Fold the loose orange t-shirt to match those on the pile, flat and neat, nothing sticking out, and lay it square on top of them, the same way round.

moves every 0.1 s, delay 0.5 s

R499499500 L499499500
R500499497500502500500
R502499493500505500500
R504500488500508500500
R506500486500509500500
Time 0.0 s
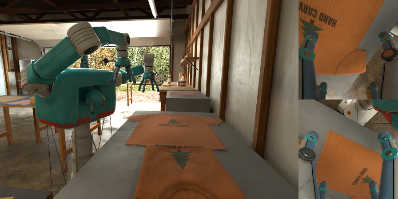C510 R462515479500600500544500590126t500427623i572500623m500572623r428500623e437473411 L496534540499600501455500411126t500573623i573500623m500427623r427500623e488494610

R506500484500511500500
R506500483500512500500
R507500481500512500500
R508501480499513500500
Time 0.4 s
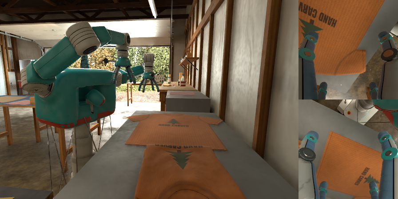C510 R462515478500600500547500588126t500427623i572500623m500572623r428500623e437473410 L496534540499600501455500411126t500573623i573500623m500427623r427500623e489494610

R508501479499514500500
R508501479500515500500
R508500478500515500500
R509500477500515500500
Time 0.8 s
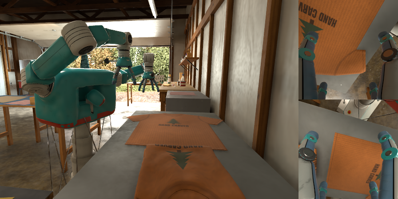C510 R465515471500600501561499579126t500427623i572500623m500572623r428500623e435473405 L496534540499600501455500411126t500573623i573500623m500427623r427500623e489494610

R509501477500515500500
R509501477500516500500e492499489
R509501477500516500500
R508500477499515500500
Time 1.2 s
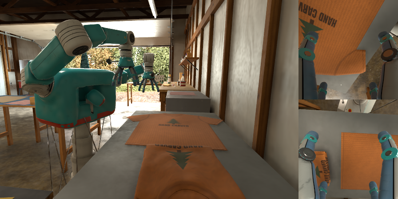C510 R469516461500600500578500563126t500427623i572500623m500572623r428500623e433474399 L496534540499600501455500411126t500573623i573500623m500427623r427500623e488494610

R508500477499515500500
R509501477500515500500
R509501478500515500500
R508500479500514500500
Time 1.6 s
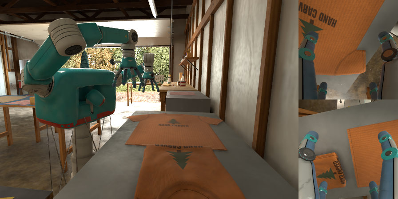C510 R474517451500600500590500543126t500427623i572500623m500572623r428500623e430475394 L496534540499600501455500411126t500573623i573500623m500427623r427500623e488494610

R507500481500513500500
R506500482500513500500
R506500483499512500500
R506500484499511500500
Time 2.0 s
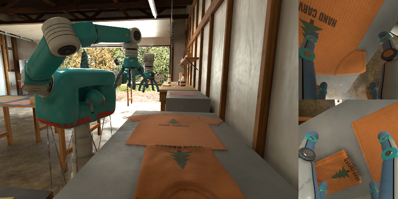C510 R477517442500600500597500525126t500427623i572500623m500572623r428500623e427475390 L496534540499600501455500411126t500573623i573500623m500427623r427500623e488494610

R506500486500509499500
R505500487500508499500
R502499491500506500500
hold
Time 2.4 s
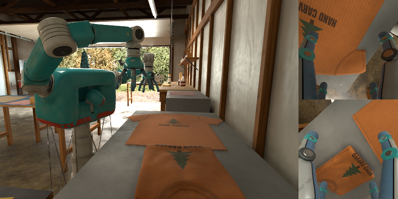C510 R481518432500600501600500502126t500427623i572500623m500572623r428500623e425476387 L496534540499600501455500411126t500573623i573500623m500427623r427500623e488494610

hold
hold
hold
hold
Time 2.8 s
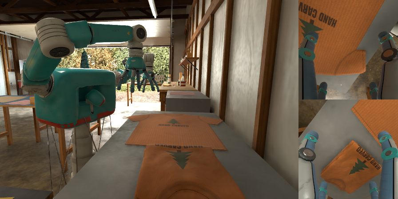C510 R484519427500600500599500490126t500427623i572500623m500572623r428500623e424477385 L496534540499600501455500411126t500573623i573500623m500427623r427500623e489494610

R499498502
hold
R499498501
hold
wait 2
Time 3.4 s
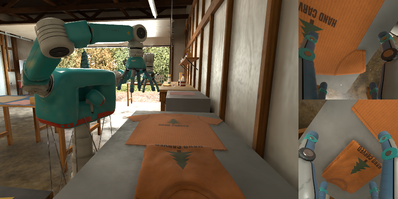C510 R484519426500600500599500487126t500427623i572500623m500572623r428500623e424477385 L496534540499600501455500411126t500573623i573500623m500427623r427500623e489494610

Ri505500498r495500498
Ri512500494r488500494
Ri517500491r483500491
Ri512500493r488500493
Ri511500492r489500492
Ri507500494r493500494
Ri508500494r492500494
hold
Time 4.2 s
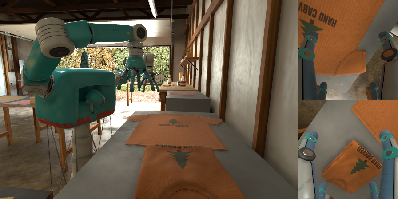C510 R484518426500600500599500488126t500427623i577500622m500572623r423500622e424477385 L496534540499600501455500411126t500573623i573500623m500427623r427500623e489494610

hold
Li504500498r496500498
Li512500494r488500494
Li515500492r485500492
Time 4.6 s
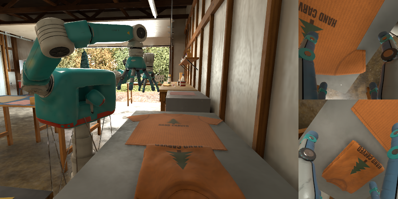C510 R484518426500600500599500488126t500427623i591500613m500572623r409500613e424477385 L496534540499600501455500411126t500573623i573500623m500427623r427500623e489494610

Li515500491r484500491
Li511500492r488500491
Li510500492r490500492
Lr494500495
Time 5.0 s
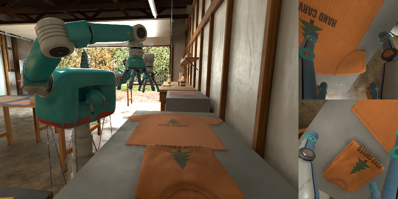C510 R484518426500600500599500488126t500427623i596500608m500572623r404500608e424477385 L496534540499600501455500411126t500573623i574500622m500427623r426500622e489494610

hold
B500500501
B500500510
B500500526
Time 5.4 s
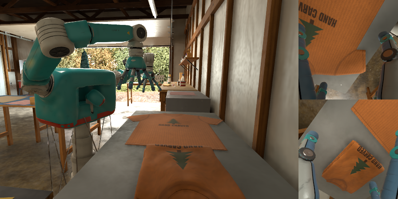C510 R484518426500600500599500488126t500427623i596500608m500572623r404500608e424477385 L496534540499600501455500411126t500573623i591500613m500427623r409500612e489494610

R499498501 L499498502 B500500544
R499498502 B500502556
R501499501 B500503563
R501499501 L500500500 B500505566
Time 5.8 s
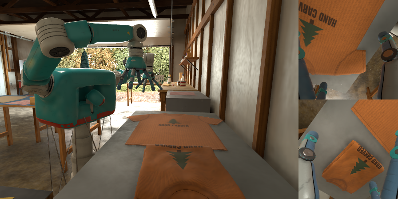C510 R484518426500600500599500488126t500427623i596500608m500572623r404500608e424477385 L496534540499600501455500411126t500573623i596500608m500427623r404500608e489494610

L499499501 B500507564
B500509555
L500499500 B500511542
B500513527
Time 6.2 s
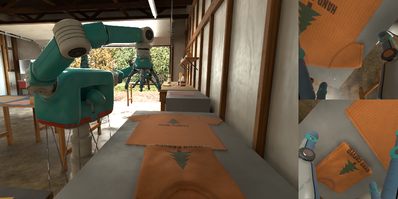C510 R492518438500600500600500501126t500427623i596500608m500572623r404500608e437477388 L489534552499600500468500405126t500573623i596500608m500427623r404500608e475494619

L500499499
R498499498 L499498499
L499498499
hold
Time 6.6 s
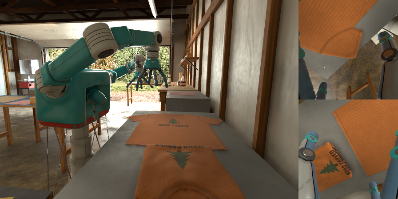C510 R502518455500600500598500519126t500427623i596500608m500572623r404500608e456477397 L478534567499600500485500401126t500573623i596500608m500427623r404500608e451494631

hold
hold
R499499500t500501500m500499500 L499499500t500499500m500501500 B500500500
R498503500500497500500t500503501m500496501 L502502503500497500500t500497501m500504502
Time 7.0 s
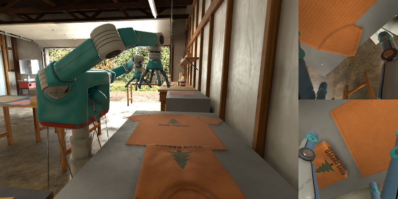C510 R504518458500600500598500522126t500427623i596500608m500572623r404500608e462477399 L476534569499600500488500401126t500573623i596500608m500427623r404500608e445494633

R498508500500495500500t500509503i497500502m500487504r503500502 L504506506500493500500t500491503i497500502m500513504r503500502
R497511499500494500500t500504501i499500500m500497501r501500500 L506508507500491500500t500496501i501500500m500504501r501500500
R496512498500492500500t500509502i497500502m500487503r503500502 L507508508500491500500t500491502i498500502m500513503r502500502
R497513498500492500500t500498498i502500498m500503498r498500498 L508510509500490500500t500502498i502500499m500496497r498500498
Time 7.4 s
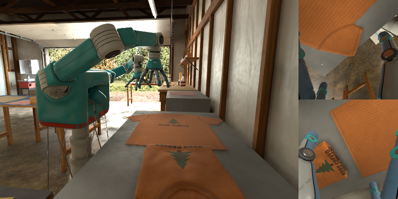C510 R503518458500600500598500522126t500427623i596500608m500572623r404500608e461477399 L476534569499600500488500401126t500573623i596500608m500427623r404500608e445494632

R497515499500491500500t500500498i502500499m500502497r498500499 L508511510500488499500t500500498m500498497r498500499
R496516499500490500500t500499498m500504497 L508512511500487499500t500501498m500496497
R495517499500490500500t500503499m500500498 L509512511500487500500t500497499m500501499
R496518499500490500500t500505499m500497499 L510513511500487500500t500495500m500504500
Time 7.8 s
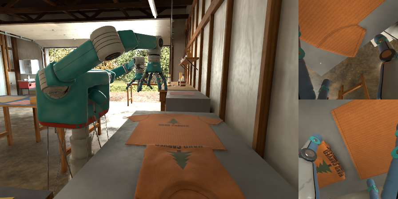C510 R502522457500600500596500529118t500434625i594500610m500565626r406500610e462479398 L478537571499600500498500400117t500566625i595500609m500435626r406500610e444494633

R496519499500489500500t500505500m500496500 L511514512500486500500t500495500m500504500
R495519498500488500500t500504500m500495500 L511514513500485500500m500504500
R495520498500488500500m500495500 L511514513500485499500m500504500
R496521498500488500500t500502500m500495500e500509494 L511515513500485499500t500498500m500504500
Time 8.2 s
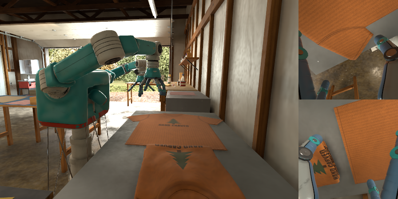C510 R501529457500600500590500543116t500435624i597500608m500565624r403500608e462483396 L482543576499600500516500401116t500565624i597500608m500435624r403500608e441495634

R496521498500488500500t500502500m500495500 L511516514500484500500m500504500
R496521499500488500500t500502500m500495500 L512516514500484500500t500497500m500504500
R495522499500487500500t500503500m500495500 L512516513500484499500t500493500m500504500
R495522498501487500500t500503500m500495500 L512516513500484499500t500497500m500504500
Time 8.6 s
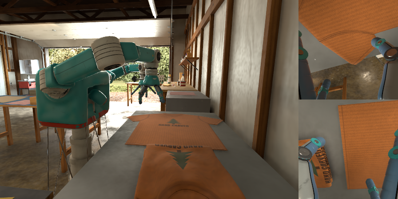C510 R500538456500600500582500557106t500441623i596500609m500560623r404500609e463487393 L487549581499600500537501407107t500560623i597500608m500439624r403500608e440496635

R495521498501488500500t500507500m500495500 L512515514500484500500t500494500m500504500
R495521498500488500500t500503500m500495500 L512515514500484500500t500499500m500504500
R495521498500487500500t500506500m500495500 L512516514500484500500t500495500m500504500
R495521499500488500500t500502500m500493500 L512515513500484499500t500494500m500504500
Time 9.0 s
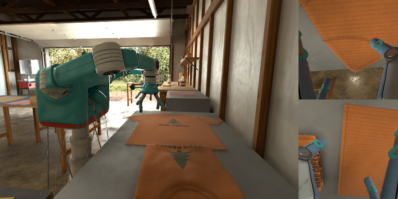C510 R498548455500600500570501571098t500443623i596500609m500554623r404500609e464492391 L492557587499600500558500418099t500557623i597500608m500444623r403500608e439498636

R495521498500488499500t500511500i497500502m500481498r503500502 L511515513500485499500m500504500
R495520499500488499500t500502500i500500499m500496500r500500499 L511514512500485500500t500494500m500505500
R496518499500489500500t500505500i501500499m500498500r499500499 L510514512500486500500m500505500
R496518499500489500500t500504500e501508499 L510513512500486499500t500498500m500505500
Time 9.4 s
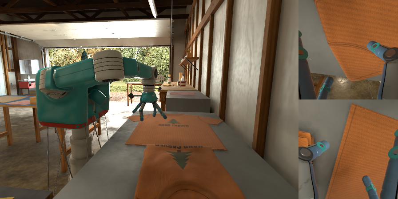C510 R496558454499600500555500583087t500448623i596500609m500549623r404500609e464498389 L498564593499600500575500434090t500552624i597500608m500448623r403500608e440501636

R496518498500490500500t500506499i500500501m500491499r500500501e500507500 L510513511500487499500t500496500m500505500
R496516498500490500500t500503500i500500501m500498500r500500501 L509512511500488500500t500495500m500505500
R496515499500491500500t500504500m500495500 L509511510500488500500m500505500
R497514499500492500500t500513498i498500502m500485497r502500502 L508510509500489500500t500495500m500505500
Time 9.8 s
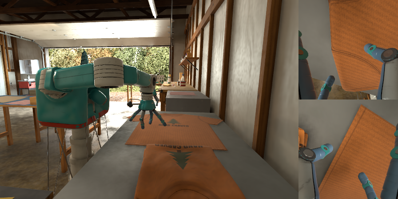C510 R495567454500600500539500592069t500455623i594500610m500538623r406500610e464503388 L503571598499600500589501454078t500545624i597500608m500453623r403500608e442504636

R497513499500492500500t500505500i501500499m500497500r499500499 L507509508500490500500t500495500m500505500
R497511499500493500500 L506508508500491500500t500494500m500505500
R497509499500494500500t500499501 L505507507500492500500t500498499
R498505499i502500498m500503501r498500498 Lt500492498i498500501m500511498r501500501
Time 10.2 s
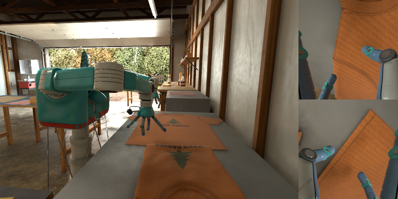C510 R493575453500600500525500597062t500460623i596500609m500535623r404500609e464507388 L507577603500600500596500471068t500540624i597500608m500459623r403500608e444507636

L500500501t500499500i499500500m500503500r501500500
L499498500500500499500t500495499i499500500m500506498
Lt500503501i502500499m500498501r499500499
Li501500500r497500497
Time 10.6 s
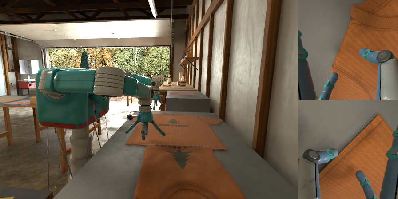C510 R492581453500600500514500599051t500466623i595500610m500531622r405500610e465511387 L510582607500600500599500486056t500534624i597500608m500464623r403500608e446510635

L500499500m500497501r497500497
Lt500501500r497500497
R500500501 L500501500
R500504501 L501504501
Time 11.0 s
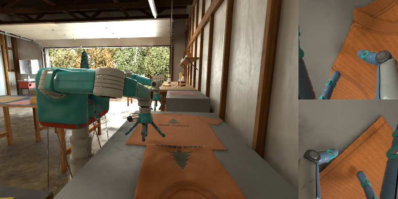C510 R492582452500600500512500599052t500467623i595500610m500533623r405500610e465511387 L511582607500600500599500488046t500530622i595500609m500470622r406500611e446511635

R501508500 L502507501
R502509500 L502508501i500500499
R502509501 L502509501e504503499
R501508501 L502508501i501500499e505502498
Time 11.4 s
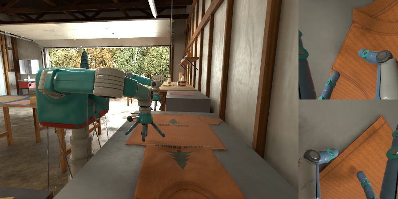C510 R492582452500600500512500599052t500467623i595500610m500533623r405500610e465511387 L511582607500600500599500488051t500533623i596500609m500468623r406500611e446511635

R500505501 L502505500i503500497
R500502500 Li503500497
Li503500497
hold
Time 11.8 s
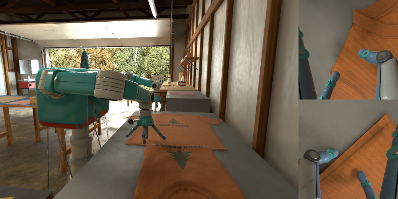C510 R493585453500600500512500599052t500467623i595500610m500533623r405500610e465513388 L512585608500600500599500488052t500533623i596500609m500467623r406500611e447513635

hold
hold
hold
L499497500
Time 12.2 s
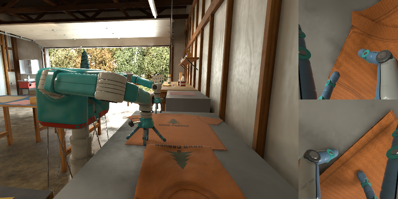C510 R494588453500600500512500599052t500467623i595500610m500533623r405500610e465515389 L513588608500600500599500488052t500533623i594500611m500467623r406500611e448513634

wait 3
R499499500 L499499501
R499500500 L499501501
R499502500 L499502500
R499503500 L499503499
R499502500 L499502500
R499502500 L499502500
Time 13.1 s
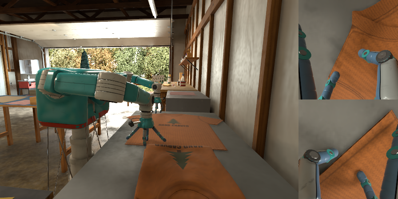C510 R494588453500600500512500599052t500467623i595500610m500533623r405500610e465515389 L513588608500600500599500488052t500533623i594500611m500467623r406500611e448513634

L500502500
L500503500
R499502499m500501501 L500503500
L499502500
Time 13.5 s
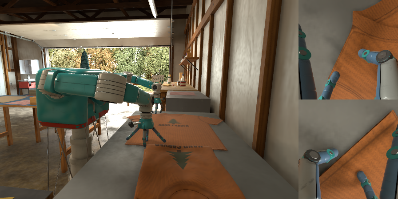C510 R494589453500600500512500599052t500467623i595500610m500533623r405500610e465516389 L512589608500600500599500488052t500533623i594500611m500467623r406500611e448514634

L499502500
L500502500
Rm500502501 L500502500
hold
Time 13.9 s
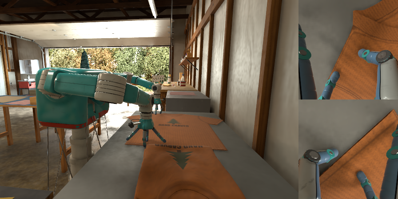C510 R494590453500600500512500599052t500467623i595500610m500532622r405500610e465516388 L513591608500600500599500488052t500533623i594500611m500467623r406500611e448514634

hold
R499503500500499500500m500502502 L500502500500500501500
R499504499502499500500 L500503500501500502500
R499503499503500501500 L500503500501500502500
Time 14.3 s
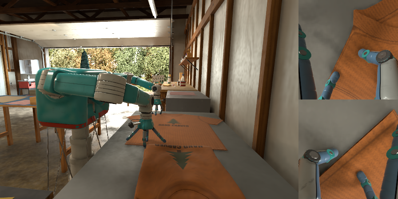C510 R494590453500600501512499599052t500467623i595500610m500532623r405500610e465516388 L512592608500600500599500488052t500533623i594500611m500467623r406500611e449515634

R499503499501500501500
hold
R499502500 L499502500500500501500t500501501
hold
Rm500503501
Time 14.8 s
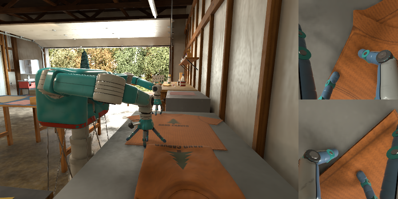C510 R494590453501600503511497599051t500468623i595500610m500532623r405500610e465517387 L513592608499600501599501488052t500532623i594500611m500467623r406500611e449515633

hold
Rt500499501 Lt500502501
hold
hold
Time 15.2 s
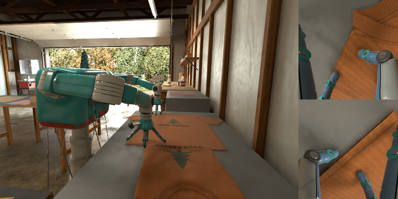C510 R494590453500600504511496599051t500468623i595500610m500532623r405500610e464517387 L513592608498600501599502488052t500532623i594500611m500467623r406500611e450516633

R499503500t500502500i501500499m500496499r499500499 L498503500t500498500i502500498m500504499r498500498
R499504501t500506498i499500501m500490497r501500501 L498504500499500501500t500492498i500500499m500512497r500500499
R499503502t500511497i497500503m500483495r503500503 Lt500485495i498500501m500522492r502500501
R499503503t500517494i495500504m500477491r505500504 Lt500478491i497500503m500530486r503500503
R500501502t500517493i494500505m500476489r506500505 Lt500479490i496500503m500528485r504500503
R500500502t500512496i495500504m500484493r505500504 L499500500500500500500t500487495i497500502m500515493r503500502
R499500502t500506499i495500504m500492498r505500504 L499499500t500497501i497500502m500502502r504500502
R499501503t500500502m500501503 L499500500t500501503i495500503m500496505r505500503
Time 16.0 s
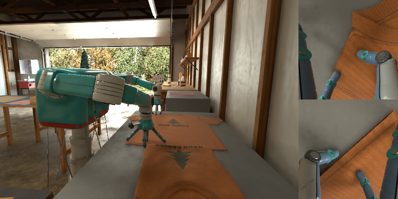C510 R494590453500600503511497599045t500470622i594500610m500528622r406500610e464517387 L513592608499600500599501488042t500528622i592500612m500473622r408500612e450516633

R499501503t500499503i497500502m500503505r503500502 L499502500t500501503i495500503m500495505r506500503
R500502502m500504505 L499503501t500500503i495500503m500496505r506500503
R500502503i500500499m500504504r501500500 Li499500501m500497504r503500502
Rt500497502i505500496m500508505r496500497 Lt500504503i506500496m500494504r494500497
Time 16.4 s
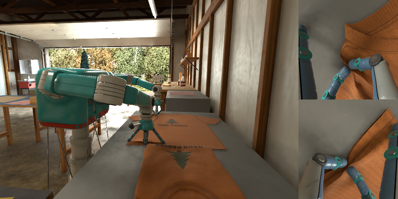C510 R494591454500600503511497599005t500488616i589500614m500506613r411500614e465517388 L512593608498600500599502488001t500510615i588500616m500496612r412500615e450516633

R500503503t500495504i510500492m500511506r493500494 Lt500506504i512500491m500492504r489500493
R499502504t500494505i511500492m500512507r491500493 Lt500508504m500491504r489500492
Rt500499503m500508505r493500494 L499503500t500506505i508500493m500493505r494500495
R499503503t500503501i501500500m500501502r498500499 Lt500505504i505500496m500493504r493500494
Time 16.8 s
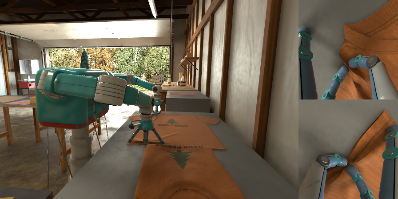C510 R494591455500600503512497599004t500488618i585500617m500506616r414500617e465518389 L513593608499600500599501488005t500510618i583500619m500492617r418500619e450516633

R499503503t500508497i495500504m500494497r505500504 Lt500498501i501500499m500503499r495500495
R500503504t500513494m500487493r505500504 L499504500t500491496i496500503m500514492r498500498
R500502503t500513492i494500505m500485490r505500504 L499503500t500484490i495500504m500524483r502500501
R499500502t500515490i497500502m500482486r505500504 Lt500483488i495500504m500525480r504500503
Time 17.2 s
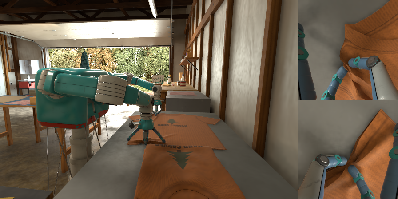C510 R494590456501600503511497599009t500486621i594500610m500509619r407500611e466518389 L512593608499600500599501488008t500510619i592500612m500489620r410500614e449516633

R499500503t500515489i498500501m500481485r506500504 Lt500483488i495500504m500525480r503500502
R500501503t500516488i498500501m500480484 L498502501t500483487i494500504m500525479r502500501
R500501503t500517488i496500502 Li494500504r501500500
R500501503t500518487i495500503m500479483r505500503 Li494500504m500526479
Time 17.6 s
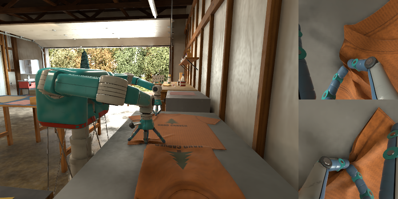C510 R494591457500600503511497599000t500493619i590500614m500504616r409500613e466518390 L513592608499600500599501488003t500508619i594500610m500491619r408500612e450516633

Rt500519487i494500503r506500503 L499503501i494500503r498500499
R499502502i495500503m500478482 Li494500503
Rt500520486i496500502r505500503 Li494500503
Ri496500502m500477481r506500503 Li495500503
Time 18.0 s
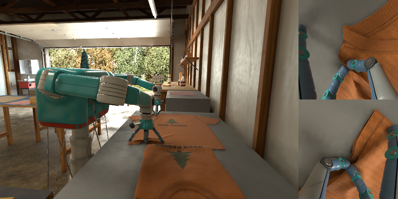C510 R494591457500600503512497599000t500495619i586500617m500502615r414500617e466518391 L513593608498600500599502488000t500506619i588500615m500492618r416500618e450516633

R499502501t500520485 Lt500483487
R499502501m500476480r504500502
Rt500520484i497500501r504500502
Rm500476479
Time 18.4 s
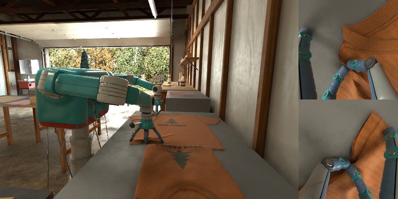C510 R494591458501600503512497599000t500495620i581500620m500502616r418500619e467518391 L513593608498600500599501488000t500506619i580500619m500493619r416500618e450516633

Ri497500501
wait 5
R499499500 L498500501
R499495500 L498496501
R499490500 L498491500
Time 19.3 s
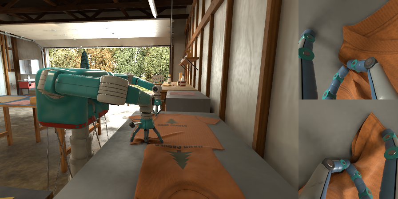C510 R494590458501600504511496599000t500495620i577500621m500502617r420500620e467518391 L513593608498600500599502488000t500506619i577500621m500493619r415500618e450516633

R498487500499501500500t500521483r503500501 L498486500t500482487
R498485500 L498484501
R499484500 L499484501500500499500
R499484500t500498503i521500487m500506506r479500487 L499484500
R499490499499500500500t500500503m500505506 L499489500m500526478
Rt500501502m500503505
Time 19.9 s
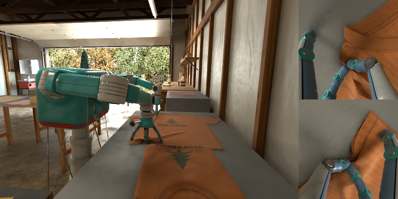C510 R494589458500600503511497599000t500495621i576500621m500501617r423500621e467517391 L512591608498600500599502488000t500506619i576500622m500493619r415500618e449515634

R499499500t500504500m500499502
Rt500509495i501500499m500490494r499500499 L499499500
Rt500519487i498500502m500475481r503500502
Rt500519487i494500505r505500504
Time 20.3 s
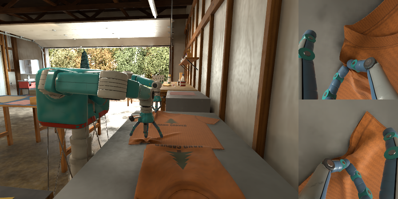C510 R494582458500600502512498599000t500494623i585500617m500503620r415500617e466514391 L512584608499600500599501488000t500506619i576500622m500493619r415500618e448512634

Rt500511493m500486491r505500504
Rt500504497i495500504m500494497r505500504
R499499500500497500500t500502498i498500501m500497498r503500502
R499499501500493500500t500499499i502500498m500500499r498500498
R500499501500490500500t500492500i506500495m500508501r494500495
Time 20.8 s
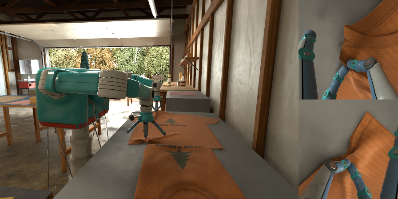C510 R494582458500600502512498599000t500496623i596500609m500505623r405500609e467513391 L512584608499600500599501488000t500506619i576500622m500493619r415500618e447512634

R500499501500488500500t500494500i507500495m500505501r493500495
R500499501500486500500t500491500m500510501
R499499501500485500500t500497500m500504500
R499499502500484500500t500494500m500507500
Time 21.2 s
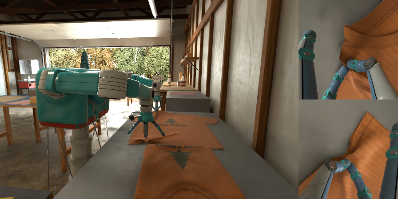C510 R494582458500600502511498599000t500495623i590500614m500505623r411500614e467513391 L512584608499600500599501488000t500506619i576500622m500493619r415500618e447512634

R500499502500483499500t500498500m500503500
R500499502500482499500t500494500i502500498m500506500
R500499502500482500500t500498500m500503500
R500499501500481500500t500495500m500506500
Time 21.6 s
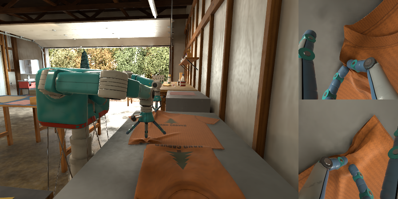C510 R494582458500600502496498600007t500489623i596500609m500510623r405500609e467513391 L512584608499600500599501488000t500506619i576500622m500493619r415500618e447512634

R500499501500480500500t500498500m500502500
R500499502500480500500t500494500m500506500
R500499502500480500500t500498500m500502500
R500499501500480500500t500494500m500506500e501497502
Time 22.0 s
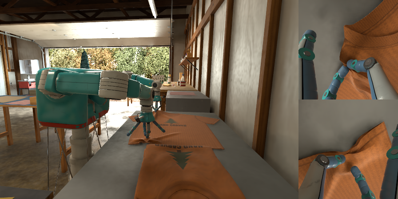C510 R494582459500600501472499596018t500484623i595500610m500516623r404500609e467514392 L512584608499600500599501488000t500506619i576500622m500493619r415500618e447512634

R500499501500481500500t500498500m500502500
R500499502500481499500t500494500m500507500
R500499502500481499500t500498500m500502500
R500499501500481500500t500494500m500507500
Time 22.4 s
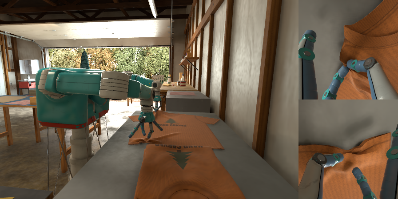C510 R494582459500600501445499584027t500479623i595500610m500520623r404500609e468514393 L512584608499600500599501488000t500506619i576500622m500493619r415500618e447512634

R500499501500482500500t500498500m500502500
R499500502500483500500t500494500m500507500
R499499502500484500500
R500499501500486500500
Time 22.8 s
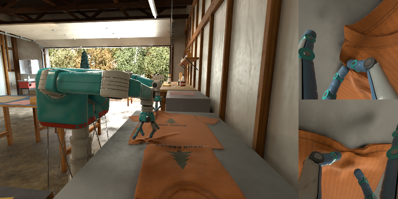C510 R495583460499600501423499564037t500475623i595500610m500525623r404500609e468513394 L512584608499600500599501488000t500506619i576500622m500493619r415500618e447512634

R500499501500487499500
R499499501500488499500
R499499501500489500500
R500501501500493500500
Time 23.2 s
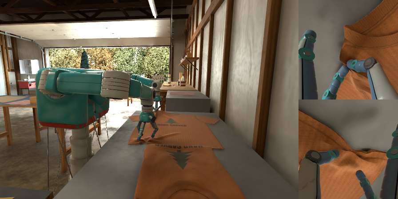C510 R495583461500600501407500538048t500469623i595500610m500530623r404500609e468514394 L512584608499600500599501488000t500506619i576500622m500493619r415500618e447512634

R499503500
R499506500
R499507500
R500507500
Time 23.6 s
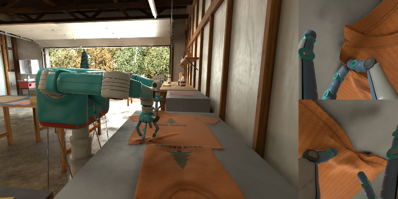C510 R495583461500600500402500520055t500466623i595500610m500534623r404500609e468514395 L512584608499600500599501488000t500506619i576500622m500493619r415500618e447512634

R500506500
R499504500
hold
hold
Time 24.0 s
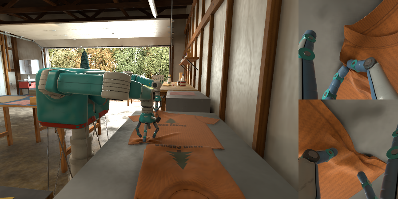C510 R495584462500600500401500512056t500466623i595500610m500535623r404500609e469515395 L512584608499600500599501488000t500506619i576500622m500493619r415500618e447512634

hold
R499500500
R499501500
R499502500
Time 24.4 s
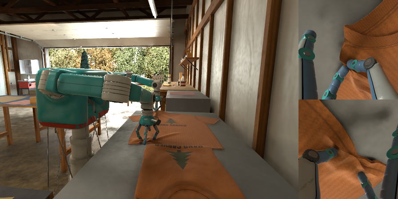C510 R495588462500600500401500512056t500466623i595500610m500535623r404500609e469517395 L512584608499600500599501488000t500506619i576500622m500493619r415500618e447512634

R500502500
R500502500
R499501500
R499502500
hold
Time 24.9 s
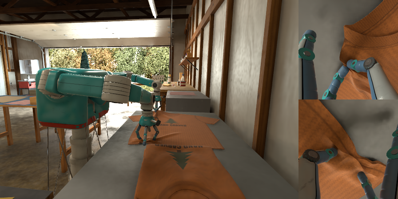C510 R495589462500600500401500512056t500466623i595500610m500535623r404500609e469517395 L512584608499600500599501488000t500506619i576500622m500493619r415500618e447512634

hold
hold
Rt500499501
hold
Rm500500501
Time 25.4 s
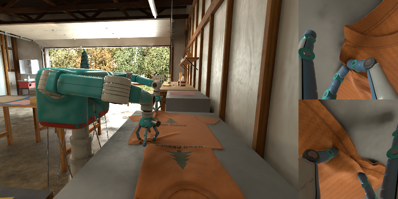C510 R495590462501600500401501512056t500466623i595500610m500535623r404500609e469518396 L512584608499600500599501488000t500506619i576500622m500493619r415500618e447512634

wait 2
Rt500501500i501500499m500499500
R499503500499499501500t500506499m500492499
Rt500512497i498500502m500484496r503500502
Rt500519493i496500503m500474490r505500504
Rt500523490i494500505m500469485r505500504
R499500500t500516493i494500505m500479490r505500504
R499499500t500505500i495500504m500495500r505500504
R499500500t500498504i495500503m500505506r506500504
R499501500t500497504m500507507r506500504
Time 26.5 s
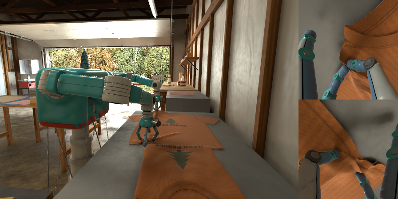C510 R495590462500600500401500511039t500473622i594500611m500526621r406500610e469518396 L512584608499600500599501488000t500506619i576500622m500493619r415500618e447512634

R499502500t500499503i498500501r506500504
R499503500t500500504i497500502m500503504r505500503
Ri498500501r502500501
R498502500t500499503m500502503r500500499 L500499500
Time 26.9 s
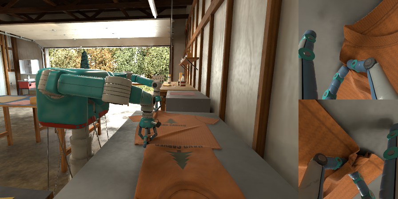C510 R495591462500600500401500511004t500488617i588500616m500506614r411500615e469519396 L512584608499600500599501488000t500506619i576500622m500493619r415500618e447512634

Rt500494503i504500497m500506503r495500497
R498503500t500487503i510500493m500512503r490500493
R498502500t500483503i511500492m500515503r488500491
Rt500483504i510500493m500516504
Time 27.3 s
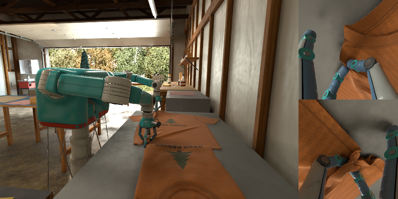C510 R495591462500600500401500511007t500490619i584500618m500511619r417500618e469519396 L512584608499600500599501488000t500506619i576500622m500493619r415500618e447512634

R499502499t500485503i506500495m500515503
Rt500487503m500514503
R499502499t500488503m500513503
Rt500494502m500505502
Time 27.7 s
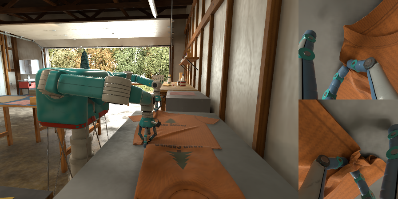C510 R495590462500600500401500511013t500487620i588500615m500513620r411500614e469518396 L512584608499600500599501488000t500506619i576500622m500493619r415500618e448512634

Rt500507499i498500501m500490497r502500502
R499502499t500518493i496500503m500475489r504500503
Rt500526487i495500504m500465479r505500504
Rt500521489i495500504m500472482r505500504
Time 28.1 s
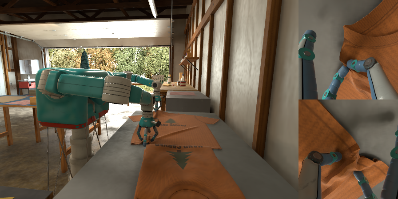C510 R495590462500600500401500511037t500475622i595500609m500524622r404500609e469518396 L512584608499600500599501488000t500506619i576500622m500493619r415500618e448512634

Rt500510496i495500504m500487494r505500504
R499500500t500504500i494500504m500495500r505500504
R499502500t500501501i494500504m500498502r506500504
R499502500t500502501i494500504m500500503r506500504
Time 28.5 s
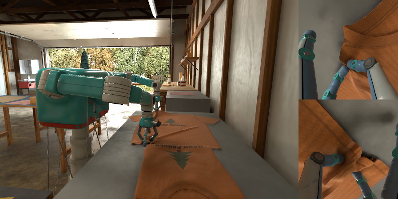C510 R495590462500600500401500511025t500480620i594500610m500518620r405500610e469518396 L512584608499600500599501488000t500506619i576500622m500493619r415500618e448512634

R499503500t500501502i494500503m500501504r506500504
Ri496500502m500501503
R498502500t500498502i503500498m500504503r498500499
Rt500494503i509500495m500510504r491500494
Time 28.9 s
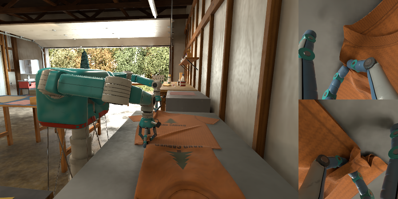C510 R495591462500600500401500511001t500490618i588500614m500504614r411500614e469519396 L512584608499600500599501488000t500506619i576500622m500493619r415500618e447512634

Rt500491503i514500491m500513504r488500491
R499502500t500489504m500514504r490500492
Rt500487505i507500494m500515505r495500496
R499502499t500487505m500514505r498500498
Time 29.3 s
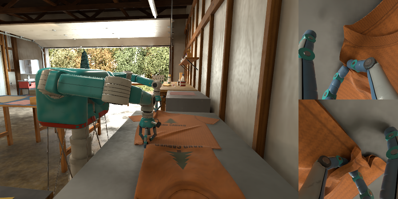C510 R495591462500600500401500511002t500491619i581500619m500506619r416500618e469519396 L512584608499600500599501488000t500506619i576500622m500493619r415500618e447512634

Rt500488505m500513505
R499503499t500494503m500506503
R499503499t500504499i501500499m500493497r501500501
R499502499t500512495i499500501m500482491r505500504
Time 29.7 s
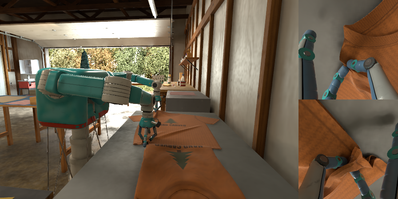C510 R495590462500600500401500511010t500488619i593500611m500512620r406500611e469519396 L512584608499600500599501488000t500506619i576500622m500493619r415500618e448512634

Rt500516491i497500503m500476486
Rt500517490i496500503m500476484r505500504
R499500500t500512493i495500504m500484489r505500504 L499498500
R499500500t500510495i495500503m500487492r505500504
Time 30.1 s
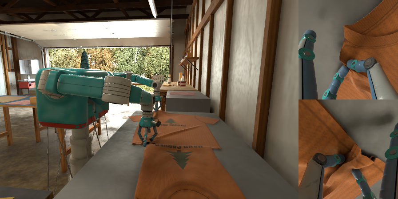C510 R495590462500600500401500511022t500482622i593500611m500518622r405500609e469518396 L512584608499600500599501488000t500506619i576500622m500493619r415500618e448512634

R499501500t500509495i495500503m500488493r506500504
Rt500509496m500489494r505500504
Rt500507498i495500503m500493497
Rt500506499i495500503m500494499r504500502
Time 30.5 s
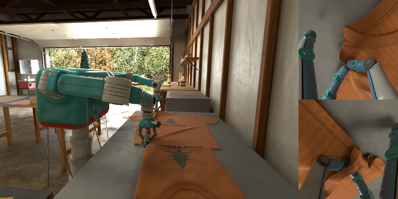C510 R495591461500600500401500511000t500491618i589500614m500505616r409500613e469519396 L512584608499600500599501488000t500506619i576500622m500493619r415500618e447512634

Rt500505499m500494499r502500501
Rt500508496m500489495
Rt500509495m500488493r503500501
Rt500513492m500483488
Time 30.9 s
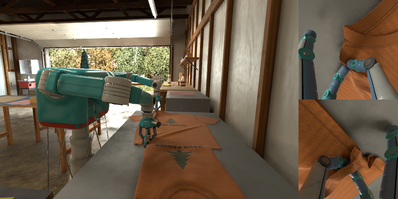C510 R495591462500600500401500511000t500491619i584500618m500505617r415500617e469519396 L512584608499600500599501488000t500506619i576500622m500493619r415500618e447512634

R499502500t500517489m500477483r503500502
R499501500t500520486i499500500m500474478r504500502
Rm500473478
Rt500520485i499500500r502500501
R498502500i497500501m500473477r503500501
hold
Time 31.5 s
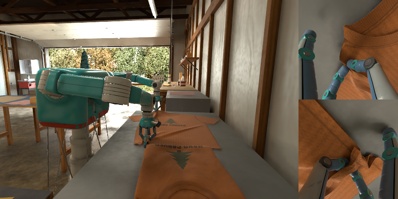C510 R495590462500600500401500511000t500493620i579500620m500506619r419500619e469519396 L512584608499600500599501488000t500506619i576500622m500493619r415500618e448512634

hold
Rr503500502
hold
R499501500
Rr502500501
Rr501500500
hold
Rr502500501
Rr503500501
R498500500 L499498500
R498497499 L499496500
R498493499 L499494500
R499489499 L499492500
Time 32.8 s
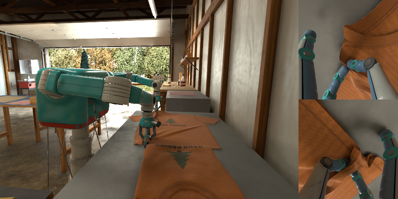C510 R495590462500600500401500511000t500493620i576500622m500506619r422500621e469519396 L512584608499600500599501488000t500506619i576500622m500493619r415500618e447512634

R499486500 L499490501
R498485500 L499490501
R498484499 L499489500
R499483499 L499489500
R499483499 L499488501500500499500
R498483500 L498488501
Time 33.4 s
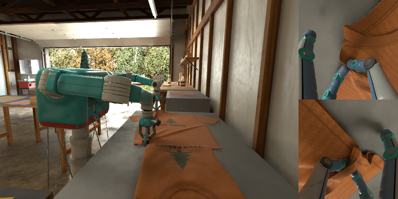C510 R495588461500600500401500511000t500493620i576500622m500506619r424500621e469517396 L512582608499600500599501488000t500506619i576500622m500493619r415500618e447511634

R498483500 L498488500
R499483499 L499489500
R499484499 L499490501
R498485499 L499490501
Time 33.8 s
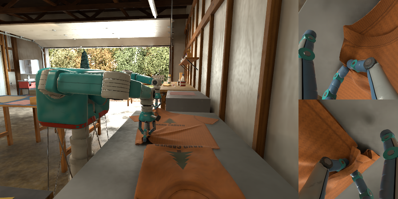C510 R495582461500600500401500511000t500493620i576500622m500506619r424500621e468514395 L512578608499600500599501488000t500506619i576500622m500493619r415500618e447509635

R498486500500501500500 L499491500
R499488500 L499492500
R499491500 L499493500
hold
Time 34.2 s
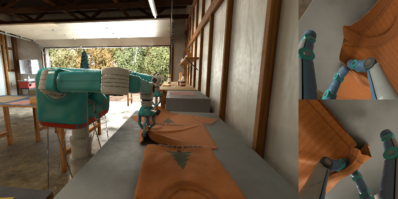C510 R494575461500600500401500511000t500493620i576500622m500506619r424500621e468510394 L512574608500600500599500488000t500506619i576500622m500493619r415500618e446507635

R499497500
hold
hold
hold
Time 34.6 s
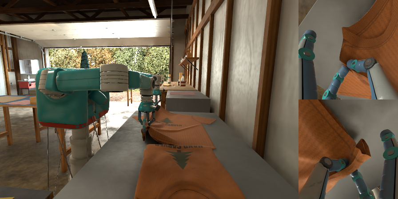C510 R494570461500600500401500512000t500493620i576500622m500506619r424500621e468507393 L512571609499600500599501488000t500506619i576500622m500493619r415500618e445506635

hold
hold
hold
L499498500500500499500
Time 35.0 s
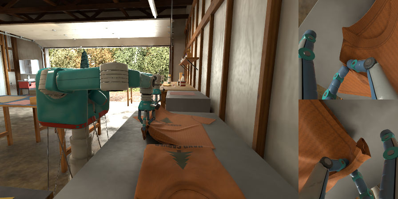C510 R494568461500600500401500512000t500493620i576500622m500506619r424500621e467507393 L512570609500600500599500488000t500506619i576500622m500493619r415500618e445506635

hold
hold
hold
hold
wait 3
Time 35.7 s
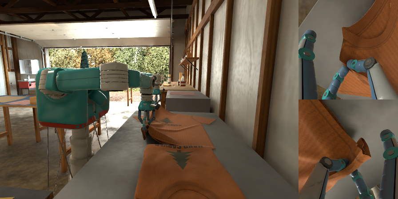C510 R494568461500600500401500512000t500493620i576500622m500506619r424500621e467507393 L512570609500600500599500488000t500506619i576500622m500493619r415500618e445506635

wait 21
R498493499 L498493500
R497486499500500499500 L497486501
R496482499 L496482501500500499500
R496481500500500499500e497487497 L495481501
R495480501500500499500 L495480500500500499500
R495478501 L494478500
R494477500500500499500 L493477501500500498500
R494476500500500498500 L493476501
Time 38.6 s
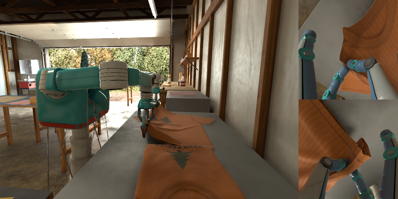C510 R494566460500600500401500512000t500493620i576500622m500506619r424500621e467505393 L511567609500600500599500488000t500506619i576500622m500493619r415500618e444505635

R493475500500500498500 L493475501499500498500
R492475500499500498500 L493474501
R492473501499500498500 L491473501500501498500
R492472501500500498500 L491472501500501497500
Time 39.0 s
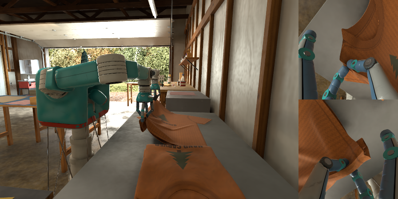C510 R492557461501600500401501512000t500493620i576500622m500506619r424500621e466500392 L509558609502600500599498488000t500506619i576500622m500493619r415500618e441501636

R491472501500500497500e494482500 L490472501500500497500t500481486
R490472501499500497500e493480500 L490471501500500498500
R490471501499500497500 L489471502500500498500
R490470501500500497500 L489470501499500497500
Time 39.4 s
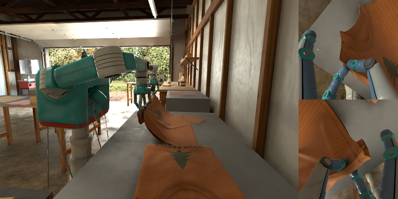C510 R489547461505600499401505512000t500493620i576500622m500506619r424500621e464495391 L507548609505600499599495489000t500506619i576500622m500493619r415500618e437497636

R489470501500500497500 L488470501499500497500m500527478
R489470501499500497500 L488470501500500496500
R488470501499500497500 L488470502500500496500
R488470501500500496500 L487470502499500496500
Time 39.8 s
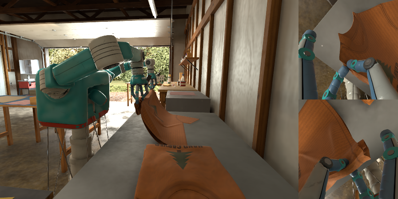C510 R486537461508600499401508512000t500493620i576500622m500506619r424500621e462487391 L504537610508600499599492488000t500506620i576500622m500493619r415500618e432492637

R486470501500500496500 L486470502499500496500
R485470502499500495500 L485470502500500496500
R485470502499500495500e488479503 L484470502500500496500
R485470502499500495500 L484470502499500495500
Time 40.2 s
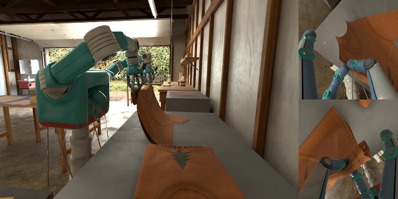C510 R481523462513599498402514512000t500493620i576500622m500505619r424500621e459480392 L499523610514599499598486488000t500506620i576500622m500493619r415500618e426488637

R484470502500500495500 L483470502499500495500
R483471502500500495500 L482471502499500495500
R483472502499500495500 L483472502499500494500e486499500
R483472502499500494500e482478503 L482472502500500494500t500480485e488500500
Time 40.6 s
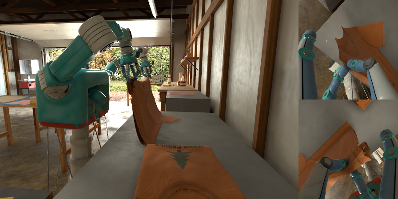C510 R476512462519598497403519512000t500493620i576500622m500505619r424500621e456473392 L494512611519598498597480488000t500506620i576500622m500493619r415500618e420485636

R483472502499500494500e477476502 L482473502500500495500
R482473502499500494500e480479503 L482473502499500495500
R483474502499500495500e482482504 L483473502499500494500
R484474502500500495500e477481503 L483475502499500494500e486496497
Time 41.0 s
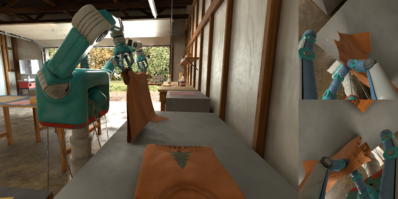C510 R469498463527596497405527512000t500493620i576500622m500505619r424500621e450465394 L487499612528596496595472489000t500506620i576500622m500493619r415500618e413482635

R484475502500500495500e478483503 L483476502500500495500e484494495
R483476501499500494500e483486504 L483476502500500495500e483492494
R485477501499500495500e487489505 L484477502499500495500e482492493
R486478502499500495500 L485479502499501495500e481491492
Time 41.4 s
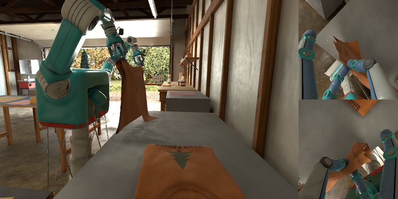C510 R462487464536593495407536511000t500493620i576500622m500505619r424500621e442456395 L479487612536593496593464489000t500506620i576500622m500493619r415500618e408482635

R485479502499500495500 L485479501500500495500e481491491
R484480502500500495500 L485480501500500495500e485494493
R485482502500500495500 L485481502499500495500
R487483502499500495500 L486483502499500495500
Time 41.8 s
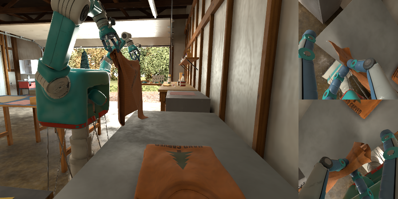C510 R455476464543590494411543511000t500492620i576500622m500505619r424500621e434449397 L473477613543590495589456490000t500506620i576500622m500493619r415500618e402480633

R488484502499500496500 L487484502500500496500
R488485501500500496500 L488485501500500496500
R489486501500500496500 L489486501499500496500
R491488501499500497500 L490488501499500497500
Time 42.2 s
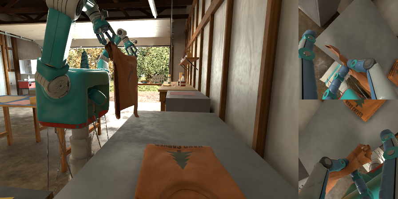C510 R449468465549587494414550510000t500492620i576500622m500505619r424500621e429444399 L467469614550587494586450490000t500506620i576500622m500493619r415500618e394476630

R494492501 L494493501
R498497500500500499500
hold
hold
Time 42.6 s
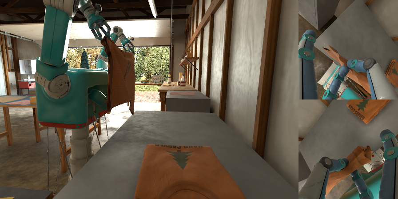C510 R444462466555583493417555510000t500492620i576500622m500505619r424500621e424441401 L461462615555583494583444490000t500506620i576500622m500493619r415500618e391476629

hold
hold
hold
hold
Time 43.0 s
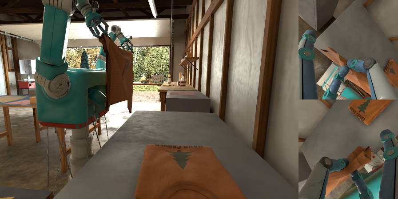C510 R442459466557582493419557510000t500492620i576500622m500505619r424500621e422440402 L460460615557582493582443491000t500507620i576500622m500494619r415500618e390476629

L499498500
hold
hold
hold
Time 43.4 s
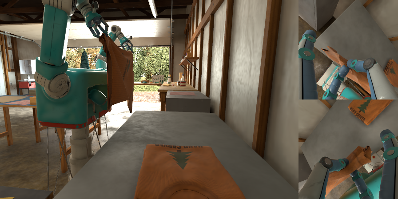C510 R442459466557582493419557510000t500492620i576500622m500505619r424500621e422440402 L460460615557582493582443491000t500507620i576500622m500494619r415500618e390476629

hold
hold
hold
hold
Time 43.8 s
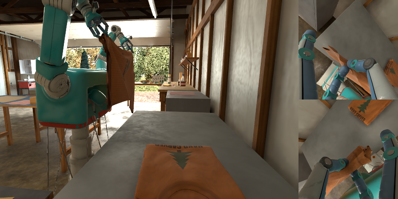C510 R442459466557582493419557510000t500492620i576500622m500505619r424500621e422440402 L459460615557582493582443491000t500507620i576500622m500494619r415500618e390476629

hold
hold
hold
hold
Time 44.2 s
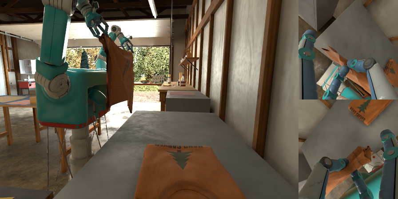C510 R442459466557582493419557510000t500492620i576500622m500505619r424500621e422440402 L459460615557582493582443491000t500507620i576500622m500494619r415500618e390476629

hold
hold
hold
hold
hold
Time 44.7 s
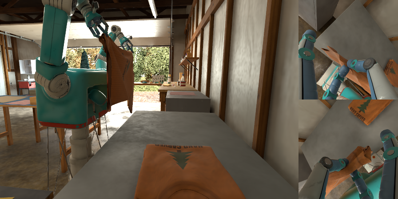C510 R442459466557582493419557510000t500492620i576500622m500505619r424500621e422440402 L459460615557582493582443491000t500507620i576500622m500494619r415500618e390476629

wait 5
R505498499 L505499499500500499500
R510498497500500499500 L510499498500500498500
R514499496 L514499497
R514499496500500498500 L515499496500500499500
R515500497e501503496 L515499496500500498500
R515500497500500498500e497501495 L515500497500500498500
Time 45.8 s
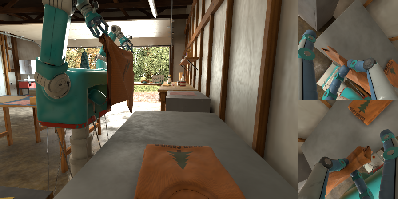C510 R442459466557582493419557510000t500492620i576500622m500505619r424500621e422440402 L460460615557582493581443491000t500507620i576500622m500494619r415500618e390476629

R516500496500500498500e495500494 L517500496500500498500
R517501495499500498500e498502494 L518500496500500497500
R518502495499500498500 L518501496
R519502496500500497500 L519502496499500498500
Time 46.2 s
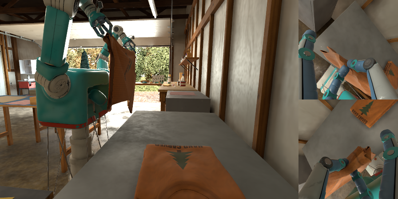C510 R448459465558581493420559509000t500492620i576500622m500505619r424500621e425442401 L466460613558581493580441491000t500507620i576500622m500494619r415500618e393475629

R520503495500500497500 L519502495499500497500
R519504494500500497500 L519503495
R519506495 L520506495500500497500
R520509495500500497500 L521508495500500497500
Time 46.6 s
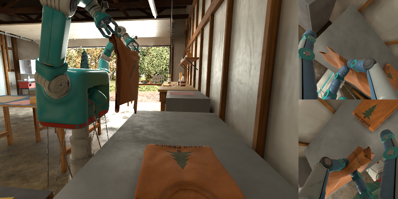C510 R455460463560580492421561509000t500492620i576500622m500505619r424500621e424442399 L472461612561579493579439491000t500507620i576500622m500494619r415500618e397475630

R520511495499500497500 L521510495499500497500
R520512495m500474478e505506494 L520512495499500498500
R520512495500500498500 L520512496500500498500
R520512495 L520512496
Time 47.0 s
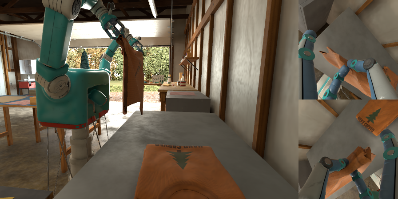C510 R463462461563577492423564509000t500492620i576500622m500505619r424500621e427445397 L481462610563577492577436491000t500507620i576500622m500494619r415500618e401475630

R520514495500500499500 L521512495500500498500
R520514495500500499500 L521513495
R520515495 L521514496
R520515495500500499500 L520514495500500499500
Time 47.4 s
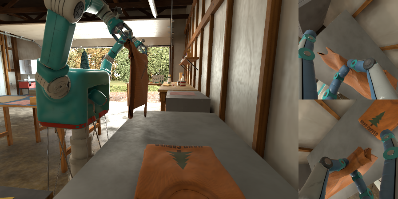C510 R474467459566575492425566509000t500492621i576500622m500505619r424500621e430448394 L491468608566575492574433491000t500507620i576500622m500494619r415500618e405476632

R520516495 L521515495
R520516496500500499500 L521516496
R520517496 L520516496500500499500
R520517496500500499500 L520516496
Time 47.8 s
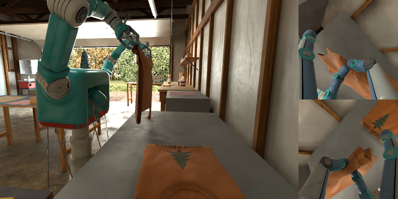C510 R483474457567574492427567509000t500492621i576500622m500505619r424500621e434451392 L500474606567573492573432491000t500507620i576500622m500494619r415500618e410478633

R519517495 L520516496e525519505
R520517496500500499500 L521517496499499499500e524518503
R520517496 L521516496e522516501
R520516496500500499500 L520516497
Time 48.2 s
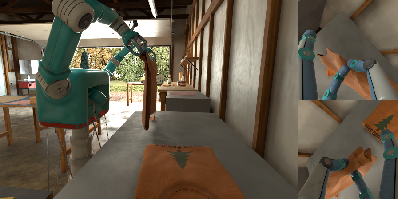C510 R492481455568573492427568509000t500492621i576500622m500505619r424500621e438456390 L510482604568573492572432491000t500507620i576500622m500494619r415500618e418481635

R520516496 L520515497
R519516497 L520515497
R519515497 L521515498
R520515497 L521515498
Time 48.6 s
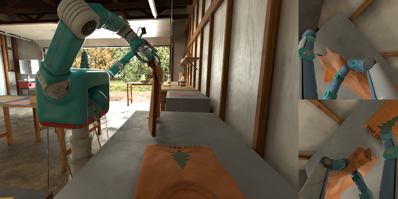C510 R500488453568573492428569509000t500492621i576500622m500505619r424500621e442460389 L518489602569572492572431492000t500507620i576500622m500494619r415500618e428489636

R519515497 L520515498
R519515497 L519515498
R518514497 L518514498
R518514498500500500500 L518513498
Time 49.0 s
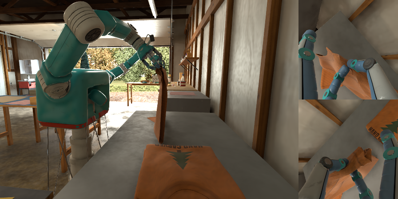C510 R510497452569572492428569509000t500492621i576500622m500505619r424500621e447465388 L528497600569572492572431492000t500507620i576500622m500494619r415500618e437496636

R518513498 L518513498
R518513497 L518513498500500500500
R517513498500500500500 L518512498
R516513498500500501500 L517512498500500501500
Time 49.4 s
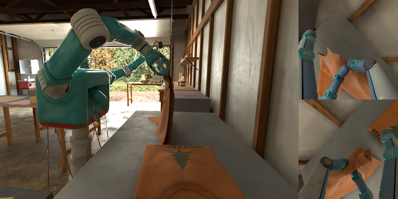C510 R519504450569572492428569509000t500492621i576500622m500505619r424500621e451469389 L537504599569572492572431492000t500507620i576500622m500494619r415500618e444501634

R515512498 L516511498
R515511497 L515511498
R514510497500500500500 L514511498
R513510498 L514510499
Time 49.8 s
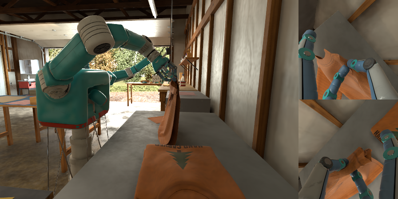C510 R527510450568573492428569509000t500492621i576500622m500505619r424500621e455474390 L545511598569572492572431491000t500507620i576500622m500494619r415500618e450505632

R513510499 L513509499500500500500
R512509499500500500500 L512508498500500501500
R511508498500500501500 L511508498
R511507498 L511507499
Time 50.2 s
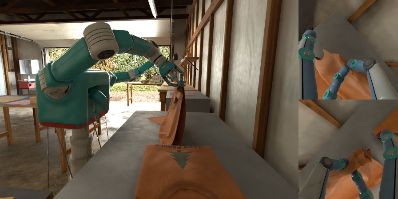C510 R535516448568573492427568509000t500492621i576500622m500505619r424500621e458478392 L552517597568573492573432491000t500507620i576500622m500494619r415500618e456509629

R510507498 L510507500
R508506499500500500500 L508505499501500500500
R504503499 L504502499
hold
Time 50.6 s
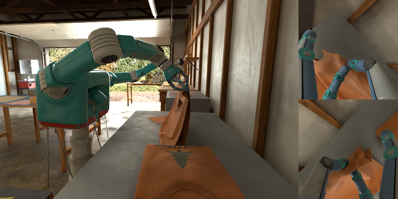C510 R541521448567574492427567509000t500492621i576500622m500505619r424500621e461482393 L558521597567574491573432491000t500507620i576500622m500494619r415500618e461512626

L499499501500499500500
hold
hold
hold
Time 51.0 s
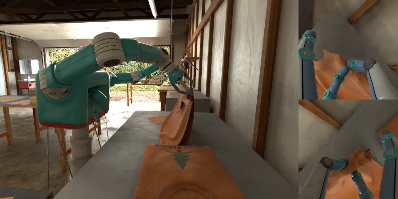C510 R545524447566574492426567509000t500492621i576500622m500505619r424500621e463484395 L562524596567574492573433491000t500507620i576500622m500494619r415500618e464513623

hold
L498497500
R498497500
hold
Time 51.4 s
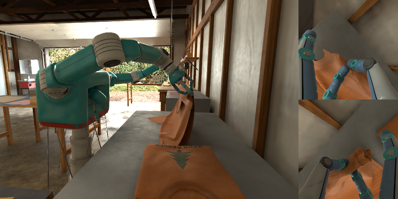C510 R545525447566574492426567509000t500492621i576500622m500505619r424500621e463485395 L563525596567574492574433491000t500507620i576500622m500494619r415500618e465513623

L499498501
hold
hold
hold
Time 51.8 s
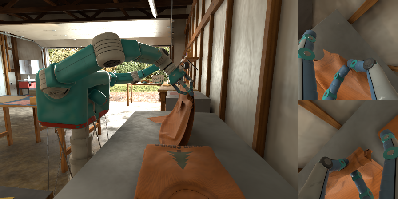C510 R545525447566574492426567509000t500492621i576500622m500505619r424500621e463485395 L563525596567574492574433491000t500507620i576500622m500494619r415500618e465513623

hold
hold
hold
hold
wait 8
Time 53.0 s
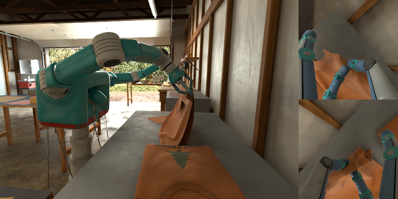C510 R545524447566574492426567509000t500492621i576500622m500505619r424500621e463484395 L563525596567574492574433491000t500507620i576500622m500494619r415500618e464513623

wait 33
R499498499
R499498498 L499498501
hold
R499499498 L500498502
R499499498
R499498497 L500498502
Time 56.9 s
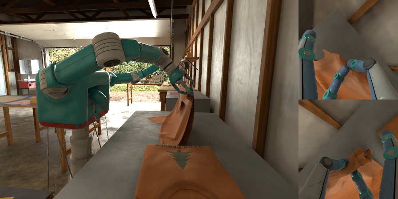C510 R545524447566574492426567509000t500492621i576500622m500505619r424500621e463484395 L563525596567574492574433491000t500507620i576500622m500494619r415500618e464513623

R499498497
R499498498 L499498502
R499498498
L499498502
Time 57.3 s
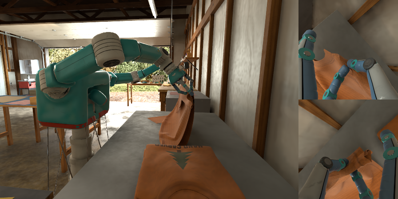C510 R545524446566574492426567509000t500492621i576500622m500505619r424500621e463485395 L563525597567574493574433491000t500507620i576500622m500494619r415500618e465513623

hold
hold
hold
hold
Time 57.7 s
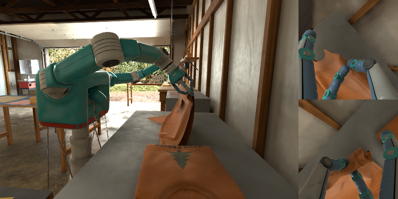C510 R545524446566574492426567509000t500492621i576500622m500505619r424500621e462485394 L563525597567574492574433491000t500507620i576500622m500494619r415500618e465513623

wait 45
R497502500e499497500 L497502501
R494505500 L494505501
R492506500 L492506501
R491507500500500501500 L491506501500500501500
R491508500 L491508501
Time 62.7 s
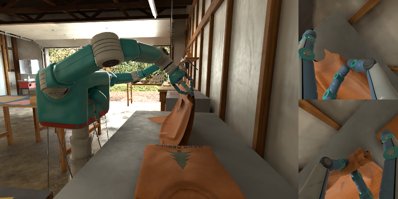C510 R545524445566574492426567509000t500492620i576500622m500505619r424500621e462485394 L563525598567574492574433491000t500507620i576500622m500494619r415500618e465513623

R490508501 L490508502
R489508501 L489508502
R489508501500500501500 L488507501
R488509501 L488508502500500501500
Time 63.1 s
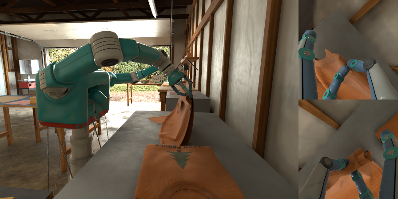C510 R544526446566574492426567509000t500492620i576500622m500505619r424500621e462484393 L562526598567574493574433491000t500507620i576500622m500494619r415500618e463514624

R487508501 L487508502
R485507501 L486508502500500501500
R484507502500500501500 L484507502
R483507502 L483507502500500501500
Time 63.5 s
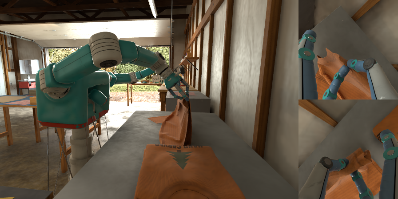C510 R540530446566575492425566509000t500492620i576500622m500505619r424500621e461485391 L558530598566575492574434491000t500507620i576500622m500494619r415500618e459515627

R483507502500500501500 L483507502
R482507502500500501500 L482507503501500501500
R481507502500500501500 L481507503
R481507502500500501500 L481508502500500502500
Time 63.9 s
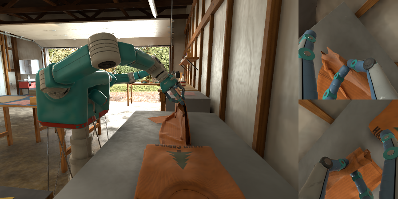C510 R534535446565576492425565509000t500492620i576500622m500505619r424500621e460486389 L552535599565576492575435491000t500507620i576500622m500494619r415500618e454515631

R481507502500501502500m500474477 L481508502
R481508502 L482508503500500501500
R481509503500500501500 L482509503500500501500
R483510502500500501500 L483510502501500502500
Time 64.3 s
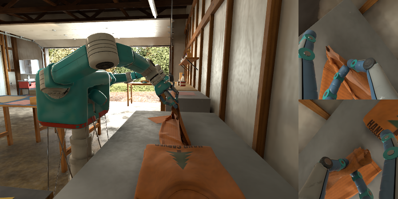C510 R528538447564577492424564509000t500492620i576500622m500505619r424500621e460487387 L546538600564576492576435491000t500507620i576500622m500494619r415500618e447514634

R484511501500500502500 L484511502
R485512501 L485513502500500502500
R485514502501500502500 L486514502
R486515502e501504499 L486515502500500502500
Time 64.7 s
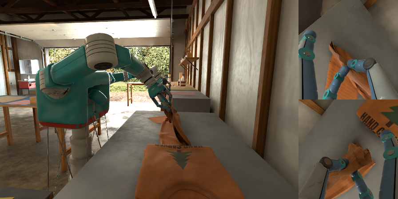C510 R519543448562578492422562509000t500492620i576500622m500505619r424500621e459487386 L537543601562578493577437491000t500507620i576500622m500494619r415500618e440510638

R486516502500500502500 L487516502
R487516502 L487516502500500502500
R487516501500500502500 L487516502501500502500
R486516501500500502500 L487516502501500502500
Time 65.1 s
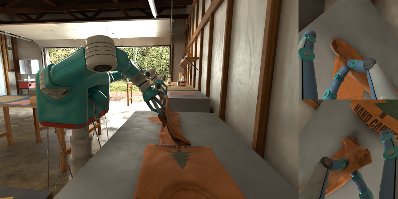C510 R513548449560579492421561509000t500492620i576500622m500505619r424500621e459489385 L530549602560579493579439491000t500507620i576500622m500494619r415500618e434506639

R486515502500500502500 L487516502
R486513502500500502500 L486514502500500502500
R485512501501500502500 L485513502500500502500
R484511501 L485511502500500502500
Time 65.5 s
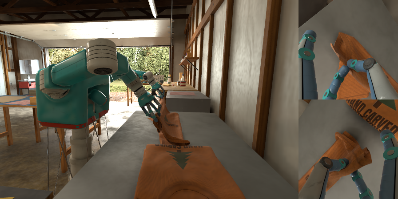C510 R507556450558581493420559510000t500492620i576500622m500505619r424500621e460492385 L525556602558581493580441491000t500507620i576500622m500494619r415500618e430503640

R484510502500500502500 L485510502501500502500
R484509502 L484510502501500502500
R484508502500500502500 L484509502500500502500
R484508502 L484508502500500502500
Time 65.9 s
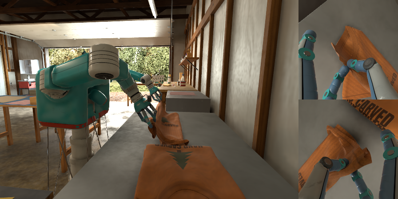C510 R501563450555583493418556510000t500492620i576500622m500505619r424500621e461495386 L519563603556582493582443490000t500507620i576500622m500494619r415500618e427499639

R484508502500500502500 L484508502
R485508501500500502500 L485508502500500502500
R486508501500500502500 L486508502
R487508502500500502500 L487508502500500502500
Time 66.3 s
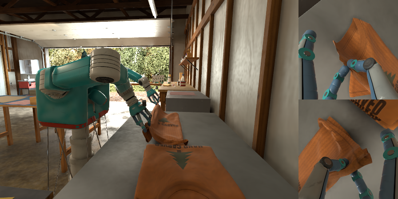C510 R495567451554584493416554510000t500492620i576500622m500505619r424500621e462498386 L513568604554584494583446490000t500507620i576500622m500494619r415500618e425493638

R487508502 L488509502
R489508501501500501500 L490508501501500501500
R490508501501500502500 L490508501501500502500
R491507501500500502500 L491508502
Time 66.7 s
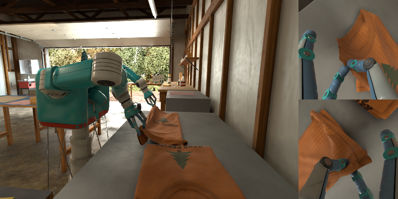C510 R488572452551586493415552510000t500492620i576500622m500505619r424500621e463501387 L506572605551586494585448490000t500507620i576500622m500494619r415500618e424487636

R491507501 L491508502500500501500
R492507501500500501500 L492507501500500501500
R493506500 L494505500500500501500
R496502500500500501500 L496502501500500501500
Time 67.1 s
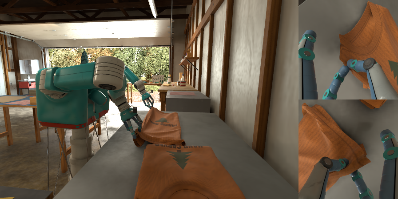C510 R483576453549587494414550510000t500492620i576500622m500505619r424500621e464504388 L501576605550587494586450490000t500507620i576500622m500494619r415500618e424485635

R498500500 L498500501
hold
hold
hold
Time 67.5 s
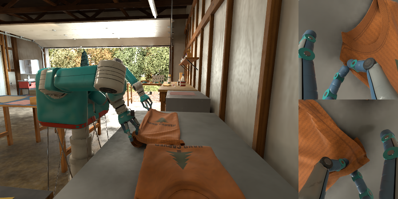C510 R479580453547588494413548511000t500492620i576500622m500505619r424500621e465507389 L497580606548588494587452490000t500507620i576500622m500494619r415500618e424486635

hold
L500499500
hold
hold
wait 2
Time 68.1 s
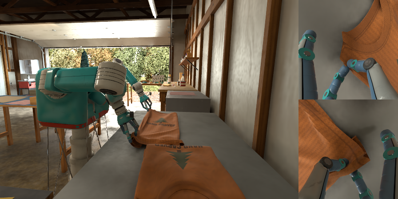C510 R478581453546588494412547511000t500492620i576500622m500505619r424500621e465508389 L496581606547588494588453490000t500507620i576500622m500494619r415500618e424486636

R498500500 L498500501
R496501501 L497502501
R494502501 L496503500
R494503500500500499500 L495504500500500499500
R494504500 L494504501
R494504501500500499500 L494504501
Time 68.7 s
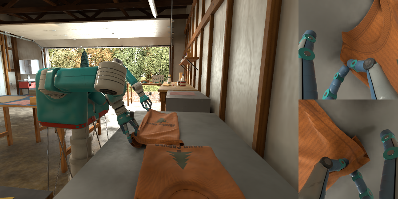C510 R478581453546588494412547511000t500492620i576500622m500505619r424500621e465508389 L496581606547588494588453490000t500507620i576500622m500494619r415500618e424486636

R494504501 L494504501500500499500
R494504501500500499500 L493504500
R493504501 L493503500500500499500
R493504501500500499500 L494503501
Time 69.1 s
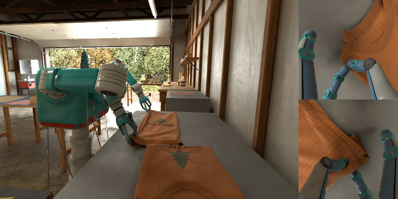C510 R476583453547588494413547510000t500492620i576500622m500505619r424500621e466509390 L495583606548588494587452490000t500507620i576500622m500494619r415500618e424487636

R494503501 L494503501500500499500
R494503501 L494503501
R495502501500500499500 L495502500
R496501501 L496502500500500499500
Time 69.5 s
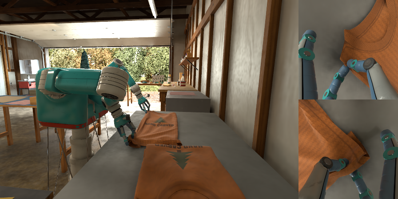C510 R474585454548588494413548511000t500492620i576500622m500505619r424500621e467512391 L492586606548587494587451490000t500507620i576500622m500494619r415500618e423487636

R497500500
hold
hold
hold
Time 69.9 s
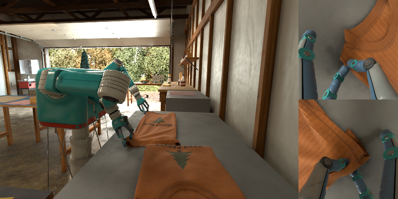C510 R472587454549587494414549510000t500492620i576500622m500505619r424500621e467515393 L490587606549587494586450489000t500507620i576500622m500494619r415500618e423487636

hold
R500499500
R500500500
hold
R500499500
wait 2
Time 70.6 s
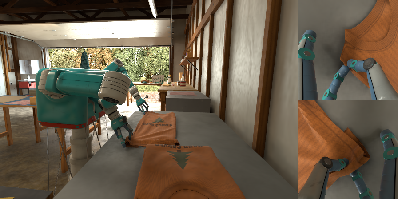C510 R471587454549587494414550510000t500492620i576500622m500505619r424500621e468516393 L489588606550586494586450489000t500507620i576500622m500494619r415500618e423487636

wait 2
R503494499 L503494500
R508489498 L507488500
R511485498499500499500 L510485499
R512484498 L512484499500500499500
R513483498 L514482499
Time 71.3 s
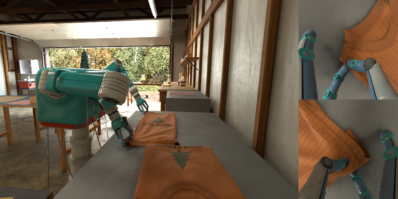C510 R471587454549587494414550510000t500492620i576500622m500505619r424500621e468516393 L489588606550586494586450489000t500507620i576500622m500494619r415500618e423487636

R514482497500500499500 L515481498
R515480497 L515480498500500499500
R517479497500500499500 L516479498
R518479497500500499500 L518478499500500498500
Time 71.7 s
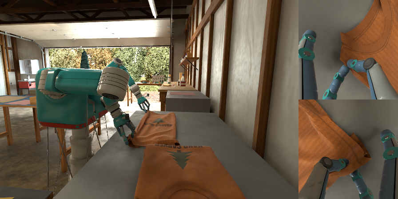C510 R474584454550586494414550510000t500492620i576500622m500505619r424500621e467512392 L492584606550586494586450489000t500507620i576500622m500494619r415500618e423485635

R519478497500500498500 L519478498
R520478497 L519477498499500498500
R521477497500500498500 L520476498
R522477496499500498500 L521476498500500498500
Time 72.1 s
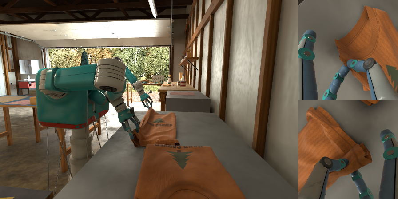C510 R480576453551586494415551510000t500492620i576500622m500505619r424500621e465505389 L499577605551586494585449490000t500507620i576500622m500494619r415500618e423483634

R522477496499500498500 L522477498500500498500
R522477496500500497500 L522477499500500497500
R523477496500500497500 L522476499499500497500
R523477496499500497500 L522475498499500497500
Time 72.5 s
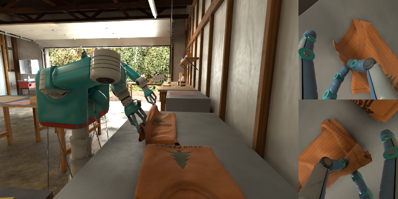C510 R490566452553585494416553510000t500492620i576500622m500505619r424500621e462498386 L508567604553584493584446490000t500507620i576500622m500494619r415500618e424483634

R523476496e496487501 L523476498500500497500
R522477497500500498500 L523477498500500497500
R522477497500500497500 L522476498500500497500
R521477497500500497500 L521476498500499497500
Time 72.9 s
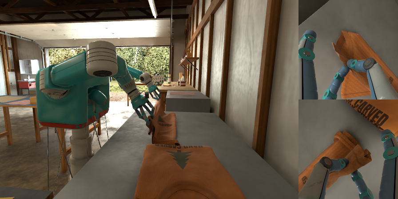C510 R500557450556583493418556510000t500492620i576500622m500505619r424500621e460493384 L518557603556583493582444490000t500507620i576500622m500494619r415500618e425492638

R521477497499500497500 L520477498500499497500
R521478497499500497500 L520478498500500497500
R520478497500500497500 L519478498499500497500
R518478497500500497500 L518478498499500497500
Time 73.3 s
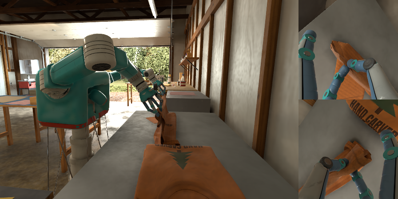C510 R510547449558581493420559509000t500492620i576500622m500505619r424500621e458488385 L529548602559580492580441490000t500507620i576500622m500494619r415500618e432506640

R516479497499500497500 L516478499500500497500
R515480498499500497500 L515479499
R514480498 L513480499500500498500
R512481498500501498500 L511481499500500498500
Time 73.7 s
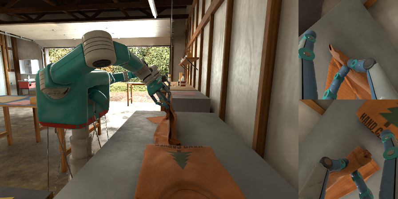C510 R520538448562578493422562509000t500492620i576500622m500505619r424500621e458485386 L538538601562578492577437491000t500507620i576500622m500494619r415500618e441512637

R509482498 L509481500500500498500
R507483498500500499500 L508483499
R506485499500500499500 L506485499500500499500
R504490499 L503490500
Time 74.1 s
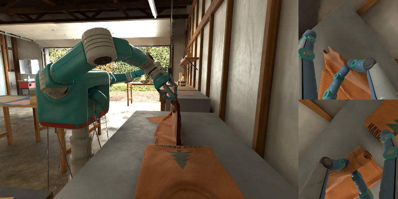C510 R527530447565576492424565508000t500492620i576500622m500505619r424500621e458483387 L546530600564576492576435491000t500507620i576500622m500494619r415500618e449513634

hold
hold
hold
hold
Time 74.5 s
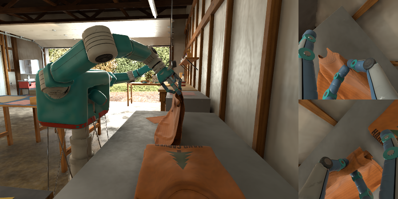C510 R532523446566575492425566509000t500492620i576500622m500505619r424500621e458481389 L550523600566575492574434491000t500507620i576500622m500494619r415500618e454513631

hold
hold
hold
hold
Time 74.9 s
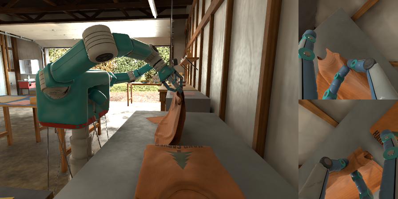C510 R533521446566575492426566509000t500492620i576500622m500505619r424500621e458481389 L551522600566575492574433491000t500507620i576500622m500494619r415500618e455512630

hold
hold
hold
L499498500
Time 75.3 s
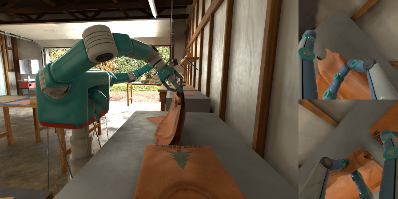C510 R533521446566575492426566509000t500492620i576500622m500505619r424500621e458481389 L551522600566575492574433491000t500507620i576500622m500494619r415500618e455512630

hold
hold
hold
hold
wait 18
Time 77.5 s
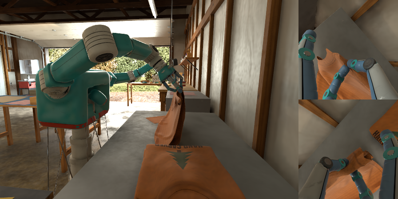C510 R533521446566575492426566509000t500492620i576500622m500505619r424500621e458481389 L551521600566575492574433491000t500507620i576500622m500494619r415500618e455512630

hold
hold
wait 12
R495499500 L495500501
R491501501 L491501501
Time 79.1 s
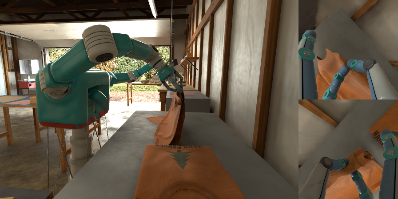C510 R533521446566575492426566509000t500492620i576500622m500505619r424500621e458481389 L551521600566575492574433491000t500507620i576500622m500494619r415500618e455512630

R489501501500500500500 L489501502
R489502501500500501500 L489502502500500501500
R489503501e497496498 L489503502
R489504501500500501500 L489504501
R488504501 L488504502500500501500
R487506501500500501500 L488506501
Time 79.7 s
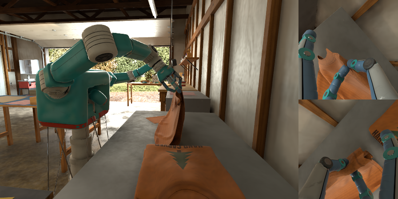C510 R532522446566575492426566509000t500492620i576500622m500505619r424500621e457480389 L550522600566575492574433491000t500507620i576500622m500494619r415500618e454512631

R488507501500500501500 L488507502501500501500
R488508501500500501500 L488508502
R488509501500500501500 L488509502500500501500
R487510501500500501500 L488510501500500501500
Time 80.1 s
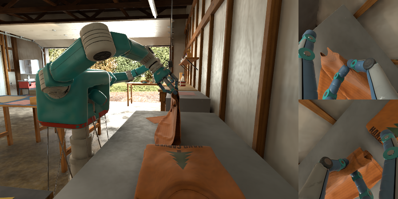C510 R527523447565575492425566509000t500492620i576500622m500505619r424500621e456479387 L545524600565575492575434491000t500507620i576500622m500494619r415500618e449511633

R487511501500500502500 L488511502500500501500
R487511501 L487512502500500501500
R487512501500500501500 L487512502500500502500
R487512501500500501500 L487512502
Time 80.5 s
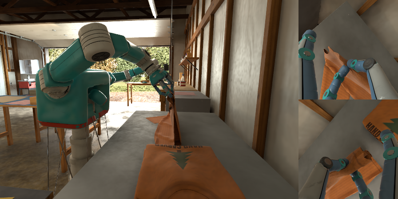C510 R523527447564576492424565509000t500492620i576500622m500505619r424500621e456480386 L540527601564576492576435491000t500507620i576500622m500494619r415500618e444510636

R486512502 L487512502501500501500
R486512502500500501500 L486513502501500501500
R486512502500500502500 L486513501500500502500
R486513501 L486513502e487489501
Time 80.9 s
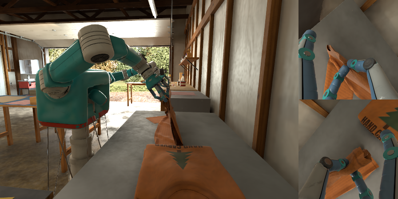C510 R517533448562578492423563509000t500493620i576500622m500505619r424500621e456482385 L535533602563577492577437491000t500507620i576500622m500494619r415500618e438508638

R485513502500500502500 L486512502500499501500e486484500
R485513502 L486513502501500501500e486475497
R485512501501500501500 L486513501501500501500e489465492
R485513501501500501500 L486514501500500502500e492463488
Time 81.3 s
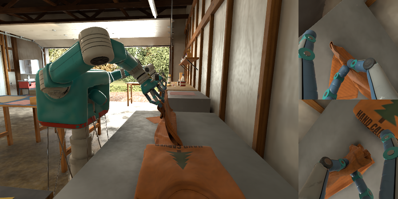C510 R511539449561579492422562509000t500493620i576500622m500505619r424500621e456484384 L529539602561579493578438490000t500507620i576500622m500494619r415500618e432504639

R485513501500500502500 L486513502500500502500e494467488
R485514502 L486513503500500502500
R486513502500500501500 L485514502
R485514502500500502500 L485514502500500502500
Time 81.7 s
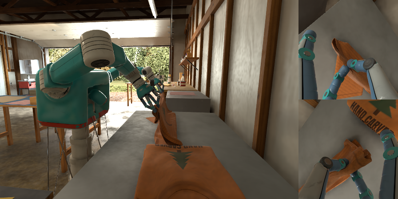C510 R506544450559580492420560509000t500493620i576500622m500505619r424500621e457486384 L524544603560580493579440491000t500507620i576500622m500494619r415500618e427497639

R485513501500500502500 L486513502
R485513502500500502500 L486513503501500502500
R486513502500500502500 L486513503501500502500
R486513501501500502500 L486513502500500502500
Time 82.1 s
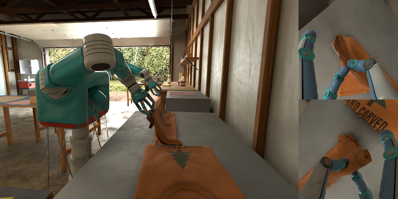C510 R499551450557582493419558509000t500493620i576500622m500505619r424500621e458488384 L517552604557582493581442490000t500507620i576500622m500494619r415500618e424483634

R486513501501500502500 L486513502500500502500
R485513502500500502500 L486513502
R485512502500500502500 L486513502501500502500
R486511501500500502500 L486512502
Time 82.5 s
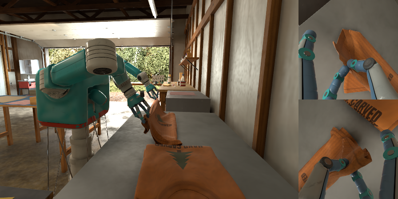C510 R493558451555583493417555509000t500493620i576500622m500505619r424500621e460491385 L511558604555583493583444490000t500507620i576500622m500494619r415500618e423478632

R486511501500500502500 L486511502500500502500
R486511502500500502500e504507505 L486511502500500502500
R486511502500500502500e504506505 L486512503500499502500
R486510501 L487511502500500502500
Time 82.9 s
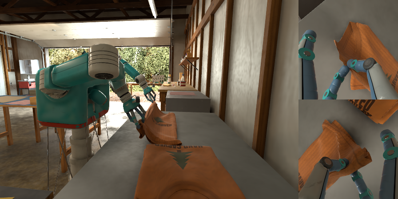C510 R487564452552585494416553510000t500493620i576500622m500505619r424500621e461495386 L505564605553584493584446490000t500507620i576500622m500494619r415500618e422476631

R487509501500500501500 L488509502
R488510501 L488510502501500501500
R488510502500500501500 L489510502
R488510503e506506509 L489510502
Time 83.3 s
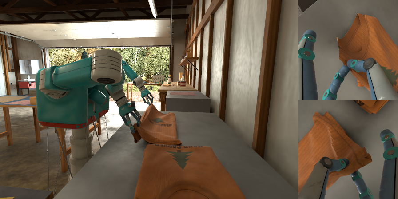C510 R481569452550586494414550510000t500493620i576500622m500505619r424500621e463499387 L499570606550586494586449490000t500507620i576500622m500494619r415500618e422476630

R489510504501500500500e508479522 L489510502
R489509504e508452540 L490509502
R489509505501499500500e504437561 L491510502
R491508501500500501500e495437575 L491509501
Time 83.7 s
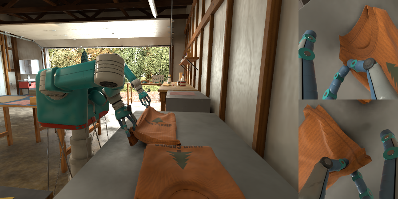C510 R476574453548587494413549510000t500493620i576500622m500505619r424500621e465502390 L494575607549587494587451489000t500507620i576500622m500494619r415500618e421476630

R493506498e490451571 L492507501
R493506498e488470562 L492507501
R492507499e490484551 L493507501
R494505500e491492540 L495505501
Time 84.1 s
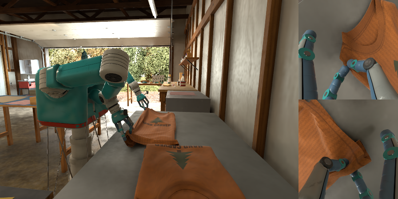C510 R472579454548587495413548510000t500493620i576500622m500505619r424500621e468494400 L490579607548587494587451489000t500507620i576500622m500494619r415500618e420479633

R496502500e494497523 L497502501
R498500500e498500508 L498500500
L499499500
hold
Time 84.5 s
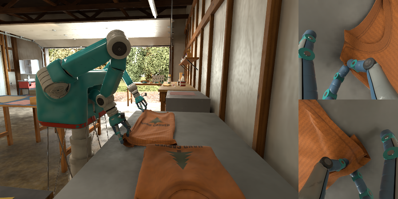C510 R468583454548588495413548510000t500493620i576500622m500505619r424500621e465473429 L486584607548587494587451489000t500507620i576500622m500494619r415500618e420481634

hold
hold
hold
R499500501 L499500500
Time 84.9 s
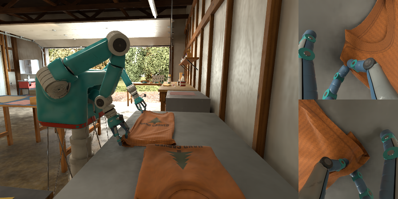C510 R466585454548588494413548510000t500493620i576500622m500505619r424500621e463471440 L485585608548587494587451489000t500507620i576500622m500494619r415500618e420482634

R498501502500500501500 L497501499
R497501502 L497502498500500501500
R497501502500500502500 L497502498
R497501502 L497502499500500501500
R498500502500500501500m500474478 L497502499
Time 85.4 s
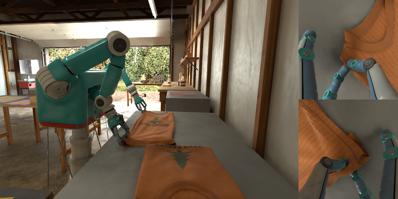C510 R466585454548588494413548510000t500493620i576500622m500505619r424500621e463471440 L485585608548587494587451489000t500507620i576500622m500494619r415500618e420482634

R498500501t500515490i505500498m500480486r495500498 Lt500485490i505500497m500520486r497500498
Rt500502498i512500494m500496498r487500493 Lt500498498i514500492m500505498r496500497
Rt500494502i516500491m500508503r484500490 Lt500507502i515500491m500493503r492500494
Rt500492503m500510504r487500491 Lt500509503i513500492m500491504
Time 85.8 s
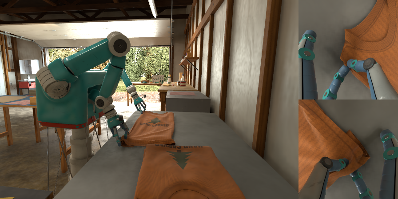C510 R465586455546589494412546510000t500493620i576500622m500505619r424500621e463472440 L483587607547588494587452489000t500507620i576500622m500494619r415500618e420483635

Rt500492503i508500494m500511504r490500493 Lt500508503i508500494m500489504
Rt500494501i506500495m500508502 Lt500506501i505500495r497500497
Rt500497500i505500496r496500497 Lt500503500m500496501r497500497
Rt500499500m500502500 Li503500497m500499500r497500497
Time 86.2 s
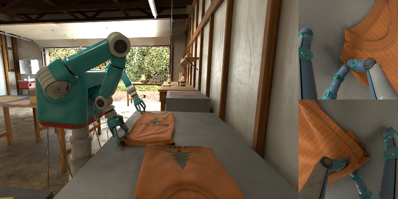C510 R465587455545589494412545510001t500491621i583500618m500506620r417500618e463472441 L483588607547588494587453489001t500508621i584500618m500493620r413500616e420483635

Lr497500497
Rt500498500m500502500 Lt500502500i503500497m500498500
Li503500497
Lm500498500
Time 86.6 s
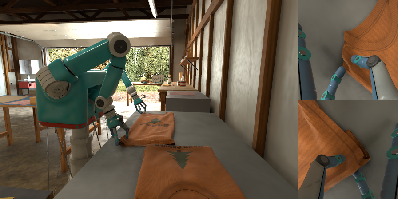C510 R465587455545589494412545510020t500483623i594500611m500516623r405500609e463472441 L483587607547588494587453489020t500517623i593500611m500483623r408500612e420483635

Li506500495
Rt500498500m500503500 Lt500502500m500497500
Li503500497
Rm500502500 Lt500502500i502500498
hold
Rt500497500m500502500 Lt500503500i502500498m500497500
Li503500497
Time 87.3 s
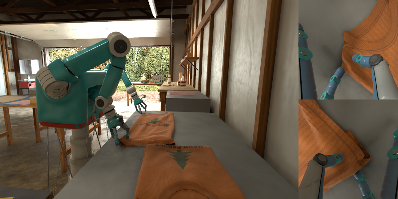C510 R465586455545589494412545510025t500480623i596500609m500519623r403500608e463472441 L483587607547588494587453489025t500519623i592500612m500481623r409500613e420483635

Rt500498500m500502500
hold
R499498500500500501500t500498500m500502500 L499498500t500502500m500498500
R497496500500500503500m500502500 L496496500500500502500
R495493501501500505500t500497500m500504500 L493493501501500504500t500503500m500497500
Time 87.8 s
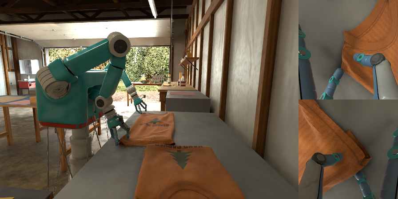C510 R465586455545589494412545510031t500477623i596500609m500522623r403500608e463472441 L483587607547588494587453489032t500523623i594500610m500478624r409500613e420483635

R492491501501500507500m500503500 L491491501501500506500
R491489500501500509500t500497500m500504500e487480498 L491489501501500507500t500503500m500497500
R492487500501500509500e483477499 L492487501501500508500
R494485500501500509500t500496500m500503500e481476500 L493486501501500508500t500503500m500497500
R495484500501500510500 L494484500501500509500t500503500m500497500
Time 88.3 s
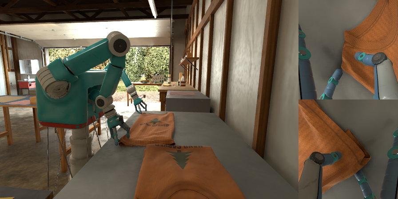C510 R465586455544590494411544510035t500475623i596500609m500524623r403500608e462471440 L483587607547588494588453489036t500525623i594500610m500475624r409500613e420482635

R496483500501500511500t500497500m500503500 L496482500501500510500t500503500m500496500
R496483500501500511500t500498500m500503500 L497481499501500510500t500503500
R497482502501500509500t500497500m500504500 L497481499500500510500t500503500m500497500
R499485504502500506500 L497485500500500507500t500503500m500497500
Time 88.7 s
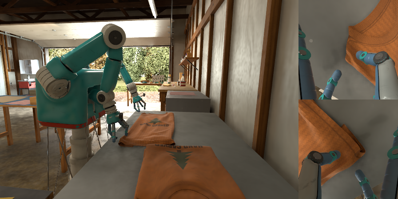C510 R461582456532594496406533511043t500472623i596500609m500528623r403500608e457463439 L479583608537593496592463489042t500528623i594500610m500472624r409500613e420475630

R499489503502500504500t500498500e479494521 L498490500500500505500
R499492500501500504500e491496504 L499492499500500504500
R499492499501500504500e497495494 L500491499500500504500
R499491500500500503500t500498500m500502500e499494488 L499491500500500504500t500502500m500498500
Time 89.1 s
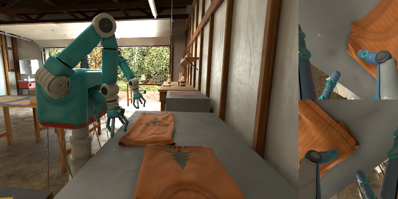C510 R459576455519598497403520512049t500469623i596500609m500531623r403500608e445451444 L477577608526597498596474488048t500531623i594500610m500469624r409500613e423466622

R500489500500500504500e498493486 L499488500501500505500
R501486499500500505500t500497500m500503500e496492484 L500485499501500506500t500502500m500497500
R502484499501500504500m500503500e496492483 L502484499501500506500t500502500
R502485500501500503500t500497500m500503500e497493483 L502485500500500505500t500502500m500497500
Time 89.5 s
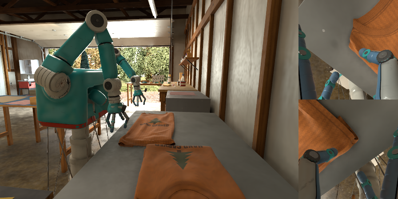C510 R458571456510599499401510512055t500466623i596500609m500534623r403500608e435447455 L476571608515599498598485488055t500534623i594500610m500466624r409500613e420465622

R502487500500500503500t500497500m500503500e497495487 L502487500500500505500t500503500m500497500
R502490500e497497491 L502489499500500504500
R502493500500500501500e498498495 L501493500
hold
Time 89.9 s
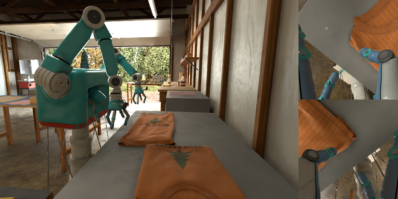C510 R458567456505600499401505512058t500464623i596500609m500535623r403500608e434444449 L476568608509600499599491488058t500536623i594500610m500465624r409500613e419465622

hold
hold
hold
hold
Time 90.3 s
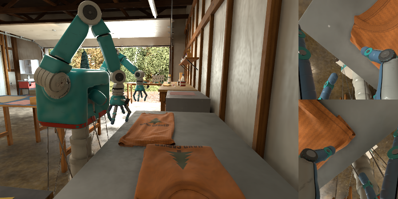C510 R459561456500600500401500512065t500461623i596500609m500539623r403500608e432442443 L477562608501600500599499488064t500539623i594500610m500461624r409500613e420465623

B500500507
R499499500 B500500520
B500500538
L497499501 B500501552
R500499501 B500502561
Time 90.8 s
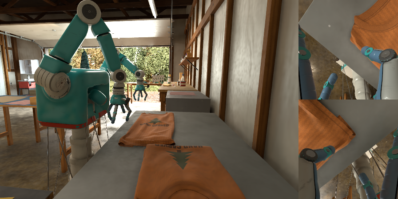C510 R460560456500600500401500512065t500460623i596500609m500539623r403500608e432441442 L477561608500600500599500488065t500539623i594500610m500461624r409500613e420465623

B500504569
B501505573
B501507570
L500499501 B500509563
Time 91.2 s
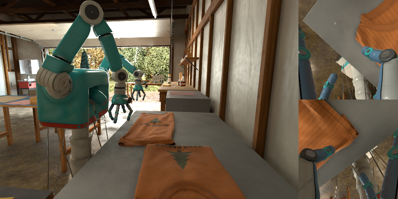C510 R461560458500600500400500509065t500460623i596500609m500539623r403500608e434441444 L473561610500600500600500492065t500539623i594500610m500461624r409500613e413465623

B500510555
B500512542
L501500500 B501513528
L501500500500500501500
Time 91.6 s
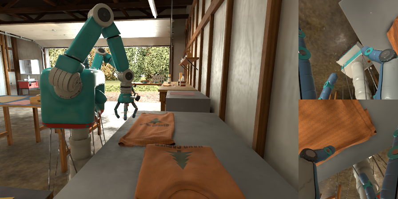C510 R467560469500600500400500490065t500460623i596500609m500539623r403500608e444442452 L451561621501600500600500510065t500539623i594500610m500461624r409500613e388465623

R500499499 L502499499
L501498499
hold
hold
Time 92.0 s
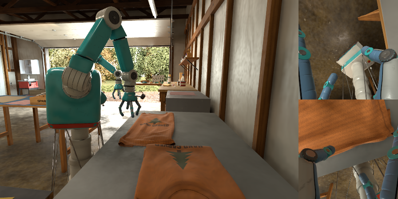C510 R470560482500600500404500472065t500460623i596500609m500539623r403500608e450442459 L427561628501600500596499528065t500539623i594500610m500461624r409500613e368465619

hold
hold
Le497504503 B500500500
Le491512508
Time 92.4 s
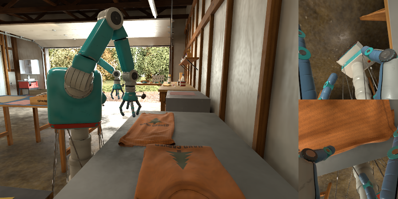C510 R471560483500600500405500470065t500460623i596500609m500539623r403500608e451441460 L424561629500600500595500530065t500539623i594500610m500461624r409500613e366465619

Le488517511
Le488518512
Le490518511
L500499500e492517510
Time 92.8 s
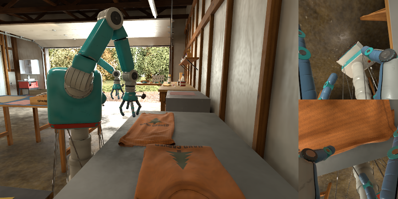C510 R471560483500600500405500470065t500460623i596500609m500539623r403500608e451441460 L424561629500600500595500530065t500539623i594500610m500461624r409500613e366465619

Le493515508
R499499499 Le494513507
R500499499 Le495512506
Le496511505
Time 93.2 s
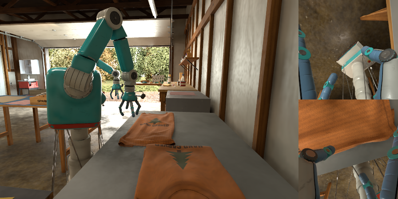C510 R470560484500600500405500470065t500460623i596500609m500539623r403500608e451441460 L423561629500600500595500531065t500539623i594500610m500461624r409500613e360471623

Le496510504
Le497509504
R501499500 L501498499
R505499501500498500500e508502496 L506498494500498500500
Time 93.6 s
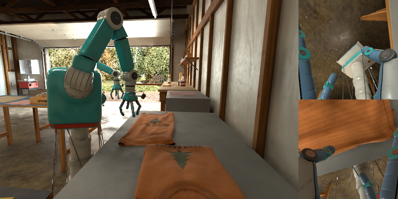C510 R471560484500600500405500470065t500460623i596500609m500539623r403500608e451441460 L424561629500600500595500530065t500539623i594500610m500461624r409500613e358478626

R510499501500496500500e514503491 L511499489500496500500
R515499501501495500500e517504490 L514499486500494500500
R517499502501494500500e517505492 L515499485500494500500
R517499503500493499500e517506492 L517499483500494500500
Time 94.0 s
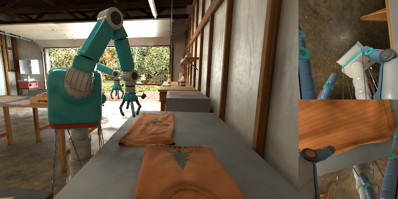C510 R471560483500600500405500470065t500460623i596500609m500539623r403500608e451441460 L424561629500600500595500530065t500539623i594500610m500461624r409500613e356482628

R518499503500493499500e516507493 L518499481500493500500
R520499504500493500500e516507493 L519499479500492500500
R521499504500492500500e518509492 L520499478500492499500
R521499505500491500500e520510489 L521500476500492500500e530519509
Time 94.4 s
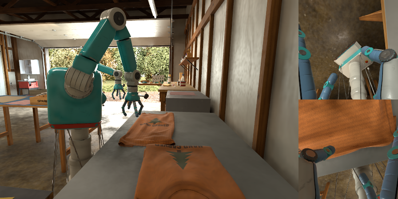C510 R474560484500600500406500466065t500460623i596500609m500539623r403500608e456442457 L428561626500600500594500534065t500539623i594500610m500461624r409500613e359486631

R521499506500491500500e521512488 L521499475500491500500
R522500507500491500500e522513488 L521499474500491500500
R522500507500490499500e522514488 L521500473500490500500
R522499508500490499500e522515489 L521500472500490500500
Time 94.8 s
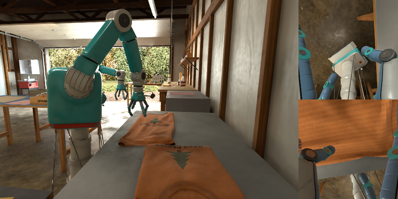C510 R482560485500600500410500457065t500460623i596500609m500539623r403500608e463445453 L435561618500600500590500543065t500539623i594500610m500461624r409500613e368494637

R522499509501490500500e521517489 L520500471499490500500
R522500509501490500500e520519490 L520500470499490500500
R522500510500489500500e520520492 L519500469500489500500e539510493
R521499511500489500500e519520494 L518500468500489500500
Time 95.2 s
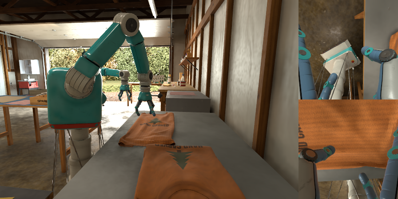C510 R493561488500600500417499444065t500460623i596500609m500539623r403500608e472450448 L446561606500600500583500556065t500539623i594500610m500461624r409500613e382502640

R521500511500489499500e515519499 L518500468500489500500
R521501513500489499500e512518504 L517501467500489500500
R521501516500488500500e511518508 L516501465500489499500
R522502517500488500500e510519511 L516502464500488499500
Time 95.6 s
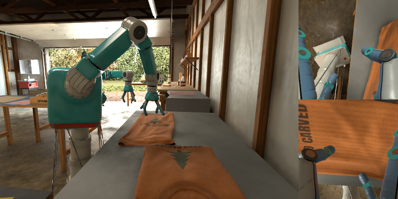C510 R501561491500600500425500433065t500460623i596500609m500539623r403500608e481457444 L454562596500600500575500566065t500539623i594500610m500461624r409500613e399509639

R522503517501488499500e509519513 L516502463499488500500
R520503518501488499500 L515503464499488500500
R519504519500488500500 L513503464500489500500
R518505519500488500500 L512504465500489500500
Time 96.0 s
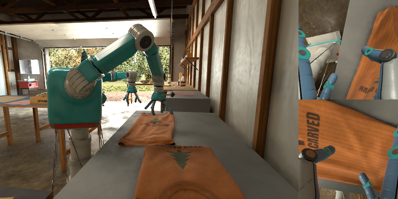C510 R512561497500600500439500421065t500460623i596500609m500539623r403500608e488466443 L463563580500600500561500579065t500539623i594500610m500461624r409500613e416512634

R516505518500489499500 L511504466500489500500
R514506516500490499500 L509505467500490500500
R511506516500491499500 L507505469500491499500
R509506515500492500500 L506505472499492499500
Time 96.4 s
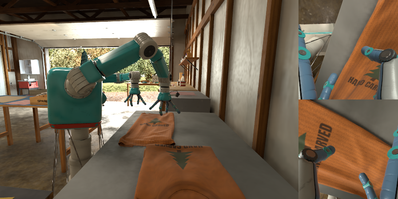C510 R520563504500600500453500412065t500460623i596500609m500539623r403500608e492474448 L470564566500600500549500587065t500539623i594500610m500461624r409500613e431516625

R507506513500493500500 L505506474499492500500
R505508511501494499500 L503507477500493500500
R504509510501495499500 L502509479500494500500
R503511509500495500500 L501512481500494500500
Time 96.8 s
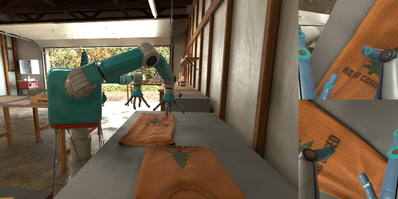C510 R529566513500600500470500404065t500460623i596500609m500539623r403500608e495484455 L476567550499600501532500595065t500539623i594500610m500461624r409500613e443518614

R502512509500496500500 L500514483500495500500
R501512507500497500500 L500514485500496500500
R500510505500497499500 L499512488500497499500
R499505503 L499506494
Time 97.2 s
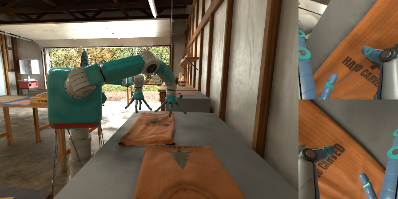C510 R532569519500600500481500402065t500460623i596500609m500539623r403500608e495491461 L478570539500600500520500598065t500539623i594500610m500461624r409500613e449520605

L499501498
hold
hold
R499501499 L499502500
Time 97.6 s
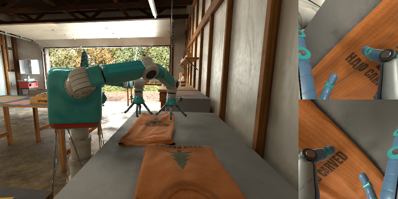C510 R533575522500600500487500401065t500460623i596500609m500539623r403500608e495498465 L479576531500600500513500599065t500539623i594500610m500461624r409500613e453524598

R499505499 L498505500
R498508499 L498508499
R498509500 L498509499
R498509500 L498510499
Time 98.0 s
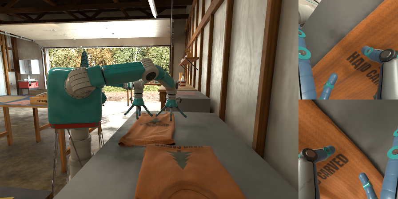C510 R533577523500600500489500401065t500460623i596500609m500539623r403500608e494500466 L479578530500600500512500599065t500539623i594500610m500461624r409500613e453525597

R498509499 L498510499
R498509498 L498510499
R498509499 L498509499
R498508500 L498508500
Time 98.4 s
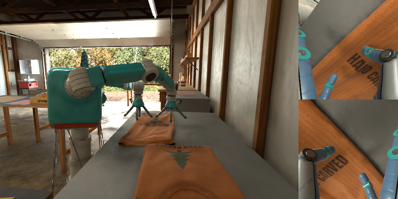C510 R533579523500600500489500401065t500460623i596500609m500539623r403500608e495501466 L478580529500600500512500599065t500539623i594500610m500461624r409500613e453527597

R499506499 L499506500
R499503499 L499503500
hold
hold
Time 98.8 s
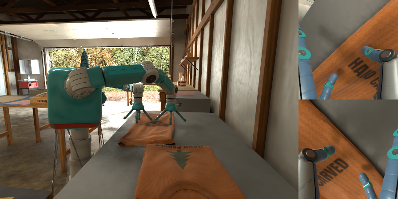C510 R533583523500600500489500401065t500460623i596500609m500539623r403500608e495503467 L478585529500600500512500599065t500539623i594500610m500461624r409500613e452530597

hold
R499499499 L499500499
R499501500 L499501499
R499502500 L499502500
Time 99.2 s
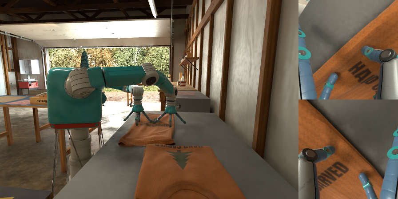C510 R532587523500600500489500401065t500460623i596500609m500539623r403500608e495505467 L477588529500600500512500599065t500539623i594500610m500461624r409500613e452531597

R499502500 L499502500
R499502499 L499503500
R499503500 L499503499
R499503500 L500503500m500499499
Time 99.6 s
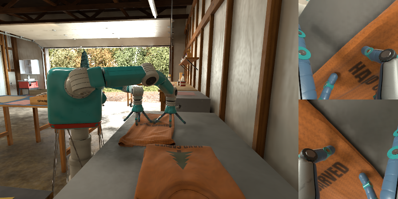C510 R532587523500600500489500401065t500460623i596500609m500539623r403500608e495505467 L477589529500600500512500599065t500539623i594500610m500461624r409500613e452532597

R499503500m500501500 L500503500
hold
hold
hold
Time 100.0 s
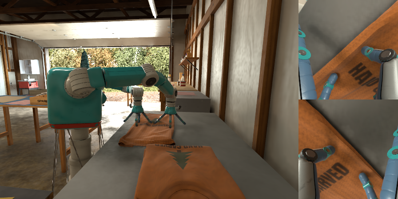C510 R532588523500600500489500401066t500460623i596500609m500539623r403500608e495506467 L477590529500600500512500599065t500539623i594500610m500461624r409500613e452532597

R499503500 L500502500m500499501
Lt500501500
hold
hold
Rm500501501 Lm500498501
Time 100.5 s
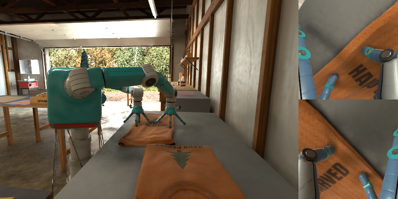C510 R532589523501600500489500401066t500460623i596500609m500540623r403500608e495507467 L477591529500600500512500599065t500539623i594500610m500461622r409500613e452533597

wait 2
R499503499500500501500t500503499m500496500 L500503500500499501500t500498500i502500498m500503500r495500495
R499504499t500508498i499500501m500488498r502500502 Lt500492499i499500500m500512498r497500497
R499505499501501501500t500516496i497500503m500478494r504500504 Lt500484496i498500502m500522494r499500499
R499504500t500523493i494500505m500468489r507500505 Lt500476493i496500503m500532488r501500501
R499502500t500523491i493500505m500470487r506500505 L499502500t500477492i496500503m500529487r503500502
Rt500514496i494500504m500484494r505500504 Lt500487497i495500504m500515495r503500502
R499500499t500503502i495500504m500498503r506500504 L499500500t500497502i494500504m500501504r504500503
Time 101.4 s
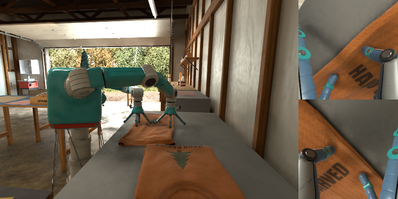C510 R532589522500600500489500401064t500461623i596500609m500539623r403500608e495507467 L477591529500600500511500599064t500539623i594500610m500462622r409500613e452533597

R499501499t500498505i494500504m500506507 L499500500t500503504m500493507r505500503
R499502499t500497504m500506506r505500503 L499501500t500503503m500494506r505500503
R499503499t500500503i497500502m500503504r506500503 L499503499t500501503i497500502m500497504r502500501
Rt500503501i499500501m500497501r504500503 Lt500498502i499500500m500502501r501500500
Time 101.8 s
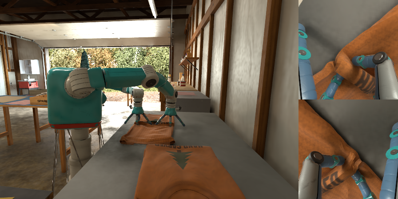C510 R532590523499600501488500401010t500485615i589500614m500509612r410500613e495508467 L477592529499600500511500599010t500515616i589500614m500492612r412500615e452533596

Rt500511497m500486494r503500502 Lt500491498i500500499m500513495
Rt500514494i501500499m500481490r503500502 L499503499t500487495i500500499m500518490r502500501
Rt500508497i502500499m500489495r502500501 L499502500t500494499i496500502m500510496r505500503
R499503499t500503499i503500498m500493497r500500499 Lt500498500i498500502m500506497r503500502
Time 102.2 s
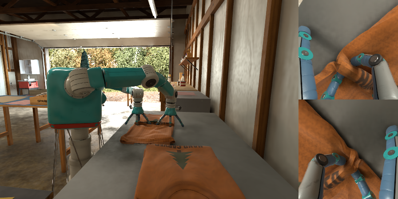C510 R532590523500600501488501401014t500485619i583500618m500512618r415500617e495508467 L477592529500600500511500599013t500515618i584500618m500489618r417500618e451534597

Rt500493502m500505501r494500496 Lt500508503i505500497m500495502r495500497
Rt500482504i508500494m500518504r489500492 Lt500518504i511500493m500482504r489500493
Rt500479504i511500491m500522504r489500492 Lt500522505i514500490m500477505r486500490
Rt500478505m500524505r491500493 Lt500523505m500475505r491500493
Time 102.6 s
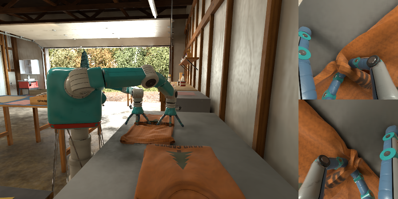C510 R532590523500600501488501401004t500491619i583500619m500509618r417500619e495508467 L477592529500600500511500599003t500509618i582500618m500492618r417500618e452534596

Rt500481504i508500493m500522504 L500503501t500520504i506500495m500477503r495500495
R499504499t500484503i506500495m500519503 Lt500518503m500480502r497500497
R499504499t500486502i503500497m500517503 L500503501t500515502m500482502
Rt500500501m500502502 Lt500508502m500492502
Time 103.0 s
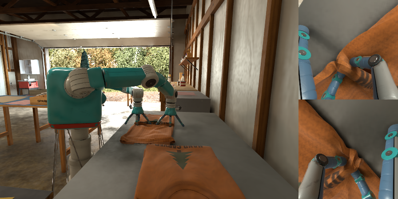C510 R532590523500600501488501401017t500484619i587500616m500514619r410500614e495508467 L477592529500600500511500599015t500515619i588500615m500487619r412500615e451534597

R499504500t500511498i499500500m500489498r502500502 L500503501t500493499i498500501m500511498r498500498
Rt500520494i495500504m500476492r504500504 Lt500481494i495500504m500527491r501500500
R499503499t500526489m500467484r506500505 Lt500472488i495500504m500537481r503500502
Rt500518492i495500504m500476488r506500505 L499501500t500477489i495500504m500531482r504500503
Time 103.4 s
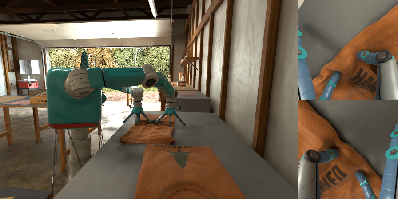C510 R532589523500600501488501401046t500469622i593500611m500528621r404500608e495507467 L477591529500600500511500599044t500529621i595500609m500471621r407500612e452533596

R499500499t500507499i495500504m500492498r505500504 L499499499t500489496i495500504m500514494r503500502
R499501500t500500503i494500504m500502504r505500504 L499500499t500499503i494500504m500501504r502500502
Rt500498503i494500504m500504505r505500504 L499502500t500501504i494500504m500497505r501500501
R499502499t500499503i494500504m500503505 L499503500t500500503i494500504m500498505
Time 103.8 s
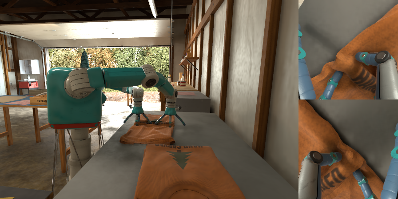C510 R532589523500600501488501401032t500476621i594500610m500521620r405500610e495507467 L477592529500600500511500599036t500526621i594500610m500476620r408500612e452533596

R499503499t500500503i494500503 Lt500499503i494500503
Rt500500503i496500502m500502503r500500499 Lt500500503i494500503m500499503
Ri500500499m500502503r498500498 Lt500500503i497500501m500498503r498500499
Rt500497503i504500498m500503503r496500497 Lt500502503i501500500m500497503r497500498
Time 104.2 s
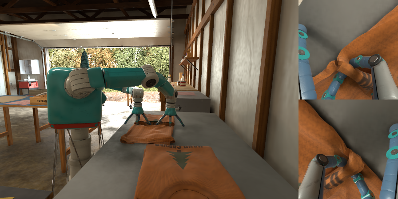C510 R532590523500600501488501401006t500488618i588500615m500507615r411500615e495508467 L477592529500600500511500599004t500512617i588500615m500494614r415500618e452534596

Rt500492503i508500495m500508503r494500496 Lt500507503i507500496m500491503r494500496
R499504499t500487503i512500492m500514503r492500494 L499503499t500513503i514500491m500485504r494500495
Rt500486503i512500491m500516503r493500494 Lt500515504i513500491m500484504
R499503500t500485504m500516504 Lt500516504i511500492m500484504r496500497
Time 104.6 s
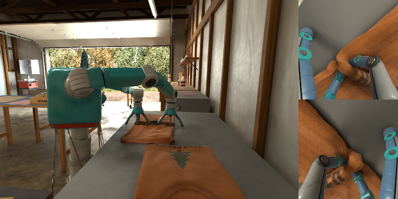C510 R532590523500600501488501401007t500489620i580500620m500509619r414500617e495508467 L477592529500600500511500599005t500511619i580500620m500492618r415500617e451534597

Rt500486504m500516504r498500498 L500503501t500515504m500484504
Rt500487503m500515504r498500498 L500503502t500514504m500485504
R498504499t500489503m500514504 Lt500513503m500486503r497500497
R498504499t500500501m500501501r498500498 L499503501t500502501m500499501r496500496
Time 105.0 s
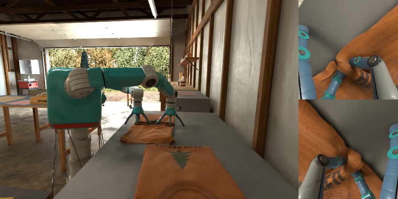C510 R532590523500600501488501401014t500485620i589500614m500513620r407500611e495508467 L477592529500600500511500599013t500514620i588500615m500487620r411500615e452533596

Rt500510498i498500502m500489497r500500499 Lt500494499i498500502m500510497r498500498
R499503500t500518493i496500503m500478490r502500502 L500503501t500486495i496500504m500520492r499500499
Rt500520490i495500504m500473486r504500503 Lt500481491i493500505m500527485r502500501
R499502499t500515493i495500504r505500504 Lt500483491i494500505m500523486r503500503
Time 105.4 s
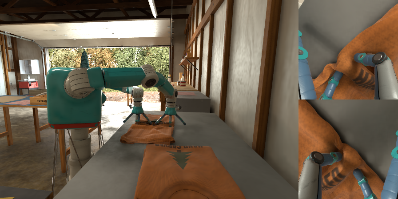C510 R532589523500600501488501401035t500475622i596500609m500523621r406500610e495507467 L477591529500600500511500599033t500523622i597500608m500477622r408500612e452533596

Rt500506498i495500504m500492497r505500504 Lt500492497i495500504m500511495r503500502
R499500499t500502501i495500504m500498501r506500504 L499500499t500497501i494500504m500504500r502500502
R499502500t500500501i494500504m500500502r504500503 L499501499t500499501m500501501r503500502
Rt500501502i494500504m500500503 L499502500t500499501i495500503m500500502r504500502
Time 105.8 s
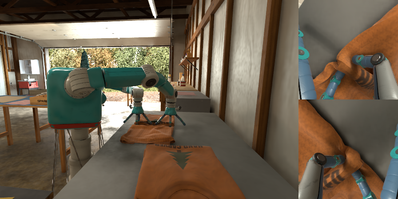C510 R532590523500600501488501401011t500486619i593500611m500511617r408500613e495507467 L477592529500600500511500599013t500515619i594500610m500488618r409500613e452533596

R499503499t500500502i494500503m500501503r502500501 L499503500t500499502i494500503m500500503r502500501
Rt500499503i495500503m500502503r499500499 Lt500500502m500498503r498500498
Ri499500501r497500498 Lt500502503i498500501m500497503r494500496
Rt500498502i502500499m500503502r495500497 L499503500i501500499m500497502
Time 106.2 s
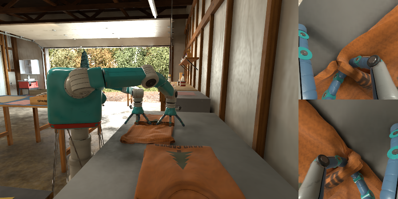C510 R532590523500600501488501401005t500489619i589500614m500507616r413500616e495508467 L477592529500600500511500599004t500511618i588500615m500494616r413500616e452534596

R499504499t500495503i507500495m500506503r494500495 Lt500505503i508500495m500494503
R499503499t500492503i511500492m500509503r493500494 L499503500t500508503i511500493m500491503r491500493
Rt500491503i511500492m500509503r493500494 Lt500509503i511500493m500490503
Rt500490503m500510503r493500494 L499502500t500510503i509500494m500489503
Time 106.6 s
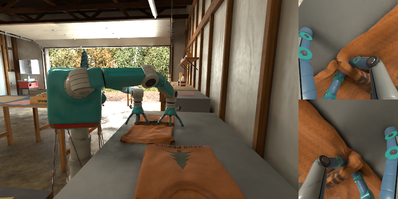C510 R532590523500600501488501401005t500490620i581500619m500509619r415500617e495508467 L477592529500600500511500599005t500510620i581500619m500492619r418500620e451533597

Rt500490504i505500496m500510504 Lt500510504i506500495m500489504
Rt500492504m500508504 Lt500502502m500498501r493500494
R499503500t500498502m500502502 Lt500497500i499500500m500506499r495500496
Rt500503499i498500502m500495498r500500499 Lt500492497i497500502m500513494r498500498
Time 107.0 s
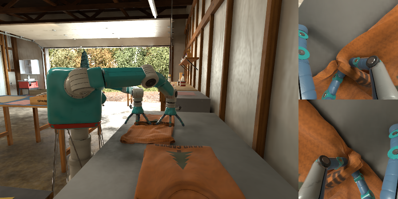C510 R532589523500600501488501401009t500489620i589500614m500512620r410500614e495507467 L477592529500600500511500599009t500511620i589500614m500489620r413500616e452533597

Rt500507497i495500504m500490495r503500502 Lt500491496i495500504m500515493r502500502
R499503499t500511494m500484491r505500504 Lt500490495i496500503m500515491r505500503
Rt500511494i495500504m500483490r504500503 Li497500502m500512493r504500503
Ri495500504m500486492r503500502 L499502500t500494497i498500501m500510494r504500503
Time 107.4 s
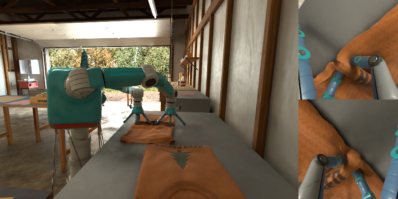C510 R532589523500600501488501401016t500485621i595500609m500515621r406500611e495507467 L477591529500600500511500599016t500514621i595500610m500485621r409500613e452533596

R499502499t500508496i494500504m500487493r502500501 Lt500495498m500509495r506500504
Ri494500504m500488494 Lt500496498i501500499m500508496r503500502
Rt500507497i494500504m500489494 Lt500496499m500507497
R499503499t500506498i494500503m500490495r499500499 Lt500497499i503500498r501500500
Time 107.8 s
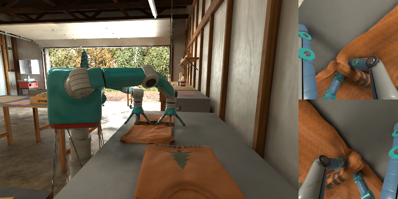C510 R532590523500600501488501401004t500491619i591500612m500508618r412500615e495508467 L477592529500600500511500599003t500509619i587500616m500492618r412500615e452534596

Rt500505498i494500503m500492496 L500503500m500506498
Rt500510495m500485491 Lt500493496m500512493r502500501
Ri495500502 Lt500491496m500514492r504500502
Rt500517489i497500502m500477482r497500498 L499502500t500485491m500522484
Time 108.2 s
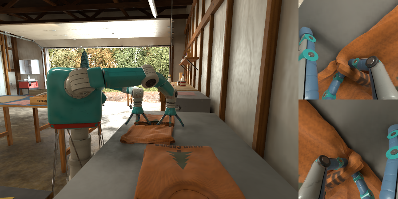C510 R532590523500600501488501401004t500491619i585500617m500508619r417500619e495508467 L477592529500600500511500599004t500509619i582500620m500492619r416500618e451534597

Rt500519487m500474479 Lt500482488m500526480
R499503499i499500501 Lt500482487m500527478r503500502
Rm500473479 Lt500482487r504500502
Lr503500501
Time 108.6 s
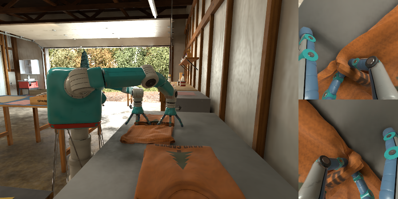C510 R532590523500600501488501401004t500491620i579500620m500508619r418500619e495508467 L477592529500600500511500599003t500509619i582500620m500492619r417500618e451534597

Ri499500500 Lr501500500
Rm500473478 Lr502500501
Lr503500501
hold
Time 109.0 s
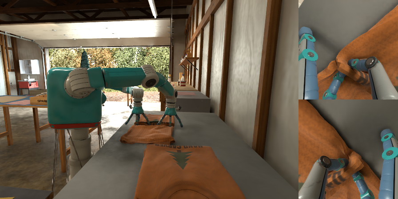C510 R532590523500600501488501401003t500492619i577500622m500508619r418500619e495508467 L477592529500600500511500599002t500508619i582500619m500492619r420500620e451533597

hold
hold
hold
hold
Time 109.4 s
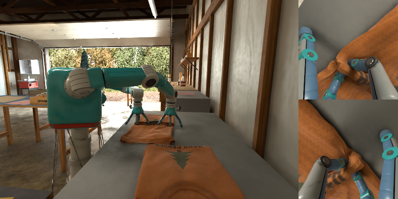C510 R532590523500600501488501401003t500492619i575500622m500508619r417500619e495508467 L477592529500600500511500599002t500508619i582500619m500492619r422500621e451533597

L500503500
hold
hold
R499499499 L499499500
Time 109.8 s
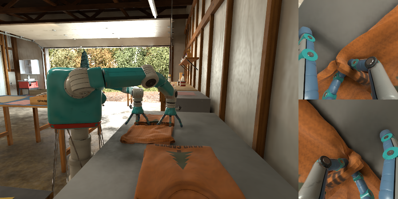C510 R532590523500600501488501401003t500492619i575500622m500508619r417500619e495508467 L477592529500600500511500599002t500508619i582500619m500492619r423500621e451533597

R499495499500500500500 L499495500
R500490499501500500500t500519486 L499490500501500500500
R500486500502500500500 L499486499
R499483500502500500500 L499484499501500500500
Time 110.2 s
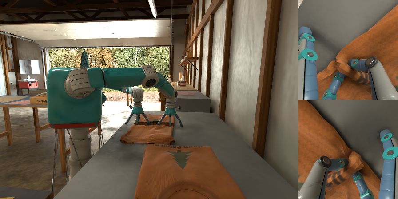C510 R532590523500600501488501401003t500492620i575500622m500508619r417500619e495508467 L477592529500600500511500599002t500508619i583500619m500492619r424500621e451534597

R499483500502500499500 L499483500501500500500t500481486
R500482500502500499500 L499482500501500500500
R500481499502500500500 L499482499
R499481499502500500500 L498481499502500500500
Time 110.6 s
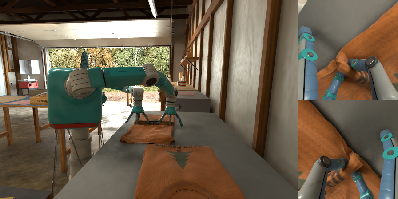C510 R532587522499600502488502401003t500491620i575500622m500507619r417500619e496506466 L477589529500600501511499599002t500508619i583500619m500493619r424500621e452532597

R499481500503500500500 L499481500
R500481500 L499481500
R500482499502500500500 L499482500501501500500
R500482500502500499500 L499482500
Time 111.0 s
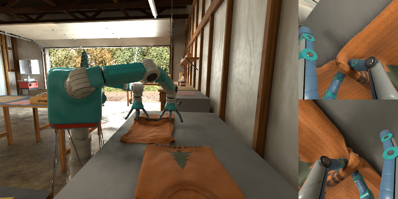C510 R532580523500600505488505401003t500491620i575500622m500507619r417500619e496501463 L477582529500600502511498599002t500508620i583500619m500493619r425500622e453529596

R499482500502500499500 L498483499502500500500
R499484500502499500500 L498484499
R500485499502500500500 L499486499
R500487499502500500500 L500487500
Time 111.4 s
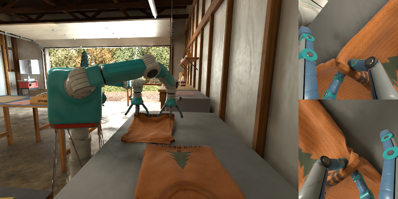C510 R532573523500600508488508401003t500491620i575500622m500507619r417500619e496496460 L477575529500600504511496599002t500508620i583500619m500493619r425500622e454524596

R499489500 L499489500501500500500
L498493500
hold
hold
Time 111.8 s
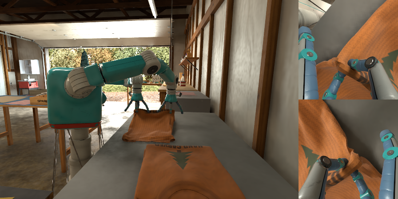C510 R533566523501599511489511401003t500491620i575500622m500507619r417500619e496491458 L477568529500600506511494599002t500508620i583500619m500493619r425500622e455520595

R499498500
R499497500 L499498500
R499493500501500499500 L499494500
R499490500502500499500 L499490499501500499500e501487499
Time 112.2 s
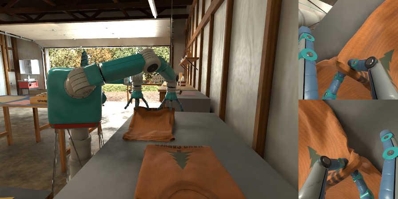C510 R533563523501599513489513401003t500491620i575500622m500507619r417500619e496489456 L477565529500600507511493599002t500508620i583500619m500493619r425500622e455517594

R499486499503500499500 L499487499502500499500e501481499
R499485499503500500500 L499485499502500500500e501479497
R500484500502500500500 L499484499502500500500e500478498
R500483500502500500500 L499483500502500500500e500476497
R499481499503500500500 L498482500502500500500e499477496
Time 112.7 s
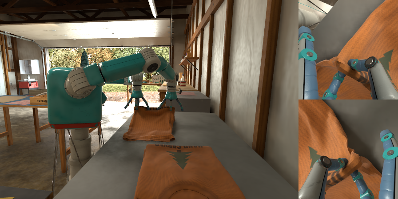C510 R533562523501599514489514402003t500491620i575500622m500507619r417500619e496489456 L477564529500600507511493599002t500508620i583500619m500493619r425500622e455517594

R499480499504500499500 L498480499502500500500e498475496
R499480499504500499500 L498480499503500500500e498475494
R500479500504500500500 L499479499503500499500e498478493
R500477500504500500500 L499478499503501499500e497477493
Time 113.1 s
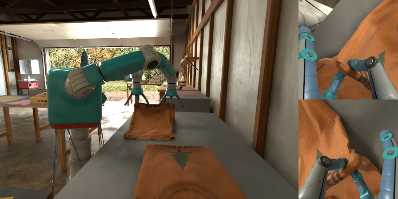C510 R533556523502599517489517402003t500491620i575500622m500507619r417500619e496485453 L477558529501599510511490599002t500508620i583500619m500493619r425500622e456508593

R499478499504500499500 L498477499503501500500e495473493
R499476499504500499500 L498476499503500500500e493470492
R499476499505501500500 L498477499503500500500e492471492
R500476500505501500500 L499476499503500499500e491471491
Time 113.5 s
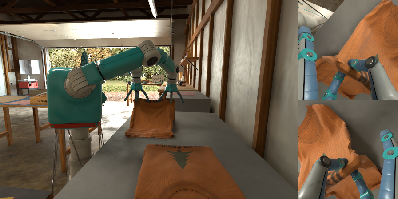C510 R533548523502597523489523403003t500491620i575500622m500507619r417500619e495481450 L477550529501599514511486598002t500508620i583500619m500493619r425500622e455497591

R500476500505500499500 L499476499503500499500e490472491
R499475499505500499500 L498476500504500500500e492478491
R499475499505500499500 L498475500504500500500e491479490
R500476499505500499500 L498476499504500499500e489477489
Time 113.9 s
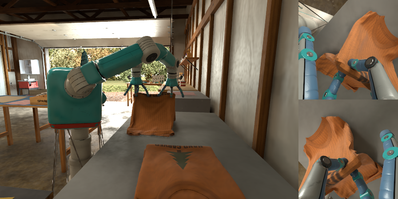C510 R533539523503596529490529405002t500491620i575500622m500507619r417500619e495477446 L477541529502598518512482598002t500508620i583500619m500493619r425500622e453486588

R500476499505500499500t500520485 L498476499504500499500e488476488
R499475500505500499500 L498476499503500500500e487476488
R499476500505500500500 L498476499503500500500e487477487
R499477499506500500500 L499477499504500499500e487479487
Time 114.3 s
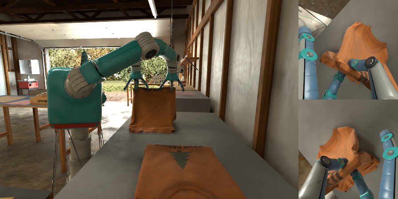C510 R533529523504593536489536407002t500491620i575500622m500506618r417500619e493474442 L477531529502597523511477597002t500508620i583500619m500493619r425500622e449474584

R499477499506500499500m500475479 L498478499504500499500e489484488
R499478499505500499500 L498478499504500500500e489485489
R499478500505500499500 L498479499503500500500e487484488
R499479500505500499500 L498480499503500499500e486483487
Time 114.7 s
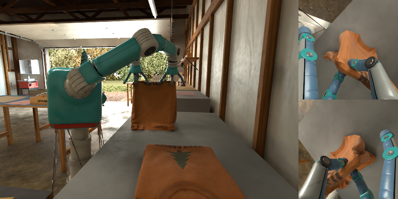C510 R533520523505591542490542410002t500491620i575500622m500506618r417500619e492471439 L477522529503596528511472595002t500508620i583500619m500493619r425500622e444464579

R499480499505500500500 L498480499504500499500e486485487
R499481499504500500500 L498481499e490489489
R499482499504500499500 L498483500503500500500
R500483500504501499500 L498484500503500500500
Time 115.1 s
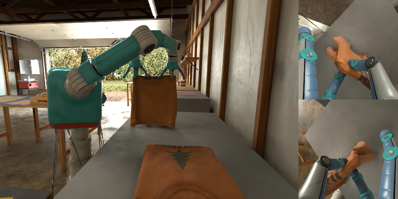C510 R533510523505587550490550414002t500491620i575500622m500506618r417500619e491469436 L477512529503594534511466593002t500508620i583500619m500493619r425500622e439456574

R499484500504501500500 L498485499503500500500
R499486499504500500500 L498486499502500499500
R499488499503500499500 L498488500502500499500e493494493
R499493500 L499492500
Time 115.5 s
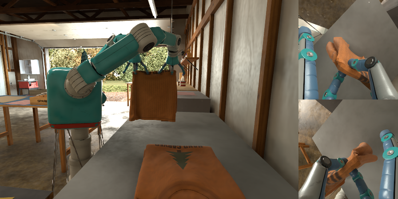C510 R533502523506583555491555417002t500490620i575500622m500506618r416500618e490467433 L477504529504593537510462592002t500509620i583500619m500493619r425500622e433450569

R499496500
hold
hold
hold
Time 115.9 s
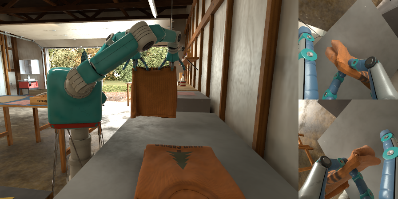C510 R533497523506580559491560420002t500490620i575500622m500506618r416500618e490466432 L476499529504591541510459591002t500509620i583500619m500493619r425500622e432448567

hold
hold
hold
hold
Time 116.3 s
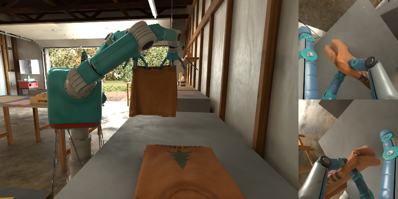C510 R533495523507579560491561421002t500490620i575500622m500506618r416500618e489466431 L477497529504591542510458590002t500509620i583500619m500493619r425500622e430447565

L498498500
hold
hold
hold
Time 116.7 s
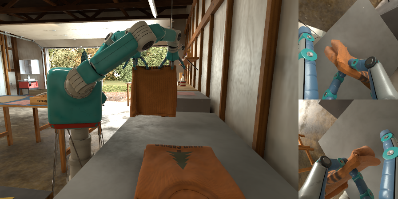C510 R533495523507579560491561421002t500490620i575500622m500506618r416500618e489466431 L477497529505591542510458590002t500509620i583500619m500493619r425500622e430447565

hold
hold
hold
hold
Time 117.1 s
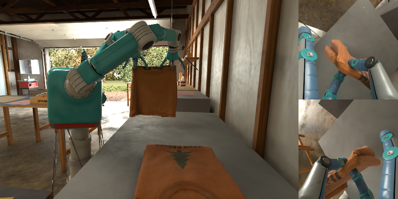C510 R533495523507579560491561421002t500490620i575500622m500506618r416500618e489466431 L476497529504591542510458590002t500509620i583500619m500493619r425500622e430447565

R499497498501502500500 L500498501501502500500
R499496497501503500500 L500497503502504500500
R499495495501504500500 L500496504502505500500
R499496495501505500500 L500495505502505499500
R499496495501506500500e494492494 L501495506502505499500
R499495495501506500500 L501496506502506500500
R498494495501506500500 L501496506502506500500
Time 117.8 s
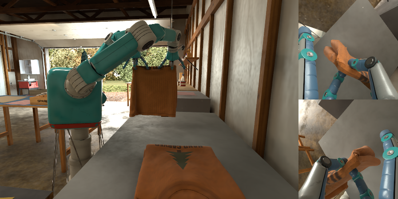C510 R533495523508579561490561422002t500490620i575500622m500506618r416500618e489466431 L477497530505590542512457590002t500509620i583500619m500493619r425500622e430447565

R498495494501506499500 L501496506503506499500
R498495494501507499500 L502495507503507499500
R498495494501507500500 L502495508503507499500
R498495494501507500500 L502495508503507499500
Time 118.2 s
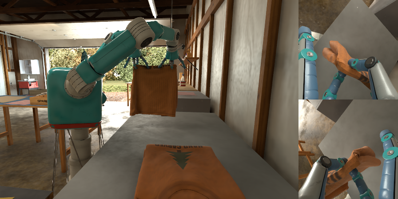C510 R533494521512578561485562423002t500490620i575500622m500506618r416500618e488464428 L477496532509589544518455587002t500509620i583500619m500493619r425500622e430447567

R497495494501508500500 L503495508503508498500
R497495494501508499500 L503495508503508498500
R496495494501508499500 L503496508503508498500
R496495494501509499500 L504496509503509499500
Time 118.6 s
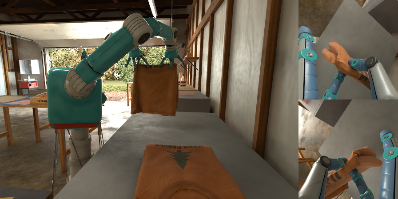C510 R533493519518577561478563426002t500490620i575500622m500506618r416500618e485461425 L479494535513587547526452584002t500509620i583500619m500493619r425500622e429446569

R496495494501509499500 L505496509503509498500
R496496494501509499500 L505496510503509498500
R495496493501510500500 L505496510503509498500
R495495494501510499500 L505496509503510498500
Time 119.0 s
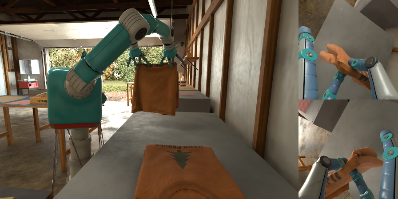C510 R532491516526576559469565430002t500490620i575500622m500506618r416500618e482458422 L481493539522585548535447577002t500509620i583500619m500493619r425500622e427446572

R494496495501510499500 L506496510503510497500
R493496495502510499500 L507496510503510497500
R493497494502511499500 L507496510503511497500
R493496494501511498500 L507497510503511497500
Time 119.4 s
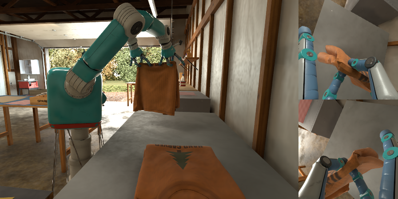C510 R531490513535575556461566436002t500490620i575500622m500506618r416500619e478454420 L484492543530582549544443569002t500509620i583500619m500494619r425500622e426446576

R492496495501511498500e487490501 L507497511503511497500
R491496496501512499500e491494500 L508496511503511497500
R492497495501512499500e492495500 L510496510503512496500
R491497496501512498500e493495501 L510497510503512496500
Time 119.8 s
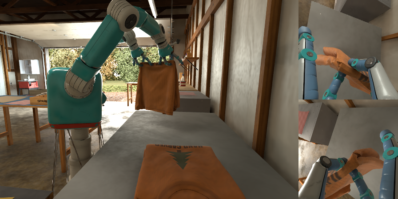C510 R530489511545573552452568445002t500490620i575500622m500506618r417500619e472449419 L487491548540579547552438559001t500509620i583500619m500494619r425500622e424446582

R491497497501511498500e494495502 L509497510502511496500
R491497498501511498500e495496503 L509497509502511496500
R491497498501512498500e496497505 L510497509502511496500
R491497499501511498500e497498505 L511497509502511496500
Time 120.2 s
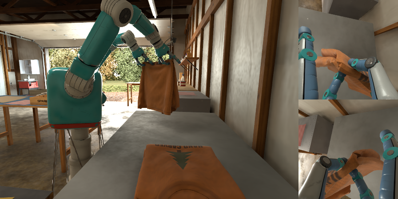C510 R527488509555571545445571455002t500490620i575500622m500506618r417500619e467445419 L491490552551575542558434547001t500509620i583500619m500494619r425500622e423448588

R491497499501511498500e499498506 L511497508502511496500
R492497499501511498500e500499507 L510497507502511496500
R492498500501510498500e501500508 L510497507501510496500
R492499501500509498500e499499510 L510498507501509496500
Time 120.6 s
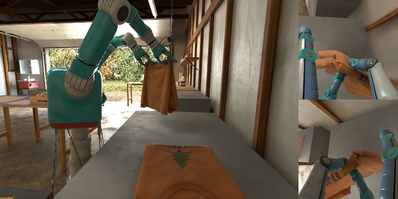C510 R524487507564568536441573466002t500490621i575500622m500506618r417500619e464443420 L496489556562571535561429535001t500509620i583500619m500494619r425500622e420450595

R493499501500509498500e499498511 L510498507501509495500
R493497501501510498500e499498511 L510498506501509495500
R493498502501509498500e499499512 L510498506501509496500
R494498503500509497500e497498514 L511498506501509496500
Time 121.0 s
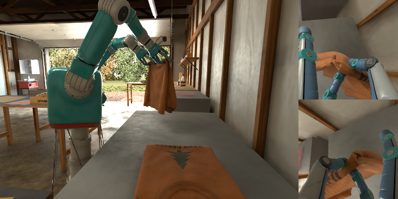C510 R521486506570566527439575476002t500490621i575500622m500506618r417500619e463442423 L500488559569567527562425524001t500509620i583500619m500494619r425500622e419453602

R494498503500508497500e495497515 L511498505501508496500
R495498503500508498500e494496515 L510497505500508496500
R495498502500508498500 L510498504500508496500
R495498504500508498500 L510498504500508496500
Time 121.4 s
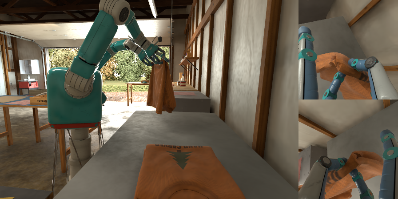C510 R518486507575563517438577485002t500490621i575500622m500506618r417500619e463441427 L505488562577562518560421514001t500509620i583500619m500494619r425500622e417457607

R496498504500507498500e500501514 L510498505500507496500
R496499504500507498500e503503512 L510498505500507496500
R497499503500507498500e503503512 L510498504500507496500
R497498503500507498500 L509498504500506496500
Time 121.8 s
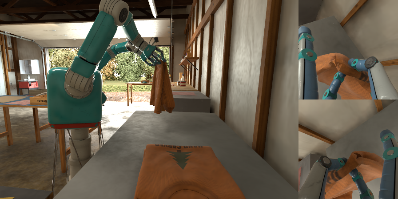C510 R516486508579560508440580493002t500490621i575500622m500506618r417500619e461440433 L510488564581558509557418506001t500509620i583500619m500494619r425500622e417460612

R496498504500506499500 L508498504500506496500
R497499504500506499500 L507498503500506496500
R498499504500505498500 L507498503500505497500
R498499504500505498500 L507498503500505497500
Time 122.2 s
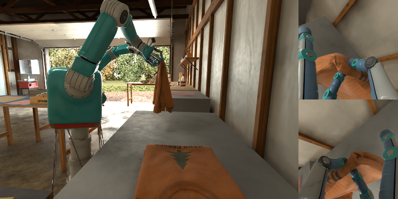C510 R515486509582558498442582500002t500490621i575500622m500506618r417500619e461440439 L516488566585552498552415499001t500509620i583500619m500494619r425500622e417464615

R497498503500505498500 L507499502499505497500
R497498503500504499500 L506498502499504497500e500502501
R498498503500504499500 L506498502500504498500
R499498503500504499500 L505498501500504498500
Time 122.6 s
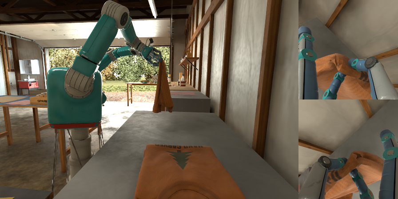C510 R514486511582556492444583505002t500490621i575500622m500506618r417500619e460441445 L519488567587548491548412495001t500509620i583500619m500494619r425500622e417467617

R499499503499503499500 L505499502500503498500
R499499502499502499500
hold
hold
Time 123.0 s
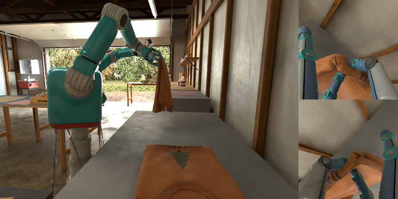C510 R513486513583554486446584508002t500490621i575500622m500506618r417500619e459441449 L523488568588545485544411493001t500509620i583500619m500494619r425500622e417469619

L499498499
hold
hold
hold
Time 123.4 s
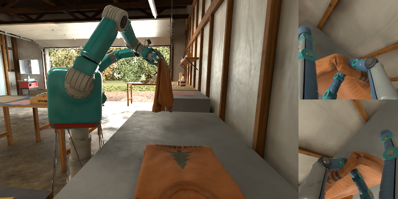C510 R513486514583553482448585510002t500490621i575500622m500506618r417500619e458442453 L525488569588543481542410491001t500509620i583500619m500494618r425500622e418470619

hold
hold
hold
hold
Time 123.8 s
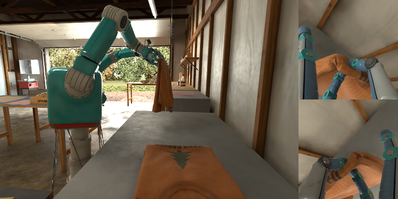C510 R513486514583553482448585510002t500490621i575500622m500506618r417500619e458442453 L525488569588543481542410491001t500509620i583500619m500494618r425500622e418470619

hold
hold
hold
hold
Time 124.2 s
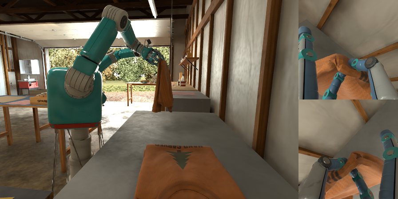C510 R513486514583553482448585510002t500490621i575500622m500506618r417500619e458442453 L525488569588543481542410491001t500509620i583500619m500494618r425500622e418470619

hold
hold
hold
B498500500
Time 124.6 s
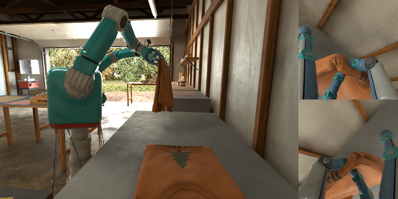C510 R513486514583553482448585510002t500490621i575500622m500506618r417500619e458442453 L525488569588543481542410491001t500509620i583500619m500494618r425500622e418470619

B488500500
B474500500
B461500500
B451500501
B445500501
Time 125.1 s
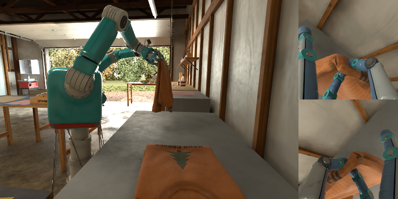C510 R513486514583553482448585510002t500490621i575500622m500506618r417500619e458442453 L525488569588543481542410491001t500509620i583500619m500494618r425500622e418470619

B444500501
B448500501
B456500502
B468500502
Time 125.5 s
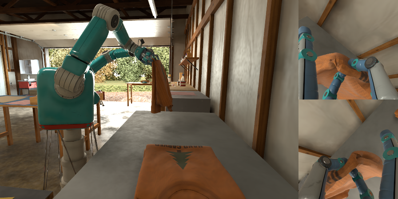C510 R501485510583553482448585510002t500490621i575500622m500506618r417500619e448442450 L513488565588543481542410491001t500509620i583500619m500494618r425500622e408470616

B484500501
B495500498
B499500490
B500500479
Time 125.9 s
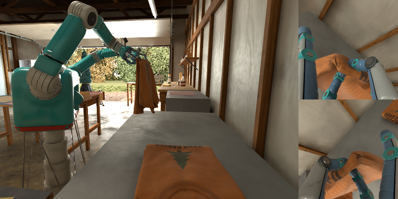C510 R481485503583553482448585510002t500490621i575500622m500506618r417500619e426442443 L493487558588543481542410491001t500509620i583500619m500494618r425500622e386470609

R496497498 L497497498 B500499467
B501498458
R500499499 L501499499 B501497450
L502500499 B501497443
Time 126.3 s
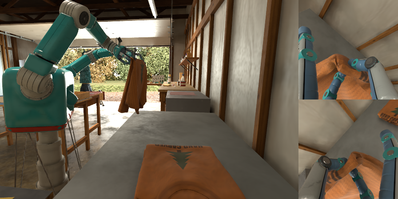C510 R474486501583553482448585510002t500490621i575500622m500506618r416500619e418442440 L486488556588543481542410491001t500509620i583500619m500494618r425500622e378470606

B501495438
R499498499 B500493434
L500499499500501500500 B500491431
L500499499 B500489425
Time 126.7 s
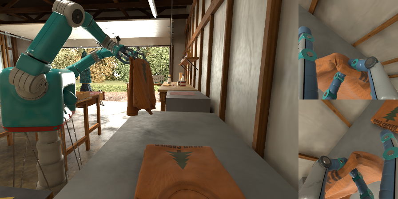C510 R473485492581553475449585514002t500490621i575500622m500506618r417500619e414442436 L490487546587543474541410488001t500509620i583500619m500494618r425500622e388470605

B499486423
B499483424
R498498500 B499480424
B499478426
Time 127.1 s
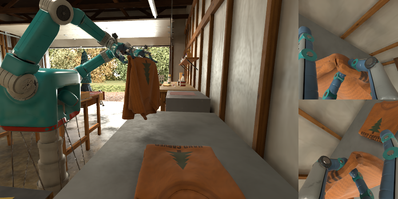C510 R474485469574553459453585524002t500490621i575500622m500506618r417500619e406442427 L502488518579543457538410479001t500509620i583500619m500494619r425500622e410470598

L499498500 B499475425
B499472426
B500470429
B502467430
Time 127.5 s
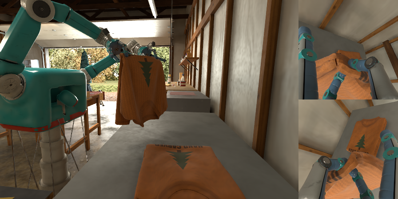C510 R470485446564553444459585534002t500490621i575500622m500506618r417500619e393442419 L507488488568543440532410472001t500508620i583500619m500494619r425500622e437470584

B504465435
B506463451
L501499501 B506461469
L501498504499499500500 B505459480
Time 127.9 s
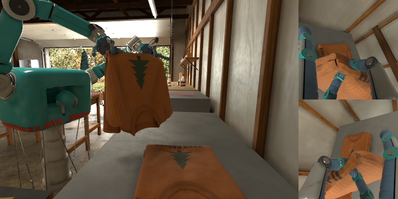C510 R458485422549553431468585543002t500490621i575500622m500506618r417500619e379442414 L505488454552543426525410465001t500508620i583500619m500494619r425500622e458470566

R499498503 L499498503 B504458486
B503457487
L498498501 B503457491
hold
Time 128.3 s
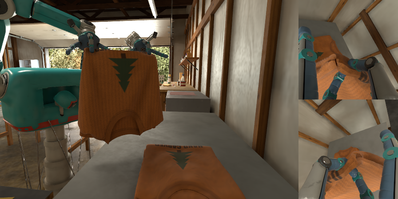C510 R445486402534553422478585548002t500490621i575500622m500506618r417500619e364442412 L497488424535543417517410460001t500508620i583500619m500494619r425500622e475470543

L499498501
hold
hold
hold
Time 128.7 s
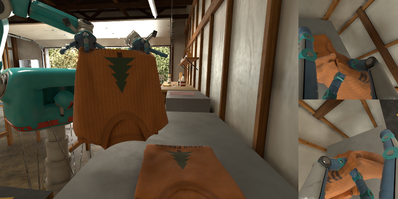C510 R443486399530553421480585549002t500490621i575500622m500506618r417500619e362442412 L496488419533543416516410460001t500508620i583500619m500494619r425500622e479470537

hold
hold
B500500500
hold
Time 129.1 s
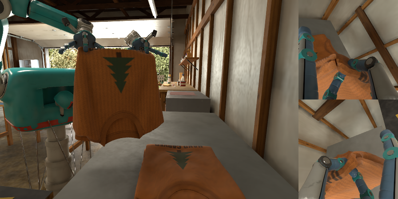C510 R442485399530553421480585549002t500490621i575500622m500506618r417500619e362442412 L495488419532542415515409460001t500508620i583500619m500494619r425500622e479470536

hold
R499498502 L500497503
R501499502
hold
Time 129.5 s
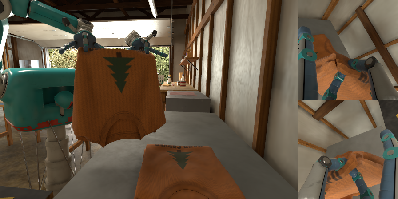C510 R443486399530553421480585549002t500490621i575500622m500506618r417500619e362442412 L495488419532542415515409460001t500508620i583500619m500494619r425500622e479470536

L498498500
R498498499
hold
L499499500
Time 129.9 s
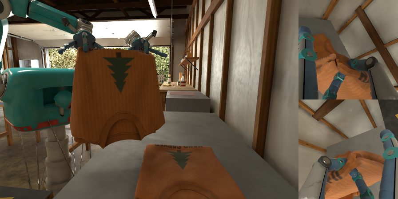C510 R442486399530553421480585549002t500490621i575500622m500506618r417500619e361442412 L495488419532543415515410460001t500508620i583500619m500494619r425500622e479470537

hold
hold
hold
R499499501
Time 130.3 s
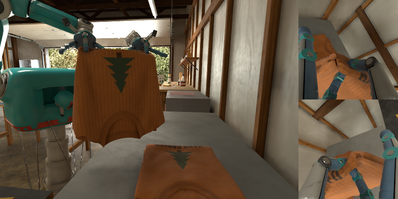C510 R443486399530553421480585549002t500490621i575500622m500506618r417500619e362442412 L495488419532543415515409460001t500508620i583500619m500494619r425500622e479470536

hold
hold
hold
hold
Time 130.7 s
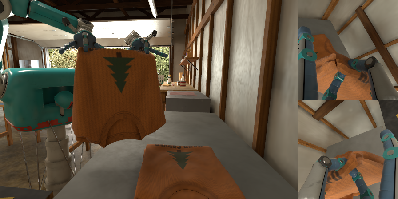C510 R443485399530553421480585549002t500490621i575500622m500506618r417500619e362442412 L495488419532543415515409460001t500508620i583500619m500494619r425500622e479470536

hold
hold
hold
hold
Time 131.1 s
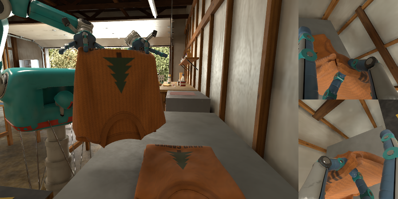C510 R443486399530553421480585549002t500490621i575500622m500506618r417500619e362442412 L495488419532543415515409460001t500508620i583500619m500494619r425500622e479470536

hold
hold
hold
hold
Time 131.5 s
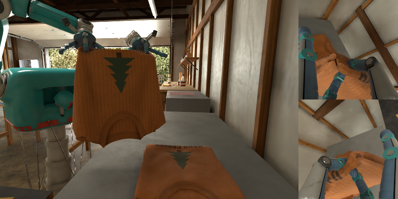C510 R443486399530553421480585549002t500490621i575500622m500506618r417500619e362442412 L495488419532543415515409460001t500508620i583500619m500494619r425500622e479470536

hold
hold
hold
hold
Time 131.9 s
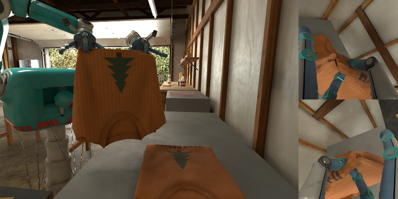C510 R443486399530553421480585549002t500490621i575500622m500506618r417500619e362442412 L495488419532543415515409460001t500508620i583500619m500494619r425500622e479470536

B500500499
B500500490
B500500474
R498498500 L498498500 B500500459
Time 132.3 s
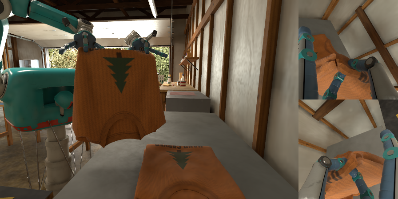C510 R443486399530553421480585549002t500490621i575500622m500506618r417500619e362442412 L495488419532543415515409460001t500508620i583500619m500494619r425500622e479470536

L498498499 B500499455
B500497464
B500495481
B506494495
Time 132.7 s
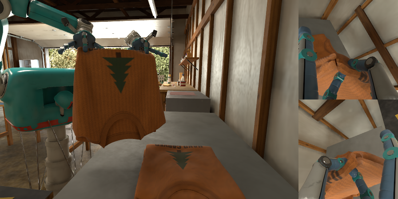C510 R442486399529553420480585549002t500490621i575500622m500506618r416500619e361442412 L495488418532542415515409460001t500508620i583500619m500494619r425500622e480470536

R499498503 L499497504 B519494499
B534494508
B546496520
B554497522
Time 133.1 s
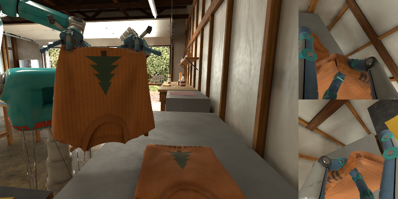C510 R432486390520553418486585551002t500490621i575500622m500506618r417500619e353442413 L487488403521543412510410459001t500508620i583500619m500494619r425500622e485470522

B558498522
B559499522
B555500521
R500498502 B546500520
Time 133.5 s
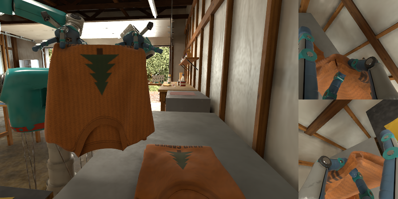C510 R434485380516553417489585552002t500490621i575500622m500506618r417500619e355442408 L489487390518542411508409458001t500508620i583500619m500494619r425500622e492470511

B535501518
B521501516
hold
hold
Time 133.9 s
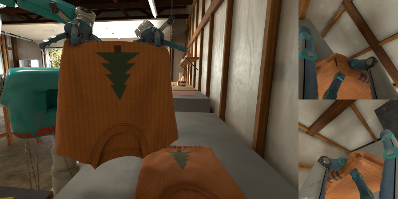C510 R451486361517553417488585552002t500490621i575500622m500506618r417500619e371442390 L506488372518543411509410458001t500508620i583500619m500494619r425500622e507470493

hold
hold
hold
hold
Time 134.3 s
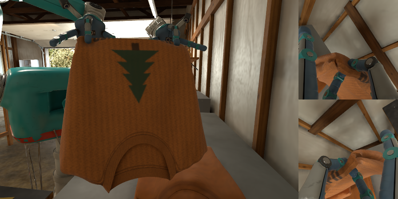C510 R461486354519553417487585552002t500490621i575500622m500506618r417500619e382442379 L516488366520543412510410458001t500508620i583500619m500494619r425500622e516470485

hold
hold
hold
B500500500
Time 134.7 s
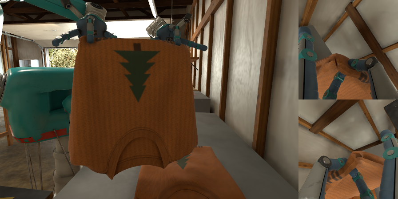C510 R462486354519553418486585551002t500490621i575500622m500506618r417500619e383442378 L517488367521543412510410459001t500508620i583500619m500494619r425500622e516470486

hold
hold
hold
hold
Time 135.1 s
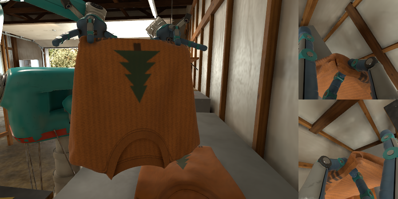C510 R462485355519553417486585551002t500490621i575500622m500506618r417500619e383442378 L517488367521543412510409459001t500508620i583500619m500494619r425500622e516470486

hold
hold
hold
hold
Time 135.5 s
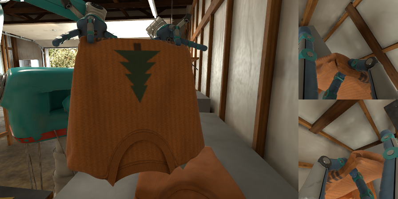C510 R462485355519553417486585551002t500490621i575500622m500506618r417500619e383442378 L517488367521543412510409459001t500508620i583500619m500494619r425500622e516470486

hold
hold
hold
hold
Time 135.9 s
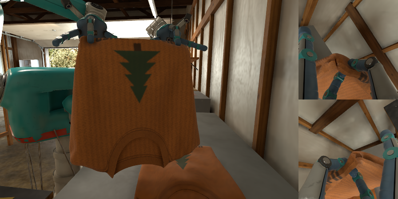C510 R462486355519553417486585551002t500490621i575500622m500506618r417500619e383442378 L517488367521543412510409459001t500508620i583500619m500494619r425500622e516470486

hold
hold
hold
hold
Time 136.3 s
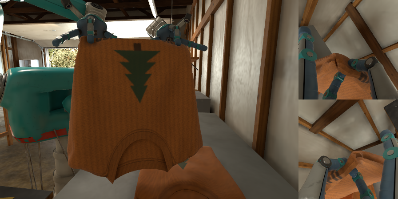C510 R462485355519553417486585551002t500490621i575500622m500506618r417500619e383442378 L517488367521543412510409459001t500508620i583500619m500494619r425500622e516470486

hold
hold
hold
hold
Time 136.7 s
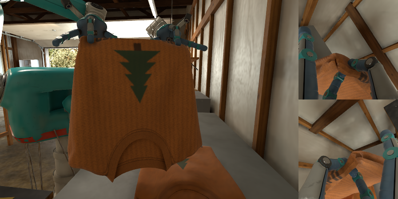C510 R462485355519553417486585551002t500490621i575500622m500506618r417500619e383442378 L517488367521543412510409459001t500508620i583500619m500494619r425500622e516470486

hold
hold
hold
hold
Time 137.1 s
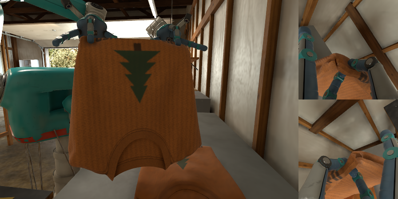C510 R462485355519553417486585551002t500490621i575500622m500506618r417500619e383442378 L517488367521543412510409459001t500508620i583500619m500494619r425500622e516470486

hold
hold
hold
hold
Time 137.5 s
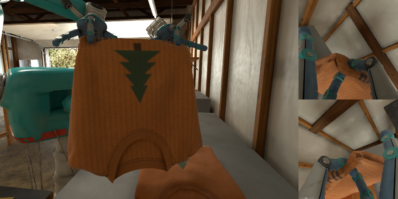C510 R462486355519553417486585551002t500490621i575500622m500506618r417500619e383442378 L517488367521543412510409459001t500508620i583500619m500494619r425500622e516470486

hold
Re501502496
Re503506487
Rm500476480e505510481
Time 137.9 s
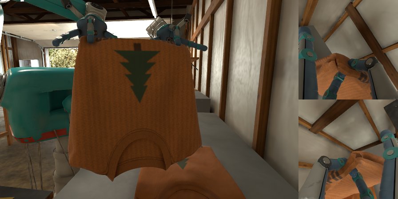C510 R462486355519553417486585551002t500490621i575500622m500506618r417500619e383442378 L517488367521543412510409459001t500508620i583500619m500494619r425500622e516470486

Re506512479
Re506512481
R502498498500501499500 L502498498499501499500
R505499496499502498500 L505498494498501499500
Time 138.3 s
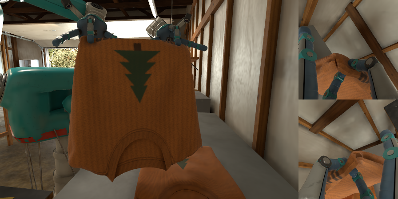C510 R462485355519553417486585551002t500490621i575500622m500506618r417500619e384442377 L517488368521542412510409459001t500508620i583500619m500494619r425500622e516470486

R507499495 L508499492497501499500
R508499493499501499500 L509499491497501499500
R508499492499501499500 L510498489497500499500
R509500492499501498500 L511498488496500499500
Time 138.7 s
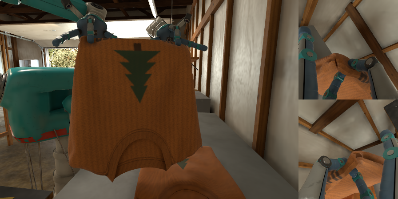C510 R462486355519553418486585552002t500490621i575500622m500506618r417500619e386447369 L517488367521542412510409459001t500508620i583500619m500494619r425500622e516470486

R510500492 L512500487496501498500
R511499491498501499500 L512500487495501498500
R511499490498501499500 L512500486495500498500
R512501490498501498500 L513500486495500499500
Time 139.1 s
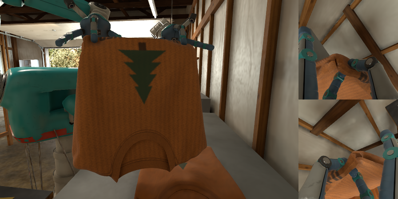C510 R466486352519552417489585551002t500490621i575500622m500506618r417500619e388449369 L521488363520539410508408462001t500508620i583500619m500494619r425500622e517472484

R512501490 L514500485495500499500
R512501490498500499500 L514500485495501498500e500506487
R512501489498500498500 L514501485495501498500
R512501489498501498500 L513501484495500499500
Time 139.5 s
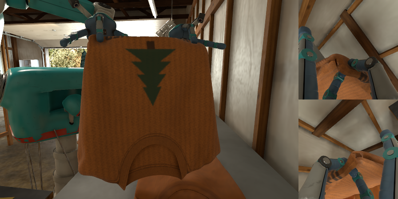C510 R470486348518550416491586550002t500490621i575500622m500506618r417500619e392451369 L525488358520534408506406467001t500508620i583500619m500494619r425500622e518475480

R513501490498501498500 L514501484495500499500
R513501490 L514501484494500499500
R512502490498500499500 L514501485494500499500
R512503490497501498500 L513502485495500499500
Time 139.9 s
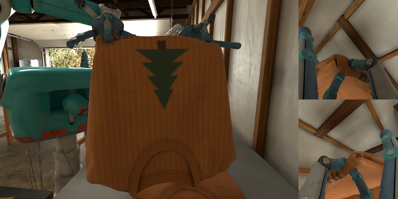C510 R476487343519548414493588547002t500490621i575500622m500506618r417500619e396454369 L532489350520526405503403474001t500508620i583500619m500494619r425500622e518478474

R511503490497501498500 L513503485495500499500
R511504491498500499500 L512505485495500499500e495509481
R511505491498500499500 L512505486495500499500e491501481
R510505491498500498500 L511504486495499499500e487493479
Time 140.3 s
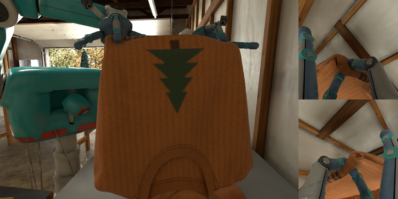C510 R482488338519546413496589546002t500490621i575500622m500506618r417500619e400458369 L538491343520518404502402482001t500508620i583500619m500494618r425500622e518483467

R509504492498500498500 L511503487495499499500e484493478
R508504493497500499500 L510503488495499500500e486499477
R508504494 L509504489496500500500e490508480
R508505494498500499500 L509504490496499500500
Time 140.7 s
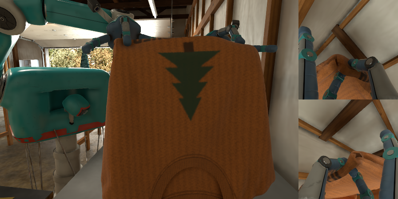C510 R487491333519542411497590543002t500490621i575500622m500506617r417500619e405463369 L544493336519511403501401489001t500508620i583500619m500494618r425500622e517487460

R507504495 L508504491497499500500
R505502496498500499500m500476481 L506502492497500500500
R502501498 L502500496
hold
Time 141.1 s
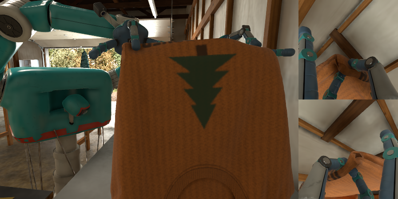C510 R492493329520539410499592539002t500490621i575500622m500505617r417500619e409467370 L548495331520504402500400496001t500508620i583500619m500494618r425500622e511485451

hold
L500498501
hold
hold
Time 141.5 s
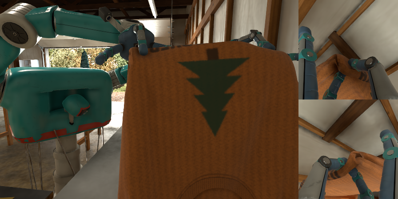C510 R495495327520537409500593537002t500490621i575500622m500505617r417500619e411471370 L551497327520500402500400500001t500509620i583500619m500494618r425500622e507490444

hold
hold
R499497501
L499497501
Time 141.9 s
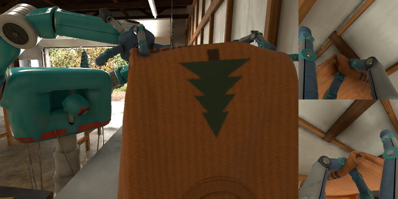C510 R495496327520537409500593537002t500490621i575500622m500505617r417500619e412472370 L551497327520500402500400500001t500509620i583500619m500494618r425500621e507490443

hold
R498498502
L499498501
hold
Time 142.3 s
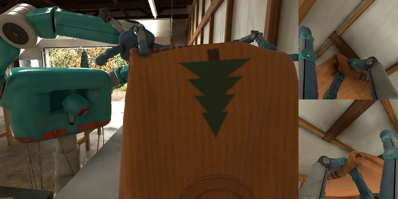C510 R495495327520537409500593537002t500490621i575500622m500505617r417500619e412472370 L551497327520500402500400500001t500509620i583500619m500494618r424500621e507490443

hold
hold
hold
hold
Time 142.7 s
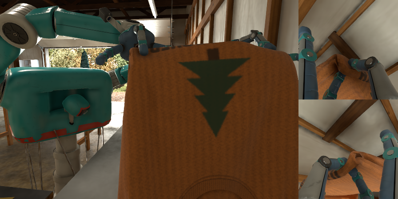C510 R495495327520537409500593537002t500490621i575500622m500505617r417500619e412472370 L551497327520500402500400500001t500509620i583500619m500494618r424500621e507490443

hold
hold
Rt500521484
hold
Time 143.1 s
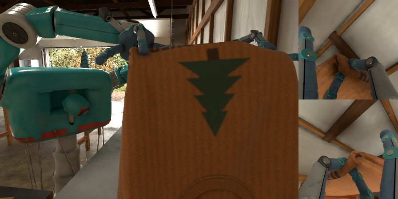C510 R495495327520537409500593537002t500490621i575500622m500505617r417500619e412471370 L551497327520500402500400500001t500509620i583500619m500494618r424500621e507490443

hold
hold
R499501501 L499502500500499500500
R499505502501501500500 L499505500
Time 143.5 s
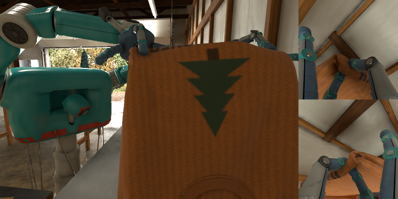C510 R495495327520537409500593537002t500490621i575500622m500505617r417500619e412471370 L551497327520500402500400500001t500509620i583500619m500494618r424500621e507490443

R499508502 L499507501500499500500
R499508503502501499500 L499507501
R499507503 L499508501500499500500
R499507504502501500500 L499507501
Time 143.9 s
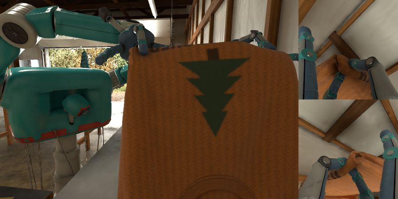C510 R495495327520537409500593537002t500490621i575500622m500505617r417500619e412471370 L551497327520500402500400500001t500509620i583500619m500494618r424500621e507490443

R499507506503501500500 L500506503
R499506509504501499500e501504497 L500506505
R499504512505500499500e501505495 L500505508499501499500e509508510
R500504514505500498500 L500505510e510506512
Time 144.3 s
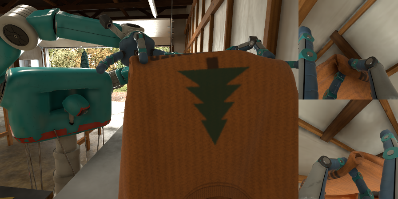C510 R495499328519538410501592539002t500490621i575500622m500505617r417500619e412473370 L551501327521500402500400500001t500509620i583500619m500494618r424500621e509493444

R501503515505499498500 L501503511500502500500e509503511
R500502516506499498500 L501501512500502500500
R499500516507499497500 L500501512
R500500516507499497500 L500501512500501500500
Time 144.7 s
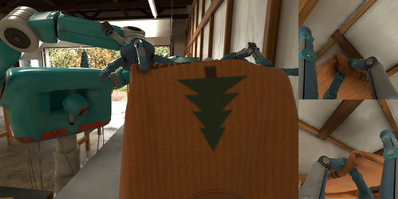C510 R495502330518542411502590543002t500490621i575500622m500505617r417500619e413474370 L551504327522500402500400500001t500509620i583500619m500494618r424500621e511496446

R500499515507498497500 L500500513501502500500
R500499515507498497500 L500499513
R499499514506499497500 L500500511501501499500
R500500514506499497500 L500501511501502500500
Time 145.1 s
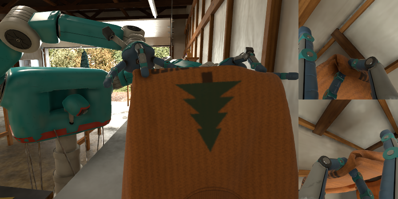C510 R495505336520549415503586550002t500490621i575500622m500505617r417500619e413474369 L551507332519500402500400500001t500509620i583500619m500494618r424500621e515498452

R500501513506499497500m500476480 L500501510
R500501512505499497500 L500501509500502500500
R500502511504499498500 L501502509501502499500
R500502510504500498500 L500501508501502499500
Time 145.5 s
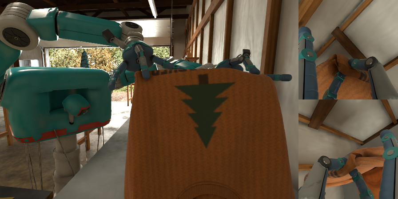C510 R496506343525557422506580560002t500490621i575500622m500505618r417500619e411473368 L552508337517501401500400499001t500509620i583500619m500494618r424500621e519497458

R499502509504500498500 L499502507
R499501508503500499500 L500501506500501500500
R499500505502500499500
hold
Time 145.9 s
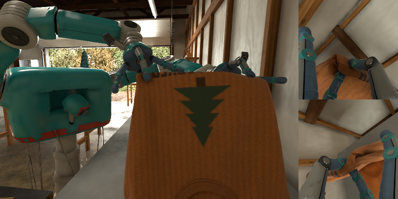C510 R496507348529562427508574566002t500490621i575500622m500505618r417500619e411472368 L552509341514502401500400498001t500509620i583500619m500494618r424500621e520496461

hold
hold
hold
hold
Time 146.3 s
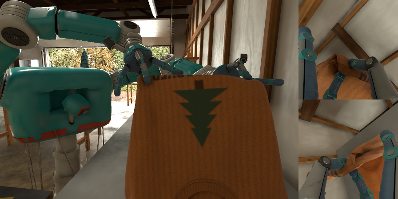C510 R497509351530565430509571570002t500490621i575500622m500505618r417500619e411472368 L552511344512503401500400497001t500508620i583500619m500494618r424500621e521494464

hold
hold
hold
hold
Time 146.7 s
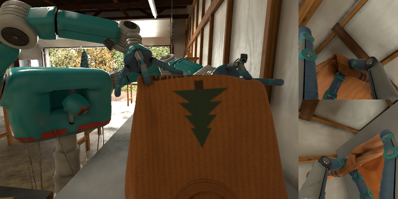C510 R497509351530565431509570570002t500490621i575500622m500505618r417500619e411472367 L552511344512503401500400497001t500508620i583500619m500494618r424500621e521494464

hold
hold
R499498500 L499498500
R498498499 L498498498 B500500503
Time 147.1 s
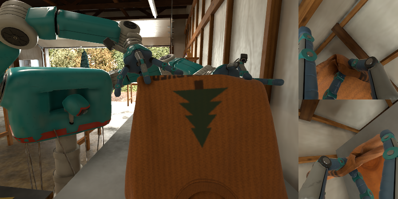C510 R497509351530565431509571570002t500490621i575500622m500505618r417500619e411472367 L552511344512503401500400497001t500508620i583500619m500494618r424500621e521494464

R496498498 L497498497500501500500 B500500506
R496498498500501500500 L496498496 B500500511
R495498499 L496497496 B500500515
R494498498500502500500 L495498494500501500500 B500501518
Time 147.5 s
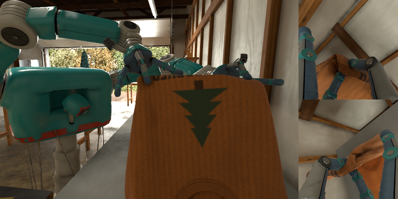C510 R497509351530565430509571570002t500490621i575500622m500505618r417500619e411472367 L552511344512503401500400497001t500508620i583500619m500494618r424500621e521494464

R492498494 L492499490500502500500 B500501520
R490498491500503500500 L489498486500503500500 B500502521
R488499490500504500500 L488498483500503500500 B500503522
R487499489500504500500 L487497480499504499500 B500504522
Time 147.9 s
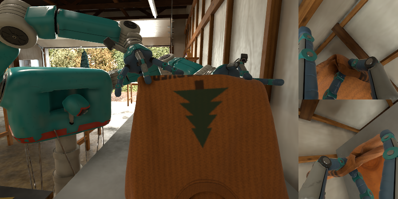C510 R497509351531565431509570570002t500490621i575500622m500505618r417500619e411472367 L552511344512503401500400497001t500508620i583500619m500494618r424500621e520494464

R486498487500504500500 L486499479499504499500 B500505522
R485498486500504500500 L485499478500504500500 B500506522
R485498487500504500500 L485498479500504500500 B500507522
R486498488500505500500 L485497479500504500500 B500508519
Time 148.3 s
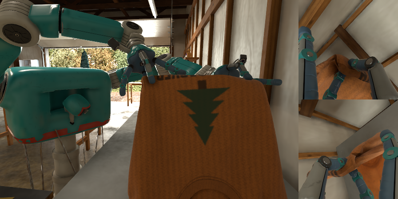C510 R499509354532565431507571571002t500490621i575500622m500506618r417500619e413471365 L555511348515504401500400496001t500508620i583500619m500494618r424500621e516493465

R486499488500505500500 L486498479500503500500 B499509516
R486499487500504500500 L486498480500503500500 B498510513
R487498490500503500500 L487498483499503500500 B498511513
R491498493500503500500 L490498488499503500500 B498511511
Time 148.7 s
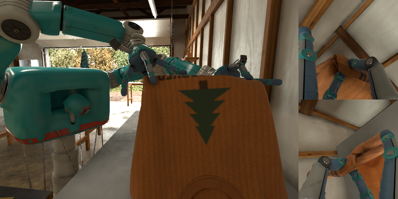C510 R500509354533565432506571571002t500490621i575500622m500506618r417500619e416469361 L556511349515503401500400497001t500509620i583500619m500494618r424500621e511494463

R494498495 L494499491500502500500 B498512506
R493498496500502500500 L494498493
R491498498 L491498495500501500500 B499513501
R491498501500501500500 L491498498 B502513500
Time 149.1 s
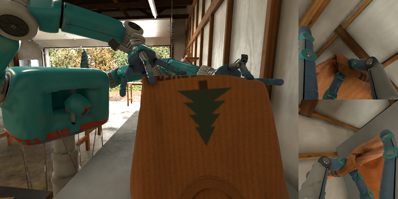C510 R499509353532565431507571570002t500490621i575500622m500506618r417500619e417468357 L555511347514504401500400496001t500509620i583500619m500494618r424500621e505496458

R491498503500501500500 L491499500500501500500 B505513497
R489498503500502500500 L489498500 B507513492
R485498501 L485497498500501499500 B508514489
R486498501500502500500 L486497498500502500500 B507514488
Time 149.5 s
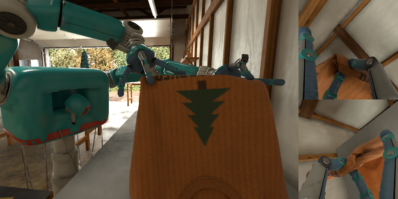C510 R498509352531565431508571570002t500490621i575500622m500506618r417500619e417467355 L554511345513504401500400496001t500509620i583500619m500494618r424500621e502499454

R490498501 L490498499 B504514486
R494498501 L493498499
L496498500
R500498504500499499500 L501498506499499499500
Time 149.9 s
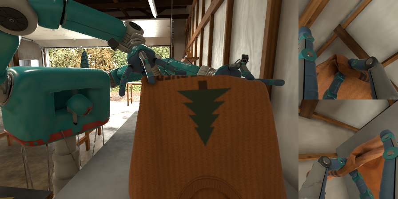C510 R499509352531565431508571570002t500490621i575500622m500505618r417500619e420466352 L554511346514504401500400496001t500509620i583500619m500494618r424500621e505496457

R506498508500498500500 L507499511499498500500
R506499507 L507499510500498500500
R502499503500499500500 L502498505
R499498501
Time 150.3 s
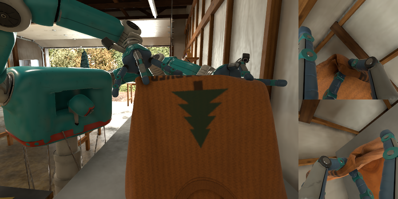C510 R495509349528565430511571570002t500490621i575500622m500505618r417500619e418465349 L550511340510504401500400496001t500509620i583500619m500494618r424500621e508495455

hold
L500498501
hold
B500500500
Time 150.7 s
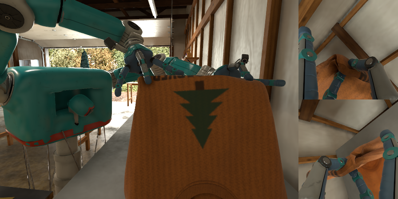C510 R497509351529565430509571570002t500490621i575500622m500505618r417500619e419465350 L553511343512503401500400497001t500509620i583500619m500494618r424500621e510494457

hold
hold
L498498501
hold
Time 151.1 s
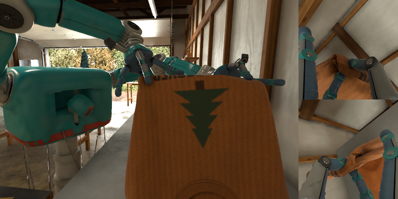C510 R497509351530565430509571570002t500490621i575500622m500505618r417500619e419465350 L553511344511503401500400497001t500509620i583500619m500494618r424500621e510494458

hold
R499501503500501501500 L500500502
R497502507501503502500 L497501506501502500500
R496504512502504503500 L496503510502503499500
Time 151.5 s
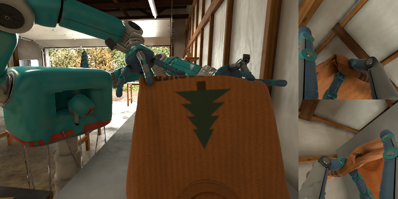C510 R497509350530565430509571570002t500490621i575500622m500505618r417500619e419465350 L553511343511503401500400496001t500509620i583500619m500494618r424500621e510494458

R496505513502505503500 L496505511503503499500
R497507514503505504500 L497506512503503500500
R497507515503505504500 L497507513503503500500
R498508516504505504500 L498508514503503499500
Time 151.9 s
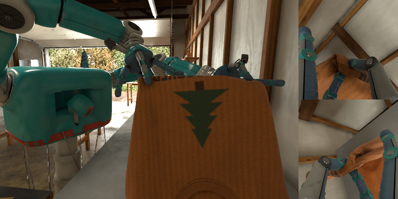C510 R497509351528566430509571570002t500490621i575500622m500505618r417500619e419465350 L552511344511504401500400496001t500509620i583500619m500494618r424500621e510494458

R499510516504505504500 L498510514504503499500
R500511516505505503500 L500511515504503499500
R500512517505505503500 L500512515504503499500
R501513517506504503500 L501513515505503500500
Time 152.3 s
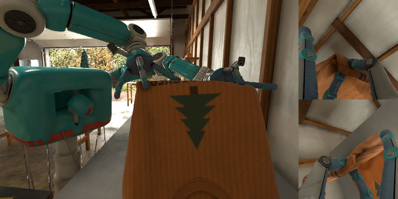C510 R495513357520570431510568572002t500490621i575500622m500506618r417500619e423467354 L551514349506508401499400492001t500508620i583500619m500494618r424500621e512492462

R501514517506503503500 L500513515505503500500
R501514516506503502500 L501513516504502499500
R501514517506503501500 L501514516504502499500
R501514518506502501500 L501515516505502499500
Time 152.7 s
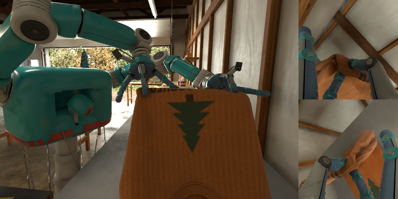C510 R495518364511575435512564576002t500490621i575500622m500506618r417500619e427470359 L551520355502513401497401487001t500508620i583500619m500494618r424500621e513490467

R501514516505501501500 L501514515505501499500
R501514516505501500500 L501512515504501500500
R501513516505501500500 L502513515504501500500
R501512515504501500500 L502512514504501499500
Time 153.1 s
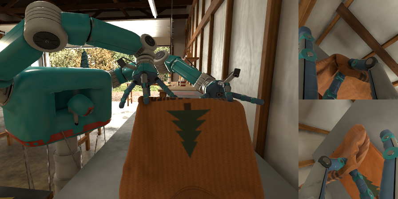C510 R496524370505580440514559580002t500490621i575500622m500506618r417500619e431474363 L551525361499519402497402481001t500508620i583500619m500494618r424500621e514489470

R501512514504501500500 L501512513503501499500
R501511513504501500500 L500511512503501499500
R501509512504501500500 L501510512503500500500
R500508510503500500500 L501507510502500500500
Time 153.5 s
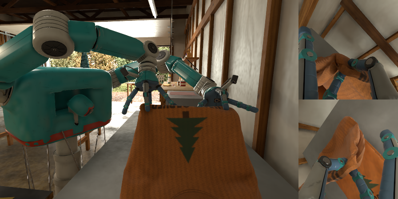C510 R497531378503585447515552584002t500490621i575500622m500506618r417500619e434479365 L552533368497526404496404474001t500508620i583500619m500494618r424500621e515489474

R500508509502500500500t500521485 L500507509502500499500
R500505507502500500500 L500505506502500499500
L500501503
Rm500475479
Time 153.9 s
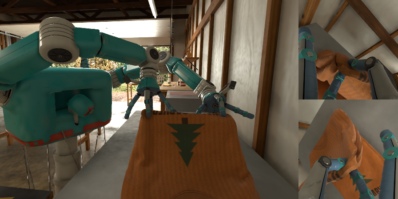C510 R497537384502588452516547587002t500490621i575500622m500506618r417500619e436482367 L553539374496531405494405469001t500508620i583500619m500494618r424500621e516489477

hold
hold
hold
hold
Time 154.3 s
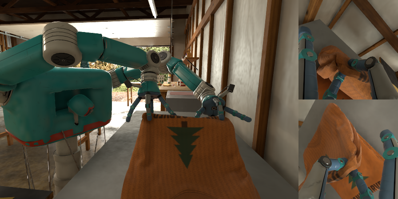C510 R498540387502589455516544588002t500490621i575500622m500506618r417500619e438485369 L553542377496534406494406466001t500508620i583500619m500494618r424500621e517489478

hold
L499498500500501500500
R498498499 L498498499 B500500501
R498498498500501499500 L498498498 B500500504
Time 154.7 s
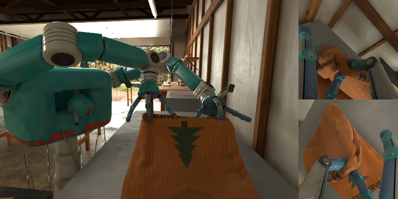C510 R498540387502589455516544589002t500490621i575500622m500506618r417500619e438485369 L553542377496534406494406466001t500508620i583500619m500494618r424500621e517489478

R497499498 L497498497 B500500508
R497499499500501500500 L496498496500501500500 B500500511
R496498497 L496498494 B500501513
R495498495500502500500 L496498491500502500500 B500501516
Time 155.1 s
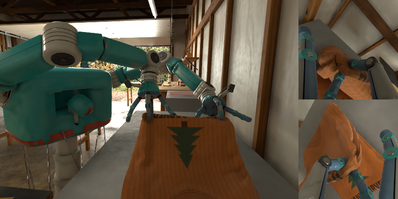C510 R498540387502589455516544589002t500490621i575500622m500506618r417500619e438485369 L553542377495534406494406466001t500508620i583500619m500494618r424500621e517489478

R494499493500503500500 L494498488500502500500 B500502519
R494499492500503500500 L493499487500503500500 B500503520
R493498490500503500500 L492499484499503500500 B500503521
R492498488500504500500 L491499481500504500500 B500504522
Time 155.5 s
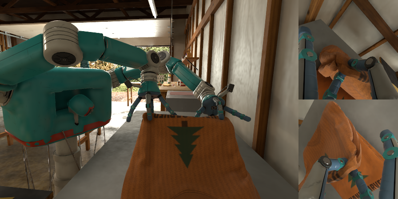C510 R498540388503589455515544589002t500490621i575500622m500506618r417500619e439484368 L554542378496534406494406466001t500508620i583500619m500494618r424500621e516489479

R492498488500505500500 L491498480500504500500 B500505523
R491499488500504501500 L491498480500504499500 B499506522
R491499487500504500500 L491499479500504499500 B499507521
R491498487500505500500 L490498478500504500500 B499508522
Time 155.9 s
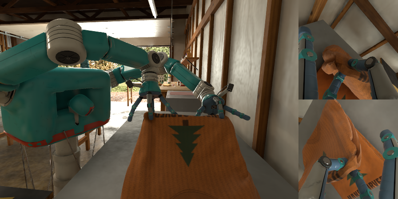C510 R499540389504589455514544589002t500490621i575500622m500506618r417500619e441483366 L555542381498534406495406466001t500508620i583500619m500494618r424500621e513490480

R492498487500505500500 L491498479500504500500 B498510520
R492499487500504500500 L490499480499504500500 B498511518
R491498489500504500500 L490498481499503500500 B497511517
R492498490500504500500 L492498483500503500500 B497512513
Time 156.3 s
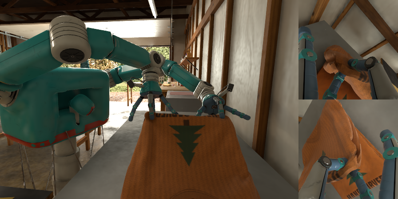C510 R500540390504589455512544589002t500490621i575500622m500506618r417500619e445482364 L556542382499534406495406466001t500508620i583500619m500494618r424500621e509493479

R493499491500503500500 L492498485500503500500 B497513513
R495499493500502500500 L495498489500503500500 B497514510
R495498494500502500500 L495499490500502500500 B497514507
R495498495500502500500 L495498492
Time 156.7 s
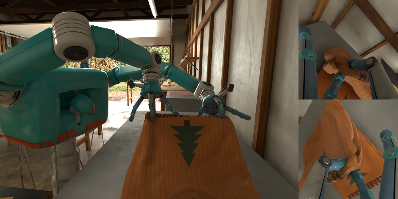C510 R500540389504589455513544589002t500490621i575500622m500506618r417500619e449481360 L556542382499534406495406466001t500508620i583500619m500494618r424500621e505497476

R494498496500502500500 L493498493500501499500 B498515501
R492499499500502500500 L492498495500502499500 B501515500
R490499501 L490498497 B504515497
R488498501500501500500 L488498498500501500500 B506516492
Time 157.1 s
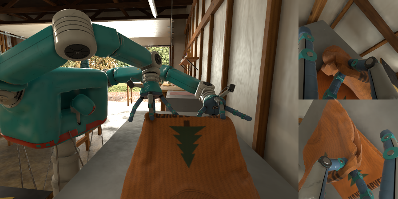C510 R500540388504589455514544589002t500490621i575500622m500506618r417500619e451481358 L556542380497534406495406466001t500508620i583500619m500494618r424500621e502501473

R486497499500502500500 L486497496500502500500 B507516489
R488498498 L488498496 B506516487
R493499498 L491499495 B502516486
R496499499500501500500 L495498497500501500500
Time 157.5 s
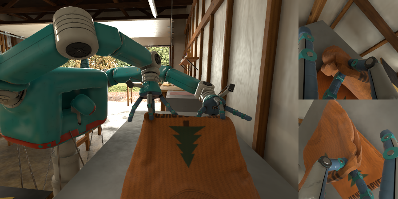C510 R500541389504589455514544589002t500490621i575500622m500506618r417500619e453480356 L555542380497534406494406466001t500508620i583500619m500494618r424500621e501502472

R497498501 L496498500
R500498505500499500500 L502499509500499500500
R503499507500498501500 L505499512500498500500
R503499505 L503498507500498500500
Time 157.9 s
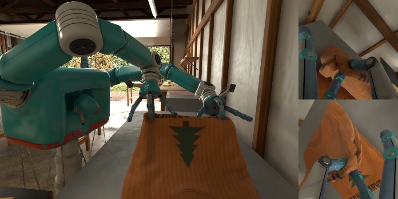C510 R499540387503589455516544588002t500490621i575500622m500506618r417500619e456479353 L555542377496534406494406466001t500508620i583500619m500494618r424500621e505499473

R500498502 L500498503
hold
L500498501
hold
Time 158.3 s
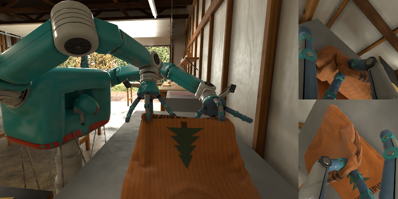C510 R497540385502589455518544588002t500490621i575500622m500506618r417500619e454479352 L553542375494534406493406466001t500508620i583500619m500494618r424500621e506498471

R499498501500499499500
R499498500500500500500 B500500500
hold
R500500500
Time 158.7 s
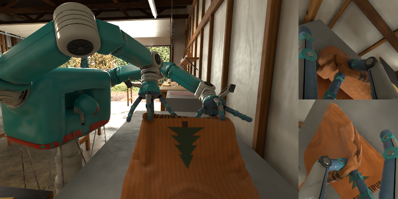C510 R498540387502589455516544588002t500490621i575500622m500506618r417500619e455479353 L554542377495534406494406466001t500508620i583500619m500494618r424500621e507497473

Re503508497 L498497502
Re504514494
R500500501e505515496
R501502503e504511499 L501502503
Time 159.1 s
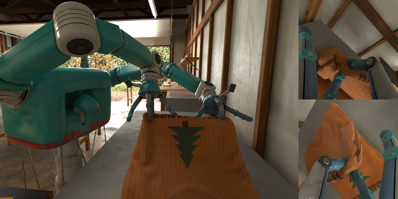C510 R499540386502589455516544588002t500490621i575500622m500506618r417500619e455479353 L554542376495534406494406466001t500508620i583500619m500494618r424500621e507497473

R499503507500499500500 L499503507501500500500
R499505509 L499506509502500500500
R499507509501500500500 L500507509503500499500
R500508510501501501500 L500509510504501500500
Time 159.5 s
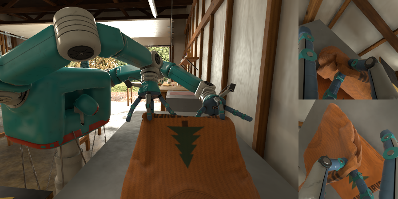C510 R498540386502589455516544588002t500490621i575500622m500506618r417500619e456482352 L554542377495534406494406466001t500508620i583500619m500494618r424500621e507497473

R500509512 L500508511504501500500
R499510513500501501500 L499509512504501499500e504503509
R499510513 L500509512504501499500
R500511514 L501511513505501500500
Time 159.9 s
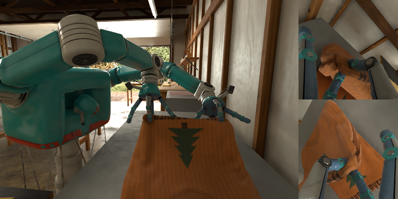C510 R498543389502589455515544588002t500490621i575500622m500506618r417500619e457485353 L554544380495536407494407464001t500508620i583500619m500494618r424500621e507496475

R501511514 L501511514505502500500
R500512514500500501500 L500511514505502500500
R500512515 L501512514506501499500
R501513515501500500500 L501512513507501499500m500526478
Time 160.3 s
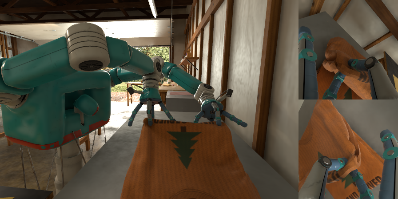C510 R499547394500590456516544588002t500490621i575500622m500506618r417500619e459488357 L554548384494541409493409459001t500508620i583500619m500494619r424500621e508496477

R500513514 L501512513507501500500
R500513514 L501513513506501500500
R501512514 L502513513506501499500
R501512514501500500500 L501512513507501499500
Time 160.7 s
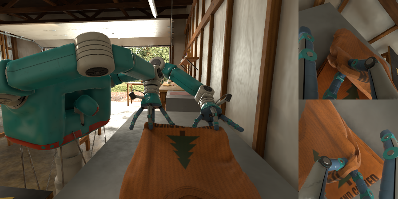C510 R499553400499589455515544588002t500490621i575500622m500506618r417500619e461492362 L555555391492548413492413452001t500508620i583500619m500494619r424500621e509497479

R500512513 L500510512507501499500
R500511512501500499500 L500510511507501499500
R500509512501500499500 L501510511507500499500
R500508512501500499500 L501508511506500499500
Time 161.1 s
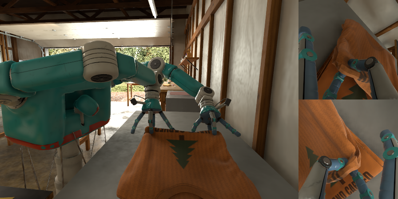C510 R500559406499590456515544589002t500490621i575500622m500506618r417500619e463496368 L556561396491557418490418444001t500508620i583500619m500494619r424500621e509497479

R500507511501500499500 L500507510505500499500
R500507510501500499500 L500506509505500499500
R500505508501500499500 L500505508505500499500
R500502505 L500502505
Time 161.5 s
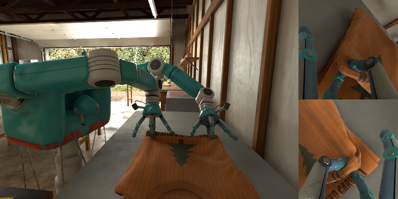C510 R501565412500590457516543589002t500490621i575500622m500506618r417500619e464500373 L556567402491565425489424436001t500508620i583500619m500494619r424500621e509497479

hold
R499499501
hold
hold
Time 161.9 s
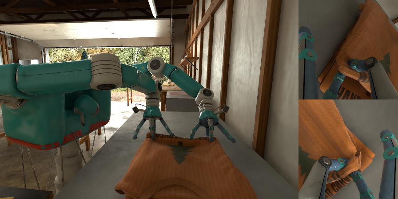C510 R501568416501591458516541590002t500490621i575500622m500506619r417500619e464503377 L557570406491570429488429431001t500508620i583500619m500494619r424500621e508496478

hold
hold
hold
R500499500
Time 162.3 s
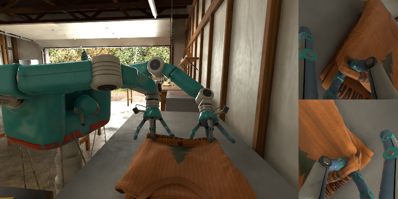C510 R501569417501591458516541590002t500490621i575500622m500506619r417500619e464503378 L557571407492572431487430429001t500508620i583500619m500494619r424500621e508496478

hold
R499499501
hold
hold
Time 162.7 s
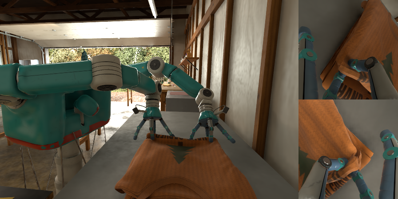C510 R501569417501591458516541590002t500490621i575500622m500506619r417500619e464503378 L557571407492572431487430429001t500508620i583500619m500494619r424500621e508496478

hold
hold
hold
hold
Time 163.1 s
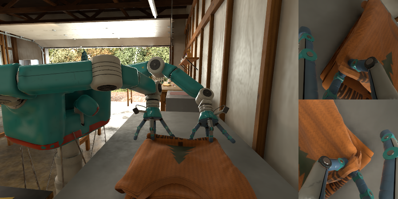C510 R501569417501591458516541590002t500490621i575500622m500506619r417500619e464503378 L557571407492572431487430429001t500508620i583500619m500494619r424500621e508496478

hold
hold
hold
hold
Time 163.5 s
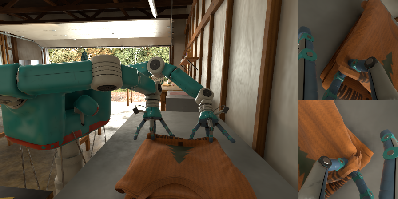C510 R501569417501591458516541590002t500490621i575500622m500506619r417500619e464503378 L557571407492572431487430429001t500508620i583500619m500494619r424500621e508496478

hold
hold
hold
hold
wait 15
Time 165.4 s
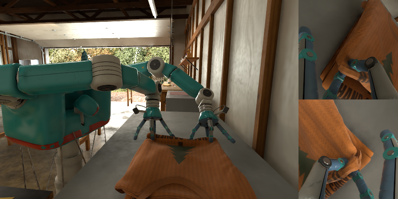C510 R501569417501591458516541590002t500490621i575500622m500506619r417500619e464503378 L557571407492572431487430429001t500508620i583500619m500494619r424500621e508496478

hold
hold
hold
hold
hold
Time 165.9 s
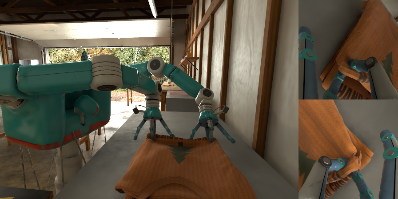C510 R501569417501591458516541590002t500490621i575500622m500506619r417500619e464503378 L557571407492572431487430429001t500508620i583500619m500494619r424500621e508496478

hold
hold
Re500503497
Re501509495
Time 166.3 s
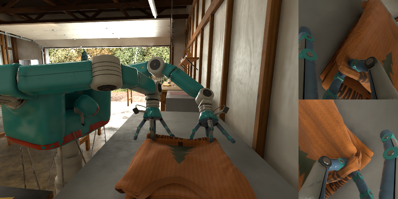C510 R501569417501591458516541590002t500490621i575500622m500506619r417500619e464503378 L557571407492572431487430429001t500508620i583500619m500494619r424500621e508496478

Re501514495
R499499500500499499500e502515496 L499499501
R499500501499499498500e501508500 L499500501
R499501502498499497500 L499501502499500500500
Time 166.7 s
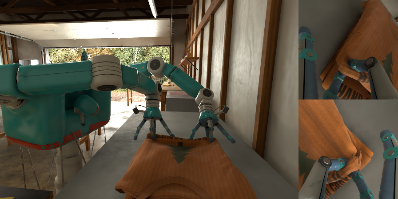C510 R501569417501591458516541590002t500490621i575500622m500506619r417500619e464503378 L557571407492572431487430429001t500508620i583500619m500494619r424500621e508496478

R499502503497499497500 L499502502
R499502503497498497500 L500503503499500501500
R500502503497498497500e499505502 L500502503498500501500
R500502503498498497500 L500501503
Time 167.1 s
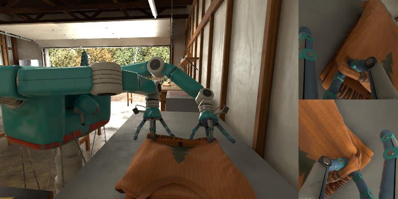C510 R501570417502591458516541590002t500490621i575500622m500506619r417500619e465508377 L557571407492572431487430429001t500508620i583500619m500494619r424500621e508496478

R499502502498499497500e500507501 L499501502
Rt500518488m500478483 L499500501
R498498498t500516490m500481486
R498497497t500514491i502500499m500483488r497500498
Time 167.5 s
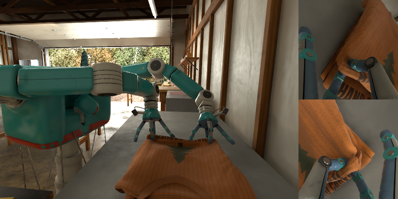C510 R501571417506589455516543589002t500490621i575500622m500506619r417500619e465508378 L557573408491571430488430430001t500508620i583500619m500494619r425500621e509497479

R499497497t500507496i510500495m500492496r493500495
R499497498t500497501i515500491m500506503r489500491
R499497498t500493502i514500491m500510504
R499497497t500490502i511500492m500514504r493500494
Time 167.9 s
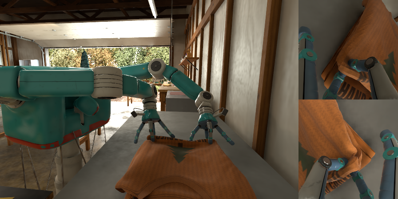C510 R502572418511588453516545588003t500490621i575500622m500506619r417500619e465511379 L557574408491570429488428431001t500508620i583500619m500494619r425500622e509498480

R499497497i508500494m500512503
R498497498t500494500m500508501r495500496
R498498498t500497500i503500497m500503500r495500496
R499498498t500496500m500503500r495500495
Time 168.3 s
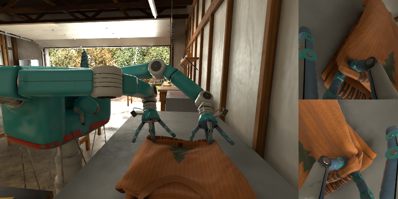C510 R501571417511588453516545588007t500488622i586500616m500509620r411500614e465510377 L557574408491570429488428431001t500508620i583500619m500494619r425500622e509498480

R499497498i501500499r497500497
R499497498t500496500m500505500
R499497498t500497500r497500497
R500498498
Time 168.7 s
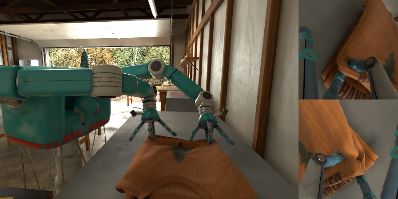C510 R501571416511588453516545588028t500479623i595500610m500521624r408500612e465510376 L557574408491570429488429431001t500508620i583500619m500494619r425500622e509498480

R502499499
R504499499
R505500499
R506500499
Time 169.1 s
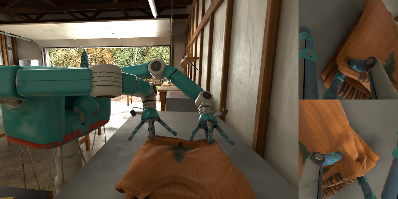C510 R501570415511588453516545588037t500475623i596500608m500525624r406500611e465509375 L557574408491570429488429431001t500508620i583500619m500494619r425500622e509498480

R506500499
R506500499500499499500
R505500499
R503499500
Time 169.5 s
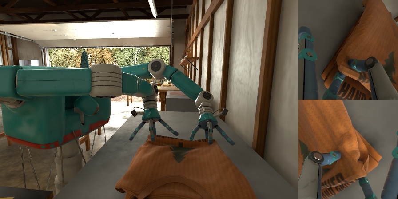C510 R502570414511588453516545588040t500474623i596500608m500527623r406500610e465509375 L557574408491570429488429431001t500508620i583500619m500494619r425500622e509498480

hold
hold
hold
R501498500
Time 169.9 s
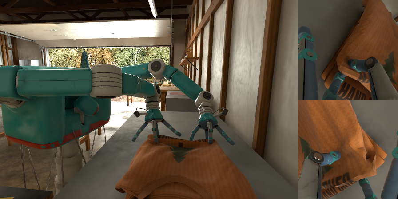C510 R505571413511588453515545588040t500473623i596500608m500527623r405500610e465510375 L557574408491570429488429431001t500508620i583500619m500494619r425500622e509498480

R503499500
R503499500
R503499500m500499500r498500498
R502499501t500504499i499500501m500493498r499500499
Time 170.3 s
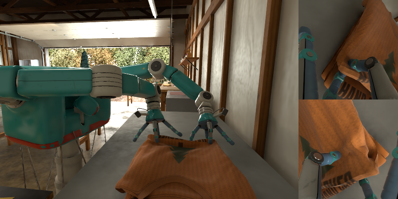C510 R506571413512588453515545588040t500473623i596500608m500527623r405500610e465510376 L557574408491570429488429431001t500508620i583500619m500494619r425500622e509498480

R500499502t500503500i500500501m500496500r498500498
R499500503t500505499m500493498r498500498
R500500503t500511496i495500504m500485494r501500500
R500500502t500501500i499500500m500498500r498500498
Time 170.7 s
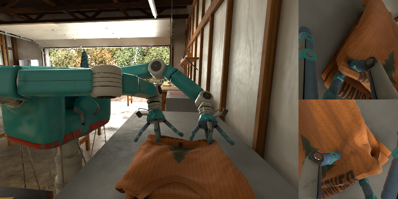C510 R507571413512588453515545588040t500473623i596500608m500527623r405500610e465510376 L557574408491570429488429431001t500508620i583500619m500494619r425500622e509498480

R500499502t500506498i500500499m500491497r499500499
R499500503t500498502i505500496m500503503r495500496e500505502
R499500503t500503499i504500496m500495498r496500497e500508501
Rt500511495i501500499m500485492r499500499e500512499
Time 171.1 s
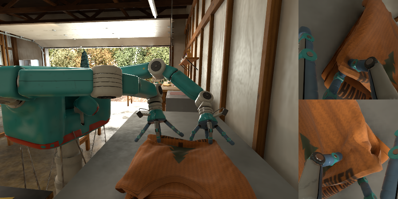C510 R508571414512588453515545588030t500478622i596500609m500521622r406500611e465510377 L557574408491570429488429431001t500508620i583500619m500494619r425500622e509498480

Rt500517491i497500502m500476485r504500503e500514498
Ri495500504r505500504e500515499
R500499501t500512494i496500503m500485491r505500504
R500499502t500514492i498500502m500483489r505500504
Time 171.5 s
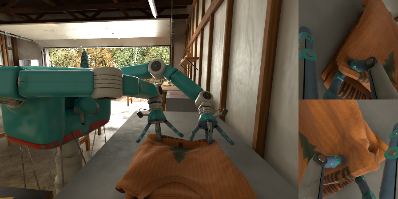C510 R508572415512588453515545588019t500482622i593500612m500515621r407500612e465511378 L557574408491570429488429431001t500508620i583500619m500494619r425500622e509498480

R499500503t500517489i498500501m500479484r506500504
R499500503t500517489m500479484
R500499502t500516491i499500501m500481487e500506503
Rt500514492i496500502m500483489r504500502e499513501
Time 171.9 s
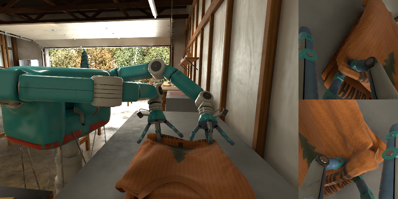C510 R508572415511588453515545588004t500488619i588500616m500506617r409500613e465517378 L557574408491570429488429431001t500508620i583500619m500494619r425500622e509498480

Rt500515491m500482488r504500502e499515501
R499500501t500518488i498500501m500478483r504500502
R499500502t500520487i497500501m500476481r504500502e499509502
Rt500521486i497500502m500475479r504500502
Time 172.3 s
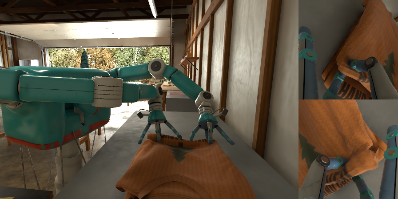C510 R508572416511588453515545588003t500489620i585500617m500506618r415500617e465517379 L557574408491570429488429431001t500508620i583500619m500494619r425500622e509498480

Rt500521485i496500502m500474478r504500502
R500499501i497500502
Ri499500500r502500501
Ri499500500
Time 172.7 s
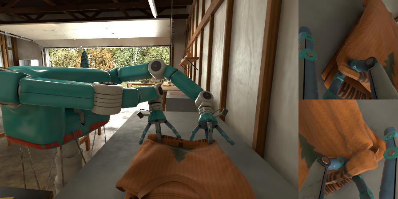C510 R508572416511588453515545588003t500489621i581500619m500506619r420500620e464522379 L557574408491570429488429431001t500508620i583500619m500494619r425500622e509498480

hold
Ri498500501
hold
hold
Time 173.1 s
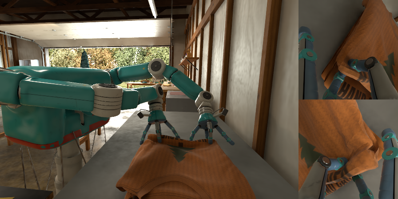C510 R508572416511588453515545588003t500489621i578500621m500506619r423500622e464524379 L557574408491570429488429431001t500508620i583500619m500494619r425500622e509498480

L499497499
L499495498499500500500t500483488m500524481
L498495497t500488492i504500497m500517488r495500498
L499496498t500500499i507500495m500502498r489500494
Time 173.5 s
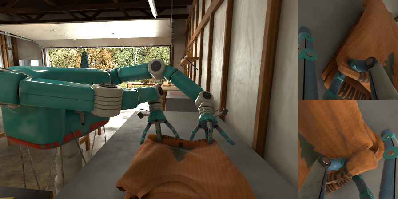C510 R508572416511588453515545588003t500489621i576500622m500506619r424500622e464524379 L557574408491570429488429431001t500508620i583500619m500494619r425500622e509498480

L499496498t500508503i512500491m500491504r484500491
L499496498t500510503m500487504r488500493
L498496498t500512503m500485504r489500492
Lt500507502m500491502
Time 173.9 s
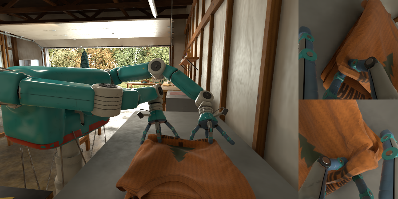C510 R508572416511588453515545588003t500489621i575500622m500506619r424500622e464524379 L557573408491569429488428432001t500508620i583500619m500494619r425500622e509498480

L499497499t500504500i503500498m500495500
L499496498t500503500m500497500r497500497
L499496498m500497500r497500497
L499496498t500503500m500496500r497500497
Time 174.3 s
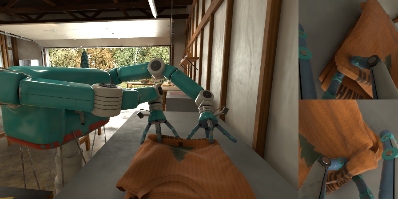C510 R508572416511588453515545588003t500489621i575500622m500506619r424500622e464524379 L557572407491569428488428432017t500516623i593500612m500485622r409500613e509498479

L499497499t500504500m500496500r498500498
L499497499
L497498499500499501500t500502500
L496498500500497502500r498500498
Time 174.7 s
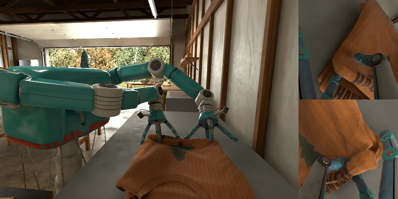C510 R508572416511588453515545588003t500489621i575500622m500506619r424500622e464524379 L557571406491569428488428432031t500523623i595500610m500478623r406500611e509497479

L495498501501496503500
L494499501501496504500r498500498
L494499500501496505500r498500498
L494499500500496505500r496500496
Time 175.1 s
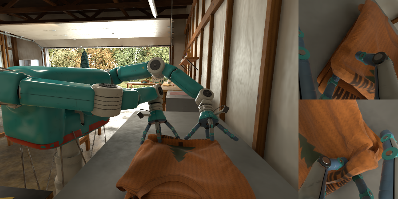C510 R508572416511588453515545588003t500489621i575500622m500506619r424500622e464524379 L557570405491569429488428432039t500527623i595500610m500474623r407500612e509497478

L493499500500495505500
L493499501501495505500
L493499501501495505500
L493499500500495505500
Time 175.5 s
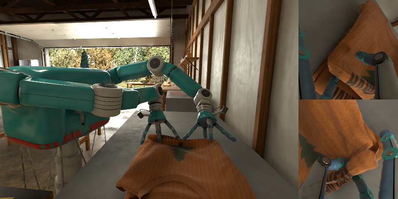C510 R508572416511588453515545588003t500489621i575500622m500506619r424500622e464524379 L555570405491570429496428430040t500527623i595500610m500473623r408500613e508495478

L494499500500496505500
L495499500501496505500
L495499500501496504500
L495499500500497503500e501499505
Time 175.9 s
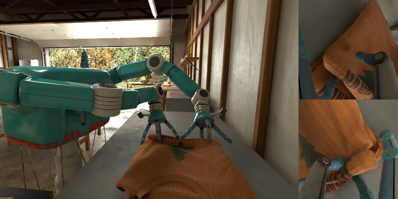C510 R508572416511588453515545588003t500489621i575500622m500506619r424500622e464524379 L552571405491570429506429430040t500527623i595500610m500473623r408500612e508492479

L497498501
hold
hold
hold
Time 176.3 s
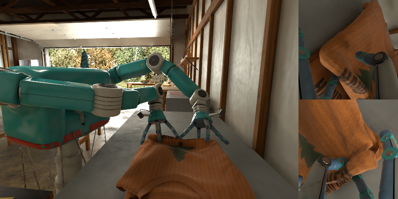C510 R508572416511588453515545588003t500489621i575500622m500506619r424500622e464524379 L550571405491570429516431430040t500527623i595500610m500473623r408500612e507491479

L498499499
L497501498
L496501498
L497501499t500499500m500502500
L498500500t500495499i501500499m500507498r496500497
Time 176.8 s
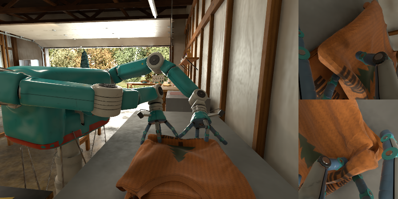C510 R508572416511588453515545588003t500489621i575500622m500506619r424500622e464524379 L549571405491569429519431430040t500527623i595500610m500473623r408500612e508490480

L498501501t500496500m500504500r496500496
L498501502t500495498m500506498
L499500502t500490496i499500501m500513495r501500500
L499500502t500499500i502500498m500502500r498500499
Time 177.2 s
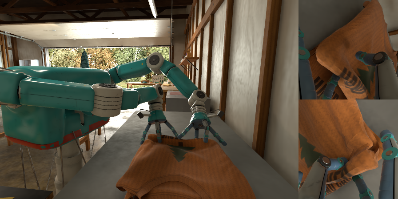C510 R508572416511588453515545588003t500489621i575500622m500506619r424500622e464524379 L548572404491569429519431430040t500527623i595500610m500473623r408500612e507491480

L499500503t500495498i500500499m500508497r501500501
L499501503t500502502i502500498m500497503r498500499
Lt500497499m500505498r500500501
L499500502t500488494i501500499m500517490r504500503
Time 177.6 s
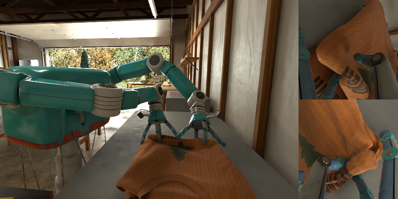C510 R508572417511588453515545588003t500489621i575500622m500506619r424500622e464524379 L548573405491569428519431430029t500521622i594500610m500479622r405500609e508491480

L499500502t500478487i498500502m500530478r505500504
L498500503t500480487i495500504m500527479r505500504
L499500502t500484490i495500504m500522484r505500504
L499500502i495500503r505500504
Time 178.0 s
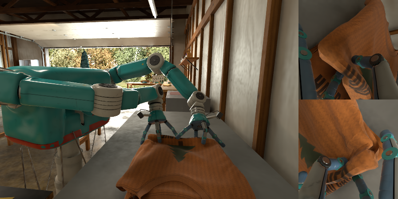C510 R508572417511588453515545588003t500489621i575500622m500506619r424500622e464524379 L548573406491569428519431430019t500518621i593500612m500485621r404500609e508491480

L499501502t500483489i496500503m500522483r506500504
L499500503t500482488m500524482r506500504
L499500502t500481487i496500502m500524481r506500504
L499500502t500480487i498500501r506500503
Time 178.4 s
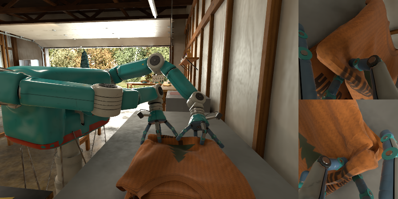C510 R508572416511588453515545588003t500489621i575500622m500506619r424500622e464524379 L547574406491569428519431430003t500510618i590500614m500494616r409500613e508491481

Lm500525480r504500502
Lt500480486i497500502m500525479
Lt500480485r503500501
Lt500479485m500526478
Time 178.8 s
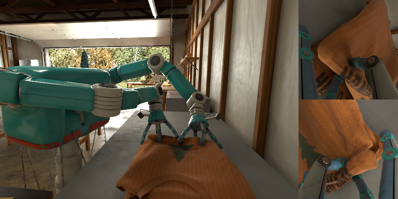C510 R508572416511588453515545588003t500489621i575500622m500506619r424500622e464524379 L547575407491569428519431431003t500510620i586500617m500494617r415500617e508492482

Li499500500r503500501
Li501500499r502500501
Li500500499
Li498500501
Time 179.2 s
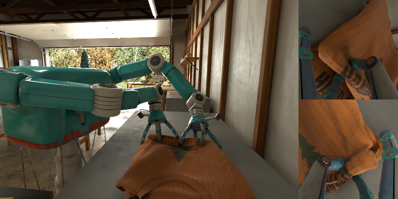C510 R508572417511588453515545588003t500489621i575500622m500506619r424500622e464524379 L547575407491569428519431431002t500510621i583500619m500494619r420500620e508492482

Li497500502
Li496500502
Li498500501
hold
Li499500500
L499499501
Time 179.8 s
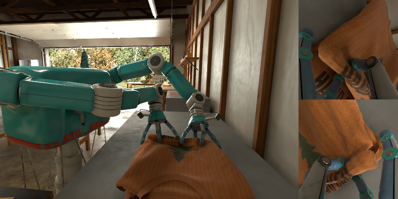C510 R508572417511588453515545588003t500489621i575500622m500506619r424500622e464524379 L547575407491569428519431430002t500510621i580500620m500494619r424500622e508492482

hold
Li499500500
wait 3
R499494497 L499495497
R498490493e502490491 L499490494499500500500
R497488490e503485489 L498487492498500500500
R497486490499500500500e501483487 L498486492498500499500
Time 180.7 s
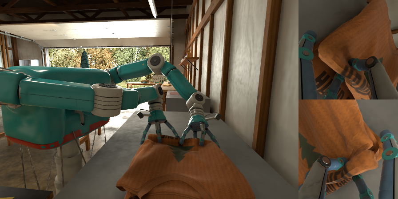C510 R508572417511588453515545588003t500489621i575500622m500506619r424500622e464524379 L547575407491569428519431430002t500510621i575500622m500494619r424500622e509492482

R497485489e501481488 L498484491498500499500
R497483488499499500500e501479488 L498482490497500500500
R497482487e500479486 L498481489497500500500
R497482487e500477489 L498481490497500500500
R497480488500500501500e498474489 L498479489497500499500
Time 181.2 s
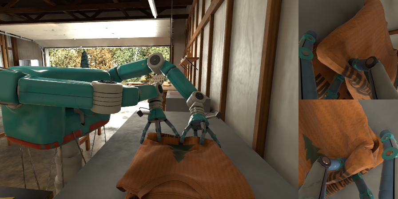C510 R508570414512588453515545588003t500489621i575500622m500505619r424500622e464520376 L547572405491568428519430431002t500510621i575500622m500494619r424500622e508490481

R497478488499500501500e497474491 L498478489497501499500e498495498
R497478487e496475491 L498478489496501500500e497495498
R497477487499501500500e496474492 L498476489496501500500e497494498
R497475487498501500500e494472494 L497474488496501499500
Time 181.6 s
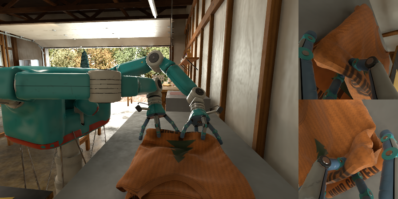C510 R507563409512587452514546588003t500489621i575500622m500505619r424500622e465511371 L547566401491566425519427434002t500510621i575500622m500494619r424500622e507488480

R496474487497501501500e493473496 L497474487496501500500
R497473487496500501500e491470498 L498473487496501500500
R497474487496500501500e489468500 L497473487496500500500
R497472488496500501500e488467503 L497472488496500501500
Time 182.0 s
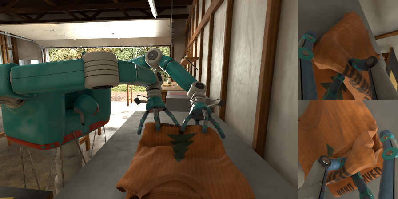C510 R506556404511587452514547587003t500489621i575500622m500505619r424500622e464500366 L546559397491563423518425437002t500510621i575500622m500494619r424500622e506485479

R497471489496499501500e487467506 L497472489496500501500
R498471490495499501500e486468509 L498471490496500500500
R497472491495500501500e485471511 L497471492496499500500
R498472493495500500500e486475511 L497471494496499501500
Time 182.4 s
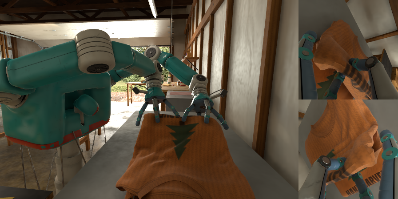C510 R505546398510585449515550585003t500489621i575500622m500505619r424500622e461488364 L546548391490558419517421441002t500510621i575500622m500495619r424500622e504482478

R498471495496499500500e487478511 L498471496496500501500
R498471496496499501500e489483509 L499471496497500500500
R498472496495499501500e490486509 L498472497497499500500
R498473496495499501500e489485511 L498472497497499500500
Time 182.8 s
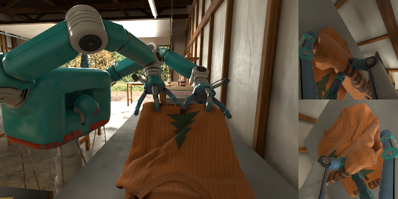C510 R504533392510581443513556582003t500489621i575500622m500505618r424500622e455474367 L545535385490553416517418446002t500510621i575500622m500495618r424500622e502478477

R498473497495499500500t500522484e490487510 L498472498
R499473497496500500500e490488510 L498473498498500500500
R499474497496500501500e490489512 L497474498497500501500
R499475498496499501500e491490511 L498474499
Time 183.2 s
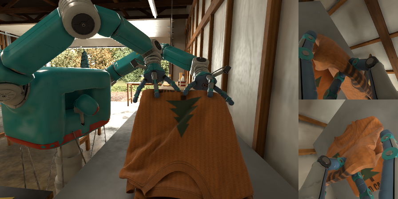C510 R504522389510578438513560579003t500489621i575500622m500505618r424500622e449464371 L545525383490549413519415450002t500510621i575500622m500495618r424500622e500474477

R498476499496499500500 L498476500498499500500
R498477498496499500500e493493509 L498477499
R498479498496499500500e492493512 L498478500498499500500
R499480500496499500500e493494511 L499480500
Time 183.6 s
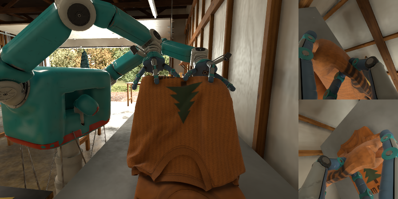C510 R503510387509574433511566574002t500489621i575500622m500505618r424500622e445458375 L544512381491546412519414453002t500510621i575500622m500495618r424500622e497470477

R499481500496500500500 L499481501
R499483499497500501500 L499482500499500500500e499498503
R498485500498499501500 L498485500e501499505
R499490501 L499491501499499500500e501499503
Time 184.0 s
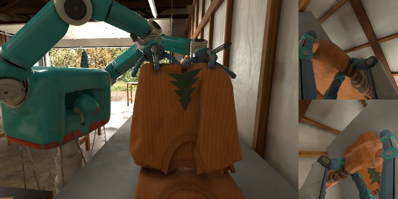C510 R503501386510570430510570571002t500489621i575500622m500505618r424500622e441454379 L544503380491543410520412456002t500510621i575500622m500495618r424500622e495467477

R498495501499500500500
L499498500
hold
hold
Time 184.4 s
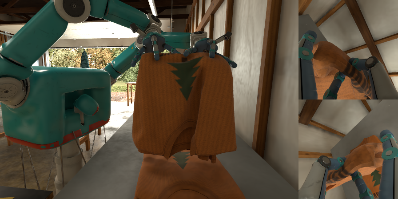C510 R503492386509566426509574567002t500489621i575500622m500505618r424500622e439453383 L544495380492542409521412458001t500510621i575500622m500495618r424500622e494465477

R499499500
hold
hold
hold
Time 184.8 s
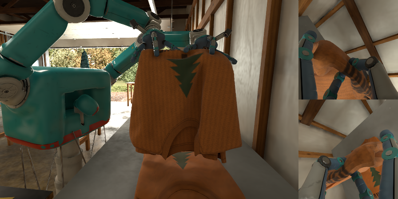C510 R503490386509566425508575566002t500489621i575500622m500505618r424500622e439452383 L544493380493541409521412458001t500510621i575500622m500495618r424500622e494465478

hold
hold
hold
hold
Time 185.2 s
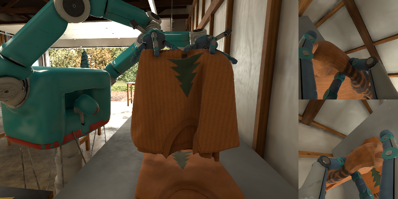C510 R503490386510565425508575566002t500489621i575500622m500505618r424500622e439452383 L544493380493541409521411459001t500510621i575500622m500495618r424500622e494465478

hold
hold
hold
hold
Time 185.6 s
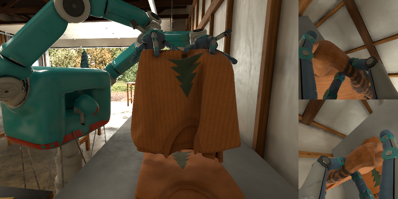C510 R503490386510565425508575566002t500489621i575500622m500505618r424500622e439452383 L544493380493541409521411459001t500510621i575500622m500495618r424500622e494465478

hold
hold
hold
hold
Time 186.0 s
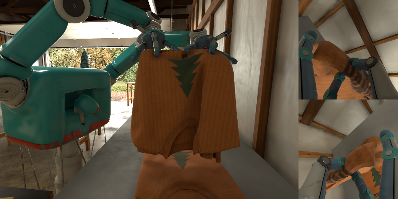C510 R503490386510565425508575566002t500489621i575500622m500505618r424500622e439452383 L544493380493541409521411458001t500510621i575500622m500495618r424500622e494465478

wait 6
B498500500
B491500500
B479500500
L495496502 B467500499
B457500499
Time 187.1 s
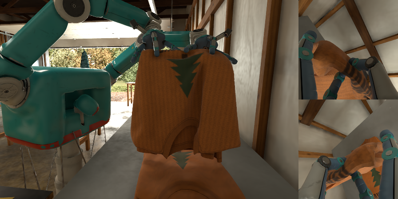C510 R503490386510565425508575566002t500489621i575500622m500505618r424500622e439452383 L544493380493541409521411459001t500510621i575500622m500495618r424500622e494465478

B448500499
B441500498
B437500498
B435500498
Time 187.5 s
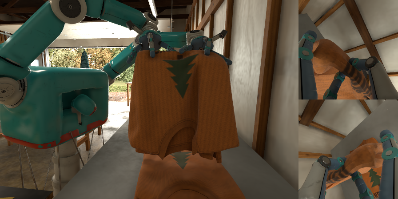C510 R498491388509566425508575566002t500489621i575500622m500505618r424500622e434452385 L539493382493541409521412458001t500510621i575500622m500495618r424500622e490465480

B436500498
B441500498
B448500498
B457500498
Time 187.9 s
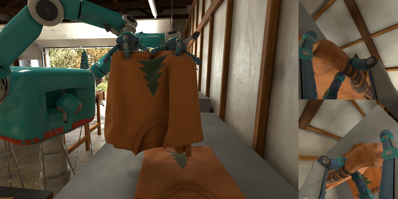C510 R479490395509566425508575566002t500489621i575500622m500505618r424500622e414452393 L520493389493541409521412458001t500510621i575500622m500495618r424500622e470465488

B468500498
B480500498
B491500500
B498500507
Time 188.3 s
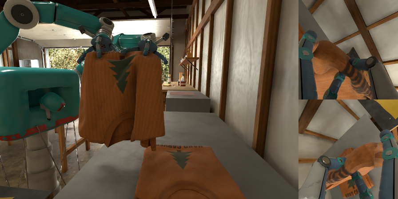C510 R450490406509565425508575566002t500489621i575500622m500505618r424500622e389452402 L491492400493541409521411459002t500510621i575500622m500495618r424500622e445465497

B501500518
B501500533
R498497503 L498497503 B501501545
B501503553
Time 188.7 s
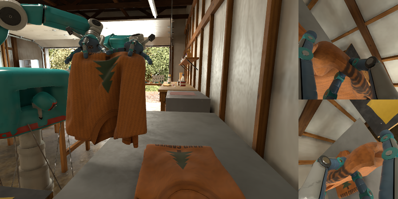C510 R439490410509565425509575566002t500489621i575500622m500505618r424500622e376452407 L480492404492541409521411458002t500510621i575500622m500495618r424500622e432465502

L501499501 B501504560
R501500500 B501506567
B501509571
R499498502 L499498502 B500511572
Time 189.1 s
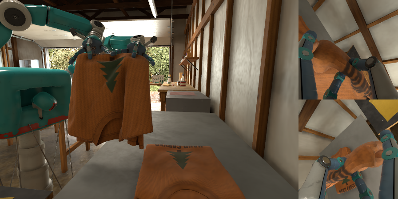C510 R442490415514566426505575567002t500489621i575500622m500505618r424500622e378452408 L484493412498541409523411460002t500510621i575500622m500495618r424500622e429465505

B500514574
B500517575
B500520571
B500523568
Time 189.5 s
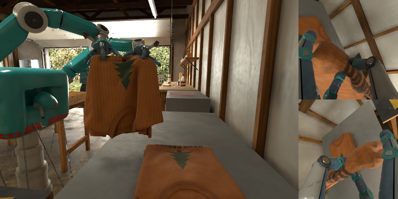C510 R450490434527565429492575566002t500489621i575500622m500505618r424500622e387453415 L491492438515541410530411465002t500510621i575500622m500495618r424500622e421465519

B501525566
B502528561
B503530553
B505532542
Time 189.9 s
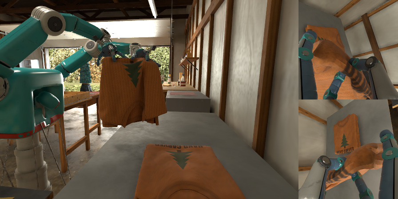C510 R455490458542565437477575563002t500489621i575500622m500505618r424500622e398453425 L494492472535541416537411473001t500510621i575500622m500495618r424500622e407465535

L500499499 B505534527
R500499499 B505536509
L500499496
B511537498
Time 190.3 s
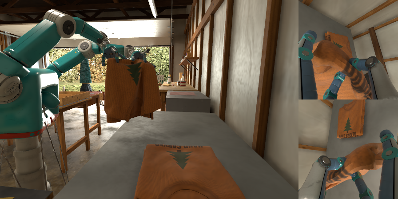C510 R454490478554565447466575557002t500489621i575500622m500505618r424500622e404453435 L489492499550541424542411480001t500510621i575500622m500495618r424500622e392465544

B524537497
L502500503 B539536487
R507502501 B550535481
L504501499 B555534479
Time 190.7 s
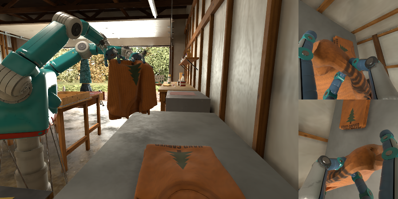C510 R454490487558565451461575554002t500489621i575500622m500505618r424500622e408453442 L488493511557541428544412484001t500510621i575500622m500495618r424500622e385465549

B554533478
B549532477
B538532477
B523532477
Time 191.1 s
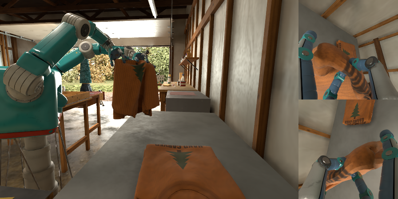C510 R463490495560565453460575553002t500489621i575500622m500505618r424500622e417453448 L496492520559541430544411485001t500510621i575500622m500495618r424500622e390465554

hold
L495495497
hold
hold
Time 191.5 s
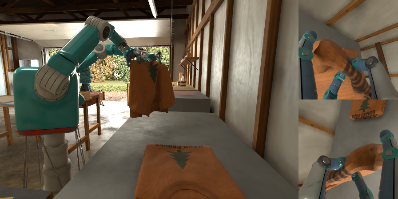C510 R482490504560565453459575553002t500489621i575500622m500505618r424500622e436452456 L515493529559541430544411485001t500510621i575500622m500495618r424500622e409465562

hold
L498498499
hold
hold
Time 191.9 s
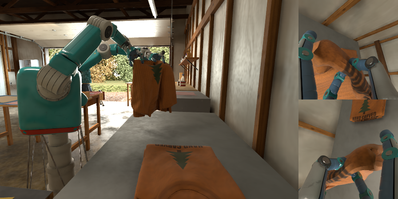C510 R485490501558565451462575554002t500489621i575500622m500505618r424500622e440452456 L519492524556541428543411483001t500510621i575500622m500495618r424500622e417465563

L499498501
L499498499 B500500500
hold
hold
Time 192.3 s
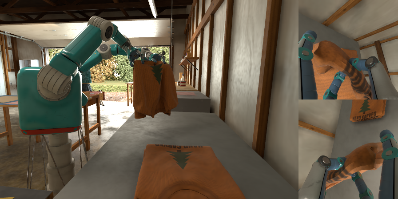C510 R486490501558565451461575554002t500489621i575500622m500505618r424500622e440453456 L520493524556541428543411483001t500510621i575500622m500495618r424500622e417465563

hold
L501500499
R500499499 L500499499
hold
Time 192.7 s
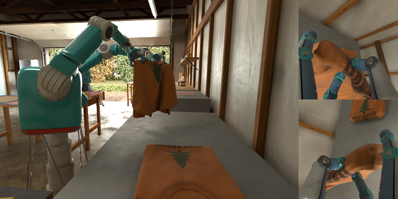C510 R486490501558566451461575554002t500489621i575500622m500505618r424500622e440453456 L520493524556541428544412484001t500510621i575500622m500495618r424500622e417465563

L498498500
hold
hold
hold
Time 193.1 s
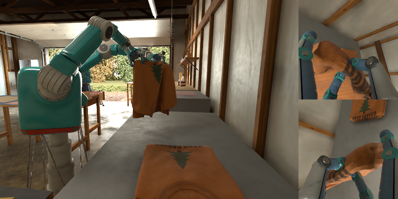C510 R486490501558565451461575554002t500489621i575500622m500505618r424500622e440453456 L520493524556541428544412484001t500510621i575500622m500495618r424500622e417465563

hold
R498498500
hold
hold
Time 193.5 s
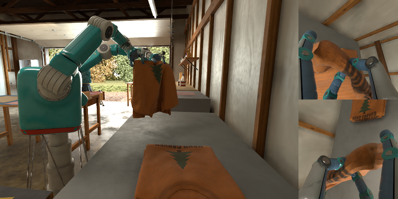C510 R486490501558565451461575554002t500489621i575500622m500505618r424500622e440453456 L520493524556541428544411484001t500510621i575500622m500495618r424500622e417465563

hold
hold
hold
hold
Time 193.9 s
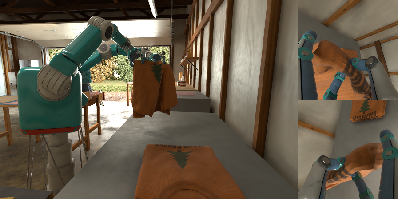C510 R486490501558565451461575554002t500489621i575500622m500505618r424500622e440453456 L520493524556541428543411484001t500510621i575500622m500495618r424500622e417465563

hold
hold
hold
hold
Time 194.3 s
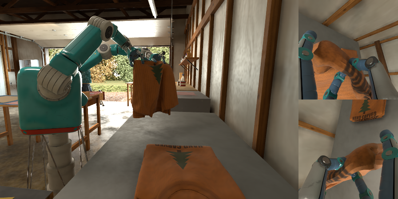C510 R486490501558565451461575554002t500489621i575500622m500505618r424500622e440453456 L520493524556541428543411484001t500510621i575500622m500495618r424500622e417465563

hold
hold
hold
hold
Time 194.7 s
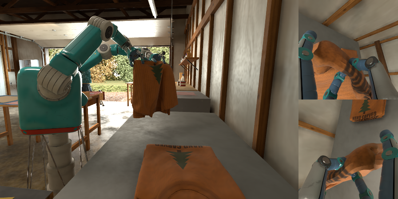C510 R486490501558565451461575554002t500489621i575500622m500505618r424500622e440453456 L520493524556541428543411484001t500510621i575500622m500495618r424500622e417465563

hold
hold
hold
hold
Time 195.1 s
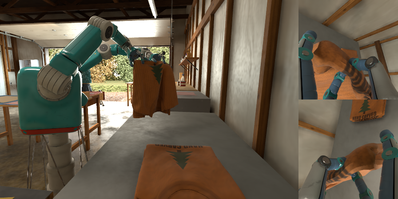C510 R486490501558565451461575554002t500489621i575500622m500505618r424500622e440453456 L520493524556541428543411484001t500510621i575500622m500495618r424500622e417465563

hold
hold
hold
hold
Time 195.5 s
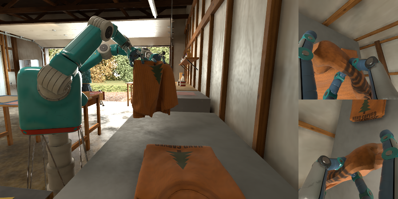C510 R486490501558565451461575554002t500489621i575500622m500505618r424500622e440453456 L520493524556541428543411484001t500510621i575500622m500495618r424500622e417465563

hold
hold
hold
hold
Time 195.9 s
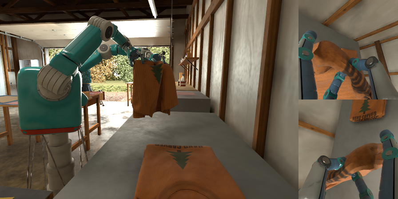C510 R486490501558565451461575554002t500489621i575500622m500505618r424500622e440453456 L520493524556541428543411484001t500510621i575500622m500495618r424500622e417465563

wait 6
R505499493500498500500 L503498495499498499500
R511499487500496499500 L508498491499496498500
R514499483501495499500 L511499488499494498500
R514499484501495500500 L511499489498494498500
R514499484501495500500 L510499489498494498500
R515501484500495499500 L511500490499494498500
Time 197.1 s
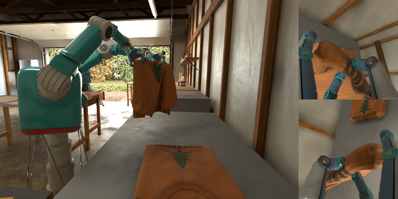C510 R486490501558565451461575554002t500489621i575500622m500505618r424500622e440453456 L520493524556541428543411484001t500510621i575500622m500495618r424500622e417465563

R515501483500494499500 L511500489499493498500
R514501484500494500500 L510501489498493498500
R513501485501495500500 L509502489498494498500
R514503485501495499500 L509503490499494498500
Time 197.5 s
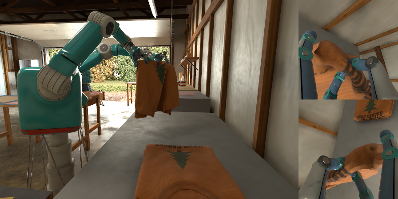C510 R492490495561565455459574552002t500489621i575500622m500505618r424500622e443449448 L525493520562538431542410488001t500510621i575500622m500495618r424500622e419466560

R513504485501495499500 L509503491500494499500
R512503486500495500500 L508503491499494499500
R510503488500496500500 L506504492499494499500
R509505490500496500500 L505505493500495499500
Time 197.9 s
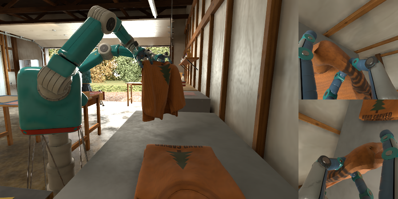C510 R498491489565565460455575549002t500489621i575500622m500505618r424500622e447447439 L529494517569535437540409493001t500510621i575500622m500495618r424500622e420467556

R508506491500496500500 L505505493500496499500
R507507491500497500500 L505506494499496499500
R505507493501498499500 L503506496499497499500
R503507495501498499500 L501507497500498499500
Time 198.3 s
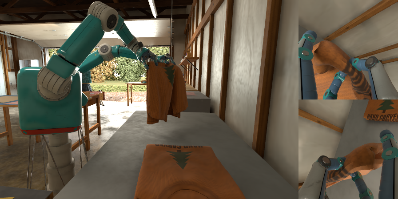C510 R505493483568565466452574547002t500489621i575500622m500505618r424500622e450447431 L534495512575533442539408498001t500510621i575500622m500495618r424500622e422468553

R501507497 L500508498500498500500
R499509499500499501500 L499509500
R496513502500500502500 L496512502501500501500
R493517505501501503500 L494516505501501501500
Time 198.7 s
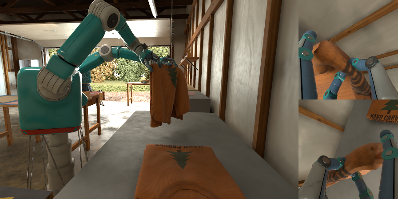C510 R510497478570565470449574544002t500489621i575500622m500505618r424500622e453447426 L537499509580531448537407502001t500510621i575500622m500495618r424500622e424470551

R490520508502501504500e502504510 L491520508501501502500
R488522510503501504500 L488522510502501503500
R487522510503501505500 L487521510503501503500
R486521509503501506500 L487521509502501503500
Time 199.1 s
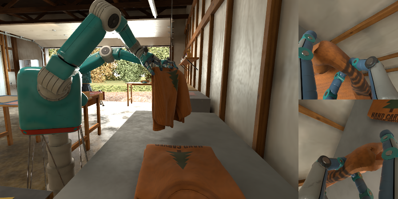C510 R511501477570565472449574544002t500489621i575500622m500505618r424500622e454448424 L538503509581531450537407503001t500510621i575500622m500495618r424500622e425472551

R487520509502501505500 L488520510502501503500
R487519510502501505500 L487519511502501503500
R486518511503502506500 L486517511502501503500
R486516511503502506500m500474478 L486517511502501503500
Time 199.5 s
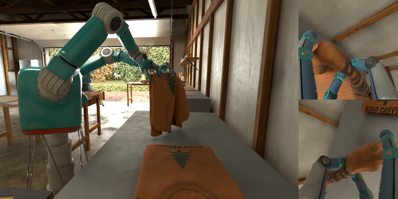C510 R507510480567569473446570546002t500489621i575500622m500505618r424500622e456450428 L534512512579534450540408500001t500510621i575500622m500495618r424500622e424474558

R486517511503501506500 L486517512502500503500
R486516512503501506500 L486517512502500503500
R485516512502501506500 L486516511503501503500
R485516511502501505500 L486517511503501503500
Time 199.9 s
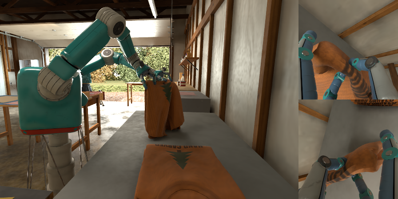C510 R503519484561575474442565549002t500489621i575500622m500505619r424500622e458453431 L530520516577539450543410497001t500510621i575500622m500495618r424500622e423475565

R486517511503501505500 L486517511502501504500
R486517511503500505500 L486517512502501504500
R487517510502500504500 L486517511503501504500
R486517510502501504500 L487517510503501504500
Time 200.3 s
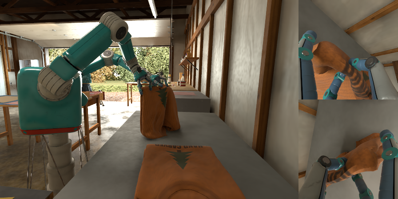C510 R496528490553582476437556554002t500489621i575500622m500505619r424500622e460456435 L523530521575544450548412494001t500510621i575500622m500495618r424500622e421476571

R486517511502501505500 L487516510503501504500e497503508
R487516510502500504500m500473477 L487516510503501504500e497503508
R487516510502500504500 L487517511502501504500e498502505
R487516510502500504500 L488516510502501504500
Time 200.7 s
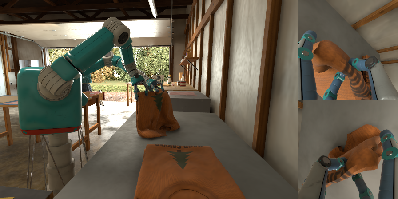C510 R490536495546586479434549556002t500490621i575500622m500505619r424500622e461460440 L517538526571550451552415490001t500510621i575500622m500495618r424500622e419477576

R487516510502501504500 L488516509503501504500
R488515509502501504500 L488515509503501504500m500526478
R488515509502500503500 L488515509503501504500
R488515509502500503500 L488515509503501504500
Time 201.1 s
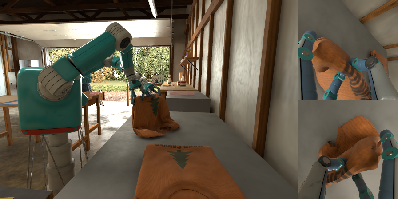C510 R485543499541589480432544558002t500490621i575500622m500506619r424500622e463464444 L512545530568555452556419486001t500510621i575500622m500495618r424500622e417478579

R488514509502500503500 L489514509502501504500
R488514508502500503500 L489514509502501504500
R489514508502500503500 L489514508503501504500
R489513508501500503500 L489514508503500504500
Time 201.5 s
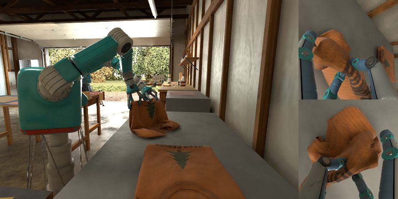C510 R480551504536592483430539560002t500490621i575500622m500506619r424500622e464469449 L507552535564561453561423482001t500510621i575500622m500495619r424500622e417478580

R489512508501500502500 L490512507503500504500
R490512507501501502500 L490512507502501503500
R491512507502501502500 L491511507502501503500
R491511507502500502500 L491512507502500504500
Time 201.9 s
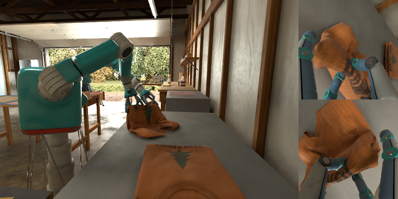C510 R475558508531594485428533561002t500490621i575500622m500506619r424500622e464473452 L502560540559567454565428478001t500510621i575500622m500495619r424500622e416478580

R491511506501500502500m500473476 L492511506502501504500
R491510506501500502500 L492510506502501503500
R492509506 L492509506502500503500
R492509505501500501500 L492509505502500503500
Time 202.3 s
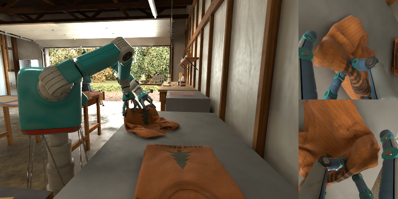C510 R470565512528595487427530562002t500490621i575500622m500506619r424500622e464477456 L498567543555572457569432475001t500510621i575500622m500495619r424500622e417478580

R493508504501500501500 L493507504502501503500
R494507504501500501500 L494507504502501502500
R496503503500500501500 L497503503501500501500
R498500501
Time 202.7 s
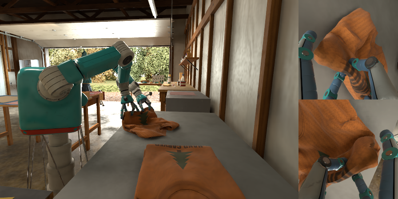C510 R467569514525596488427527563002t500490621i575500622m500506619r424500622e464481459 L494571546551575458572436473001t500510621i575500622m500495619r424500622e418479579

L499498500
hold
hold
hold
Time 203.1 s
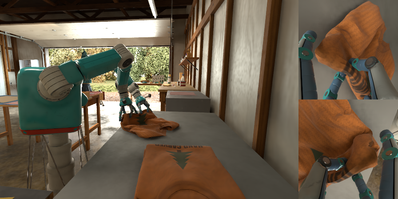C510 R464574517524597490426525563002t500490621i575500622m500506619r424500622e463484462 L491576548547578460574440471001t500510621i575500622m500495619r424500622e418479578

hold
hold
Lm500527477
hold
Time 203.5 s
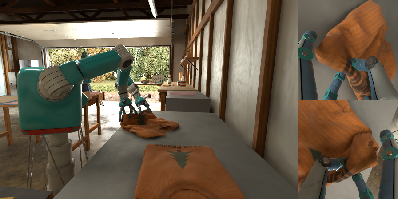C510 R464575517523597490426524563002t500490621i575500622m500506619r424500622e463484462 L491577549547579460575441471001t500510621i575500622m500495619r424500622e418479578

hold
Lt500479484
Rt500521485m500473477 Lt500479485i501500500m500526478
R498499499t500514491i506500497m500482486r494500497 L500499500t500486491i507500497m500518487r494500497
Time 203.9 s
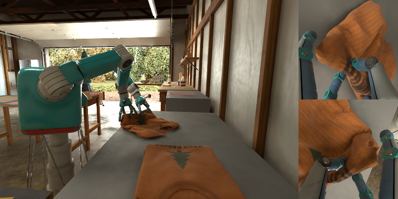C510 R464575517523597490426524563002t500490621i575500622m500506619r424500622e463484462 L491576549547579460575441471001t500510621i575500622m500495619r424500622e418479578

R497499498t500501499i512500494m500500499r486500492 L502499500t500499499i514500492m500500499r486500492
R496498497t500489502i519500488m500515503r485500491 L502498501t500511502i518500488m500485504r484500490
R496498497t500491503m500514504r489500492 L502498501t500509502i515500490m500486504r489500493
R496498498t500484502m500521503r492500494 L502498501t500517502i510500493m500479503r491500493
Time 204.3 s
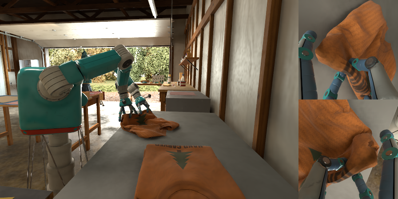C510 R464575517523597490426524563002t500490621i575500622m500506619r424500622e463484462 L491576549547579460575441471001t500510621i575500622m500495619r424500622e418479578

R497498498t500494501i504500496m500509502r494500494 L502499501t500505501m500491501r494500495
R497499498t500492500i503500497m500509500 L502499500t500508500m500490500e501503501
R496499498t500497500m500503500 L502499500t500503500m500496500e501503502
R496499498t500495500m500504500 L503498501t500505500m500495500
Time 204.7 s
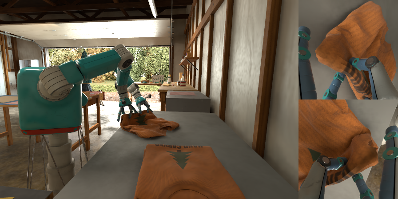C510 R463575517523597489426524563008t500487621i586500617m500509620r413500616e463484462 L492577549547579460575441471007t500512621i586500616m500491620r414500616e419479578

R496497498r498500498 L502496502
R494490497t500498500r498500498 L500489504
R492482497r498500498 L498480507
R490478496r498500498 L496476508
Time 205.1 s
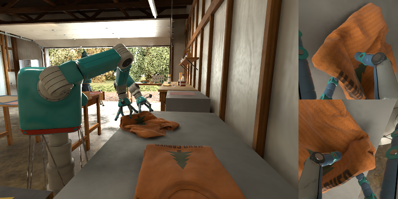C510 R462574516523597490426524563037t500475623i594500611m500525623r406500610e463483462 L493577550547579460575441470036t500525623i596500609m500475623r405500609e419480578

R490476496r498500498 L496475508e490485501
R490476495r498500498 L497476507e489487504
R490477495 L496478507e489488505
R492481493 L495482504500501499500
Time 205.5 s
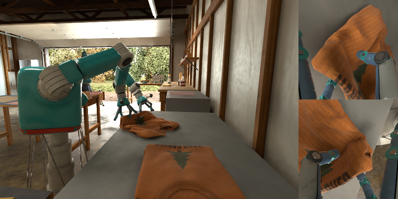C510 R461574515523597490426524563045t500470623i593500611m500529623r408500612e462481461 L494576550547579460575441470045t500529623i596500609m500471623r404500609e419479577

R494486492500499500500m500501500r496500497 L494486501501501497500
R495489492 L493489498503501495500
R495490491500498500500 L492490496504501493500t500501500
R495491490500497500500r497500497 L490491493505501491500
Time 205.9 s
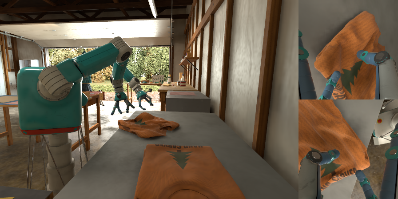C510 R457565514523597490426524563046t500470623i593500611m500529623r409500613e461475458 L493566554547579460575441471046t500529623i596500609m500470623r404500609e415472578

R496492489500496501500t500499500m500501500r497500497 L489492491507501489500m500499500
R497492489499495501500r497500497 L489492489509502489500
R497491489499494501500 L489493489510503489500t500501500
R497491488500494501500r497500497 L489493489511503490500m500499500e490507515
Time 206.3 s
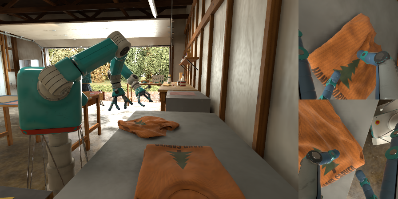C510 R454558510523597490426524562046t500470623i594500611m500530623r408500613e460470455 L491559555550578461572438469046t500529623i596500609m500470623r404500609e410468580

R498492488500493501500t500499500m500501500r497500497e501492487 L489493490512503492500e492506512
R499492487499492501500 L491493491513503494500
R500492486499491501500 L492493491514503496500t500501500m500499500e501493493
R501492486500490501500r495500495 L492493490516503499500e504487484
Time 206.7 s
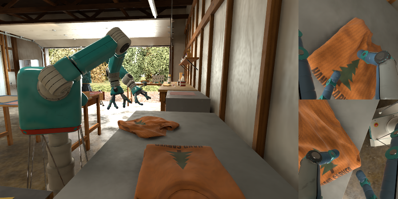C510 R452554506523597491422524558048t500469623i594500611m500531624r407500612e461467451 L487556552560573468562432461047t500530623i596500609m500470623r404500609e404467586

R502493486500490501500t500499500i503500497m500501500 L492493490516504501500m500499500e505483478
R503493485499489501500 L492494490515505503500e505480473
R503494485499488502500r497500497 L492495491515505504500t500501500m500499500e504479470
R504494484499488502500r497500497 L491495491514506506500e503479468
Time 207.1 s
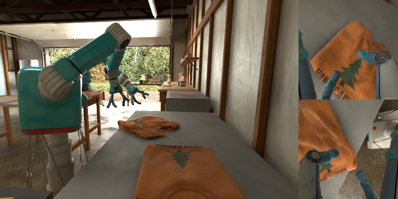C510 R452552502522597493417523550049t500469623i594500611m500531624r408500612e462464445 L484554548567570476552432448049t500531623i596500609m500469623r404500609e401468590

R506494484499488501500t500499500m500501500 L490495492513506507500m500499500e501480468
R507494484499487501500 L490495492511507508500e499481467
R508495483500487502500 L489496493510508509500e498484470
R509495482500487502500 L490495493509509509500e497489479
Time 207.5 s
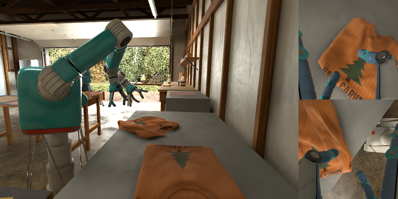C510 R453549495521598495409522535051t500468623i594500611m500532624r407500611e464462437 L480551544566574489547447429051t500532623i596500609m500468623r404500609e403461582

R510496483499487501500t500499500m500501500 L491495493509509510500t500501500m500499500e498497495
R511496484499487501500 L490496494508510510500e501505511
R512496483499487502500 L489497495506511510500t500501500m500499500e502510519
R513496482499488502500 L491497494505511510500e502510517
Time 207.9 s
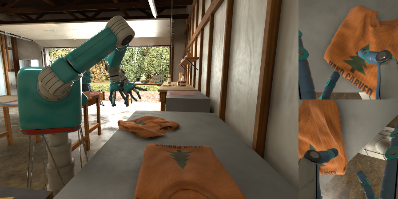C510 R456547488519598497403519517052t500467623i594500611m500533624r407500612e468462428 L476550541558581498544467416052t500533623i596500609m500467623r404500609e403453568

R513497482499488501500t500499500m500501500 L491497494504511510500t500501500m500499500e503509512
R514497483499488501500 L491497495504511509500e503507509
R515497483499489501500 L491497495504511508500m500499500
R516497483500490501500 L491498495503510508500
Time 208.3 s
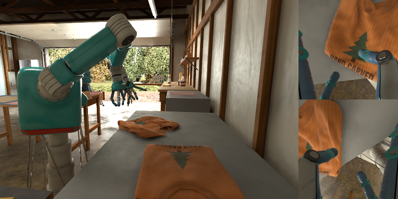C510 R460545481517599500401517498054t500466623i594500611m500533624r407500612e471464417 L472549539546589502535484408053t500534623i596500609m500466623r404500609e402451565

R516498483500490501500t500499500m500501500 L492497495502510507500t500501500m500499500
R516498483499490501500 L493498496502510507500
R516498484499491501500 L493498496502510507500m500499500
R516498485499492501500 L493498496502509507500
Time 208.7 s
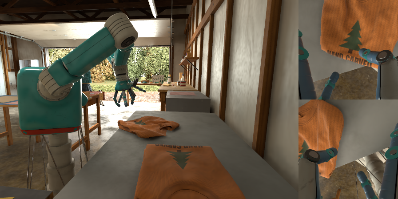C510 R466544474514599502403514479055t500465624i594500611m500534624r407500612e472467405 L468548536534594502521494402055t500534623i596500609m500466623r404500609e403454571

R516498485500492501500t500499500m500501500 L493498497503508506500t500501500m500499500
R515498486500493501500 L494498497502508506500
R514498487499494500500m500502500 L494498497502507506500m500499500
R513499488499494500500 L495499497502506505500
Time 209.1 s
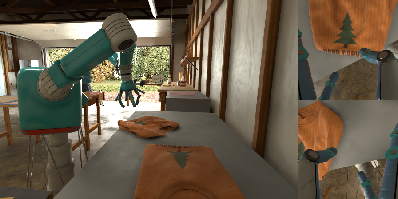C510 R473544466511599503407512464057t500465624i594500611m500535624r407500612e472471395 L465547534523597501506500400057t500535623i596500609m500465623r404500609e405457573

R512499490500495500500 L495499498501505504500
R507499493 L497499498501503502500
hold
hold
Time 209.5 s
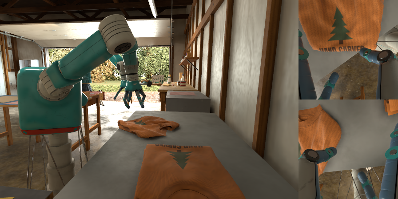C510 R480544461509600504411510455058t500464624i594500611m500535624r407500612e472474387 L462547533515599502495503400058t500536623i596500609m500464623r404500609e406459574

hold
B501500499
B504500491
B509500478
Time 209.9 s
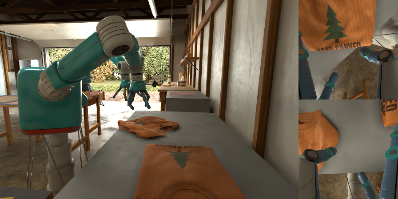C510 R485544456508600504415509448060t500464624i594500611m500537624r407500612e471476383 L460547532508600503486504401059t500536623i596500609m500464623r404500609e408460573

B515499462
R500499499 B521498450
L501499499 B525496441
R500499499 L501499499 B529495436
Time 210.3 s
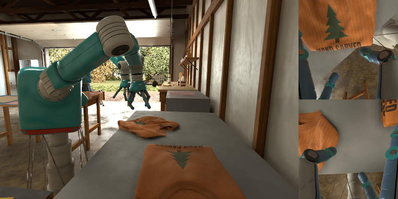C510 R485544456508600503415509448060t500464623i594500611m500537624r407500612e471476383 L461547532508600503486505401059t500536623i596500609m500464623r404500609e408460573

B531493439
B532491447
B530489451
B527487457
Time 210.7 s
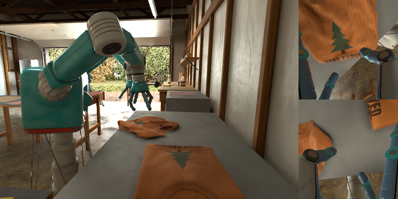C510 R488543447509600503410509457060t500464623i594500611m500537624r407500612e467476376 L471547525509600503476505403059t500536623i596500609m500464623r404500609e423460572

B523485466
B518483478
B511482491
R499498501 B505480506
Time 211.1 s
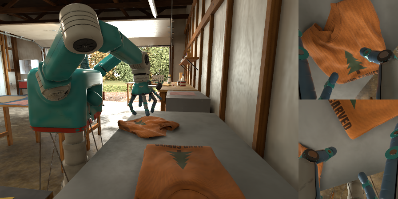C510 R492543424509600500402509482060t500464623i594500611m500537624r407500612e454476362 L496547504509600500452505413059t500536623i596500609m500464623r404500609e458460562

L497497502
R499498501
hold
R499499499
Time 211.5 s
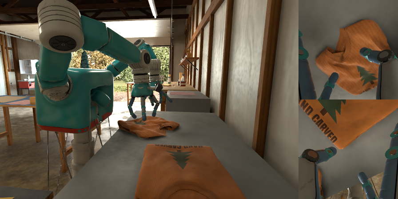C510 R493544410509600499400509497060t500464623i594500611m500537624r407500612e444476355 L509547489509600499439505421059t500536623i596500609m500464623r404500609e482460551

hold
hold
hold
L499499500 B500500500
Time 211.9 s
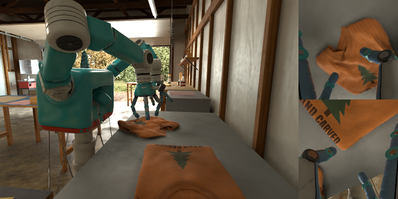C510 R495543413509600499401509494060t500464623i594500611m500537624r407500612e448476355 L510547491509600499441505420059t500536623i596500609m500464623r404500609e482460552

L500504499
L501509497500501501500t500499500m500501500
L503513496
L503515495500501501500
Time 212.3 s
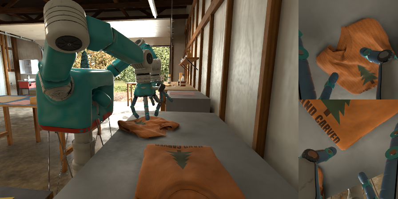C510 R495543412509600499401509494060t500464623i594500611m500537624r407500612e448476355 L509547491509600499441505420059t500536623i596500609m500464623r404500609e482460552

L503518495500501501500m500501500
L503519494500501502500t500498500m500501500
L504520494500501502500t500499500
L504521494500502501500t500498500m500502500
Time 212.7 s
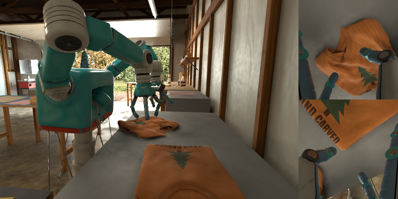C510 R495543412509600499401509495060t500464623i594500611m500537624r407500612e448476355 L510550490508600499440504420058t500536623i596500609m500464623r404500609e483461551

L504521494500502501500t500499500
L504521494500501502500t500498500
L504521495500501502500t500499500m500501500
L504520495500501501500t500498500m500502500e506514488
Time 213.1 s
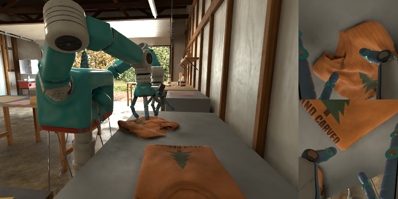C510 R495543412509600499401509494060t500464623i594500611m500537624r407500612e448476355 L511559488505600499439503421056t500535623i596500609m500465623r404500609e487467548

L503518495500501501500t500500499m500501500
L502516495500502501500t500499500m500501500
L503513496500501501500m500501500
L502511497500501501500
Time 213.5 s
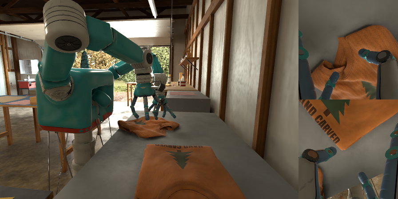C510 R495543412509600499401509494060t500464623i594500611m500537624r407500612e448476355 L513568485503600499437501422053t500533623i596500609m500466623r404500609e492474544

L500506498
hold
hold
hold
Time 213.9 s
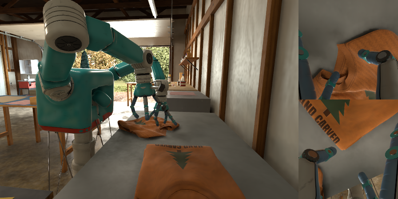C510 R495543412509600499401509494060t500464623i594500611m500537624r407500612e448476355 L515577483501600500435500424051t500532623i596500609m500467623r404500609e494480540

L500502500
L499505500
L499508501
L499510501
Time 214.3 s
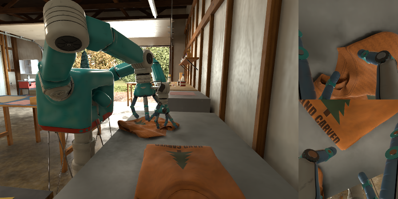C510 R495543412509600499401509494060t500464623i594500611m500537624r407500612e448476355 L515579483500600500435500424050t500531623i596500609m500468623r404500609e495483539

L499511500
L499512500
L499512500
L499510500
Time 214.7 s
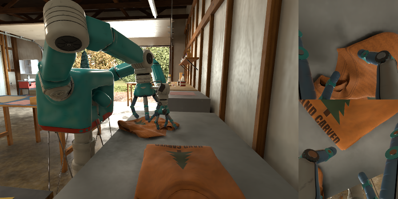C510 R495543412509600499401509494060t500464623i594500611m500537624r407500612e448476355 L515581483500600500435500424050t500531623i596500609m500468623r404500609e495484538

L499508501
L499507501
L499504500
hold
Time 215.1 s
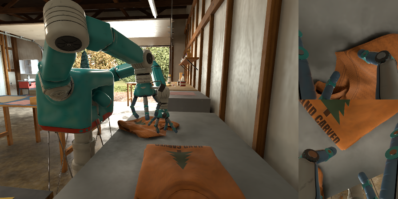C510 R495544412509600499401509494060t500464623i594500611m500537624r407500612e448476355 L515586483500600500435500424050t500531623i596500609m500468623r404500609e496487537

hold
hold
hold
L499499500
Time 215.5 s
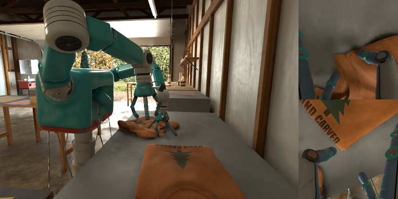C510 R495543412509600499401509494060t500464624i594500611m500537624r407500612e448476355 L515590483500600500435500424050t500531623i596500609m500468623r404500609e497490536

L500501500
L500502500
L499502500
L499502501
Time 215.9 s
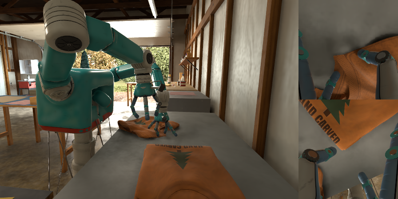C510 R495543412509600499401509494060t500464623i594500611m500537624r407500612e448476355 L515591483500600500435500424050t500531623i596500609m500468623r404500609e497490536

L499503501t500499500m500501500
Lt500497499m500504499
Lt500493498i498500501m500509498r502500502
Lt500489497i495500504m500514496r505500504
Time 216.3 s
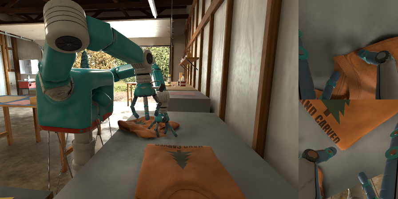C510 R495543412509600499401509494060t500464624i594500611m500537624r407500612e448476355 L515591483500600500435500424049t500531623i596500609m500468623r404500609e497491536

Li493500506m500513496
Lt500489496i495500504m500516494r505500504
Lt500493498i496500503m500509497r505500504
L499501500t500498501i497500502m500502501r505500504
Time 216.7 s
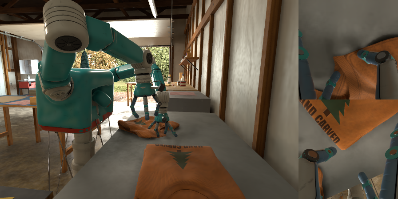C510 R495543412509600499401509494060t500464623i594500611m500537624r407500612e448476355 L515592483500600500435500424047t500530623i596500609m500470622r404500609e497491536

L499501500m500496503r506500504
Lt500503503i499500500m500495504
L500502501i501500499m500496503r506500504
Lm500496502
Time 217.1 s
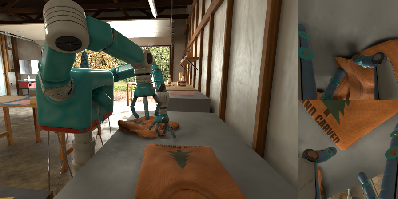C510 R495544412509600499401509494060t500464624i594500611m500537624r407500612e448476355 L515592483500600500435500424018t500518619i588500615m500486618r409500612e498491536

Lm500496502r502500501
L500502500t500504502i502500499r501500500
Lt500506503i505500496m500493503r497500498
L499502500t500509503i508500494m500491503r494500496
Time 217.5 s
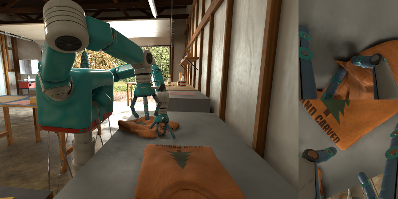C510 R495543412509600499401509494060t500464624i594500611m500537624r407500612e448476355 L515592483500600500435500424018t500516620i585500617m500485620r411500614e498491536

Lm500491503r493500495
L499502501t500510503i506500495m500490503r494500495
L499502501t500509503m500490503r497500498
Lt500509503m500490503
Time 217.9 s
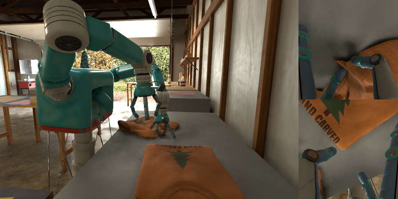C510 R495543412509600499401509494060t500464623i594500611m500537624r407500612e448476355 L515592483500600500435500424018t500516620i587500616m500484620r412500614e498492536

Lt500506503m500492503
L499502501t500500501m500501500
Lt500495499i499500501m500508498r503500503
L498502501t500491496i496500503m500514495r505500504
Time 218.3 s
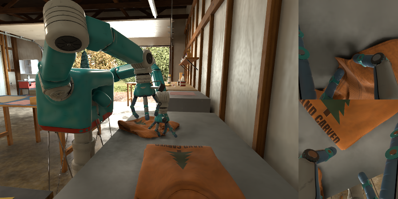C510 R495543412509600499401509494060t500464623i594500611m500537624r407500612e448476355 L515592483500600499435500424028t500521622i595500610m500479621r404500609e498491536

Lt500492497i494500505m500511496r505500504
Lt500491496i494500505m500513494r505500504
L500500500t500495498i495500504m500507497r505500504
L500501500t500498500i495500504m500502500r505500504
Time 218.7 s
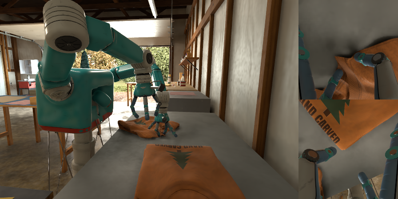C510 R495543412509600499401509494060t500464624i594500611m500537624r407500612e448476355 L515592483500600499435500424032t500523623i595500610m500477622r404500608e497491536

Lt500501502m500497503r505500504
L499501500t500503503i498500501m500495504r505500504
Li501500499m500495503r504500503
Lt500503503i503500498r501500501
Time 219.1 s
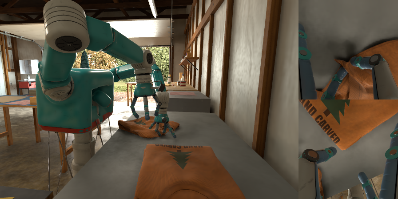C510 R495543412509600499401509494060t500464623i594500611m500537624r407500612e448476355 L515592483500600500435500424009t500513619i590500614m500491617r408500612e498491536

L500502501i502500498m500497503r499500499
Lt500504503i502500499m500497503r498500498
Lt500505503i508500493m500495503r494500495
L499502500t500505503m500494503r495500496
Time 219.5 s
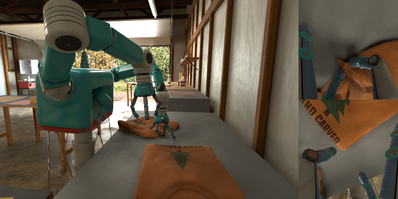C510 R495543412509600499401509494060t500464623i594500611m500537624r407500612e448476355 L515593483500600500435500424009t500512619i585500617m500489619r410500614e498492536

Lt500506503i507500494r493500494
L499502500t500502502i503500497m500499501r496500496
Lt500498500i498500502m500506498r500500499
L499501501t500494497i495500504m500511494r504500504
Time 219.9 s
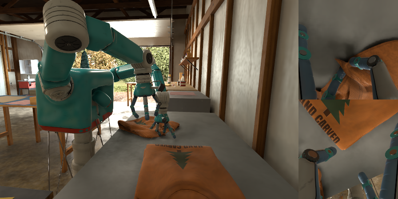C510 R495543412509600499401509494060t500464624i594500611m500537624r407500612e448476355 L515592483500600500435500424010t500512620i588500616m500489620r410500614e498492536

Lt500494497i495500504m500512494r505500504
L500501501t500490495i495500504m500515491r505500504
L500501500i495500504r505500504
Li494500504r505500504
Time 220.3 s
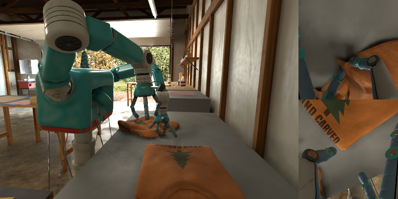C510 R495543412509600499401509494060t500464623i594500611m500537624r407500612e448476355 L515592483500600500435500424011t500512621i595500609m500488621r404500609e498491536

L500502501i494500504r505500504
Li494500504m500512493r506500504
Lt500493497i494500503m500511494
Lt500487492i494500503m500519486r506500504
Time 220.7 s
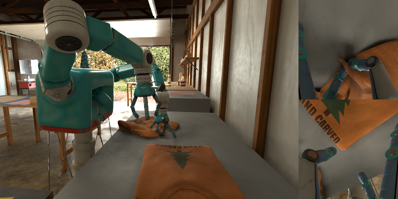C510 R495543412509600499401509494060t500464623i594500611m500537624r407500612e448476355 L515592483500600500435500424002t500509619i590500613m500494619r409500612e498491536

Lt500486491m500521485
L500501501t500482487i496500502m500525479r506500504
Lt500481487i496500502m500526478
L500502500t500481486
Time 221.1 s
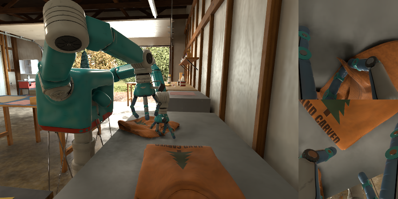C510 R495543412509600499401509494060t500464623i594500611m500537624r407500612e448476355 L515592483500600500435500424001t500509620i584500618m500494619r411500614e498492536

hold
Lm500527477
hold
hold
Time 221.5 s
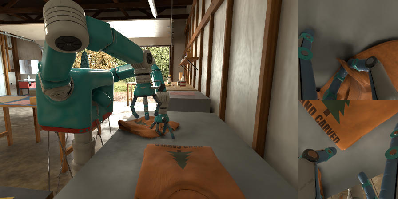C510 R495543412509600499401509494060t500464624i594500611m500537624r407500612e448476355 L515592483500600500435500424001t500509620i578500621m500494619r412500615e498492536

L500501500
hold
hold
hold
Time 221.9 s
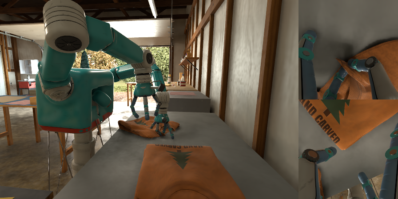C510 R495543412509600499401509494060t500464623i594500611m500537624r407500612e448476355 L515592483500600500435500424001t500508620i576500622m500494619r412500615e498492536

L498492501500499499500
L497481502500498499500
L496473503500497499500r506500503
L496471504500497500500r505500503
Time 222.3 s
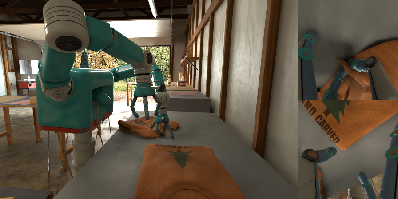C510 R495543412509600499401509494060t500464624i594500611m500537624r407500612e448476355 L515592483500600500435500424001t500508620i576500622m500494619r412500615e498492536

L496470504500497500500r505500502
L495470505500496500500r505500502
L494470506500496499500r503500501
L493470507500495499500r503500501e490477509
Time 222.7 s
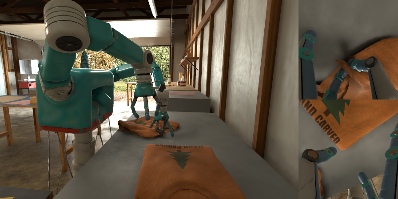C510 R495544412509600499401509494060t500464623i594500611m500537624r407500612e448476355 L515588484500600500436500423001t500508620i576500622m500494619r417500618e497489537

L493470508500494499500
L493470510500493498500t500481486
L492469512499491498500
L491469513499490498500
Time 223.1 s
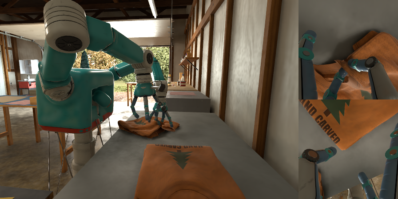C510 R495543412509600499401509494060t500464623i594500611m500537624r407500612e448476355 L513575486501600500441500419001t500508620i576500622m500494619r423500621e494480541

L491469514499489497500
L491470516499489496500
L491471517499488496500e479476517
L490472518499487496500e477478517
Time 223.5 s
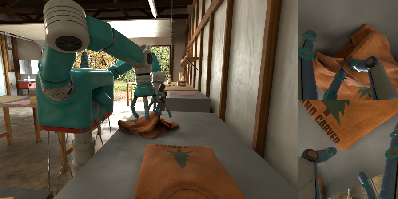C510 R495544412509600499401509494060t500464623i594500611m500537624r407500612e448476355 L510563489503600500449502414001t500508620i576500622m500494619r425500622e490470546

L490474519499486497500e477481518
L490476520498485497500
L491478520497484496500
L490481520497484496500
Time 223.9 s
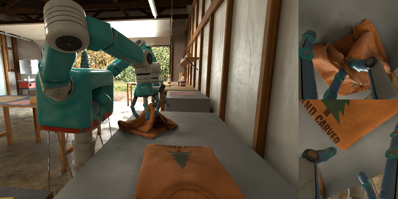C510 R495543412509600499401509494060t500464623i594500611m500537624r407500612e448476355 L507550496508600499463502407001t500508620i576500622m500494619r425500622e482461554

L490484521498485496500e482493523
L491485521498485497500e486499527
L491486522496484497500e488504530
L491487522496484497500e488507531
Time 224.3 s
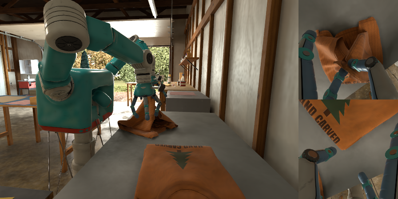C510 R495543412509600499401509494060t500464623i594500611m500537624r407500612e448476355 L503540504514599498484500401000t500508620i576500622m500495619r425500622e472452562

L492487523496485498500e488509531
L492488523496485498500e488512531
L492489524496485498500e488514531
L492490524496485498500e487516531
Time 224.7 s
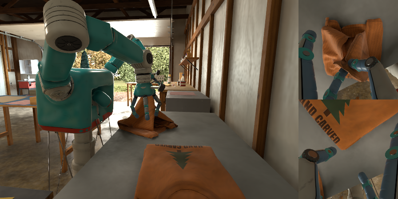C510 R495543412509600499401509494060t500464623i594500611m500537624r407500612e448476355 L500534511520598498505497400000t500508620i576500622m500495619r425500622e464449573

L492491524496486498500
L492491523496486498500
L493491523496487498500e485517525
L493493523496487499500e487521525
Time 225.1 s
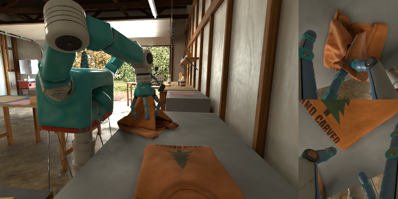C510 R495544412509600499401509494060t500464623i594500611m500537624r407500612e448476355 L496528522525597496530489405000t500508620i576500622m500495619r425500622e459453587

L494495523496487499500
L494495522496488499500
L494495520497489499500
L494496520497490499500
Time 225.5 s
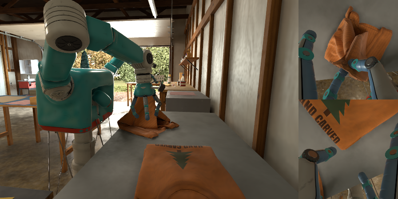C510 R495543412509600499401509494060t500464623i594500611m500537624r407500612e448476355 L494525531528596496547483413000t500508620i576500622m500495619r425500622e452459600

L495497519497490498500
L495497518497491498500
L496498516498492499500
L496498514499493500500
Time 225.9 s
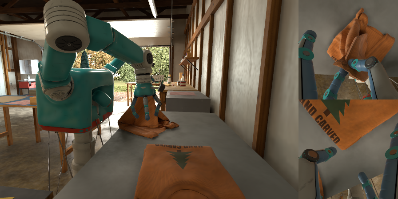C510 R495544412509600499401509494060t500464624i594500611m500537624r407500612e448476355 L491523541531595495562476425000t500508620i576500622m500495619r425500622e445468610

L497499508499495500500
hold
hold
hold
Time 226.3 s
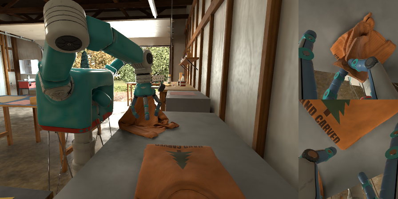C510 R495543412509600499401509494060t500464623i594500611m500537624r407500612e448476355 L489522550534594496572471437000t500508620i576500622m500495619r425500622e439477616

hold
hold
hold
hold
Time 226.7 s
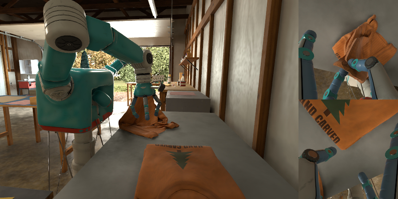C510 R495543412509600499401509494060t500464623i594500611m500537624r407500612e448476355 L488522553534594496575470442000t500508620i576500622m500495619r425500622e437481619

hold
R499499501m500499500
R500500506500498500500
R501502512500496501500
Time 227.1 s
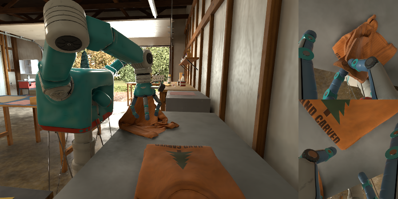C510 R495543412509600499401509494060t500464623i594500611m500537624r407500612e448476355 L488522553534594496575470442000t500508620i576500622m500495619r425500622e437480619

R502503516500494501500
R502504518500494501500t500501500
R502505519500493501500
R502506521500492501500
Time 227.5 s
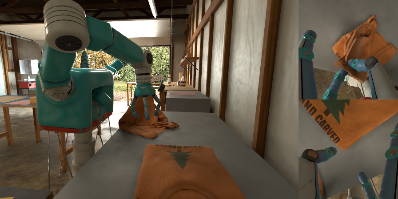C510 R495544413509600499401509494060t500464624i594500611m500537624r407500612e448476355 L488522553534594496575470442000t500508620i576500622m500495619r425500622e437480619

R502506523500491501500
R502507524500491502500
R502508525500491502500
R502509526500491502500m500499500
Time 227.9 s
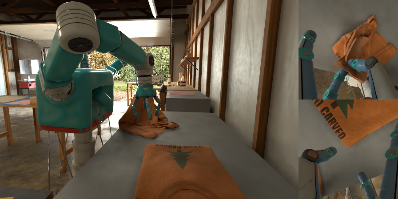C510 R496546420507600500401507486059t500464624i594500611m500536624r407500612e453476359 L488522553534594496575470442000t500508620i576500622m500495619r425500622e437480619

R502510527500490501500
R502511527500490501500t500501500e517504523
R502512527500490501500
R502512528500490501500
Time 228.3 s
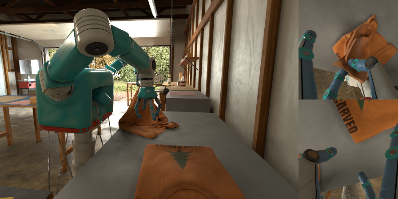C510 R497549428505600500403505474058t500464624i594500611m500536624r407500612e461478366 L488522553534594496575470442000t500508620i576500622m500495619r425500622e437480619

R502513528500491501500
R502513528500491501500m500499500
R502513528500491501500
R502513527500491501500t500501500
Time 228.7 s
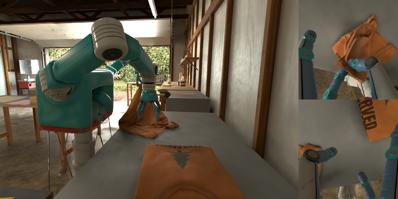C510 R498554441502600500409502459057t500465624i594500611m500535624r407500612e469480375 L488522553534594497575470442000t500508620i576500622m500495619r425500622e437480619

R501514527500491500500
R501515526500492499500
R501515525500492499500
R501515523501493500500m500499500
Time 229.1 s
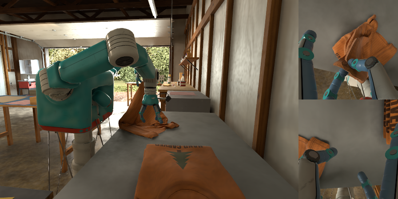C510 R499560452500600500415500448057t500465624i594500611m500535624r407500612e476484386 L488522553534594497575470442000t500508620i576500622m500495619r425500622e437480619

R500515522501493500500
R500514521500494500500t500501500m500498500
R500513519500494499500
R500512518500494499500
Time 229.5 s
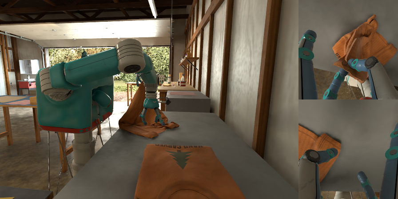C510 R500566464500600500422499437055t500466623i594500611m500535624r407500612e481489397 L488522553534594496575470442000t500508620i576500622m500495619r425500622e437480619

R500511515500495500500
R500509513500496500500
R500505508
hold
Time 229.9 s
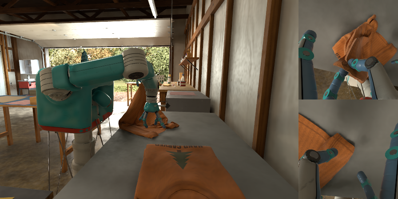C510 R500574474499600500430499429054t500467623i594500611m500533624r407500612e483495407 L488522553534594496575470442000t500508620i576500622m500495619r425500622e437480619

L499498500
hold
hold
hold
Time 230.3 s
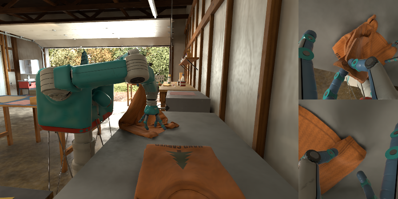C510 R501578480500600500435499424052t500467623i594500611m500533624r407500612e484500414 L488522553534594496575470442000t500508620i576500622m500495619r425500622e437480619

R499502501
R499506502
R500510504
R500511504
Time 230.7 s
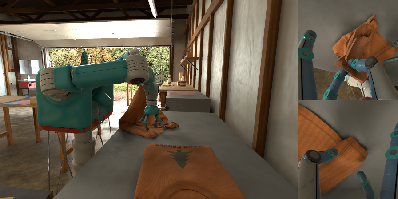C510 R501579481500600500435500424052t500467623i594500611m500533624r407500612e484500414 L488522553534594496575470442000t500508620i576500622m500495619r425500622e437480619

R500512504
R500511504
R500510504
R499507504
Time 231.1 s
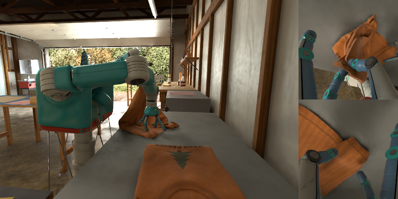C510 R500580481500600500435500424052t500467623i594500611m500533624r407500612e484501415 L488522553534594496575470442000t500508620i576500622m500495619r425500622e437480619

R499504502
hold
hold
hold
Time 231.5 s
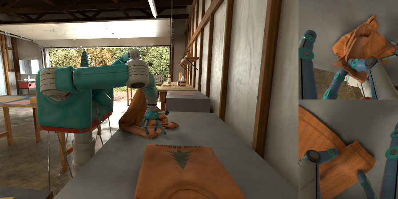C510 R501586483500600500435500424052t500467623i594500611m500533624r407500612e485505417 L488522553534594496575470442000t500508620i576500622m500495619r425500622e437480619

hold
R500499500
R500501500
R499502500
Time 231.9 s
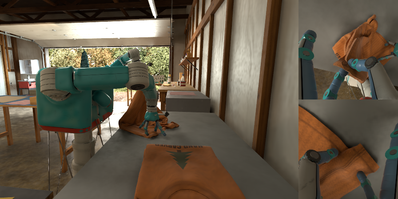C510 R501588484500600500435500424052t500467623i594500611m500533624r407500612e485507419 L488522553534594496575470442000t500508620i576500622m500495619r425500622e437480619

R499502500
R499503500
Rt500502500m500499500
Rt500504499i502500498m500495499r497500497
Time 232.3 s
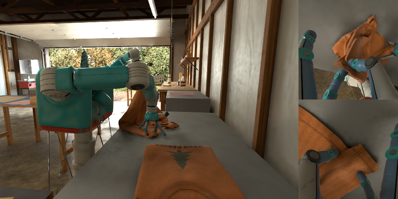C510 R501588484500600500435500424052t500467623i594500611m500533624r407500612e485507419 L488522553534594496575470442000t500508620i576500622m500495619r425500622e437480619

Rt500507498i501500499m500490498r498500499
R500502500t500510497i498500502m500485496r502500501
Ri496500503r504500503
R500501501t500504499i495500504m500494499r505500504
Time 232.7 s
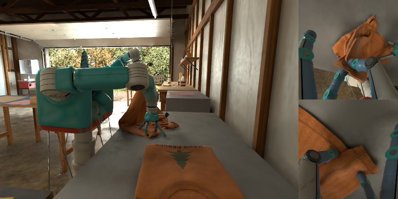C510 R501589484500600500435500424052t500467623i594500611m500532623r407500612e485507419 L488522553534594496575470442000t500508620i576500622m500495619r425500622e437480619

R499501501m500500501r505500504
R499501500t500499501m500502502
Rt500498502i501500499m500504503r500500499
R499502500i503500498r497500498
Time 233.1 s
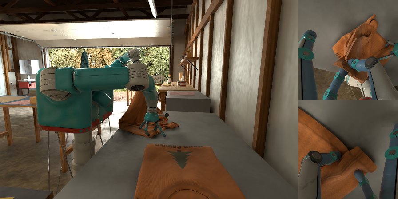C510 R501590484500600499435499424034t500475621i592500613m500522620r408500612e485507419 L488522553534594496575470442000t500508620i576500622m500495619r425500622e437480619

hold
Rt500498501m500505502r497500498
Rt500496501i505500495m500507503r497500497
R499502500t500495501i506500495m500508503r497500497
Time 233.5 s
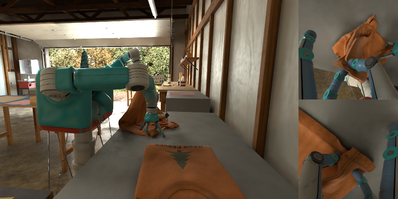C510 R501590484500600500435500424028t500477621i588500616m500519620r413500616e485508419 L488522553534594496575470442000t500508620i576500622m500495619r425500622e437480619

Rt500494501i506500495m500509503r496500497
Rt500494501i506500495m500510503
Rt500497502i503500497m500509504r494500495
Rt500501500m500502502
R499502499t500505499i499500501m500496500r499500499
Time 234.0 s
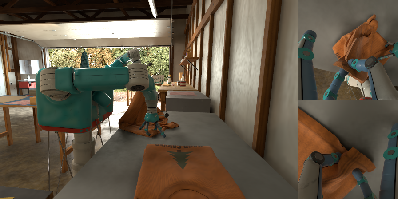C510 R501590484500600500435500424029t500477622i590500614m500520620r410500614e485508419 L488522553534594496575470442000t500508620i576500622m500495619r425500622e437480619

Rt500509497i495500504m500491497r504500503
Rt500507498m500493498r506500505
Rt500509497i495500504m500488496r505500504
Ri495500504m500492498r505500504
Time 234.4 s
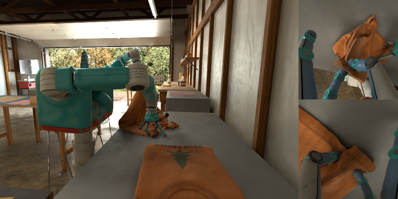C510 R501590484500600500435500424035t500473623i596500609m500522621r406500611e485508419 L488522553534594496575470442000t500508620i576500622m500495619r425500622e437480619

R499501500t500503500i495500504m500497500r505500504
R499501500t500500501i494500504m500502502r505500503
R499501500t500498502i495500503m500504503r502500501
R499502500t500497503i498500501m500505504r499500499
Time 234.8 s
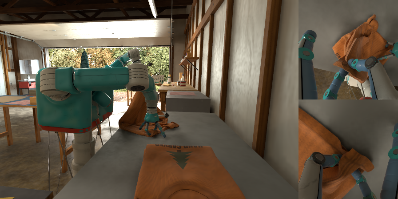C510 R501590484500600500435500424021t500481620i592500612m500515618r409500613e485508419 L488522553534594496575470442000t500508620i576500622m500495619r425500622e437480619

Ri499500500m500506504r500500499
Rt500496503i502500499
Ri503500498r499500499
Rt500494502i507500495m500508504r494500496
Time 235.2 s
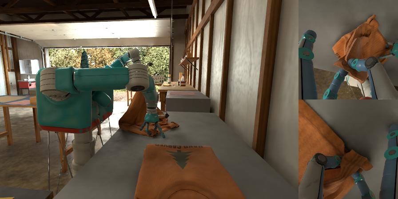C510 R501591484500600500435500424012t500485619i586500617m500510618r415500617e485508419 L488522553534594496575470442000t500508620i576500622m500495619r425500622e437480619

R499502499t500493502i509500493m500510504r490500493
Rt500493503i509500493m500511505r491500493
Rt500493503m500512505
Rt500495503m500510505
Rt500498501m500504503
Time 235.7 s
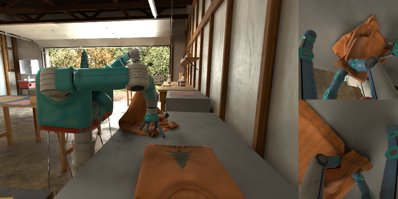C510 R501590484500600500435500424012t500485620i586500617m500511619r415500616e485508419 L488522553534594496575470442000t500508620i576500622m500495619r425500622e437480619

R499502499t500503499i498500502m500498500r502500502
Rt500505498i495500504m500494498r505500504
Rm500496499
Rt500508496i495500504m500490495r505500504
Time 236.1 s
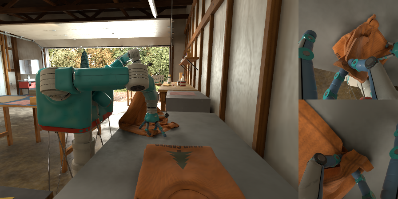C510 R501590484500600500435500424018t500482621i595500610m500514620r405500609e485508419 L488522553534594496575470442000t500508620i576500622m500495619r425500622e437480619

R499501500t500510496i495500504m500488494r505500504
R499501500t500508497i495500504m500490495r505500504
R499501500t500505498i494500504m500493497r506500504
Rt500503499m500495499r506500504
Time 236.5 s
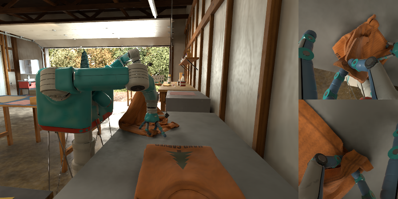C510 R501590484500600500435500424015t500484621i594500610m500512619r406500610e485508419 L488522553534594496575470442000t500508620i576500622m500495619r425500622e437480619

R499502499t500501500i497500502m500498500r506500503
Rt500500501i496500502m500501501r506500503
Rt500499502i498500501m500503503r505500503
Rt500501501m500499501r505500503
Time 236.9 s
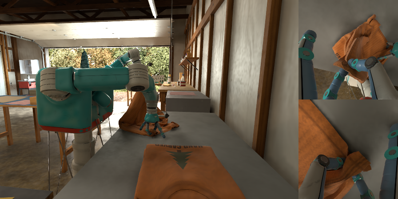C510 R501591484500600500435500424004t500489619i588500615m500507617r412500615e485508419 L488522553534594496575470442000t500508620i576500622m500495619r425500622e437480619

Rt500502500i498500501m500498500r505500503
Rt500508497m500490495r503500502
R499502499t500510495i497500501m500487493r503500501
Rt500517489m500478484
Rt500518488i497500501m500476482
Rt500520486i497500501m500475479r504500502
Rm500475479
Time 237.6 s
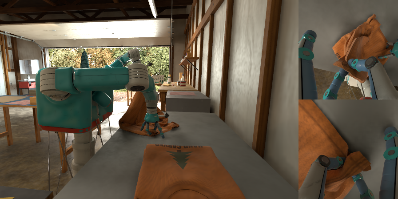C510 R501590484500600500435500424005t500489620i582500619m500507619r419500619e485508419 L488522553534594496575470442000t500508620i576500622m500495619r425500622e437480619

Ri498500501
Rm500474479
hold
Rr504500502
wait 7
R498496498499501499500 L500496503
R498490497499503499500 L499494506499499499500
R498485496500504498500 L498493507499498499500
R497481496500504498500 L498492508499498499500
R497479496500504498500 L499491508499498499500
R497478496500504498500 L499491509499498499500
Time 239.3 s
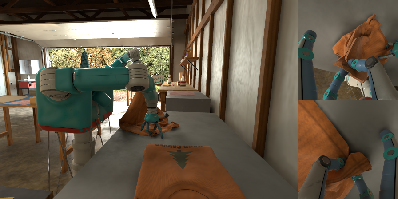C510 R501590484500600500435500424002t500490620i576500622m500506618r421500620e485508419 L488522553534594496575470442000t500508620i576500622m500495619r425500622e437480619

R497478496499505498500 L498491510499497499500
R496477495499505498500 L498490510499497499500
R496476494500505497500 L498489511499497499500
R496475494500505497500 L498489511499497499500
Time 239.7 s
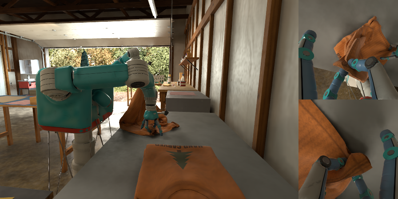C510 R500585482502600500431502427002t500490620i575500622m500506618r424500622e485503417 L488519556535593496576469443000t500508620i576500622m500495619r425500622e435483620

R496474494500506497500 L497489511499497499500
R495473493500506497500 L497488511499497499500
R494473492500506496500 L497488512499497499500
R493473492500506496500 L497487512499497499500e492505503
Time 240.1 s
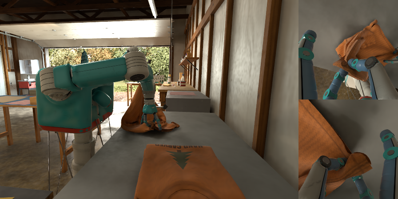C510 R499576481506600499426503432002t500490620i575500622m500506618r424500622e484496414 L488516560537593496578467447000t500508620i576500622m500495619r425500622e433487622

R492472493500507496500 L497487513498497498500e491505502
R492472493500507496500 L497487512498497498500
R492471492500506496500 L497486512498497499500
R491471491501506495500 L497486513499496499500
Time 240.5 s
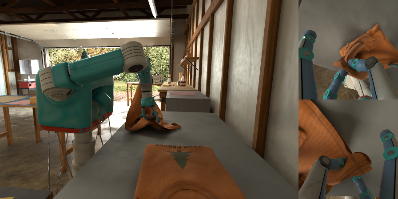C510 R498567478510600499422507438002t500490620i575500622m500506618r424500622e482488410 L487512564538592496579465450000t500508620i576500622m500495619r425500622e430490623

R491471491501507495500 L497486513499496499500
R490470491501507495500 L496485513498497498500
R489470491501507495500e484476492 L496485513498497498500
R489470491501507495500t500521485 L496485513499497498500
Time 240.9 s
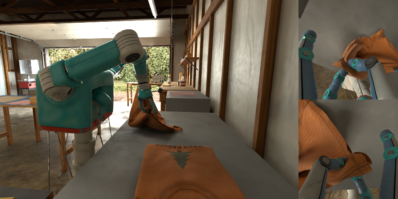C510 R495554475517599498416513447002t500490620i575500622m500505618r424500622e478479407 L486506570541591495581461456000t500508620i576500622m500495619r425500622e427492624

R489470491501507495500 L496485513498497498500
R489470491501506494500 L496485513498497499500e495500500
R488470491501506494500 L496485513498497499500e494499500
R488469491501507495500 L495485513499497498500e496500500
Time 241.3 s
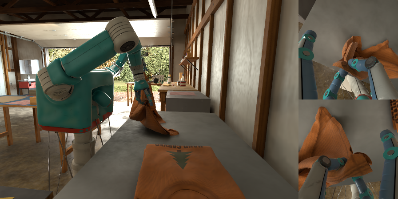C510 R492543471523597497413519454002t500490620i575500622m500505618r424500622e473470402 L486501575542591496582460460000t500508620i576500622m500495619r425500622e426494624

R489469492501507495500 L495484513498497498500
R489470492502506495500 L495485513498497498500
R489470492502506495500 L496485513498497498500
R489469491502506495500 L496485512498497498500
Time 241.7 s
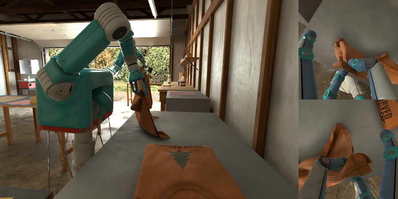C510 R487529467532595496411528465002t500490621i575500622m500505618r424500622e465461398 L484495581545589495583456466000t500508620i576500622m500495619r425500622e424495625

R488469492502506496500 L495485512498497499500
R489469493502506496500 L495485512499497499500
R489470494502505496500 L496484512499497498500e496495499
R489470493502505497500 L496485512498497498500e492495499
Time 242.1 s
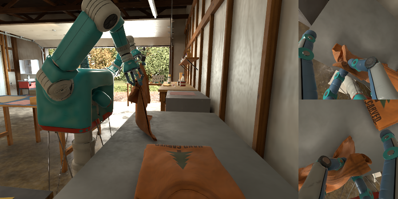C510 R483518463538592495411535473002t500490621i575500622m500505618r425500622e457454394 L483489586547588494583453470000t500508620i576500622m500495619r425500622e423495625

R489470493502505497500 L495486511498497498500e491495499
R489471494502505496500 L495485510e491493498
R488472495502505496500 L495486510499498499500e492493498
R488473495502504497500 L496486510498497498500e493494498
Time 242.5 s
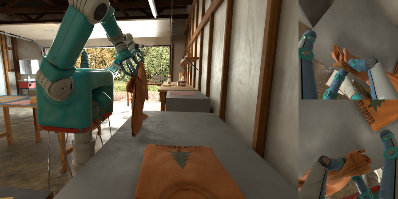C510 R478505460544590495411542482002t500490621i575500622m500505618r425500622e450449390 L481483591550587494583451475000t500508620i576500622m500495619r425500622e423494624

R489474495502504498500 L496486510498497498500e492494498
R490475495502504497500 L495487509498498499500e492493497
R490475495502504497500 L495488509499498499500e493494497
R490476495502504497500 L496488509499498498500e494494497
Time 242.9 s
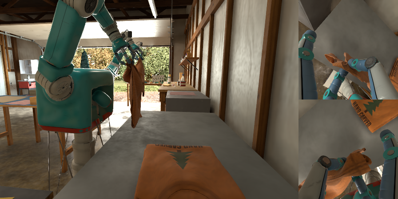C510 R474493457548588494412547490002t500490621i575500622m500505618r425500622e442445387 L480477596552585494583448480000t500508620i576500622m500495619r425500622e420492624

R490477496502504498500 L496488508499498498500e494494497
R490479496502504498500 L496489507499498499500e494494497
R491480497502503498500 L497490507499498499500e495494497
R492481497502503498500 L497490506e496495498
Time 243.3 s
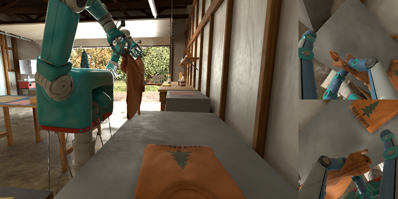C510 R469480455552585494415552498002t500490621i575500622m500505618r424500622e436442385 L478471601554584494582445485000t500508620i576500622m500495619r425500622e417489623

R493482497501503498500 L497491506499499499500e496495498
R494485497501503498500 L497492505499499499500e497496498
R496491498 L498494503e497497498
R498496499 Le498499499
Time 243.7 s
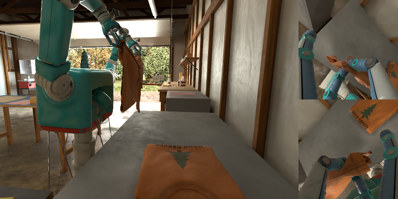C510 R465472453554584494416554503002t500490621i575500622m500505618r424500622e431441385 L477467604556583494582444488000t500509620i576500622m500495619r425500622e414486621

hold
L499499500
hold
hold
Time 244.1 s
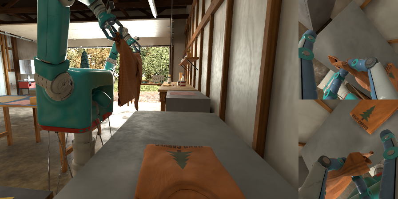C510 R461464452557582493418557509002t500490621i575500622m500505618r424500622e428439385 L475463607557582494581442490000t500509620i576500622m500495619r425500622e413484620

hold
hold
hold
hold
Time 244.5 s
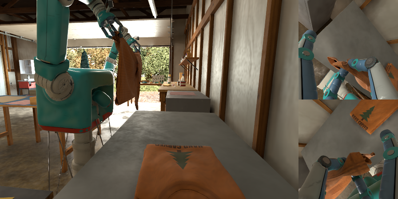C510 R461463451557582493419557509002t500490621i575500622m500505618r424500622e427439385 L475463608558582494581442490000t500509620i576500622m500495619r425500622e412483620

hold
hold
hold
hold
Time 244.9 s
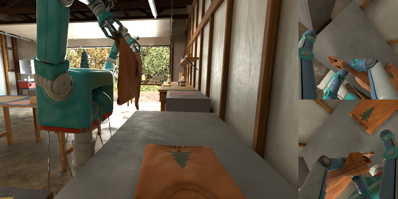C510 R461463451557582493419557509002t500490621i575500622m500505618r424500622e427439385 L475463608558582494581442490000t500509620i576500622m500495619r425500622e412483620

hold
hold
hold
R494504500 L494504502e485501498
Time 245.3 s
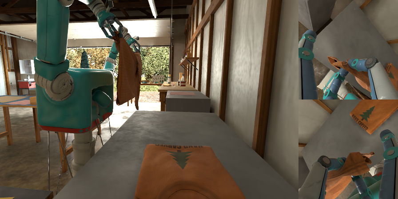C510 R461463451557582493419557509002t500490621i575500622m500505618r424500622e427439385 L475463608558582494581442490000t500509620i576500622m500495619r425500622e412483620

R489510500 L489509503500499501500e472501495
R485512500500500501500 L485511504e471504495
R486513500 L486511504500500501500e477506496
R489515501 L489513504
R490516500500500501500 L490514504500500501500
R490516499 L490515503500500501500
R492517499501500502500e508504498 L492515502500500501500
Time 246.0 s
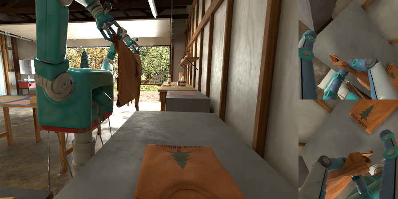C510 R458466452557582493419557509002t500490621i575500622m500505618r424500622e427439384 L472466609557582494582443491000t500509620i576500622m500495619r425500622e407484619

R495518500e511504498 L496517502e491512500
R499519500 L500518501500500501500e493512501
R502519500 L504518501500500501500e494509500
R505520499500500501500 L508519500
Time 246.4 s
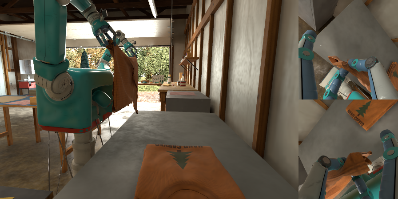C510 R454472452556583493418556509002t500490621i575500622m500505618r424500622e426439383 L468471610556583494582444491000t500509620i576500622m500495619r425500622e397487618

R511521498 L514519498
R517521498 L519520498
R521521497 L522521498
R523522497 L524522498
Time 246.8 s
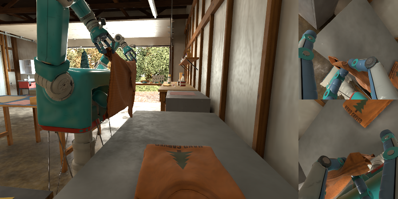C510 R452482452554584494417555509002t500490621i575500622m500505618r424500622e428441382 L466480611555584494583445491000t500509620i576500622m500495619r425500622e392492617

R525522496 L525522497
R526522496 L526522497
R525522497 L525521498
R524523497500500499500 L523522498500499499500
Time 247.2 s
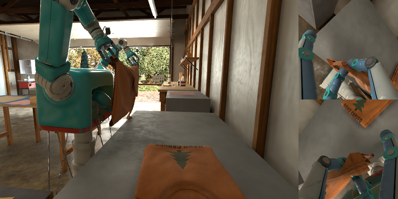C510 R458491451554584494416554509002t500490621i575500622m500505618r424500622e433443381 L473489610554584494583445490000t500509620i576500622m500495619r425500622e391494617

R523523497e514508501 L522522498e509501504
R523522497e513508501 L522522498
R523521497 L522522499
R523522497 L522522498
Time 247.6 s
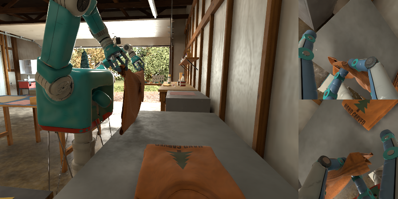C510 R469501449554584494416554509002t500490621i575500622m500505618r424500622e440447380 L484500609554584494583445490000t500509620i576500622m500495619r425500622e393494618

R523522497499500500500 L523522497499499500500
R524521498 L523522498
R525521498 L523522499
R524522497500499500500 L523522498500499500500
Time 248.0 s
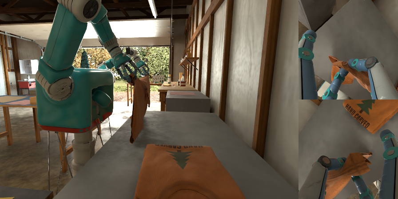C510 R479511448554584494417554509002t500490621i575500622m500505618r424500622e447451380 L493510608555583494583445491000t500509620i576500622m500495619r425500622e397493620

R524521497 L524522498
R525521497 L524521498500499500500
R525521497500500500500 L523522498
R524521497500499500500e512514502 L523522498499499500500
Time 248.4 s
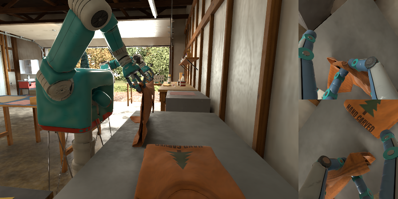C510 R490521447554584493416554508002t500490621i575500622m500505618r424500622e454456381 L503520607555584494583445492000t500509620i576500622m500495619r425500622e403491621

R524521497e511513503 L523521498499499501500
R524520498499499500500 L522521498
R524520497499500501500 L522521498
R523520497500500501500 L522521498500499500500
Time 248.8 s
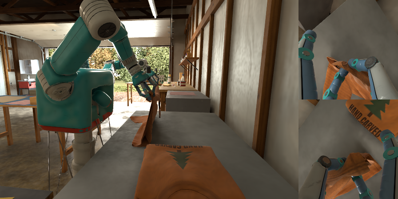C510 R500530446554584494416554508002t500490621i575500622m500505618r424500622e461463381 L513529606554584494584445493000t500509620i576500622m500495619r425500622e412489622

R523520497 L522520498500499501500
R523520497500499500500 L521520498
R522519497 L521519498500499501500
R522518497 L520519498
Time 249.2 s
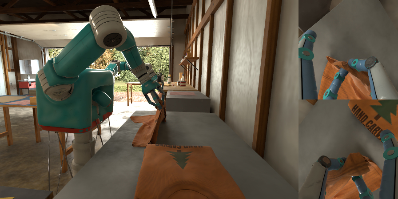C510 R511540445553584494416554506002t500490621i575500622m500505618r424500622e466470382 L523539605553585494584447494000t500508620i576500622m500495619r425500622e423489623

R522518497500500500500 L520519498
R522518497e508513507 L520519498500499501500
R521518497500499500500 L519518498
R520517497499499501500 L518516498
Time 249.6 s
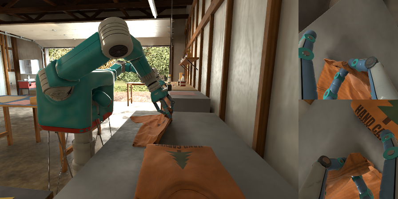C510 R522550444552585494415552505002t500490621i575500622m500505618r424500622e471477383 L533550604552585494585448495000t500508620i576500622m500495619r425500622e434490623

R519516497 L518516498500500501500
R518515498 L517516498
R518515498 L517515498500499501500
R518514497500500500500 L516514499
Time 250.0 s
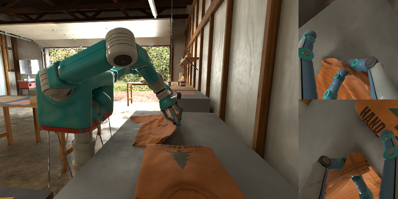C510 R531558443552585494415552505002t500490621i575500622m500505618r424500622e475484385 L541558603551586495586449495000t500508620i576500622m500495619r425500622e445493621

R517513497 L515514499
R516513497 L514514498499500500500
R515512498500499500500 L513513498499499501500
R514512498 L513511499
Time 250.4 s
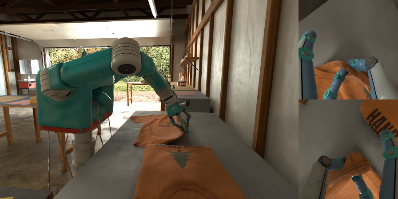C510 R541566442551586494414551504002t500490621i575500622m500505618r424500622e478490388 L550567602549587495587451496000t500508620i576500622m500495619r425500622e455497618

R514510498 L512510499e516506491
R513510498 L511510499
R511508498 L511509499500500501500
R509508499 L509508499
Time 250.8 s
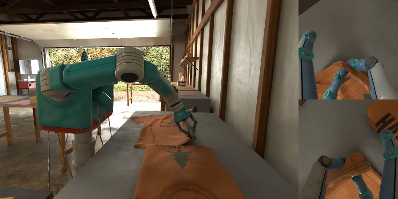C510 R548573441550586494414550504002t500490621i575500622m500505618r424500622e481497391 L557574601548587494587451497000t500508620i576500622m500495619r425500622e463502615

R506506498500500500500 L505504499
Rt500517489i499500500m500481486r501500500
R499497500500500500500t500511494i498500501m500488493r503500501
Rt500508496i499500501m500492496r502500501
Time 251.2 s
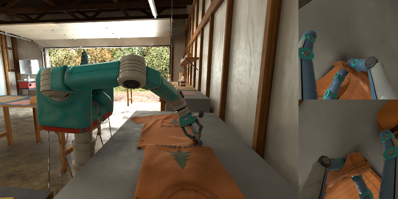C510 R555578441550586494414550503002t500490621i576500622m500505618r424500622e483502393 L562579601548588495588452497000t500508620i576500622m500495619r425500622e469505612

Rt500509495m500491495r501500500
Ri501500500m500490494
Rt500510495r499500500
hold
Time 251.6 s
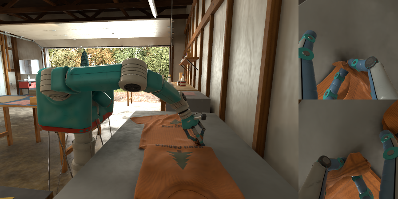C510 R557580440550586494413550503002t500489621i574500622m500505618r425500622e483505395 L564581601547588495588453497000t500508620i576500622m500495619r425500622e472507610

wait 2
Rt500510494m500489494
Ri501500499m500490494r499500499 Lt500481487i501500500m500525479r499500500
R501499501t500505497i508500496m500496498r493500496 L500499500t500489493i507500496m500515489r493500497
R502499503t500497500i513500493m500507502r484500490 L501499499t500503500i514500492m500497500r487500493
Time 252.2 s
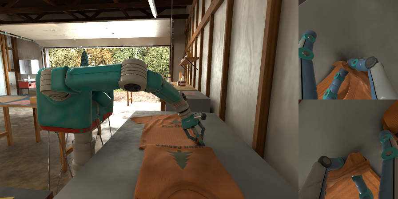C510 R557580440550587494413550503003t500489622i575500623m500506619r425500622e483505395 L564581601547588495588453497000t500508620i576500622m500495619r425500622e472507610

R502499504t500491501i516500490m500515503r485500491 L501500499t500512503i515500490m500485504r484500491
R502499503i516500489m500513503r488500492 L501499499m500485504r485500490
R501499503t500488501i513500490m500515502r492500494 L501499499t500514503i509500493m500481504
R501499504t500495500i512500490m500507501r494500495 L501499499t500506501i505500496m500491502r495500495
R502499504t500493500i505500496m500508500 L501500499t500507500m500491500
R502499504i501500499m500505500 L500500499i502500498m500496500
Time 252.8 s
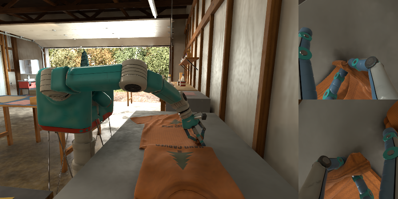C510 R557580441550587494413550503005t500488622i580500620m500507620r419500619e484506396 L565581600547588495588453497001t500509620i581500619m500494619r419500619e472507609

R502499504t500495500i498500501m500505500 L500499498t500504500m500495500
R503497503 L501497498m500497500r499500500
R504491503i499500501 L504491498i501500500r500500501
R506485503 L506485498t500501500r500500501
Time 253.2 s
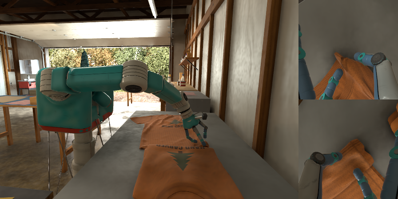C510 R558580442550587494413550503033t500477623i596500609m500523623r406500610e484506398 L566582600547588495588453497033t500524623i594500610m500477623r405500610e473508609

R507481504 L506482497
R506482504 L505482497
R505482504 L504483498r499500499
R503483504 L502485499
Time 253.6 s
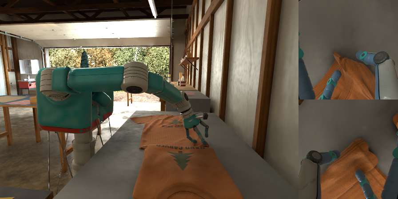C510 R560580444550587494413550503043t500471623i596500608m500528623r404500608e484507400 L566582599547588495588453497043t500528623i596500608m500472623r403500608e474508608

R499485503500500501500 L498486499500500501500
R496488502 L494488499500500502500
R493488502500500502500 L490489499501500503500
R489488505500500503500t500499500m500501500 L486489499501500504500t500501500m500499500
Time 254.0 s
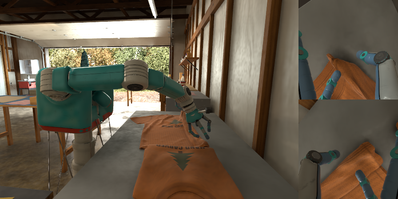C510 R563574445550587494413550503044t500471623i596500609m500529623r404500608e484505402 L569576598547588495588453497044t500529623i596500608m500471623r405500610e475506607

R485488507501500504500 L483489499500500504500
R482490507501500505500 L480491498500500505500t500501500
R480491508501500506500m500501500 L478492497501500506500t500501500m500499500
R479492509500500506500t500499500m500501500 L477494497501500506500t500501500m500499500
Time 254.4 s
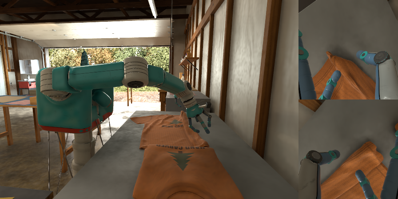C510 R563568447549587494413549503044t500471623i596500609m500529623r404500608e484503403 L568570598545589495589455497044t500529623i596500609m500471623r405500610e474504607

R478493509500500506500m500501500e498490500 L477495498501500506500
R479495508501500506500t500499500m500501500e499491501 L479496499501500506500t500501500m500499500
R480497507501500506500m500501500 L480498498500500506500
R481499506501500506500t500499500m500501500 L480500498500500506500t500501500m500499500
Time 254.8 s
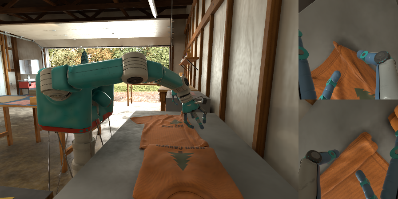C510 R557564449544590495410544503046t500470623i596500609m500529623r404500608e484499402 L562567597540592496592460497046t500530623i596500609m500470623r405500610e471500610

R482498507501500506500m500501500 L480500498500500506500
R481498506501500506500t500499500m500501500 L480501498501500505500t500501500m500499500
R481499505501500505500m500501500 L480502498501501505500
R481499504500500505500t500499500m500501500 L480502499500500504500t500501500m500499500
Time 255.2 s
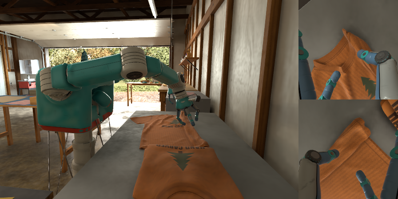C510 R547562453534594496406535503048t500469623i596500609m500531623r404500608e483495401 L552565596531595497595469497048t500531623i596500609m500469623r405500610e466497612

R481499505500500505500m500501500 L480503499500500504500m500499500
R481500505501500505500t500499500m500501500 L480504499500500504500t500501500m500499500
R481501504501500504500m500501500 L481505498500500504500m500499500
R482501502500500504500t500499500m500501500 L482506498501500503500t500501500m500499500
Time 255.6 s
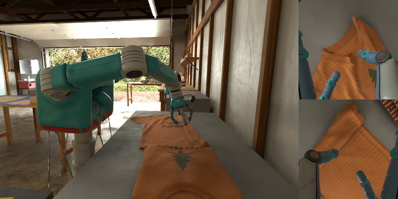C510 R540562456527596497404527504049t500468623i596500609m500531623r404500608e482494401 L544566595524597498597476497049t500532623i596500609m500469623r405500610e463496614

R482501502500500504500m500501500 L482506499501500503500m500499500
R482502503501500504500t500499500m500501500 L482507499500500503500t500501500m500499500
R482503503501500504500m500501500 L482507499500500503500m500499500
R483503502500500504500t500499500m500501500 L483508499500500503500t500501500m500499500
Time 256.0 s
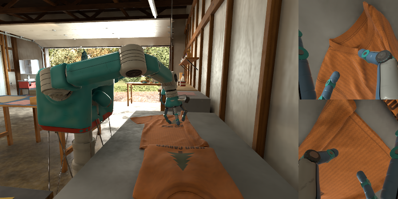C510 R532563458520598498402520504051t500468623i596500609m500532623r404500608e482493400 L536568595518598498598482496051t500532623i596500609m500468623r405500610e459496616

R484503502500500503500m500501500 L484508500500500503500m500499500
R485504502500500503500t500499500m500501500 L485508500500500503500t500501500m500498500
R486504501501500503500t500499500m500501500 L486507499501500502500t500501500m500499500
R487504501501500503500t500499500m500501500 L487507499501500502500t500501500m500499500
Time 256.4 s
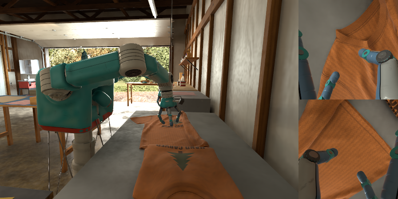C510 R524564458514599498401514504053t500467623i596500609m500533623r404500608e482493398 L528571594513599499599487496053t500533623i596500609m500467623r405500610e455495618

R489503501500500503500t500499500m500501500 L488507499500500502500t500501500m500499500
R490503501500500502500 L491506500500500502500
L495503500
hold
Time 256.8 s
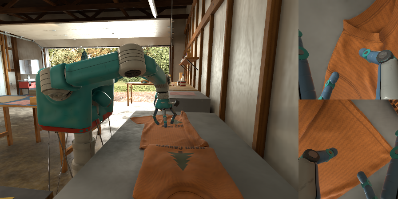C510 R518566459509600498401509504055t500466623i596500609m500534623r404500608e482493397 L521575594509600499600491496055t500534623i596500609m500466623r405500610e453496619

hold
hold
L499502500t500499500m500501500
L499506500500500501500r499500499
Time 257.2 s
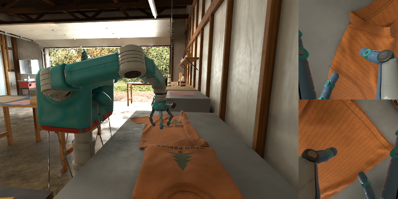C510 R513568460505600499400505504057t500465623i596500609m500535623r404500608e482494396 L516578594506600500600494496057t500535623i596500609m500465623r405500610e451496620

R499499500 L499509500t500495499i499500501m500507499r500500499
L499511500500500501500t500499500i500500499m500501500r499500499e507501497
L499513500500500502500t500496499i499500500m500506499r499500499
L500512500t500499500i501500499m500501500r497500498
L500512501500500501500t500500501i503500497m500499500r497500497
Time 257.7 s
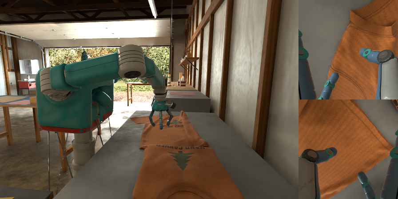C510 R512568460505600499400505504057t500464623i596500609m500535623r404500608e482494396 L516579593506600500600494496057t500535623i596500609m500465623r405500610e451496620

L499512500500500501500t500501500i503500497m500500501
L499510500500500502500i503500497m500499500
L500508500i503500497
Lt500499500
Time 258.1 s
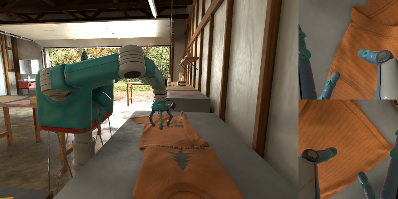C510 R512568460505600499400505504057t500464623i596500609m500535623r404500608e482494396 L516585593503600500600497496049t500532623i594500611m500469623r406500611e454497619

L499500500
Li503500498m500501500
Lt500496499i501500499m500507499r502500502
Lt500496499i498500501m500508498r505500504
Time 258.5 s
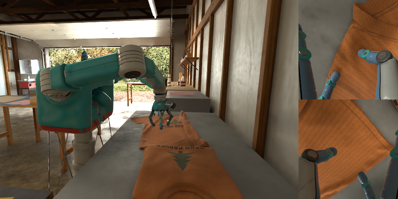C510 R512568460505600499400505504057t500464623i596500609m500535623r404500608e482494396 L516590594501600500600499496050t500532623i594500611m500468623r404500608e457499618

L499500500i496500503m500506499
L499501500i495500504r505500504
L500502500i496500503m500500501r504500503
L500502500t500500501m500499501
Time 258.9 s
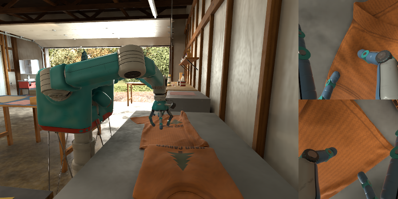C510 R512568460505600499400505504057t500464623i596500609m500535623r404500608e482494396 L516591593500600500600500496049t500531623i595500610m500469623r404500608e458500618

L499503500i499500500r501500501
Lt500501501i501500499m500498501r499500500
Li503500498r498500498
Li507500494r494500495
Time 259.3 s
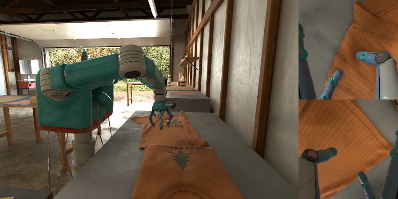C510 R512568460505600499400505504057t500464623i596500609m500535623r404500608e482494396 L516592593501600500600499496039t500528622i591500613m500475622r409500612e458500618

L499502500t500497500i505500497m500503500r496500497
Lt500493498i499500501m500509498r498500499
Lt500487495i496500503m500517493r502500501
Lt500482492i495500504m500524488r505500504
Lt500485494i495500504m500520490r505500504
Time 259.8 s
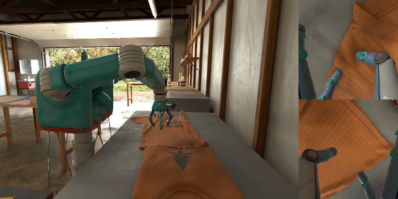C510 R512568460505600499400506504057t500464623i596500609m500535623r404500608e482494396 L516592593501600500600499496039t500527622i590500613m500475622r408500613e458500617

L499500500t500493498i494500504m500510497r504500503
L499501500t500499502m500500503
L500502501t500501502i494500504m500497504
L499503501t500501503i494500503m500496504r502500501
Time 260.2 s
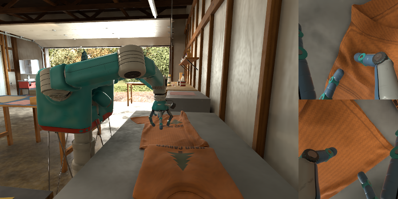C510 R512568460505600499400505504057t500464623i596500609m500535623r404500608e482494396 L516592593501600500600499496025t500521621i592500612m500482620r408500612e458500617

Lt500500503i494500503m500498503r501500500
Lt500501503i497500502m500498503r499500499
Li501500500m500498503
Lt500504502i505500497m500495503r496500497
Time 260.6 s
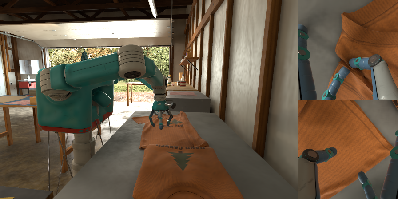C510 R512568460505600499400505504057t500464623i596500609m500535623r404500608e482494396 L516593593501600500600499496003t500511618i587500616m500495615r413500616e458501617

L498503500t500509503i511500493m500490503r492500494
Lt500511504i511500492m500487504r491500493
Lt500512504i511500492m500486504r492500494
L498502501t500512504i508500494m500486504
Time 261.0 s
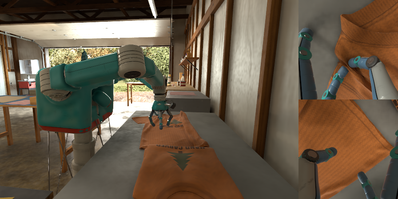C510 R512568459506600499400506504057t500464623i596500609m500535623r404500608e482494396 L516593593501600500600499496004t500510619i580500620m500492619r415500618e458501617

L498503501t500512504m500486504
Lt500511504m500487505
L498503501t500506503m500492504
L498503501t500497499i499500500m500504499r501500501
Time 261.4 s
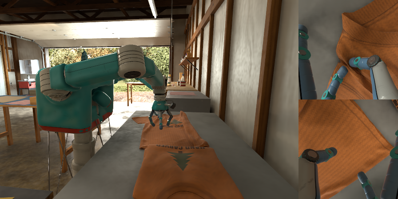C510 R512568460505600499400505504057t500464623i596500609m500535623r404500608e482494396 L516592593501600500600499496010t500512620i589500615m500489619r408500612e458501617

L498503501t500488495i497500502m500515493r503500503
Lt500483492i495500504m500522488r506500505
Lt500484492i495500504m500521488r507500505
Lt500489494i496500503m500515491r506500505
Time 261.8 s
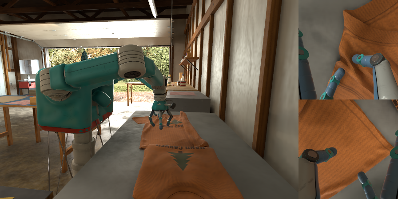C510 R512568459505600499400506504057t500464623i596500609m500535623r404500608e482494396 L516592593501600500600499496024t500520622i596500609m500482621r404500608e458500617

L499500500t500491496i497500502m500511494r505500504
L499501500t500493497m500509495r506500504
L499502500t500495499m500507498r505500503
Lt500497500i501500499m500503500
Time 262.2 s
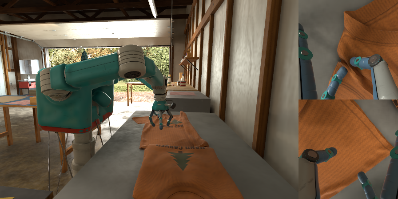C510 R512568460505600499400505504057t500464623i596500609m500535623r404500608e482494396 L516593594501600500600499496005t500511618i590500613m500492617r406500611e458501617

Lt500498501m500502501r504500502
Lt500500501m500500501r505500503
Lt500499501i504500497m500502500r504500502
Lt500497499m500505498r503500502
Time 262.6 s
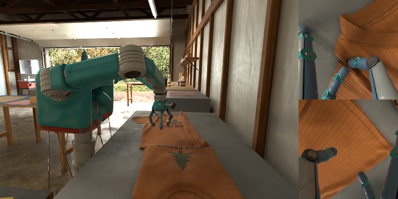C510 R512568460505600499400505504057t500464623i596500609m500535623r404500608e482494396 L516593594501600500600499496002t500509619i584500618m500494617r413500616e458501617

Lt500495498m500508496r502500501
L498502500t500490494m500516490
Lt500485490m500523483
Lt500482487i504500497m500526479r502500501
Lt500481486m500526478
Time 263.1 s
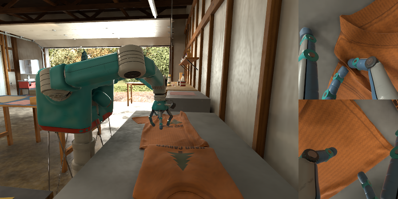C510 R512568459505600499400506504057t500464623i596500609m500535623r404500608e482494396 L516592594501600500600499496003t500508620i581500620m500492619r419500619e458501617

Lr503500501
hold
L498503500i503500498
Lr503500501
L498502500
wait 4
L498499502
L498494504501500501500
L498491506
L499488507
L498490509500501500500
L498493510
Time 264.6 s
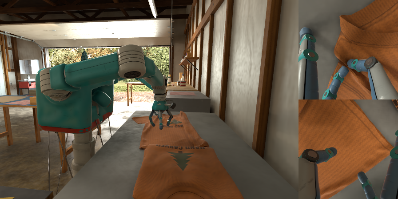C510 R512568460505600499400505504057t500464623i596500609m500535623r404500608e482494396 L516592593501600500600499496001t500507619i581500620m500493619r423500621e458501617

L498495512500500501500
L497495514
L496496516
L496497516
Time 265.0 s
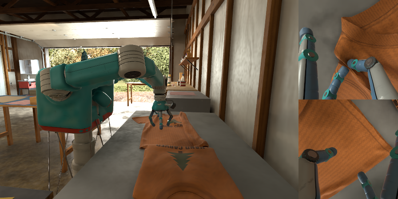C510 R512568460505600499400505504057t500464623i596500609m500535623r404500608e482494396 L515589596500600500600500496001t500507620i581500620m500493619r424500621e456499618

L496498516
L496498516
L496498515
L497498513500500499500
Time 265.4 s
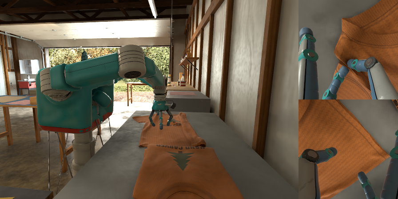C510 R512568460505600499400505504057t500464623i596500609m500535623r404500608e482494396 L514587601499600500600501496001t500507620i581500620m500493619r424500621e454499619

hold
L499499502
L499499500
hold
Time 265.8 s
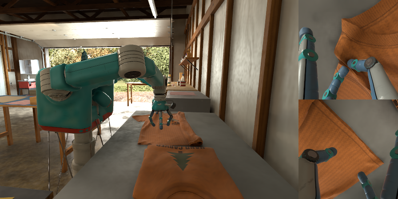C510 R512568460505600499400505504057t500464623i596500609m500535623r404500608e482494396 L513587608499600500600501496001t500507620i581500620m500493619r424500621e451498620

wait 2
R499499500
R498503500
R497509501500500501500t500501500m500498500
R497513501m500499500
R497515501500500501500
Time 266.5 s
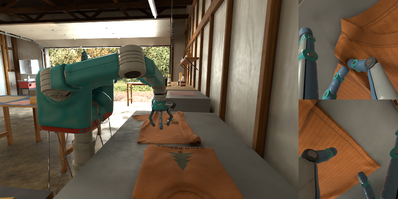C510 R512568460505600499400505504057t500464623i596500609m500535623r404500608e482494396 L512587611500600500600500495001t500507620i582500620m500493619r424500621e450498621

R496517501500500501500
R495518501500500502500
R495518501
R496518501500500501500t500501500m500498500
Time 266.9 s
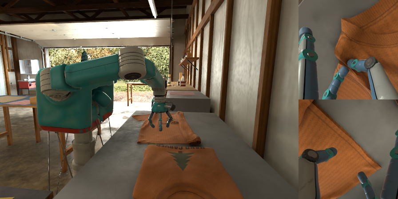C510 R512571460505600499400505504056t500465623i596500609m500535623r404500608e482495396 L512587611500600500600500496001t500507620i582500620m500493619r424500621e450498621

R496517501501500501500m500499500
R496516501501500501500m500499500
R497514501500500501500
R497510501
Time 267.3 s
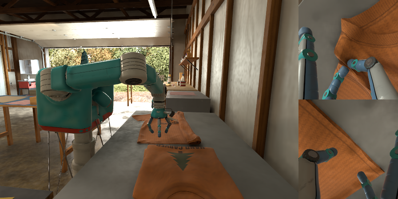C510 R510579460502600499400502504056t500465623i596500609m500534623r404500608e483500397 L512587611500600500600500496001t500507620i582500619m500493619r424500621e450498621

R498505500
hold
R499499500
hold
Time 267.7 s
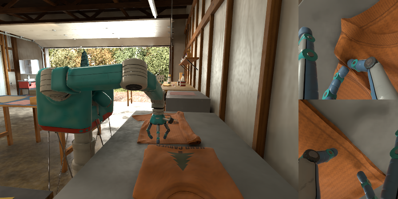C510 R509587461501600500400501504054t500466623i596500609m500533623r404500608e484505398 L512587611500600500600500495001t500507620i582500619m500493619r424500621e450498621

hold
R499500500m500501500
R499502500
R499503500
R499503500
hold
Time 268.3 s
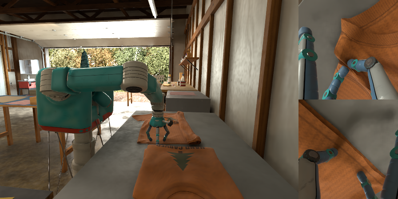C510 R509589461500600500400500504054t500466623i596500609m500533623r404500608e484507398 L512587611500600500600500496001t500507620i582500619m500493619r424500621e450498621

Rt500502501m500499501
Rt500506499i499500501m500492499r501500501
Rt500512496i495500504m500483495r504500503
R499502500t500516494m500477492r505500504
Rt500512496i495500504m500483494r505500504
R499500500t500505500i495500504m500494499r505500504
R499501500t500500502i495500504m500502503r505500504
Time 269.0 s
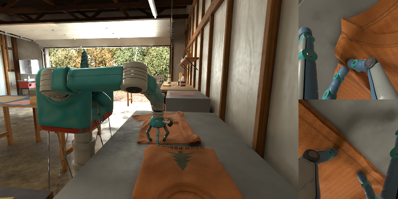C510 R509590461500600500400500504053t500466623i596500609m500533623r404500608e484507398 L512587611500600500600500496001t500507620i582500619m500493619r424500621e450498621

R499502500t500498503i494500504m500505504r506500504
R499503500i494500504m500505504r506500504
Ri497500502r506500504
R498503500500500501500r503500502
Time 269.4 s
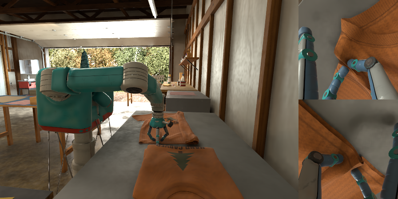C510 R509590461500600500400500504019t500481618i592500612m500514617r408500612e484508399 L512587611500600500600500495001t500507620i582500619m500493619r424500621e450498621

Rt500495503i503500498m500506503r498500499
R498502500t500492503i508500494m500510503r491500494
Rt500490503i509500493m500512503r489500492
Rt500490503i509500493m500512503r490500492
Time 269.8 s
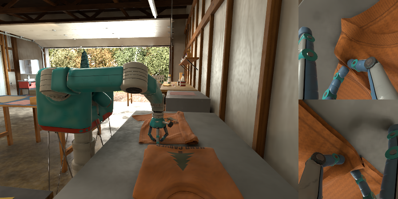C510 R509591461501600500400501504019t500482619i586500616m500515619r413500616e484508399 L512587611500600500600500495001t500507620i582500619m500493619r424500621e450498621

Rt500490503i506500495m500512503
Rt500492504m500509504
R499502499t500494503m500506503
Rt500501500i499500501m500498500r501500501
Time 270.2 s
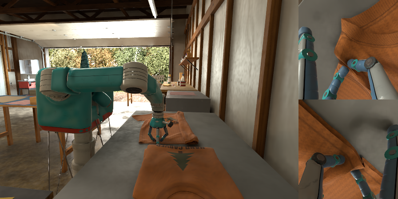C510 R509590461501600500400501504021t500482620i587500616m500516620r414500616e484508399 L512587611500600500600500496001t500507620i582500619m500493619r424500621e450498621

Rt500506498i495500504m500491497r505500504
Rt500509497m500487495
Rt500512495i495500504m500482492r505500504
Rt500513495i495500504m500482491r505500504
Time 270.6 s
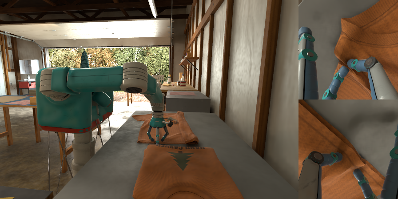C510 R509590461501600500400501504033t500477621i595500609m500523621r404500609e484508399 L512587611500600500600500495001t500507620i582500619m500493619r424500621e450498621

Ri495500504r505500504
R499500500t500505499i494500504m500495499r506500504
R499501500t500501501i494500504m500500502r506500504
Rt500499502i494500504m500503504r506500504
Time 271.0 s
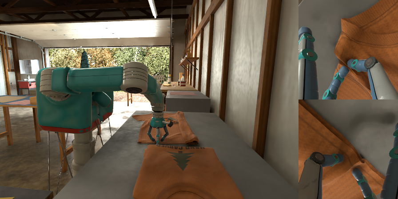C510 R509590461500600500400501504027t500479621i593500611m500519620r406500611e484508399 L512587611500600500600500495001t500507620i582500619m500493619r424500621e450498621

R498502500t500498503i494500503m500504505r506500503
Rt500499502i496500502r505500503
Rt500497502i502500498m500505503r499500499
Rt500495503i511500493m500509504r491500494
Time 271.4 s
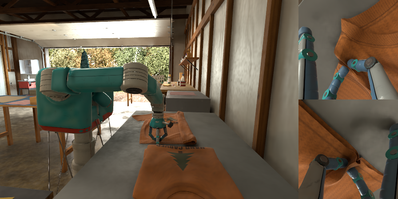C510 R509591461500600500400500504002t500490618i587500616m500505615r412500615e484508399 L512587611500600500600500495001t500507620i582500619m500493619r424500621e450498621

Rt500492503i514500491m500511504r489500492
Rt500491505i511500492m500512505r489500492
R499502500t500489505i508500494m500513505
Rt500492504m500508504r495500496
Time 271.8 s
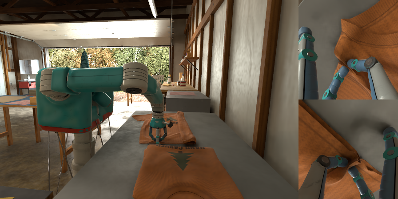C510 R509591461501600500400501504004t500490619i580500620m500508619r418500619e484508399 L512587611500600500600500496001t500507620i582500619m500493619r424500621e450498621

Rt500498502i502500498m500500501r499500499
R499503499t500503500i499500501m500494498r504500503
Rt500505498i495500504m500491496r505500504
R499502499t500506497i495500504m500489495r505500504
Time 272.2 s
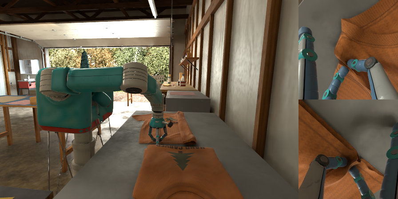C510 R509591461501600500400501504009t500488619i593500612m500511619r409500612e484508399 L512587611500600500600500496001t500507620i582500619m500493619r424500621e450498621

Rt500508496i495500504m500487493r505500504
Rt500508496i496500503m500487492r506500504
R499502500t500513493i497500502m500482487r506500504
Ri497500502r506500504
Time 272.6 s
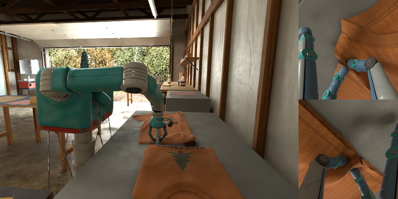C510 R509590461501600500400501504012t500487620i593500611m500512620r406500610e484508399 L512587611500600500600500495001t500507620i582500619m500493619r424500621e450498621

Rt500511493m500483488r506500503
Rt500514491i498500502m500479485r506500503
Rt500516489m500477482r506500503
Rt500517489m500476481
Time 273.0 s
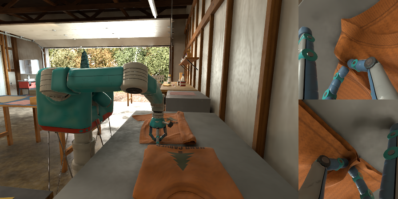C510 R509591461500600500400500504002t500491619i589500615m500506618r411500614e484508399 L512587611500600500600500495001t500507620i582500619m500493619r424500621e450498621

Rt500517488i500500499m500475480r504500502
Rr504500502
Rt500517488
Ri503500498
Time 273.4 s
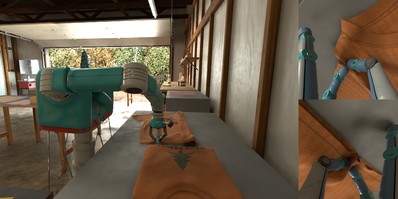C510 R509591461501600500400501504001t500492619i585500617m500506618r418500618e484508399 L512587611500600500600500496001t500507620i582500619m500493619r424500621e450498621

hold
hold
hold
hold
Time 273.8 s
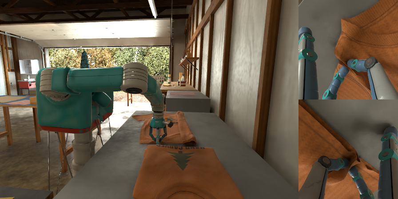C510 R509591461501600500400501504001t500492619i581500620m500506618r421500620e484508399 L512587611500600500600500496001t500507620i582500619m500493619r424500621e450498621

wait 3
R498496499 L500493501
R498490499499500500500 L500487501500500499500
R499484500500501498500t500518487m500475479 L499483500500501498500
R498480500500501498500 L498482501500501498500
R498479499 L499482501500500498500
R499479500500500499500 L499481501500500498500
R498478500500500498500 L499480500500501498500
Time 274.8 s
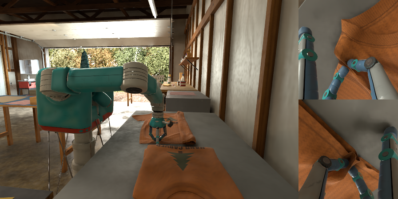C510 R508590461500600500400500504001t500492619i582500620m500506618r423500621e484508398 L513585611500600500600500496001t500507620i582500619m500493619r424500621e449498621

R497477499499501498500 L499479500499501498500m500526478
R497476499499501498500 L498478500499500498500
R497476500500500498500 L498478501500500497500
R497475500500500497500 L498476500500501497500
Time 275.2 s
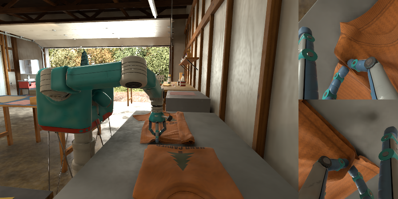C510 R508582461502600499400502505001t500492619i582500619m500506618r424500621e483503397 L513578611503600500600497495001t500507620i582500619m500493619r424500621e446496621

R496474499499501497500 L497476500500501497500
R495474499499501497500 L496476500500501497500
R495474499500500497500 L496476500499500496500
R494474499500500497500 L495475499499500496500
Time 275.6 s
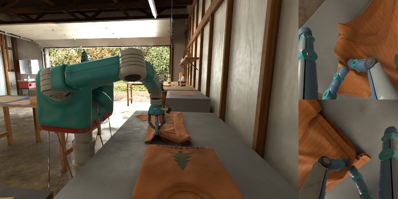C510 R507573460505600499400506506001t500492619i582500619m500506618r424500621e482497396 L513570611506600500600494494001t500507620i582500619m500493619r424500621e442493622

R493473499499500496500 L494475499500500496500
R492473500499500496500 L494474499500501496500
R492473499500501496500 L493474500499500496500
R491472498500501495500e490480496 L492474499499500496500
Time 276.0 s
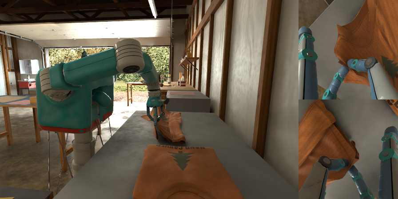C510 R506562460510599498401510507001t500492619i582500619m500506618r424500621e480490394 L512560611511599499599489493001t500508620i582500619m500494619r424500621e436491623

R490472499499500495500e489479497 L492473498500500495500
R490472499499500495500e489480497 L491473498500500495500
R489472498499500495500 L491473499499500495500e485503501
R489471498499500495500 L491472498499501495500
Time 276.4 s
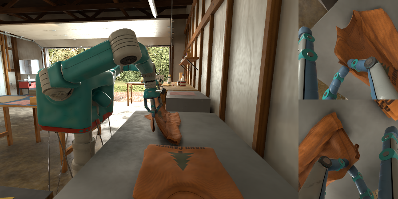C510 R503551460516599497401516507001t500492619i582500619m500506618r424500621e477483393 L510549611517598499598483493001t500508620i582500619m500494619r424500621e430490623

R489471498500500495500 L490473498499501495500
R489471498500500495500 L490473498499500496500
R488471497499500495500 L490472497500500495500
R488471497499500495500 L490471497500500495500
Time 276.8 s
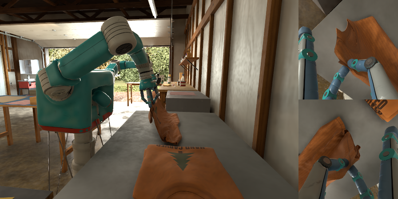C510 R500540459523597497403523507001t500492619i583500619m500506618r424500621e473474391 L507538610524597498597476493001t500508620i582500619m500494619r424500621e423489623

R488470497499500495500 L490471497500500495500
R488470497499500496500m500475479 L491471497500501496500
R488469497500501496500 L491471496499501496500
R488469496500501496500 L490470496499501496500
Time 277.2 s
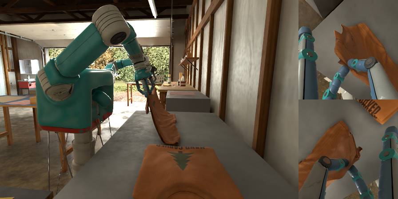C510 R495527458531595496405531507000t500492619i583500619m500506618r424500621e467467389 L504527609531595497595469493000t500508620i582500619m500494619r424500621e417490623

R486468496500501495500 L488469496500500496500e497504501
R485468496499500496500 L487469496500500496500e499504501
R485468496500500496500 L488469496500501496500
R485468496500501496500e481486496 L488469495500501496500
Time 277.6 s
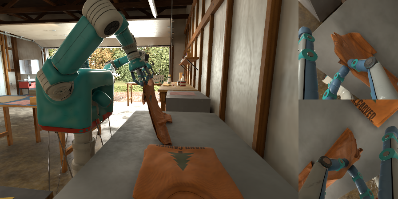C510 R490515457537593495407537507000t500492619i583500619m500506618r424500621e461460387 L500515608538593496592462492000t500508620i582500619m500494619r424500621e413490623

R485468494500501496500 L487470494500501497500
R485469494500501497500 L486471494500501497500
R485470493500501498500 L487471493500501497500
R486471492499501498500 L489472491500501497500
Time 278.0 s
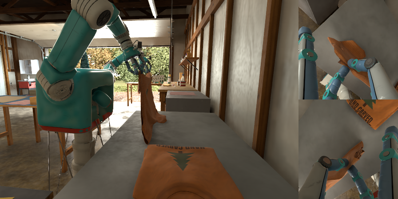C510 R485502455543590495410543507000t500492619i583500619m500506618r424500621e454454386 L495502606543590496590456492000t500508620i582500619m500494618r424500621e412491623

R486472492500500497500 L489473491
R486474491500500497500 L489475491500500498500
R488475490 L489477490500500498500
R489477489500501499500 L490478489
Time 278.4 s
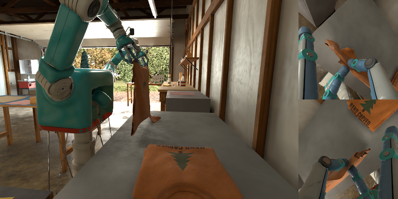C510 R478489453548588494413548509000t500492620i583500619m500506618r424500621e447449384 L490489603548588495587452491000t500508620i582500619m500494618r424500621e413490623

R491479488500501499500 L491480489500501499500
R492482488500500498500 L493483489
R493486489 L494486489500500499500e503490496
R494487489 L495488489e497489495
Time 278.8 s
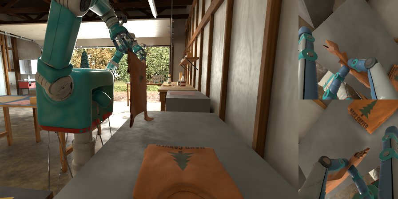C510 R473477449551586494415551509000t500492620i583500619m500506618r424500621e441447381 L486478599551586495585449490000t500508620i582500619m500494618r424500621e417488623

R493488488 L494488488e496489495
R492488486 L493487486500500499500e498489494
R492488484499501499500 L492487484e491486493
R490488482 L491487481e480481489
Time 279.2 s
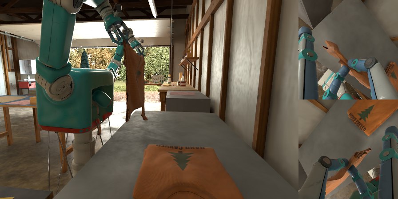C510 R469469444552585494416553509000t500492620i583500619m500506618r424500621e436446378 L483470594552585494585448490000t500508620i582500619m500494618r424500621e423486622

R489488480500500499500 L491487480e473478485
R489488479 L491488479500501499500e476480485
R490489480 L492489479
R491490482 L493491481
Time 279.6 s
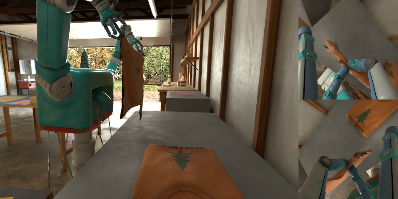C510 R467465439552585494416553509000t500492620i583500619m500506618r424500621e433446375 L481467590552585494584447490000t500508620i582500619m500494618r424500621e423481620

R491491483 L494492483
R492492483 L494492484
R494494488 L495494488
hold
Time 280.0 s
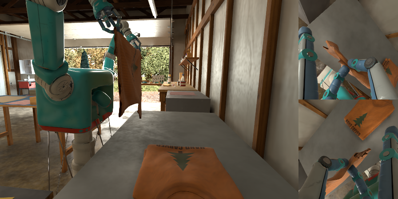C510 R462460430553584494416554510000t500492620i583500619m500506618r424500621e429448369 L477461581553584494584446490000t500508620i582500619m500494618r424500621e413472614

hold
hold
R499499500
hold
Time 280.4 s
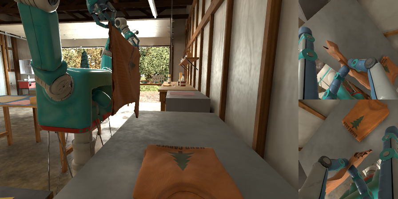C510 R459457423553584494416554510000t500492620i583500619m500506618r424500621e425450365 L474458573553584494584446490000t500508620i582500619m500494618r424500621e409467609

hold
hold
R500499499
hold
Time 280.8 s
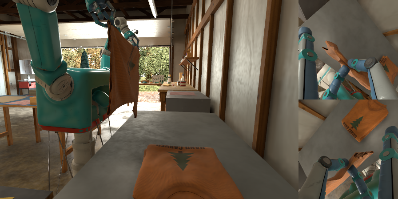C510 R458457422553584494416554509000t500492620i583500619m500506618r424500621e424450364 L474458573553584494584446490000t500508620i582500619m500494618r424500621e408466608

hold
hold
hold
R499499500
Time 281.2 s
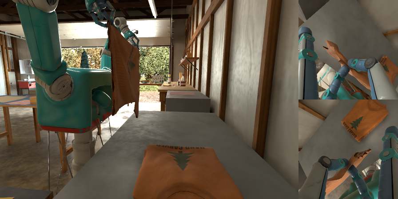C510 R458457422553584493416554509000t500492620i583500619m500506618r424500621e424450364 L474458573553584494584446490000t500508620i582500619m500494618r424500621e408466608

hold
hold
hold
hold
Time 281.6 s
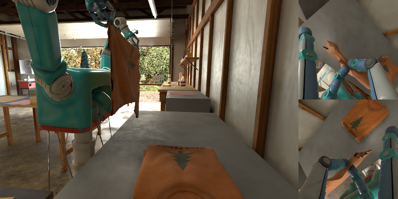C510 R458457422553584493416554509000t500492620i583500619m500506618r424500621e424450364 L474458573553584494584446490000t500508620i582500619m500494618r424500621e408466608

hold
hold
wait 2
B499500502
B494500510
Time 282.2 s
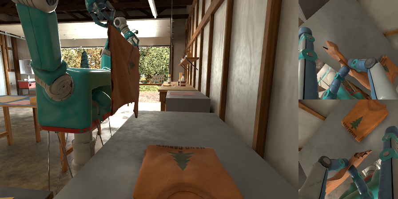C510 R458457422553584494416554509000t500492620i583500619m500506618r424500621e424450364 L474458573553584494584446490000t500508620i582500619m500494618r424500621e408466608

B487500526
R496498501500500499500 L495498501 B479500542
B473500555
B468501567
R501499501 L500499501 B465501577
B464501583
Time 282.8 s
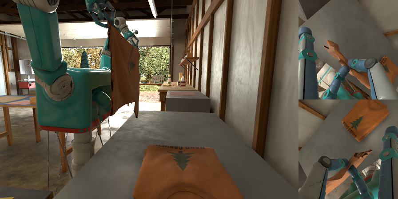C510 R458457423553585494416553508000t500492620i583500619m500506618r424500621e424450364 L472459574553585495584447492000t500508620i582500619m500494618r424500621e406466608

L497498499 B465502584
B469503582
L501499501500499500500 B474503576
B481503562
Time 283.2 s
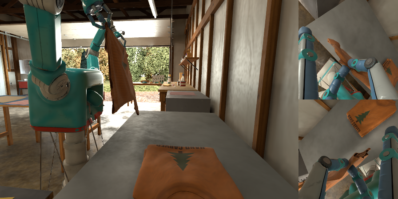C510 R453457431554584502416554497000t500492620i583500619m500506618r424500621e427450367 L445458582554584502584446503000t500508620i582500619m500494618r424500621e379466607

B489503544
L502499500 B494503522
B492503496
R500499498 L502498498501501500500 B484503476
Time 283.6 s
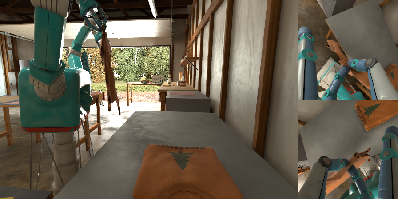C510 R446457441553584511418554482000t500492620i583500619m500506618r424500621e432450374 L413458588553584511582446517000t500508620i582500619m500494618r424500621e343466602

R495498496 B476503460
L495498499 B470501453
B466500444
B463500434
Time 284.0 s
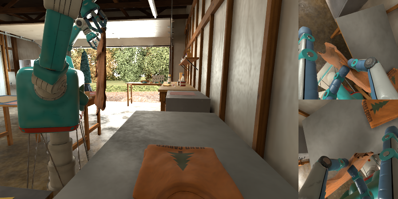C510 R445457446552584515419554476000t500492620i583500619m500506618r424500621e437450379 L400458590552584516581446524000t500508620i582500619m500494618r424500621e325466597

L500499500 B463500429
B466498433
B471497438
L503499498 B477497447
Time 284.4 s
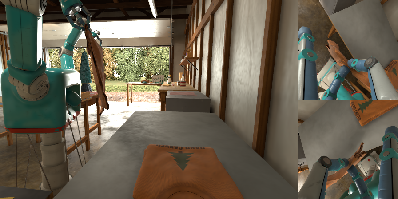C510 R430457436553584509417554485000t500492620i583500619m500506618r424500621e415451370 L403458585553584510583446514000t500508620i582500619m500494618r424500621e329466600

B485497462
L500499502 B494497477
B503497481
L502499500 B513497474
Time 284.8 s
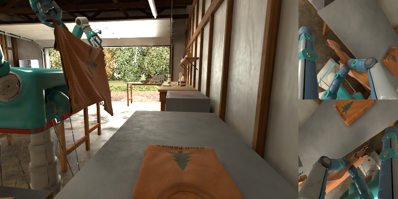C510 R404457422554584499416554501000t500492620i583500619m500506618r424500621e380451362 L406458574554584500584446498000t500508620i582500619m500494618r424500621e336466602

B523497462
L502499500 B532497453
L503499498 B537497446
B539498440
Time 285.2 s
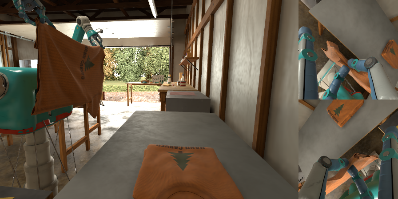C510 R394457417554584494417554509000t500492620i583500619m500506618r424500621e362451359 L409458568554584495583446490000t500508620i582500619m500494618r424500621e342466603

B540497438
B537496445
B532495456
B524495471
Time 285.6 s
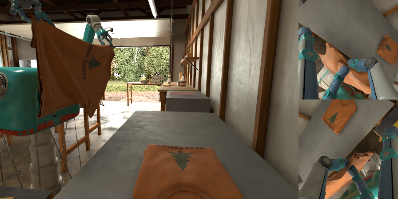C510 R397457407553584487418554520000t500492620i583500619m500506618r424500621e356451355 L432458555553584488581446479000t500508620i582500619m500494618r424500621e367466599

L497498503 B515493493
R498498502 B507492508
L495498503 B509492519
B517493532
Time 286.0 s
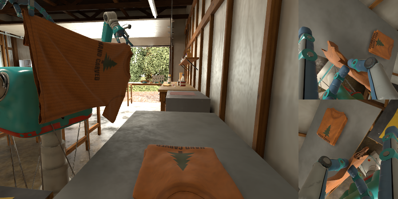C510 R399457395549584476424554536000t500492620i583500619m500506618r424500621e349451351 L464458532549584477576446463000t500508620i582500619m500494618r424500621e407466589

L503500499 B525494553
B532495574
R502499500 L500499501 B538496590
L497498501500499500500 B540499597
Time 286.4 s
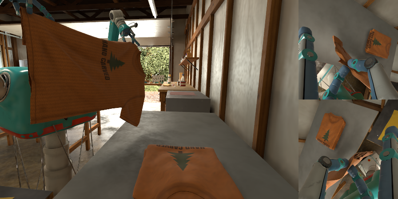C510 R401457392548584475426554539000t500492620i583500619m500506618r424500621e348450350 L471458526548584475574446460000t500508620i582500619m500494618r424500621e422466583

B540501594
B537501586
B531502571
B524504549
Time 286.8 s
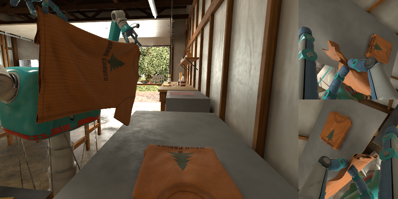C510 R418457390550584479422554532000t500492620i583500619m500506618r424500621e364450345 L474458530550584480577446467000t500508620i582500619m500494618r424500621e422466583

L499498501 B514506525
R498499500
L497498499500501500500
hold
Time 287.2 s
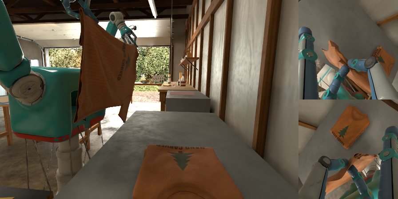C510 R445457393553584489417554516000t500492620i583500619m500506618r424500621e405450338 L472458542553584490583446484000t500508620i582500619m500494618r424500621e409466583

hold
hold
hold
hold
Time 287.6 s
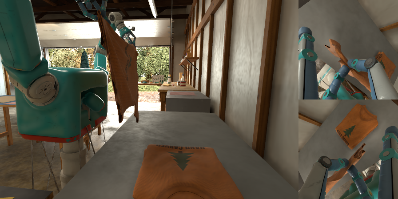C510 R456457396554584494416554508000t500492620i583500619m500506618r424500621e423450338 L470458547554584495584446491000t500508620i582500619m500494618r424500621e403466582

hold
hold
hold
B500500500
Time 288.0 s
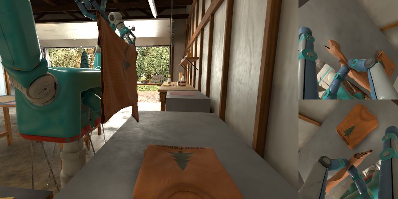C510 R456457396554584494416554508000t500492620i583500619m500506618r424500621e423451338 L470458547553584495584446491000t500508620i582500619m500494618r424500621e403466582

hold
hold
hold
hold
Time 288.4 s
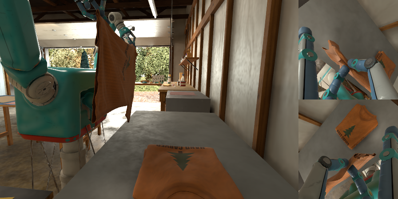C510 R456457396554584494416554509000t500492620i583500619m500506618r424500621e422451338 L470458547553584495584446491000t500508620i582500619m500494618r424500621e403466582

hold
hold
hold
hold
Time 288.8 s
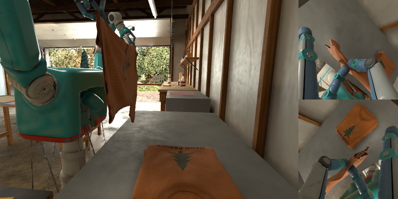C510 R456457396554584494416554509000t500492620i583500619m500506618r424500621e422450338 L470458547553584495584446491000t500508620i582500619m500494618r424500621e403466582

hold
hold
hold
hold
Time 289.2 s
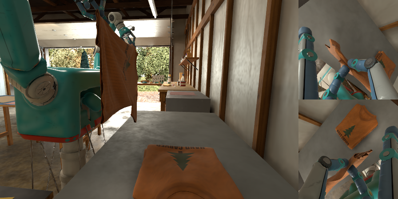C510 R456457396554584494416554509000t500492620i583500619m500506618r424500621e422450338 L470458547553584495584446491000t500508620i582500619m500494618r424500621e403466582

hold
hold
hold
hold
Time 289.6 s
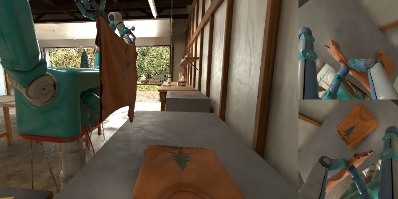C510 R456457396554584494416554509000t500492620i583500619m500506618r424500621e422450338 L470458547553584495584446491000t500508620i582500619m500494618r424500621e403466582

hold
hold
hold
hold
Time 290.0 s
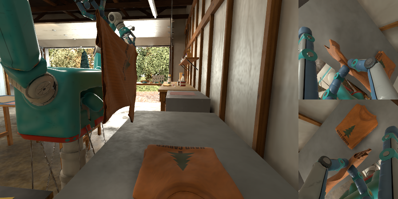C510 R456457396554584494416554509000t500492620i583500619m500506618r424500621e422450338 L470458547553584495584446491000t500508620i582500619m500494618r424500621e403466582

hold
hold
hold
hold
hold
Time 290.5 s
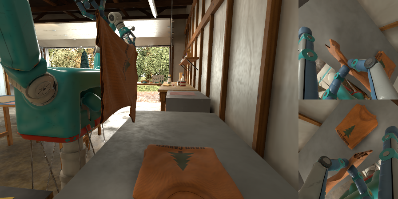C510 R456457396554584494416554509000t500492620i583500619m500506618r424500621e422450338 L470458547553584495584446491000t500508620i582500619m500494618r424500621e403466582

hold
R498500500500500497500 L498500501500500497500
R497502500499500495500 L497502501499500493500
R495503501499500493500 L496503501498500490500
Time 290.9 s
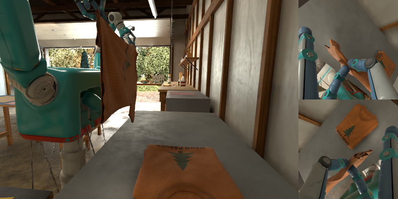C510 R456457396554584494416554509000t500492620i583500619m500506618r424500621e422450338 L470458547553584495584446491000t500508620i582500619m500494618r424500621e403466582

R495503501499500492500 L496503501498500489500e502521515
R495504500499501491500 L496504501499500488500e496521513
R494504500499501490500 L495504501499500488500t500480485e493521512
R493504501499500490500 L495504501498500488500e493521511
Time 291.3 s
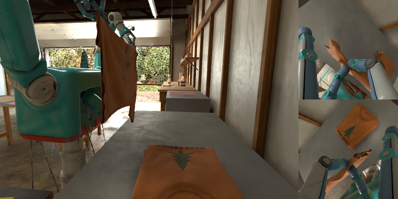C510 R456457396555583494417555509000t500492620i583500619m500506618r424500621e422451337 L470458547555583495583445491000t500508620i582500619m500494618r424500621e403467582

R494503501499500491500t500519486 L496504500498500488500e491521508
R496503500500500493500 L497503500499500490500e487517504
R497502499500500494500 L498502500499500492500
R497501500500500496500
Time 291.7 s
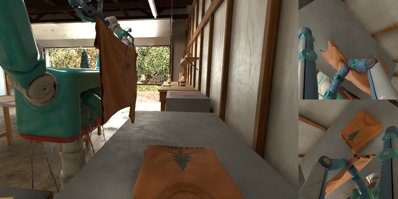C510 R454459396564576492424565508000t500492620i583500619m500505618r424500621e420452336 L469460547568573493573432492000t500508620i582500619m500495618r424500621e404475589

L499499501500500498500
hold
hold
hold
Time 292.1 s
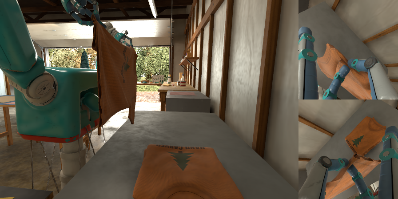C510 R452461397574567492434574507000t500492620i583500619m500505618r424500621e417452334 L467462547579561491560421493000t500508620i582500619m500495618r424500621e400484592

hold
hold
hold
hold
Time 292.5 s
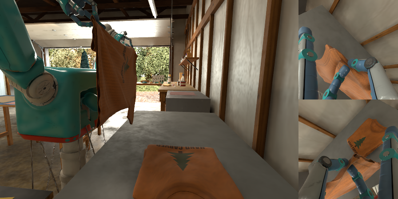C510 R452461397576564492436577507000t500492620i583500619m500505618r424500621e416453333 L467462547582557491557418494000t500508620i582500619m500495618r424500621e397486592

hold
hold
hold
hold
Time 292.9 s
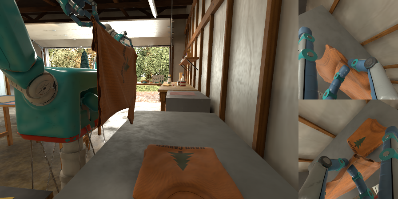C510 R452461397576564492436577507000t500492620i583500619m500505618r424500621e416453333 L467462547582557491557418493000t500508620i582500619m500495618r424500621e397486592

hold
hold
L499499500
Le510502504
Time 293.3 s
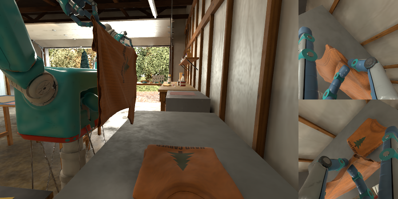C510 R452461397576564492436577507000t500492620i583500619m500505618r424500621e416453333 L467462547582557491557418493000t500508620i582500619m500495618r424500621e397486592

Le520504507
Le522504507
Le518503505
hold
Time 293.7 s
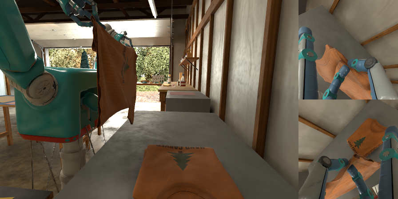C510 R452461397576564492436577507000t500492620i583500619m500505618r424500621e416453333 L467462547582557491557418493000t500508620i582500619m500495618r424500621e397486592

hold
hold
hold
hold
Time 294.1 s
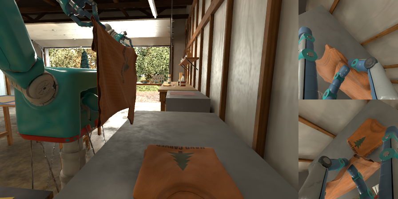C510 R452461397576564492436577507000t500492620i583500619m500505618r424500621e416453333 L467462547582557491557418493000t500508620i582500619m500495618r424500621e404487594

hold
hold
hold
hold
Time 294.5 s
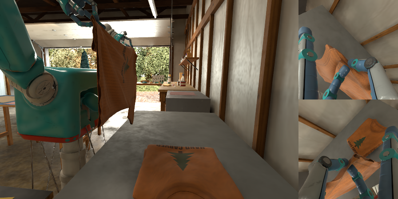C510 R452461397576564492436577507000t500492620i583500619m500505618r424500621e416453333 L467462547582557491557418493000t500508620i582500619m500495618r424500621e406487595

hold
L500499500 B499500501
B490500501
R499498499 B476500501
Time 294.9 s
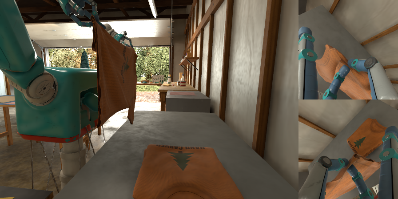C510 R452461397576564492436577507000t500492620i583500619m500505618r424500621e416453333 L467462547582557491557418493000t500508620i582500619m500495618r424500621e406487595

B463500501
B455500501
B455500501
B464500501
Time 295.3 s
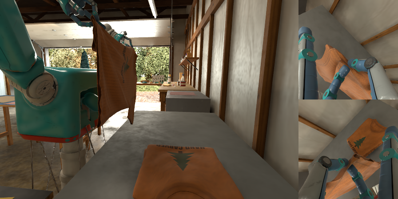C510 R452461397576564492436577507000t500492620i583500619m500505618r424500621e416453333 L467462547582557491557418493000t500508620i582500619m500495618r424500621e406487595

B479500501
hold
hold
hold
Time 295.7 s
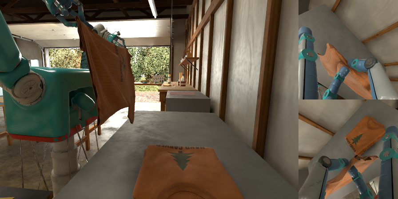C510 R437461398576564492436577507000t500492620i583500619m500505618r424500621e401453335 L452462549582557491557418493000t500508620i582500619m500495618r424500621e391487597

hold
hold
hold
hold
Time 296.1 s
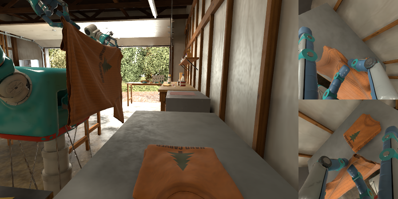C510 R427461399576564492436577507000t500492620i583500619m500505618r424500621e392453336 L442462550582557491557418494000t500508620i582500619m500495618r424500621e381487598

hold
hold
hold
hold
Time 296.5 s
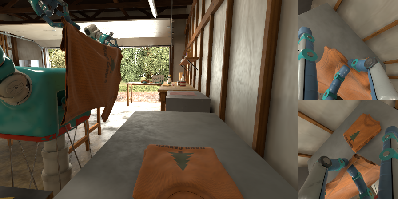C510 R427461399576564492436577507000t500492620i583500619m500505618r424500621e392453336 L442462550582557491557418494000t500508620i582500619m500495618r424500621e381487598

R499499494 L499499493
R498499487 L498499486
R497500482 L498500481
R497501481 L498501480
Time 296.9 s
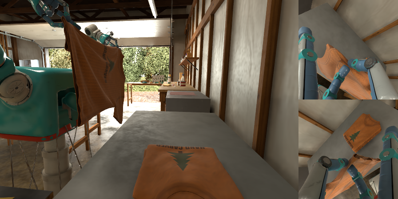C510 R427461399576564492436577507000t500492620i583500619m500505618r424500621e392453336 L442462550582557491557418494000t500508620i582500619m500495618r424500621e381487598

R497501480 L498502479e557490496
R497501479 L498502478e565487491
R498502477 L499502476e551484486
R497503477 L498503476e533483485
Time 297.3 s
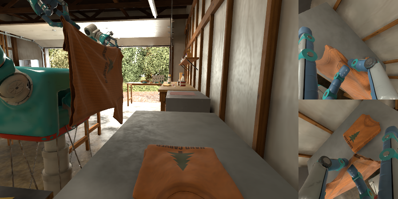C510 R427461397576564492436577507000t500492620i583500619m500505618r424500621e391455334 L442462547582557491557418493000t500508620i582500619m500495618r424500621e384486598

R495504478 L497503477e522484486
R496504478 L497504478e516485487
R497505478499501500500 L498506479500500501500e511486489
R498506479 L499507480500500502500e507487490
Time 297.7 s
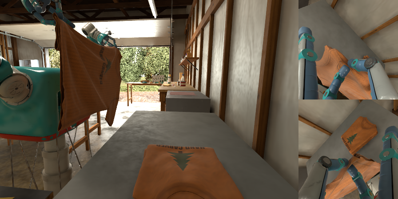C510 R426462389576564492436577507000t500492620i583500619m500505618r424500621e387461327 L441463539582557491557418494000t500508620i582500619m500495618r424500621e405481596

R497507481500500501500 L499508481500500503500e504488491
R497509482 L498509481500500503500e503488491
R498511482500500501500 L499511482500500503500e502489493
R498512483500500502500 L499512484500500504500e501491494
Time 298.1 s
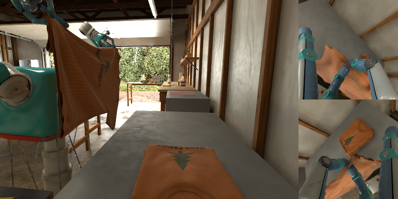C510 R425464380576564492436577507000t500492620i583500619m500505618r424500621e381469321 L441465529582557491556418494000t500508620i582500619m500495618r424500621e417474590

R498514484 L499514486500501504500e500493494
R498515485500500502500 L499514486500501504500e503493494
R498515487 L500514488501500504500e506494493
R498515489500500502500 L500514490501500504500
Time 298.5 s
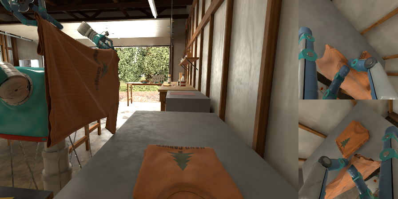C510 R424468370575565492435576507000t500492620i583500619m500505618r424500621e375477317 L440470519580560492559420493000t500508620i582500619m500495618r424500621e419469585

R499514490 L500514491500500503500
R499513491500500501500 L499513493500500503500
R499512492500501501500 L499511495
R499510495 L500509496500500502500
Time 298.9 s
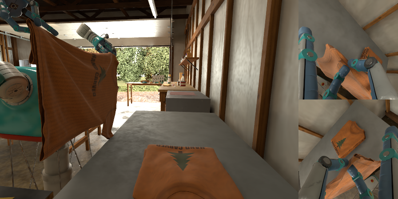C510 R424474363574567492433574507000t500492620i583500619m500505618r424500621e368486315 L440476512576564491564423493000t500508620i582500619m500495618r424500621e420465582

R499506498 L500505498
hold
L499499500
hold
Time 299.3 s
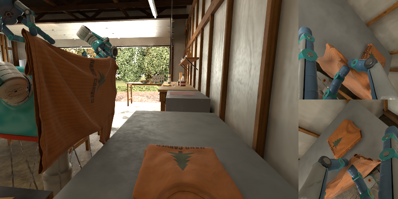C510 R423481358572569492432573507000t500492620i583500619m500505618r424500621e362493314 L440483509573568492568427492000t500508620i582500619m500495618r424500621e423463579

R500498500
B502500500
B512500500
B527500500
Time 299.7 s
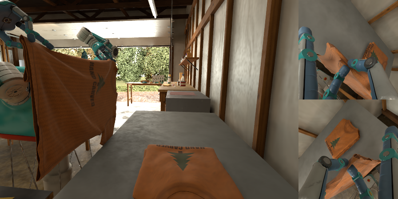C510 R423484357572569492431572508000t500492620i583500619m500505618r424500621e359496314 L440486507571569492569428492000t500508620i582500619m500495618r424500621e424463579

R505500499 B540500500
B546500500
B544500501
B534500501
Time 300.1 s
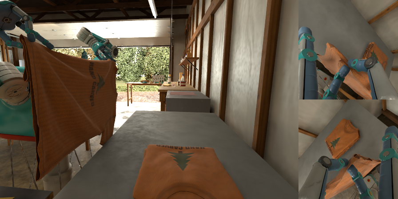C510 R423484357572569492431572508000t500492620i583500619m500505618r424500621e359496314 L440486507572569492569428492000t500508620i582500619m500495618r424500621e424463579

B519500501
hold
hold
hold
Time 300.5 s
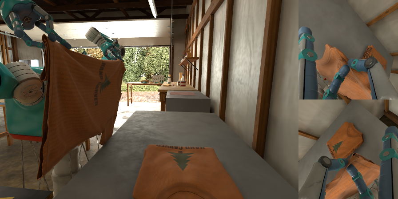C510 R437484355572569492431572508000t500492620i583500619m500505618r424500621e375496312 L453486506572569492569428492000t500508620i582500619m500495618r424500621e439463577

hold
hold
hold
hold
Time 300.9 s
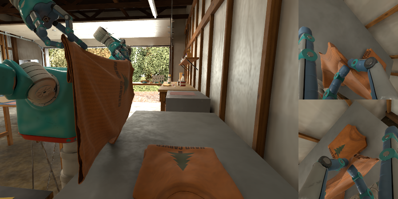C510 R448484354572569492431572508000t500492620i583500619m500505618r424500621e384496311 L465486505571570492569428492000t500508620i582500619m500495618r424500621e448463576

hold
hold
hold
hold
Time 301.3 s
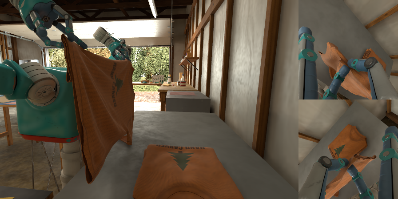C510 R449484354572569492431572508000t500492620i583500619m500505618r424500621e384496311 L465486505571569492569428492000t500508620i582500619m500495618r424500621e449463576

hold
hold
hold
hold
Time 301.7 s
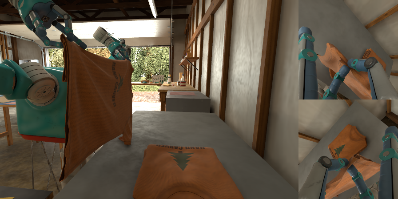C510 R448484354572569492431572508000t500492620i583500619m500505618r424500621e384496311 L465486505572569492569428492000t500508620i582500619m500495618r424500621e448463576

hold
hold
hold
hold
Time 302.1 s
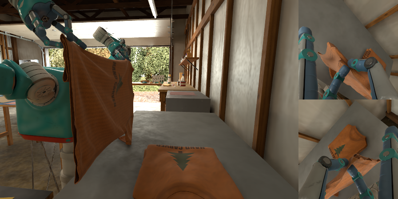C510 R448484354572569492431572508000t500492620i583500619m500505618r424500621e384496311 L464486505572569492569428492000t500508620i582500619m500495618r424500621e448463576

hold
hold
hold
hold
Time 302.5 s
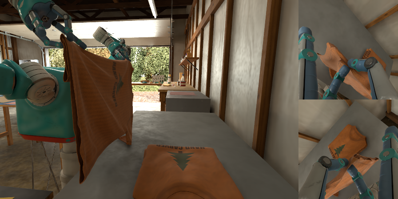C510 R448484354572569492431572508000t500492620i583500619m500505618r424500621e384496311 L464486505572569492569428492000t500508620i582500619m500495618r424500621e448463576

hold
hold
hold
hold
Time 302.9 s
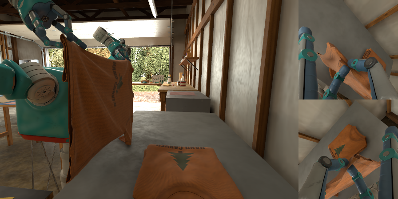C510 R448484354572569492431572507000t500492620i583500619m500505618r424500621e384496311 L464486505572569492569428492000t500508620i582500619m500495618r424500621e448463576

hold
hold
hold
hold
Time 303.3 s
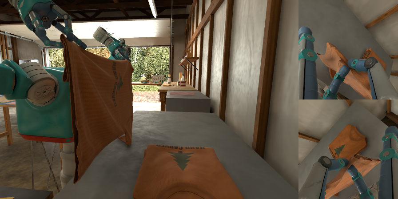C510 R448484354572569492431572507000t500492620i583500619m500505618r424500621e384496311 L464486505572569492569428492000t500508620i582500619m500495618r424500621e448463576

hold
hold
hold
hold
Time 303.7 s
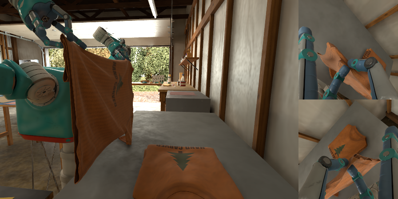C510 R448484354572569492431572507000t500492620i583500619m500505618r424500621e384496311 L464486505572569492569428493000t500508620i582500619m500495618r424500621e448463576

hold
hold
hold
hold
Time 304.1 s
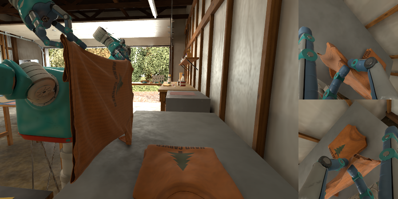C510 R448484354572569492431572507000t500492620i583500619m500505618r424500621e384496311 L464486505572569492569428493000t500508620i582500619m500495618r424500621e448463576

hold
hold
hold
B499500500
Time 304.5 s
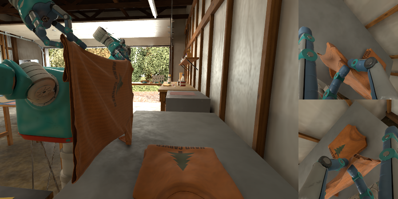C510 R448484354572569492431572507000t500492620i583500619m500505618r424500621e384496311 L464486505572569492569428493000t500508620i582500619m500495618r424500621e448463576

B497500500
B494500500
B491500500
B489500500
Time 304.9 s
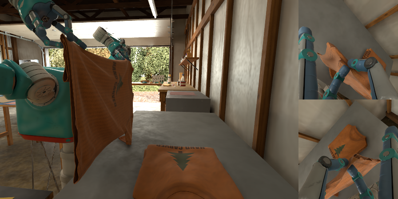C510 R448484354572569492431572507000t500492620i583500619m500505618r424500621e384496311 L464486505572569492569428493000t500508620i582500619m500495618r424500621e448463576

B487500500
B486500500
B485500500
B485500500
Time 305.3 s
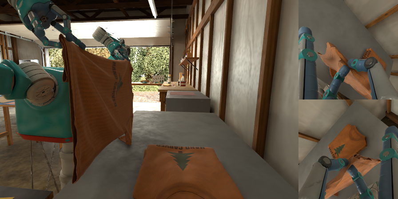C510 R447484354572569492431572507000t500492620i583500619m500505618r424500621e383496311 L463486505572569492569428493000t500508620i582500619m500495618r424500621e447463577

B486500500
B488500500
B490500500
B492500500
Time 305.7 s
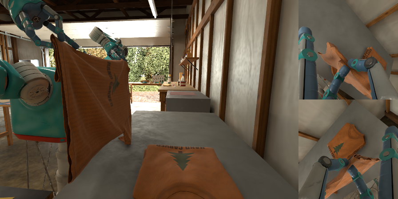C510 R442484355572569492431572507000t500492620i583500619m500505618r424500621e377496312 L458486506572569492569428493000t500508620i582500619m500495618r424500621e442463577

B494500500
hold
hold
hold
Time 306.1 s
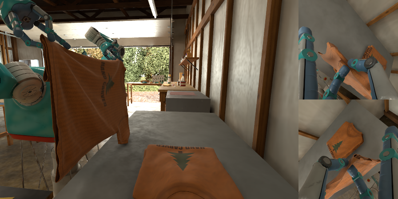C510 R435484355572569492431572507000t500492620i583500619m500505618r424500621e372496313 L452486506572569492569428493000t500508620i582500619m500495618r424500621e436463578

hold
hold
hold
hold
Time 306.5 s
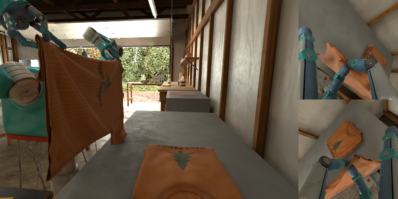C510 R433484356572569492431572507000t500492620i583500619m500505618r424500621e369496313 L449485506572569492569428493000t500508620i582500619m500495618r424500621e433463578

hold
hold
hold
hold
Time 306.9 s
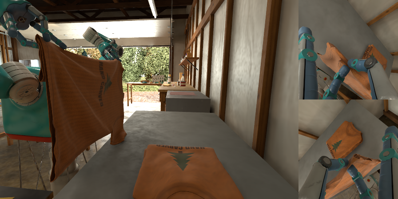C510 R433484356572569492431572507000t500492620i583500619m500505618r424500621e369496313 L449486506572569492569428493000t500508620i582500619m500495618r424500621e433463578

hold
hold
hold
hold
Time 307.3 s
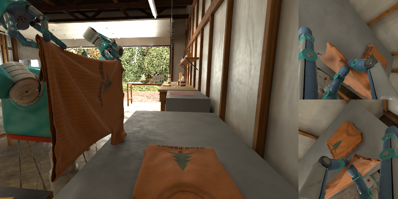C510 R433484356572569492431572507000t500492620i583500619m500505618r424500621e369496313 L449486506572569492569428493000t500508620i582500619m500495618r424500621e433463578

hold
hold
hold
hold
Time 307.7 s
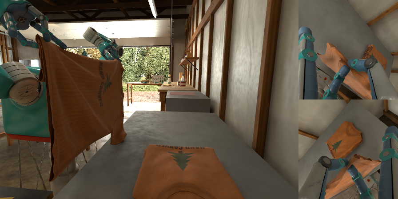C510 R433484356572569492431572507000t500492620i583500619m500505618r424500621e369496313 L449486506572569492569428493000t500508620i582500619m500495618r424500621e433463578

hold
hold
hold
R499495500500500499500 L499495500500500499500
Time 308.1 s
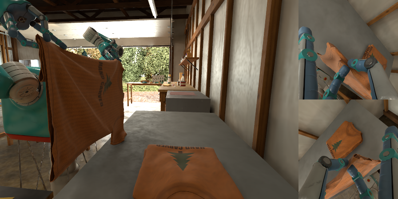C510 R433484356572569492431572507000t500492620i583500619m500505618r424500621e369496313 L449486506572569492569428493000t500508620i582500619m500495618r424500621e433463578

R498491500500500498500 L498491500500500498500
R498488500500500497500 L497487501500500497500
R498486501500500497500 L497486501499500497500
R497484501499500496500 L496484501499500496500
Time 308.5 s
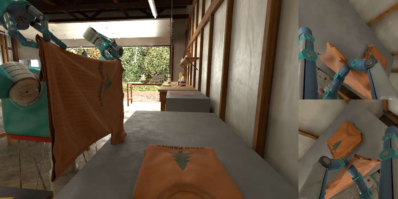C510 R433484356572569492431572507000t500492620i583500619m500505618r424500621e369496313 L449486506572569492569428493000t500508620i582500619m500495618r424500621e433463578

R497483501499500496500 L496483501500500496500
R497482500500500496500 L496482500500500496500e493494499
R497482500500500496500 L497482500500500496500e488494501
R497482500499500496500 L496481501499500496500
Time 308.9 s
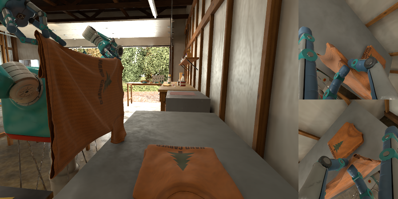C510 R433482356573568492432573507000t500492620i583500619m500505618r424500621e370495313 L449483506573568492568427493000t500508620i582500619m500495618r424500621e433462577

R497482501499500495500 L496481502499500495500
R498482501500500496500 L497482501500500495500
R497483500500500496500 L497483500500500496500e493495499
R497484500499500496500 L496484500499500496500e490496501
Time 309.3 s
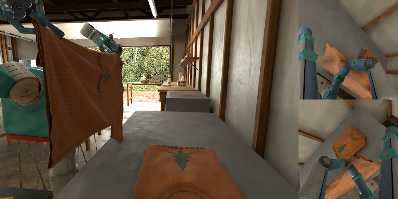C510 R432474356577563491437577507000t500492620i583500619m500505618r424500621e372492313 L448476507577563492563423493000t500508620i582500619m500495618r424500621e431460577

R497486500499500496500 L496485501499500496500e492497501
R498487501500500497500 L497487501500500497500e496497500
R499490500500500498500 L498490501500500498500
R499494500 L499494500
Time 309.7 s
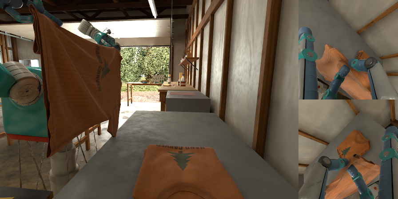C510 R431468356580559491442581506000t500491620i583500619m500505618r424500621e375489313 L447469507580559491558419494000t500508620i582500619m500495618r424500621e429458576

hold
hold
hold
hold
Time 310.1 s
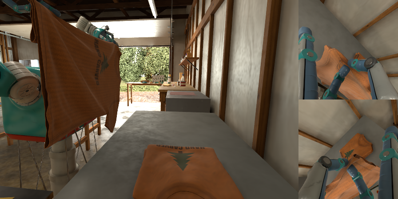C510 R430461356584554491446584506000t500491620i583500619m500505618r424500621e377486314 L445462507584554491554416494000t500508620i582500619m500495618r424500621e425456576

hold
hold
hold
hold
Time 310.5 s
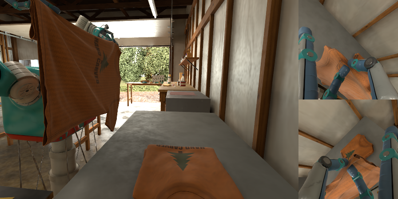C510 R430460356584553491447585506000t500491620i583500619m500505618r424500621e377486314 L445461507584553491553415494000t500508620i582500619m500495618r424500621e425456576

hold
R500502500 L500502500
R500506500 L501506500500500501500
R500509500500500501500 L501508500
R501510500 L502509500
R502510500500500502500 L503510500500500501500
R502511499 L504511500500500502500
R503512499501500502500 L505512500501500503500
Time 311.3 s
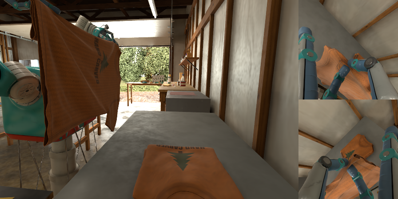C510 R430460356584553491447585506000t500491620i583500619m500505618r424500621e377486314 L445461507584553491553415494000t500508620i582500619m500495618r424500621e425456576

R504512499501500503500 L505512499501500503500
R506513500500500504500 L507513499500500503500
R508514499500500504500 L510514499500500504500
R509515499501500505500 L512514499501500505500
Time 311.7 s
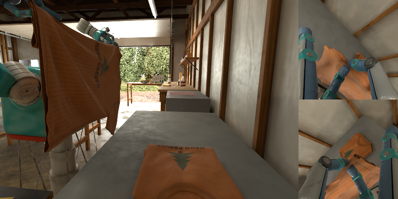C510 R430465356583555491446584506000t500491620i583500619m500505618r424500621e374489313 L446466507583554491554416494000t500508620i582500619m500495618r424500621e426458577

R510515498501500505500 L513514498501500505500
R512515498500500505500 L514514498501500505500
R514515499500500505500 L515514499500500506500
R516515499501500506500 L517514499500500506500
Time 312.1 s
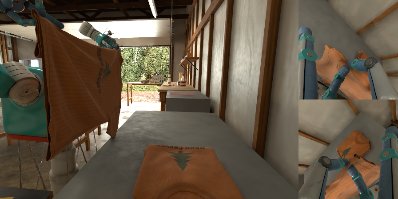C510 R432470356581558491443582507000t500491620i583500619m500505618r424500621e372491313 L448471507581557491557418494000t500508620i582500619m500495618r424500621e427460578

R518515498501500505500e506499499 L520514498501500505500
R519515497501500505500 L521514497501500505500
R519515497500500505500 L522514497500500505500
R519515498500500505500 L522515498500500505500m500525479e507507501
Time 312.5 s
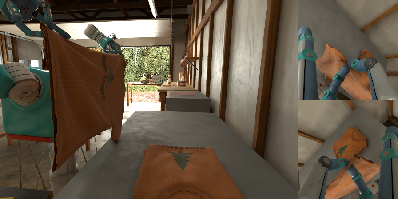C510 R436477356577563491437577507000t500491620i583500619m500505618r424500621e371493313 L454478506577563492563423493000t500508620i582500619m500495618r424500621e430462579

R519515498500500505500 L521515498501500505500
R519515497501500505500 L521515497501500505500
R519515497501500505500 L521516497500500505500
R519515498501500505500 L521517498500500505500
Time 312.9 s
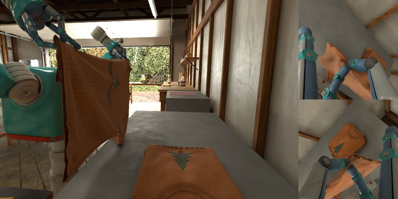C510 R445485355571570492430571508000t500491620i583500619m500505618r424500621e373492313 L462485505571570492570429492000t500508620i582500619m500495618r424500621e434465579

R519514498501500505500 L521516498500500505500
R519514498500500505500m500475479 L522516497501500505500
R520515497500500504500 L522517497501500504500
R522516497501500504500 L522518498500500504500
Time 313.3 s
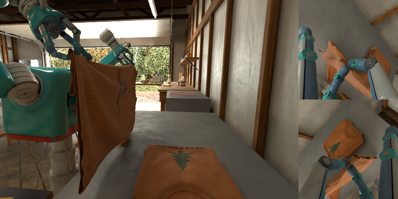C510 R453493354565576493425565508000t500492620i583500619m500505618r424500621e376490313 L472493504565576493575435491000t500508620i582500619m500494618r424500621e438468579

R522516497501500504500 L521517498500500504500m500526478
R523516497500500503500 L521518497500500503500
R523517497500500503500 L522518497501500503500
R523516497500500503500 L522518498501500503500e510506495
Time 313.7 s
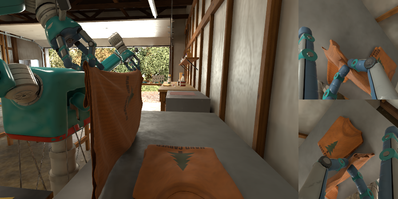C510 R462500353558581493420559509000t500492620i583500619m500505618r424500621e381487313 L481501503558581493580441491000t500508620i582500619m500494619r424500621e444471577

R524516497500500503500 L522518498500500503500
R524516498500500502500 L521517497500500502500
R523516498500500502500 L521518498500500502500
R522515497501500502500 L521518498500500502500
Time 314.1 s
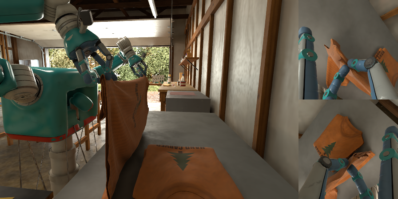C510 R472507352554584494416554510000t500492620i583500619m500505618r424500621e388485313 L491509502554584494584446491000t500508620i582500619m500494619r424500621e449475576

R521514497501500502500 L520518498500500503500
R521514497500500502500e519498504 L520518497
R521514497500500502500e519497505 L521518497500500502500
R520513498500500502500 L520518498500500502500
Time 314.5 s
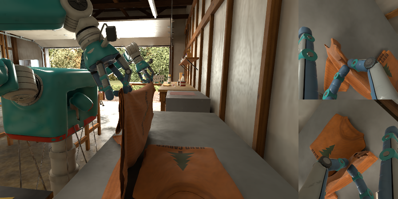C510 R482515350549587494414550510000t500492620i583500619m500505618r424500621e396484314 L500518501550587495586450490000t500508620i582500619m500494619r424500621e454479573

R520513498500500502500 L519518498500500502500
R519513497500500502500 L519517498500500502500
R519512497 L519517498500500502500
R518512497500500501500 L519517498
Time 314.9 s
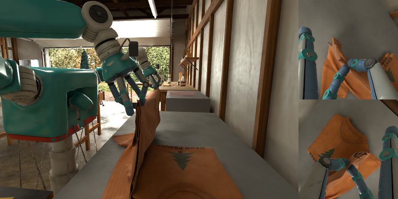C510 R492522349546588495412547510000t500492620i583500619m500505618r424500621e405483315 L509527500546588495588453490000t500508620i582500619m500494619r424500621e459483571

R518512498500500502500 L518517498500500501500
R518512498 L517516498500500501500
R517513498500500501500 L517515498500500501500
R516512498500500501500 L517515498500500501500
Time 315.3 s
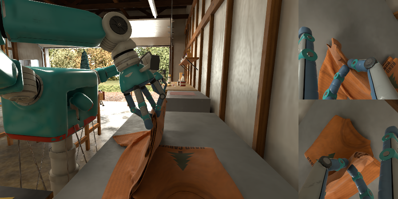C510 R501529348543590495410543510000t500492620i583500619m500505618r424500621e413483317 L518535499543590495590457490000t500508620i582500619m500494619r424500621e464488567

R516512498 L517515498500500501500
R516511498500500501500 L516515498500500501500
R515511498 L515513498
R514511498 L514513498
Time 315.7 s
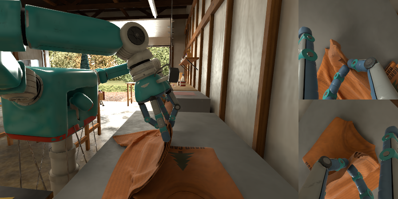C510 R508534348541591495410541510000t500492620i583500619m500505618r424500621e421485320 L525542498541591495590458490000t500508620i582500619m500494619r424500621e468492564

R514511498500500500500 L514513499500500501500
R513510498 L513512499
R513509498 L513512498
R512509498500500500500e512502508 L512511499
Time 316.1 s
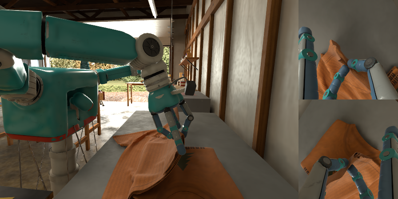C510 R517541347539592495409539510000t500492620i583500619m500506618r424500621e428488322 L534551497539592495591460489000t500508620i582500619m500494619r424500621e472497560

R511509499e512503508 L511510499e505504490
R510508499500500500500 L511510499500500501500
R509508498 L510508498
R509507499 L509508499
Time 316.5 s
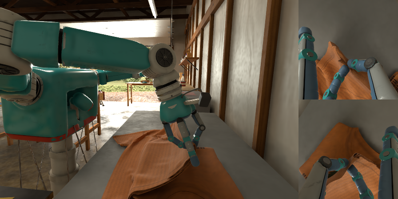C510 R523546346538592495408539510000t500492620i583500619m500506618r424500621e434491325 L540557496538592495592462489000t500508620i582500619m500494619r424500621e475501555

R508505500500500501500 L508507500
R504503500 L504504500
R501500499500500500500
hold
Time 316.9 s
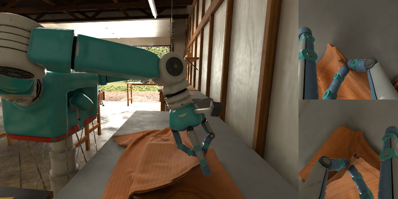C510 R529551345538592496408538510000t500492620i583500619m500506618r424500621e438493328 L546562496537593495592462489000t500508620i582500619m500494619r424500621e477503551

hold
hold
hold
hold
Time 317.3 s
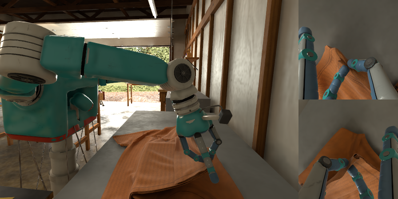C510 R532554345537593496408537511000t500492620i583500619m500506618r424500621e442495330 L549566495537593495592463489000t500508620i582500619m500494619r424500621e478506548

R497498500 L498498501
R495498501 L496498501 B503500500
R493498501 L493498501 B506500500
R492499501 L492499501 B508500500
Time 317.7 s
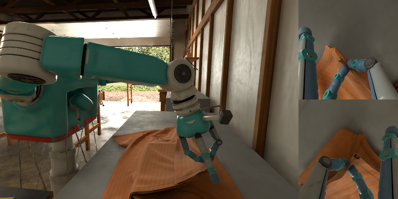C510 R532554345537593496408537510000t500492620i583500619m500506618r424500621e442495330 L549566495537593495592462489000t500508620i582500619m500494619r424500621e478506549

R489499501 L489499501 B511500500
R486498502 L486498501 B513500500
R486498501 L486499502 B514500499
R485498502 L485499502 B514500499
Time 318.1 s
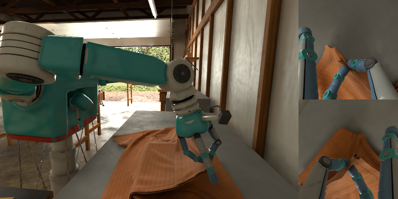C510 R532553345537593496408538511000t500492620i583500619m500506618r424500621e442495329 L549566495537593495592462489000t500508620i582500619m500494619r424500621e478506549

R484498501 L485498501 B514500499
R484498501 L485498500 B514500499
R487498501 L487498501 B513500499
R489498501 L489499501 B511500499
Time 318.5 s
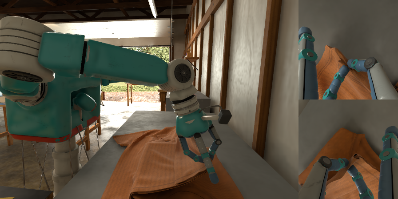C510 R532554345537593496408538511000t500492620i583500619m500506618r424500621e443494326 L549566495537593495592462489000t500508620i582500619m500494619r424500621e482505552

R491498501 L491498501 B509500499
R493498500 L493498501501500500500 B506500499
B503500499
R498498501 L498498500
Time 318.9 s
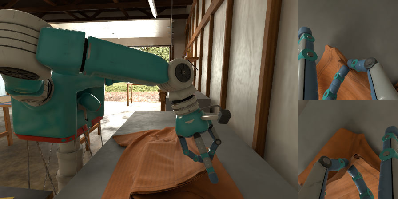C510 R532554345537593496408538511000t500492620i583500619m500506618r424500621e444492323 L549566495537593495592462489000t500508620i582500619m500494619r424500621e486504555

L498498501
L499498501
hold
hold
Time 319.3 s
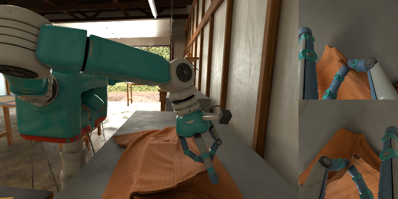C510 R532554344537593496408538511000t500492620i583500619m500506618r424500621e445492321 L550566495537593495592463489000t500508620i582500619m500494619r424500621e489503556

hold
hold
R502501500 L503502500500500501500
R506505500500500501500 L506505500500500502500
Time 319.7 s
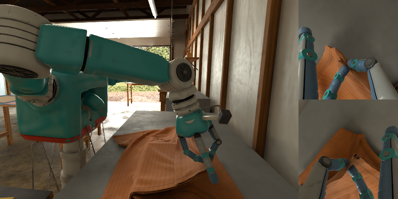C510 R532554344537593495408538511000t500492620i583500619m500506618r424500621e445492321 L549566495537593496592463489000t500508620i582500619m500494619r424500621e489503556

R509508499500500502500 L509507499500500503500
R510508499500500502500 L511508499500500503500
R511509499501500502500 L512510499501500503500
R512510499501500502500 L512511500501499504500
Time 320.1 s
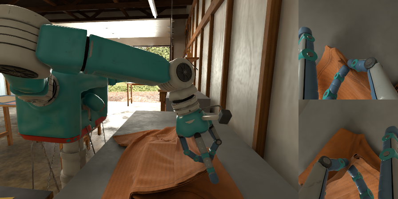C510 R532554344537593496408538511000t500492620i583500619m500506618r424500621e445492321 L550566495537593496592463489000t500508620i582500619m500494619r424500621e489503556

R513511498500500502500 L513512499500499504500
R513512498500500502500 L514512499500500504500
R513511499500500503500 L514512499500500504500
R513511499500500503500 L514512498500500505500
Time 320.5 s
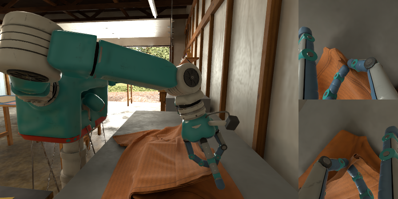C510 R536557344535594496407535511000t500492620i583500619m500506618r424500621e449494323 L553569495533594496593466489000t500508620i582500619m500494619r424500621e491506553

R513511498500500503500 L514513499501500505500
R513511498500500503500 L514513499501500504500
R512511498500500503500 L513512498501500504500
R511510498500500503500 L512511498500500504500
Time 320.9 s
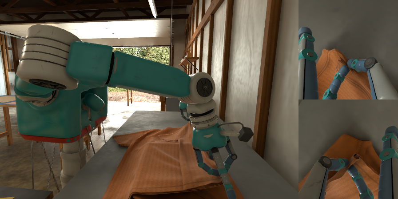C510 R541562344532595496406532511000t500492620i583500619m500506618r424500621e455498326 L559575494528596497595472489000t500508620i582500619m500494619r424500621e494510546

R511508498500500503500 L511511498500500503500
R510508499500500502500 L510510499501500503500
R508507499500500502500 L510508499501500503500
R506505498 L507507499500500502500
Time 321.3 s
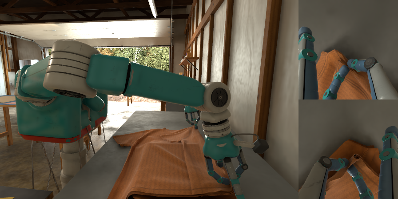C510 R547568343527596497404527511000t500492620i583500619m500506618r424500621e462503332 L565581494521598498597479489000t500507620i582500619m500494619r424500621e496515537

R503502499500500501500 L502504500500500501500
L499500502
hold
hold
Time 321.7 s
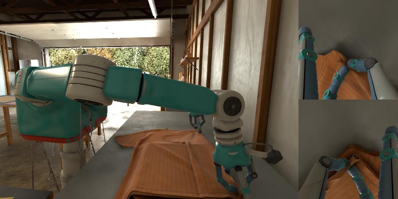C510 R552572343522597497403523511000t500492620i583500619m500506618r424500621e468508339 L571586493515599498598485489000t500507620i582500619m500494619r424500621e497521523

hold
hold
R500498500
hold
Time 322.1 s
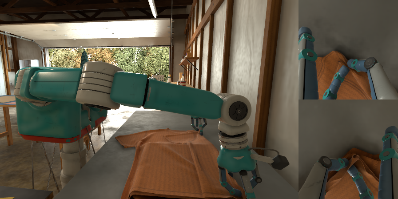C510 R554574342521598498403521511000t500492620i583500619m500506618r424500621e471510342 L572589492512599498599487488000t500507620i582500619m500494619r424500621e496524512

hold
hold
hold
hold
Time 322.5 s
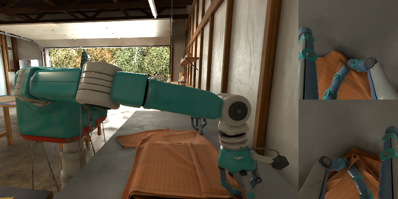C510 R554574342521598498403521511000t500492620i583500619m500506618r424500621e471510342 L572588493513599499599487489000t500507620i582500619m500494619r424500621e496524513

hold
Rt500517488i503500498m500477482r499500499 Lt500483487i504500498m500524480r498500500
Rt500508495i504500497m500489493r491500495 L499499500t500492495i507500495m500512492r490500495
R500499500t500496501i508500494m500505502r487500493 Lt500505502i511500492m500496502r488500493
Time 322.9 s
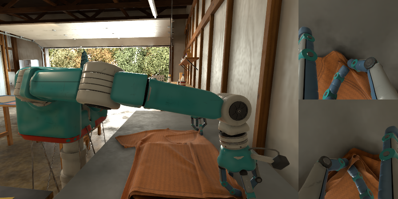C510 R554574342521598498403521511000t500492620i583500619m500506618r424500621e471510342 L572589493513599499599487489000t500507620i582500619m500494619r424500621e496524513

Rt500492503i513500490m500511504r483500490 L499499500t500509503m500489504r486500491
Rt500491504m500512505r486500490 Lt500510503i506500495m500488504r487500491
Rm500512505 Li505500496r490500493
Rt500498501i503500497m500511504 Lt500502501m500496501
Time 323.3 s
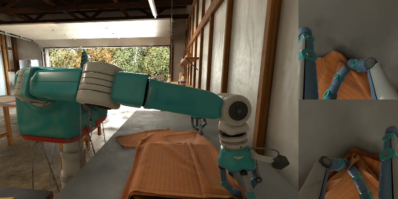C510 R554574342521598498403521511000t500492620i583500619m500506618r424500621e471510342 L572588493513599499599487489000t500507620i583500619m500494619r424500621e496524513

Ri502500498m500511504 Lm500499500
Rt500497499i501500499m500515503r498500498 Lt500503500m500497500
R498501500m500516503 L499499500e499503487
Rt500497500m500516503r498500498 Le499503487
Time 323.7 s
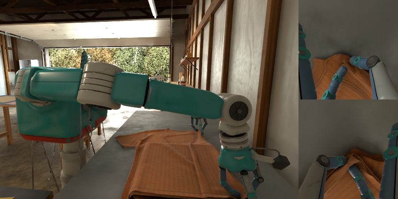C510 R554574342521598497403521511013t500485622i592500612m500511621r407500612e471510342 L573589493513599499599487489015t500515623i593500611m500486622r409500613e496524512

Rm500515503r498500498
Rt500495500m500518503 Lt500504500m500495500
Rm500519503r498500498
Rr496500496 L499498500500500500500
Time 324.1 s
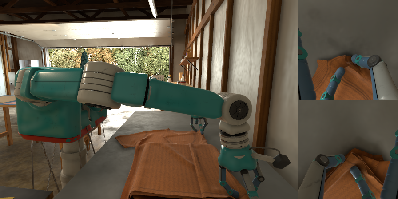C510 R555574342521598497403521511019t500483623i596500609m500515622r407500611e471510342 L572589493513599499599487489022t500518624i596500609m500482623r405500610e496524512

R497503501m500517503
Rt500496500m500520503 Lt500504500m500496500
Rm500521503 L499499499
R498504500
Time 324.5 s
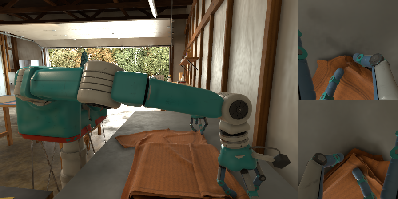C510 R555574342521598497403521511029t500479623i596500608m500521621r408500612e471510343 L572589493512599499599487488029t500521623i596500609m500479623r405500610e496524509

R498504500m500520503
Rt500497500m500523503 Lt500503500m500497500
hold
R497505500m500523503
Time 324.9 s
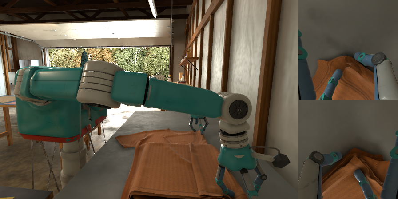C510 R554573342521598497403521511036t500475623i596500608m500525621r408500612e471510342 L572589493512599499599488489036t500524623i596500609m500475623r405500610e496524509

Rm500523503 L499499500
R497502500 L499496500e503498508
R497496500m500523504 L499489500e504493519
R497489500500500500500 L499483501e504489521
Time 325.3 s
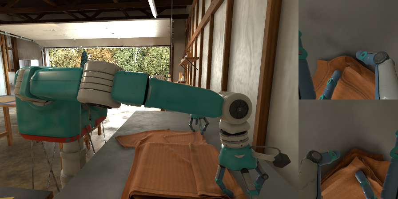C510 R555573342521598497403521511044t500471623i596500608m500528621r408500612e471510343 L572589493512599499599488489043t500528623i596500609m500472623r405500610e496524509

R498484500500500499500m500516502 L499481500500500499500e502489519
R499480500m500506500 L498480500
R499478501500500499500m500490499 L497479501
R498478501500500499500m500482498 L496479501499500499500
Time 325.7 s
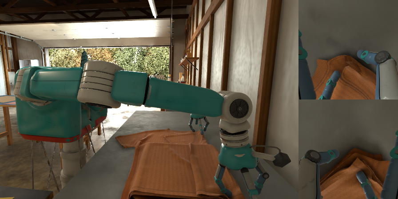C510 R555573342521598498403521511051t500469623i596500608m500533623r408500612e471510343 L572588493512599499599488488047t500531623i596500609m500470623r405500610e496524510

R496478500500500499500m500483498 L495479500
R491477500500500499500m500489498 L491477500500500499500
R486475500500500499500 L486476499500500499500
R479475500500500499500 L481476499500500498500t500501500m500499500
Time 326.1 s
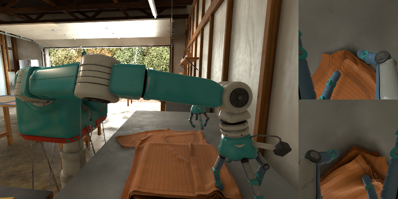C510 R554566342521598497403522511068t500469623i596500608m500550625r408500612e470507341 L572581493513599499598487488047t500531623i596500609m500470623r405500610e497519518

R474476500500500499500 L478477498
R471481500t500499500 L475479498500500499500
R470486500 L473482497
R471491501 L473487497
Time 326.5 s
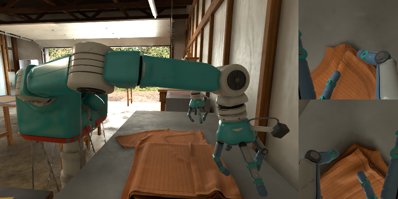C510 R552557342523597497403523511050t500469623i596500608m500532623r408500612e468501339 L570572493515599498598485489047t500531623i596500609m500470623r405500610e498514526

R472495501 L474492496500500500500
R472498502m500501500e478492487 L474496496t500501500m500499500
R472499502 L474498495
R471498503 L474499495500500500500
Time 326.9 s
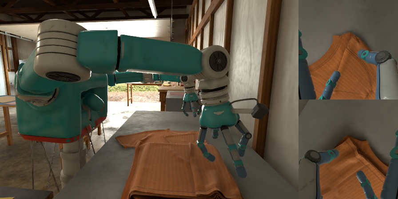C510 R541549342524597497404524511049t500469623i596500608m500531623r408500612e458494330 L560563492517599498598483489049t500531623i596500609m500469623r405500610e496507538

R471499502 L474499493
R471499502501500501500 L473499493
R470500503501500502500 L473499492
R470500504t500499500m500501500 L472499492t500501500m500499500
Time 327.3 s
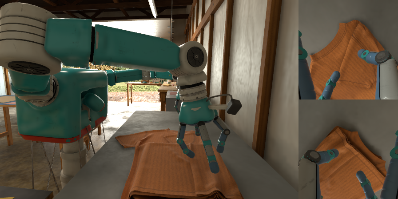C510 R529547342524597497404524511050t500468623i596500608m500532623r408500612e448490323 L549561490517598498598483489050t500532623i596500609m500468623r405500610e493503546

R470500503 L472498492500500501500
R476500503500500501500 L478498493
R488500502 L489499497
hold
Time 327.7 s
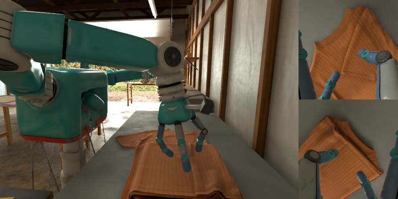C510 R518547343524597497404524511051t500468623i596500608m500532623r408500612e438489318 L539561487518598498598482489051t500532623i596500609m500468623r405500610e492502550

R500499500
hold
R492499501 L493498497
R481500502500500501500 L482499493
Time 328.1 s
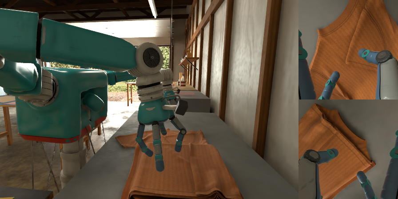C510 R506548345522598498403522512052t500467623i596500608m500533623r408500612e429488314 L528561484517599498598483489052t500533623i596500609m500467623r405500610e491501552

R473501503 L475498491500500501500e500494497
R470502504500500501500 L473498491
R471502505t500499500m500501500 L473499490m500499500
R473503505500500502500 L474500490500500501500
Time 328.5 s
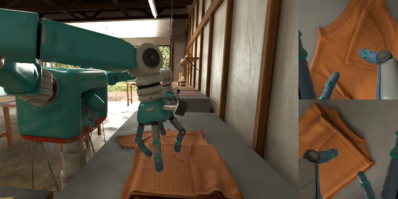C510 R506548345522598498403522512052t500467623i596500608m500533623r408500612e429488314 L528561484517599498598483489053t500533623i596500609m500467623r405500610e491501552

R474503504 L475499490t500501500
R475503504 L476498490501500501500
R476503504501500501500 L477498491
R478503504 L479499492
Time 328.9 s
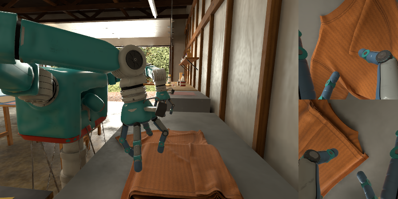C510 R494549346520598497403520511053t500467623i596500608m500533623r408500612e421489312 L517561480516599498598484489053t500533623i596500609m500467623r405500610e491499551

R480503504500500501500t500499500m500501500 L481499492m500499500
R481503503 L482499492
R486502502 L487499495
R493501501 L494499498
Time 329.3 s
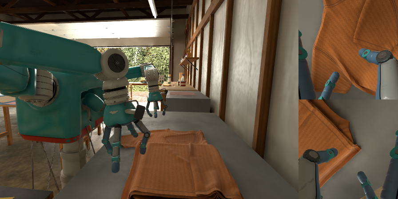C510 R484551348519598497402519511054t500466623i596500608m500534623r408500612e413489311 L507561476515599499598485489054t500534624i596500609m500466623r405500610e492498548

hold
hold
L499499500
L495499499500500501500
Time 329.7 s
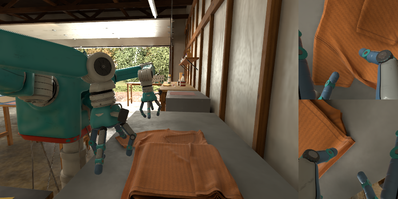C510 R476553349518598498402518511055t500466623i596500608m500534623r408500612e406490310 L500561473515599499598485489055t500534624i596500609m500466623r405500610e493498545

L489500499
L483501498500500501500t500499500m500501500
L479502497500500501500
L477503497500500502500
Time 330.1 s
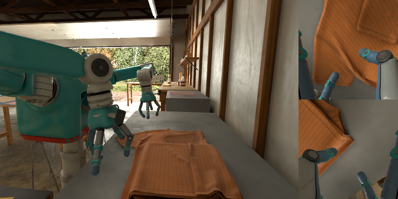C510 R475554349518598498402518512056t500465623i596500608m500535623r408500612e405490310 L499561472514599499598486489055t500534624i596500609m500466623r405500610e493498545

L476505497m500501500
L474506498500500502500t500499500m500501500
L474508498501500502500
L474509498501500502500m500501500
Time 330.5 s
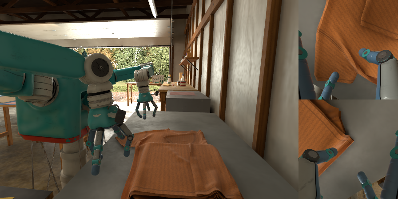C510 R475554349518598498402518512056t500465623i596500608m500535623r408500612e405490310 L493562471513599499599487489054t500534624i596500609m500466623r405500610e493498544

L475510498500500502500m500501500e503504489
L476511498500500503500t500499500m500502500
L477511499500500503500
L478513500500500503500t500499500
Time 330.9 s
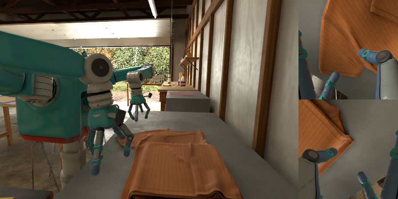C510 R475554349518598498402518512056t500465623i596500608m500535623r408500612e405490310 L483564470510599499599490489053t500533623i596500609m500467623r405500610e494499541

L481514500500500503500t500499500
L482515500501500503500t500499500m500501500
L484515500501500502500
L487514500500500502500t500499500m500501500
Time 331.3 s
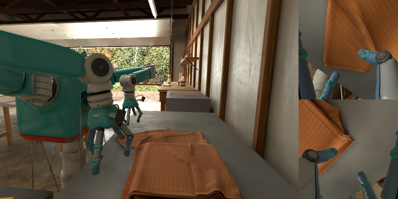C510 R475553349518598498402518512056t500465623i596500608m500535623r408500612e405489310 L472569469507600499599493489050t500532623i596500609m500468623r405500610e496501536

L489512500500500502500m500501500
L492508500
L496503500
hold
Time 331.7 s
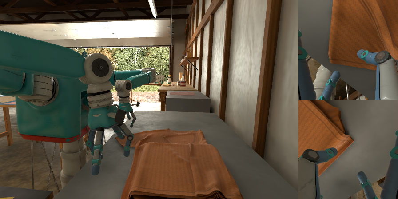C510 R475554349518598498402518512056t500465623i596500608m500535623r408500612e405489310 L465575469503600500599497489048t500531623i596500609m500469623r405500610e497507532

hold
L499502501
L499507501
L499511501
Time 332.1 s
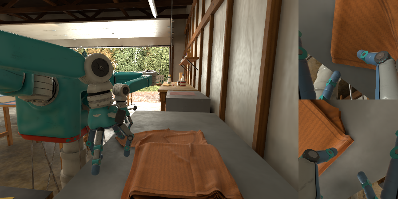C510 R475554349518598498402518512056t500465623i596500608m500535623r408500612e405489310 L460581469501600500599500489046t500530623i596500609m500470623r405500610e497511529

L500512502
L500512502
L500512502
L500511501
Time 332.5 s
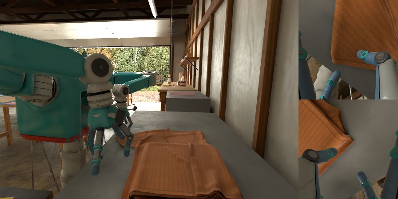C510 R475554349518598498402518512056t500465623i596500608m500535623r408500612e405489310 L460582470500600500599500489046t500530623i596500609m500470623r405500610e497512529

L499508501
L499504501
hold
L500499500
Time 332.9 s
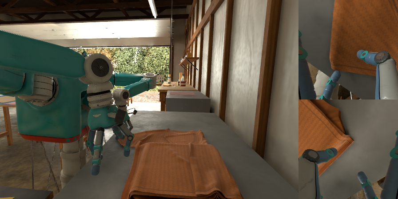C510 R475554349518598498402518512056t500465623i596500608m500535623r408500612e405489310 L460587470500600500599500489046t500530623i596500609m500470623r405500610e497516530

L500499500
hold
hold
hold
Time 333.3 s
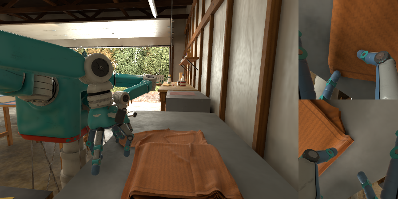C510 R475554349518598498402518512056t500465623i596500608m500535623r408500612e405489310 L460590471500600500599500489046t500530623i596500609m500470623r405500610e497519530

L499500500
L500502500
L500502500
L500502500
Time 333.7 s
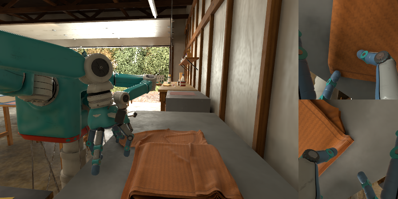C510 R475554349518598498402518512056t500465623i596500608m500535623r408500612e405489310 L460591471500600500599500489046t500530623i596500609m500470623r405500610e497519530

hold
Lt500497499m500503499
Lt500491497i498500502m500511497r501500501
Lt500486495i495500504m500518494r504500503
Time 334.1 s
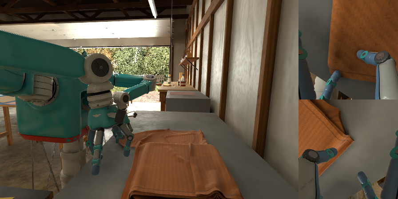C510 R475553349518598498402518512056t500465623i596500608m500535623r408500612e405489310 L460591471500600500599500489046t500530623i596500609m500470623r405500610e497520530

Lt500487495m500518493r506500505
Lt500492498i495500504m500511497r506500505
L499500500t500498501i495500504m500502501r505500504
L499501500t500502503i495500504m500496504r505500503
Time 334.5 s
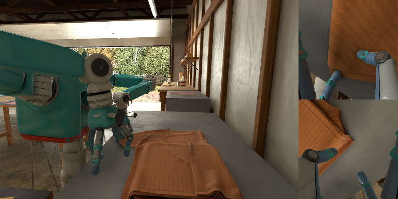C510 R475554349518598498402518512056t500465623i596500608m500535623r408500612e405489310 L460591471500600500599500489045t500530623i596500609m500471622r405500610e497520530

L499502500i494500504m500495504r503500502
L499503501i497500502r499500500
L499503501500500501500t500502503i500500499m500496503r500500499
L499502501t500503503i503500498m500495503
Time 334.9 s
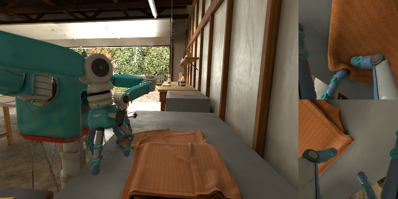C510 R475554349518598498402518512056t500465623i596500608m500535623r408500612e405489310 L460592471500600500599500489013t500515618i591500613m500489617r410500614e497520530

Lt500506503i506500496m500492503r497500497
L498502501t500510503i509500493m500489503r490500492
Lt500511503i508500494m500489503r488500490
L499501500t500512503i504500497m500488503
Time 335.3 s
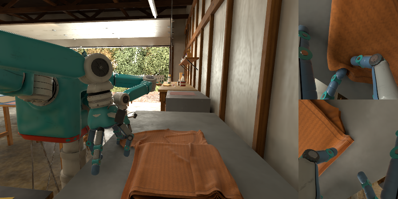C510 R475553349518598498402518512056t500465623i596500608m500535623r408500612e405489310 L460592470501600500599499489015t500515619i585500617m500487619r413500616e497520530

Lt500511504i503500497m500488504
Lt500510503i502500498m500489503
Lt500510503m500489504
Lt500501501i502500498m500499501
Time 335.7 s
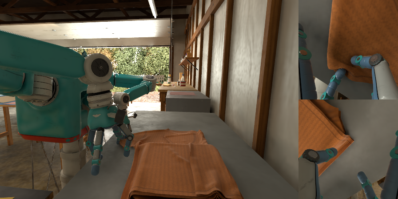C510 R475554349518598498402518512056t500465623i596500608m500535623r408500612e405489310 L460592471500600500599500489020t500517620i592500612m500483620r413500616e497520530

L500502501t500493498i501500499m500509497r497500498
Lt500486495i498500502m500518493r499500500
L500501501t500484493i496500503m500522490r503500502
Lt500486493i495500504m500520489r506500504
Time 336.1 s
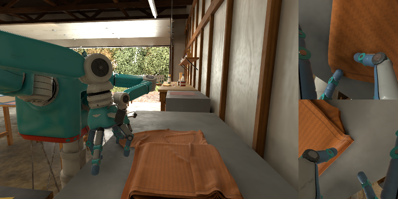C510 R475554349518598498402518512056t500465623i596500608m500535623r408500612e405489310 L460591470500600500599500489032t500523622i594500611m500477621r408500613e497520530

L499500500t500493498i495500504m500510496r505500504
L500501500t500499502i494500504m500501502r503500502
L500502500t500501502i496500503m500497503
L499502500t500501502m500497503
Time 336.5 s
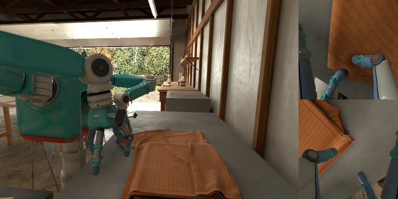C510 R475554349518598498402518512056t500465623i596500608m500535623r408500612e405489310 L460592471500600500599500489021t500518620i593500612m500483620r407500611e497520530

Lt500502503i499500501m500497503r501500500
Lt500503504i502500499m500496504
Li504500497r499500499
Lt500504503m500495503r498500498
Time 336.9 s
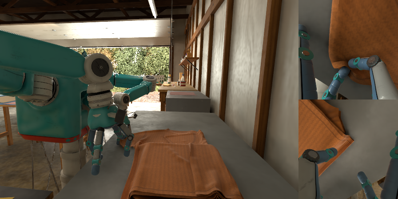C510 R475553349518598498402518512056t500465623i596500608m500535623r408500612e405489310 L460592471500600500599500489002t500510618i586500617m500494617r415500618e497521530

L499502501t500507503m500493503r493500496
Lt500510504i509500493m500490504r490500493
Lt500510504i508500494m500489504r491500493
L499501500t500511504i506500495m500488504r494500495
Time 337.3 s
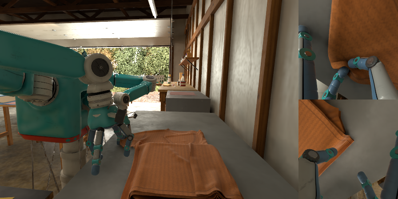C510 R475554349518598498402518512056t500465623i596500608m500535623r408500612e405489310 L460592470500600500599500489003t500509619i585500617m500492619r416500618e497521530

Lt500512505i503500497m500487505
Lt500509505i503500497m500490505
Lt500502502m500498502
Lt500497499i499500501m500505498r503500502
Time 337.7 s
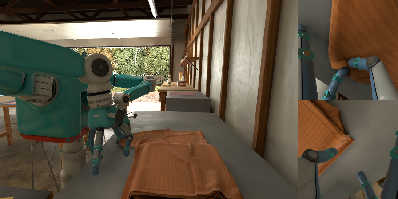C510 R475554349518598498402518512056t500465623i596500608m500535623r408500612e405489310 L460592471500600500599500489007t500511619i590500614m500490619r408500613e497521530

L500502501t500493497i495500504m500511495r505500504
Lt500489495m500517491r505500504
Lt500489494i495500504m500517490r505500504
Lt500486492i495500504m500519487r505500504
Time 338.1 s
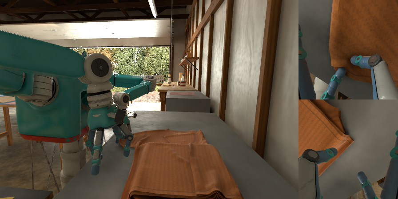C510 R474554349518598498402518512056t500465623i596500608m500535623r408500612e405489310 L460591470500600500599500489017t500515622i595500610m500485621r404500609e497520530

L499501500t500487492i494500504r506500504
Lt500488493i494500504m500517489r506500504
Li494500504m500516489r506500504
L499502500t500489494i494500503m500514491r506500503
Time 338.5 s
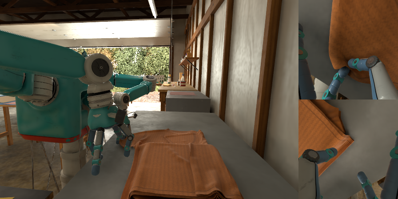C510 R475554349518598498402518511056t500465623i596500608m500535623r408500612e405489310 L460592471500600500599500489001t500509619i591500613m500494618r408500612e497521530

Lt500490495i494500503m500513492r506500503
L499501500t500486491m500519486
Lt500485490i495500502m500520485r505500502
Lt500482488m500524481
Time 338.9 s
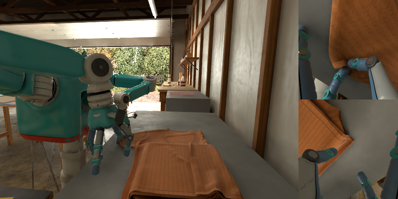C510 R475553349518598498402518512056t500465623i596500608m500535623r408500612e405489310 L460592471500600500599500489001t500509619i585500617m500494618r415500617e497521530

Lt500481487m500525480
hold
Lt500481486m500525479
hold
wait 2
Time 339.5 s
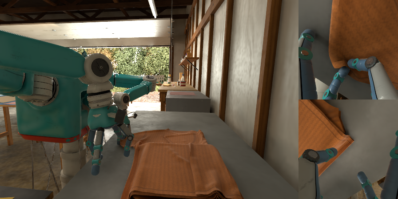C510 R475554349518598498402518512056t500465623i596500608m500535623r408500612e405489310 L460592471500600500599500489000t500508620i576500621m500494618r424500621e497521530

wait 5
L499496501
L499490501
L501485500
L502482500
L502480500
L502479500
L504478500
L506476500
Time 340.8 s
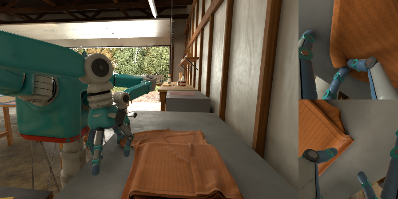C510 R475554349518598498402518512056t500465623i596500608m500535623r408500612e405489310 L460590471500600500599500489000t500508620i575500621m500494618r424500621e497520531

L508476500
L511475500
L514475500
L515476499e497481510
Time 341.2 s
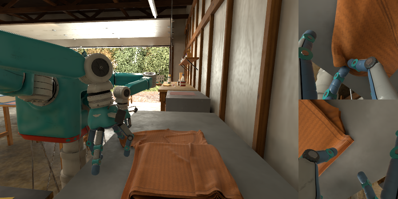C510 R475554349518598498402518512056t500465623i596500608m500535623r408500612e405489310 L461582471500600500599500489000t500508620i575500621m500494618r424500621e497514532

L516478499
L517480499
L518482499
L518483499
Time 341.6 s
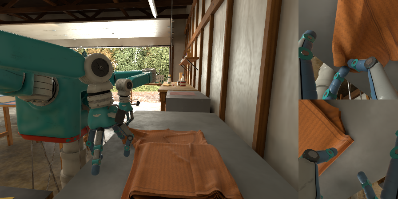C510 R475554349518598498402518512056t500465623i596500608m500535623r408500612e405489310 L464574471500600500599500489000t500508620i575500621m500494618r424500621e496507535

L519485498
L520486498
L521487499500501500500
L521488499
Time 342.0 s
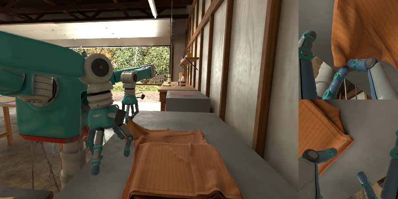C510 R475554349518598498402518512056t500465623i596500608m500535623r408500612e405490310 L471564470500600500599500489000t500508620i575500621m500494618r424500621e495500538

L520490498
L520491498
L519492499
L518493499
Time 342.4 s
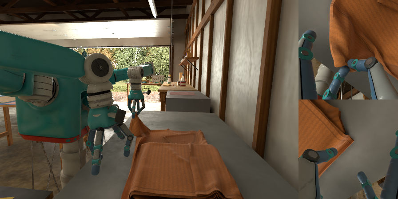C510 R475554349518598498402518512056t500465623i596500608m500535623r408500612e405490310 L481557469500600500599500489000t500508620i575500621m500494618r424500621e494497540

L516495499
L513496498
L508497499
hold
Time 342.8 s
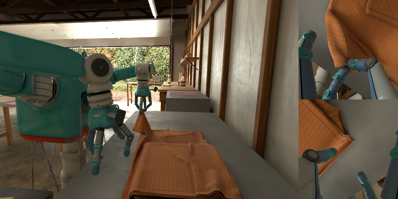C510 R475554349518598498402518512056t500465623i596500608m500535623r408500612e405490310 L490553469500600500599500488000t500508620i575500621m500494618r424500621e494496541

hold
hold
hold
hold
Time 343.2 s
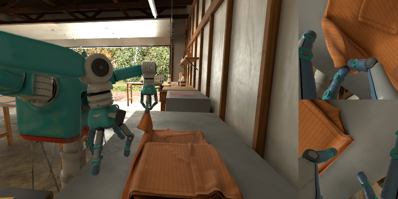C510 R475554349518598498402518512056t500465623i596500608m500535623r408500612e405490310 L498551468500600500599500488000t500508620i575500621m500494618r424500621e494496540

Rm500499500
R499501501500498499500t500503499i499500501m500496499
R498505502500497498500t500507499i496500503m500490498r498500499
R497508502500496497500t500502500i499500500m500497500r496500497
R498509502500495496500t500505499i498500502m500492498r498500498
R498511501500495495500t500499501i503500498m500503501r497500497
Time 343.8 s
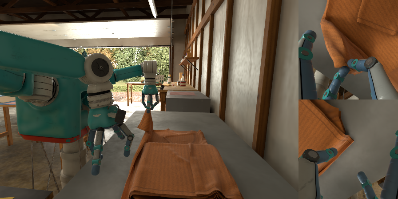C510 R475554349518598498402518512056t500465623i596500608m500535623r408500612e405490310 L498551468500600500599500488000t500508620i575500621m500494618r424500621e494496540

R498512502500494495500m500501501r498500498
R497513503500494495500t500499501m500503502r498500498
R498514502500494495500r497500497
R498515502500494495500t500504499i499500501m500495499r498500498
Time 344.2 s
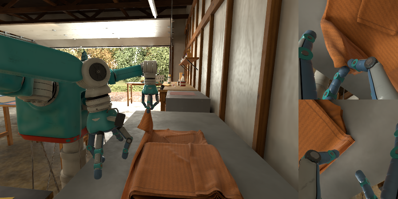C510 R474556350521598499402521507046t500470622i594500610m500529622r406500610e404490310 L498551468500600500599500488000t500508620i575500621m500494618r424500621e494496540

R499516502500494494500t500502500i499500500m500498500r497500497
R499516502500494495500t500503499m500494498
R499516501500495496500t500501500m500499500
R500516501501495496500t500503500m500495499r497500497
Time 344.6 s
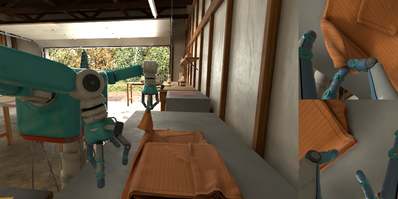C510 R474561351527596501404527499047t500469623i596500608m500530623r407500611e402491310 L498551468500600500599500488000t500508620i575500621m500494618r424500621e494496540

R500516501501495496500t500502501i503500497m500500501
R500515501501496497500t500503499i503500497m500496499
R500514501500497497500t500501501i504500496m500501501
R500512501500497497500t500501500
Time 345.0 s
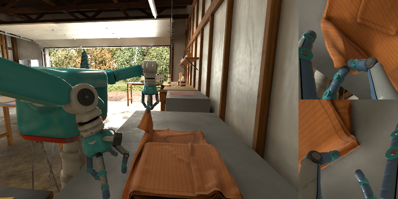C510 R474570351535594504407535490040t500472623i593500611m500526622r407500612e401492309 L498551468500600500599500488000t500508620i575500621m500494618r424500621e494496540

R499510501500498498500r496500496
R499505500
hold
Ri502500498
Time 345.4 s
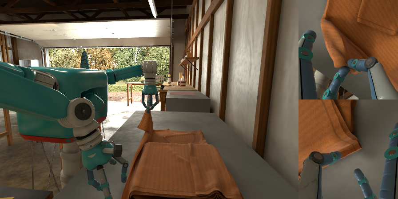C510 R474577352539592507410540484035t500475622i592500612m500524622r408500612e402493309 L498551468500600500599500488000t500508620i575500621m500494618r424500621e494496540

hold
R500499501i504500496
R500501501
R501503500
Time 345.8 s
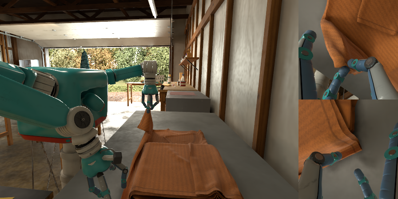C510 R474581352541591508411542482036t500476623i592500612m500525623r408500612e404494309 L498551468500600500599500488000t500508620i575500621m500494618r424500621e494496540

R501504500
R500504500
R500504500
R501504500
R501505500
R501505500
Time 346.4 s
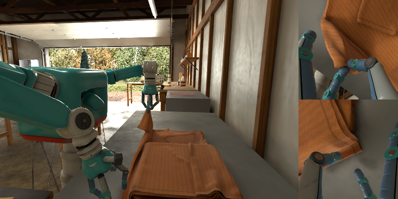C510 R475582352541591508411542482036t500476623i592500612m500525623r408500612e405495308 L498551468500600500599500488000t500508620i575500621m500494618r424500621e494496540

R500504500e506499500
R500504500
R501503500
R501504500
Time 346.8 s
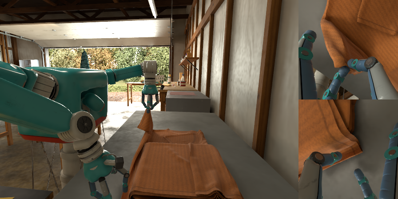C510 R475585352541591508411542482036t500476623i592500612m500525623r408500612e407496308 L498551468500600500599500488000t500508620i575500621m500494618r424500621e494496540

R501502500
hold
hold
R500500500m500499500
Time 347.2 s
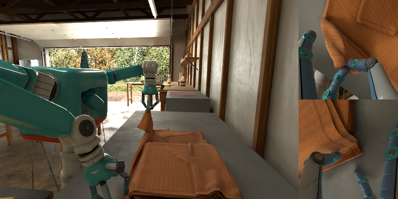C510 R476587352541591508411542482036t500476623i592500612m500525623r408500612e409496308 L498551468500600500599500488000t500508620i575500621m500494618r424500621e494496540

R501500500t500505498i503500497m500492497r497500497
R502500501t500512495i501500499m500483493r499500499
R502500501t500516493i498500501m500478489r502500501
R502499500t500519490i497500502m500474484r503500502
R502499500t500494505i506500495m500508506r494500495
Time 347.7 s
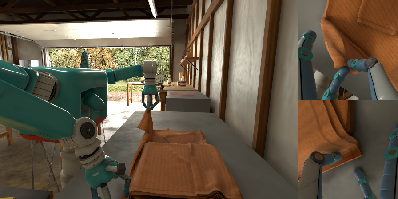C510 R476588352541591508411542482035t500476623i592500612m500524623r408500612e410497308 L498551468500600500599500488000t500508620i575500621m500494618r424500621e494496540

Rt500490506m500512509
R501500501t500492505i506500495m500511508r494500495
R502500501t500499501i504500496m500505503r496500496
R502500500t500508498i500500499m500492497r500500499
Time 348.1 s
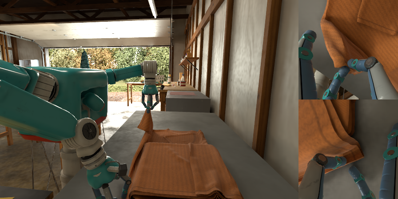C510 R477589352541591508411542482011t500486619i591500613m500510617r409500613e412497308 L498551468500600500599500488000t500508620i575500621m500494618r424500621e494496540

R502500500t500504501i502500498m500500502r498500498
Rt500505499i501500499m500498499r499500499
R501499500t500511495i499500501m500489493r501500501
R502499500t500520487i496500503m500475481r504500503
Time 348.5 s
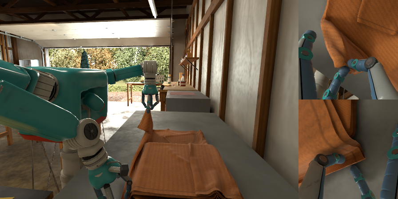C510 R478589353541591508411542482017t500483622i594500611m500513621r406500611e413497308 L498551468500600500599500488000t500508620i575500621m500494618r424500621e494496540

R502500501t500522484i495500504m500472476r505500504
R501500501t500519486i495500504m500475480r505500504
R501499501i495500504m500476480r505500504
R502499500i494500504r506500504
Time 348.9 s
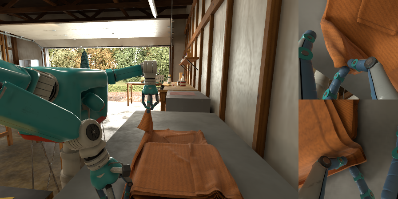C510 R479589353541591508411542482010t500488622i595500609m500511622r405500609e414498308 L498551468500600500599500488000t500508620i575500621m500494618r424500621e494496540

Ri494500504m500476480r506500504
Ri494500504r506500504
Ri494500503r506500503
Ri494500503r506500503
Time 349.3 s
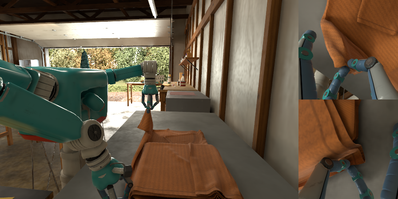C510 R480590353541591508411542482000t500495619i591500612m500505618r409500612e415498308 L498551468500600500599500488000t500508620i575500621m500494618r424500621e494496540

Ri494500503r506500503
hold
Ri497500502r503500502
Ri497500502r503500502
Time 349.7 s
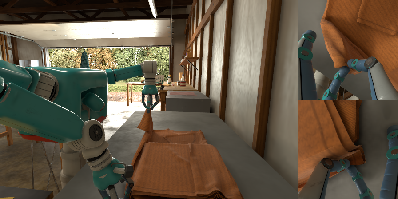C510 R481590353541591508411542482000t500495620i584500617m500505618r416500617e416498308 L498551468500600500599500488000t500508620i575500621m500494618r424500621e494496540

Rr502500501
hold
hold
R498497500501500499500
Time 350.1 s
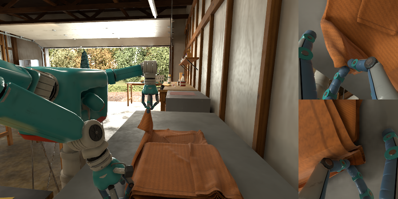C510 R481590353541591508411542482000t500495620i577500621m500505618r423500621e416498308 L498551468500600500599500488000t500508620i575500621m500494618r424500621e494496540

R497495500
R496493500500500499500
R495491500500500499500
R495491500500500498500
R495491500
R496492500500499499500
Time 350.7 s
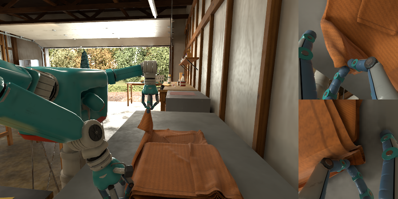C510 R481590353542591508411543482000t500495620i575500622m500505618r425500622e415498308 L498551468500600500599500488000t500508620i575500621m500494618r424500621e494496540

R497493500
R498496500501500499500
hold
hold
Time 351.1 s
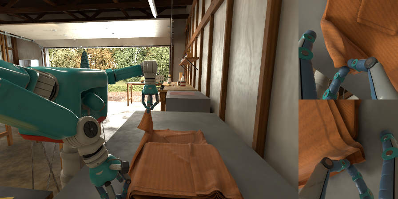C510 R479587353543590509412544483000t500495620i575500622m500505618r425500622e411497308 L498551468500600500599500488000t500508620i575500621m500494618r424500621e494496540

hold
hold
hold
hold
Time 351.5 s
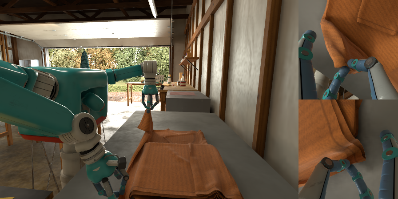C510 R478584353545589509413545482000t500495620i575500622m500505618r425500622e408496308 L498551468500600500599500488000t500508620i575500621m500494618r424500621e494496540

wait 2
R497496500 L499499500
R494493501
R493491501 L499499500
R494490500 L500500500
R494490500
R495490500
R496489500 L500499499
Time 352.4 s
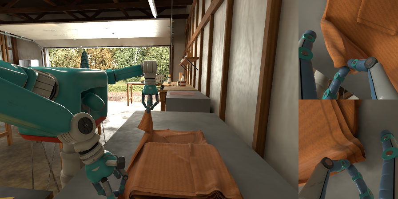C510 R477584353545589510413546482000t500495620i575500622m500505618r425500622e408496308 L498551468500600500599500488000t500508620i575500621m500494618r424500621e494496540

R498488501
R499488501500501501500
R501487500499501503500 L501498500
R502486499499501504500 L502498500
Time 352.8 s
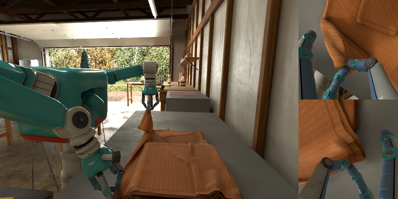C510 R474580353545589510413546482000t500495620i575500622m500505618r425500622e403494309 L499552468500600500599500488000t500508620i575500621m500494618r424500621e494496540

R503486499499500505500 L502498499
R504486499499501506500 L501498499
R505486500498501507500 L502498499
R506487499498501508500m500476480e515493503 L504499499
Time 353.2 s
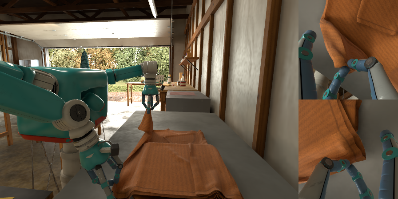C510 R474576353544590509412544483000t500495620i575500622m500505618r425500622e400493309 L499552468500600500599500488000t500508620i575500621m500494618r424500621e494496540

R507488499499501509500 L506499499500500501500
R511485498498501511500 L507499499
R513484499498500511500 L509499499499500501500
R514487499498500510500 L512499499500500501500
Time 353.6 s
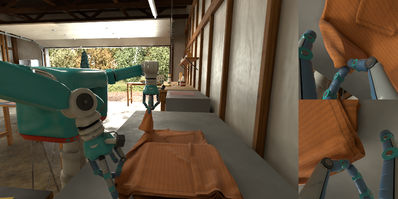C510 R475571353537592507409538483000t500495620i575500622m500505618r425500622e401492309 L500552467500600501599500488000t500508620i575500621m500494618r424500621e494496539

R514490498498501510500 L512499498500500502500
R515492498498501510500 L513499497
R515495499498500509500 L514500497500500501500
R515498499499500509500 L515501498500500501500
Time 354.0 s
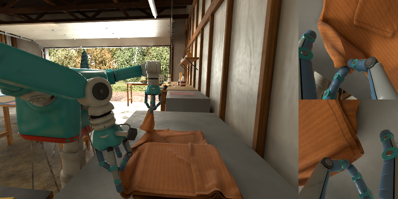C510 R479565352523597504404524483000t500495620i575500622m500505618r425500622e409489310 L503552467499600500599501488000t500508620i575500621m500494618r424500621e494497539

R515499498499501509500 L517503497500500502500
R515499498498501509500e528494513 L519505497
R516500498498500508500e528495514 L521508497500500501500
R516500499499500508500t500519485 L521509497
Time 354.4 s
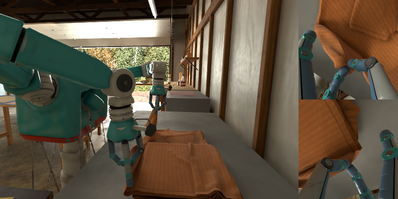C510 R485562352509600501402509484000t500495620i575500622m500505618r425500622e421484313 L509552466497600500599503488000t500508620i575500621m500494618r424500621e495498537

R515501498499501508500 L520510497500500501500
R514501498498501507500 L519511497
R513502498498501507500 L518512497
R512503498499501507500 L516513497
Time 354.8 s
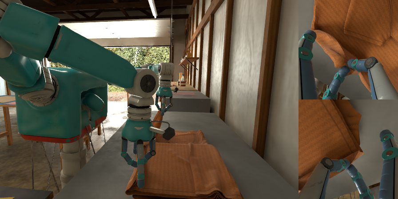C510 R490562351496600500401496484000t500495620i575500622m500505618r425500622e433482318 L516554465494600501599506488000t500508620i575500621m500494618r424500621e496500534

R512504498499501506500 L515515497500499500500
R511506499499500505500 L515517498
R510507499499500505500 L514517498
R509508499499501505500 L512517498
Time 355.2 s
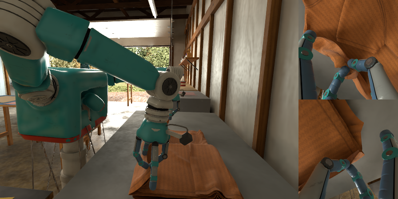C510 R498562350484599497402483486000t500495620i575500622m500505618r425500622e444482324 L526559464493600501599507488000t500508620i575500621m500494618r424500621e497504529

R509507499499501505500 L511517498
R507507499500500504500 L509516499
R506507499500500504500 L508515500500500499500
R505506499499500504500 L506514499
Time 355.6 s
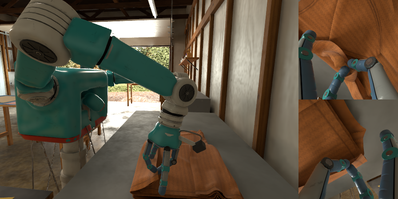C510 R503565350474597496404474487000t500495620i575500622m500505618r425500622e452485329 L533567463492600501599508489000t500508620i575500621m500494618r424500621e498508524

R505506500499500503500 L505514499500500499500
R504506500500500503500 L505514500
R503505499500500503500 L504512499500500499500
R503505499499500503500 L503511499
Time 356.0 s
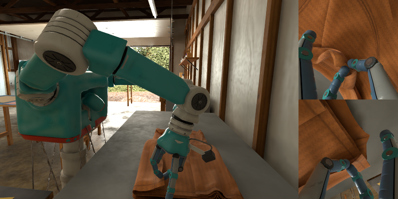C510 R507569349467594496406467487000t500495620i575500622m500505618r425500622e459489333 L537575462493600501599507489000t500508620i575500621m500494618r424500621e498513519

R502504499499500502500 L502510500500500499500
R501502500
L500500500
R499499500500500500500 L499498500
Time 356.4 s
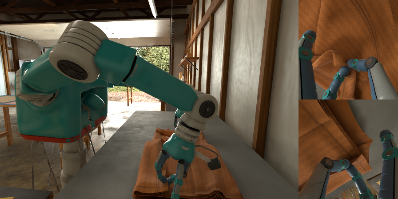C510 R509572349462593496408462488000t500495620i575500622m500505618r425500622e463493336 L540581462494600501599506489000t500508620i575500621m500494618r424500621e497516517

hold
hold
hold
hold
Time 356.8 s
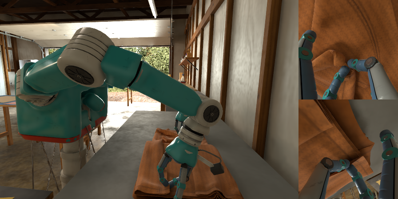C510 R510574349460592495409460488000t500495620i575500622m500505618r425500622e466495338 L541585461495600501599506489000t500508620i575500621m500494618r424500621e497519515

hold
R500498499 L501499501499500499500
R502499499 L503500502499500498500
R504500499 L504501502500500498500
R504500499 L504502502500500497500
R504499499 L504502501
R503499500t500519486 L504501502500500498500
R502499500t500513491i506500497m500483488r495500497 Lt500487491i505500498m500518487r495500498
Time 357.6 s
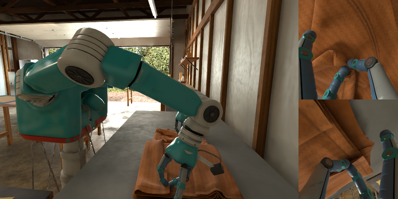C510 R510574349460591495409460488000t500495620i575500622m500505618r425500622e466496338 L541585461495600501599505489000t500508620i575500621m500494618r424500621e497519516

R501499500t500499499i514500492m500499500r488500494 L501499500t500500499i511500494m500501499r487500493
R501498500t500488503i515500491m500512505r482500489 L501498500t500511503i515500491m500487504r483500490
Ri511500493m500513505r487500492 L501498500m500486505
R500498500t500485503i510500492m500518505r490500492 L501498500t500517503i509500493m500480505r490500493
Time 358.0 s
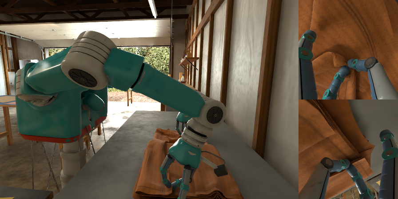C510 R512574348460591495409459488000t500495620i575500622m500505618r425500622e467497339 L543586462498600500599502489000t500508620i575500621m500494618r424500621e497519516

R500498500i507500494m500508502r494500495 Lt500506501i506500495m500491502
R501499500t500485503m500506501 L501499500t500508500m500490500r497500497
Rt500486503m500502500 L502499500t500503500i502500499m500497500
R501500500t500486504 Lt500505500m500495500r498500498
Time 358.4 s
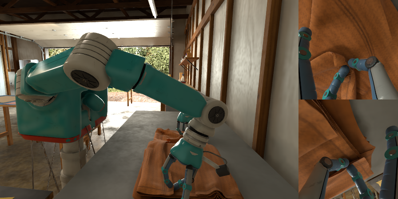C510 R513574348460591495409460488002t500491621i586500616m500506619r414500617e468497340 L545586463500600500599501489004t500510620i584500617m500493619r414500616e497520516

R502500500t500486504 L501498499i501500500r498500498
R504499500500500499500 L504498499500500499500i502500499r498500498
R505499499500501498500t500487504 L508499498499500498500
R507498498500501496500t500488504 L509498498499500497500
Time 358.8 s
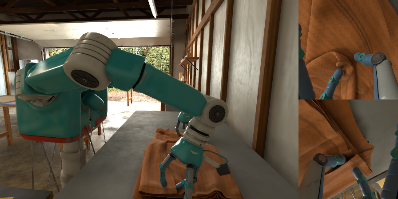C510 R513573348460591495409460488024t500483621i595500609m500520623r404500609e468497340 L545586463500600500599500488033t500524623i593500610m500477623r405500610e497520515

R507497498501501496500t500489504 L510497498500500496500r498500498
R508496499501501496500 L510496498500500496500
R508495499500501495500t500493503 L509496498500500497500r498500498
R507493499500501494500t500496502 L508495499499500496500r498500498
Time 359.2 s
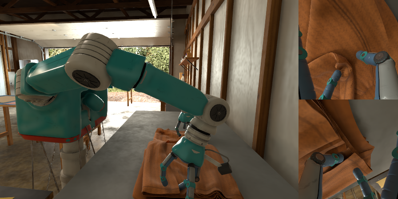C510 R514573348460592495409460488029t500479621i596500608m500522623r404500608e468497341 L546586462500600500599500489043t500528623i596500609m500472623r407500611e497520514

R505492499501501495500t500500501 L506493500499500496500r498500498
R503491500501502494500t500503499 L503491502500500496500
R502490501501502494500t500506498m500501500 L501489502500500496500
R502488501500502493500t500506498 L501485503499500496500
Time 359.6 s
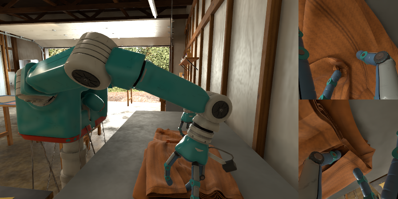C510 R517572348465594496407465489036t500472624i596500608m500522623r404500608e468497341 L551586462505600500599495488043t500529623i596500609m500472623r408500612e497520511

R502487501500502493500e492488495 L501481503499500497500
R501487502501502493500t500502499m500501500e491487495 L500479502500500497500
R500486501501502493500m500501500 L499479502500500497500
R500486501500502494500m500501500 L500480503
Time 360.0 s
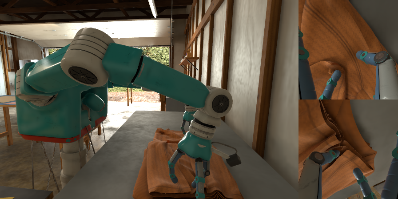C510 R520569347473596498404473491038t500470626i596500608m500522623r404500608e466495339 L554583461510599499599490488043t500529623i596500609m500472623r410500614e497518512

R501485502500502494500t500499500m500502500 L500482504500500499500
R501485503500503494500m500501500 L499484506500500499500
R500485503500503494500m500501500 L497484508
R500485504500503495500m500501500 L495484510
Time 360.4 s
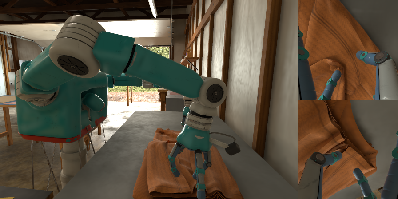C510 R522565348482598499402482493034t500476624i596500608m500523623r404500608e462490336 L555578462515599498598485488043t500529623i596500609m500472623r410500614e497514516

R501486504500503495500t500499500 L494485512
R502486505500503496500m500501500 L492486513500500501500
R501486506500503496500t500499500m500502500 L491487514
R501486507500503496500m500501500 L490487515500500501500
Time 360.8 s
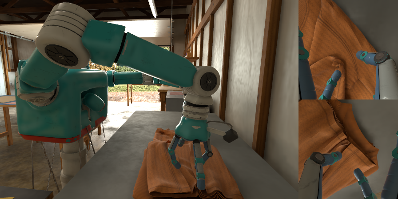C510 R522559349492600500400492497035t500475623i596500608m500524623r404500608e458485334 L555570464517598498598482488043t500529623i596500609m500472623r410500614e498510519

R502486507500503497500t500499500m500502500 L489488516
R502487507500502497500m500501500 L489489517500500501500
R502487507500502497500t500498500m500501500 L489490517500500502500
R501487507500503497500 L488491517
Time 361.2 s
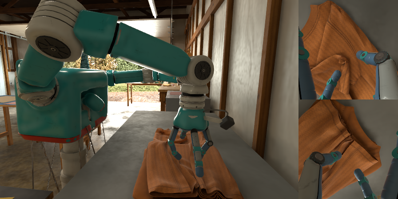C510 R523553350499600500400499502037t500475624i596500608m500525623r404500608e455482333 L553564469517598498598483488043t500529623i596500609m500472623r410500614e497506526

R501488507500503498500m500501500 L488492516
R501489507500502498500 L489492516501500501500
R501490507500502498500t500499500m500502500 L490493515
R501491506500501498500 L490494513
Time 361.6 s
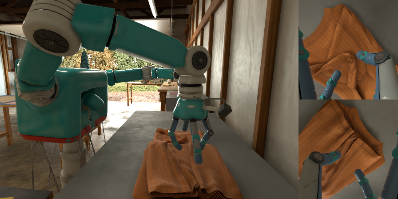C510 R524548353504600500400504505040t500474624i596500608m500527623r404500608e454480333 L549559476516599498598484489043t500529623i596500609m500472623r410500614e496503535

R500492505500501498500 L491495511
R500494503 L495496507
L498498503
hold
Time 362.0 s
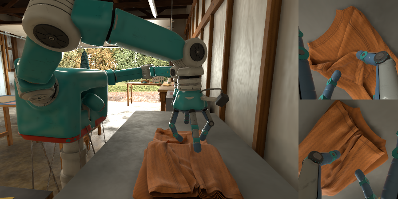C510 R525544356507600499401507509042t500472624i596500608m500527623r404500608e453477334 L544556482515599498598485489043t500529623i596500609m500472623r410500614e494501543

L499499500
R498500500t500501500m500499500
R495505499
R492510497500500501500
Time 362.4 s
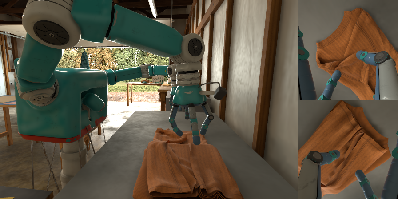C510 R526541358510599499401510511044t500471624i596500608m500529624r404500608e453476334 L541554487514599499598486489043t500529623i596500609m500472623r410500614e492499548

R490515496
R489518496500500502500t500501500m500499500
R487520495e497504495
R486522494500500502500t500502499m500498499e497504495
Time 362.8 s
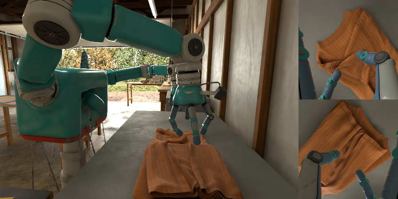C510 R526541358510599499401510511044t500472624i596500608m500529624r404500608e453476334 L541554488514599499598486489043t500529623i596500609m500472623r410500614e492499548

R486523494501500502500t500501500m500499500
R486524494501501503500t500501500m500498500
R486523494m500499500
R486522494500500502500t500501500
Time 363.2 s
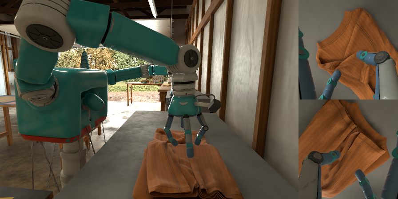C510 R522549357508600499401508511042t500473624i596500608m500528623r404500608e452478332 L541554487514599499598486488043t500529623i596500609m500472623r410500614e492499548

R486521494500499502500m500499500
R487520495500500502500
R490516496500500502500m500499500
R492512497
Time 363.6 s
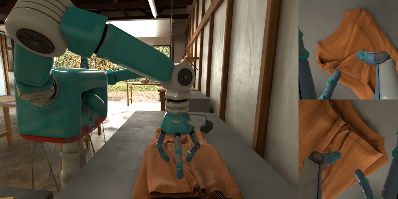C510 R517558354505600500401505511039t500474623i596500608m500527623r404500608e450481329 L541554487514599499598486488043t500529623i596500609m500472623r410500614e492500548

R495507498500500501500
hold
hold
R499498501
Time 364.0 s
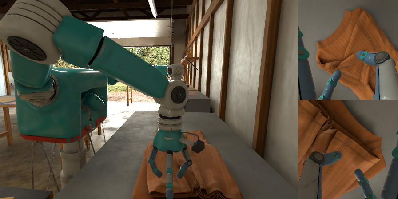C510 R511569351501600500401501512037t500475623i596500608m500526623r404500608e449484327 L541554487514599499598486488043t500529623i596500609m500472623r410500614e492500548

hold
R499500500
R499502500
R499504500
R499504500
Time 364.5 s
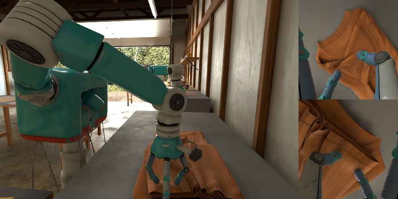C510 R509572351500600500401500511037t500475623i596500608m500525623r404500608e449486326 L541554487514599499598486488043t500529623i596500609m500472623r410500614e492500548

R499504500
R499504500
R499498500
hold
hold
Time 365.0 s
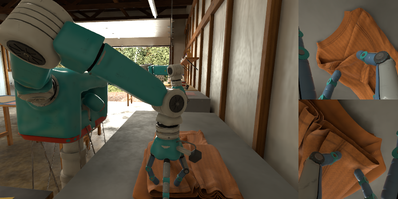C510 R509573351500600500401500511037t500475623i596500608m500525623r404500608e450486326 L541554487514599499598486488043t500529623i596500609m500472623r410500614e492500548

hold
hold
hold
hold
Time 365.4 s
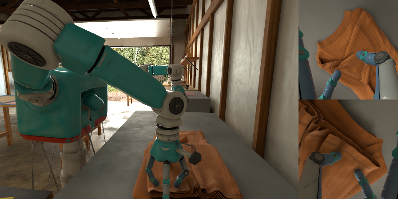C510 R509574351500600500401500511036t500475623i596500608m500525623r404500608e450486326 L541554488514599499598486488043t500529623i596500609m500472623r410500614e492500548

R498499501m500499500
R497499501
R495499500t500501500
R494499500t500501500
R494499501m500501501
R493499501
R493499500
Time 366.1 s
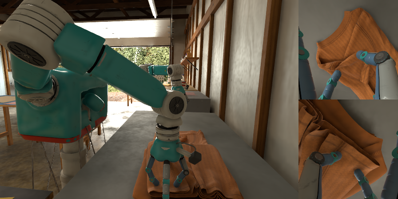C510 R509574351500600500401500511036t500475623i596500608m500525623r404500608e450486326 L541554487514599499598486488043t500529623i596500609m500472623r410500614e492500548

R493499500m500501500
R493499501m500501500
R493499501
R494499501
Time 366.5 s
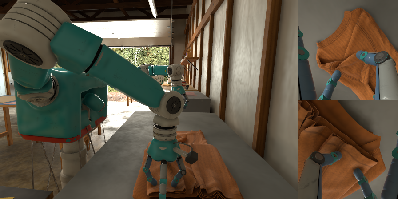C510 R508574351500600500401500511035t500475623i596500608m500524623r404500608e448486325 L541554487514599499598486488043t500529623i596500609m500472623r410500614e492500548

R494499501m500501500
R495500501
R496500500
R497499500
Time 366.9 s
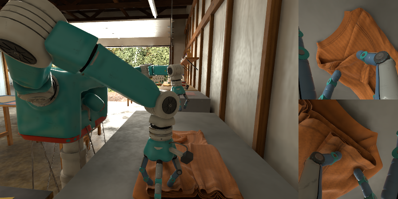C510 R505574351500600500401500511036t500475623i596500608m500524623r404500608e447486324 L541554487514599499598486488043t500529623i596500609m500472623r410500614e492500548

Rt500501499
hold
hold
Rt500501500
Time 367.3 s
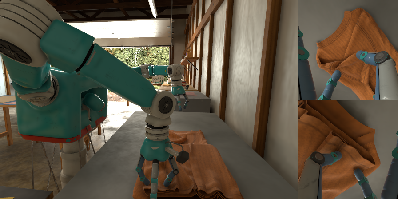C510 R503574351500600500401500511036t500475623i596500608m500525623r404500608e445485323 L541554487514599499598486488043t500529623i596500609m500472623r410500614e492500548

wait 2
R499493500 L498498497500502500500
R499485501 L496497494501506500500
R499479501 L494496491501508500500
R499478501 L493496490501509499500
R500481501t500499500 L493496489502510499500
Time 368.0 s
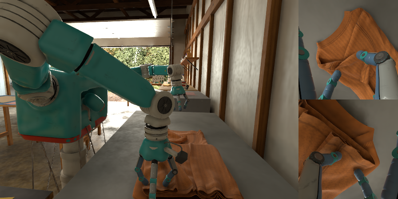C510 R502574351500600500401500511036t500475623i596500608m500525623r404500608e445485323 L541554487514599499598486488043t500529623i596500609m500472623r410500614e492500548

R501485502500499499500 L493496487502511500500
R502487503500498499500 L493496486502512500500
R503488504500497499500 L493495486502512500500
R505488505500496499500 L492496485502513500500
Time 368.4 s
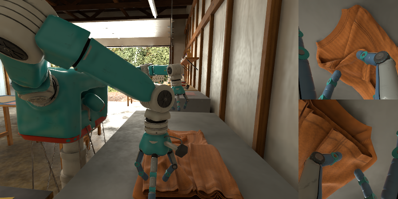C510 R502570352500600500401500511036t500476623i596500608m500525623r404500608e443484323 L540554486514599499598486483043t500529623i596500609m500472623r410500614e492499547

R506488506500496499500 L492496485502514500500m500499500
R508488507500495498500 L491496484502514500500
R509488508499493497500t500499500m500501500 L491496483502515500500
R510489509499492497500e506494507 L491497482502515499500
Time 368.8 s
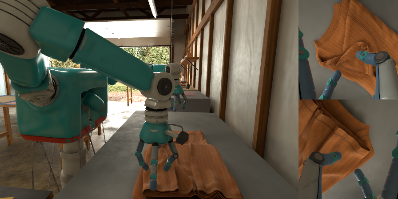C510 R503563352501600500401501510037t500475623i596500608m500525623r404500608e442482323 L537553480514599499593487465043t500529623i596500609m500472623r410500614e493499543

R512489510499491497500 L491497482502515499500
R514490511499490497500 L490497482502516500500
R515491512499490496500 L490497482502517500500
R515492512499489496500 L490498481502517499500
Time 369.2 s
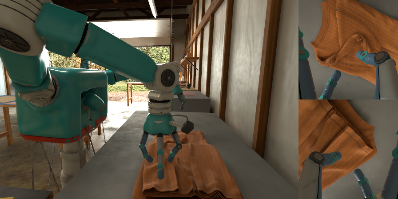C510 R506558355503600500400503504037t500475623i596500608m500525623r404500608e443480324 L534552473513599499584488447044t500529623i596500609m500471623r410500614e494498539

R516492512498488496500t500499500m500501500 L490498480501516499500
R517493513498488496500 L490499480501516499500
R517493513498488495500 L490499480501517499500
R516495512498487495500 L490499480501517499500
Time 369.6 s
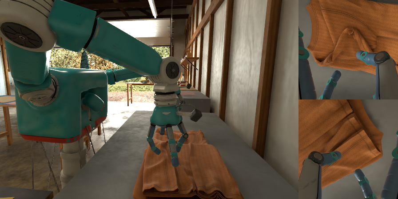C510 R511554359507600499401507490038t500474623i596500608m500526623r404500608e446478327 L530551465514599499569490429044t500529623i596500609m500471623r410500614e495498533

R515496512498487496500 L490499480501517499500
R515497511497488496500 L491500480501517499500
R515498511497489496500 L491500480500516499500t500501500
R514498510497489496500 L490500480500516499500
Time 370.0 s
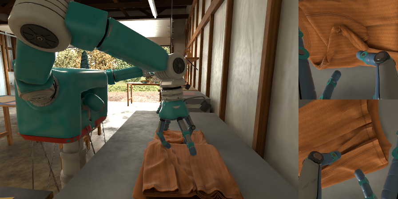C510 R519551365513599498404512473040t500473623i596500608m500527623r404500608e451478331 L526551457514599498550491414044t500529623i596500609m500471623r410500614e496498527

R513498510497490496500t500499500m500501500 L490500481500516499500
R513498509496491497500 L491500481500516499500
R513499509496491497500 L492500481500516499500
R513499510497491497500 L492501481500515499500
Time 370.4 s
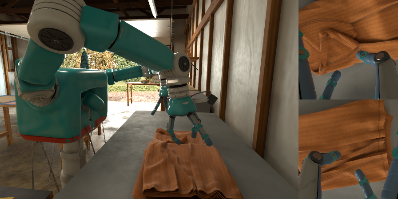C510 R525550369518598498411516457040t500473623i596500608m500527623r404500608e455479335 L523551449515599496529492404044t500529623i596500609m500471623r410500614e496498520

R513499509497492497500t500499500m500501500 L491501481500515499500
R512500509496492497500e509500512 L492501482499514499500
R511500508496493498500 L492502483499514499500
R511500508497493498500 L492502484500513499500
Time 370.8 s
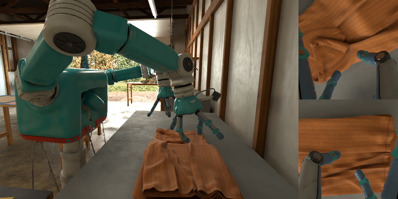C510 R532550374524597497420518443041t500473623i596500608m500527623r404500608e459480339 L519552440514599493505493400045t500529623i596500609m500471623r410500614e496499514

R511500508497493498500m500501500 L493502484500513499500
R511500507497494498500 L494502485500512500500
R510501507497494498500 L494502486500511500500
R509501506497494498500 L494501487500510499500
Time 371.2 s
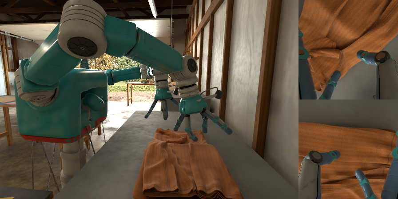C510 R538550377528596495428518432043t500472623i596500608m500528623r404500608e463480343 L516553432514599490482493402045t500529623i596500609m500471623r410500614e495500508

R508501506498495498500t500499500 L494501487500510499500
R508500505498496498500 L495501489500509499500
R507501505498495498500 L495501490500508499500
R504500503 L497500493500506500500
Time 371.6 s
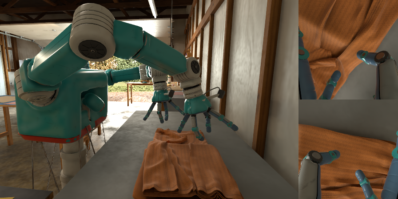C510 R544551381532595493437515424044t500471623i596500608m500529624r404500608e467482348 L513554424512598487461493408045t500529623i596500609m500471623r410500614e494502502

hold
L498499500
hold
hold
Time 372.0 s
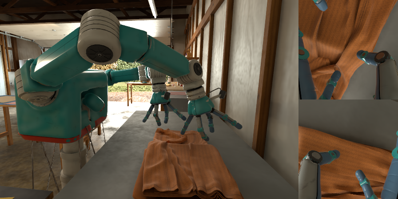C510 R548552384535594492444514418045t500471623i596500608m500529624r404500608e469483351 L511555419511598486447493415045t500529623i596500609m500471623r410500614e493503498

B495500495
B482500485
B468501470
R494495499 L494496499 B456501458
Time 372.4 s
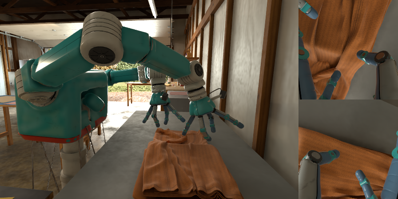C510 R549552384536593493446514417045t500470623i596500608m500529624r404500608e470484351 L510556417510598485443493418045t500529623i596500609m500471623r410500614e493503496

B448500451
L500499500 B445500444
B447499441
R499499499 B453498444
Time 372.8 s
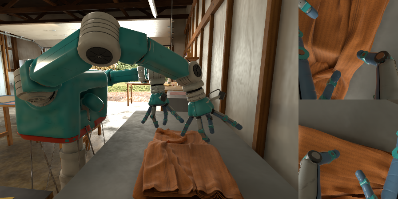C510 R546553383535593492445514418045t500470623i596500608m500529624r404500608e465484351 L508557416509598485442493419045t500529623i596500609m500471623r410500614e490503496

B464497449
B479496458
B492495472
R503501500 L502501499500500500500 B499495492
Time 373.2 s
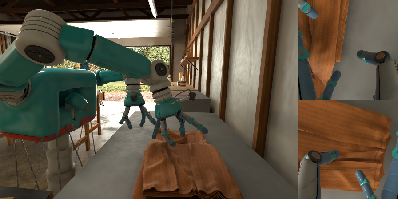C510 R516552372535593488437514424045t500470623i596500608m500529624r404500608e433484349 L481556409508598484434493426045t500529623i596500609m500471623r410500614e473503490

R502499503 L501499502 B500494513
B501494530
B501495543
R501499501 L500499500 B501496554
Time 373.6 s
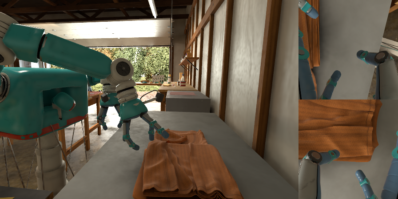C510 R492552365534593485430514430045t500470623i596500608m500529624r404500608e408484349 L461555404507598483427494432045t500529623i596500609m500471623r410500614e461503485

L502500501 B501498561
B501499566
L499499501 B501502570
R500499500 B502504574
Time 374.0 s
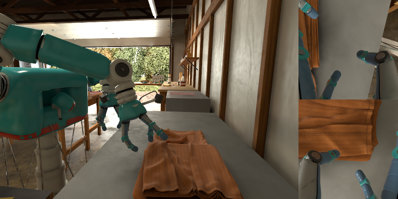C510 R494552367534593486431514429045t500470623i596500608m500529624r404500608e410484350 L462556406507598483428494430045t500529623i596500609m500471623r410500614e460503487

L500499501500499500500 B502507576
R500499501 B501509578
B501512577
B501515573
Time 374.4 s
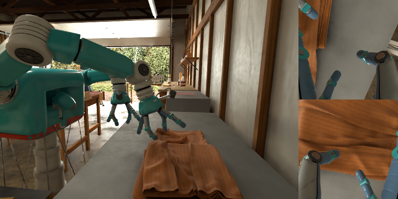C510 R508552390536593492445514418045t500470623i596500608m500529624r404500608e429484358 L470556423510598485441494419045t500529623i596500609m500471623r410500614e454503502

B501518570
B501521568
B502523564
B504526557
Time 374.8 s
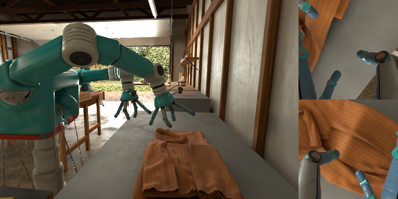C510 R522552423536593500465514407045t500470623i596500608m500529624r404500608e452484374 L477556446513598488462494408045t500529623i596500609m500471623r410500614e443503520

B504528546
B504530529
R499498496 B503532522
B503533516
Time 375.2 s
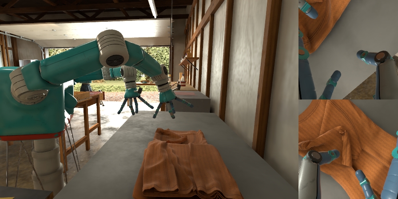C510 R527552455536593508485514402045t500470623i596500608m500529624r404500608e469484393 L478556469516598491483494402045t500529623i596500609m500471623r410500614e430503534

R499498499
L500499499 B509534500
R499498498 L499498498500501500500 B523534492
B538534472
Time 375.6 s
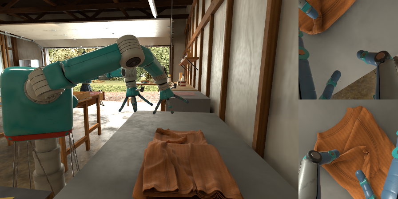C510 R528553480534593513500514401045t500470623i596500608m500529624r404500608e479484408 L478556485517598493498493400045t500529623i596500609m500471623r410500614e419503542

R505503500 L505502501 B548532460
L501500498500500500500 B554530450
L497497497 B556528448
B553526450
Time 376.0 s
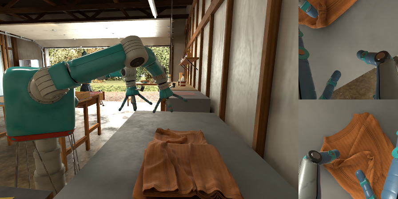C510 R527552487534593515505514401045t500470623i596500608m500529624r404500608e483484414 L477555490517598494503494400045t500529623i596500609m500471623r410500614e417503545

B545525453
B533524458
R496496498500500499500 B518523466
hold
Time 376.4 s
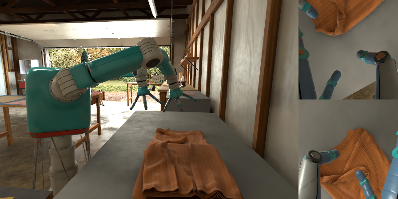C510 R543553492533593514503514401045t500470623i596500608m500529624r404500608e498484420 L493556497517598493500493400045t500529623i596500609m500471623r410500614e436503553

hold
hold
R500500503 L501500503
R500499501 L500499501
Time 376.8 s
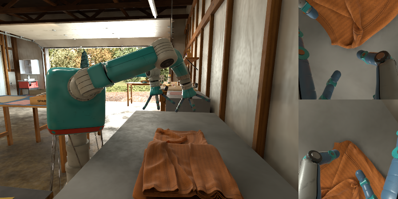C510 R562553491534593512496514401045t500470623i596500608m500529624r404500608e510484422 L512556499516598492493493400045t500529623i596500609m500471623r410500614e456503558

hold
hold
hold
hold
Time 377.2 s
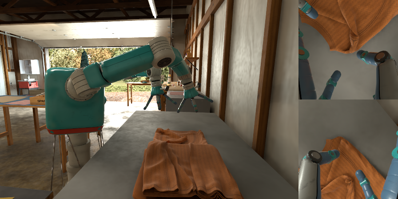C510 R562552484536593510492514401045t500470623i596500608m500529624r404500608e508484417 L513556494516598492488493401045t500529623i596500609m500471623r410500614e460503556

R501502501499500501500t500502500m500498500 L500503499t500499500m500501500r494500495 B500500500
R502506502499500502500t500503499i500500501m500494498r501500501 L500507498501500501500r496500497
R502509503499500503500t500502500m500499500r501500500 L500511498
R505511502498500504500r501500500 L501513498501499502500r497500497
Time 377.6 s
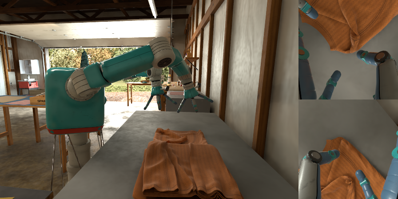C510 R563552484536593510491514401045t500470623i596500608m500529624r404500608e508484417 L513556494516598491488493401045t500529623i596500609m500471623r410500614e460503556

R505515504497500505500r499500499 L502516498502499502500r497500497
R504515504497500505500m500501500 L501516497502500502500
R504517503497500505500r499500500 L501517497502500502500r498500498
R505518503497500505500i501500499 L501519498502499502500
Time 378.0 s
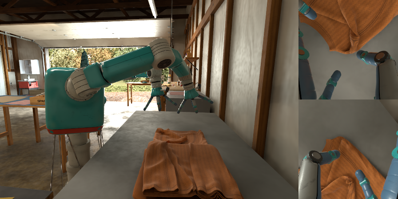C510 R562554484534594509491513401042t500472623i596500608m500528623r404500608e508485419 L513558494516598492488494401044t500529623i596500609m500471623r407500612e460504555

R504520504497500505500 L501520499501499502500
R503521504498500505500 L501520499501500502500r498500498
R503521503498500505500 L501519499501500502500
R503521502498500504500 L500519498501500502500
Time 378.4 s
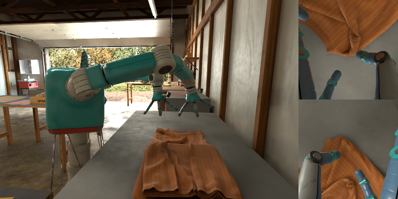C510 R565560486527596505490508401042t500473623i596500609m500528623r403500608e510491424 L514564493513599494489496401043t500528623i596500609m500472623r406500611e461508552

R502521502499500503500 L500519499501500501500r498500498
R501521502499500503500 L500519499502500501500r496500496
R501519501499500502500 L500517499
R501518501500500502500 L499515499501500501500
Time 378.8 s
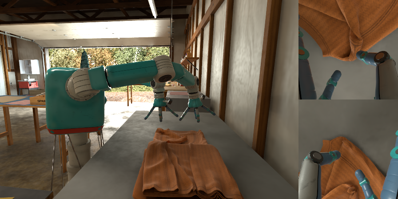C510 R567569487519598502490504401042t500473623i596500608m500528623r404500608e511500432 L515573493509599497490498401043t500528623i596500609m500472623r407500612e462513548

R501516500500500502500 L499513500
R500513501 L499511499500500501500
R499507500 L500506499
hold
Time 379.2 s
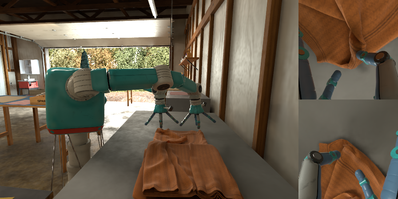C510 R568578488514599500490501401042t500473623i597500608m500528623r404500609e510510439 L515581492507600498490499401043t500528623i596500609m500472623r408500613e462518545

hold
hold
R500499499
R500500499 L499500500
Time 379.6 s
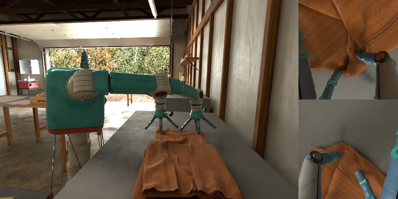C510 R569587489510599499490500401042t500473623i597500608m500528623r404500609e509518444 L515589492505600499490500401043t500528623i596500609m500472623r408500612e462521542

R499501500 L499501500
R499502500 L499502500
R500502500 L499502499
R500503500 L500503499
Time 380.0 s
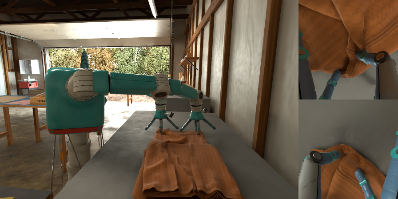C510 R569588489511599499490500401042t500473623i597500608m500528623r404500609e509518444 L515589492505600499490500401043t500528623i596500609m500472623r408500612e461522542

R499503500 L500503500
L500503500
Rt500501500m500498501 L500503501
Rt500505498i498500502m500493498 Lt500496499m500507498r497500497
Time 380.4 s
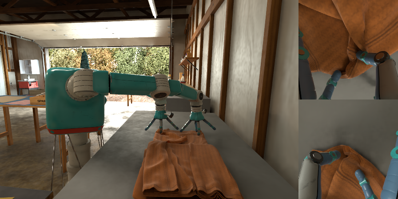C510 R569588489511599499490500400042t500473623i597500608m500528623r404500609e508519444 L515590492505600499490500401043t500528623i596500609m500472623r408500612e461522542

Rt500511496i495500504m500485495r503500503 Lt500492498i497500502m500514496r499500499
R500503500t500514494m500481492r506500505 Lt500488496i494500505m500518493r502500502
Rt500510496i495500504m500486495r506500505 Lt500491497i493500506m500513495r504500503
R499500500t500504499i495500504m500495499r506500504 Lt500496500i495500504m500505499r504500503
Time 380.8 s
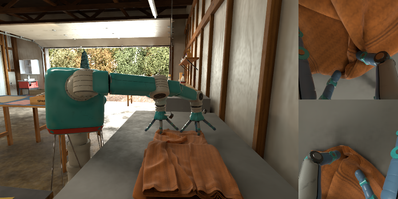C510 R569589489511599499490500401041t500473623i597500608m500527622r404500609e508519445 L515591492505600499490500401042t500528623i596500609m500472623r408500612e461523541

R499500500t500499502i495500504m500503503r505500504 L499500500t500500502i497500502m500498503r504500503
R500501500t500497503i494500504m500506504r505500504 L499501500t500502502m500495503
Rt500497503i494500504m500506504r505500504 L500502500t500502502i501500499m500496503r500500499
R500502500i496500502r504500503 Lm500497502r497500498
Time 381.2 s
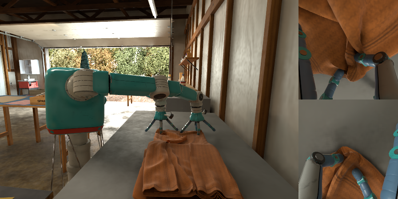C510 R569590489511599499490500401021t500482620i593500611m500516618r406500611e508520445 L515591492505600499490499401025t500521620i592500612m500483620r409500613e461523542

Ri499500500r502500501 Lt500503502m500497502r496500497
Rt500498502i503500498m500504503r500500499 Lr494500495
R500504499i505500497m500505503r499500499 Lt500503502i501500499m500497501r497500497
R500503499t500496502i506500496m500506503r498500499 Lt500504502i503500498m500496501r494500495
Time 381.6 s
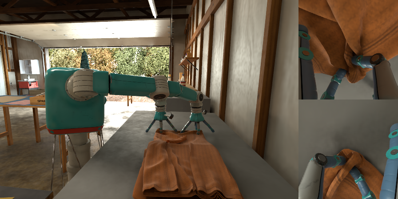C510 R569590489510599499490500400014t500485620i587500615m500512618r408500612e508520445 L515592492505600499490499401018t500517620i586500617m500486620r413500616e461523541

Rt500493502i507500495m500509503r497500498 Lt500506503i506500495m500494502r493500495
Rt500491502i508500494m500510504r496500497 Lt500508503i507500494m500492502r494500495
Rt500491502m500511504 Li504500496
Rt500491502i504500497m500512504 Lt500509503i502500498m500492502r496500497
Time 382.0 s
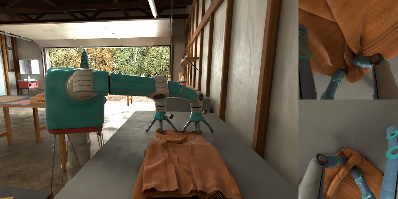C510 R569590489510599500490501400015t500485621i584500617m500513619r409500613e508520445 L515592492505600499490499401019t500517620i588500615m500484621r412500615e461523541

Rt500492503m500513505 Lt500510503m500493502
R499503499t500492503m500514505 Lt500510503m500493502
Rt500495502m500509504 L499502500t500505502i505500496m500497501
Rt500502500m500499501 Lt500498500i505500496m500505499
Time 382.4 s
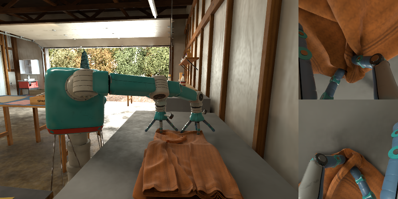C510 R569589489511599499490501401019t500483621i593500612m500515620r406500610e508520445 L515592492505600499490500401023t500518621i592500612m500481622r407500612e461523541

Rt500507498i497500502m500493498r503500502 Lt500493498i502500498m500512496r502500501
R499503499t500509496i494500505m500490496r506500505 Lt500488496i497500502m500518492r504500504
Rt500509496i493500506m500488495 Lt500488495i494500505m500518491r506500505
Rt500508497i495500504m500489496r505500504 Lt500490496i495500504r505500504
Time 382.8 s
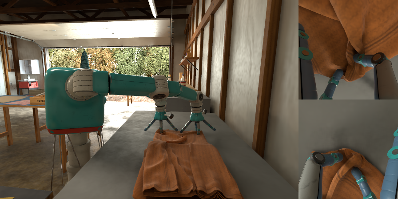C510 R569589489511599499490501401026t500478622i596500609m500518620r404500609e508520445 L515591492506600499490500401030t500521622i591500613m500477622r404500609e461523541

Rt500504499i496500502m500494498r505500504 L500501500t500496499i495500504m500504499r505500504
R500501499t500502500i497500502m500498500 L500501500t500500502i495500504m500498503
R500502499t500499502m500501502r505500504 Lt500502502m500496504r503500502
Rt500498502i496500503m500503503 L500502501t500503503i498500501m500496504r501500501
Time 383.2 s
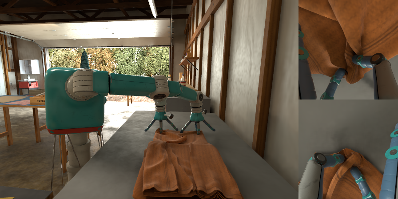C510 R569590489511599499490500400017t500483621i592500612m500513619r407500611e508520445 L515592492505600499490499401017t500516620i593500612m500486619r408500612e461523541

R500503500t500498502i498500501m500504503r505500504 Lt500502503i501500499r499500499
Rt500498502i501500499m500504503r503500502 Li504500497m500497503r497500498
Ri504500497m500504503r502500501 Li504500498r496500497
Rt500497502i504500497m500505503r499500499 Lt500504503i504500497m500497502r496500497
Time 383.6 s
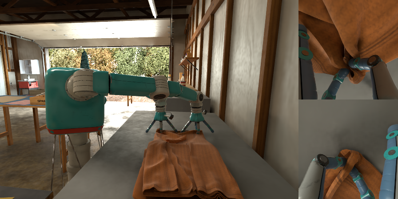C510 R569590489510599499490501401006t500488619i585500617m500507617r408500612e508520445 L515592492505600499490500401004t500510618i587500616m500493616r413500616e461523541

Rt500495502i511500492m500508503 Lt500507503i507500495m500494502r497500497
R500503499i509500494m500509504 L500502501t500509503i510500492m500492502r492500493
Rt500494503i513500490m500510504r498500498 Lt500509503i509500492m500492502r491500493
Rt500494502i507500494m500510504r497500497 Lt500510504i504500496m500492503
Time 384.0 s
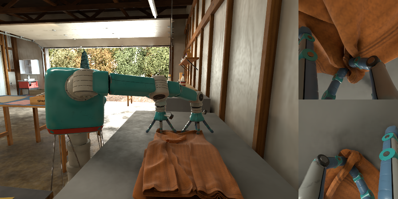C510 R569590489510599500490501400007t500487620i582500619m500508619r409500613e508521446 L515592492506600499490500401007t500510620i583500619m500490620r415500617e461523541

Rt500496502m500507503r493500494 Lt500506503i504500497m500496502
Rt500501500i500500499m500500501r495500495 Lt500501501i503500497m500503499r497500497
Rt500505498i496500503m500494498r498500498 Lt500496499i501500499m500510496r501500501
Rt500508496i495500504m500490495r504500503 Lt500493497i497500502m500514493r504500503
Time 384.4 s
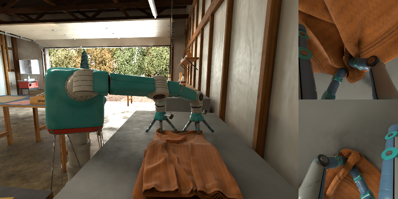C510 R569590489510599500490501400010t500487621i587500616m500510620r409500613e508520445 L515592492506600499490500401009t500511620i589500615m500488621r413500616e461523541

R500503499t500509496i495500504m500489494r505500504 L499502500t500491496i496500503m500515492r505500504
Rt500510495i495500504m500486492r505500504 Lt500489494i496500503m500516490r505500504
Ri494500504r505500504 Lt500491496i498500501m500513492r505500504
Ri494500504m500489494r505500504 L500502501t500493496i499500501m500511493r505500504
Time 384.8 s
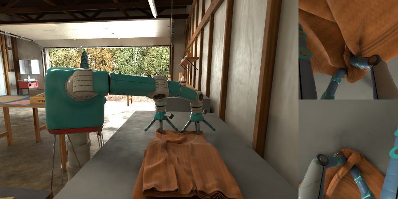C510 R569589489511599500490501400013t500485621i595500609m500512620r406500611e508520445 L515592492506600499490500401016t500514621i593500612m500484622r406500610e461523541

R499502500t500507497i494500504m500490495r505500504 Lt500494497m500510494r503500502
R500503500t500505498i494500503m500492496r505500504 Lt500495498m500508496r502500501
Rt500504498i494500503m500494497 Lt500496499m500507497
Rt500503499i494500503m500496499 Lt500497500m500506498r502500501
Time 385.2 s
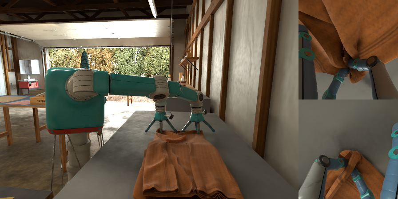C510 R569590489511599499490500400003t500491619i590500613m500507618r408500612e508520445 L515592492505600499490500401002t500509619i587500616m500493618r410500614e461523541

Ri496500502m500495498r507500505 L500503501t500495498m500508496r503500502
Rt500506497i497500502m500491495 Lt500493497m500511494r504500502
Rt500509495m500488492r506500504 L500503501t500490495m500514491
Rt500514491m500481486 Lt500486492m500520486
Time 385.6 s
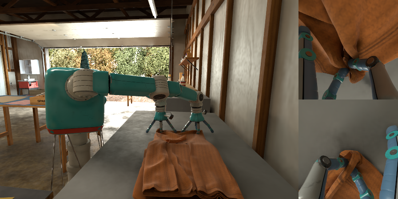C510 R569590489510599499490501401001t500491620i584500618m500506618r408500613e508521445 L515592492505600499490499401002t500509619i584500618m500493618r415500617e461523541

Rt500517488m500477482 Lt500483489m500524481r503500501
Rt500519486i499500500m500475479 L500502502t500482487m500526479r504500502
Rm500474479 Lm500527478r504500502
R500503500 Lt500481486r504500502
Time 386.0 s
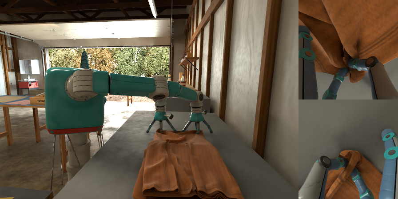C510 R569590489510599500490501400002t500491620i578500621m500506619r409500613e508521446 L515592491506600499490499401002t500508620i585500618m500493619r417500619e461523541

hold
Rm500474478 L500503501m500527477
Rt500519486
L500502501
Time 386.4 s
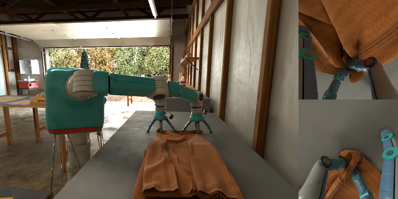C510 R569590489510599500490501401000t500492620i576500622m500506618r410500613e508521446 L515592491505600499490499401001t500507620i585500618m500493619r420500620e461523541

hold
hold
L500503501
hold
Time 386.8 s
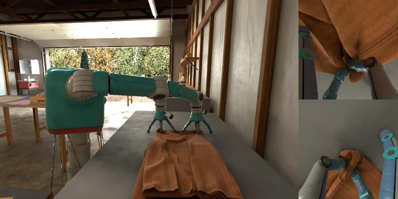C510 R569590489510599500490501401000t500492620i576500622m500505618r410500613e508521446 L515592492505600499490499401001t500507620i585500618m500494619r422500621e461523541

hold
R500499500500501499500 L500497501
R500494500501501498500 L500492501500500499500
R500489500502501496500r506500504 L500487500499500498500
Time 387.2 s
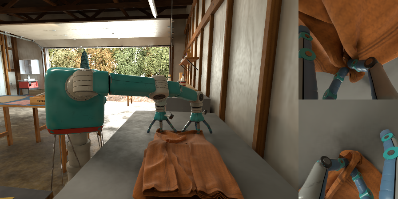C510 R569590489510599500490501401000t500492620i576500622m500505618r410500613e508521446 L515592492505600499490500401001t500507620i585500618m500494619r422500621e461523541

R499484499502502496500r506500504 L498483498498500498500
R498482498502502496500r506500503 L498481498498500498500
R498482498503502496500r505500503 L499480498498500498500
R498482498503503496500r505500502 L499480498498500498500
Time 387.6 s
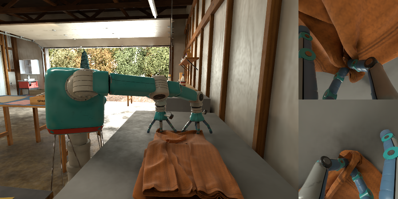C510 R569589489510599500489501401000t500492620i576500622m500505618r411500614e508520445 L515591492505600499490500401001t500507620i585500618m500494619r423500621e461523541

R499481497503503496500r505500502 L498480497498500498500
R498481497504502496500 L498480497497500498500
R498480496504502495500r503500502 L499480497496500497500
R498480496504503495500r502500501 L498480496496500497500
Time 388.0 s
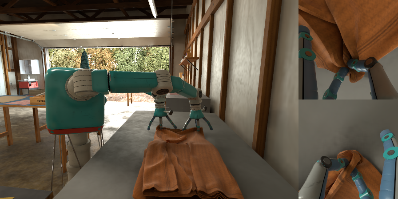C510 R569585489515599501487503401000t500492620i576500622m500505618r416500618e511513438 L515587491507600497490498401000t500507620i585500618m500494619r424500622e462520545

R498480496504503495500 L498479496496500497500
R498480494504503495500 L498480494495500497500
R498481493505503494500 L498481494495500496500
R498481493505502494500 L498481494495500496500
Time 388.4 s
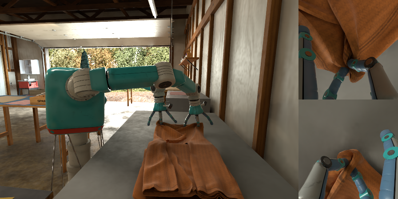C510 R569577488521597506484510402000t500492620i576500622m500505618r423500621e512505431 L515578490511599493490495401001t500507620i585500618m500494619r424500622e462515548

R497481492505502495500 L498481494495500496500
R498481492505503495500 L497482493494501496500
R498483491504503494500 L497483492494501496500
R497484491504502494500 L498485492495500496500
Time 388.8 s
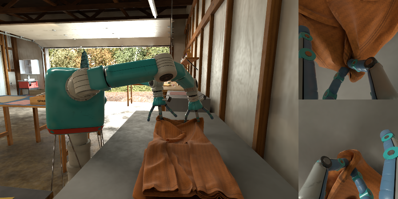C510 R568569486529595511481517403000t500492620i576500622m500505618r424500622e512497423 L515569488515598487489488401000t500507620i585500618m500494619r424500622e462511552

R497484491504502495500 L498486492495500497500
R498485491504503496500e494488486 L497486492495500497500
R498486491504503496500e494488488 L497487492495500497500
R498488491504502495500 L498489492496500497500
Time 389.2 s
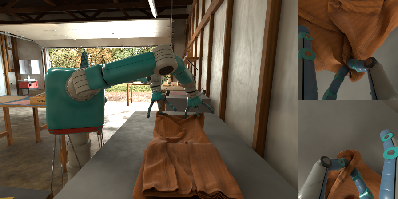C510 R568561482538591517479526406000t500492620i576500622m500505618r424500622e510490415 L515562485521595479488481403000t500507620i585500618m500494619r424500622e461509555

R498489491503501496500 L498490492497500497500
R499490492502502497500 L498491493497500497500
R499491494502502497500 L498493495497501498500
L498496497
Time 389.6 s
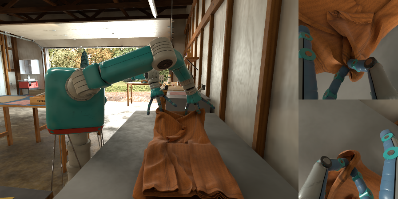C510 R567555479545587520478533408000t500492620i576500622m500505618r424500621e508485408 L514556482526592472487475404000t500507620i585500618m500494619r424500622e461507557

hold
hold
hold
R499498500
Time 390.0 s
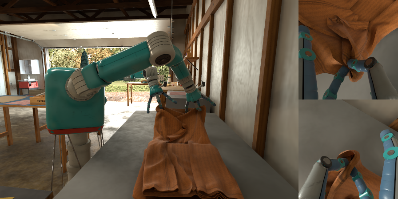C510 R567551475550583523478539411000t500491620i576500622m500505618r424500621e506482403 L514552478530590467485470406000t500507620i585500618m500494619r424500622e461506558

hold
hold
hold
hold
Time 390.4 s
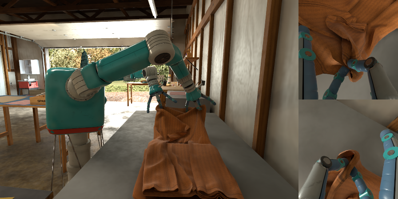C510 R567550474552582524478540411000t500491620i576500622m500505618r423500621e505481402 L514552478530589465485469406000t500507620i585500618m500494619r424500622e460506558

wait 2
R501499500 L500498500 B499500500
R503499500 L502498501 B497500500
R504498501 L503498502 B495500500
R506497503 L505498502 B493500500
R508498504 L507498503 B490500500
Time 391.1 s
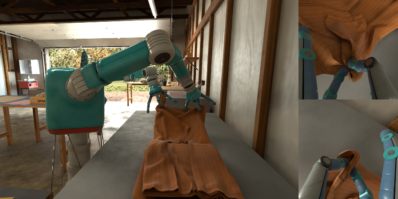C510 R567550474552582524478540411000t500491620i576500622m500505618r423500621e505481402 L514552478530589465485469406000t500507620i585500618m500494619r424500622e460506558

R510499504 L509499504 B488500500
R511499504 L510498504 B487500500
R513499504 L512498505 B486500500
R514499505 L513498505 B485500500
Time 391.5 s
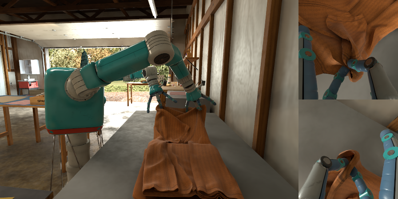C510 R567550474552582524477540411000t500491620i576500622m500505618r423500621e505482402 L514552478530589466485469406000t500507620i585500618m500494619r424500622e459506558

R513498505 L513498505 B484500500
R513498505 L512498505 B484500500
R513498505 L512498505 B485500500
R512498505 L512498505 B486500500
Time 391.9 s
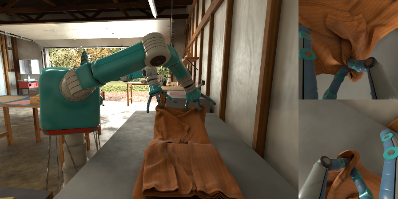C510 R567550474552582524477540411000t500491620i576500622m500505618r423500621e501484403 L513552478530589466484469406000t500507620i585500618m500494619r424500622e455507555

R511499504 L511498505 B487500500
R510499503 L508498503 B488500500
R508498503500501498500 L507499502 B490500500
R506498503 L505499503 B493500500
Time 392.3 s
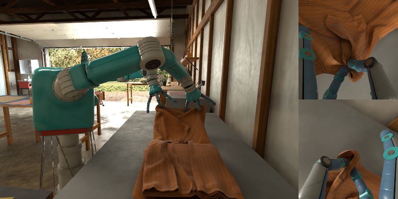C510 R567550474551582524477540411000t500491620i576500622m500505618r423500621e497487405 L513552477530589466485469406000t500507620i585500618m500494619r424500622e449508550

R504499502 L503498502 B495500500
R503499501500500500500 L502498501
R503498502 L502498501499499500500
R502499504 L501499503 B500500497
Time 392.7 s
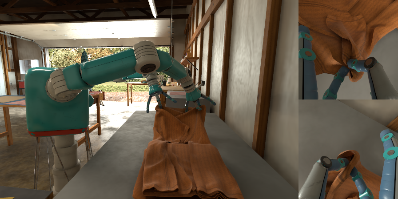C510 R566550474551582524477540411000t500491620i576500622m500505618r423500621e493490407 L513552477530589466485469406000t500507620i585500618m500494619r424500622e444508545

R500499506500499499500 L500499505 B500500492
R499497505 L498498504 B500500487
R499497505501499499500 L497497504500499499500 B500500483
R499498510500499500500 L498498507500498499500 B500499481
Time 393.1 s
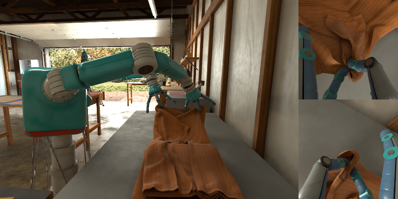C510 R566550474552582524477540411000t500491620i576500622m500505618r423500621e491491408 L513552477530589466485469406000t500507620i585500618m500494619r424500622e442508543

R500499515500498500500 L499499510501497500500 B500498479
R500499519500497500500 L499499513501497500500 B500497478
R500499520500497499500 L498498514500497500500 B500496478
R500499523500496499500 L498498516500496500500 B500495479
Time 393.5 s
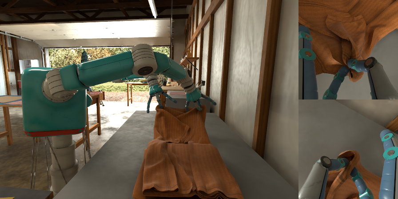C510 R567550473553582523477540411000t500491620i576500622m500505618r423500621e490491408 L514552477529589465484468407000t500507620i585500618m500494619r424500622e444509544

R500498524500496499500 L498498517500496500500 B500494479
R500499522500497500500 L498498516500496500500 B500493481
R500499522500497500500 L498498515500496500500 B500492483
R500498522500496499500 L499498515500496500500 B499491487
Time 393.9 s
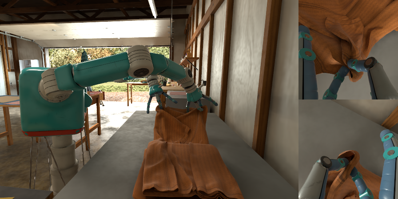C510 R567550469553582522475540412000t500491620i576500622m500505618r423500621e487493407 L514552474529589465482469407000t500507620i585500618m500494619r424500622e447508545

R500498519500497499500 L499498513500497500500 B499491491
R499498516500498499500 L498498511500497500500 B498490493
R500499512500498500500 L499498508 B497490497
R499498510500498500500 L498498507500499500500
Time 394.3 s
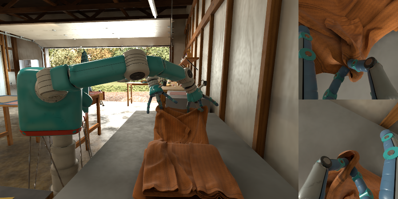C510 R567550468553582522474540412000t500491620i576500622m500505618r423500621e484496409 L514552473529589464481469407000t500507620i585500618m500494619r424500622e452508548

R500498507 L498498505500499500500
R500499504 L499499503
R500499502500500499500
hold
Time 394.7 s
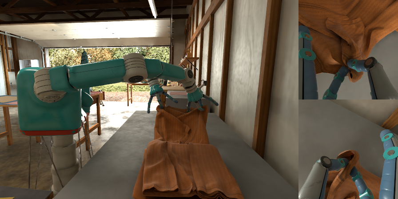C510 R568550471553582522475540412000t500491620i576500622m500505618r423500621e482499414 L515552475530589465483469407000t500507620i585500618m500494619r424500622e454508551

hold
R499498500 L499498500 B500500500
hold
L500499500
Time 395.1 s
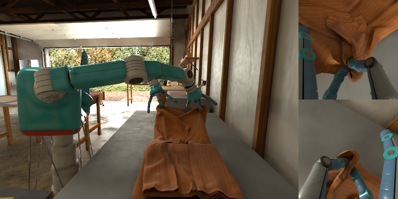C510 R568550474552582523477540411000t500491620i576500622m500505618r423500621e482501417 L514552477530589465484469406000t500507620i585500618m500494619r424500622e454508553

R498496500 L497497499
R497491497499499499500 L497492497498500500500
R498489494498499498500 L499488495497500501500
R497486491497498497500 L499485492496501501500
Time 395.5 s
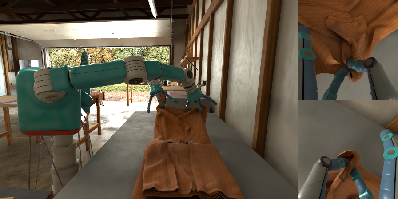C510 R568550474552582524477540411000t500491620i576500622m500505618r423500621e482501417 L515552477530589465484469406000t500507620i585500618m500494619r424500622e455508553

R496482490496498497500 L497483490496501501500
R496481488496498497500 L496482489496501501500
R496481487496497497500 L497481487495501501500
R496481485496497497500 L498481485494501501500
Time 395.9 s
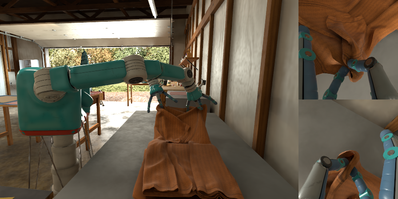C510 R568549474553582524478540411000t500491620i576500622m500505618r423500621e482500417 L514551477530589465484469406000t500507620i585500618m500494619r424500622e454508553

R496480484496497497500 L497481485494501501500
R496480484495497497500 L496481485494501501500
R496481482495498496500 L497480483494501501500
R496482482495498496500 L497481482495501501500
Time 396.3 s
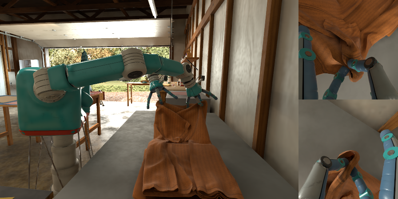C510 R566542469555581521482536408000t500491620i576500622m500505618r423500621e481494411 L514545473528587459484462409000t500507620i585500618m500494619r424500622e454506551

R496482481494498497500 L496482481495501501500
R496482481494498498500 L496483481494501501500
R496484481495498498500 L497484481494501501500
R497486480495498497500 L497485481495501501500
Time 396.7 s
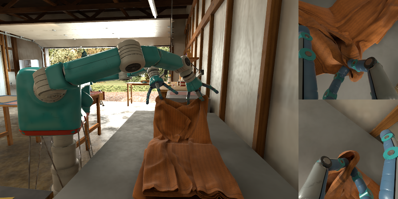C510 R565534462557580518488530405000t500491620i576500622m500505618r423500621e480488404 L513537466525584451483454413000t500507620i585500618m500494619r424500622e455504548

R497487480495498497500 L496486481496501501500
R498487482495498498500 L496487482496501501500
R498489484496499498500 L497488484496501500500
R498491486497499498500 L497491486496501500500
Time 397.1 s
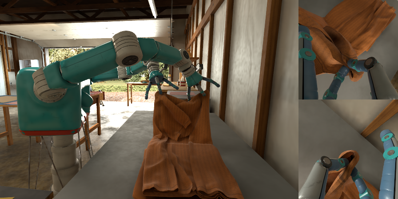C510 R564528455560578514492524403000t500491620i576500622m500505618r423500621e477482398 L512531459524580445483448416000t500508620i585500618m500494619r424500622e455502542

R499493488497499498500 L498492489
R499495494
L498497499499500500500
hold
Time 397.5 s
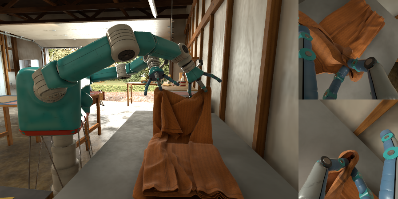C510 R563522446562577510496516401000t500492620i576500622m500505618r423500621e475479392 L511524450521576439483441421000t500508620i585500618m500494619r424500622e454501536

R500499500 L499498500
hold
hold
hold
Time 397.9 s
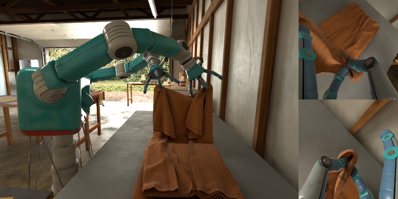C510 R562519441564577508498512401000t500492620i576500622m500505618r423500621e473478389 L511522445520574436482439423000t500508620i585500618m500494619r424500622e454500532

R500498501 L499498501
R500498503 L499498502 B500500497
R500498505 L499498504500499500500 B500500493
R501499506500499499500 L499498505 B500500488
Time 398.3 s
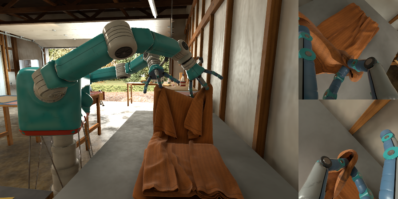C510 R562520441564577508497512401000t500492620i576500622m500505618r423500621e473478389 L511522445520574435483438424000t500508620i585500618m500494619r424500622e454500532

R501498506 L499498504500499500500 B500500483
R500498507500498499500 L499498505500499499500 B500499480
R501499512 L500498509500498499500t500480485 B500499478
R503499517500497499500 L502498513500497500500 B500498478
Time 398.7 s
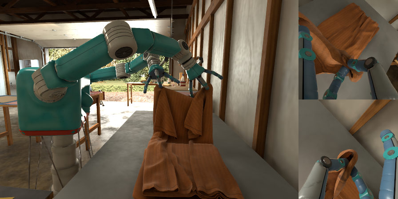C510 R563519442564577508497512401000t500492620i576500622m500505618r423500621e474478390 L511522445520574436482438424000t500508620i585500618m500494619r424500622e454500533

R505499521500496500500 L502498515500496500500 B500497478
R505499523500496500500 L502498516500496500500 B500496478
R504499524500496499500 L503498517500496500500 B500495479
R504498523500496499500 L503498517500496500500 B499494481
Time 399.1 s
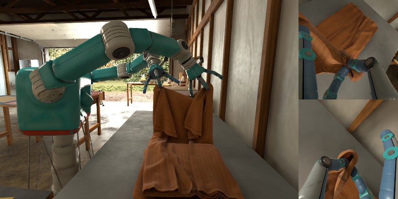C510 R562519438564577507495512401000t500492620i576500622m500505618r423500621e471478389 L510522443519574435481438424000t500508620i585500618m500494619r424500622e456500533

R505498523500496499500 L502499516500496500500 B499493483
R504498522500496499500 L501498514500496500500 B499492484
R504499517500497499500 L502498512500497500500 B499491489
R503499515500497499500 L502498511500497500500 B499490493
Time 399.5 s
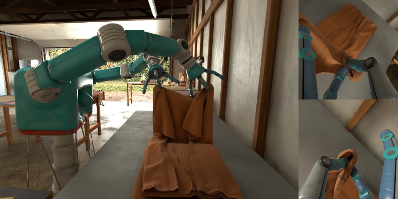C510 R561519436563577506494512401000t500492620i576500622m500505618r423500621e468480390 L510522441518574435479438424000t500508620i585500618m500494619r424500622e461500535

R502498513 L500498509 B498490496
R500499511500498499500 L499498507500498500500 B499490498
R498499509 L497498507 B501490496
R497499508500498499500 L495499506500499500500 B503489496
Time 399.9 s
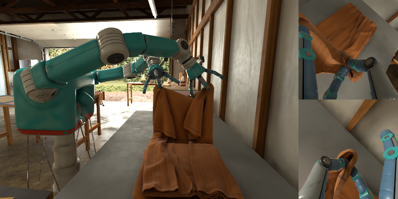C510 R562519437564577506494513401000t500492620i576500622m500505618r423500621e466482394 L510522442519574435480438424000t500508620i585500618m500494619r424500622e465501537

R494499510 L492498507500498500500 B506489494
R491498512500498499500 L490497509 B508488494
R491499515500497499500 L490499511500497500500 B509488496
R491498520500496499500e499493506 L490499514500496500500 B511487495
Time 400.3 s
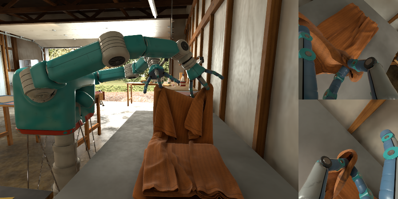C510 R562519440564577507496513401000t500492620i576500622m500505618r423500621e466483398 L511522444520574435482438424000t500508620i585500618m500494619r424500622e467500540

R489497520500497499500e499493506 L487498514500497499500 B513486494
R489498520500497500500e499495505 L487498514501497500500 B514485497
R490500526500495500500 L488499518501496500500 B514485501
R490498530500494499500 L488498520500495500500 B514484503
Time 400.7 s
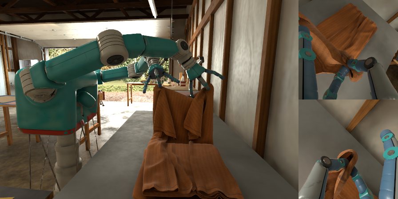C510 R562519437564577506494513401000t500492620i576500622m500505618r423500621e466483395 L510521442519574435480438424000t500508620i585500618m500494619r424500622e473500542

R489498528500495499500 L487498520499495500500 B514483503
R490498524500496499500 L488498517500496500500 B513483504
R491499521500496500500 L490498514500497500500 B512482506
R491498520500497500500 L490497513500497500500 B510481506
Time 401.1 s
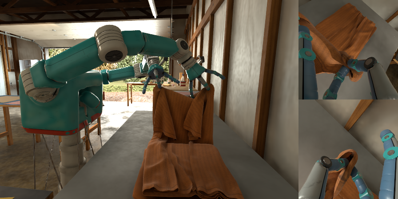C510 R561519434564577505492513401000t500492620i576500622m500505618r423500621e466480392 L510522440518574435479438424000t500508620i585500618m500494619r424500622e484499544

R493497516500498499500 L491498511500497500500 B509481508
R494498513499498499500 L493498509 B507481507
R496499507 L495499505500499500500 B505481507
R497499504500499499500 L496498503
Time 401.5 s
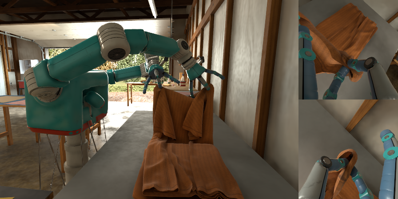C510 R562519436564577506494513401000t500492620i576500622m500505618r423500621e468479391 L510522442518573435480438424000t500508620i585500618m500494619r424500622e493498548

R498498500
L498498500
R498498495500501500500 L497498496500501500500
R499499493 L497498495
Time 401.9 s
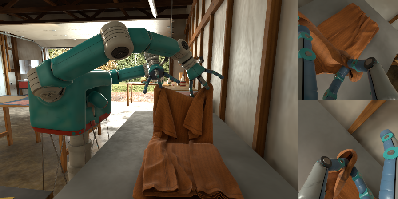C510 R563519441564577507496512401000t500492620i576500622m500505618r423500621e471478392 L511522445520574435482438424000t500508620i585500618m500494619r424500622e498497550

R499499495
hold
R499498500500501499500 L499498500
hold
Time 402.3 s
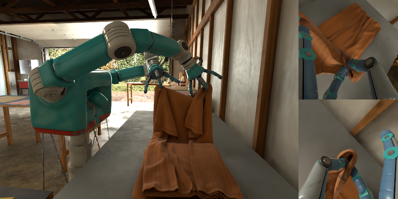C510 R563519443564576509499512401000t500492620i576500622m500505618r423500621e472477393 L511522447521574436483438423000t500508620i585500618m500494619r424500622e498497552

hold
R499498500 B500500500
hold
hold
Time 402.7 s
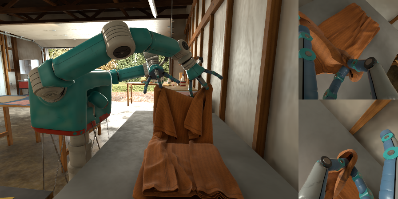C510 R562519442563577508498512401000t500492620i576500622m500505618r423500621e472477391 L511522446521574436483438424000t500508620i585500618m500494619r424500622e498497551

hold
hold
hold
hold
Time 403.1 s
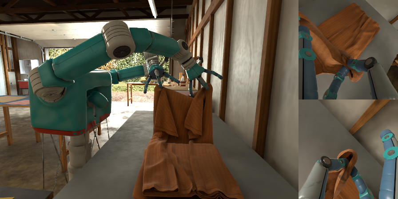C510 R562520442564577508497512401000t500492620i576500622m500505618r423500621e472477391 L511522445521574436483438424000t500508620i585500618m500494619r424500622e498497551

hold
hold
hold
hold
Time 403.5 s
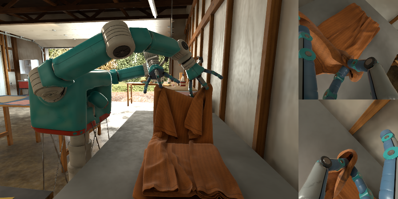C510 R562519441564577508497512401000t500492620i576500622m500505618r423500621e472477391 L511522445521574436483438424000t500508620i585500618m500494619r424500622e498497550

hold
hold
hold
R499496496500500500500 L498496497
R498494492499501501500 L497493493501501501500
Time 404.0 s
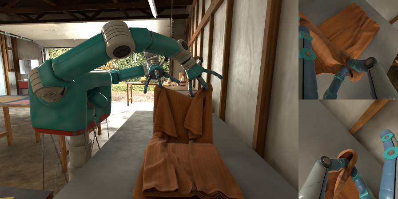C510 R562519441564577508497512401000t500492620i576500622m500505618r423500621e472477391 L511522445521574436483438424000t500508620i585500618m500494619r424500622e498497550

R498492489 L496491490501501502500
R497491488499501501500 L496491489501501502500
R497491487499501501500 L497491488501501502500
R497491485499501501500 L497491486502501502500
R497492484499501502500 L496492485502501502500
R497492483499501502500 L495492485502501502500
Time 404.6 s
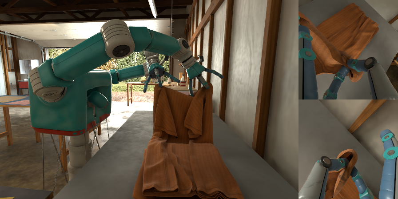C510 R562518439563578507496512401000t500492620i576500622m500505618r423500621e471477390 L511520443519574436483438423000t500508620i585500618m500494619r424500622e498496549

R497493482499501502500 L495493484502501502500
R497494482498501502500 L496494483501501502500
R497496481498501502500 L496496482501501502500
R496497481499501501500 L496496482501501502500
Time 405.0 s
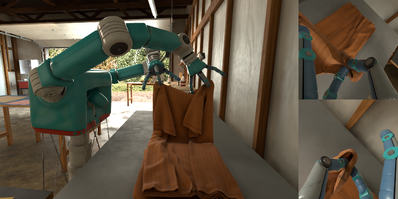C510 R561515434561579505495511401000t500492620i576500622m500505618r423500621e470475387 L510518439516576437484439422000t500508620i585500618m500494619r424500622e498494542

R496497481499502501500 L495496481501501502500
R496498480498502501500 L495498481501501502500
R497500481 L496499482500500502500
R497502481498501500500 L496501482499500501500
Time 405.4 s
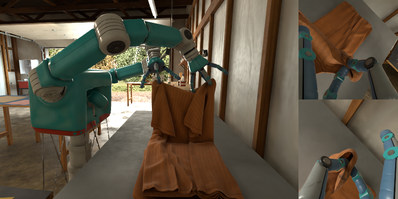C510 R560513426558581503493509401000t500492620i576500622m500505618r423500621e469475384 L508515431513578439485441421000t500508620i585500618m500494619r424500622e497492534

R496503481498502499500 L496503482499500501500
R496504482 L496504482499500501500
R496505483499501499500 L496504483
R497506484498501499500 L496505483498501501500
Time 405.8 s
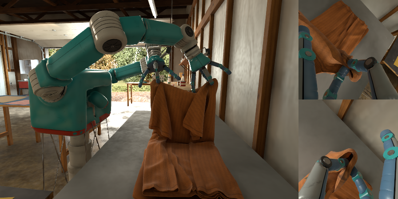C510 R559513417556583500490506401000t500492620i576500622m500505618r423500621e467474380 L507515422509580440486442420000t500508620i585500618m500494619r424500622e495491525

R497506485498502499500 L496506485
R497505487 L497506487
R498505488 L497505488499500500500
R498504490 L497504490
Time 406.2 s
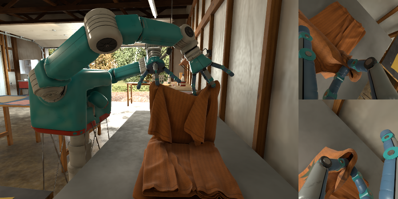C510 R558514410557582497489505401000t500492620i576500622m500505618r423500621e464474374 L506516416508579440487441420000t500508620i585500618m500494619r424500622e493492517

R498502494499501500500 L498502494
hold
hold
hold
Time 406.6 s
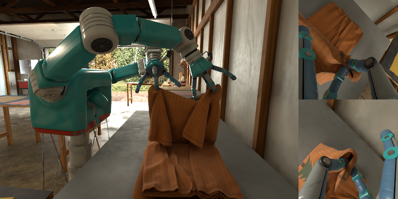C510 R557517403557582494486503401000t500492620i576500622m500505618r423500621e463475370 L505520409506578438487439422000t500508620i585500618m500494619r424500622e492494511

hold
R500499502500499499500 L499498501 B500500499
R501499503 L499498502 B500500497
R501499503 L500499503500499500500 B500500494
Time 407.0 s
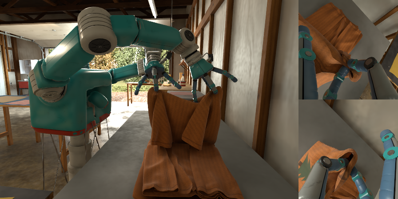C510 R556519400557582493486502401000t500492620i576500622m500505618r423500621e462476368 L504521406506578438487439422000t500508620i585500618m500494619r424500622e491495509

R500498503 L500499503 B501500489
R500498504 L499498503 B501500486
R502498507500498499500 L500498504500499500500 B500499484
R503498511 L503498507500498500500 B500499482
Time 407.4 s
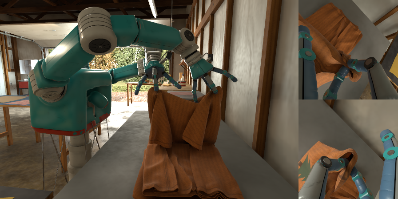C510 R556519400557582494486502401000t500492620i576500622m500505618r423500621e462476368 L505521406506578438487439422000t500508620i585500618m500494619r424500622e491495509

R505498513500497500500 L504498509500497500500 B501498480
R507499515500497500500 L505498510500497500500 B501497479
R508499517500497500500e508500514 L506499512500496500500 B501496479
R508498520500496499500 L506498513500496500500 B501495478
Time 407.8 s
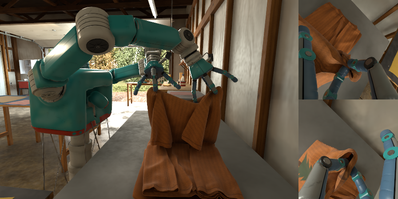C510 R555519398557582492484502401000t500492620i576500622m500505618r423500621e460476368 L503521404505578438485439422000t500508620i585500618m500494619r424500622e493495508

R508497521500496499500 L507498513500496500500 B501494478
R509499520500496499500 L508498513500496500500 B501493478
R510499520500496499500 L507498514500496500500 B501492478
R509499521499495500500 L507498514500496500500 B501491478
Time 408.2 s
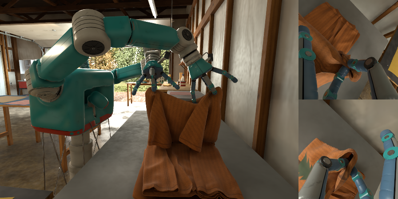C510 R554519396557582492482502402000t500492620i576500622m500505618r423500621e458477369 L502521403504578438484439422000t500508620i585500618m500494619r424500622e496494507

R508498520499496500500 L507498513500496500500 B502490479
R508498519500496499500 L506499512500496500500 B502489480
R509499518500496499500 L507499512500496500500 B502488483
R509499519500496499500 L507498513500496500500 B502488484
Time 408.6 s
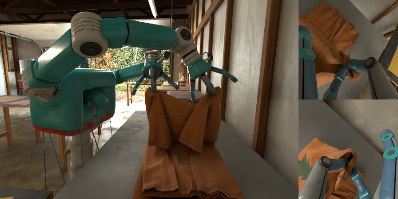C510 R553519395557582491481503402000t500492620i576500622m500505618r423500621e455477372 L502521402503578438484439423000t500508620i585500618m500494619r424500622e502494507

R507498516500497499500 L505498511500497500500 B502487487
R506498514500497500500 L504498509500497499500 B502486489
R505498512500498500500 L503498507 B502486491
R503498509500498499500 L502498506500498500500 B503485494
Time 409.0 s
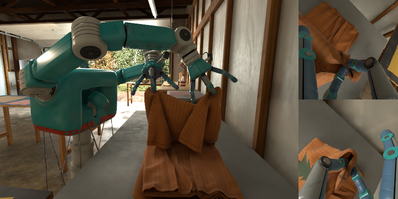C510 R553519395557582491482502402000t500492620i576500622m500505618r423500621e454479376 L502521402503578438484439422000t500508620i585500618m500494619r424500622e507494506

R502498507 L501498505
R503499506500499499500 L501498503500499500500
R503499507499498500500 L502498504500499500500
R502498505 L502499504
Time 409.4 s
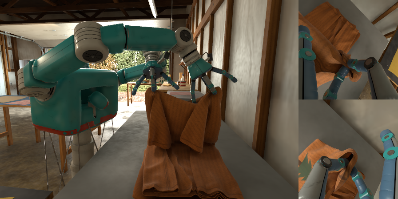C510 R554519396557582492483502401000t500492620i576500622m500505618r423500621e454481380 L502521404504578438485439422000t500508620i585500618m500494619r424500622e510493507

R501499502 L501499502500499500500
hold
hold
B500500500
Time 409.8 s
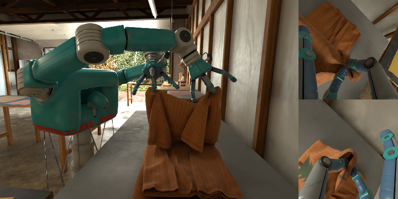C510 R554519398557582493484502401000t500492620i576500622m500505618r423500621e454482382 L502521405505578438485439422000t500508620i585500618m500494619r424500622e511493508

hold
hold
hold
hold
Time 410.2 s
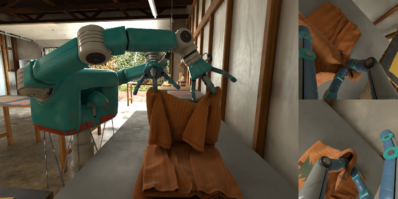C510 R555519399557582493485502401000t500492620i576500622m500505618r423500621e455482383 L503521405505578438486439422000t500508620i585500618m500494619r424500622e511493509

R499498501 L499499501
R498497502
R499498501
hold
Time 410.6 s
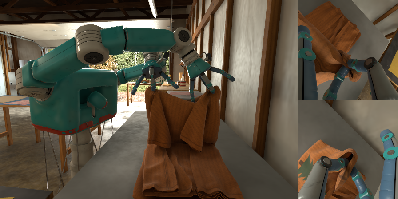C510 R554519399557582493485502401000t500492620i576500622m500505618r423500621e454482383 L502521405505578438486439422000t500508620i585500618m500494619r424500622e511493509

hold
hold
hold
R499498500 L499498500
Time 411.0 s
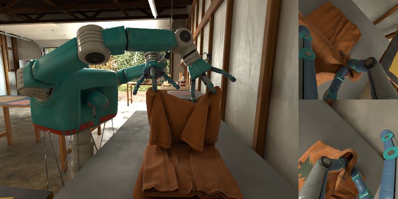C510 R555519399557582493485502401000t500492620i576500622m500505618r423500621e454482383 L503521405505578438486439422000t500508620i585500618m500494619r424500622e511493509

hold
hold
hold
hold
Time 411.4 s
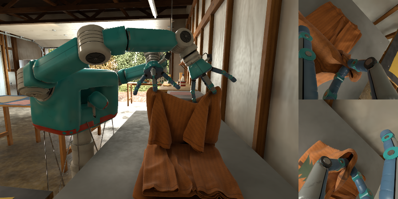C510 R555519399557582493485502401000t500492620i576500622m500505618r423500621e455482383 L503521405505578438486439422000t500508620i585500618m500494619r424500622e511493509

hold
hold
hold
hold
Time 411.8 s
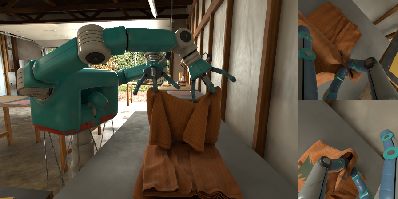C510 R555519399557582493485502401000t500492620i576500622m500505618r423500621e454482383 L503521405505578438486439422000t500508620i585500618m500494619r424500622e511493509

hold
hold
hold
R499502497 L498501497499500500500
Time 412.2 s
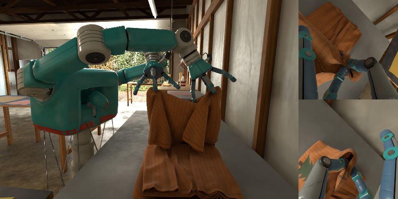C510 R555519399557582493485502401000t500492620i576500622m500505618r423500621e454482383 L503521405505578438486439422000t500508620i585500618m500494619r424500622e511493509

R499504493500501500500 L498504494
R499506489500501501500 L499506491499500500500
R499507489500501501500 L499506490498500500500
R499508488 L498507489498500500500
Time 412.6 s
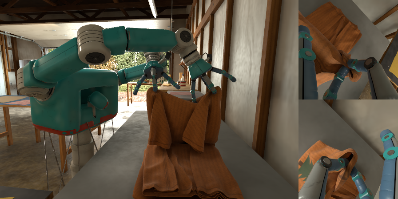C510 R555519399557582493485502401000t500492620i576500622m500505618r423500621e454482383 L503521405505578438486439422000t500508620i585500618m500494619r424500622e511493509

R499507487499501500500 L498508488498500500500
R498508485499502501500 L498508486497500500500
R498509485 L498508486497500500500
R498509484500501501500 L498509485497500500500
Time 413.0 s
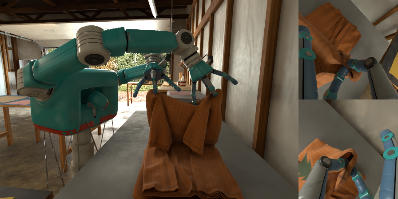C510 R555521396556582492484502401000t500492620i576500622m500505618r423500621e454483382 L503523403505577437486438423000t500508620i585500618m500494619r424500622e511494507

R498508483500501501500 L497509484497500500500
R497508482500501501500 L497509483496500500500
R497508481499501501500 L498509482495500500500
R497508480499502501500 L497510481495500500500
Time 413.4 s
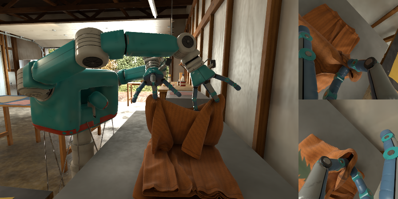C510 R554526390555583491482501402000t500492620i576500622m500505618r424500621e454485379 L503528396505575434486435425000t500508620i585500618m500494619r424500622e510497503

R497508480 L497510481495500500500
R497508480500501501500 L497509482495500499500
R497508480499501501500 L497509483495500499500
R497510480499502501500 L498508484495500500500
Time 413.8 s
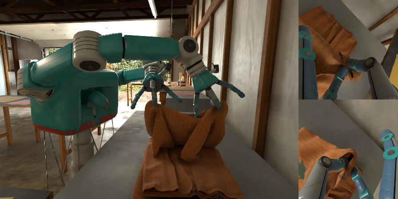C510 R554530382553584490481501402000t500492620i576500622m500505619r424500621e454488376 L502532389505572430487431429000t500508620i585500618m500494619r424500622e508501498

R497511480499502501500 L498508485496500500500
R497511481499502501500 L498508485496499499500
R497512481499502501500 L498508486496499499500
R498513482499502501500 L498508488497500500500
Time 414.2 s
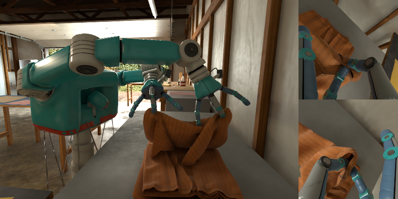C510 R553534373551585489479500402000t500492620i576500622m500505619r424500622e453491373 L501537381505566425486427434000t500508620i585500618m500494619r424500622e505506493

R498514484499502501500 L498508489497500500500
R498514487500501502500 L498508491
R498513489500501502500 L498508492498500499500
R498513491 L498508493498500499500
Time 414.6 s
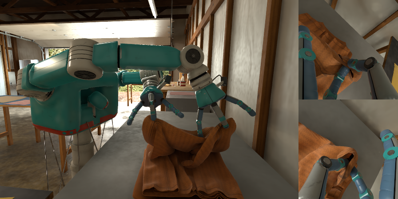C510 R552540365549586486476498403000t500492620i576500622m500505619r424500622e453494371 L501541374506562422486423438000t500508620i585500618m500494619r424500622e502510489

R498513491 L499508494498500500500
R498513492500500501500 L498507496
R499512494 L498507497499500500500
R499510496500500501500 L499507497498500500500
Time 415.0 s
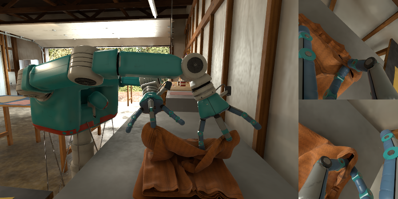C510 R551546358546587485474497403000t500492620i576500622m500505619r424500622e453498370 L500545369506559419486421441000t500508620i585500618m500494619r424500622e500513485

R499509497 L499506498
R499505498 L498503499
hold
hold
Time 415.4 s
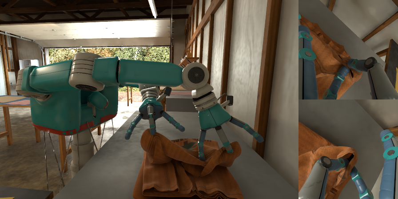C510 R551552354545588485474497404000t500492620i576500622m500505619r424500621e454503370 L500549367505557418485420442000t500508620i585500618m500494619r424500622e498516483

hold
R500501499
R500503498
R499505498
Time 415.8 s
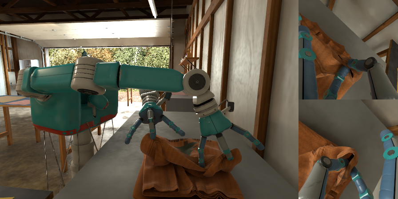C510 R551556353544589485474497404000t500492620i576500622m500505619r424500621e455506371 L500552366505556417486419444000t500508620i585500618m500494619r424500622e497519482

R499504498500500500500m500475478
R499502498t500514491i505500498m500482486r496500498
Rt500501499i514500492m500498499r487500493
R500499499t500489503i516500491m500514504r487500492
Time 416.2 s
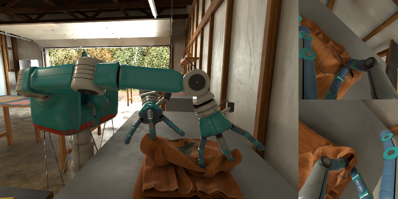C510 R551557353544589485474496404000t500492620i576500622m500505619r423500621e455506371 L500552366505556417486419444000t500508620i585500618m500494619r424500622e497519482

Rt500490503i514500491m500514504r488500492
R500499499t500483503i510500492m500521504r491500493
R499498499t500494501m500508502r494500495
Rt500490500m500511501r496500497
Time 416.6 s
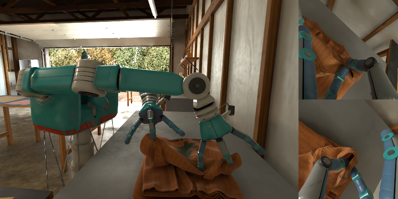C510 R550558352543589485474497404000t500492620i578500621m500505619r421500620e455507371 L500552366505556417486419444000t500508620i585500618m500494619r424500622e497519482

R499498499t500497500i503500497m500504500r497500497
R499498499t500491500m500509500
Rt500497500m500503500r498500498
R499498499t500492500m500508500
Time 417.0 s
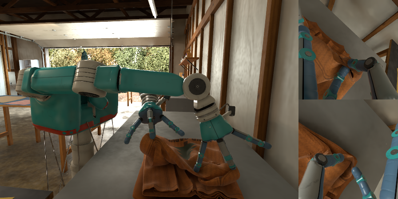C510 R551559351544589485474496404030t500478623i594500611m500521623r408500612e455508372 L500551366505556417486419444000t500508620i585500618m500494619r424500622e497519482

R499498499t500497500m500504500
Rt500493500m500508500
R499498499t500497500m500504500
R498495496499500500500t500496500m500505500
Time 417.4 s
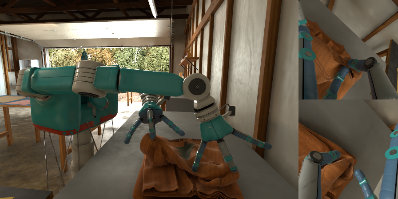C510 R550559351544589485474496404042t500472623i593500611m500527623r405500610e455508371 L500551366505556417485419444000t500508620i585500618m500494619r424500622e497519482

R497492495
R497489493498499500500t500498500
R497489493
R497487492498499500500
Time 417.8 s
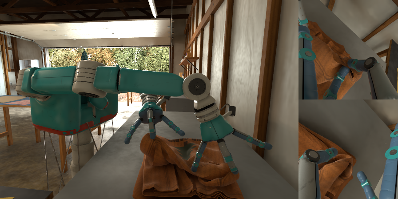C510 R550558350544589485474496404057t500464623i594500611m500535623r404500609e455508372 L500551366505556417486419444000t500508620i585500618m500494619r424500622e497519482

R497486492498499501500
R496484492498499501500
R496484494498499500500
R496483494498499500500
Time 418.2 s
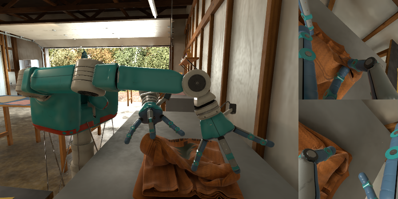C510 R550556348544588484474495404063t500462623i594500611m500538623r404500609e455507371 L500551366505556417486419444000t500508620i585500618m500494619r424500622e497519482

R496483495498499501500 L499498500
R497482497498498501500
R497482497498498501500
R496482496498499501500
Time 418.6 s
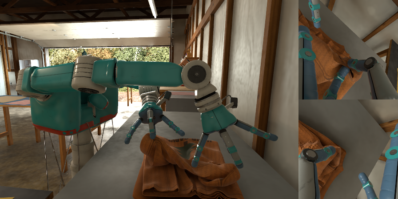C510 R549551345543588482476492403064t500461623i594500611m500538623r404500609e455505371 L500552366505556417486419444000t500508620i585500618m500494619r424500622e497519482

R496483498498499501500
R496484498498499501500
R496485499499498501500
R497487500499499501500
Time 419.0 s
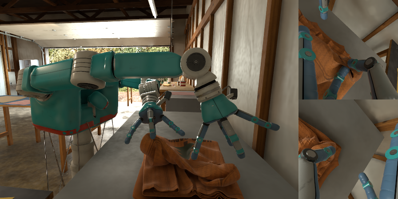C510 R548543342543588480478489403064t500461623i594500611m500539623r404500609e454502371 L500551366505556417486419444000t500508620i585500618m500494619r424500622e497519482

R498489500499499501500
R498493500
hold
R499498500
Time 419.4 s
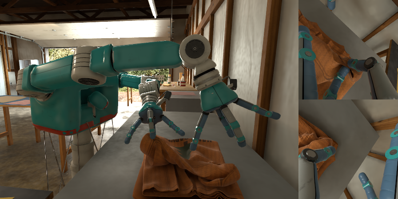C510 R546537341542588478480486403064t500461623i594500611m500539623r404500609e454498372 L500551366505556417486419444000t500508620i585500618m500494619r424500622e497519482

hold
hold
L499502501
L499506501
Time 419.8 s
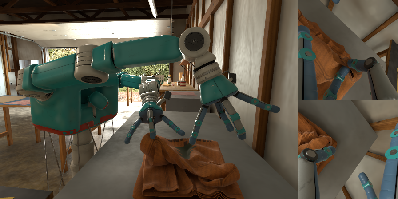C510 R546534341541589478482485403064t500461623i594500611m500539623r404500609e455497374 L500551366505556417486419444000t500508620i585500618m500494619r424500622e497519482

L499509501
L498510501t500481486m500525479
L498509501t500484489m500522483r501500500
L499507501t500485490m500520485
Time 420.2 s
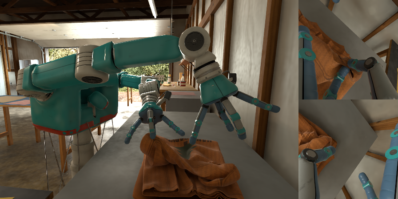C510 R546534341541589478482485403064t500461623i594500611m500539623r404500609e456497375 L500551366505556417486419444000t500508620i585500618m500494619r424500622e497519482

Lt500491494i503500498m500513491r495500497
L499500501t500502500i504500497m500499500r486500492
L499499501t500511503i509500493m500488504r485500491
Lt500512503m500485504r484500490
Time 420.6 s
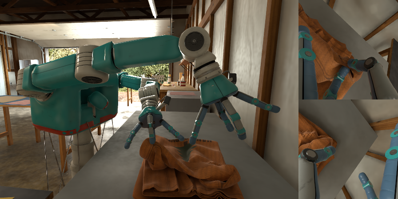C510 R546534341541589478482485403064t500461623i594500611m500539623r404500609e456497375 L500555366505556417486419444000t500508620i585500618m500494619r424500622e497521482

Lt500510502i507500494r489500492
Lt500504500i506500495m500493501
Li503500497m500498501
Lt500503500i503500497m500496500
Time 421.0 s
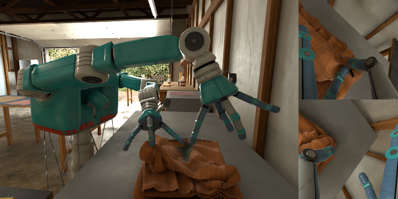C510 R546534341541589478482485403064t500461623i594500611m500539623r404500609e456497375 L499558366505556417485418444002t500509621i586500617m500494619r420500619e497522483

Lt500508500i502500498m500492500
Lm500492500
hold
hold
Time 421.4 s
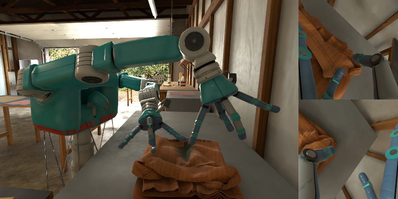C510 R546534341541589478482485403064t500461623i594500611m500539623r404500609e456497375 L499558366505556417485418444027t500521623i594500611m500480623r404500609e497522483

hold
hold
hold
Lt500502500m500498500
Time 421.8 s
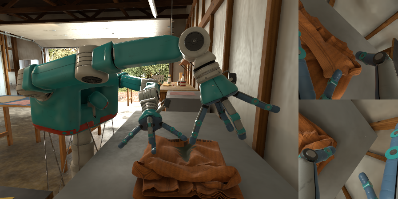C510 R546534341541589478482485403064t500461623i594500611m500539623r404500609e456497375 L499558366505556417486419444041t500527623i596500609m500473623r404500608e497522483

hold
Lt500502500
hold
hold
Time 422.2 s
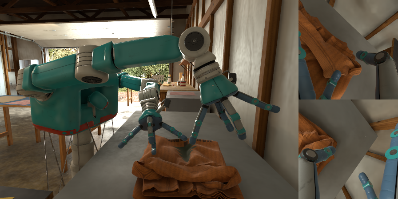C510 R546534341541589478482485403064t500461623i594500611m500539623r404500609e456497375 L499558366505556417486418444043t500528623i596500609m500471623r404500608e497522483

hold
L499489503
L499480507
L499474509
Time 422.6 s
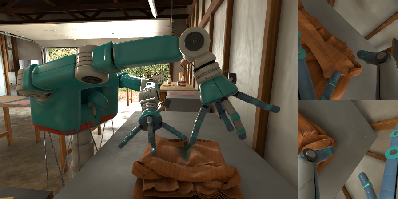C510 R546534341541589478482485403064t500461623i594500611m500539623r404500609e456497375 L499558366505556417485418444047t500530623i596500609m500470623r404500608e497522483

L498474510501500500500
L498473511503500500500
L498473513504500499500
L497474514506500499500
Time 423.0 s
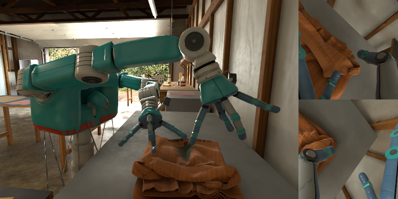C510 R546534340541589478482485403064t500461623i594500611m500539623r404500609e456497375 L500555367505556417485419444047t500531623i596500609m500469623r404500608e497521483

L496475514507500500500
L497475515508499499500
L497477517509499499500
L496478518509500499500
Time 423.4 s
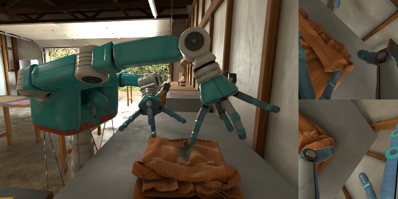C510 R546534341541589478482485403064t500461623i594500611m500539623r404500609e456497375 L499544371506558419486420442048t500531623i596500609m500469623r404500608e501515487

L496479518508500499500
L496480518507499499500
L496482519507499500500
L496484518507500500500
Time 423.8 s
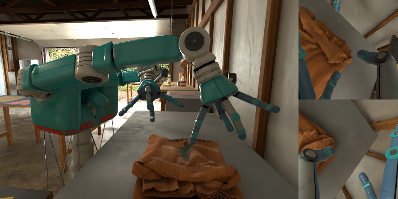C510 R546534341541589478482485403064t500461623i594500611m500539623r404500609e456497375 L499535378508566426485427433048t500531623i596500609m500469623r404500608e503506489

L497486517506500499500
L497488515505500499500
L497491513504500500500
L498494508
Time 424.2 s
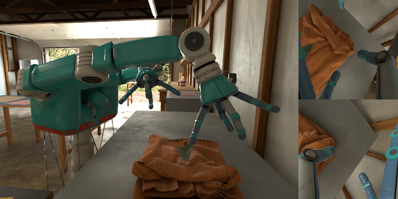C510 R546534341541589478482485403064t500461623i594500611m500539623r404500609e456497375 L498528385509574433485434426048t500531623i596500609m500469623r404500608e503497492

hold
hold
hold
R498498500
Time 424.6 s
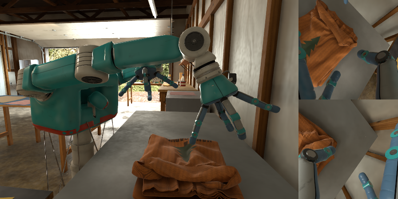C510 R546534341541589478482485403064t500461623i594500611m500539623r404500609e456497375 L497522393510580440485442420048t500531623i596500609m500469623r404500608e504492495

R497498499 L499499501 B500500502
R497498497500501499500 L500499502 B500500504
R497498497 L502498503500499500500 B500500508
R496498498 L503498504500498500500 B500500511
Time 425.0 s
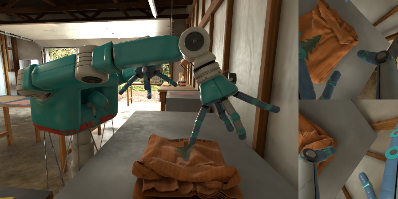C510 R546534341541589478482485403064t500461623i594500611m500539623r404500609e456497375 L497521394509580441485443419048t500531623i596500609m500469623r404500608e504491496

R494497498500501500500 L502498505 B500500513
R491497494 L502499505500499499500 B500501514
R489498491500502500500 L502499505 B500501516
R487499489500503500500 L501499504500499500500 B500502517
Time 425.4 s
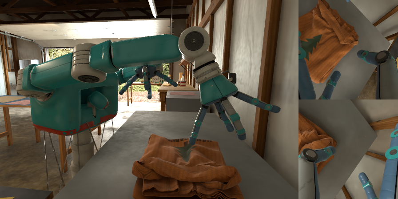C510 R546534340541588478481485403064t500461623i594500611m500539623r404500609e454497372 L497521395510580441486443419048t500531623i596500609m500469623r404500608e504491496

R485499488500503500500 L501498504 B500503518
R483498485500503500500 L501498504 B500504520
R482498484500503500500 L501498504500499500500 B500504521
R481498484500504500500 L501499504 B500505521
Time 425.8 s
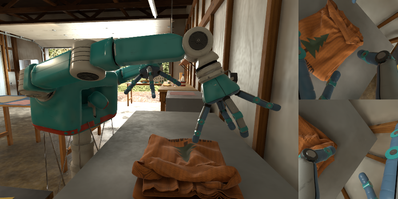C510 R548533343542588479483485403064t500461623i594500611m500539623r404500609e455495369 L502521400514580442490443419048t500531623i596500609m500469623r404500608e504491500

R480498482500504500500 L501499504 B500506522
R479499481500504500500 L500499504 B500507523
R478499480500505500500 L500498504 B499508523
R477498479500505500500e481492483 L500498503 B499509523
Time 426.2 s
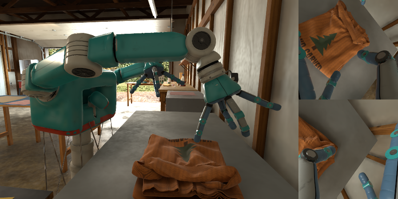C510 R549533344542588479484485402064t500461623i594500611m500539623r404500609e454492363 L506521405517580443495443418048t500531623i596500609m500469623r404500608e503491507

R476497479500505500500 L499498503 B499510525
R478498481500504500500 L501499504500499500500 B499512524
R478499479500504500500 L500499503 B499513524
R477498478500505500500 L499499502 B499514523
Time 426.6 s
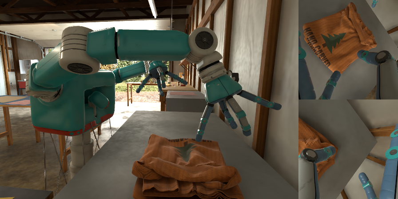C510 R550534345542588479485485402064t500461623i594500611m500539623r404500609e455490357 L512521414521580444502443418048t500531623i596500609m500469623r404500608e501491514

R476498479500505500500 B499515522
R477498479500505500500 L499499502500501500500 B499516522
R478498480500504500500 B499517522
R479499482500504501500 L498498501 B499518520
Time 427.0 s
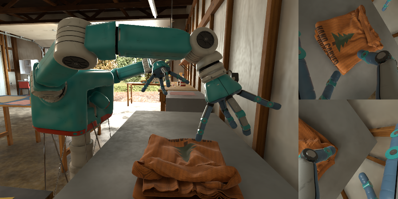C510 R551533345542588479485484402064t500461623i594500611m500539623r404500609e455487352 L516521422526580446508443418048t500531623i596500609m500469623r404500608e499491521

R480499483500504500500 L498498501 B500519519
R481498483500504500500 B500519518
R483498485500504500500 L499499500500501500500 B500520514
R482498484500503500500 L497499498 B500521514
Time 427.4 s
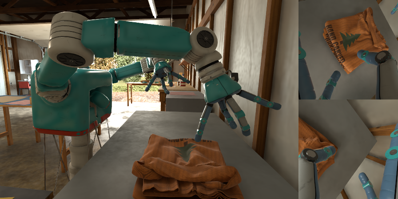C510 R550533344542588479484484403064t500461623i594500611m500539623r404500609e454486347 L519521429528580448513443419048t500531623i596500609m500469623r404500608e496491527

R485498487500503500500 L497498498 B501521513
R488498490 L498498498500501500500 B501522511
R490499492500502500500 L499499498 B501522507
R489499491500502500500 L497499497500501500500 B501523506
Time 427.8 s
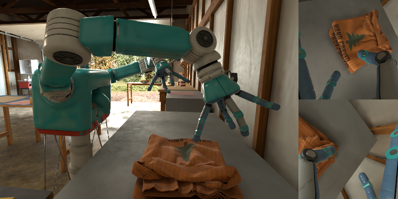C510 R548533343542588478483484403064t500461623i594500611m500539623r404500609e454485344 L521521435531580449517443420048t500531623i596500609m500469623r404500608e493491532

R491498493500502500500 L497498497
R494498496 L498498497500501499500
R496499497 L498499497
R496499497500501500500 L498499498500501500500
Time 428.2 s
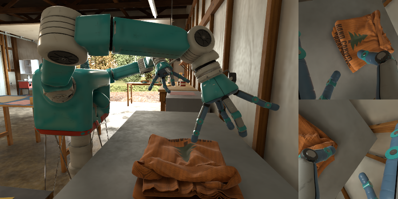C510 R547533342542588478483484403064t500461623i594500611m500539623r404500609e453485341 L522521438532580450519443420048t500531623i596500609m500469623r404500608e490491534

R497499498
R498498499 L499498499
hold
hold
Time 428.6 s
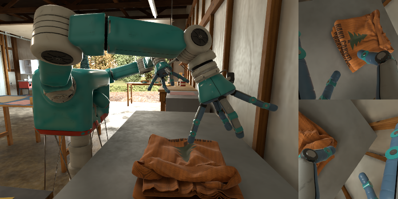C510 R545533340542588478481484403064t500461623i594500611m500539623r404500609e450485340 L521521437532580450518443420048t500531623i596500609m500469623r404500608e490491534

L499499500
hold
Rt500501500i503500498m500499500 B500500500
R498499503500500501500t500502500m500498500 L498499505
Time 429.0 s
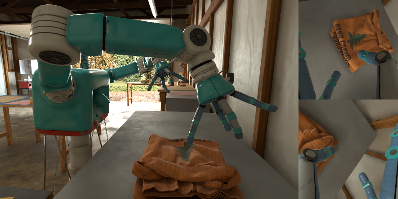C510 R544533339541588477481484403064t500461623i594500611m500539623r404500609e450485339 L521521437531580449518443420048t500531623i596500609m500469623r404500608e489491533

R495498509500500502500t500510498i501500499m500486497r502500502 L496498513501500500500
R493498511500501503500t500504500i501500499m500496500r499500500 L496500517502501501500
R492500513500501504500t500503500m500498500 L496501519503501502500
R491500515501501504500t500507499i499500501m500490498r501500500 L495500523503501502500
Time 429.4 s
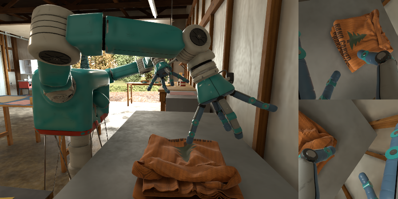C510 R544533339541588477481484403064t500461623i594500611m500539623r404500609e450485339 L521521437531580449517443420048t500531623i596500609m500469623r404500608e489491533

R491499518501500504500t500503500i501500499m500497500r500500499 L493499527503501502500
R493500520501500505500t500504501m500496501 L494501531503501502500
R495503522501500505500t500503500i499500500m500497500r498500498 L495502533503501502500
R494504522500500505500t500511496i496500503m500485494r499500499 L495502533504500502500
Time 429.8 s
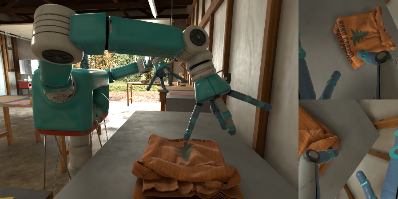C510 R542534343538590477481484403050t500468623i596500609m500531622r404500609e450485340 L520522443530582451518445419048t500531623i596500609m500469623r404500608e489491538

R492503521500500506500t500503499i501500500m500496499r497500497 L494501534504500503500
R492504521500500506500t500508497i499500501m500489496r498500498 L494501534504501503500
R493505521500500506500t500499503i502500498m500503504r496500496 L495501535504501502500
R493505520500500506500t500500502m500501503 L495502534504501502500
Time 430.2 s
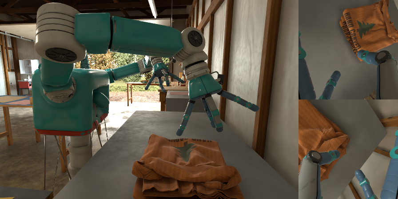C510 R539534350533592478481483403043t500471623i596500609m500528622r407500611e452484341 L518522452528584454518448416048t500531623i596500609m500469623r404500608e489491547

R492505519499500506500t500500502m500502503 L494501532504501502500
R491507519498500506500t500502500e510496510 L494501531503500502500
R492508519497501506500t500507497i500500501m500490496r497500497 L494501530503500503500
R493509518497500506500t500503500i501500500m500496500r496500496 L495501528503501502500
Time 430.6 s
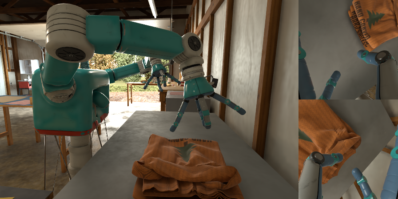C510 R536537360524595478483482403024t500480621i595500610m500517620r408500613e455483344 L515524469524588459519454413048t500531623i596500609m500469623r404500608e488492559

R493511517497500506500t500503501m500497501 L495501525503501502500
R493512516496500506500m500499502 L495501522503501502500
R493512515496500506500t500503501m500497501 L496500519
R494512514497500505500t500505500m500496500 L497500514502500501500
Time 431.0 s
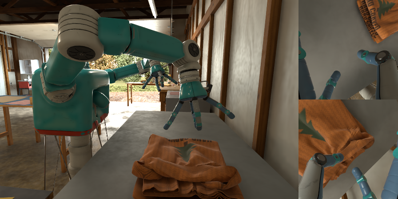C510 R532540368515596476484478404026t500480623i596500608m500519623r408500612e459482347 L513525483521590463520459411048t500531623i596500609m500469623r404500608e484493570

R494512512497500505500t500503499m500496498
R495512511497500504500t500510495i498500502m500485492r498500498
R495511510497500504500t500502499i499500500m500496498r496500496
R495510509497500504500t500507497i498500501m500490495r497500498
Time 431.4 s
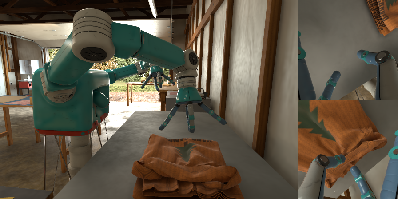C510 R530545374507595471486472405018t500484623i597500608m500515623r408500612e465482352 L512526492518592466520463409048t500531623i596500609m500469623r404500608e481493578

R496509507498500503500t500499503i501500499m500504504r495500496
R497506505499500502500t500500503m500502504
Rt500501502m500502503
Rt500504500m500497501
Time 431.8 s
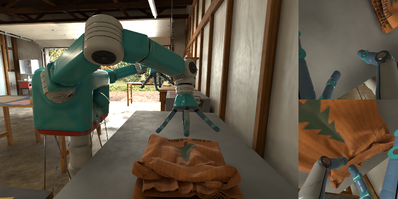C510 R528551380500594466488466407001t500491621i596500609m500506620r408500613e470484356 L511526496517593467520464409048t500531623i596500609m500469623r404500608e479494580

Rt500505499
Rt500511493i500500499m500484490r501500501
R499502498t500521485i498500502m500471476r504500503
R499508495t500521484i494500505m500470474r507500505
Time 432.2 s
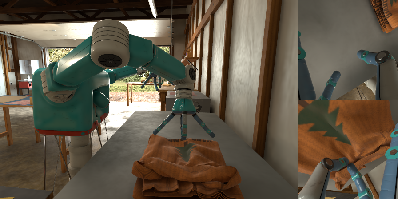C510 R526555383496593463490463408002t500492623i594500611m500507623r405500609e473486359 L511526496517593467520464409048t500531623i596500609m500469623r404500608e479494580

R498514493t500514491i492500506m500479485
R498517491t500506496i493500505m500489493r505500504
R498517492t500500499i493500504m500498498r506500504
R498515492t500500499i498500501
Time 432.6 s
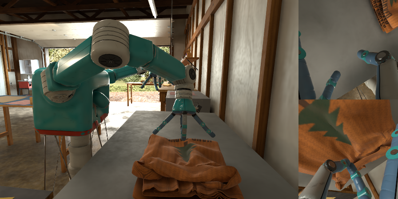C510 R526555383496593463490463408000t500496622i594500611m500504623r404500609e473486359 L511526496517593467520464409048t500531623i596500609m500469623r404500608e479494580

R498510495m500498498r505500503
Rt500501499i500500499
Ri501500499r499500500
R500498500
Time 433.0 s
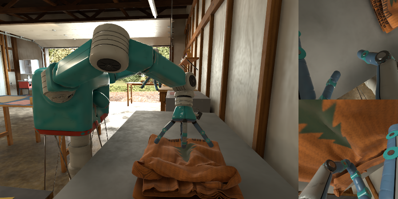C510 R526561380496593463490463408000t500496622i587500616m500504622r411500614e473488358 L511526496517593467520464409048t500531623i596500609m500469623r404500608e479494580

Ri502500499r498500499
R499500499i502500499r499500499
R499502498t500502499r498500499
R499503498t500500501i511500492m500500502r489500491
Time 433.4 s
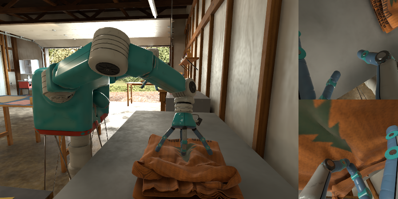C510 R526566378496593463490463408000t500494622i584500618m500505622r416500618e473491357 L511526496517593467520464409048t500531623i596500609m500469623r404500608e479494580

R499503497r490500492
R498504497t500501501m500499501
R498504497t500507495i502500498m500489492r497500497
R499504498t500517487i498500502m500475479r500500499
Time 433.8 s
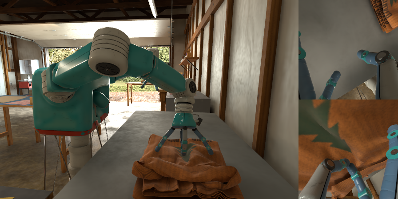C510 R526566378496593463490463408000t500494622i586500616m500505622r414500617e473491357 L511526496517593467520464409048t500531623i596500609m500469623r404500608e479494580

R500496501t500519485i494500505m500472476r504500503
Rt500512492m500481487r508500506
Rt500506497i495500504m500490494r509500506
Rt500501500i495500504m500497499r504500502
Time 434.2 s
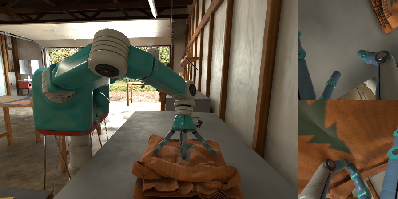C510 R525568377496593463490463408000t500494623i596500609m500506624r407500611e473492356 L511526496517593467520464409048t500531623i596500609m500469623r404500608e479494580

Rt500502500r498500499
R499499500i499500501m500496498r497500498
R499499499i501500499
R498499495i502500498r498500498
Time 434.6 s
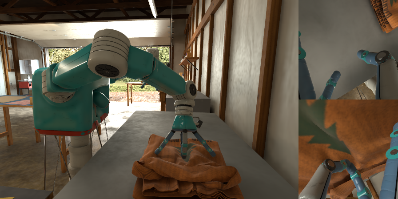C510 R526568377496593463490463408000t500496621i591500613m500503622r413500616e473492356 L511526496517593467520464409048t500531623i596500609m500469623r404500608e479494580

R498499492i502500498r498500498
R498498490r499500499
R498498489t500502498i504500497
R498498488499500500500
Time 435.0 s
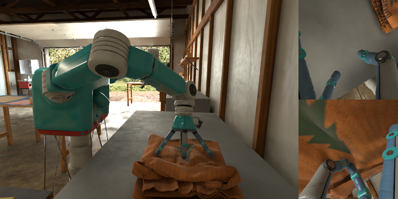C510 R526568377496593463490463408000t500495623i588500616m500505623r415500617e473492356 L511526496517593467520464409048t500531623i596500609m500469623r404500608e479494580

R498499487
R498499485t500507496i504500497m500490494r499500500
R497498485t500517489m500476482r501500500
R497498485t500525481i501500499m500467468r503500502
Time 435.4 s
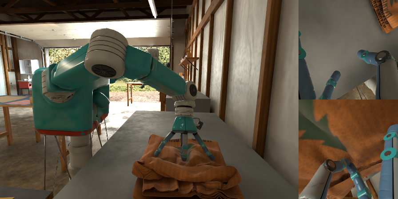C510 R525568374496593463490463408000t500495623i586500617m500505623r414500616e471492355 L511526496517593467520464409048t500531623i596500609m500469623r404500608e479494580

R497499485t500524480i499500501m500467467
R498499485t500524481i497500502m500466468r506500503
R498499485r505500503
R497499485r505500503
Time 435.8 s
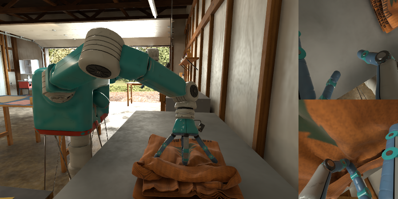C510 R525568367496593462490462408000t500495622i588500615m500504622r413500616e469492352 L511526496517593467520464409048t500531623i596500609m500469623r404500608e479494580

R497498485i498500501m500466467r505500502
R498498486i497500502r503500501
R498498488i497500502r502500501
R498499488i497500502r502500501
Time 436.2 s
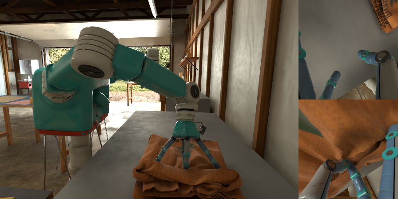C510 R524568361496593463490462408000t500497621i586500617m500503622r418500619e466492349 L511526496517593467520464409048t500531623i596500609m500469623r404500608e479494580

R498499489i499500501
R498498491
R498498494i501500499
Ri502500499
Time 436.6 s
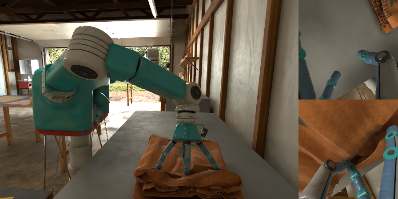C510 R523568355496593463490462408000t500497621i584500618m500504622r423500621e464493346 L511526496517593467520464409048t500531623i596500609m500469623r404500608e479494580

hold
hold
R499499497
R499499493501501499500
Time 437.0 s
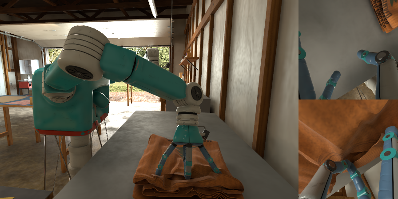C510 R523568350496593463490462408000t500497621i583500619m500504622r424500622e462493345 L511526496517593467520464409048t500531623i596500609m500469623r404500608e479494580

R498498489
R498498488501500500500
R498498487502499500500
R498499487502500499500
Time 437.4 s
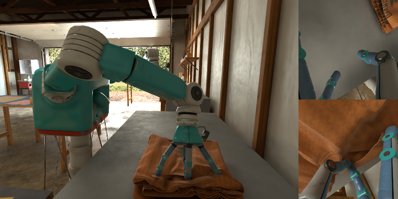C510 R523568350496593463490462408000t500497621i583500619m500504622r425500622e462493344 L511526496517593467520464409048t500531623i596500609m500469623r404500608e479494580

R498498486502500499500
R498498486502500500500
R498498486503500500500
R498498486503500499500e495498497
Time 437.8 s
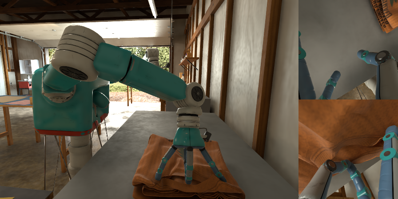C510 R522568345496593464489464407000t500497621i584500618m500504622r425500622e460493343 L511526496517593467520464409048t500531623i596500609m500469623r404500608e479494580

R497498486503500499500
R497497486503500499500
R498497488504500499500
R499497489504500500500t500520484i499500500m500469471r503500501
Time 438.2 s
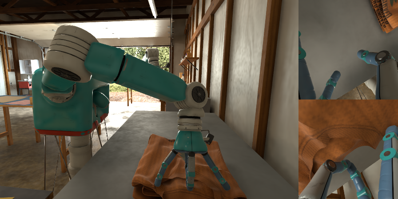C510 R522568340496594467489467406000t500497621i584500618m500504622r425500622e457494341 L511526496517593467520464409048t500531623i596500609m500469623r404500608e479494580

R498498490503500500500t500514489i497500502m500476480r506500502
R498497490503500499500t500508494i496500502m500485489r506500502
R498497492503500499500t500501498m500495496r506500502
R499497494502500500500t500499499i503500498m500499499r498500499
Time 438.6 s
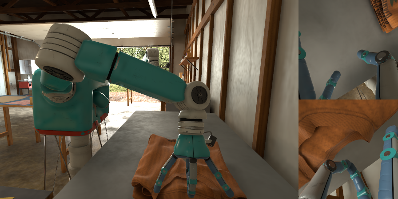C510 R521568334497596472489471405000t500497621i584500618m500504622r425500622e454493339 L511526496517593467520464409048t500531623i596500609m500469623r404500608e479494580

R499498497501500500500m500499499r491500497
Ri504500497r487500495
Ri504500497r489500495
Rr492500496
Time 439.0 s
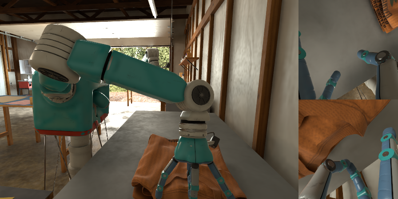C510 R521567330498597478489477403000t500495622i579500621m500503622r430500624e452494338 L511526496517593467520464409048t500531623i596500609m500469623r404500608e479494580

R499497500r495500497
R499492498502500499500t500499500i504500497m500501500r494500496
R499485497504500497500t500496501i508500494m500505501r492500494
R499480497505500496500t500495501i510500493m500507501r490500493
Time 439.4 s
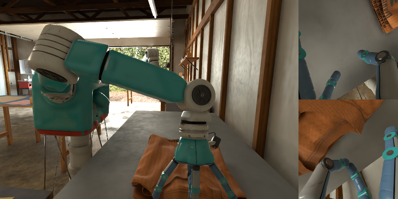C510 R521567329498598479489479403000t500493621i582500619m500504622r421500621e452494337 L511526496517593467520464409048t500531623i596500609m500469623r404500608e479494580

R498478497506499496500t500496501i509500493r491500493
R499476496506499496500i505500496
R499476496507499495500t500500501m500501501
R499475497508498493500i502500498
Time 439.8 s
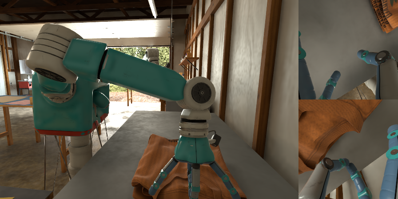C510 R521565328499598481488481403000t500493622i586500616m500505622r414500616e451494337 L511526496517593467520464409048t500531623i596500609m500469623r404500608e479494580

R498474497508497492500t500501500i502500498
R498472497508497491500m500499500
R499472497508496490500t500501500
R499473497508495490500t500501500m500499499
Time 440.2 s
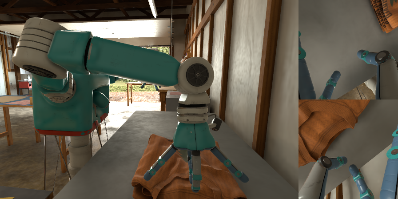C510 R521556327505599490489490401009t500488623i595500610m500511623r404500609e446492335 L511526496517593467520464409048t500531623i596500609m500469623r404500608e479494580

R498474497508495489500
R498474497509494489500
R499475497509494489500
R499477497508494488500
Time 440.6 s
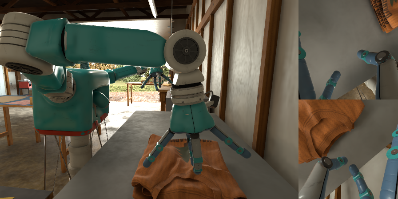C510 R521545326518598502493504400008t500489623i595500610m500511624r404500609e440490333 L511526496517593467520464409048t500531623i596500609m500469623r404500608e479494580

R499478498507494488500
R499479498507495489500
R499481498507495490500
R499483498507495491500
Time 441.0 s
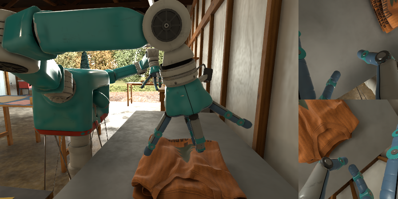C510 R521534325532593517503517401006t500490623i595500610m500510623r404500609e433490331 L511526496517593467520464409048t500531623i596500609m500469623r404500608e479494580

R499485499506496492500
R499487499505497494500
R499489499504497495500
R500493500503498496500
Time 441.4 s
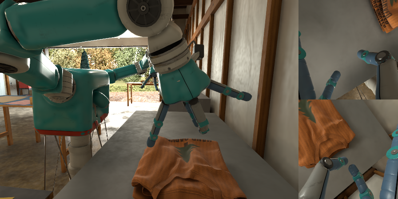C510 R521525324545584530514526405006t500490623i595500610m500510623r404500609e428490330 L511526496517593467520464409048t500531623i596500609m500469623r404500608e479494580

hold
hold
hold
hold
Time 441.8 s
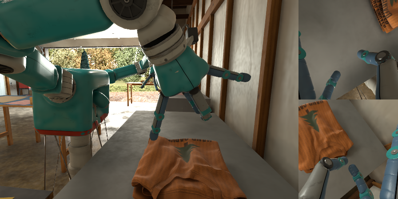C510 R521519324552576540523532408006t500490623i595500610m500510623r404500609e426490329 L511526496517593467520464409048t500531623i596500609m500469623r404500608e479494580

hold
R498500500
hold
hold
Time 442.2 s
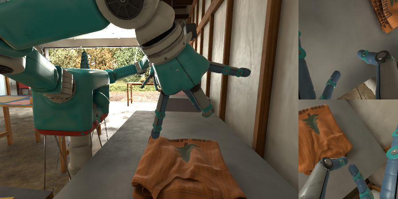C510 R521518324553574542525533409006t500490623i595500610m500510623r404500609e426490329 L511526496517593467520464409048t500531623i596500609m500469623r404500608e479494580

hold
R497495507500500501500
R493492514501500501500
R491488519
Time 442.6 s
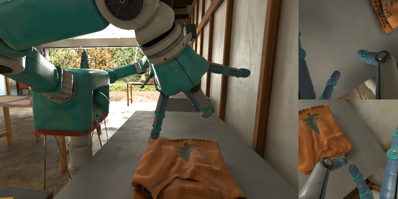C510 R521519324553574542525533409006t500490623i595500610m500510623r404500609e426490329 L511526496517593467520464409048t500531623i596500609m500469623r404500608e479494580

R490487522501500501500
R489486525502500501500
R488486526502500501500
R487485528502500501500
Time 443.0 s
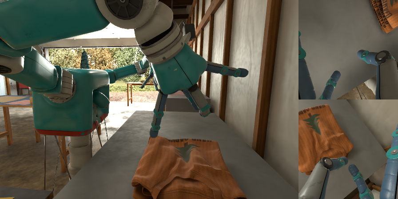C510 R521518325553574542525533409006t500490623i595500610m500510623r404500609e425490329 L511526496517593467520464409048t500531623i596500609m500469623r404500608e479494580

R487484529502500502500
R488484528502500502500
R488485527
R488486525502499501500
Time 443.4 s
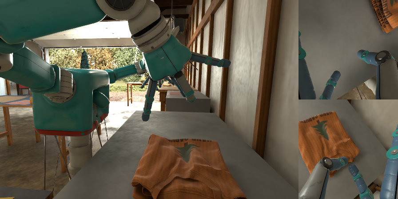C510 R516513336552574543524536410006t500490623i595500610m500510623r404500609e420489329 L511526496517593467520464409048t500531623i596500609m500469623r404500608e479494580

R489487523
R491489520502500501500
R493491516
R496494509
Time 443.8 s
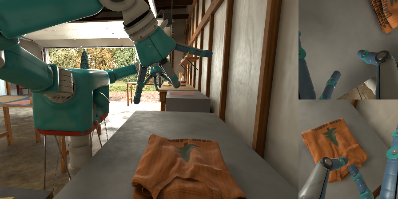C510 R511507348550574545523538411006t500490623i595500610m500510623r404500609e415489329 L511526496517593467520464409048t500531623i596500609m500469623r404500608e479494580

R498497503
hold
hold
R495499502t500495500m500505500
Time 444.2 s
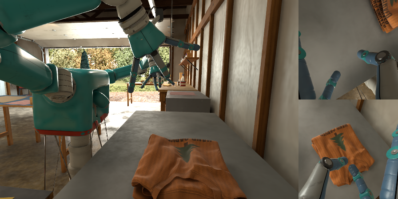C510 R507502356549574546523540411006t500490623i595500610m500510623r404500609e412488329 L511526496517593467520464409048t500531623i596500609m500469623r404500608e479494580

R491499504500501498500
R487499505500501497500t500492500m500508500
R485500506500501497500t500496500m500504500
R484500507500502497500t500494500m500507500
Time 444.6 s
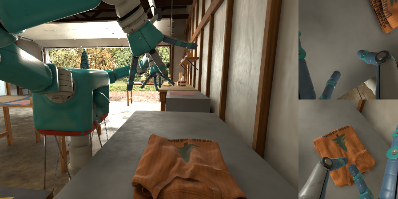C510 R506501359549574547523541412006t500490623i595500610m500510623r404500609e412488329 L511526496517593467520464409048t500531623i596500609m500469623r404500608e479494580

R482501508500502497500
R481501509500502496500t500494500m500507500
R480500509500501496500m500505501
R480500509500501496500t500494500m500506500
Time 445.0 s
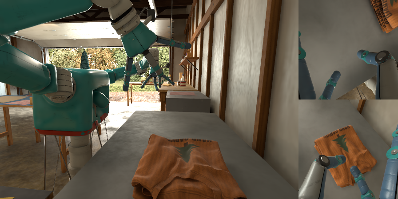C510 R502501360552572546523540411018t500484623i595500610m500515623r404500609e408489329 L511526496517593467520464409048t500531623i596500609m500469623r404500608e479494580

R480500509500502496500m500505500
R480500509500502496500t500494500m500506500
R481500508500502496500t500496500
R482501508501502496500t500494500m500506500
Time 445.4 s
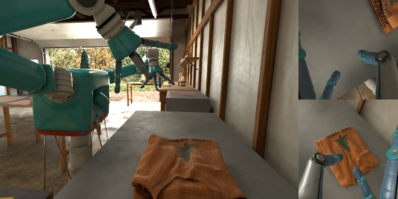C510 R495502364557569544522539411031t500478623i595500610m500522623r404500609e398490330 L511526496517593467520464409048t500531623i596500609m500469623r404500608e479494580

R482501508500501497500t500496500e480510506
R483500507500501497500t500495500m500506500e483510506
R485500506500501497500e483510506
R487500506500501497500t500495500m500506500
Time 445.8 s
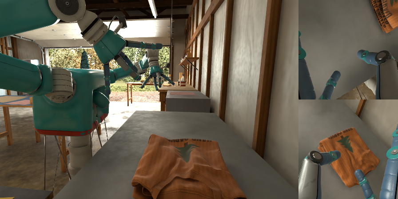C510 R488503367562566543522537410041t500473623i595500610m500527623r404500609e388493332 L511526496517593467520464409048t500531623i596500609m500469623r404500608e479494580

R489500505500501498500t500496500
R494500503
R498499501
hold
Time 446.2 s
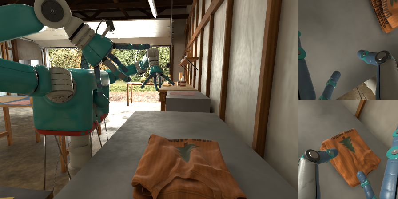C510 R480504371567562541522536410054t500466623i595500609m500534623r404500609e379497335 L511526496517593467520464409048t500531623i596500609m500469623r404500608e479494580

hold
hold
hold
hold
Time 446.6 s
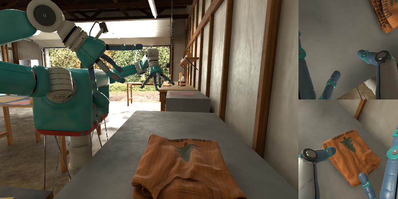C510 R476504372569560540522536409063t500462623i595500609m500538623r404500609e374499337 L511526496517593467520464409048t500531623i596500609m500469623r404500608e479494580

hold
hold
hold
hold
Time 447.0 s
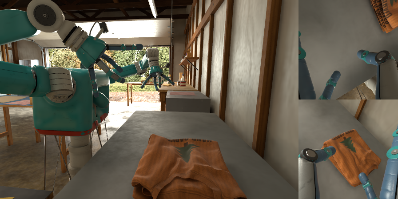C510 R476504372569561540522536409063t500462623i595500609m500538623r404500609e374499337 L511526496517593467520464409048t500531623i596500609m500469623r404500608e479494580

hold
hold
hold
hold
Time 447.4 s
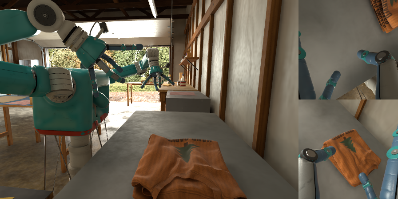C510 R476504372568561540522536409063t500462623i595500609m500538623r404500609e374499337 L511526496517593467520464409048t500531623i596500609m500469623r404500608e479494580

done
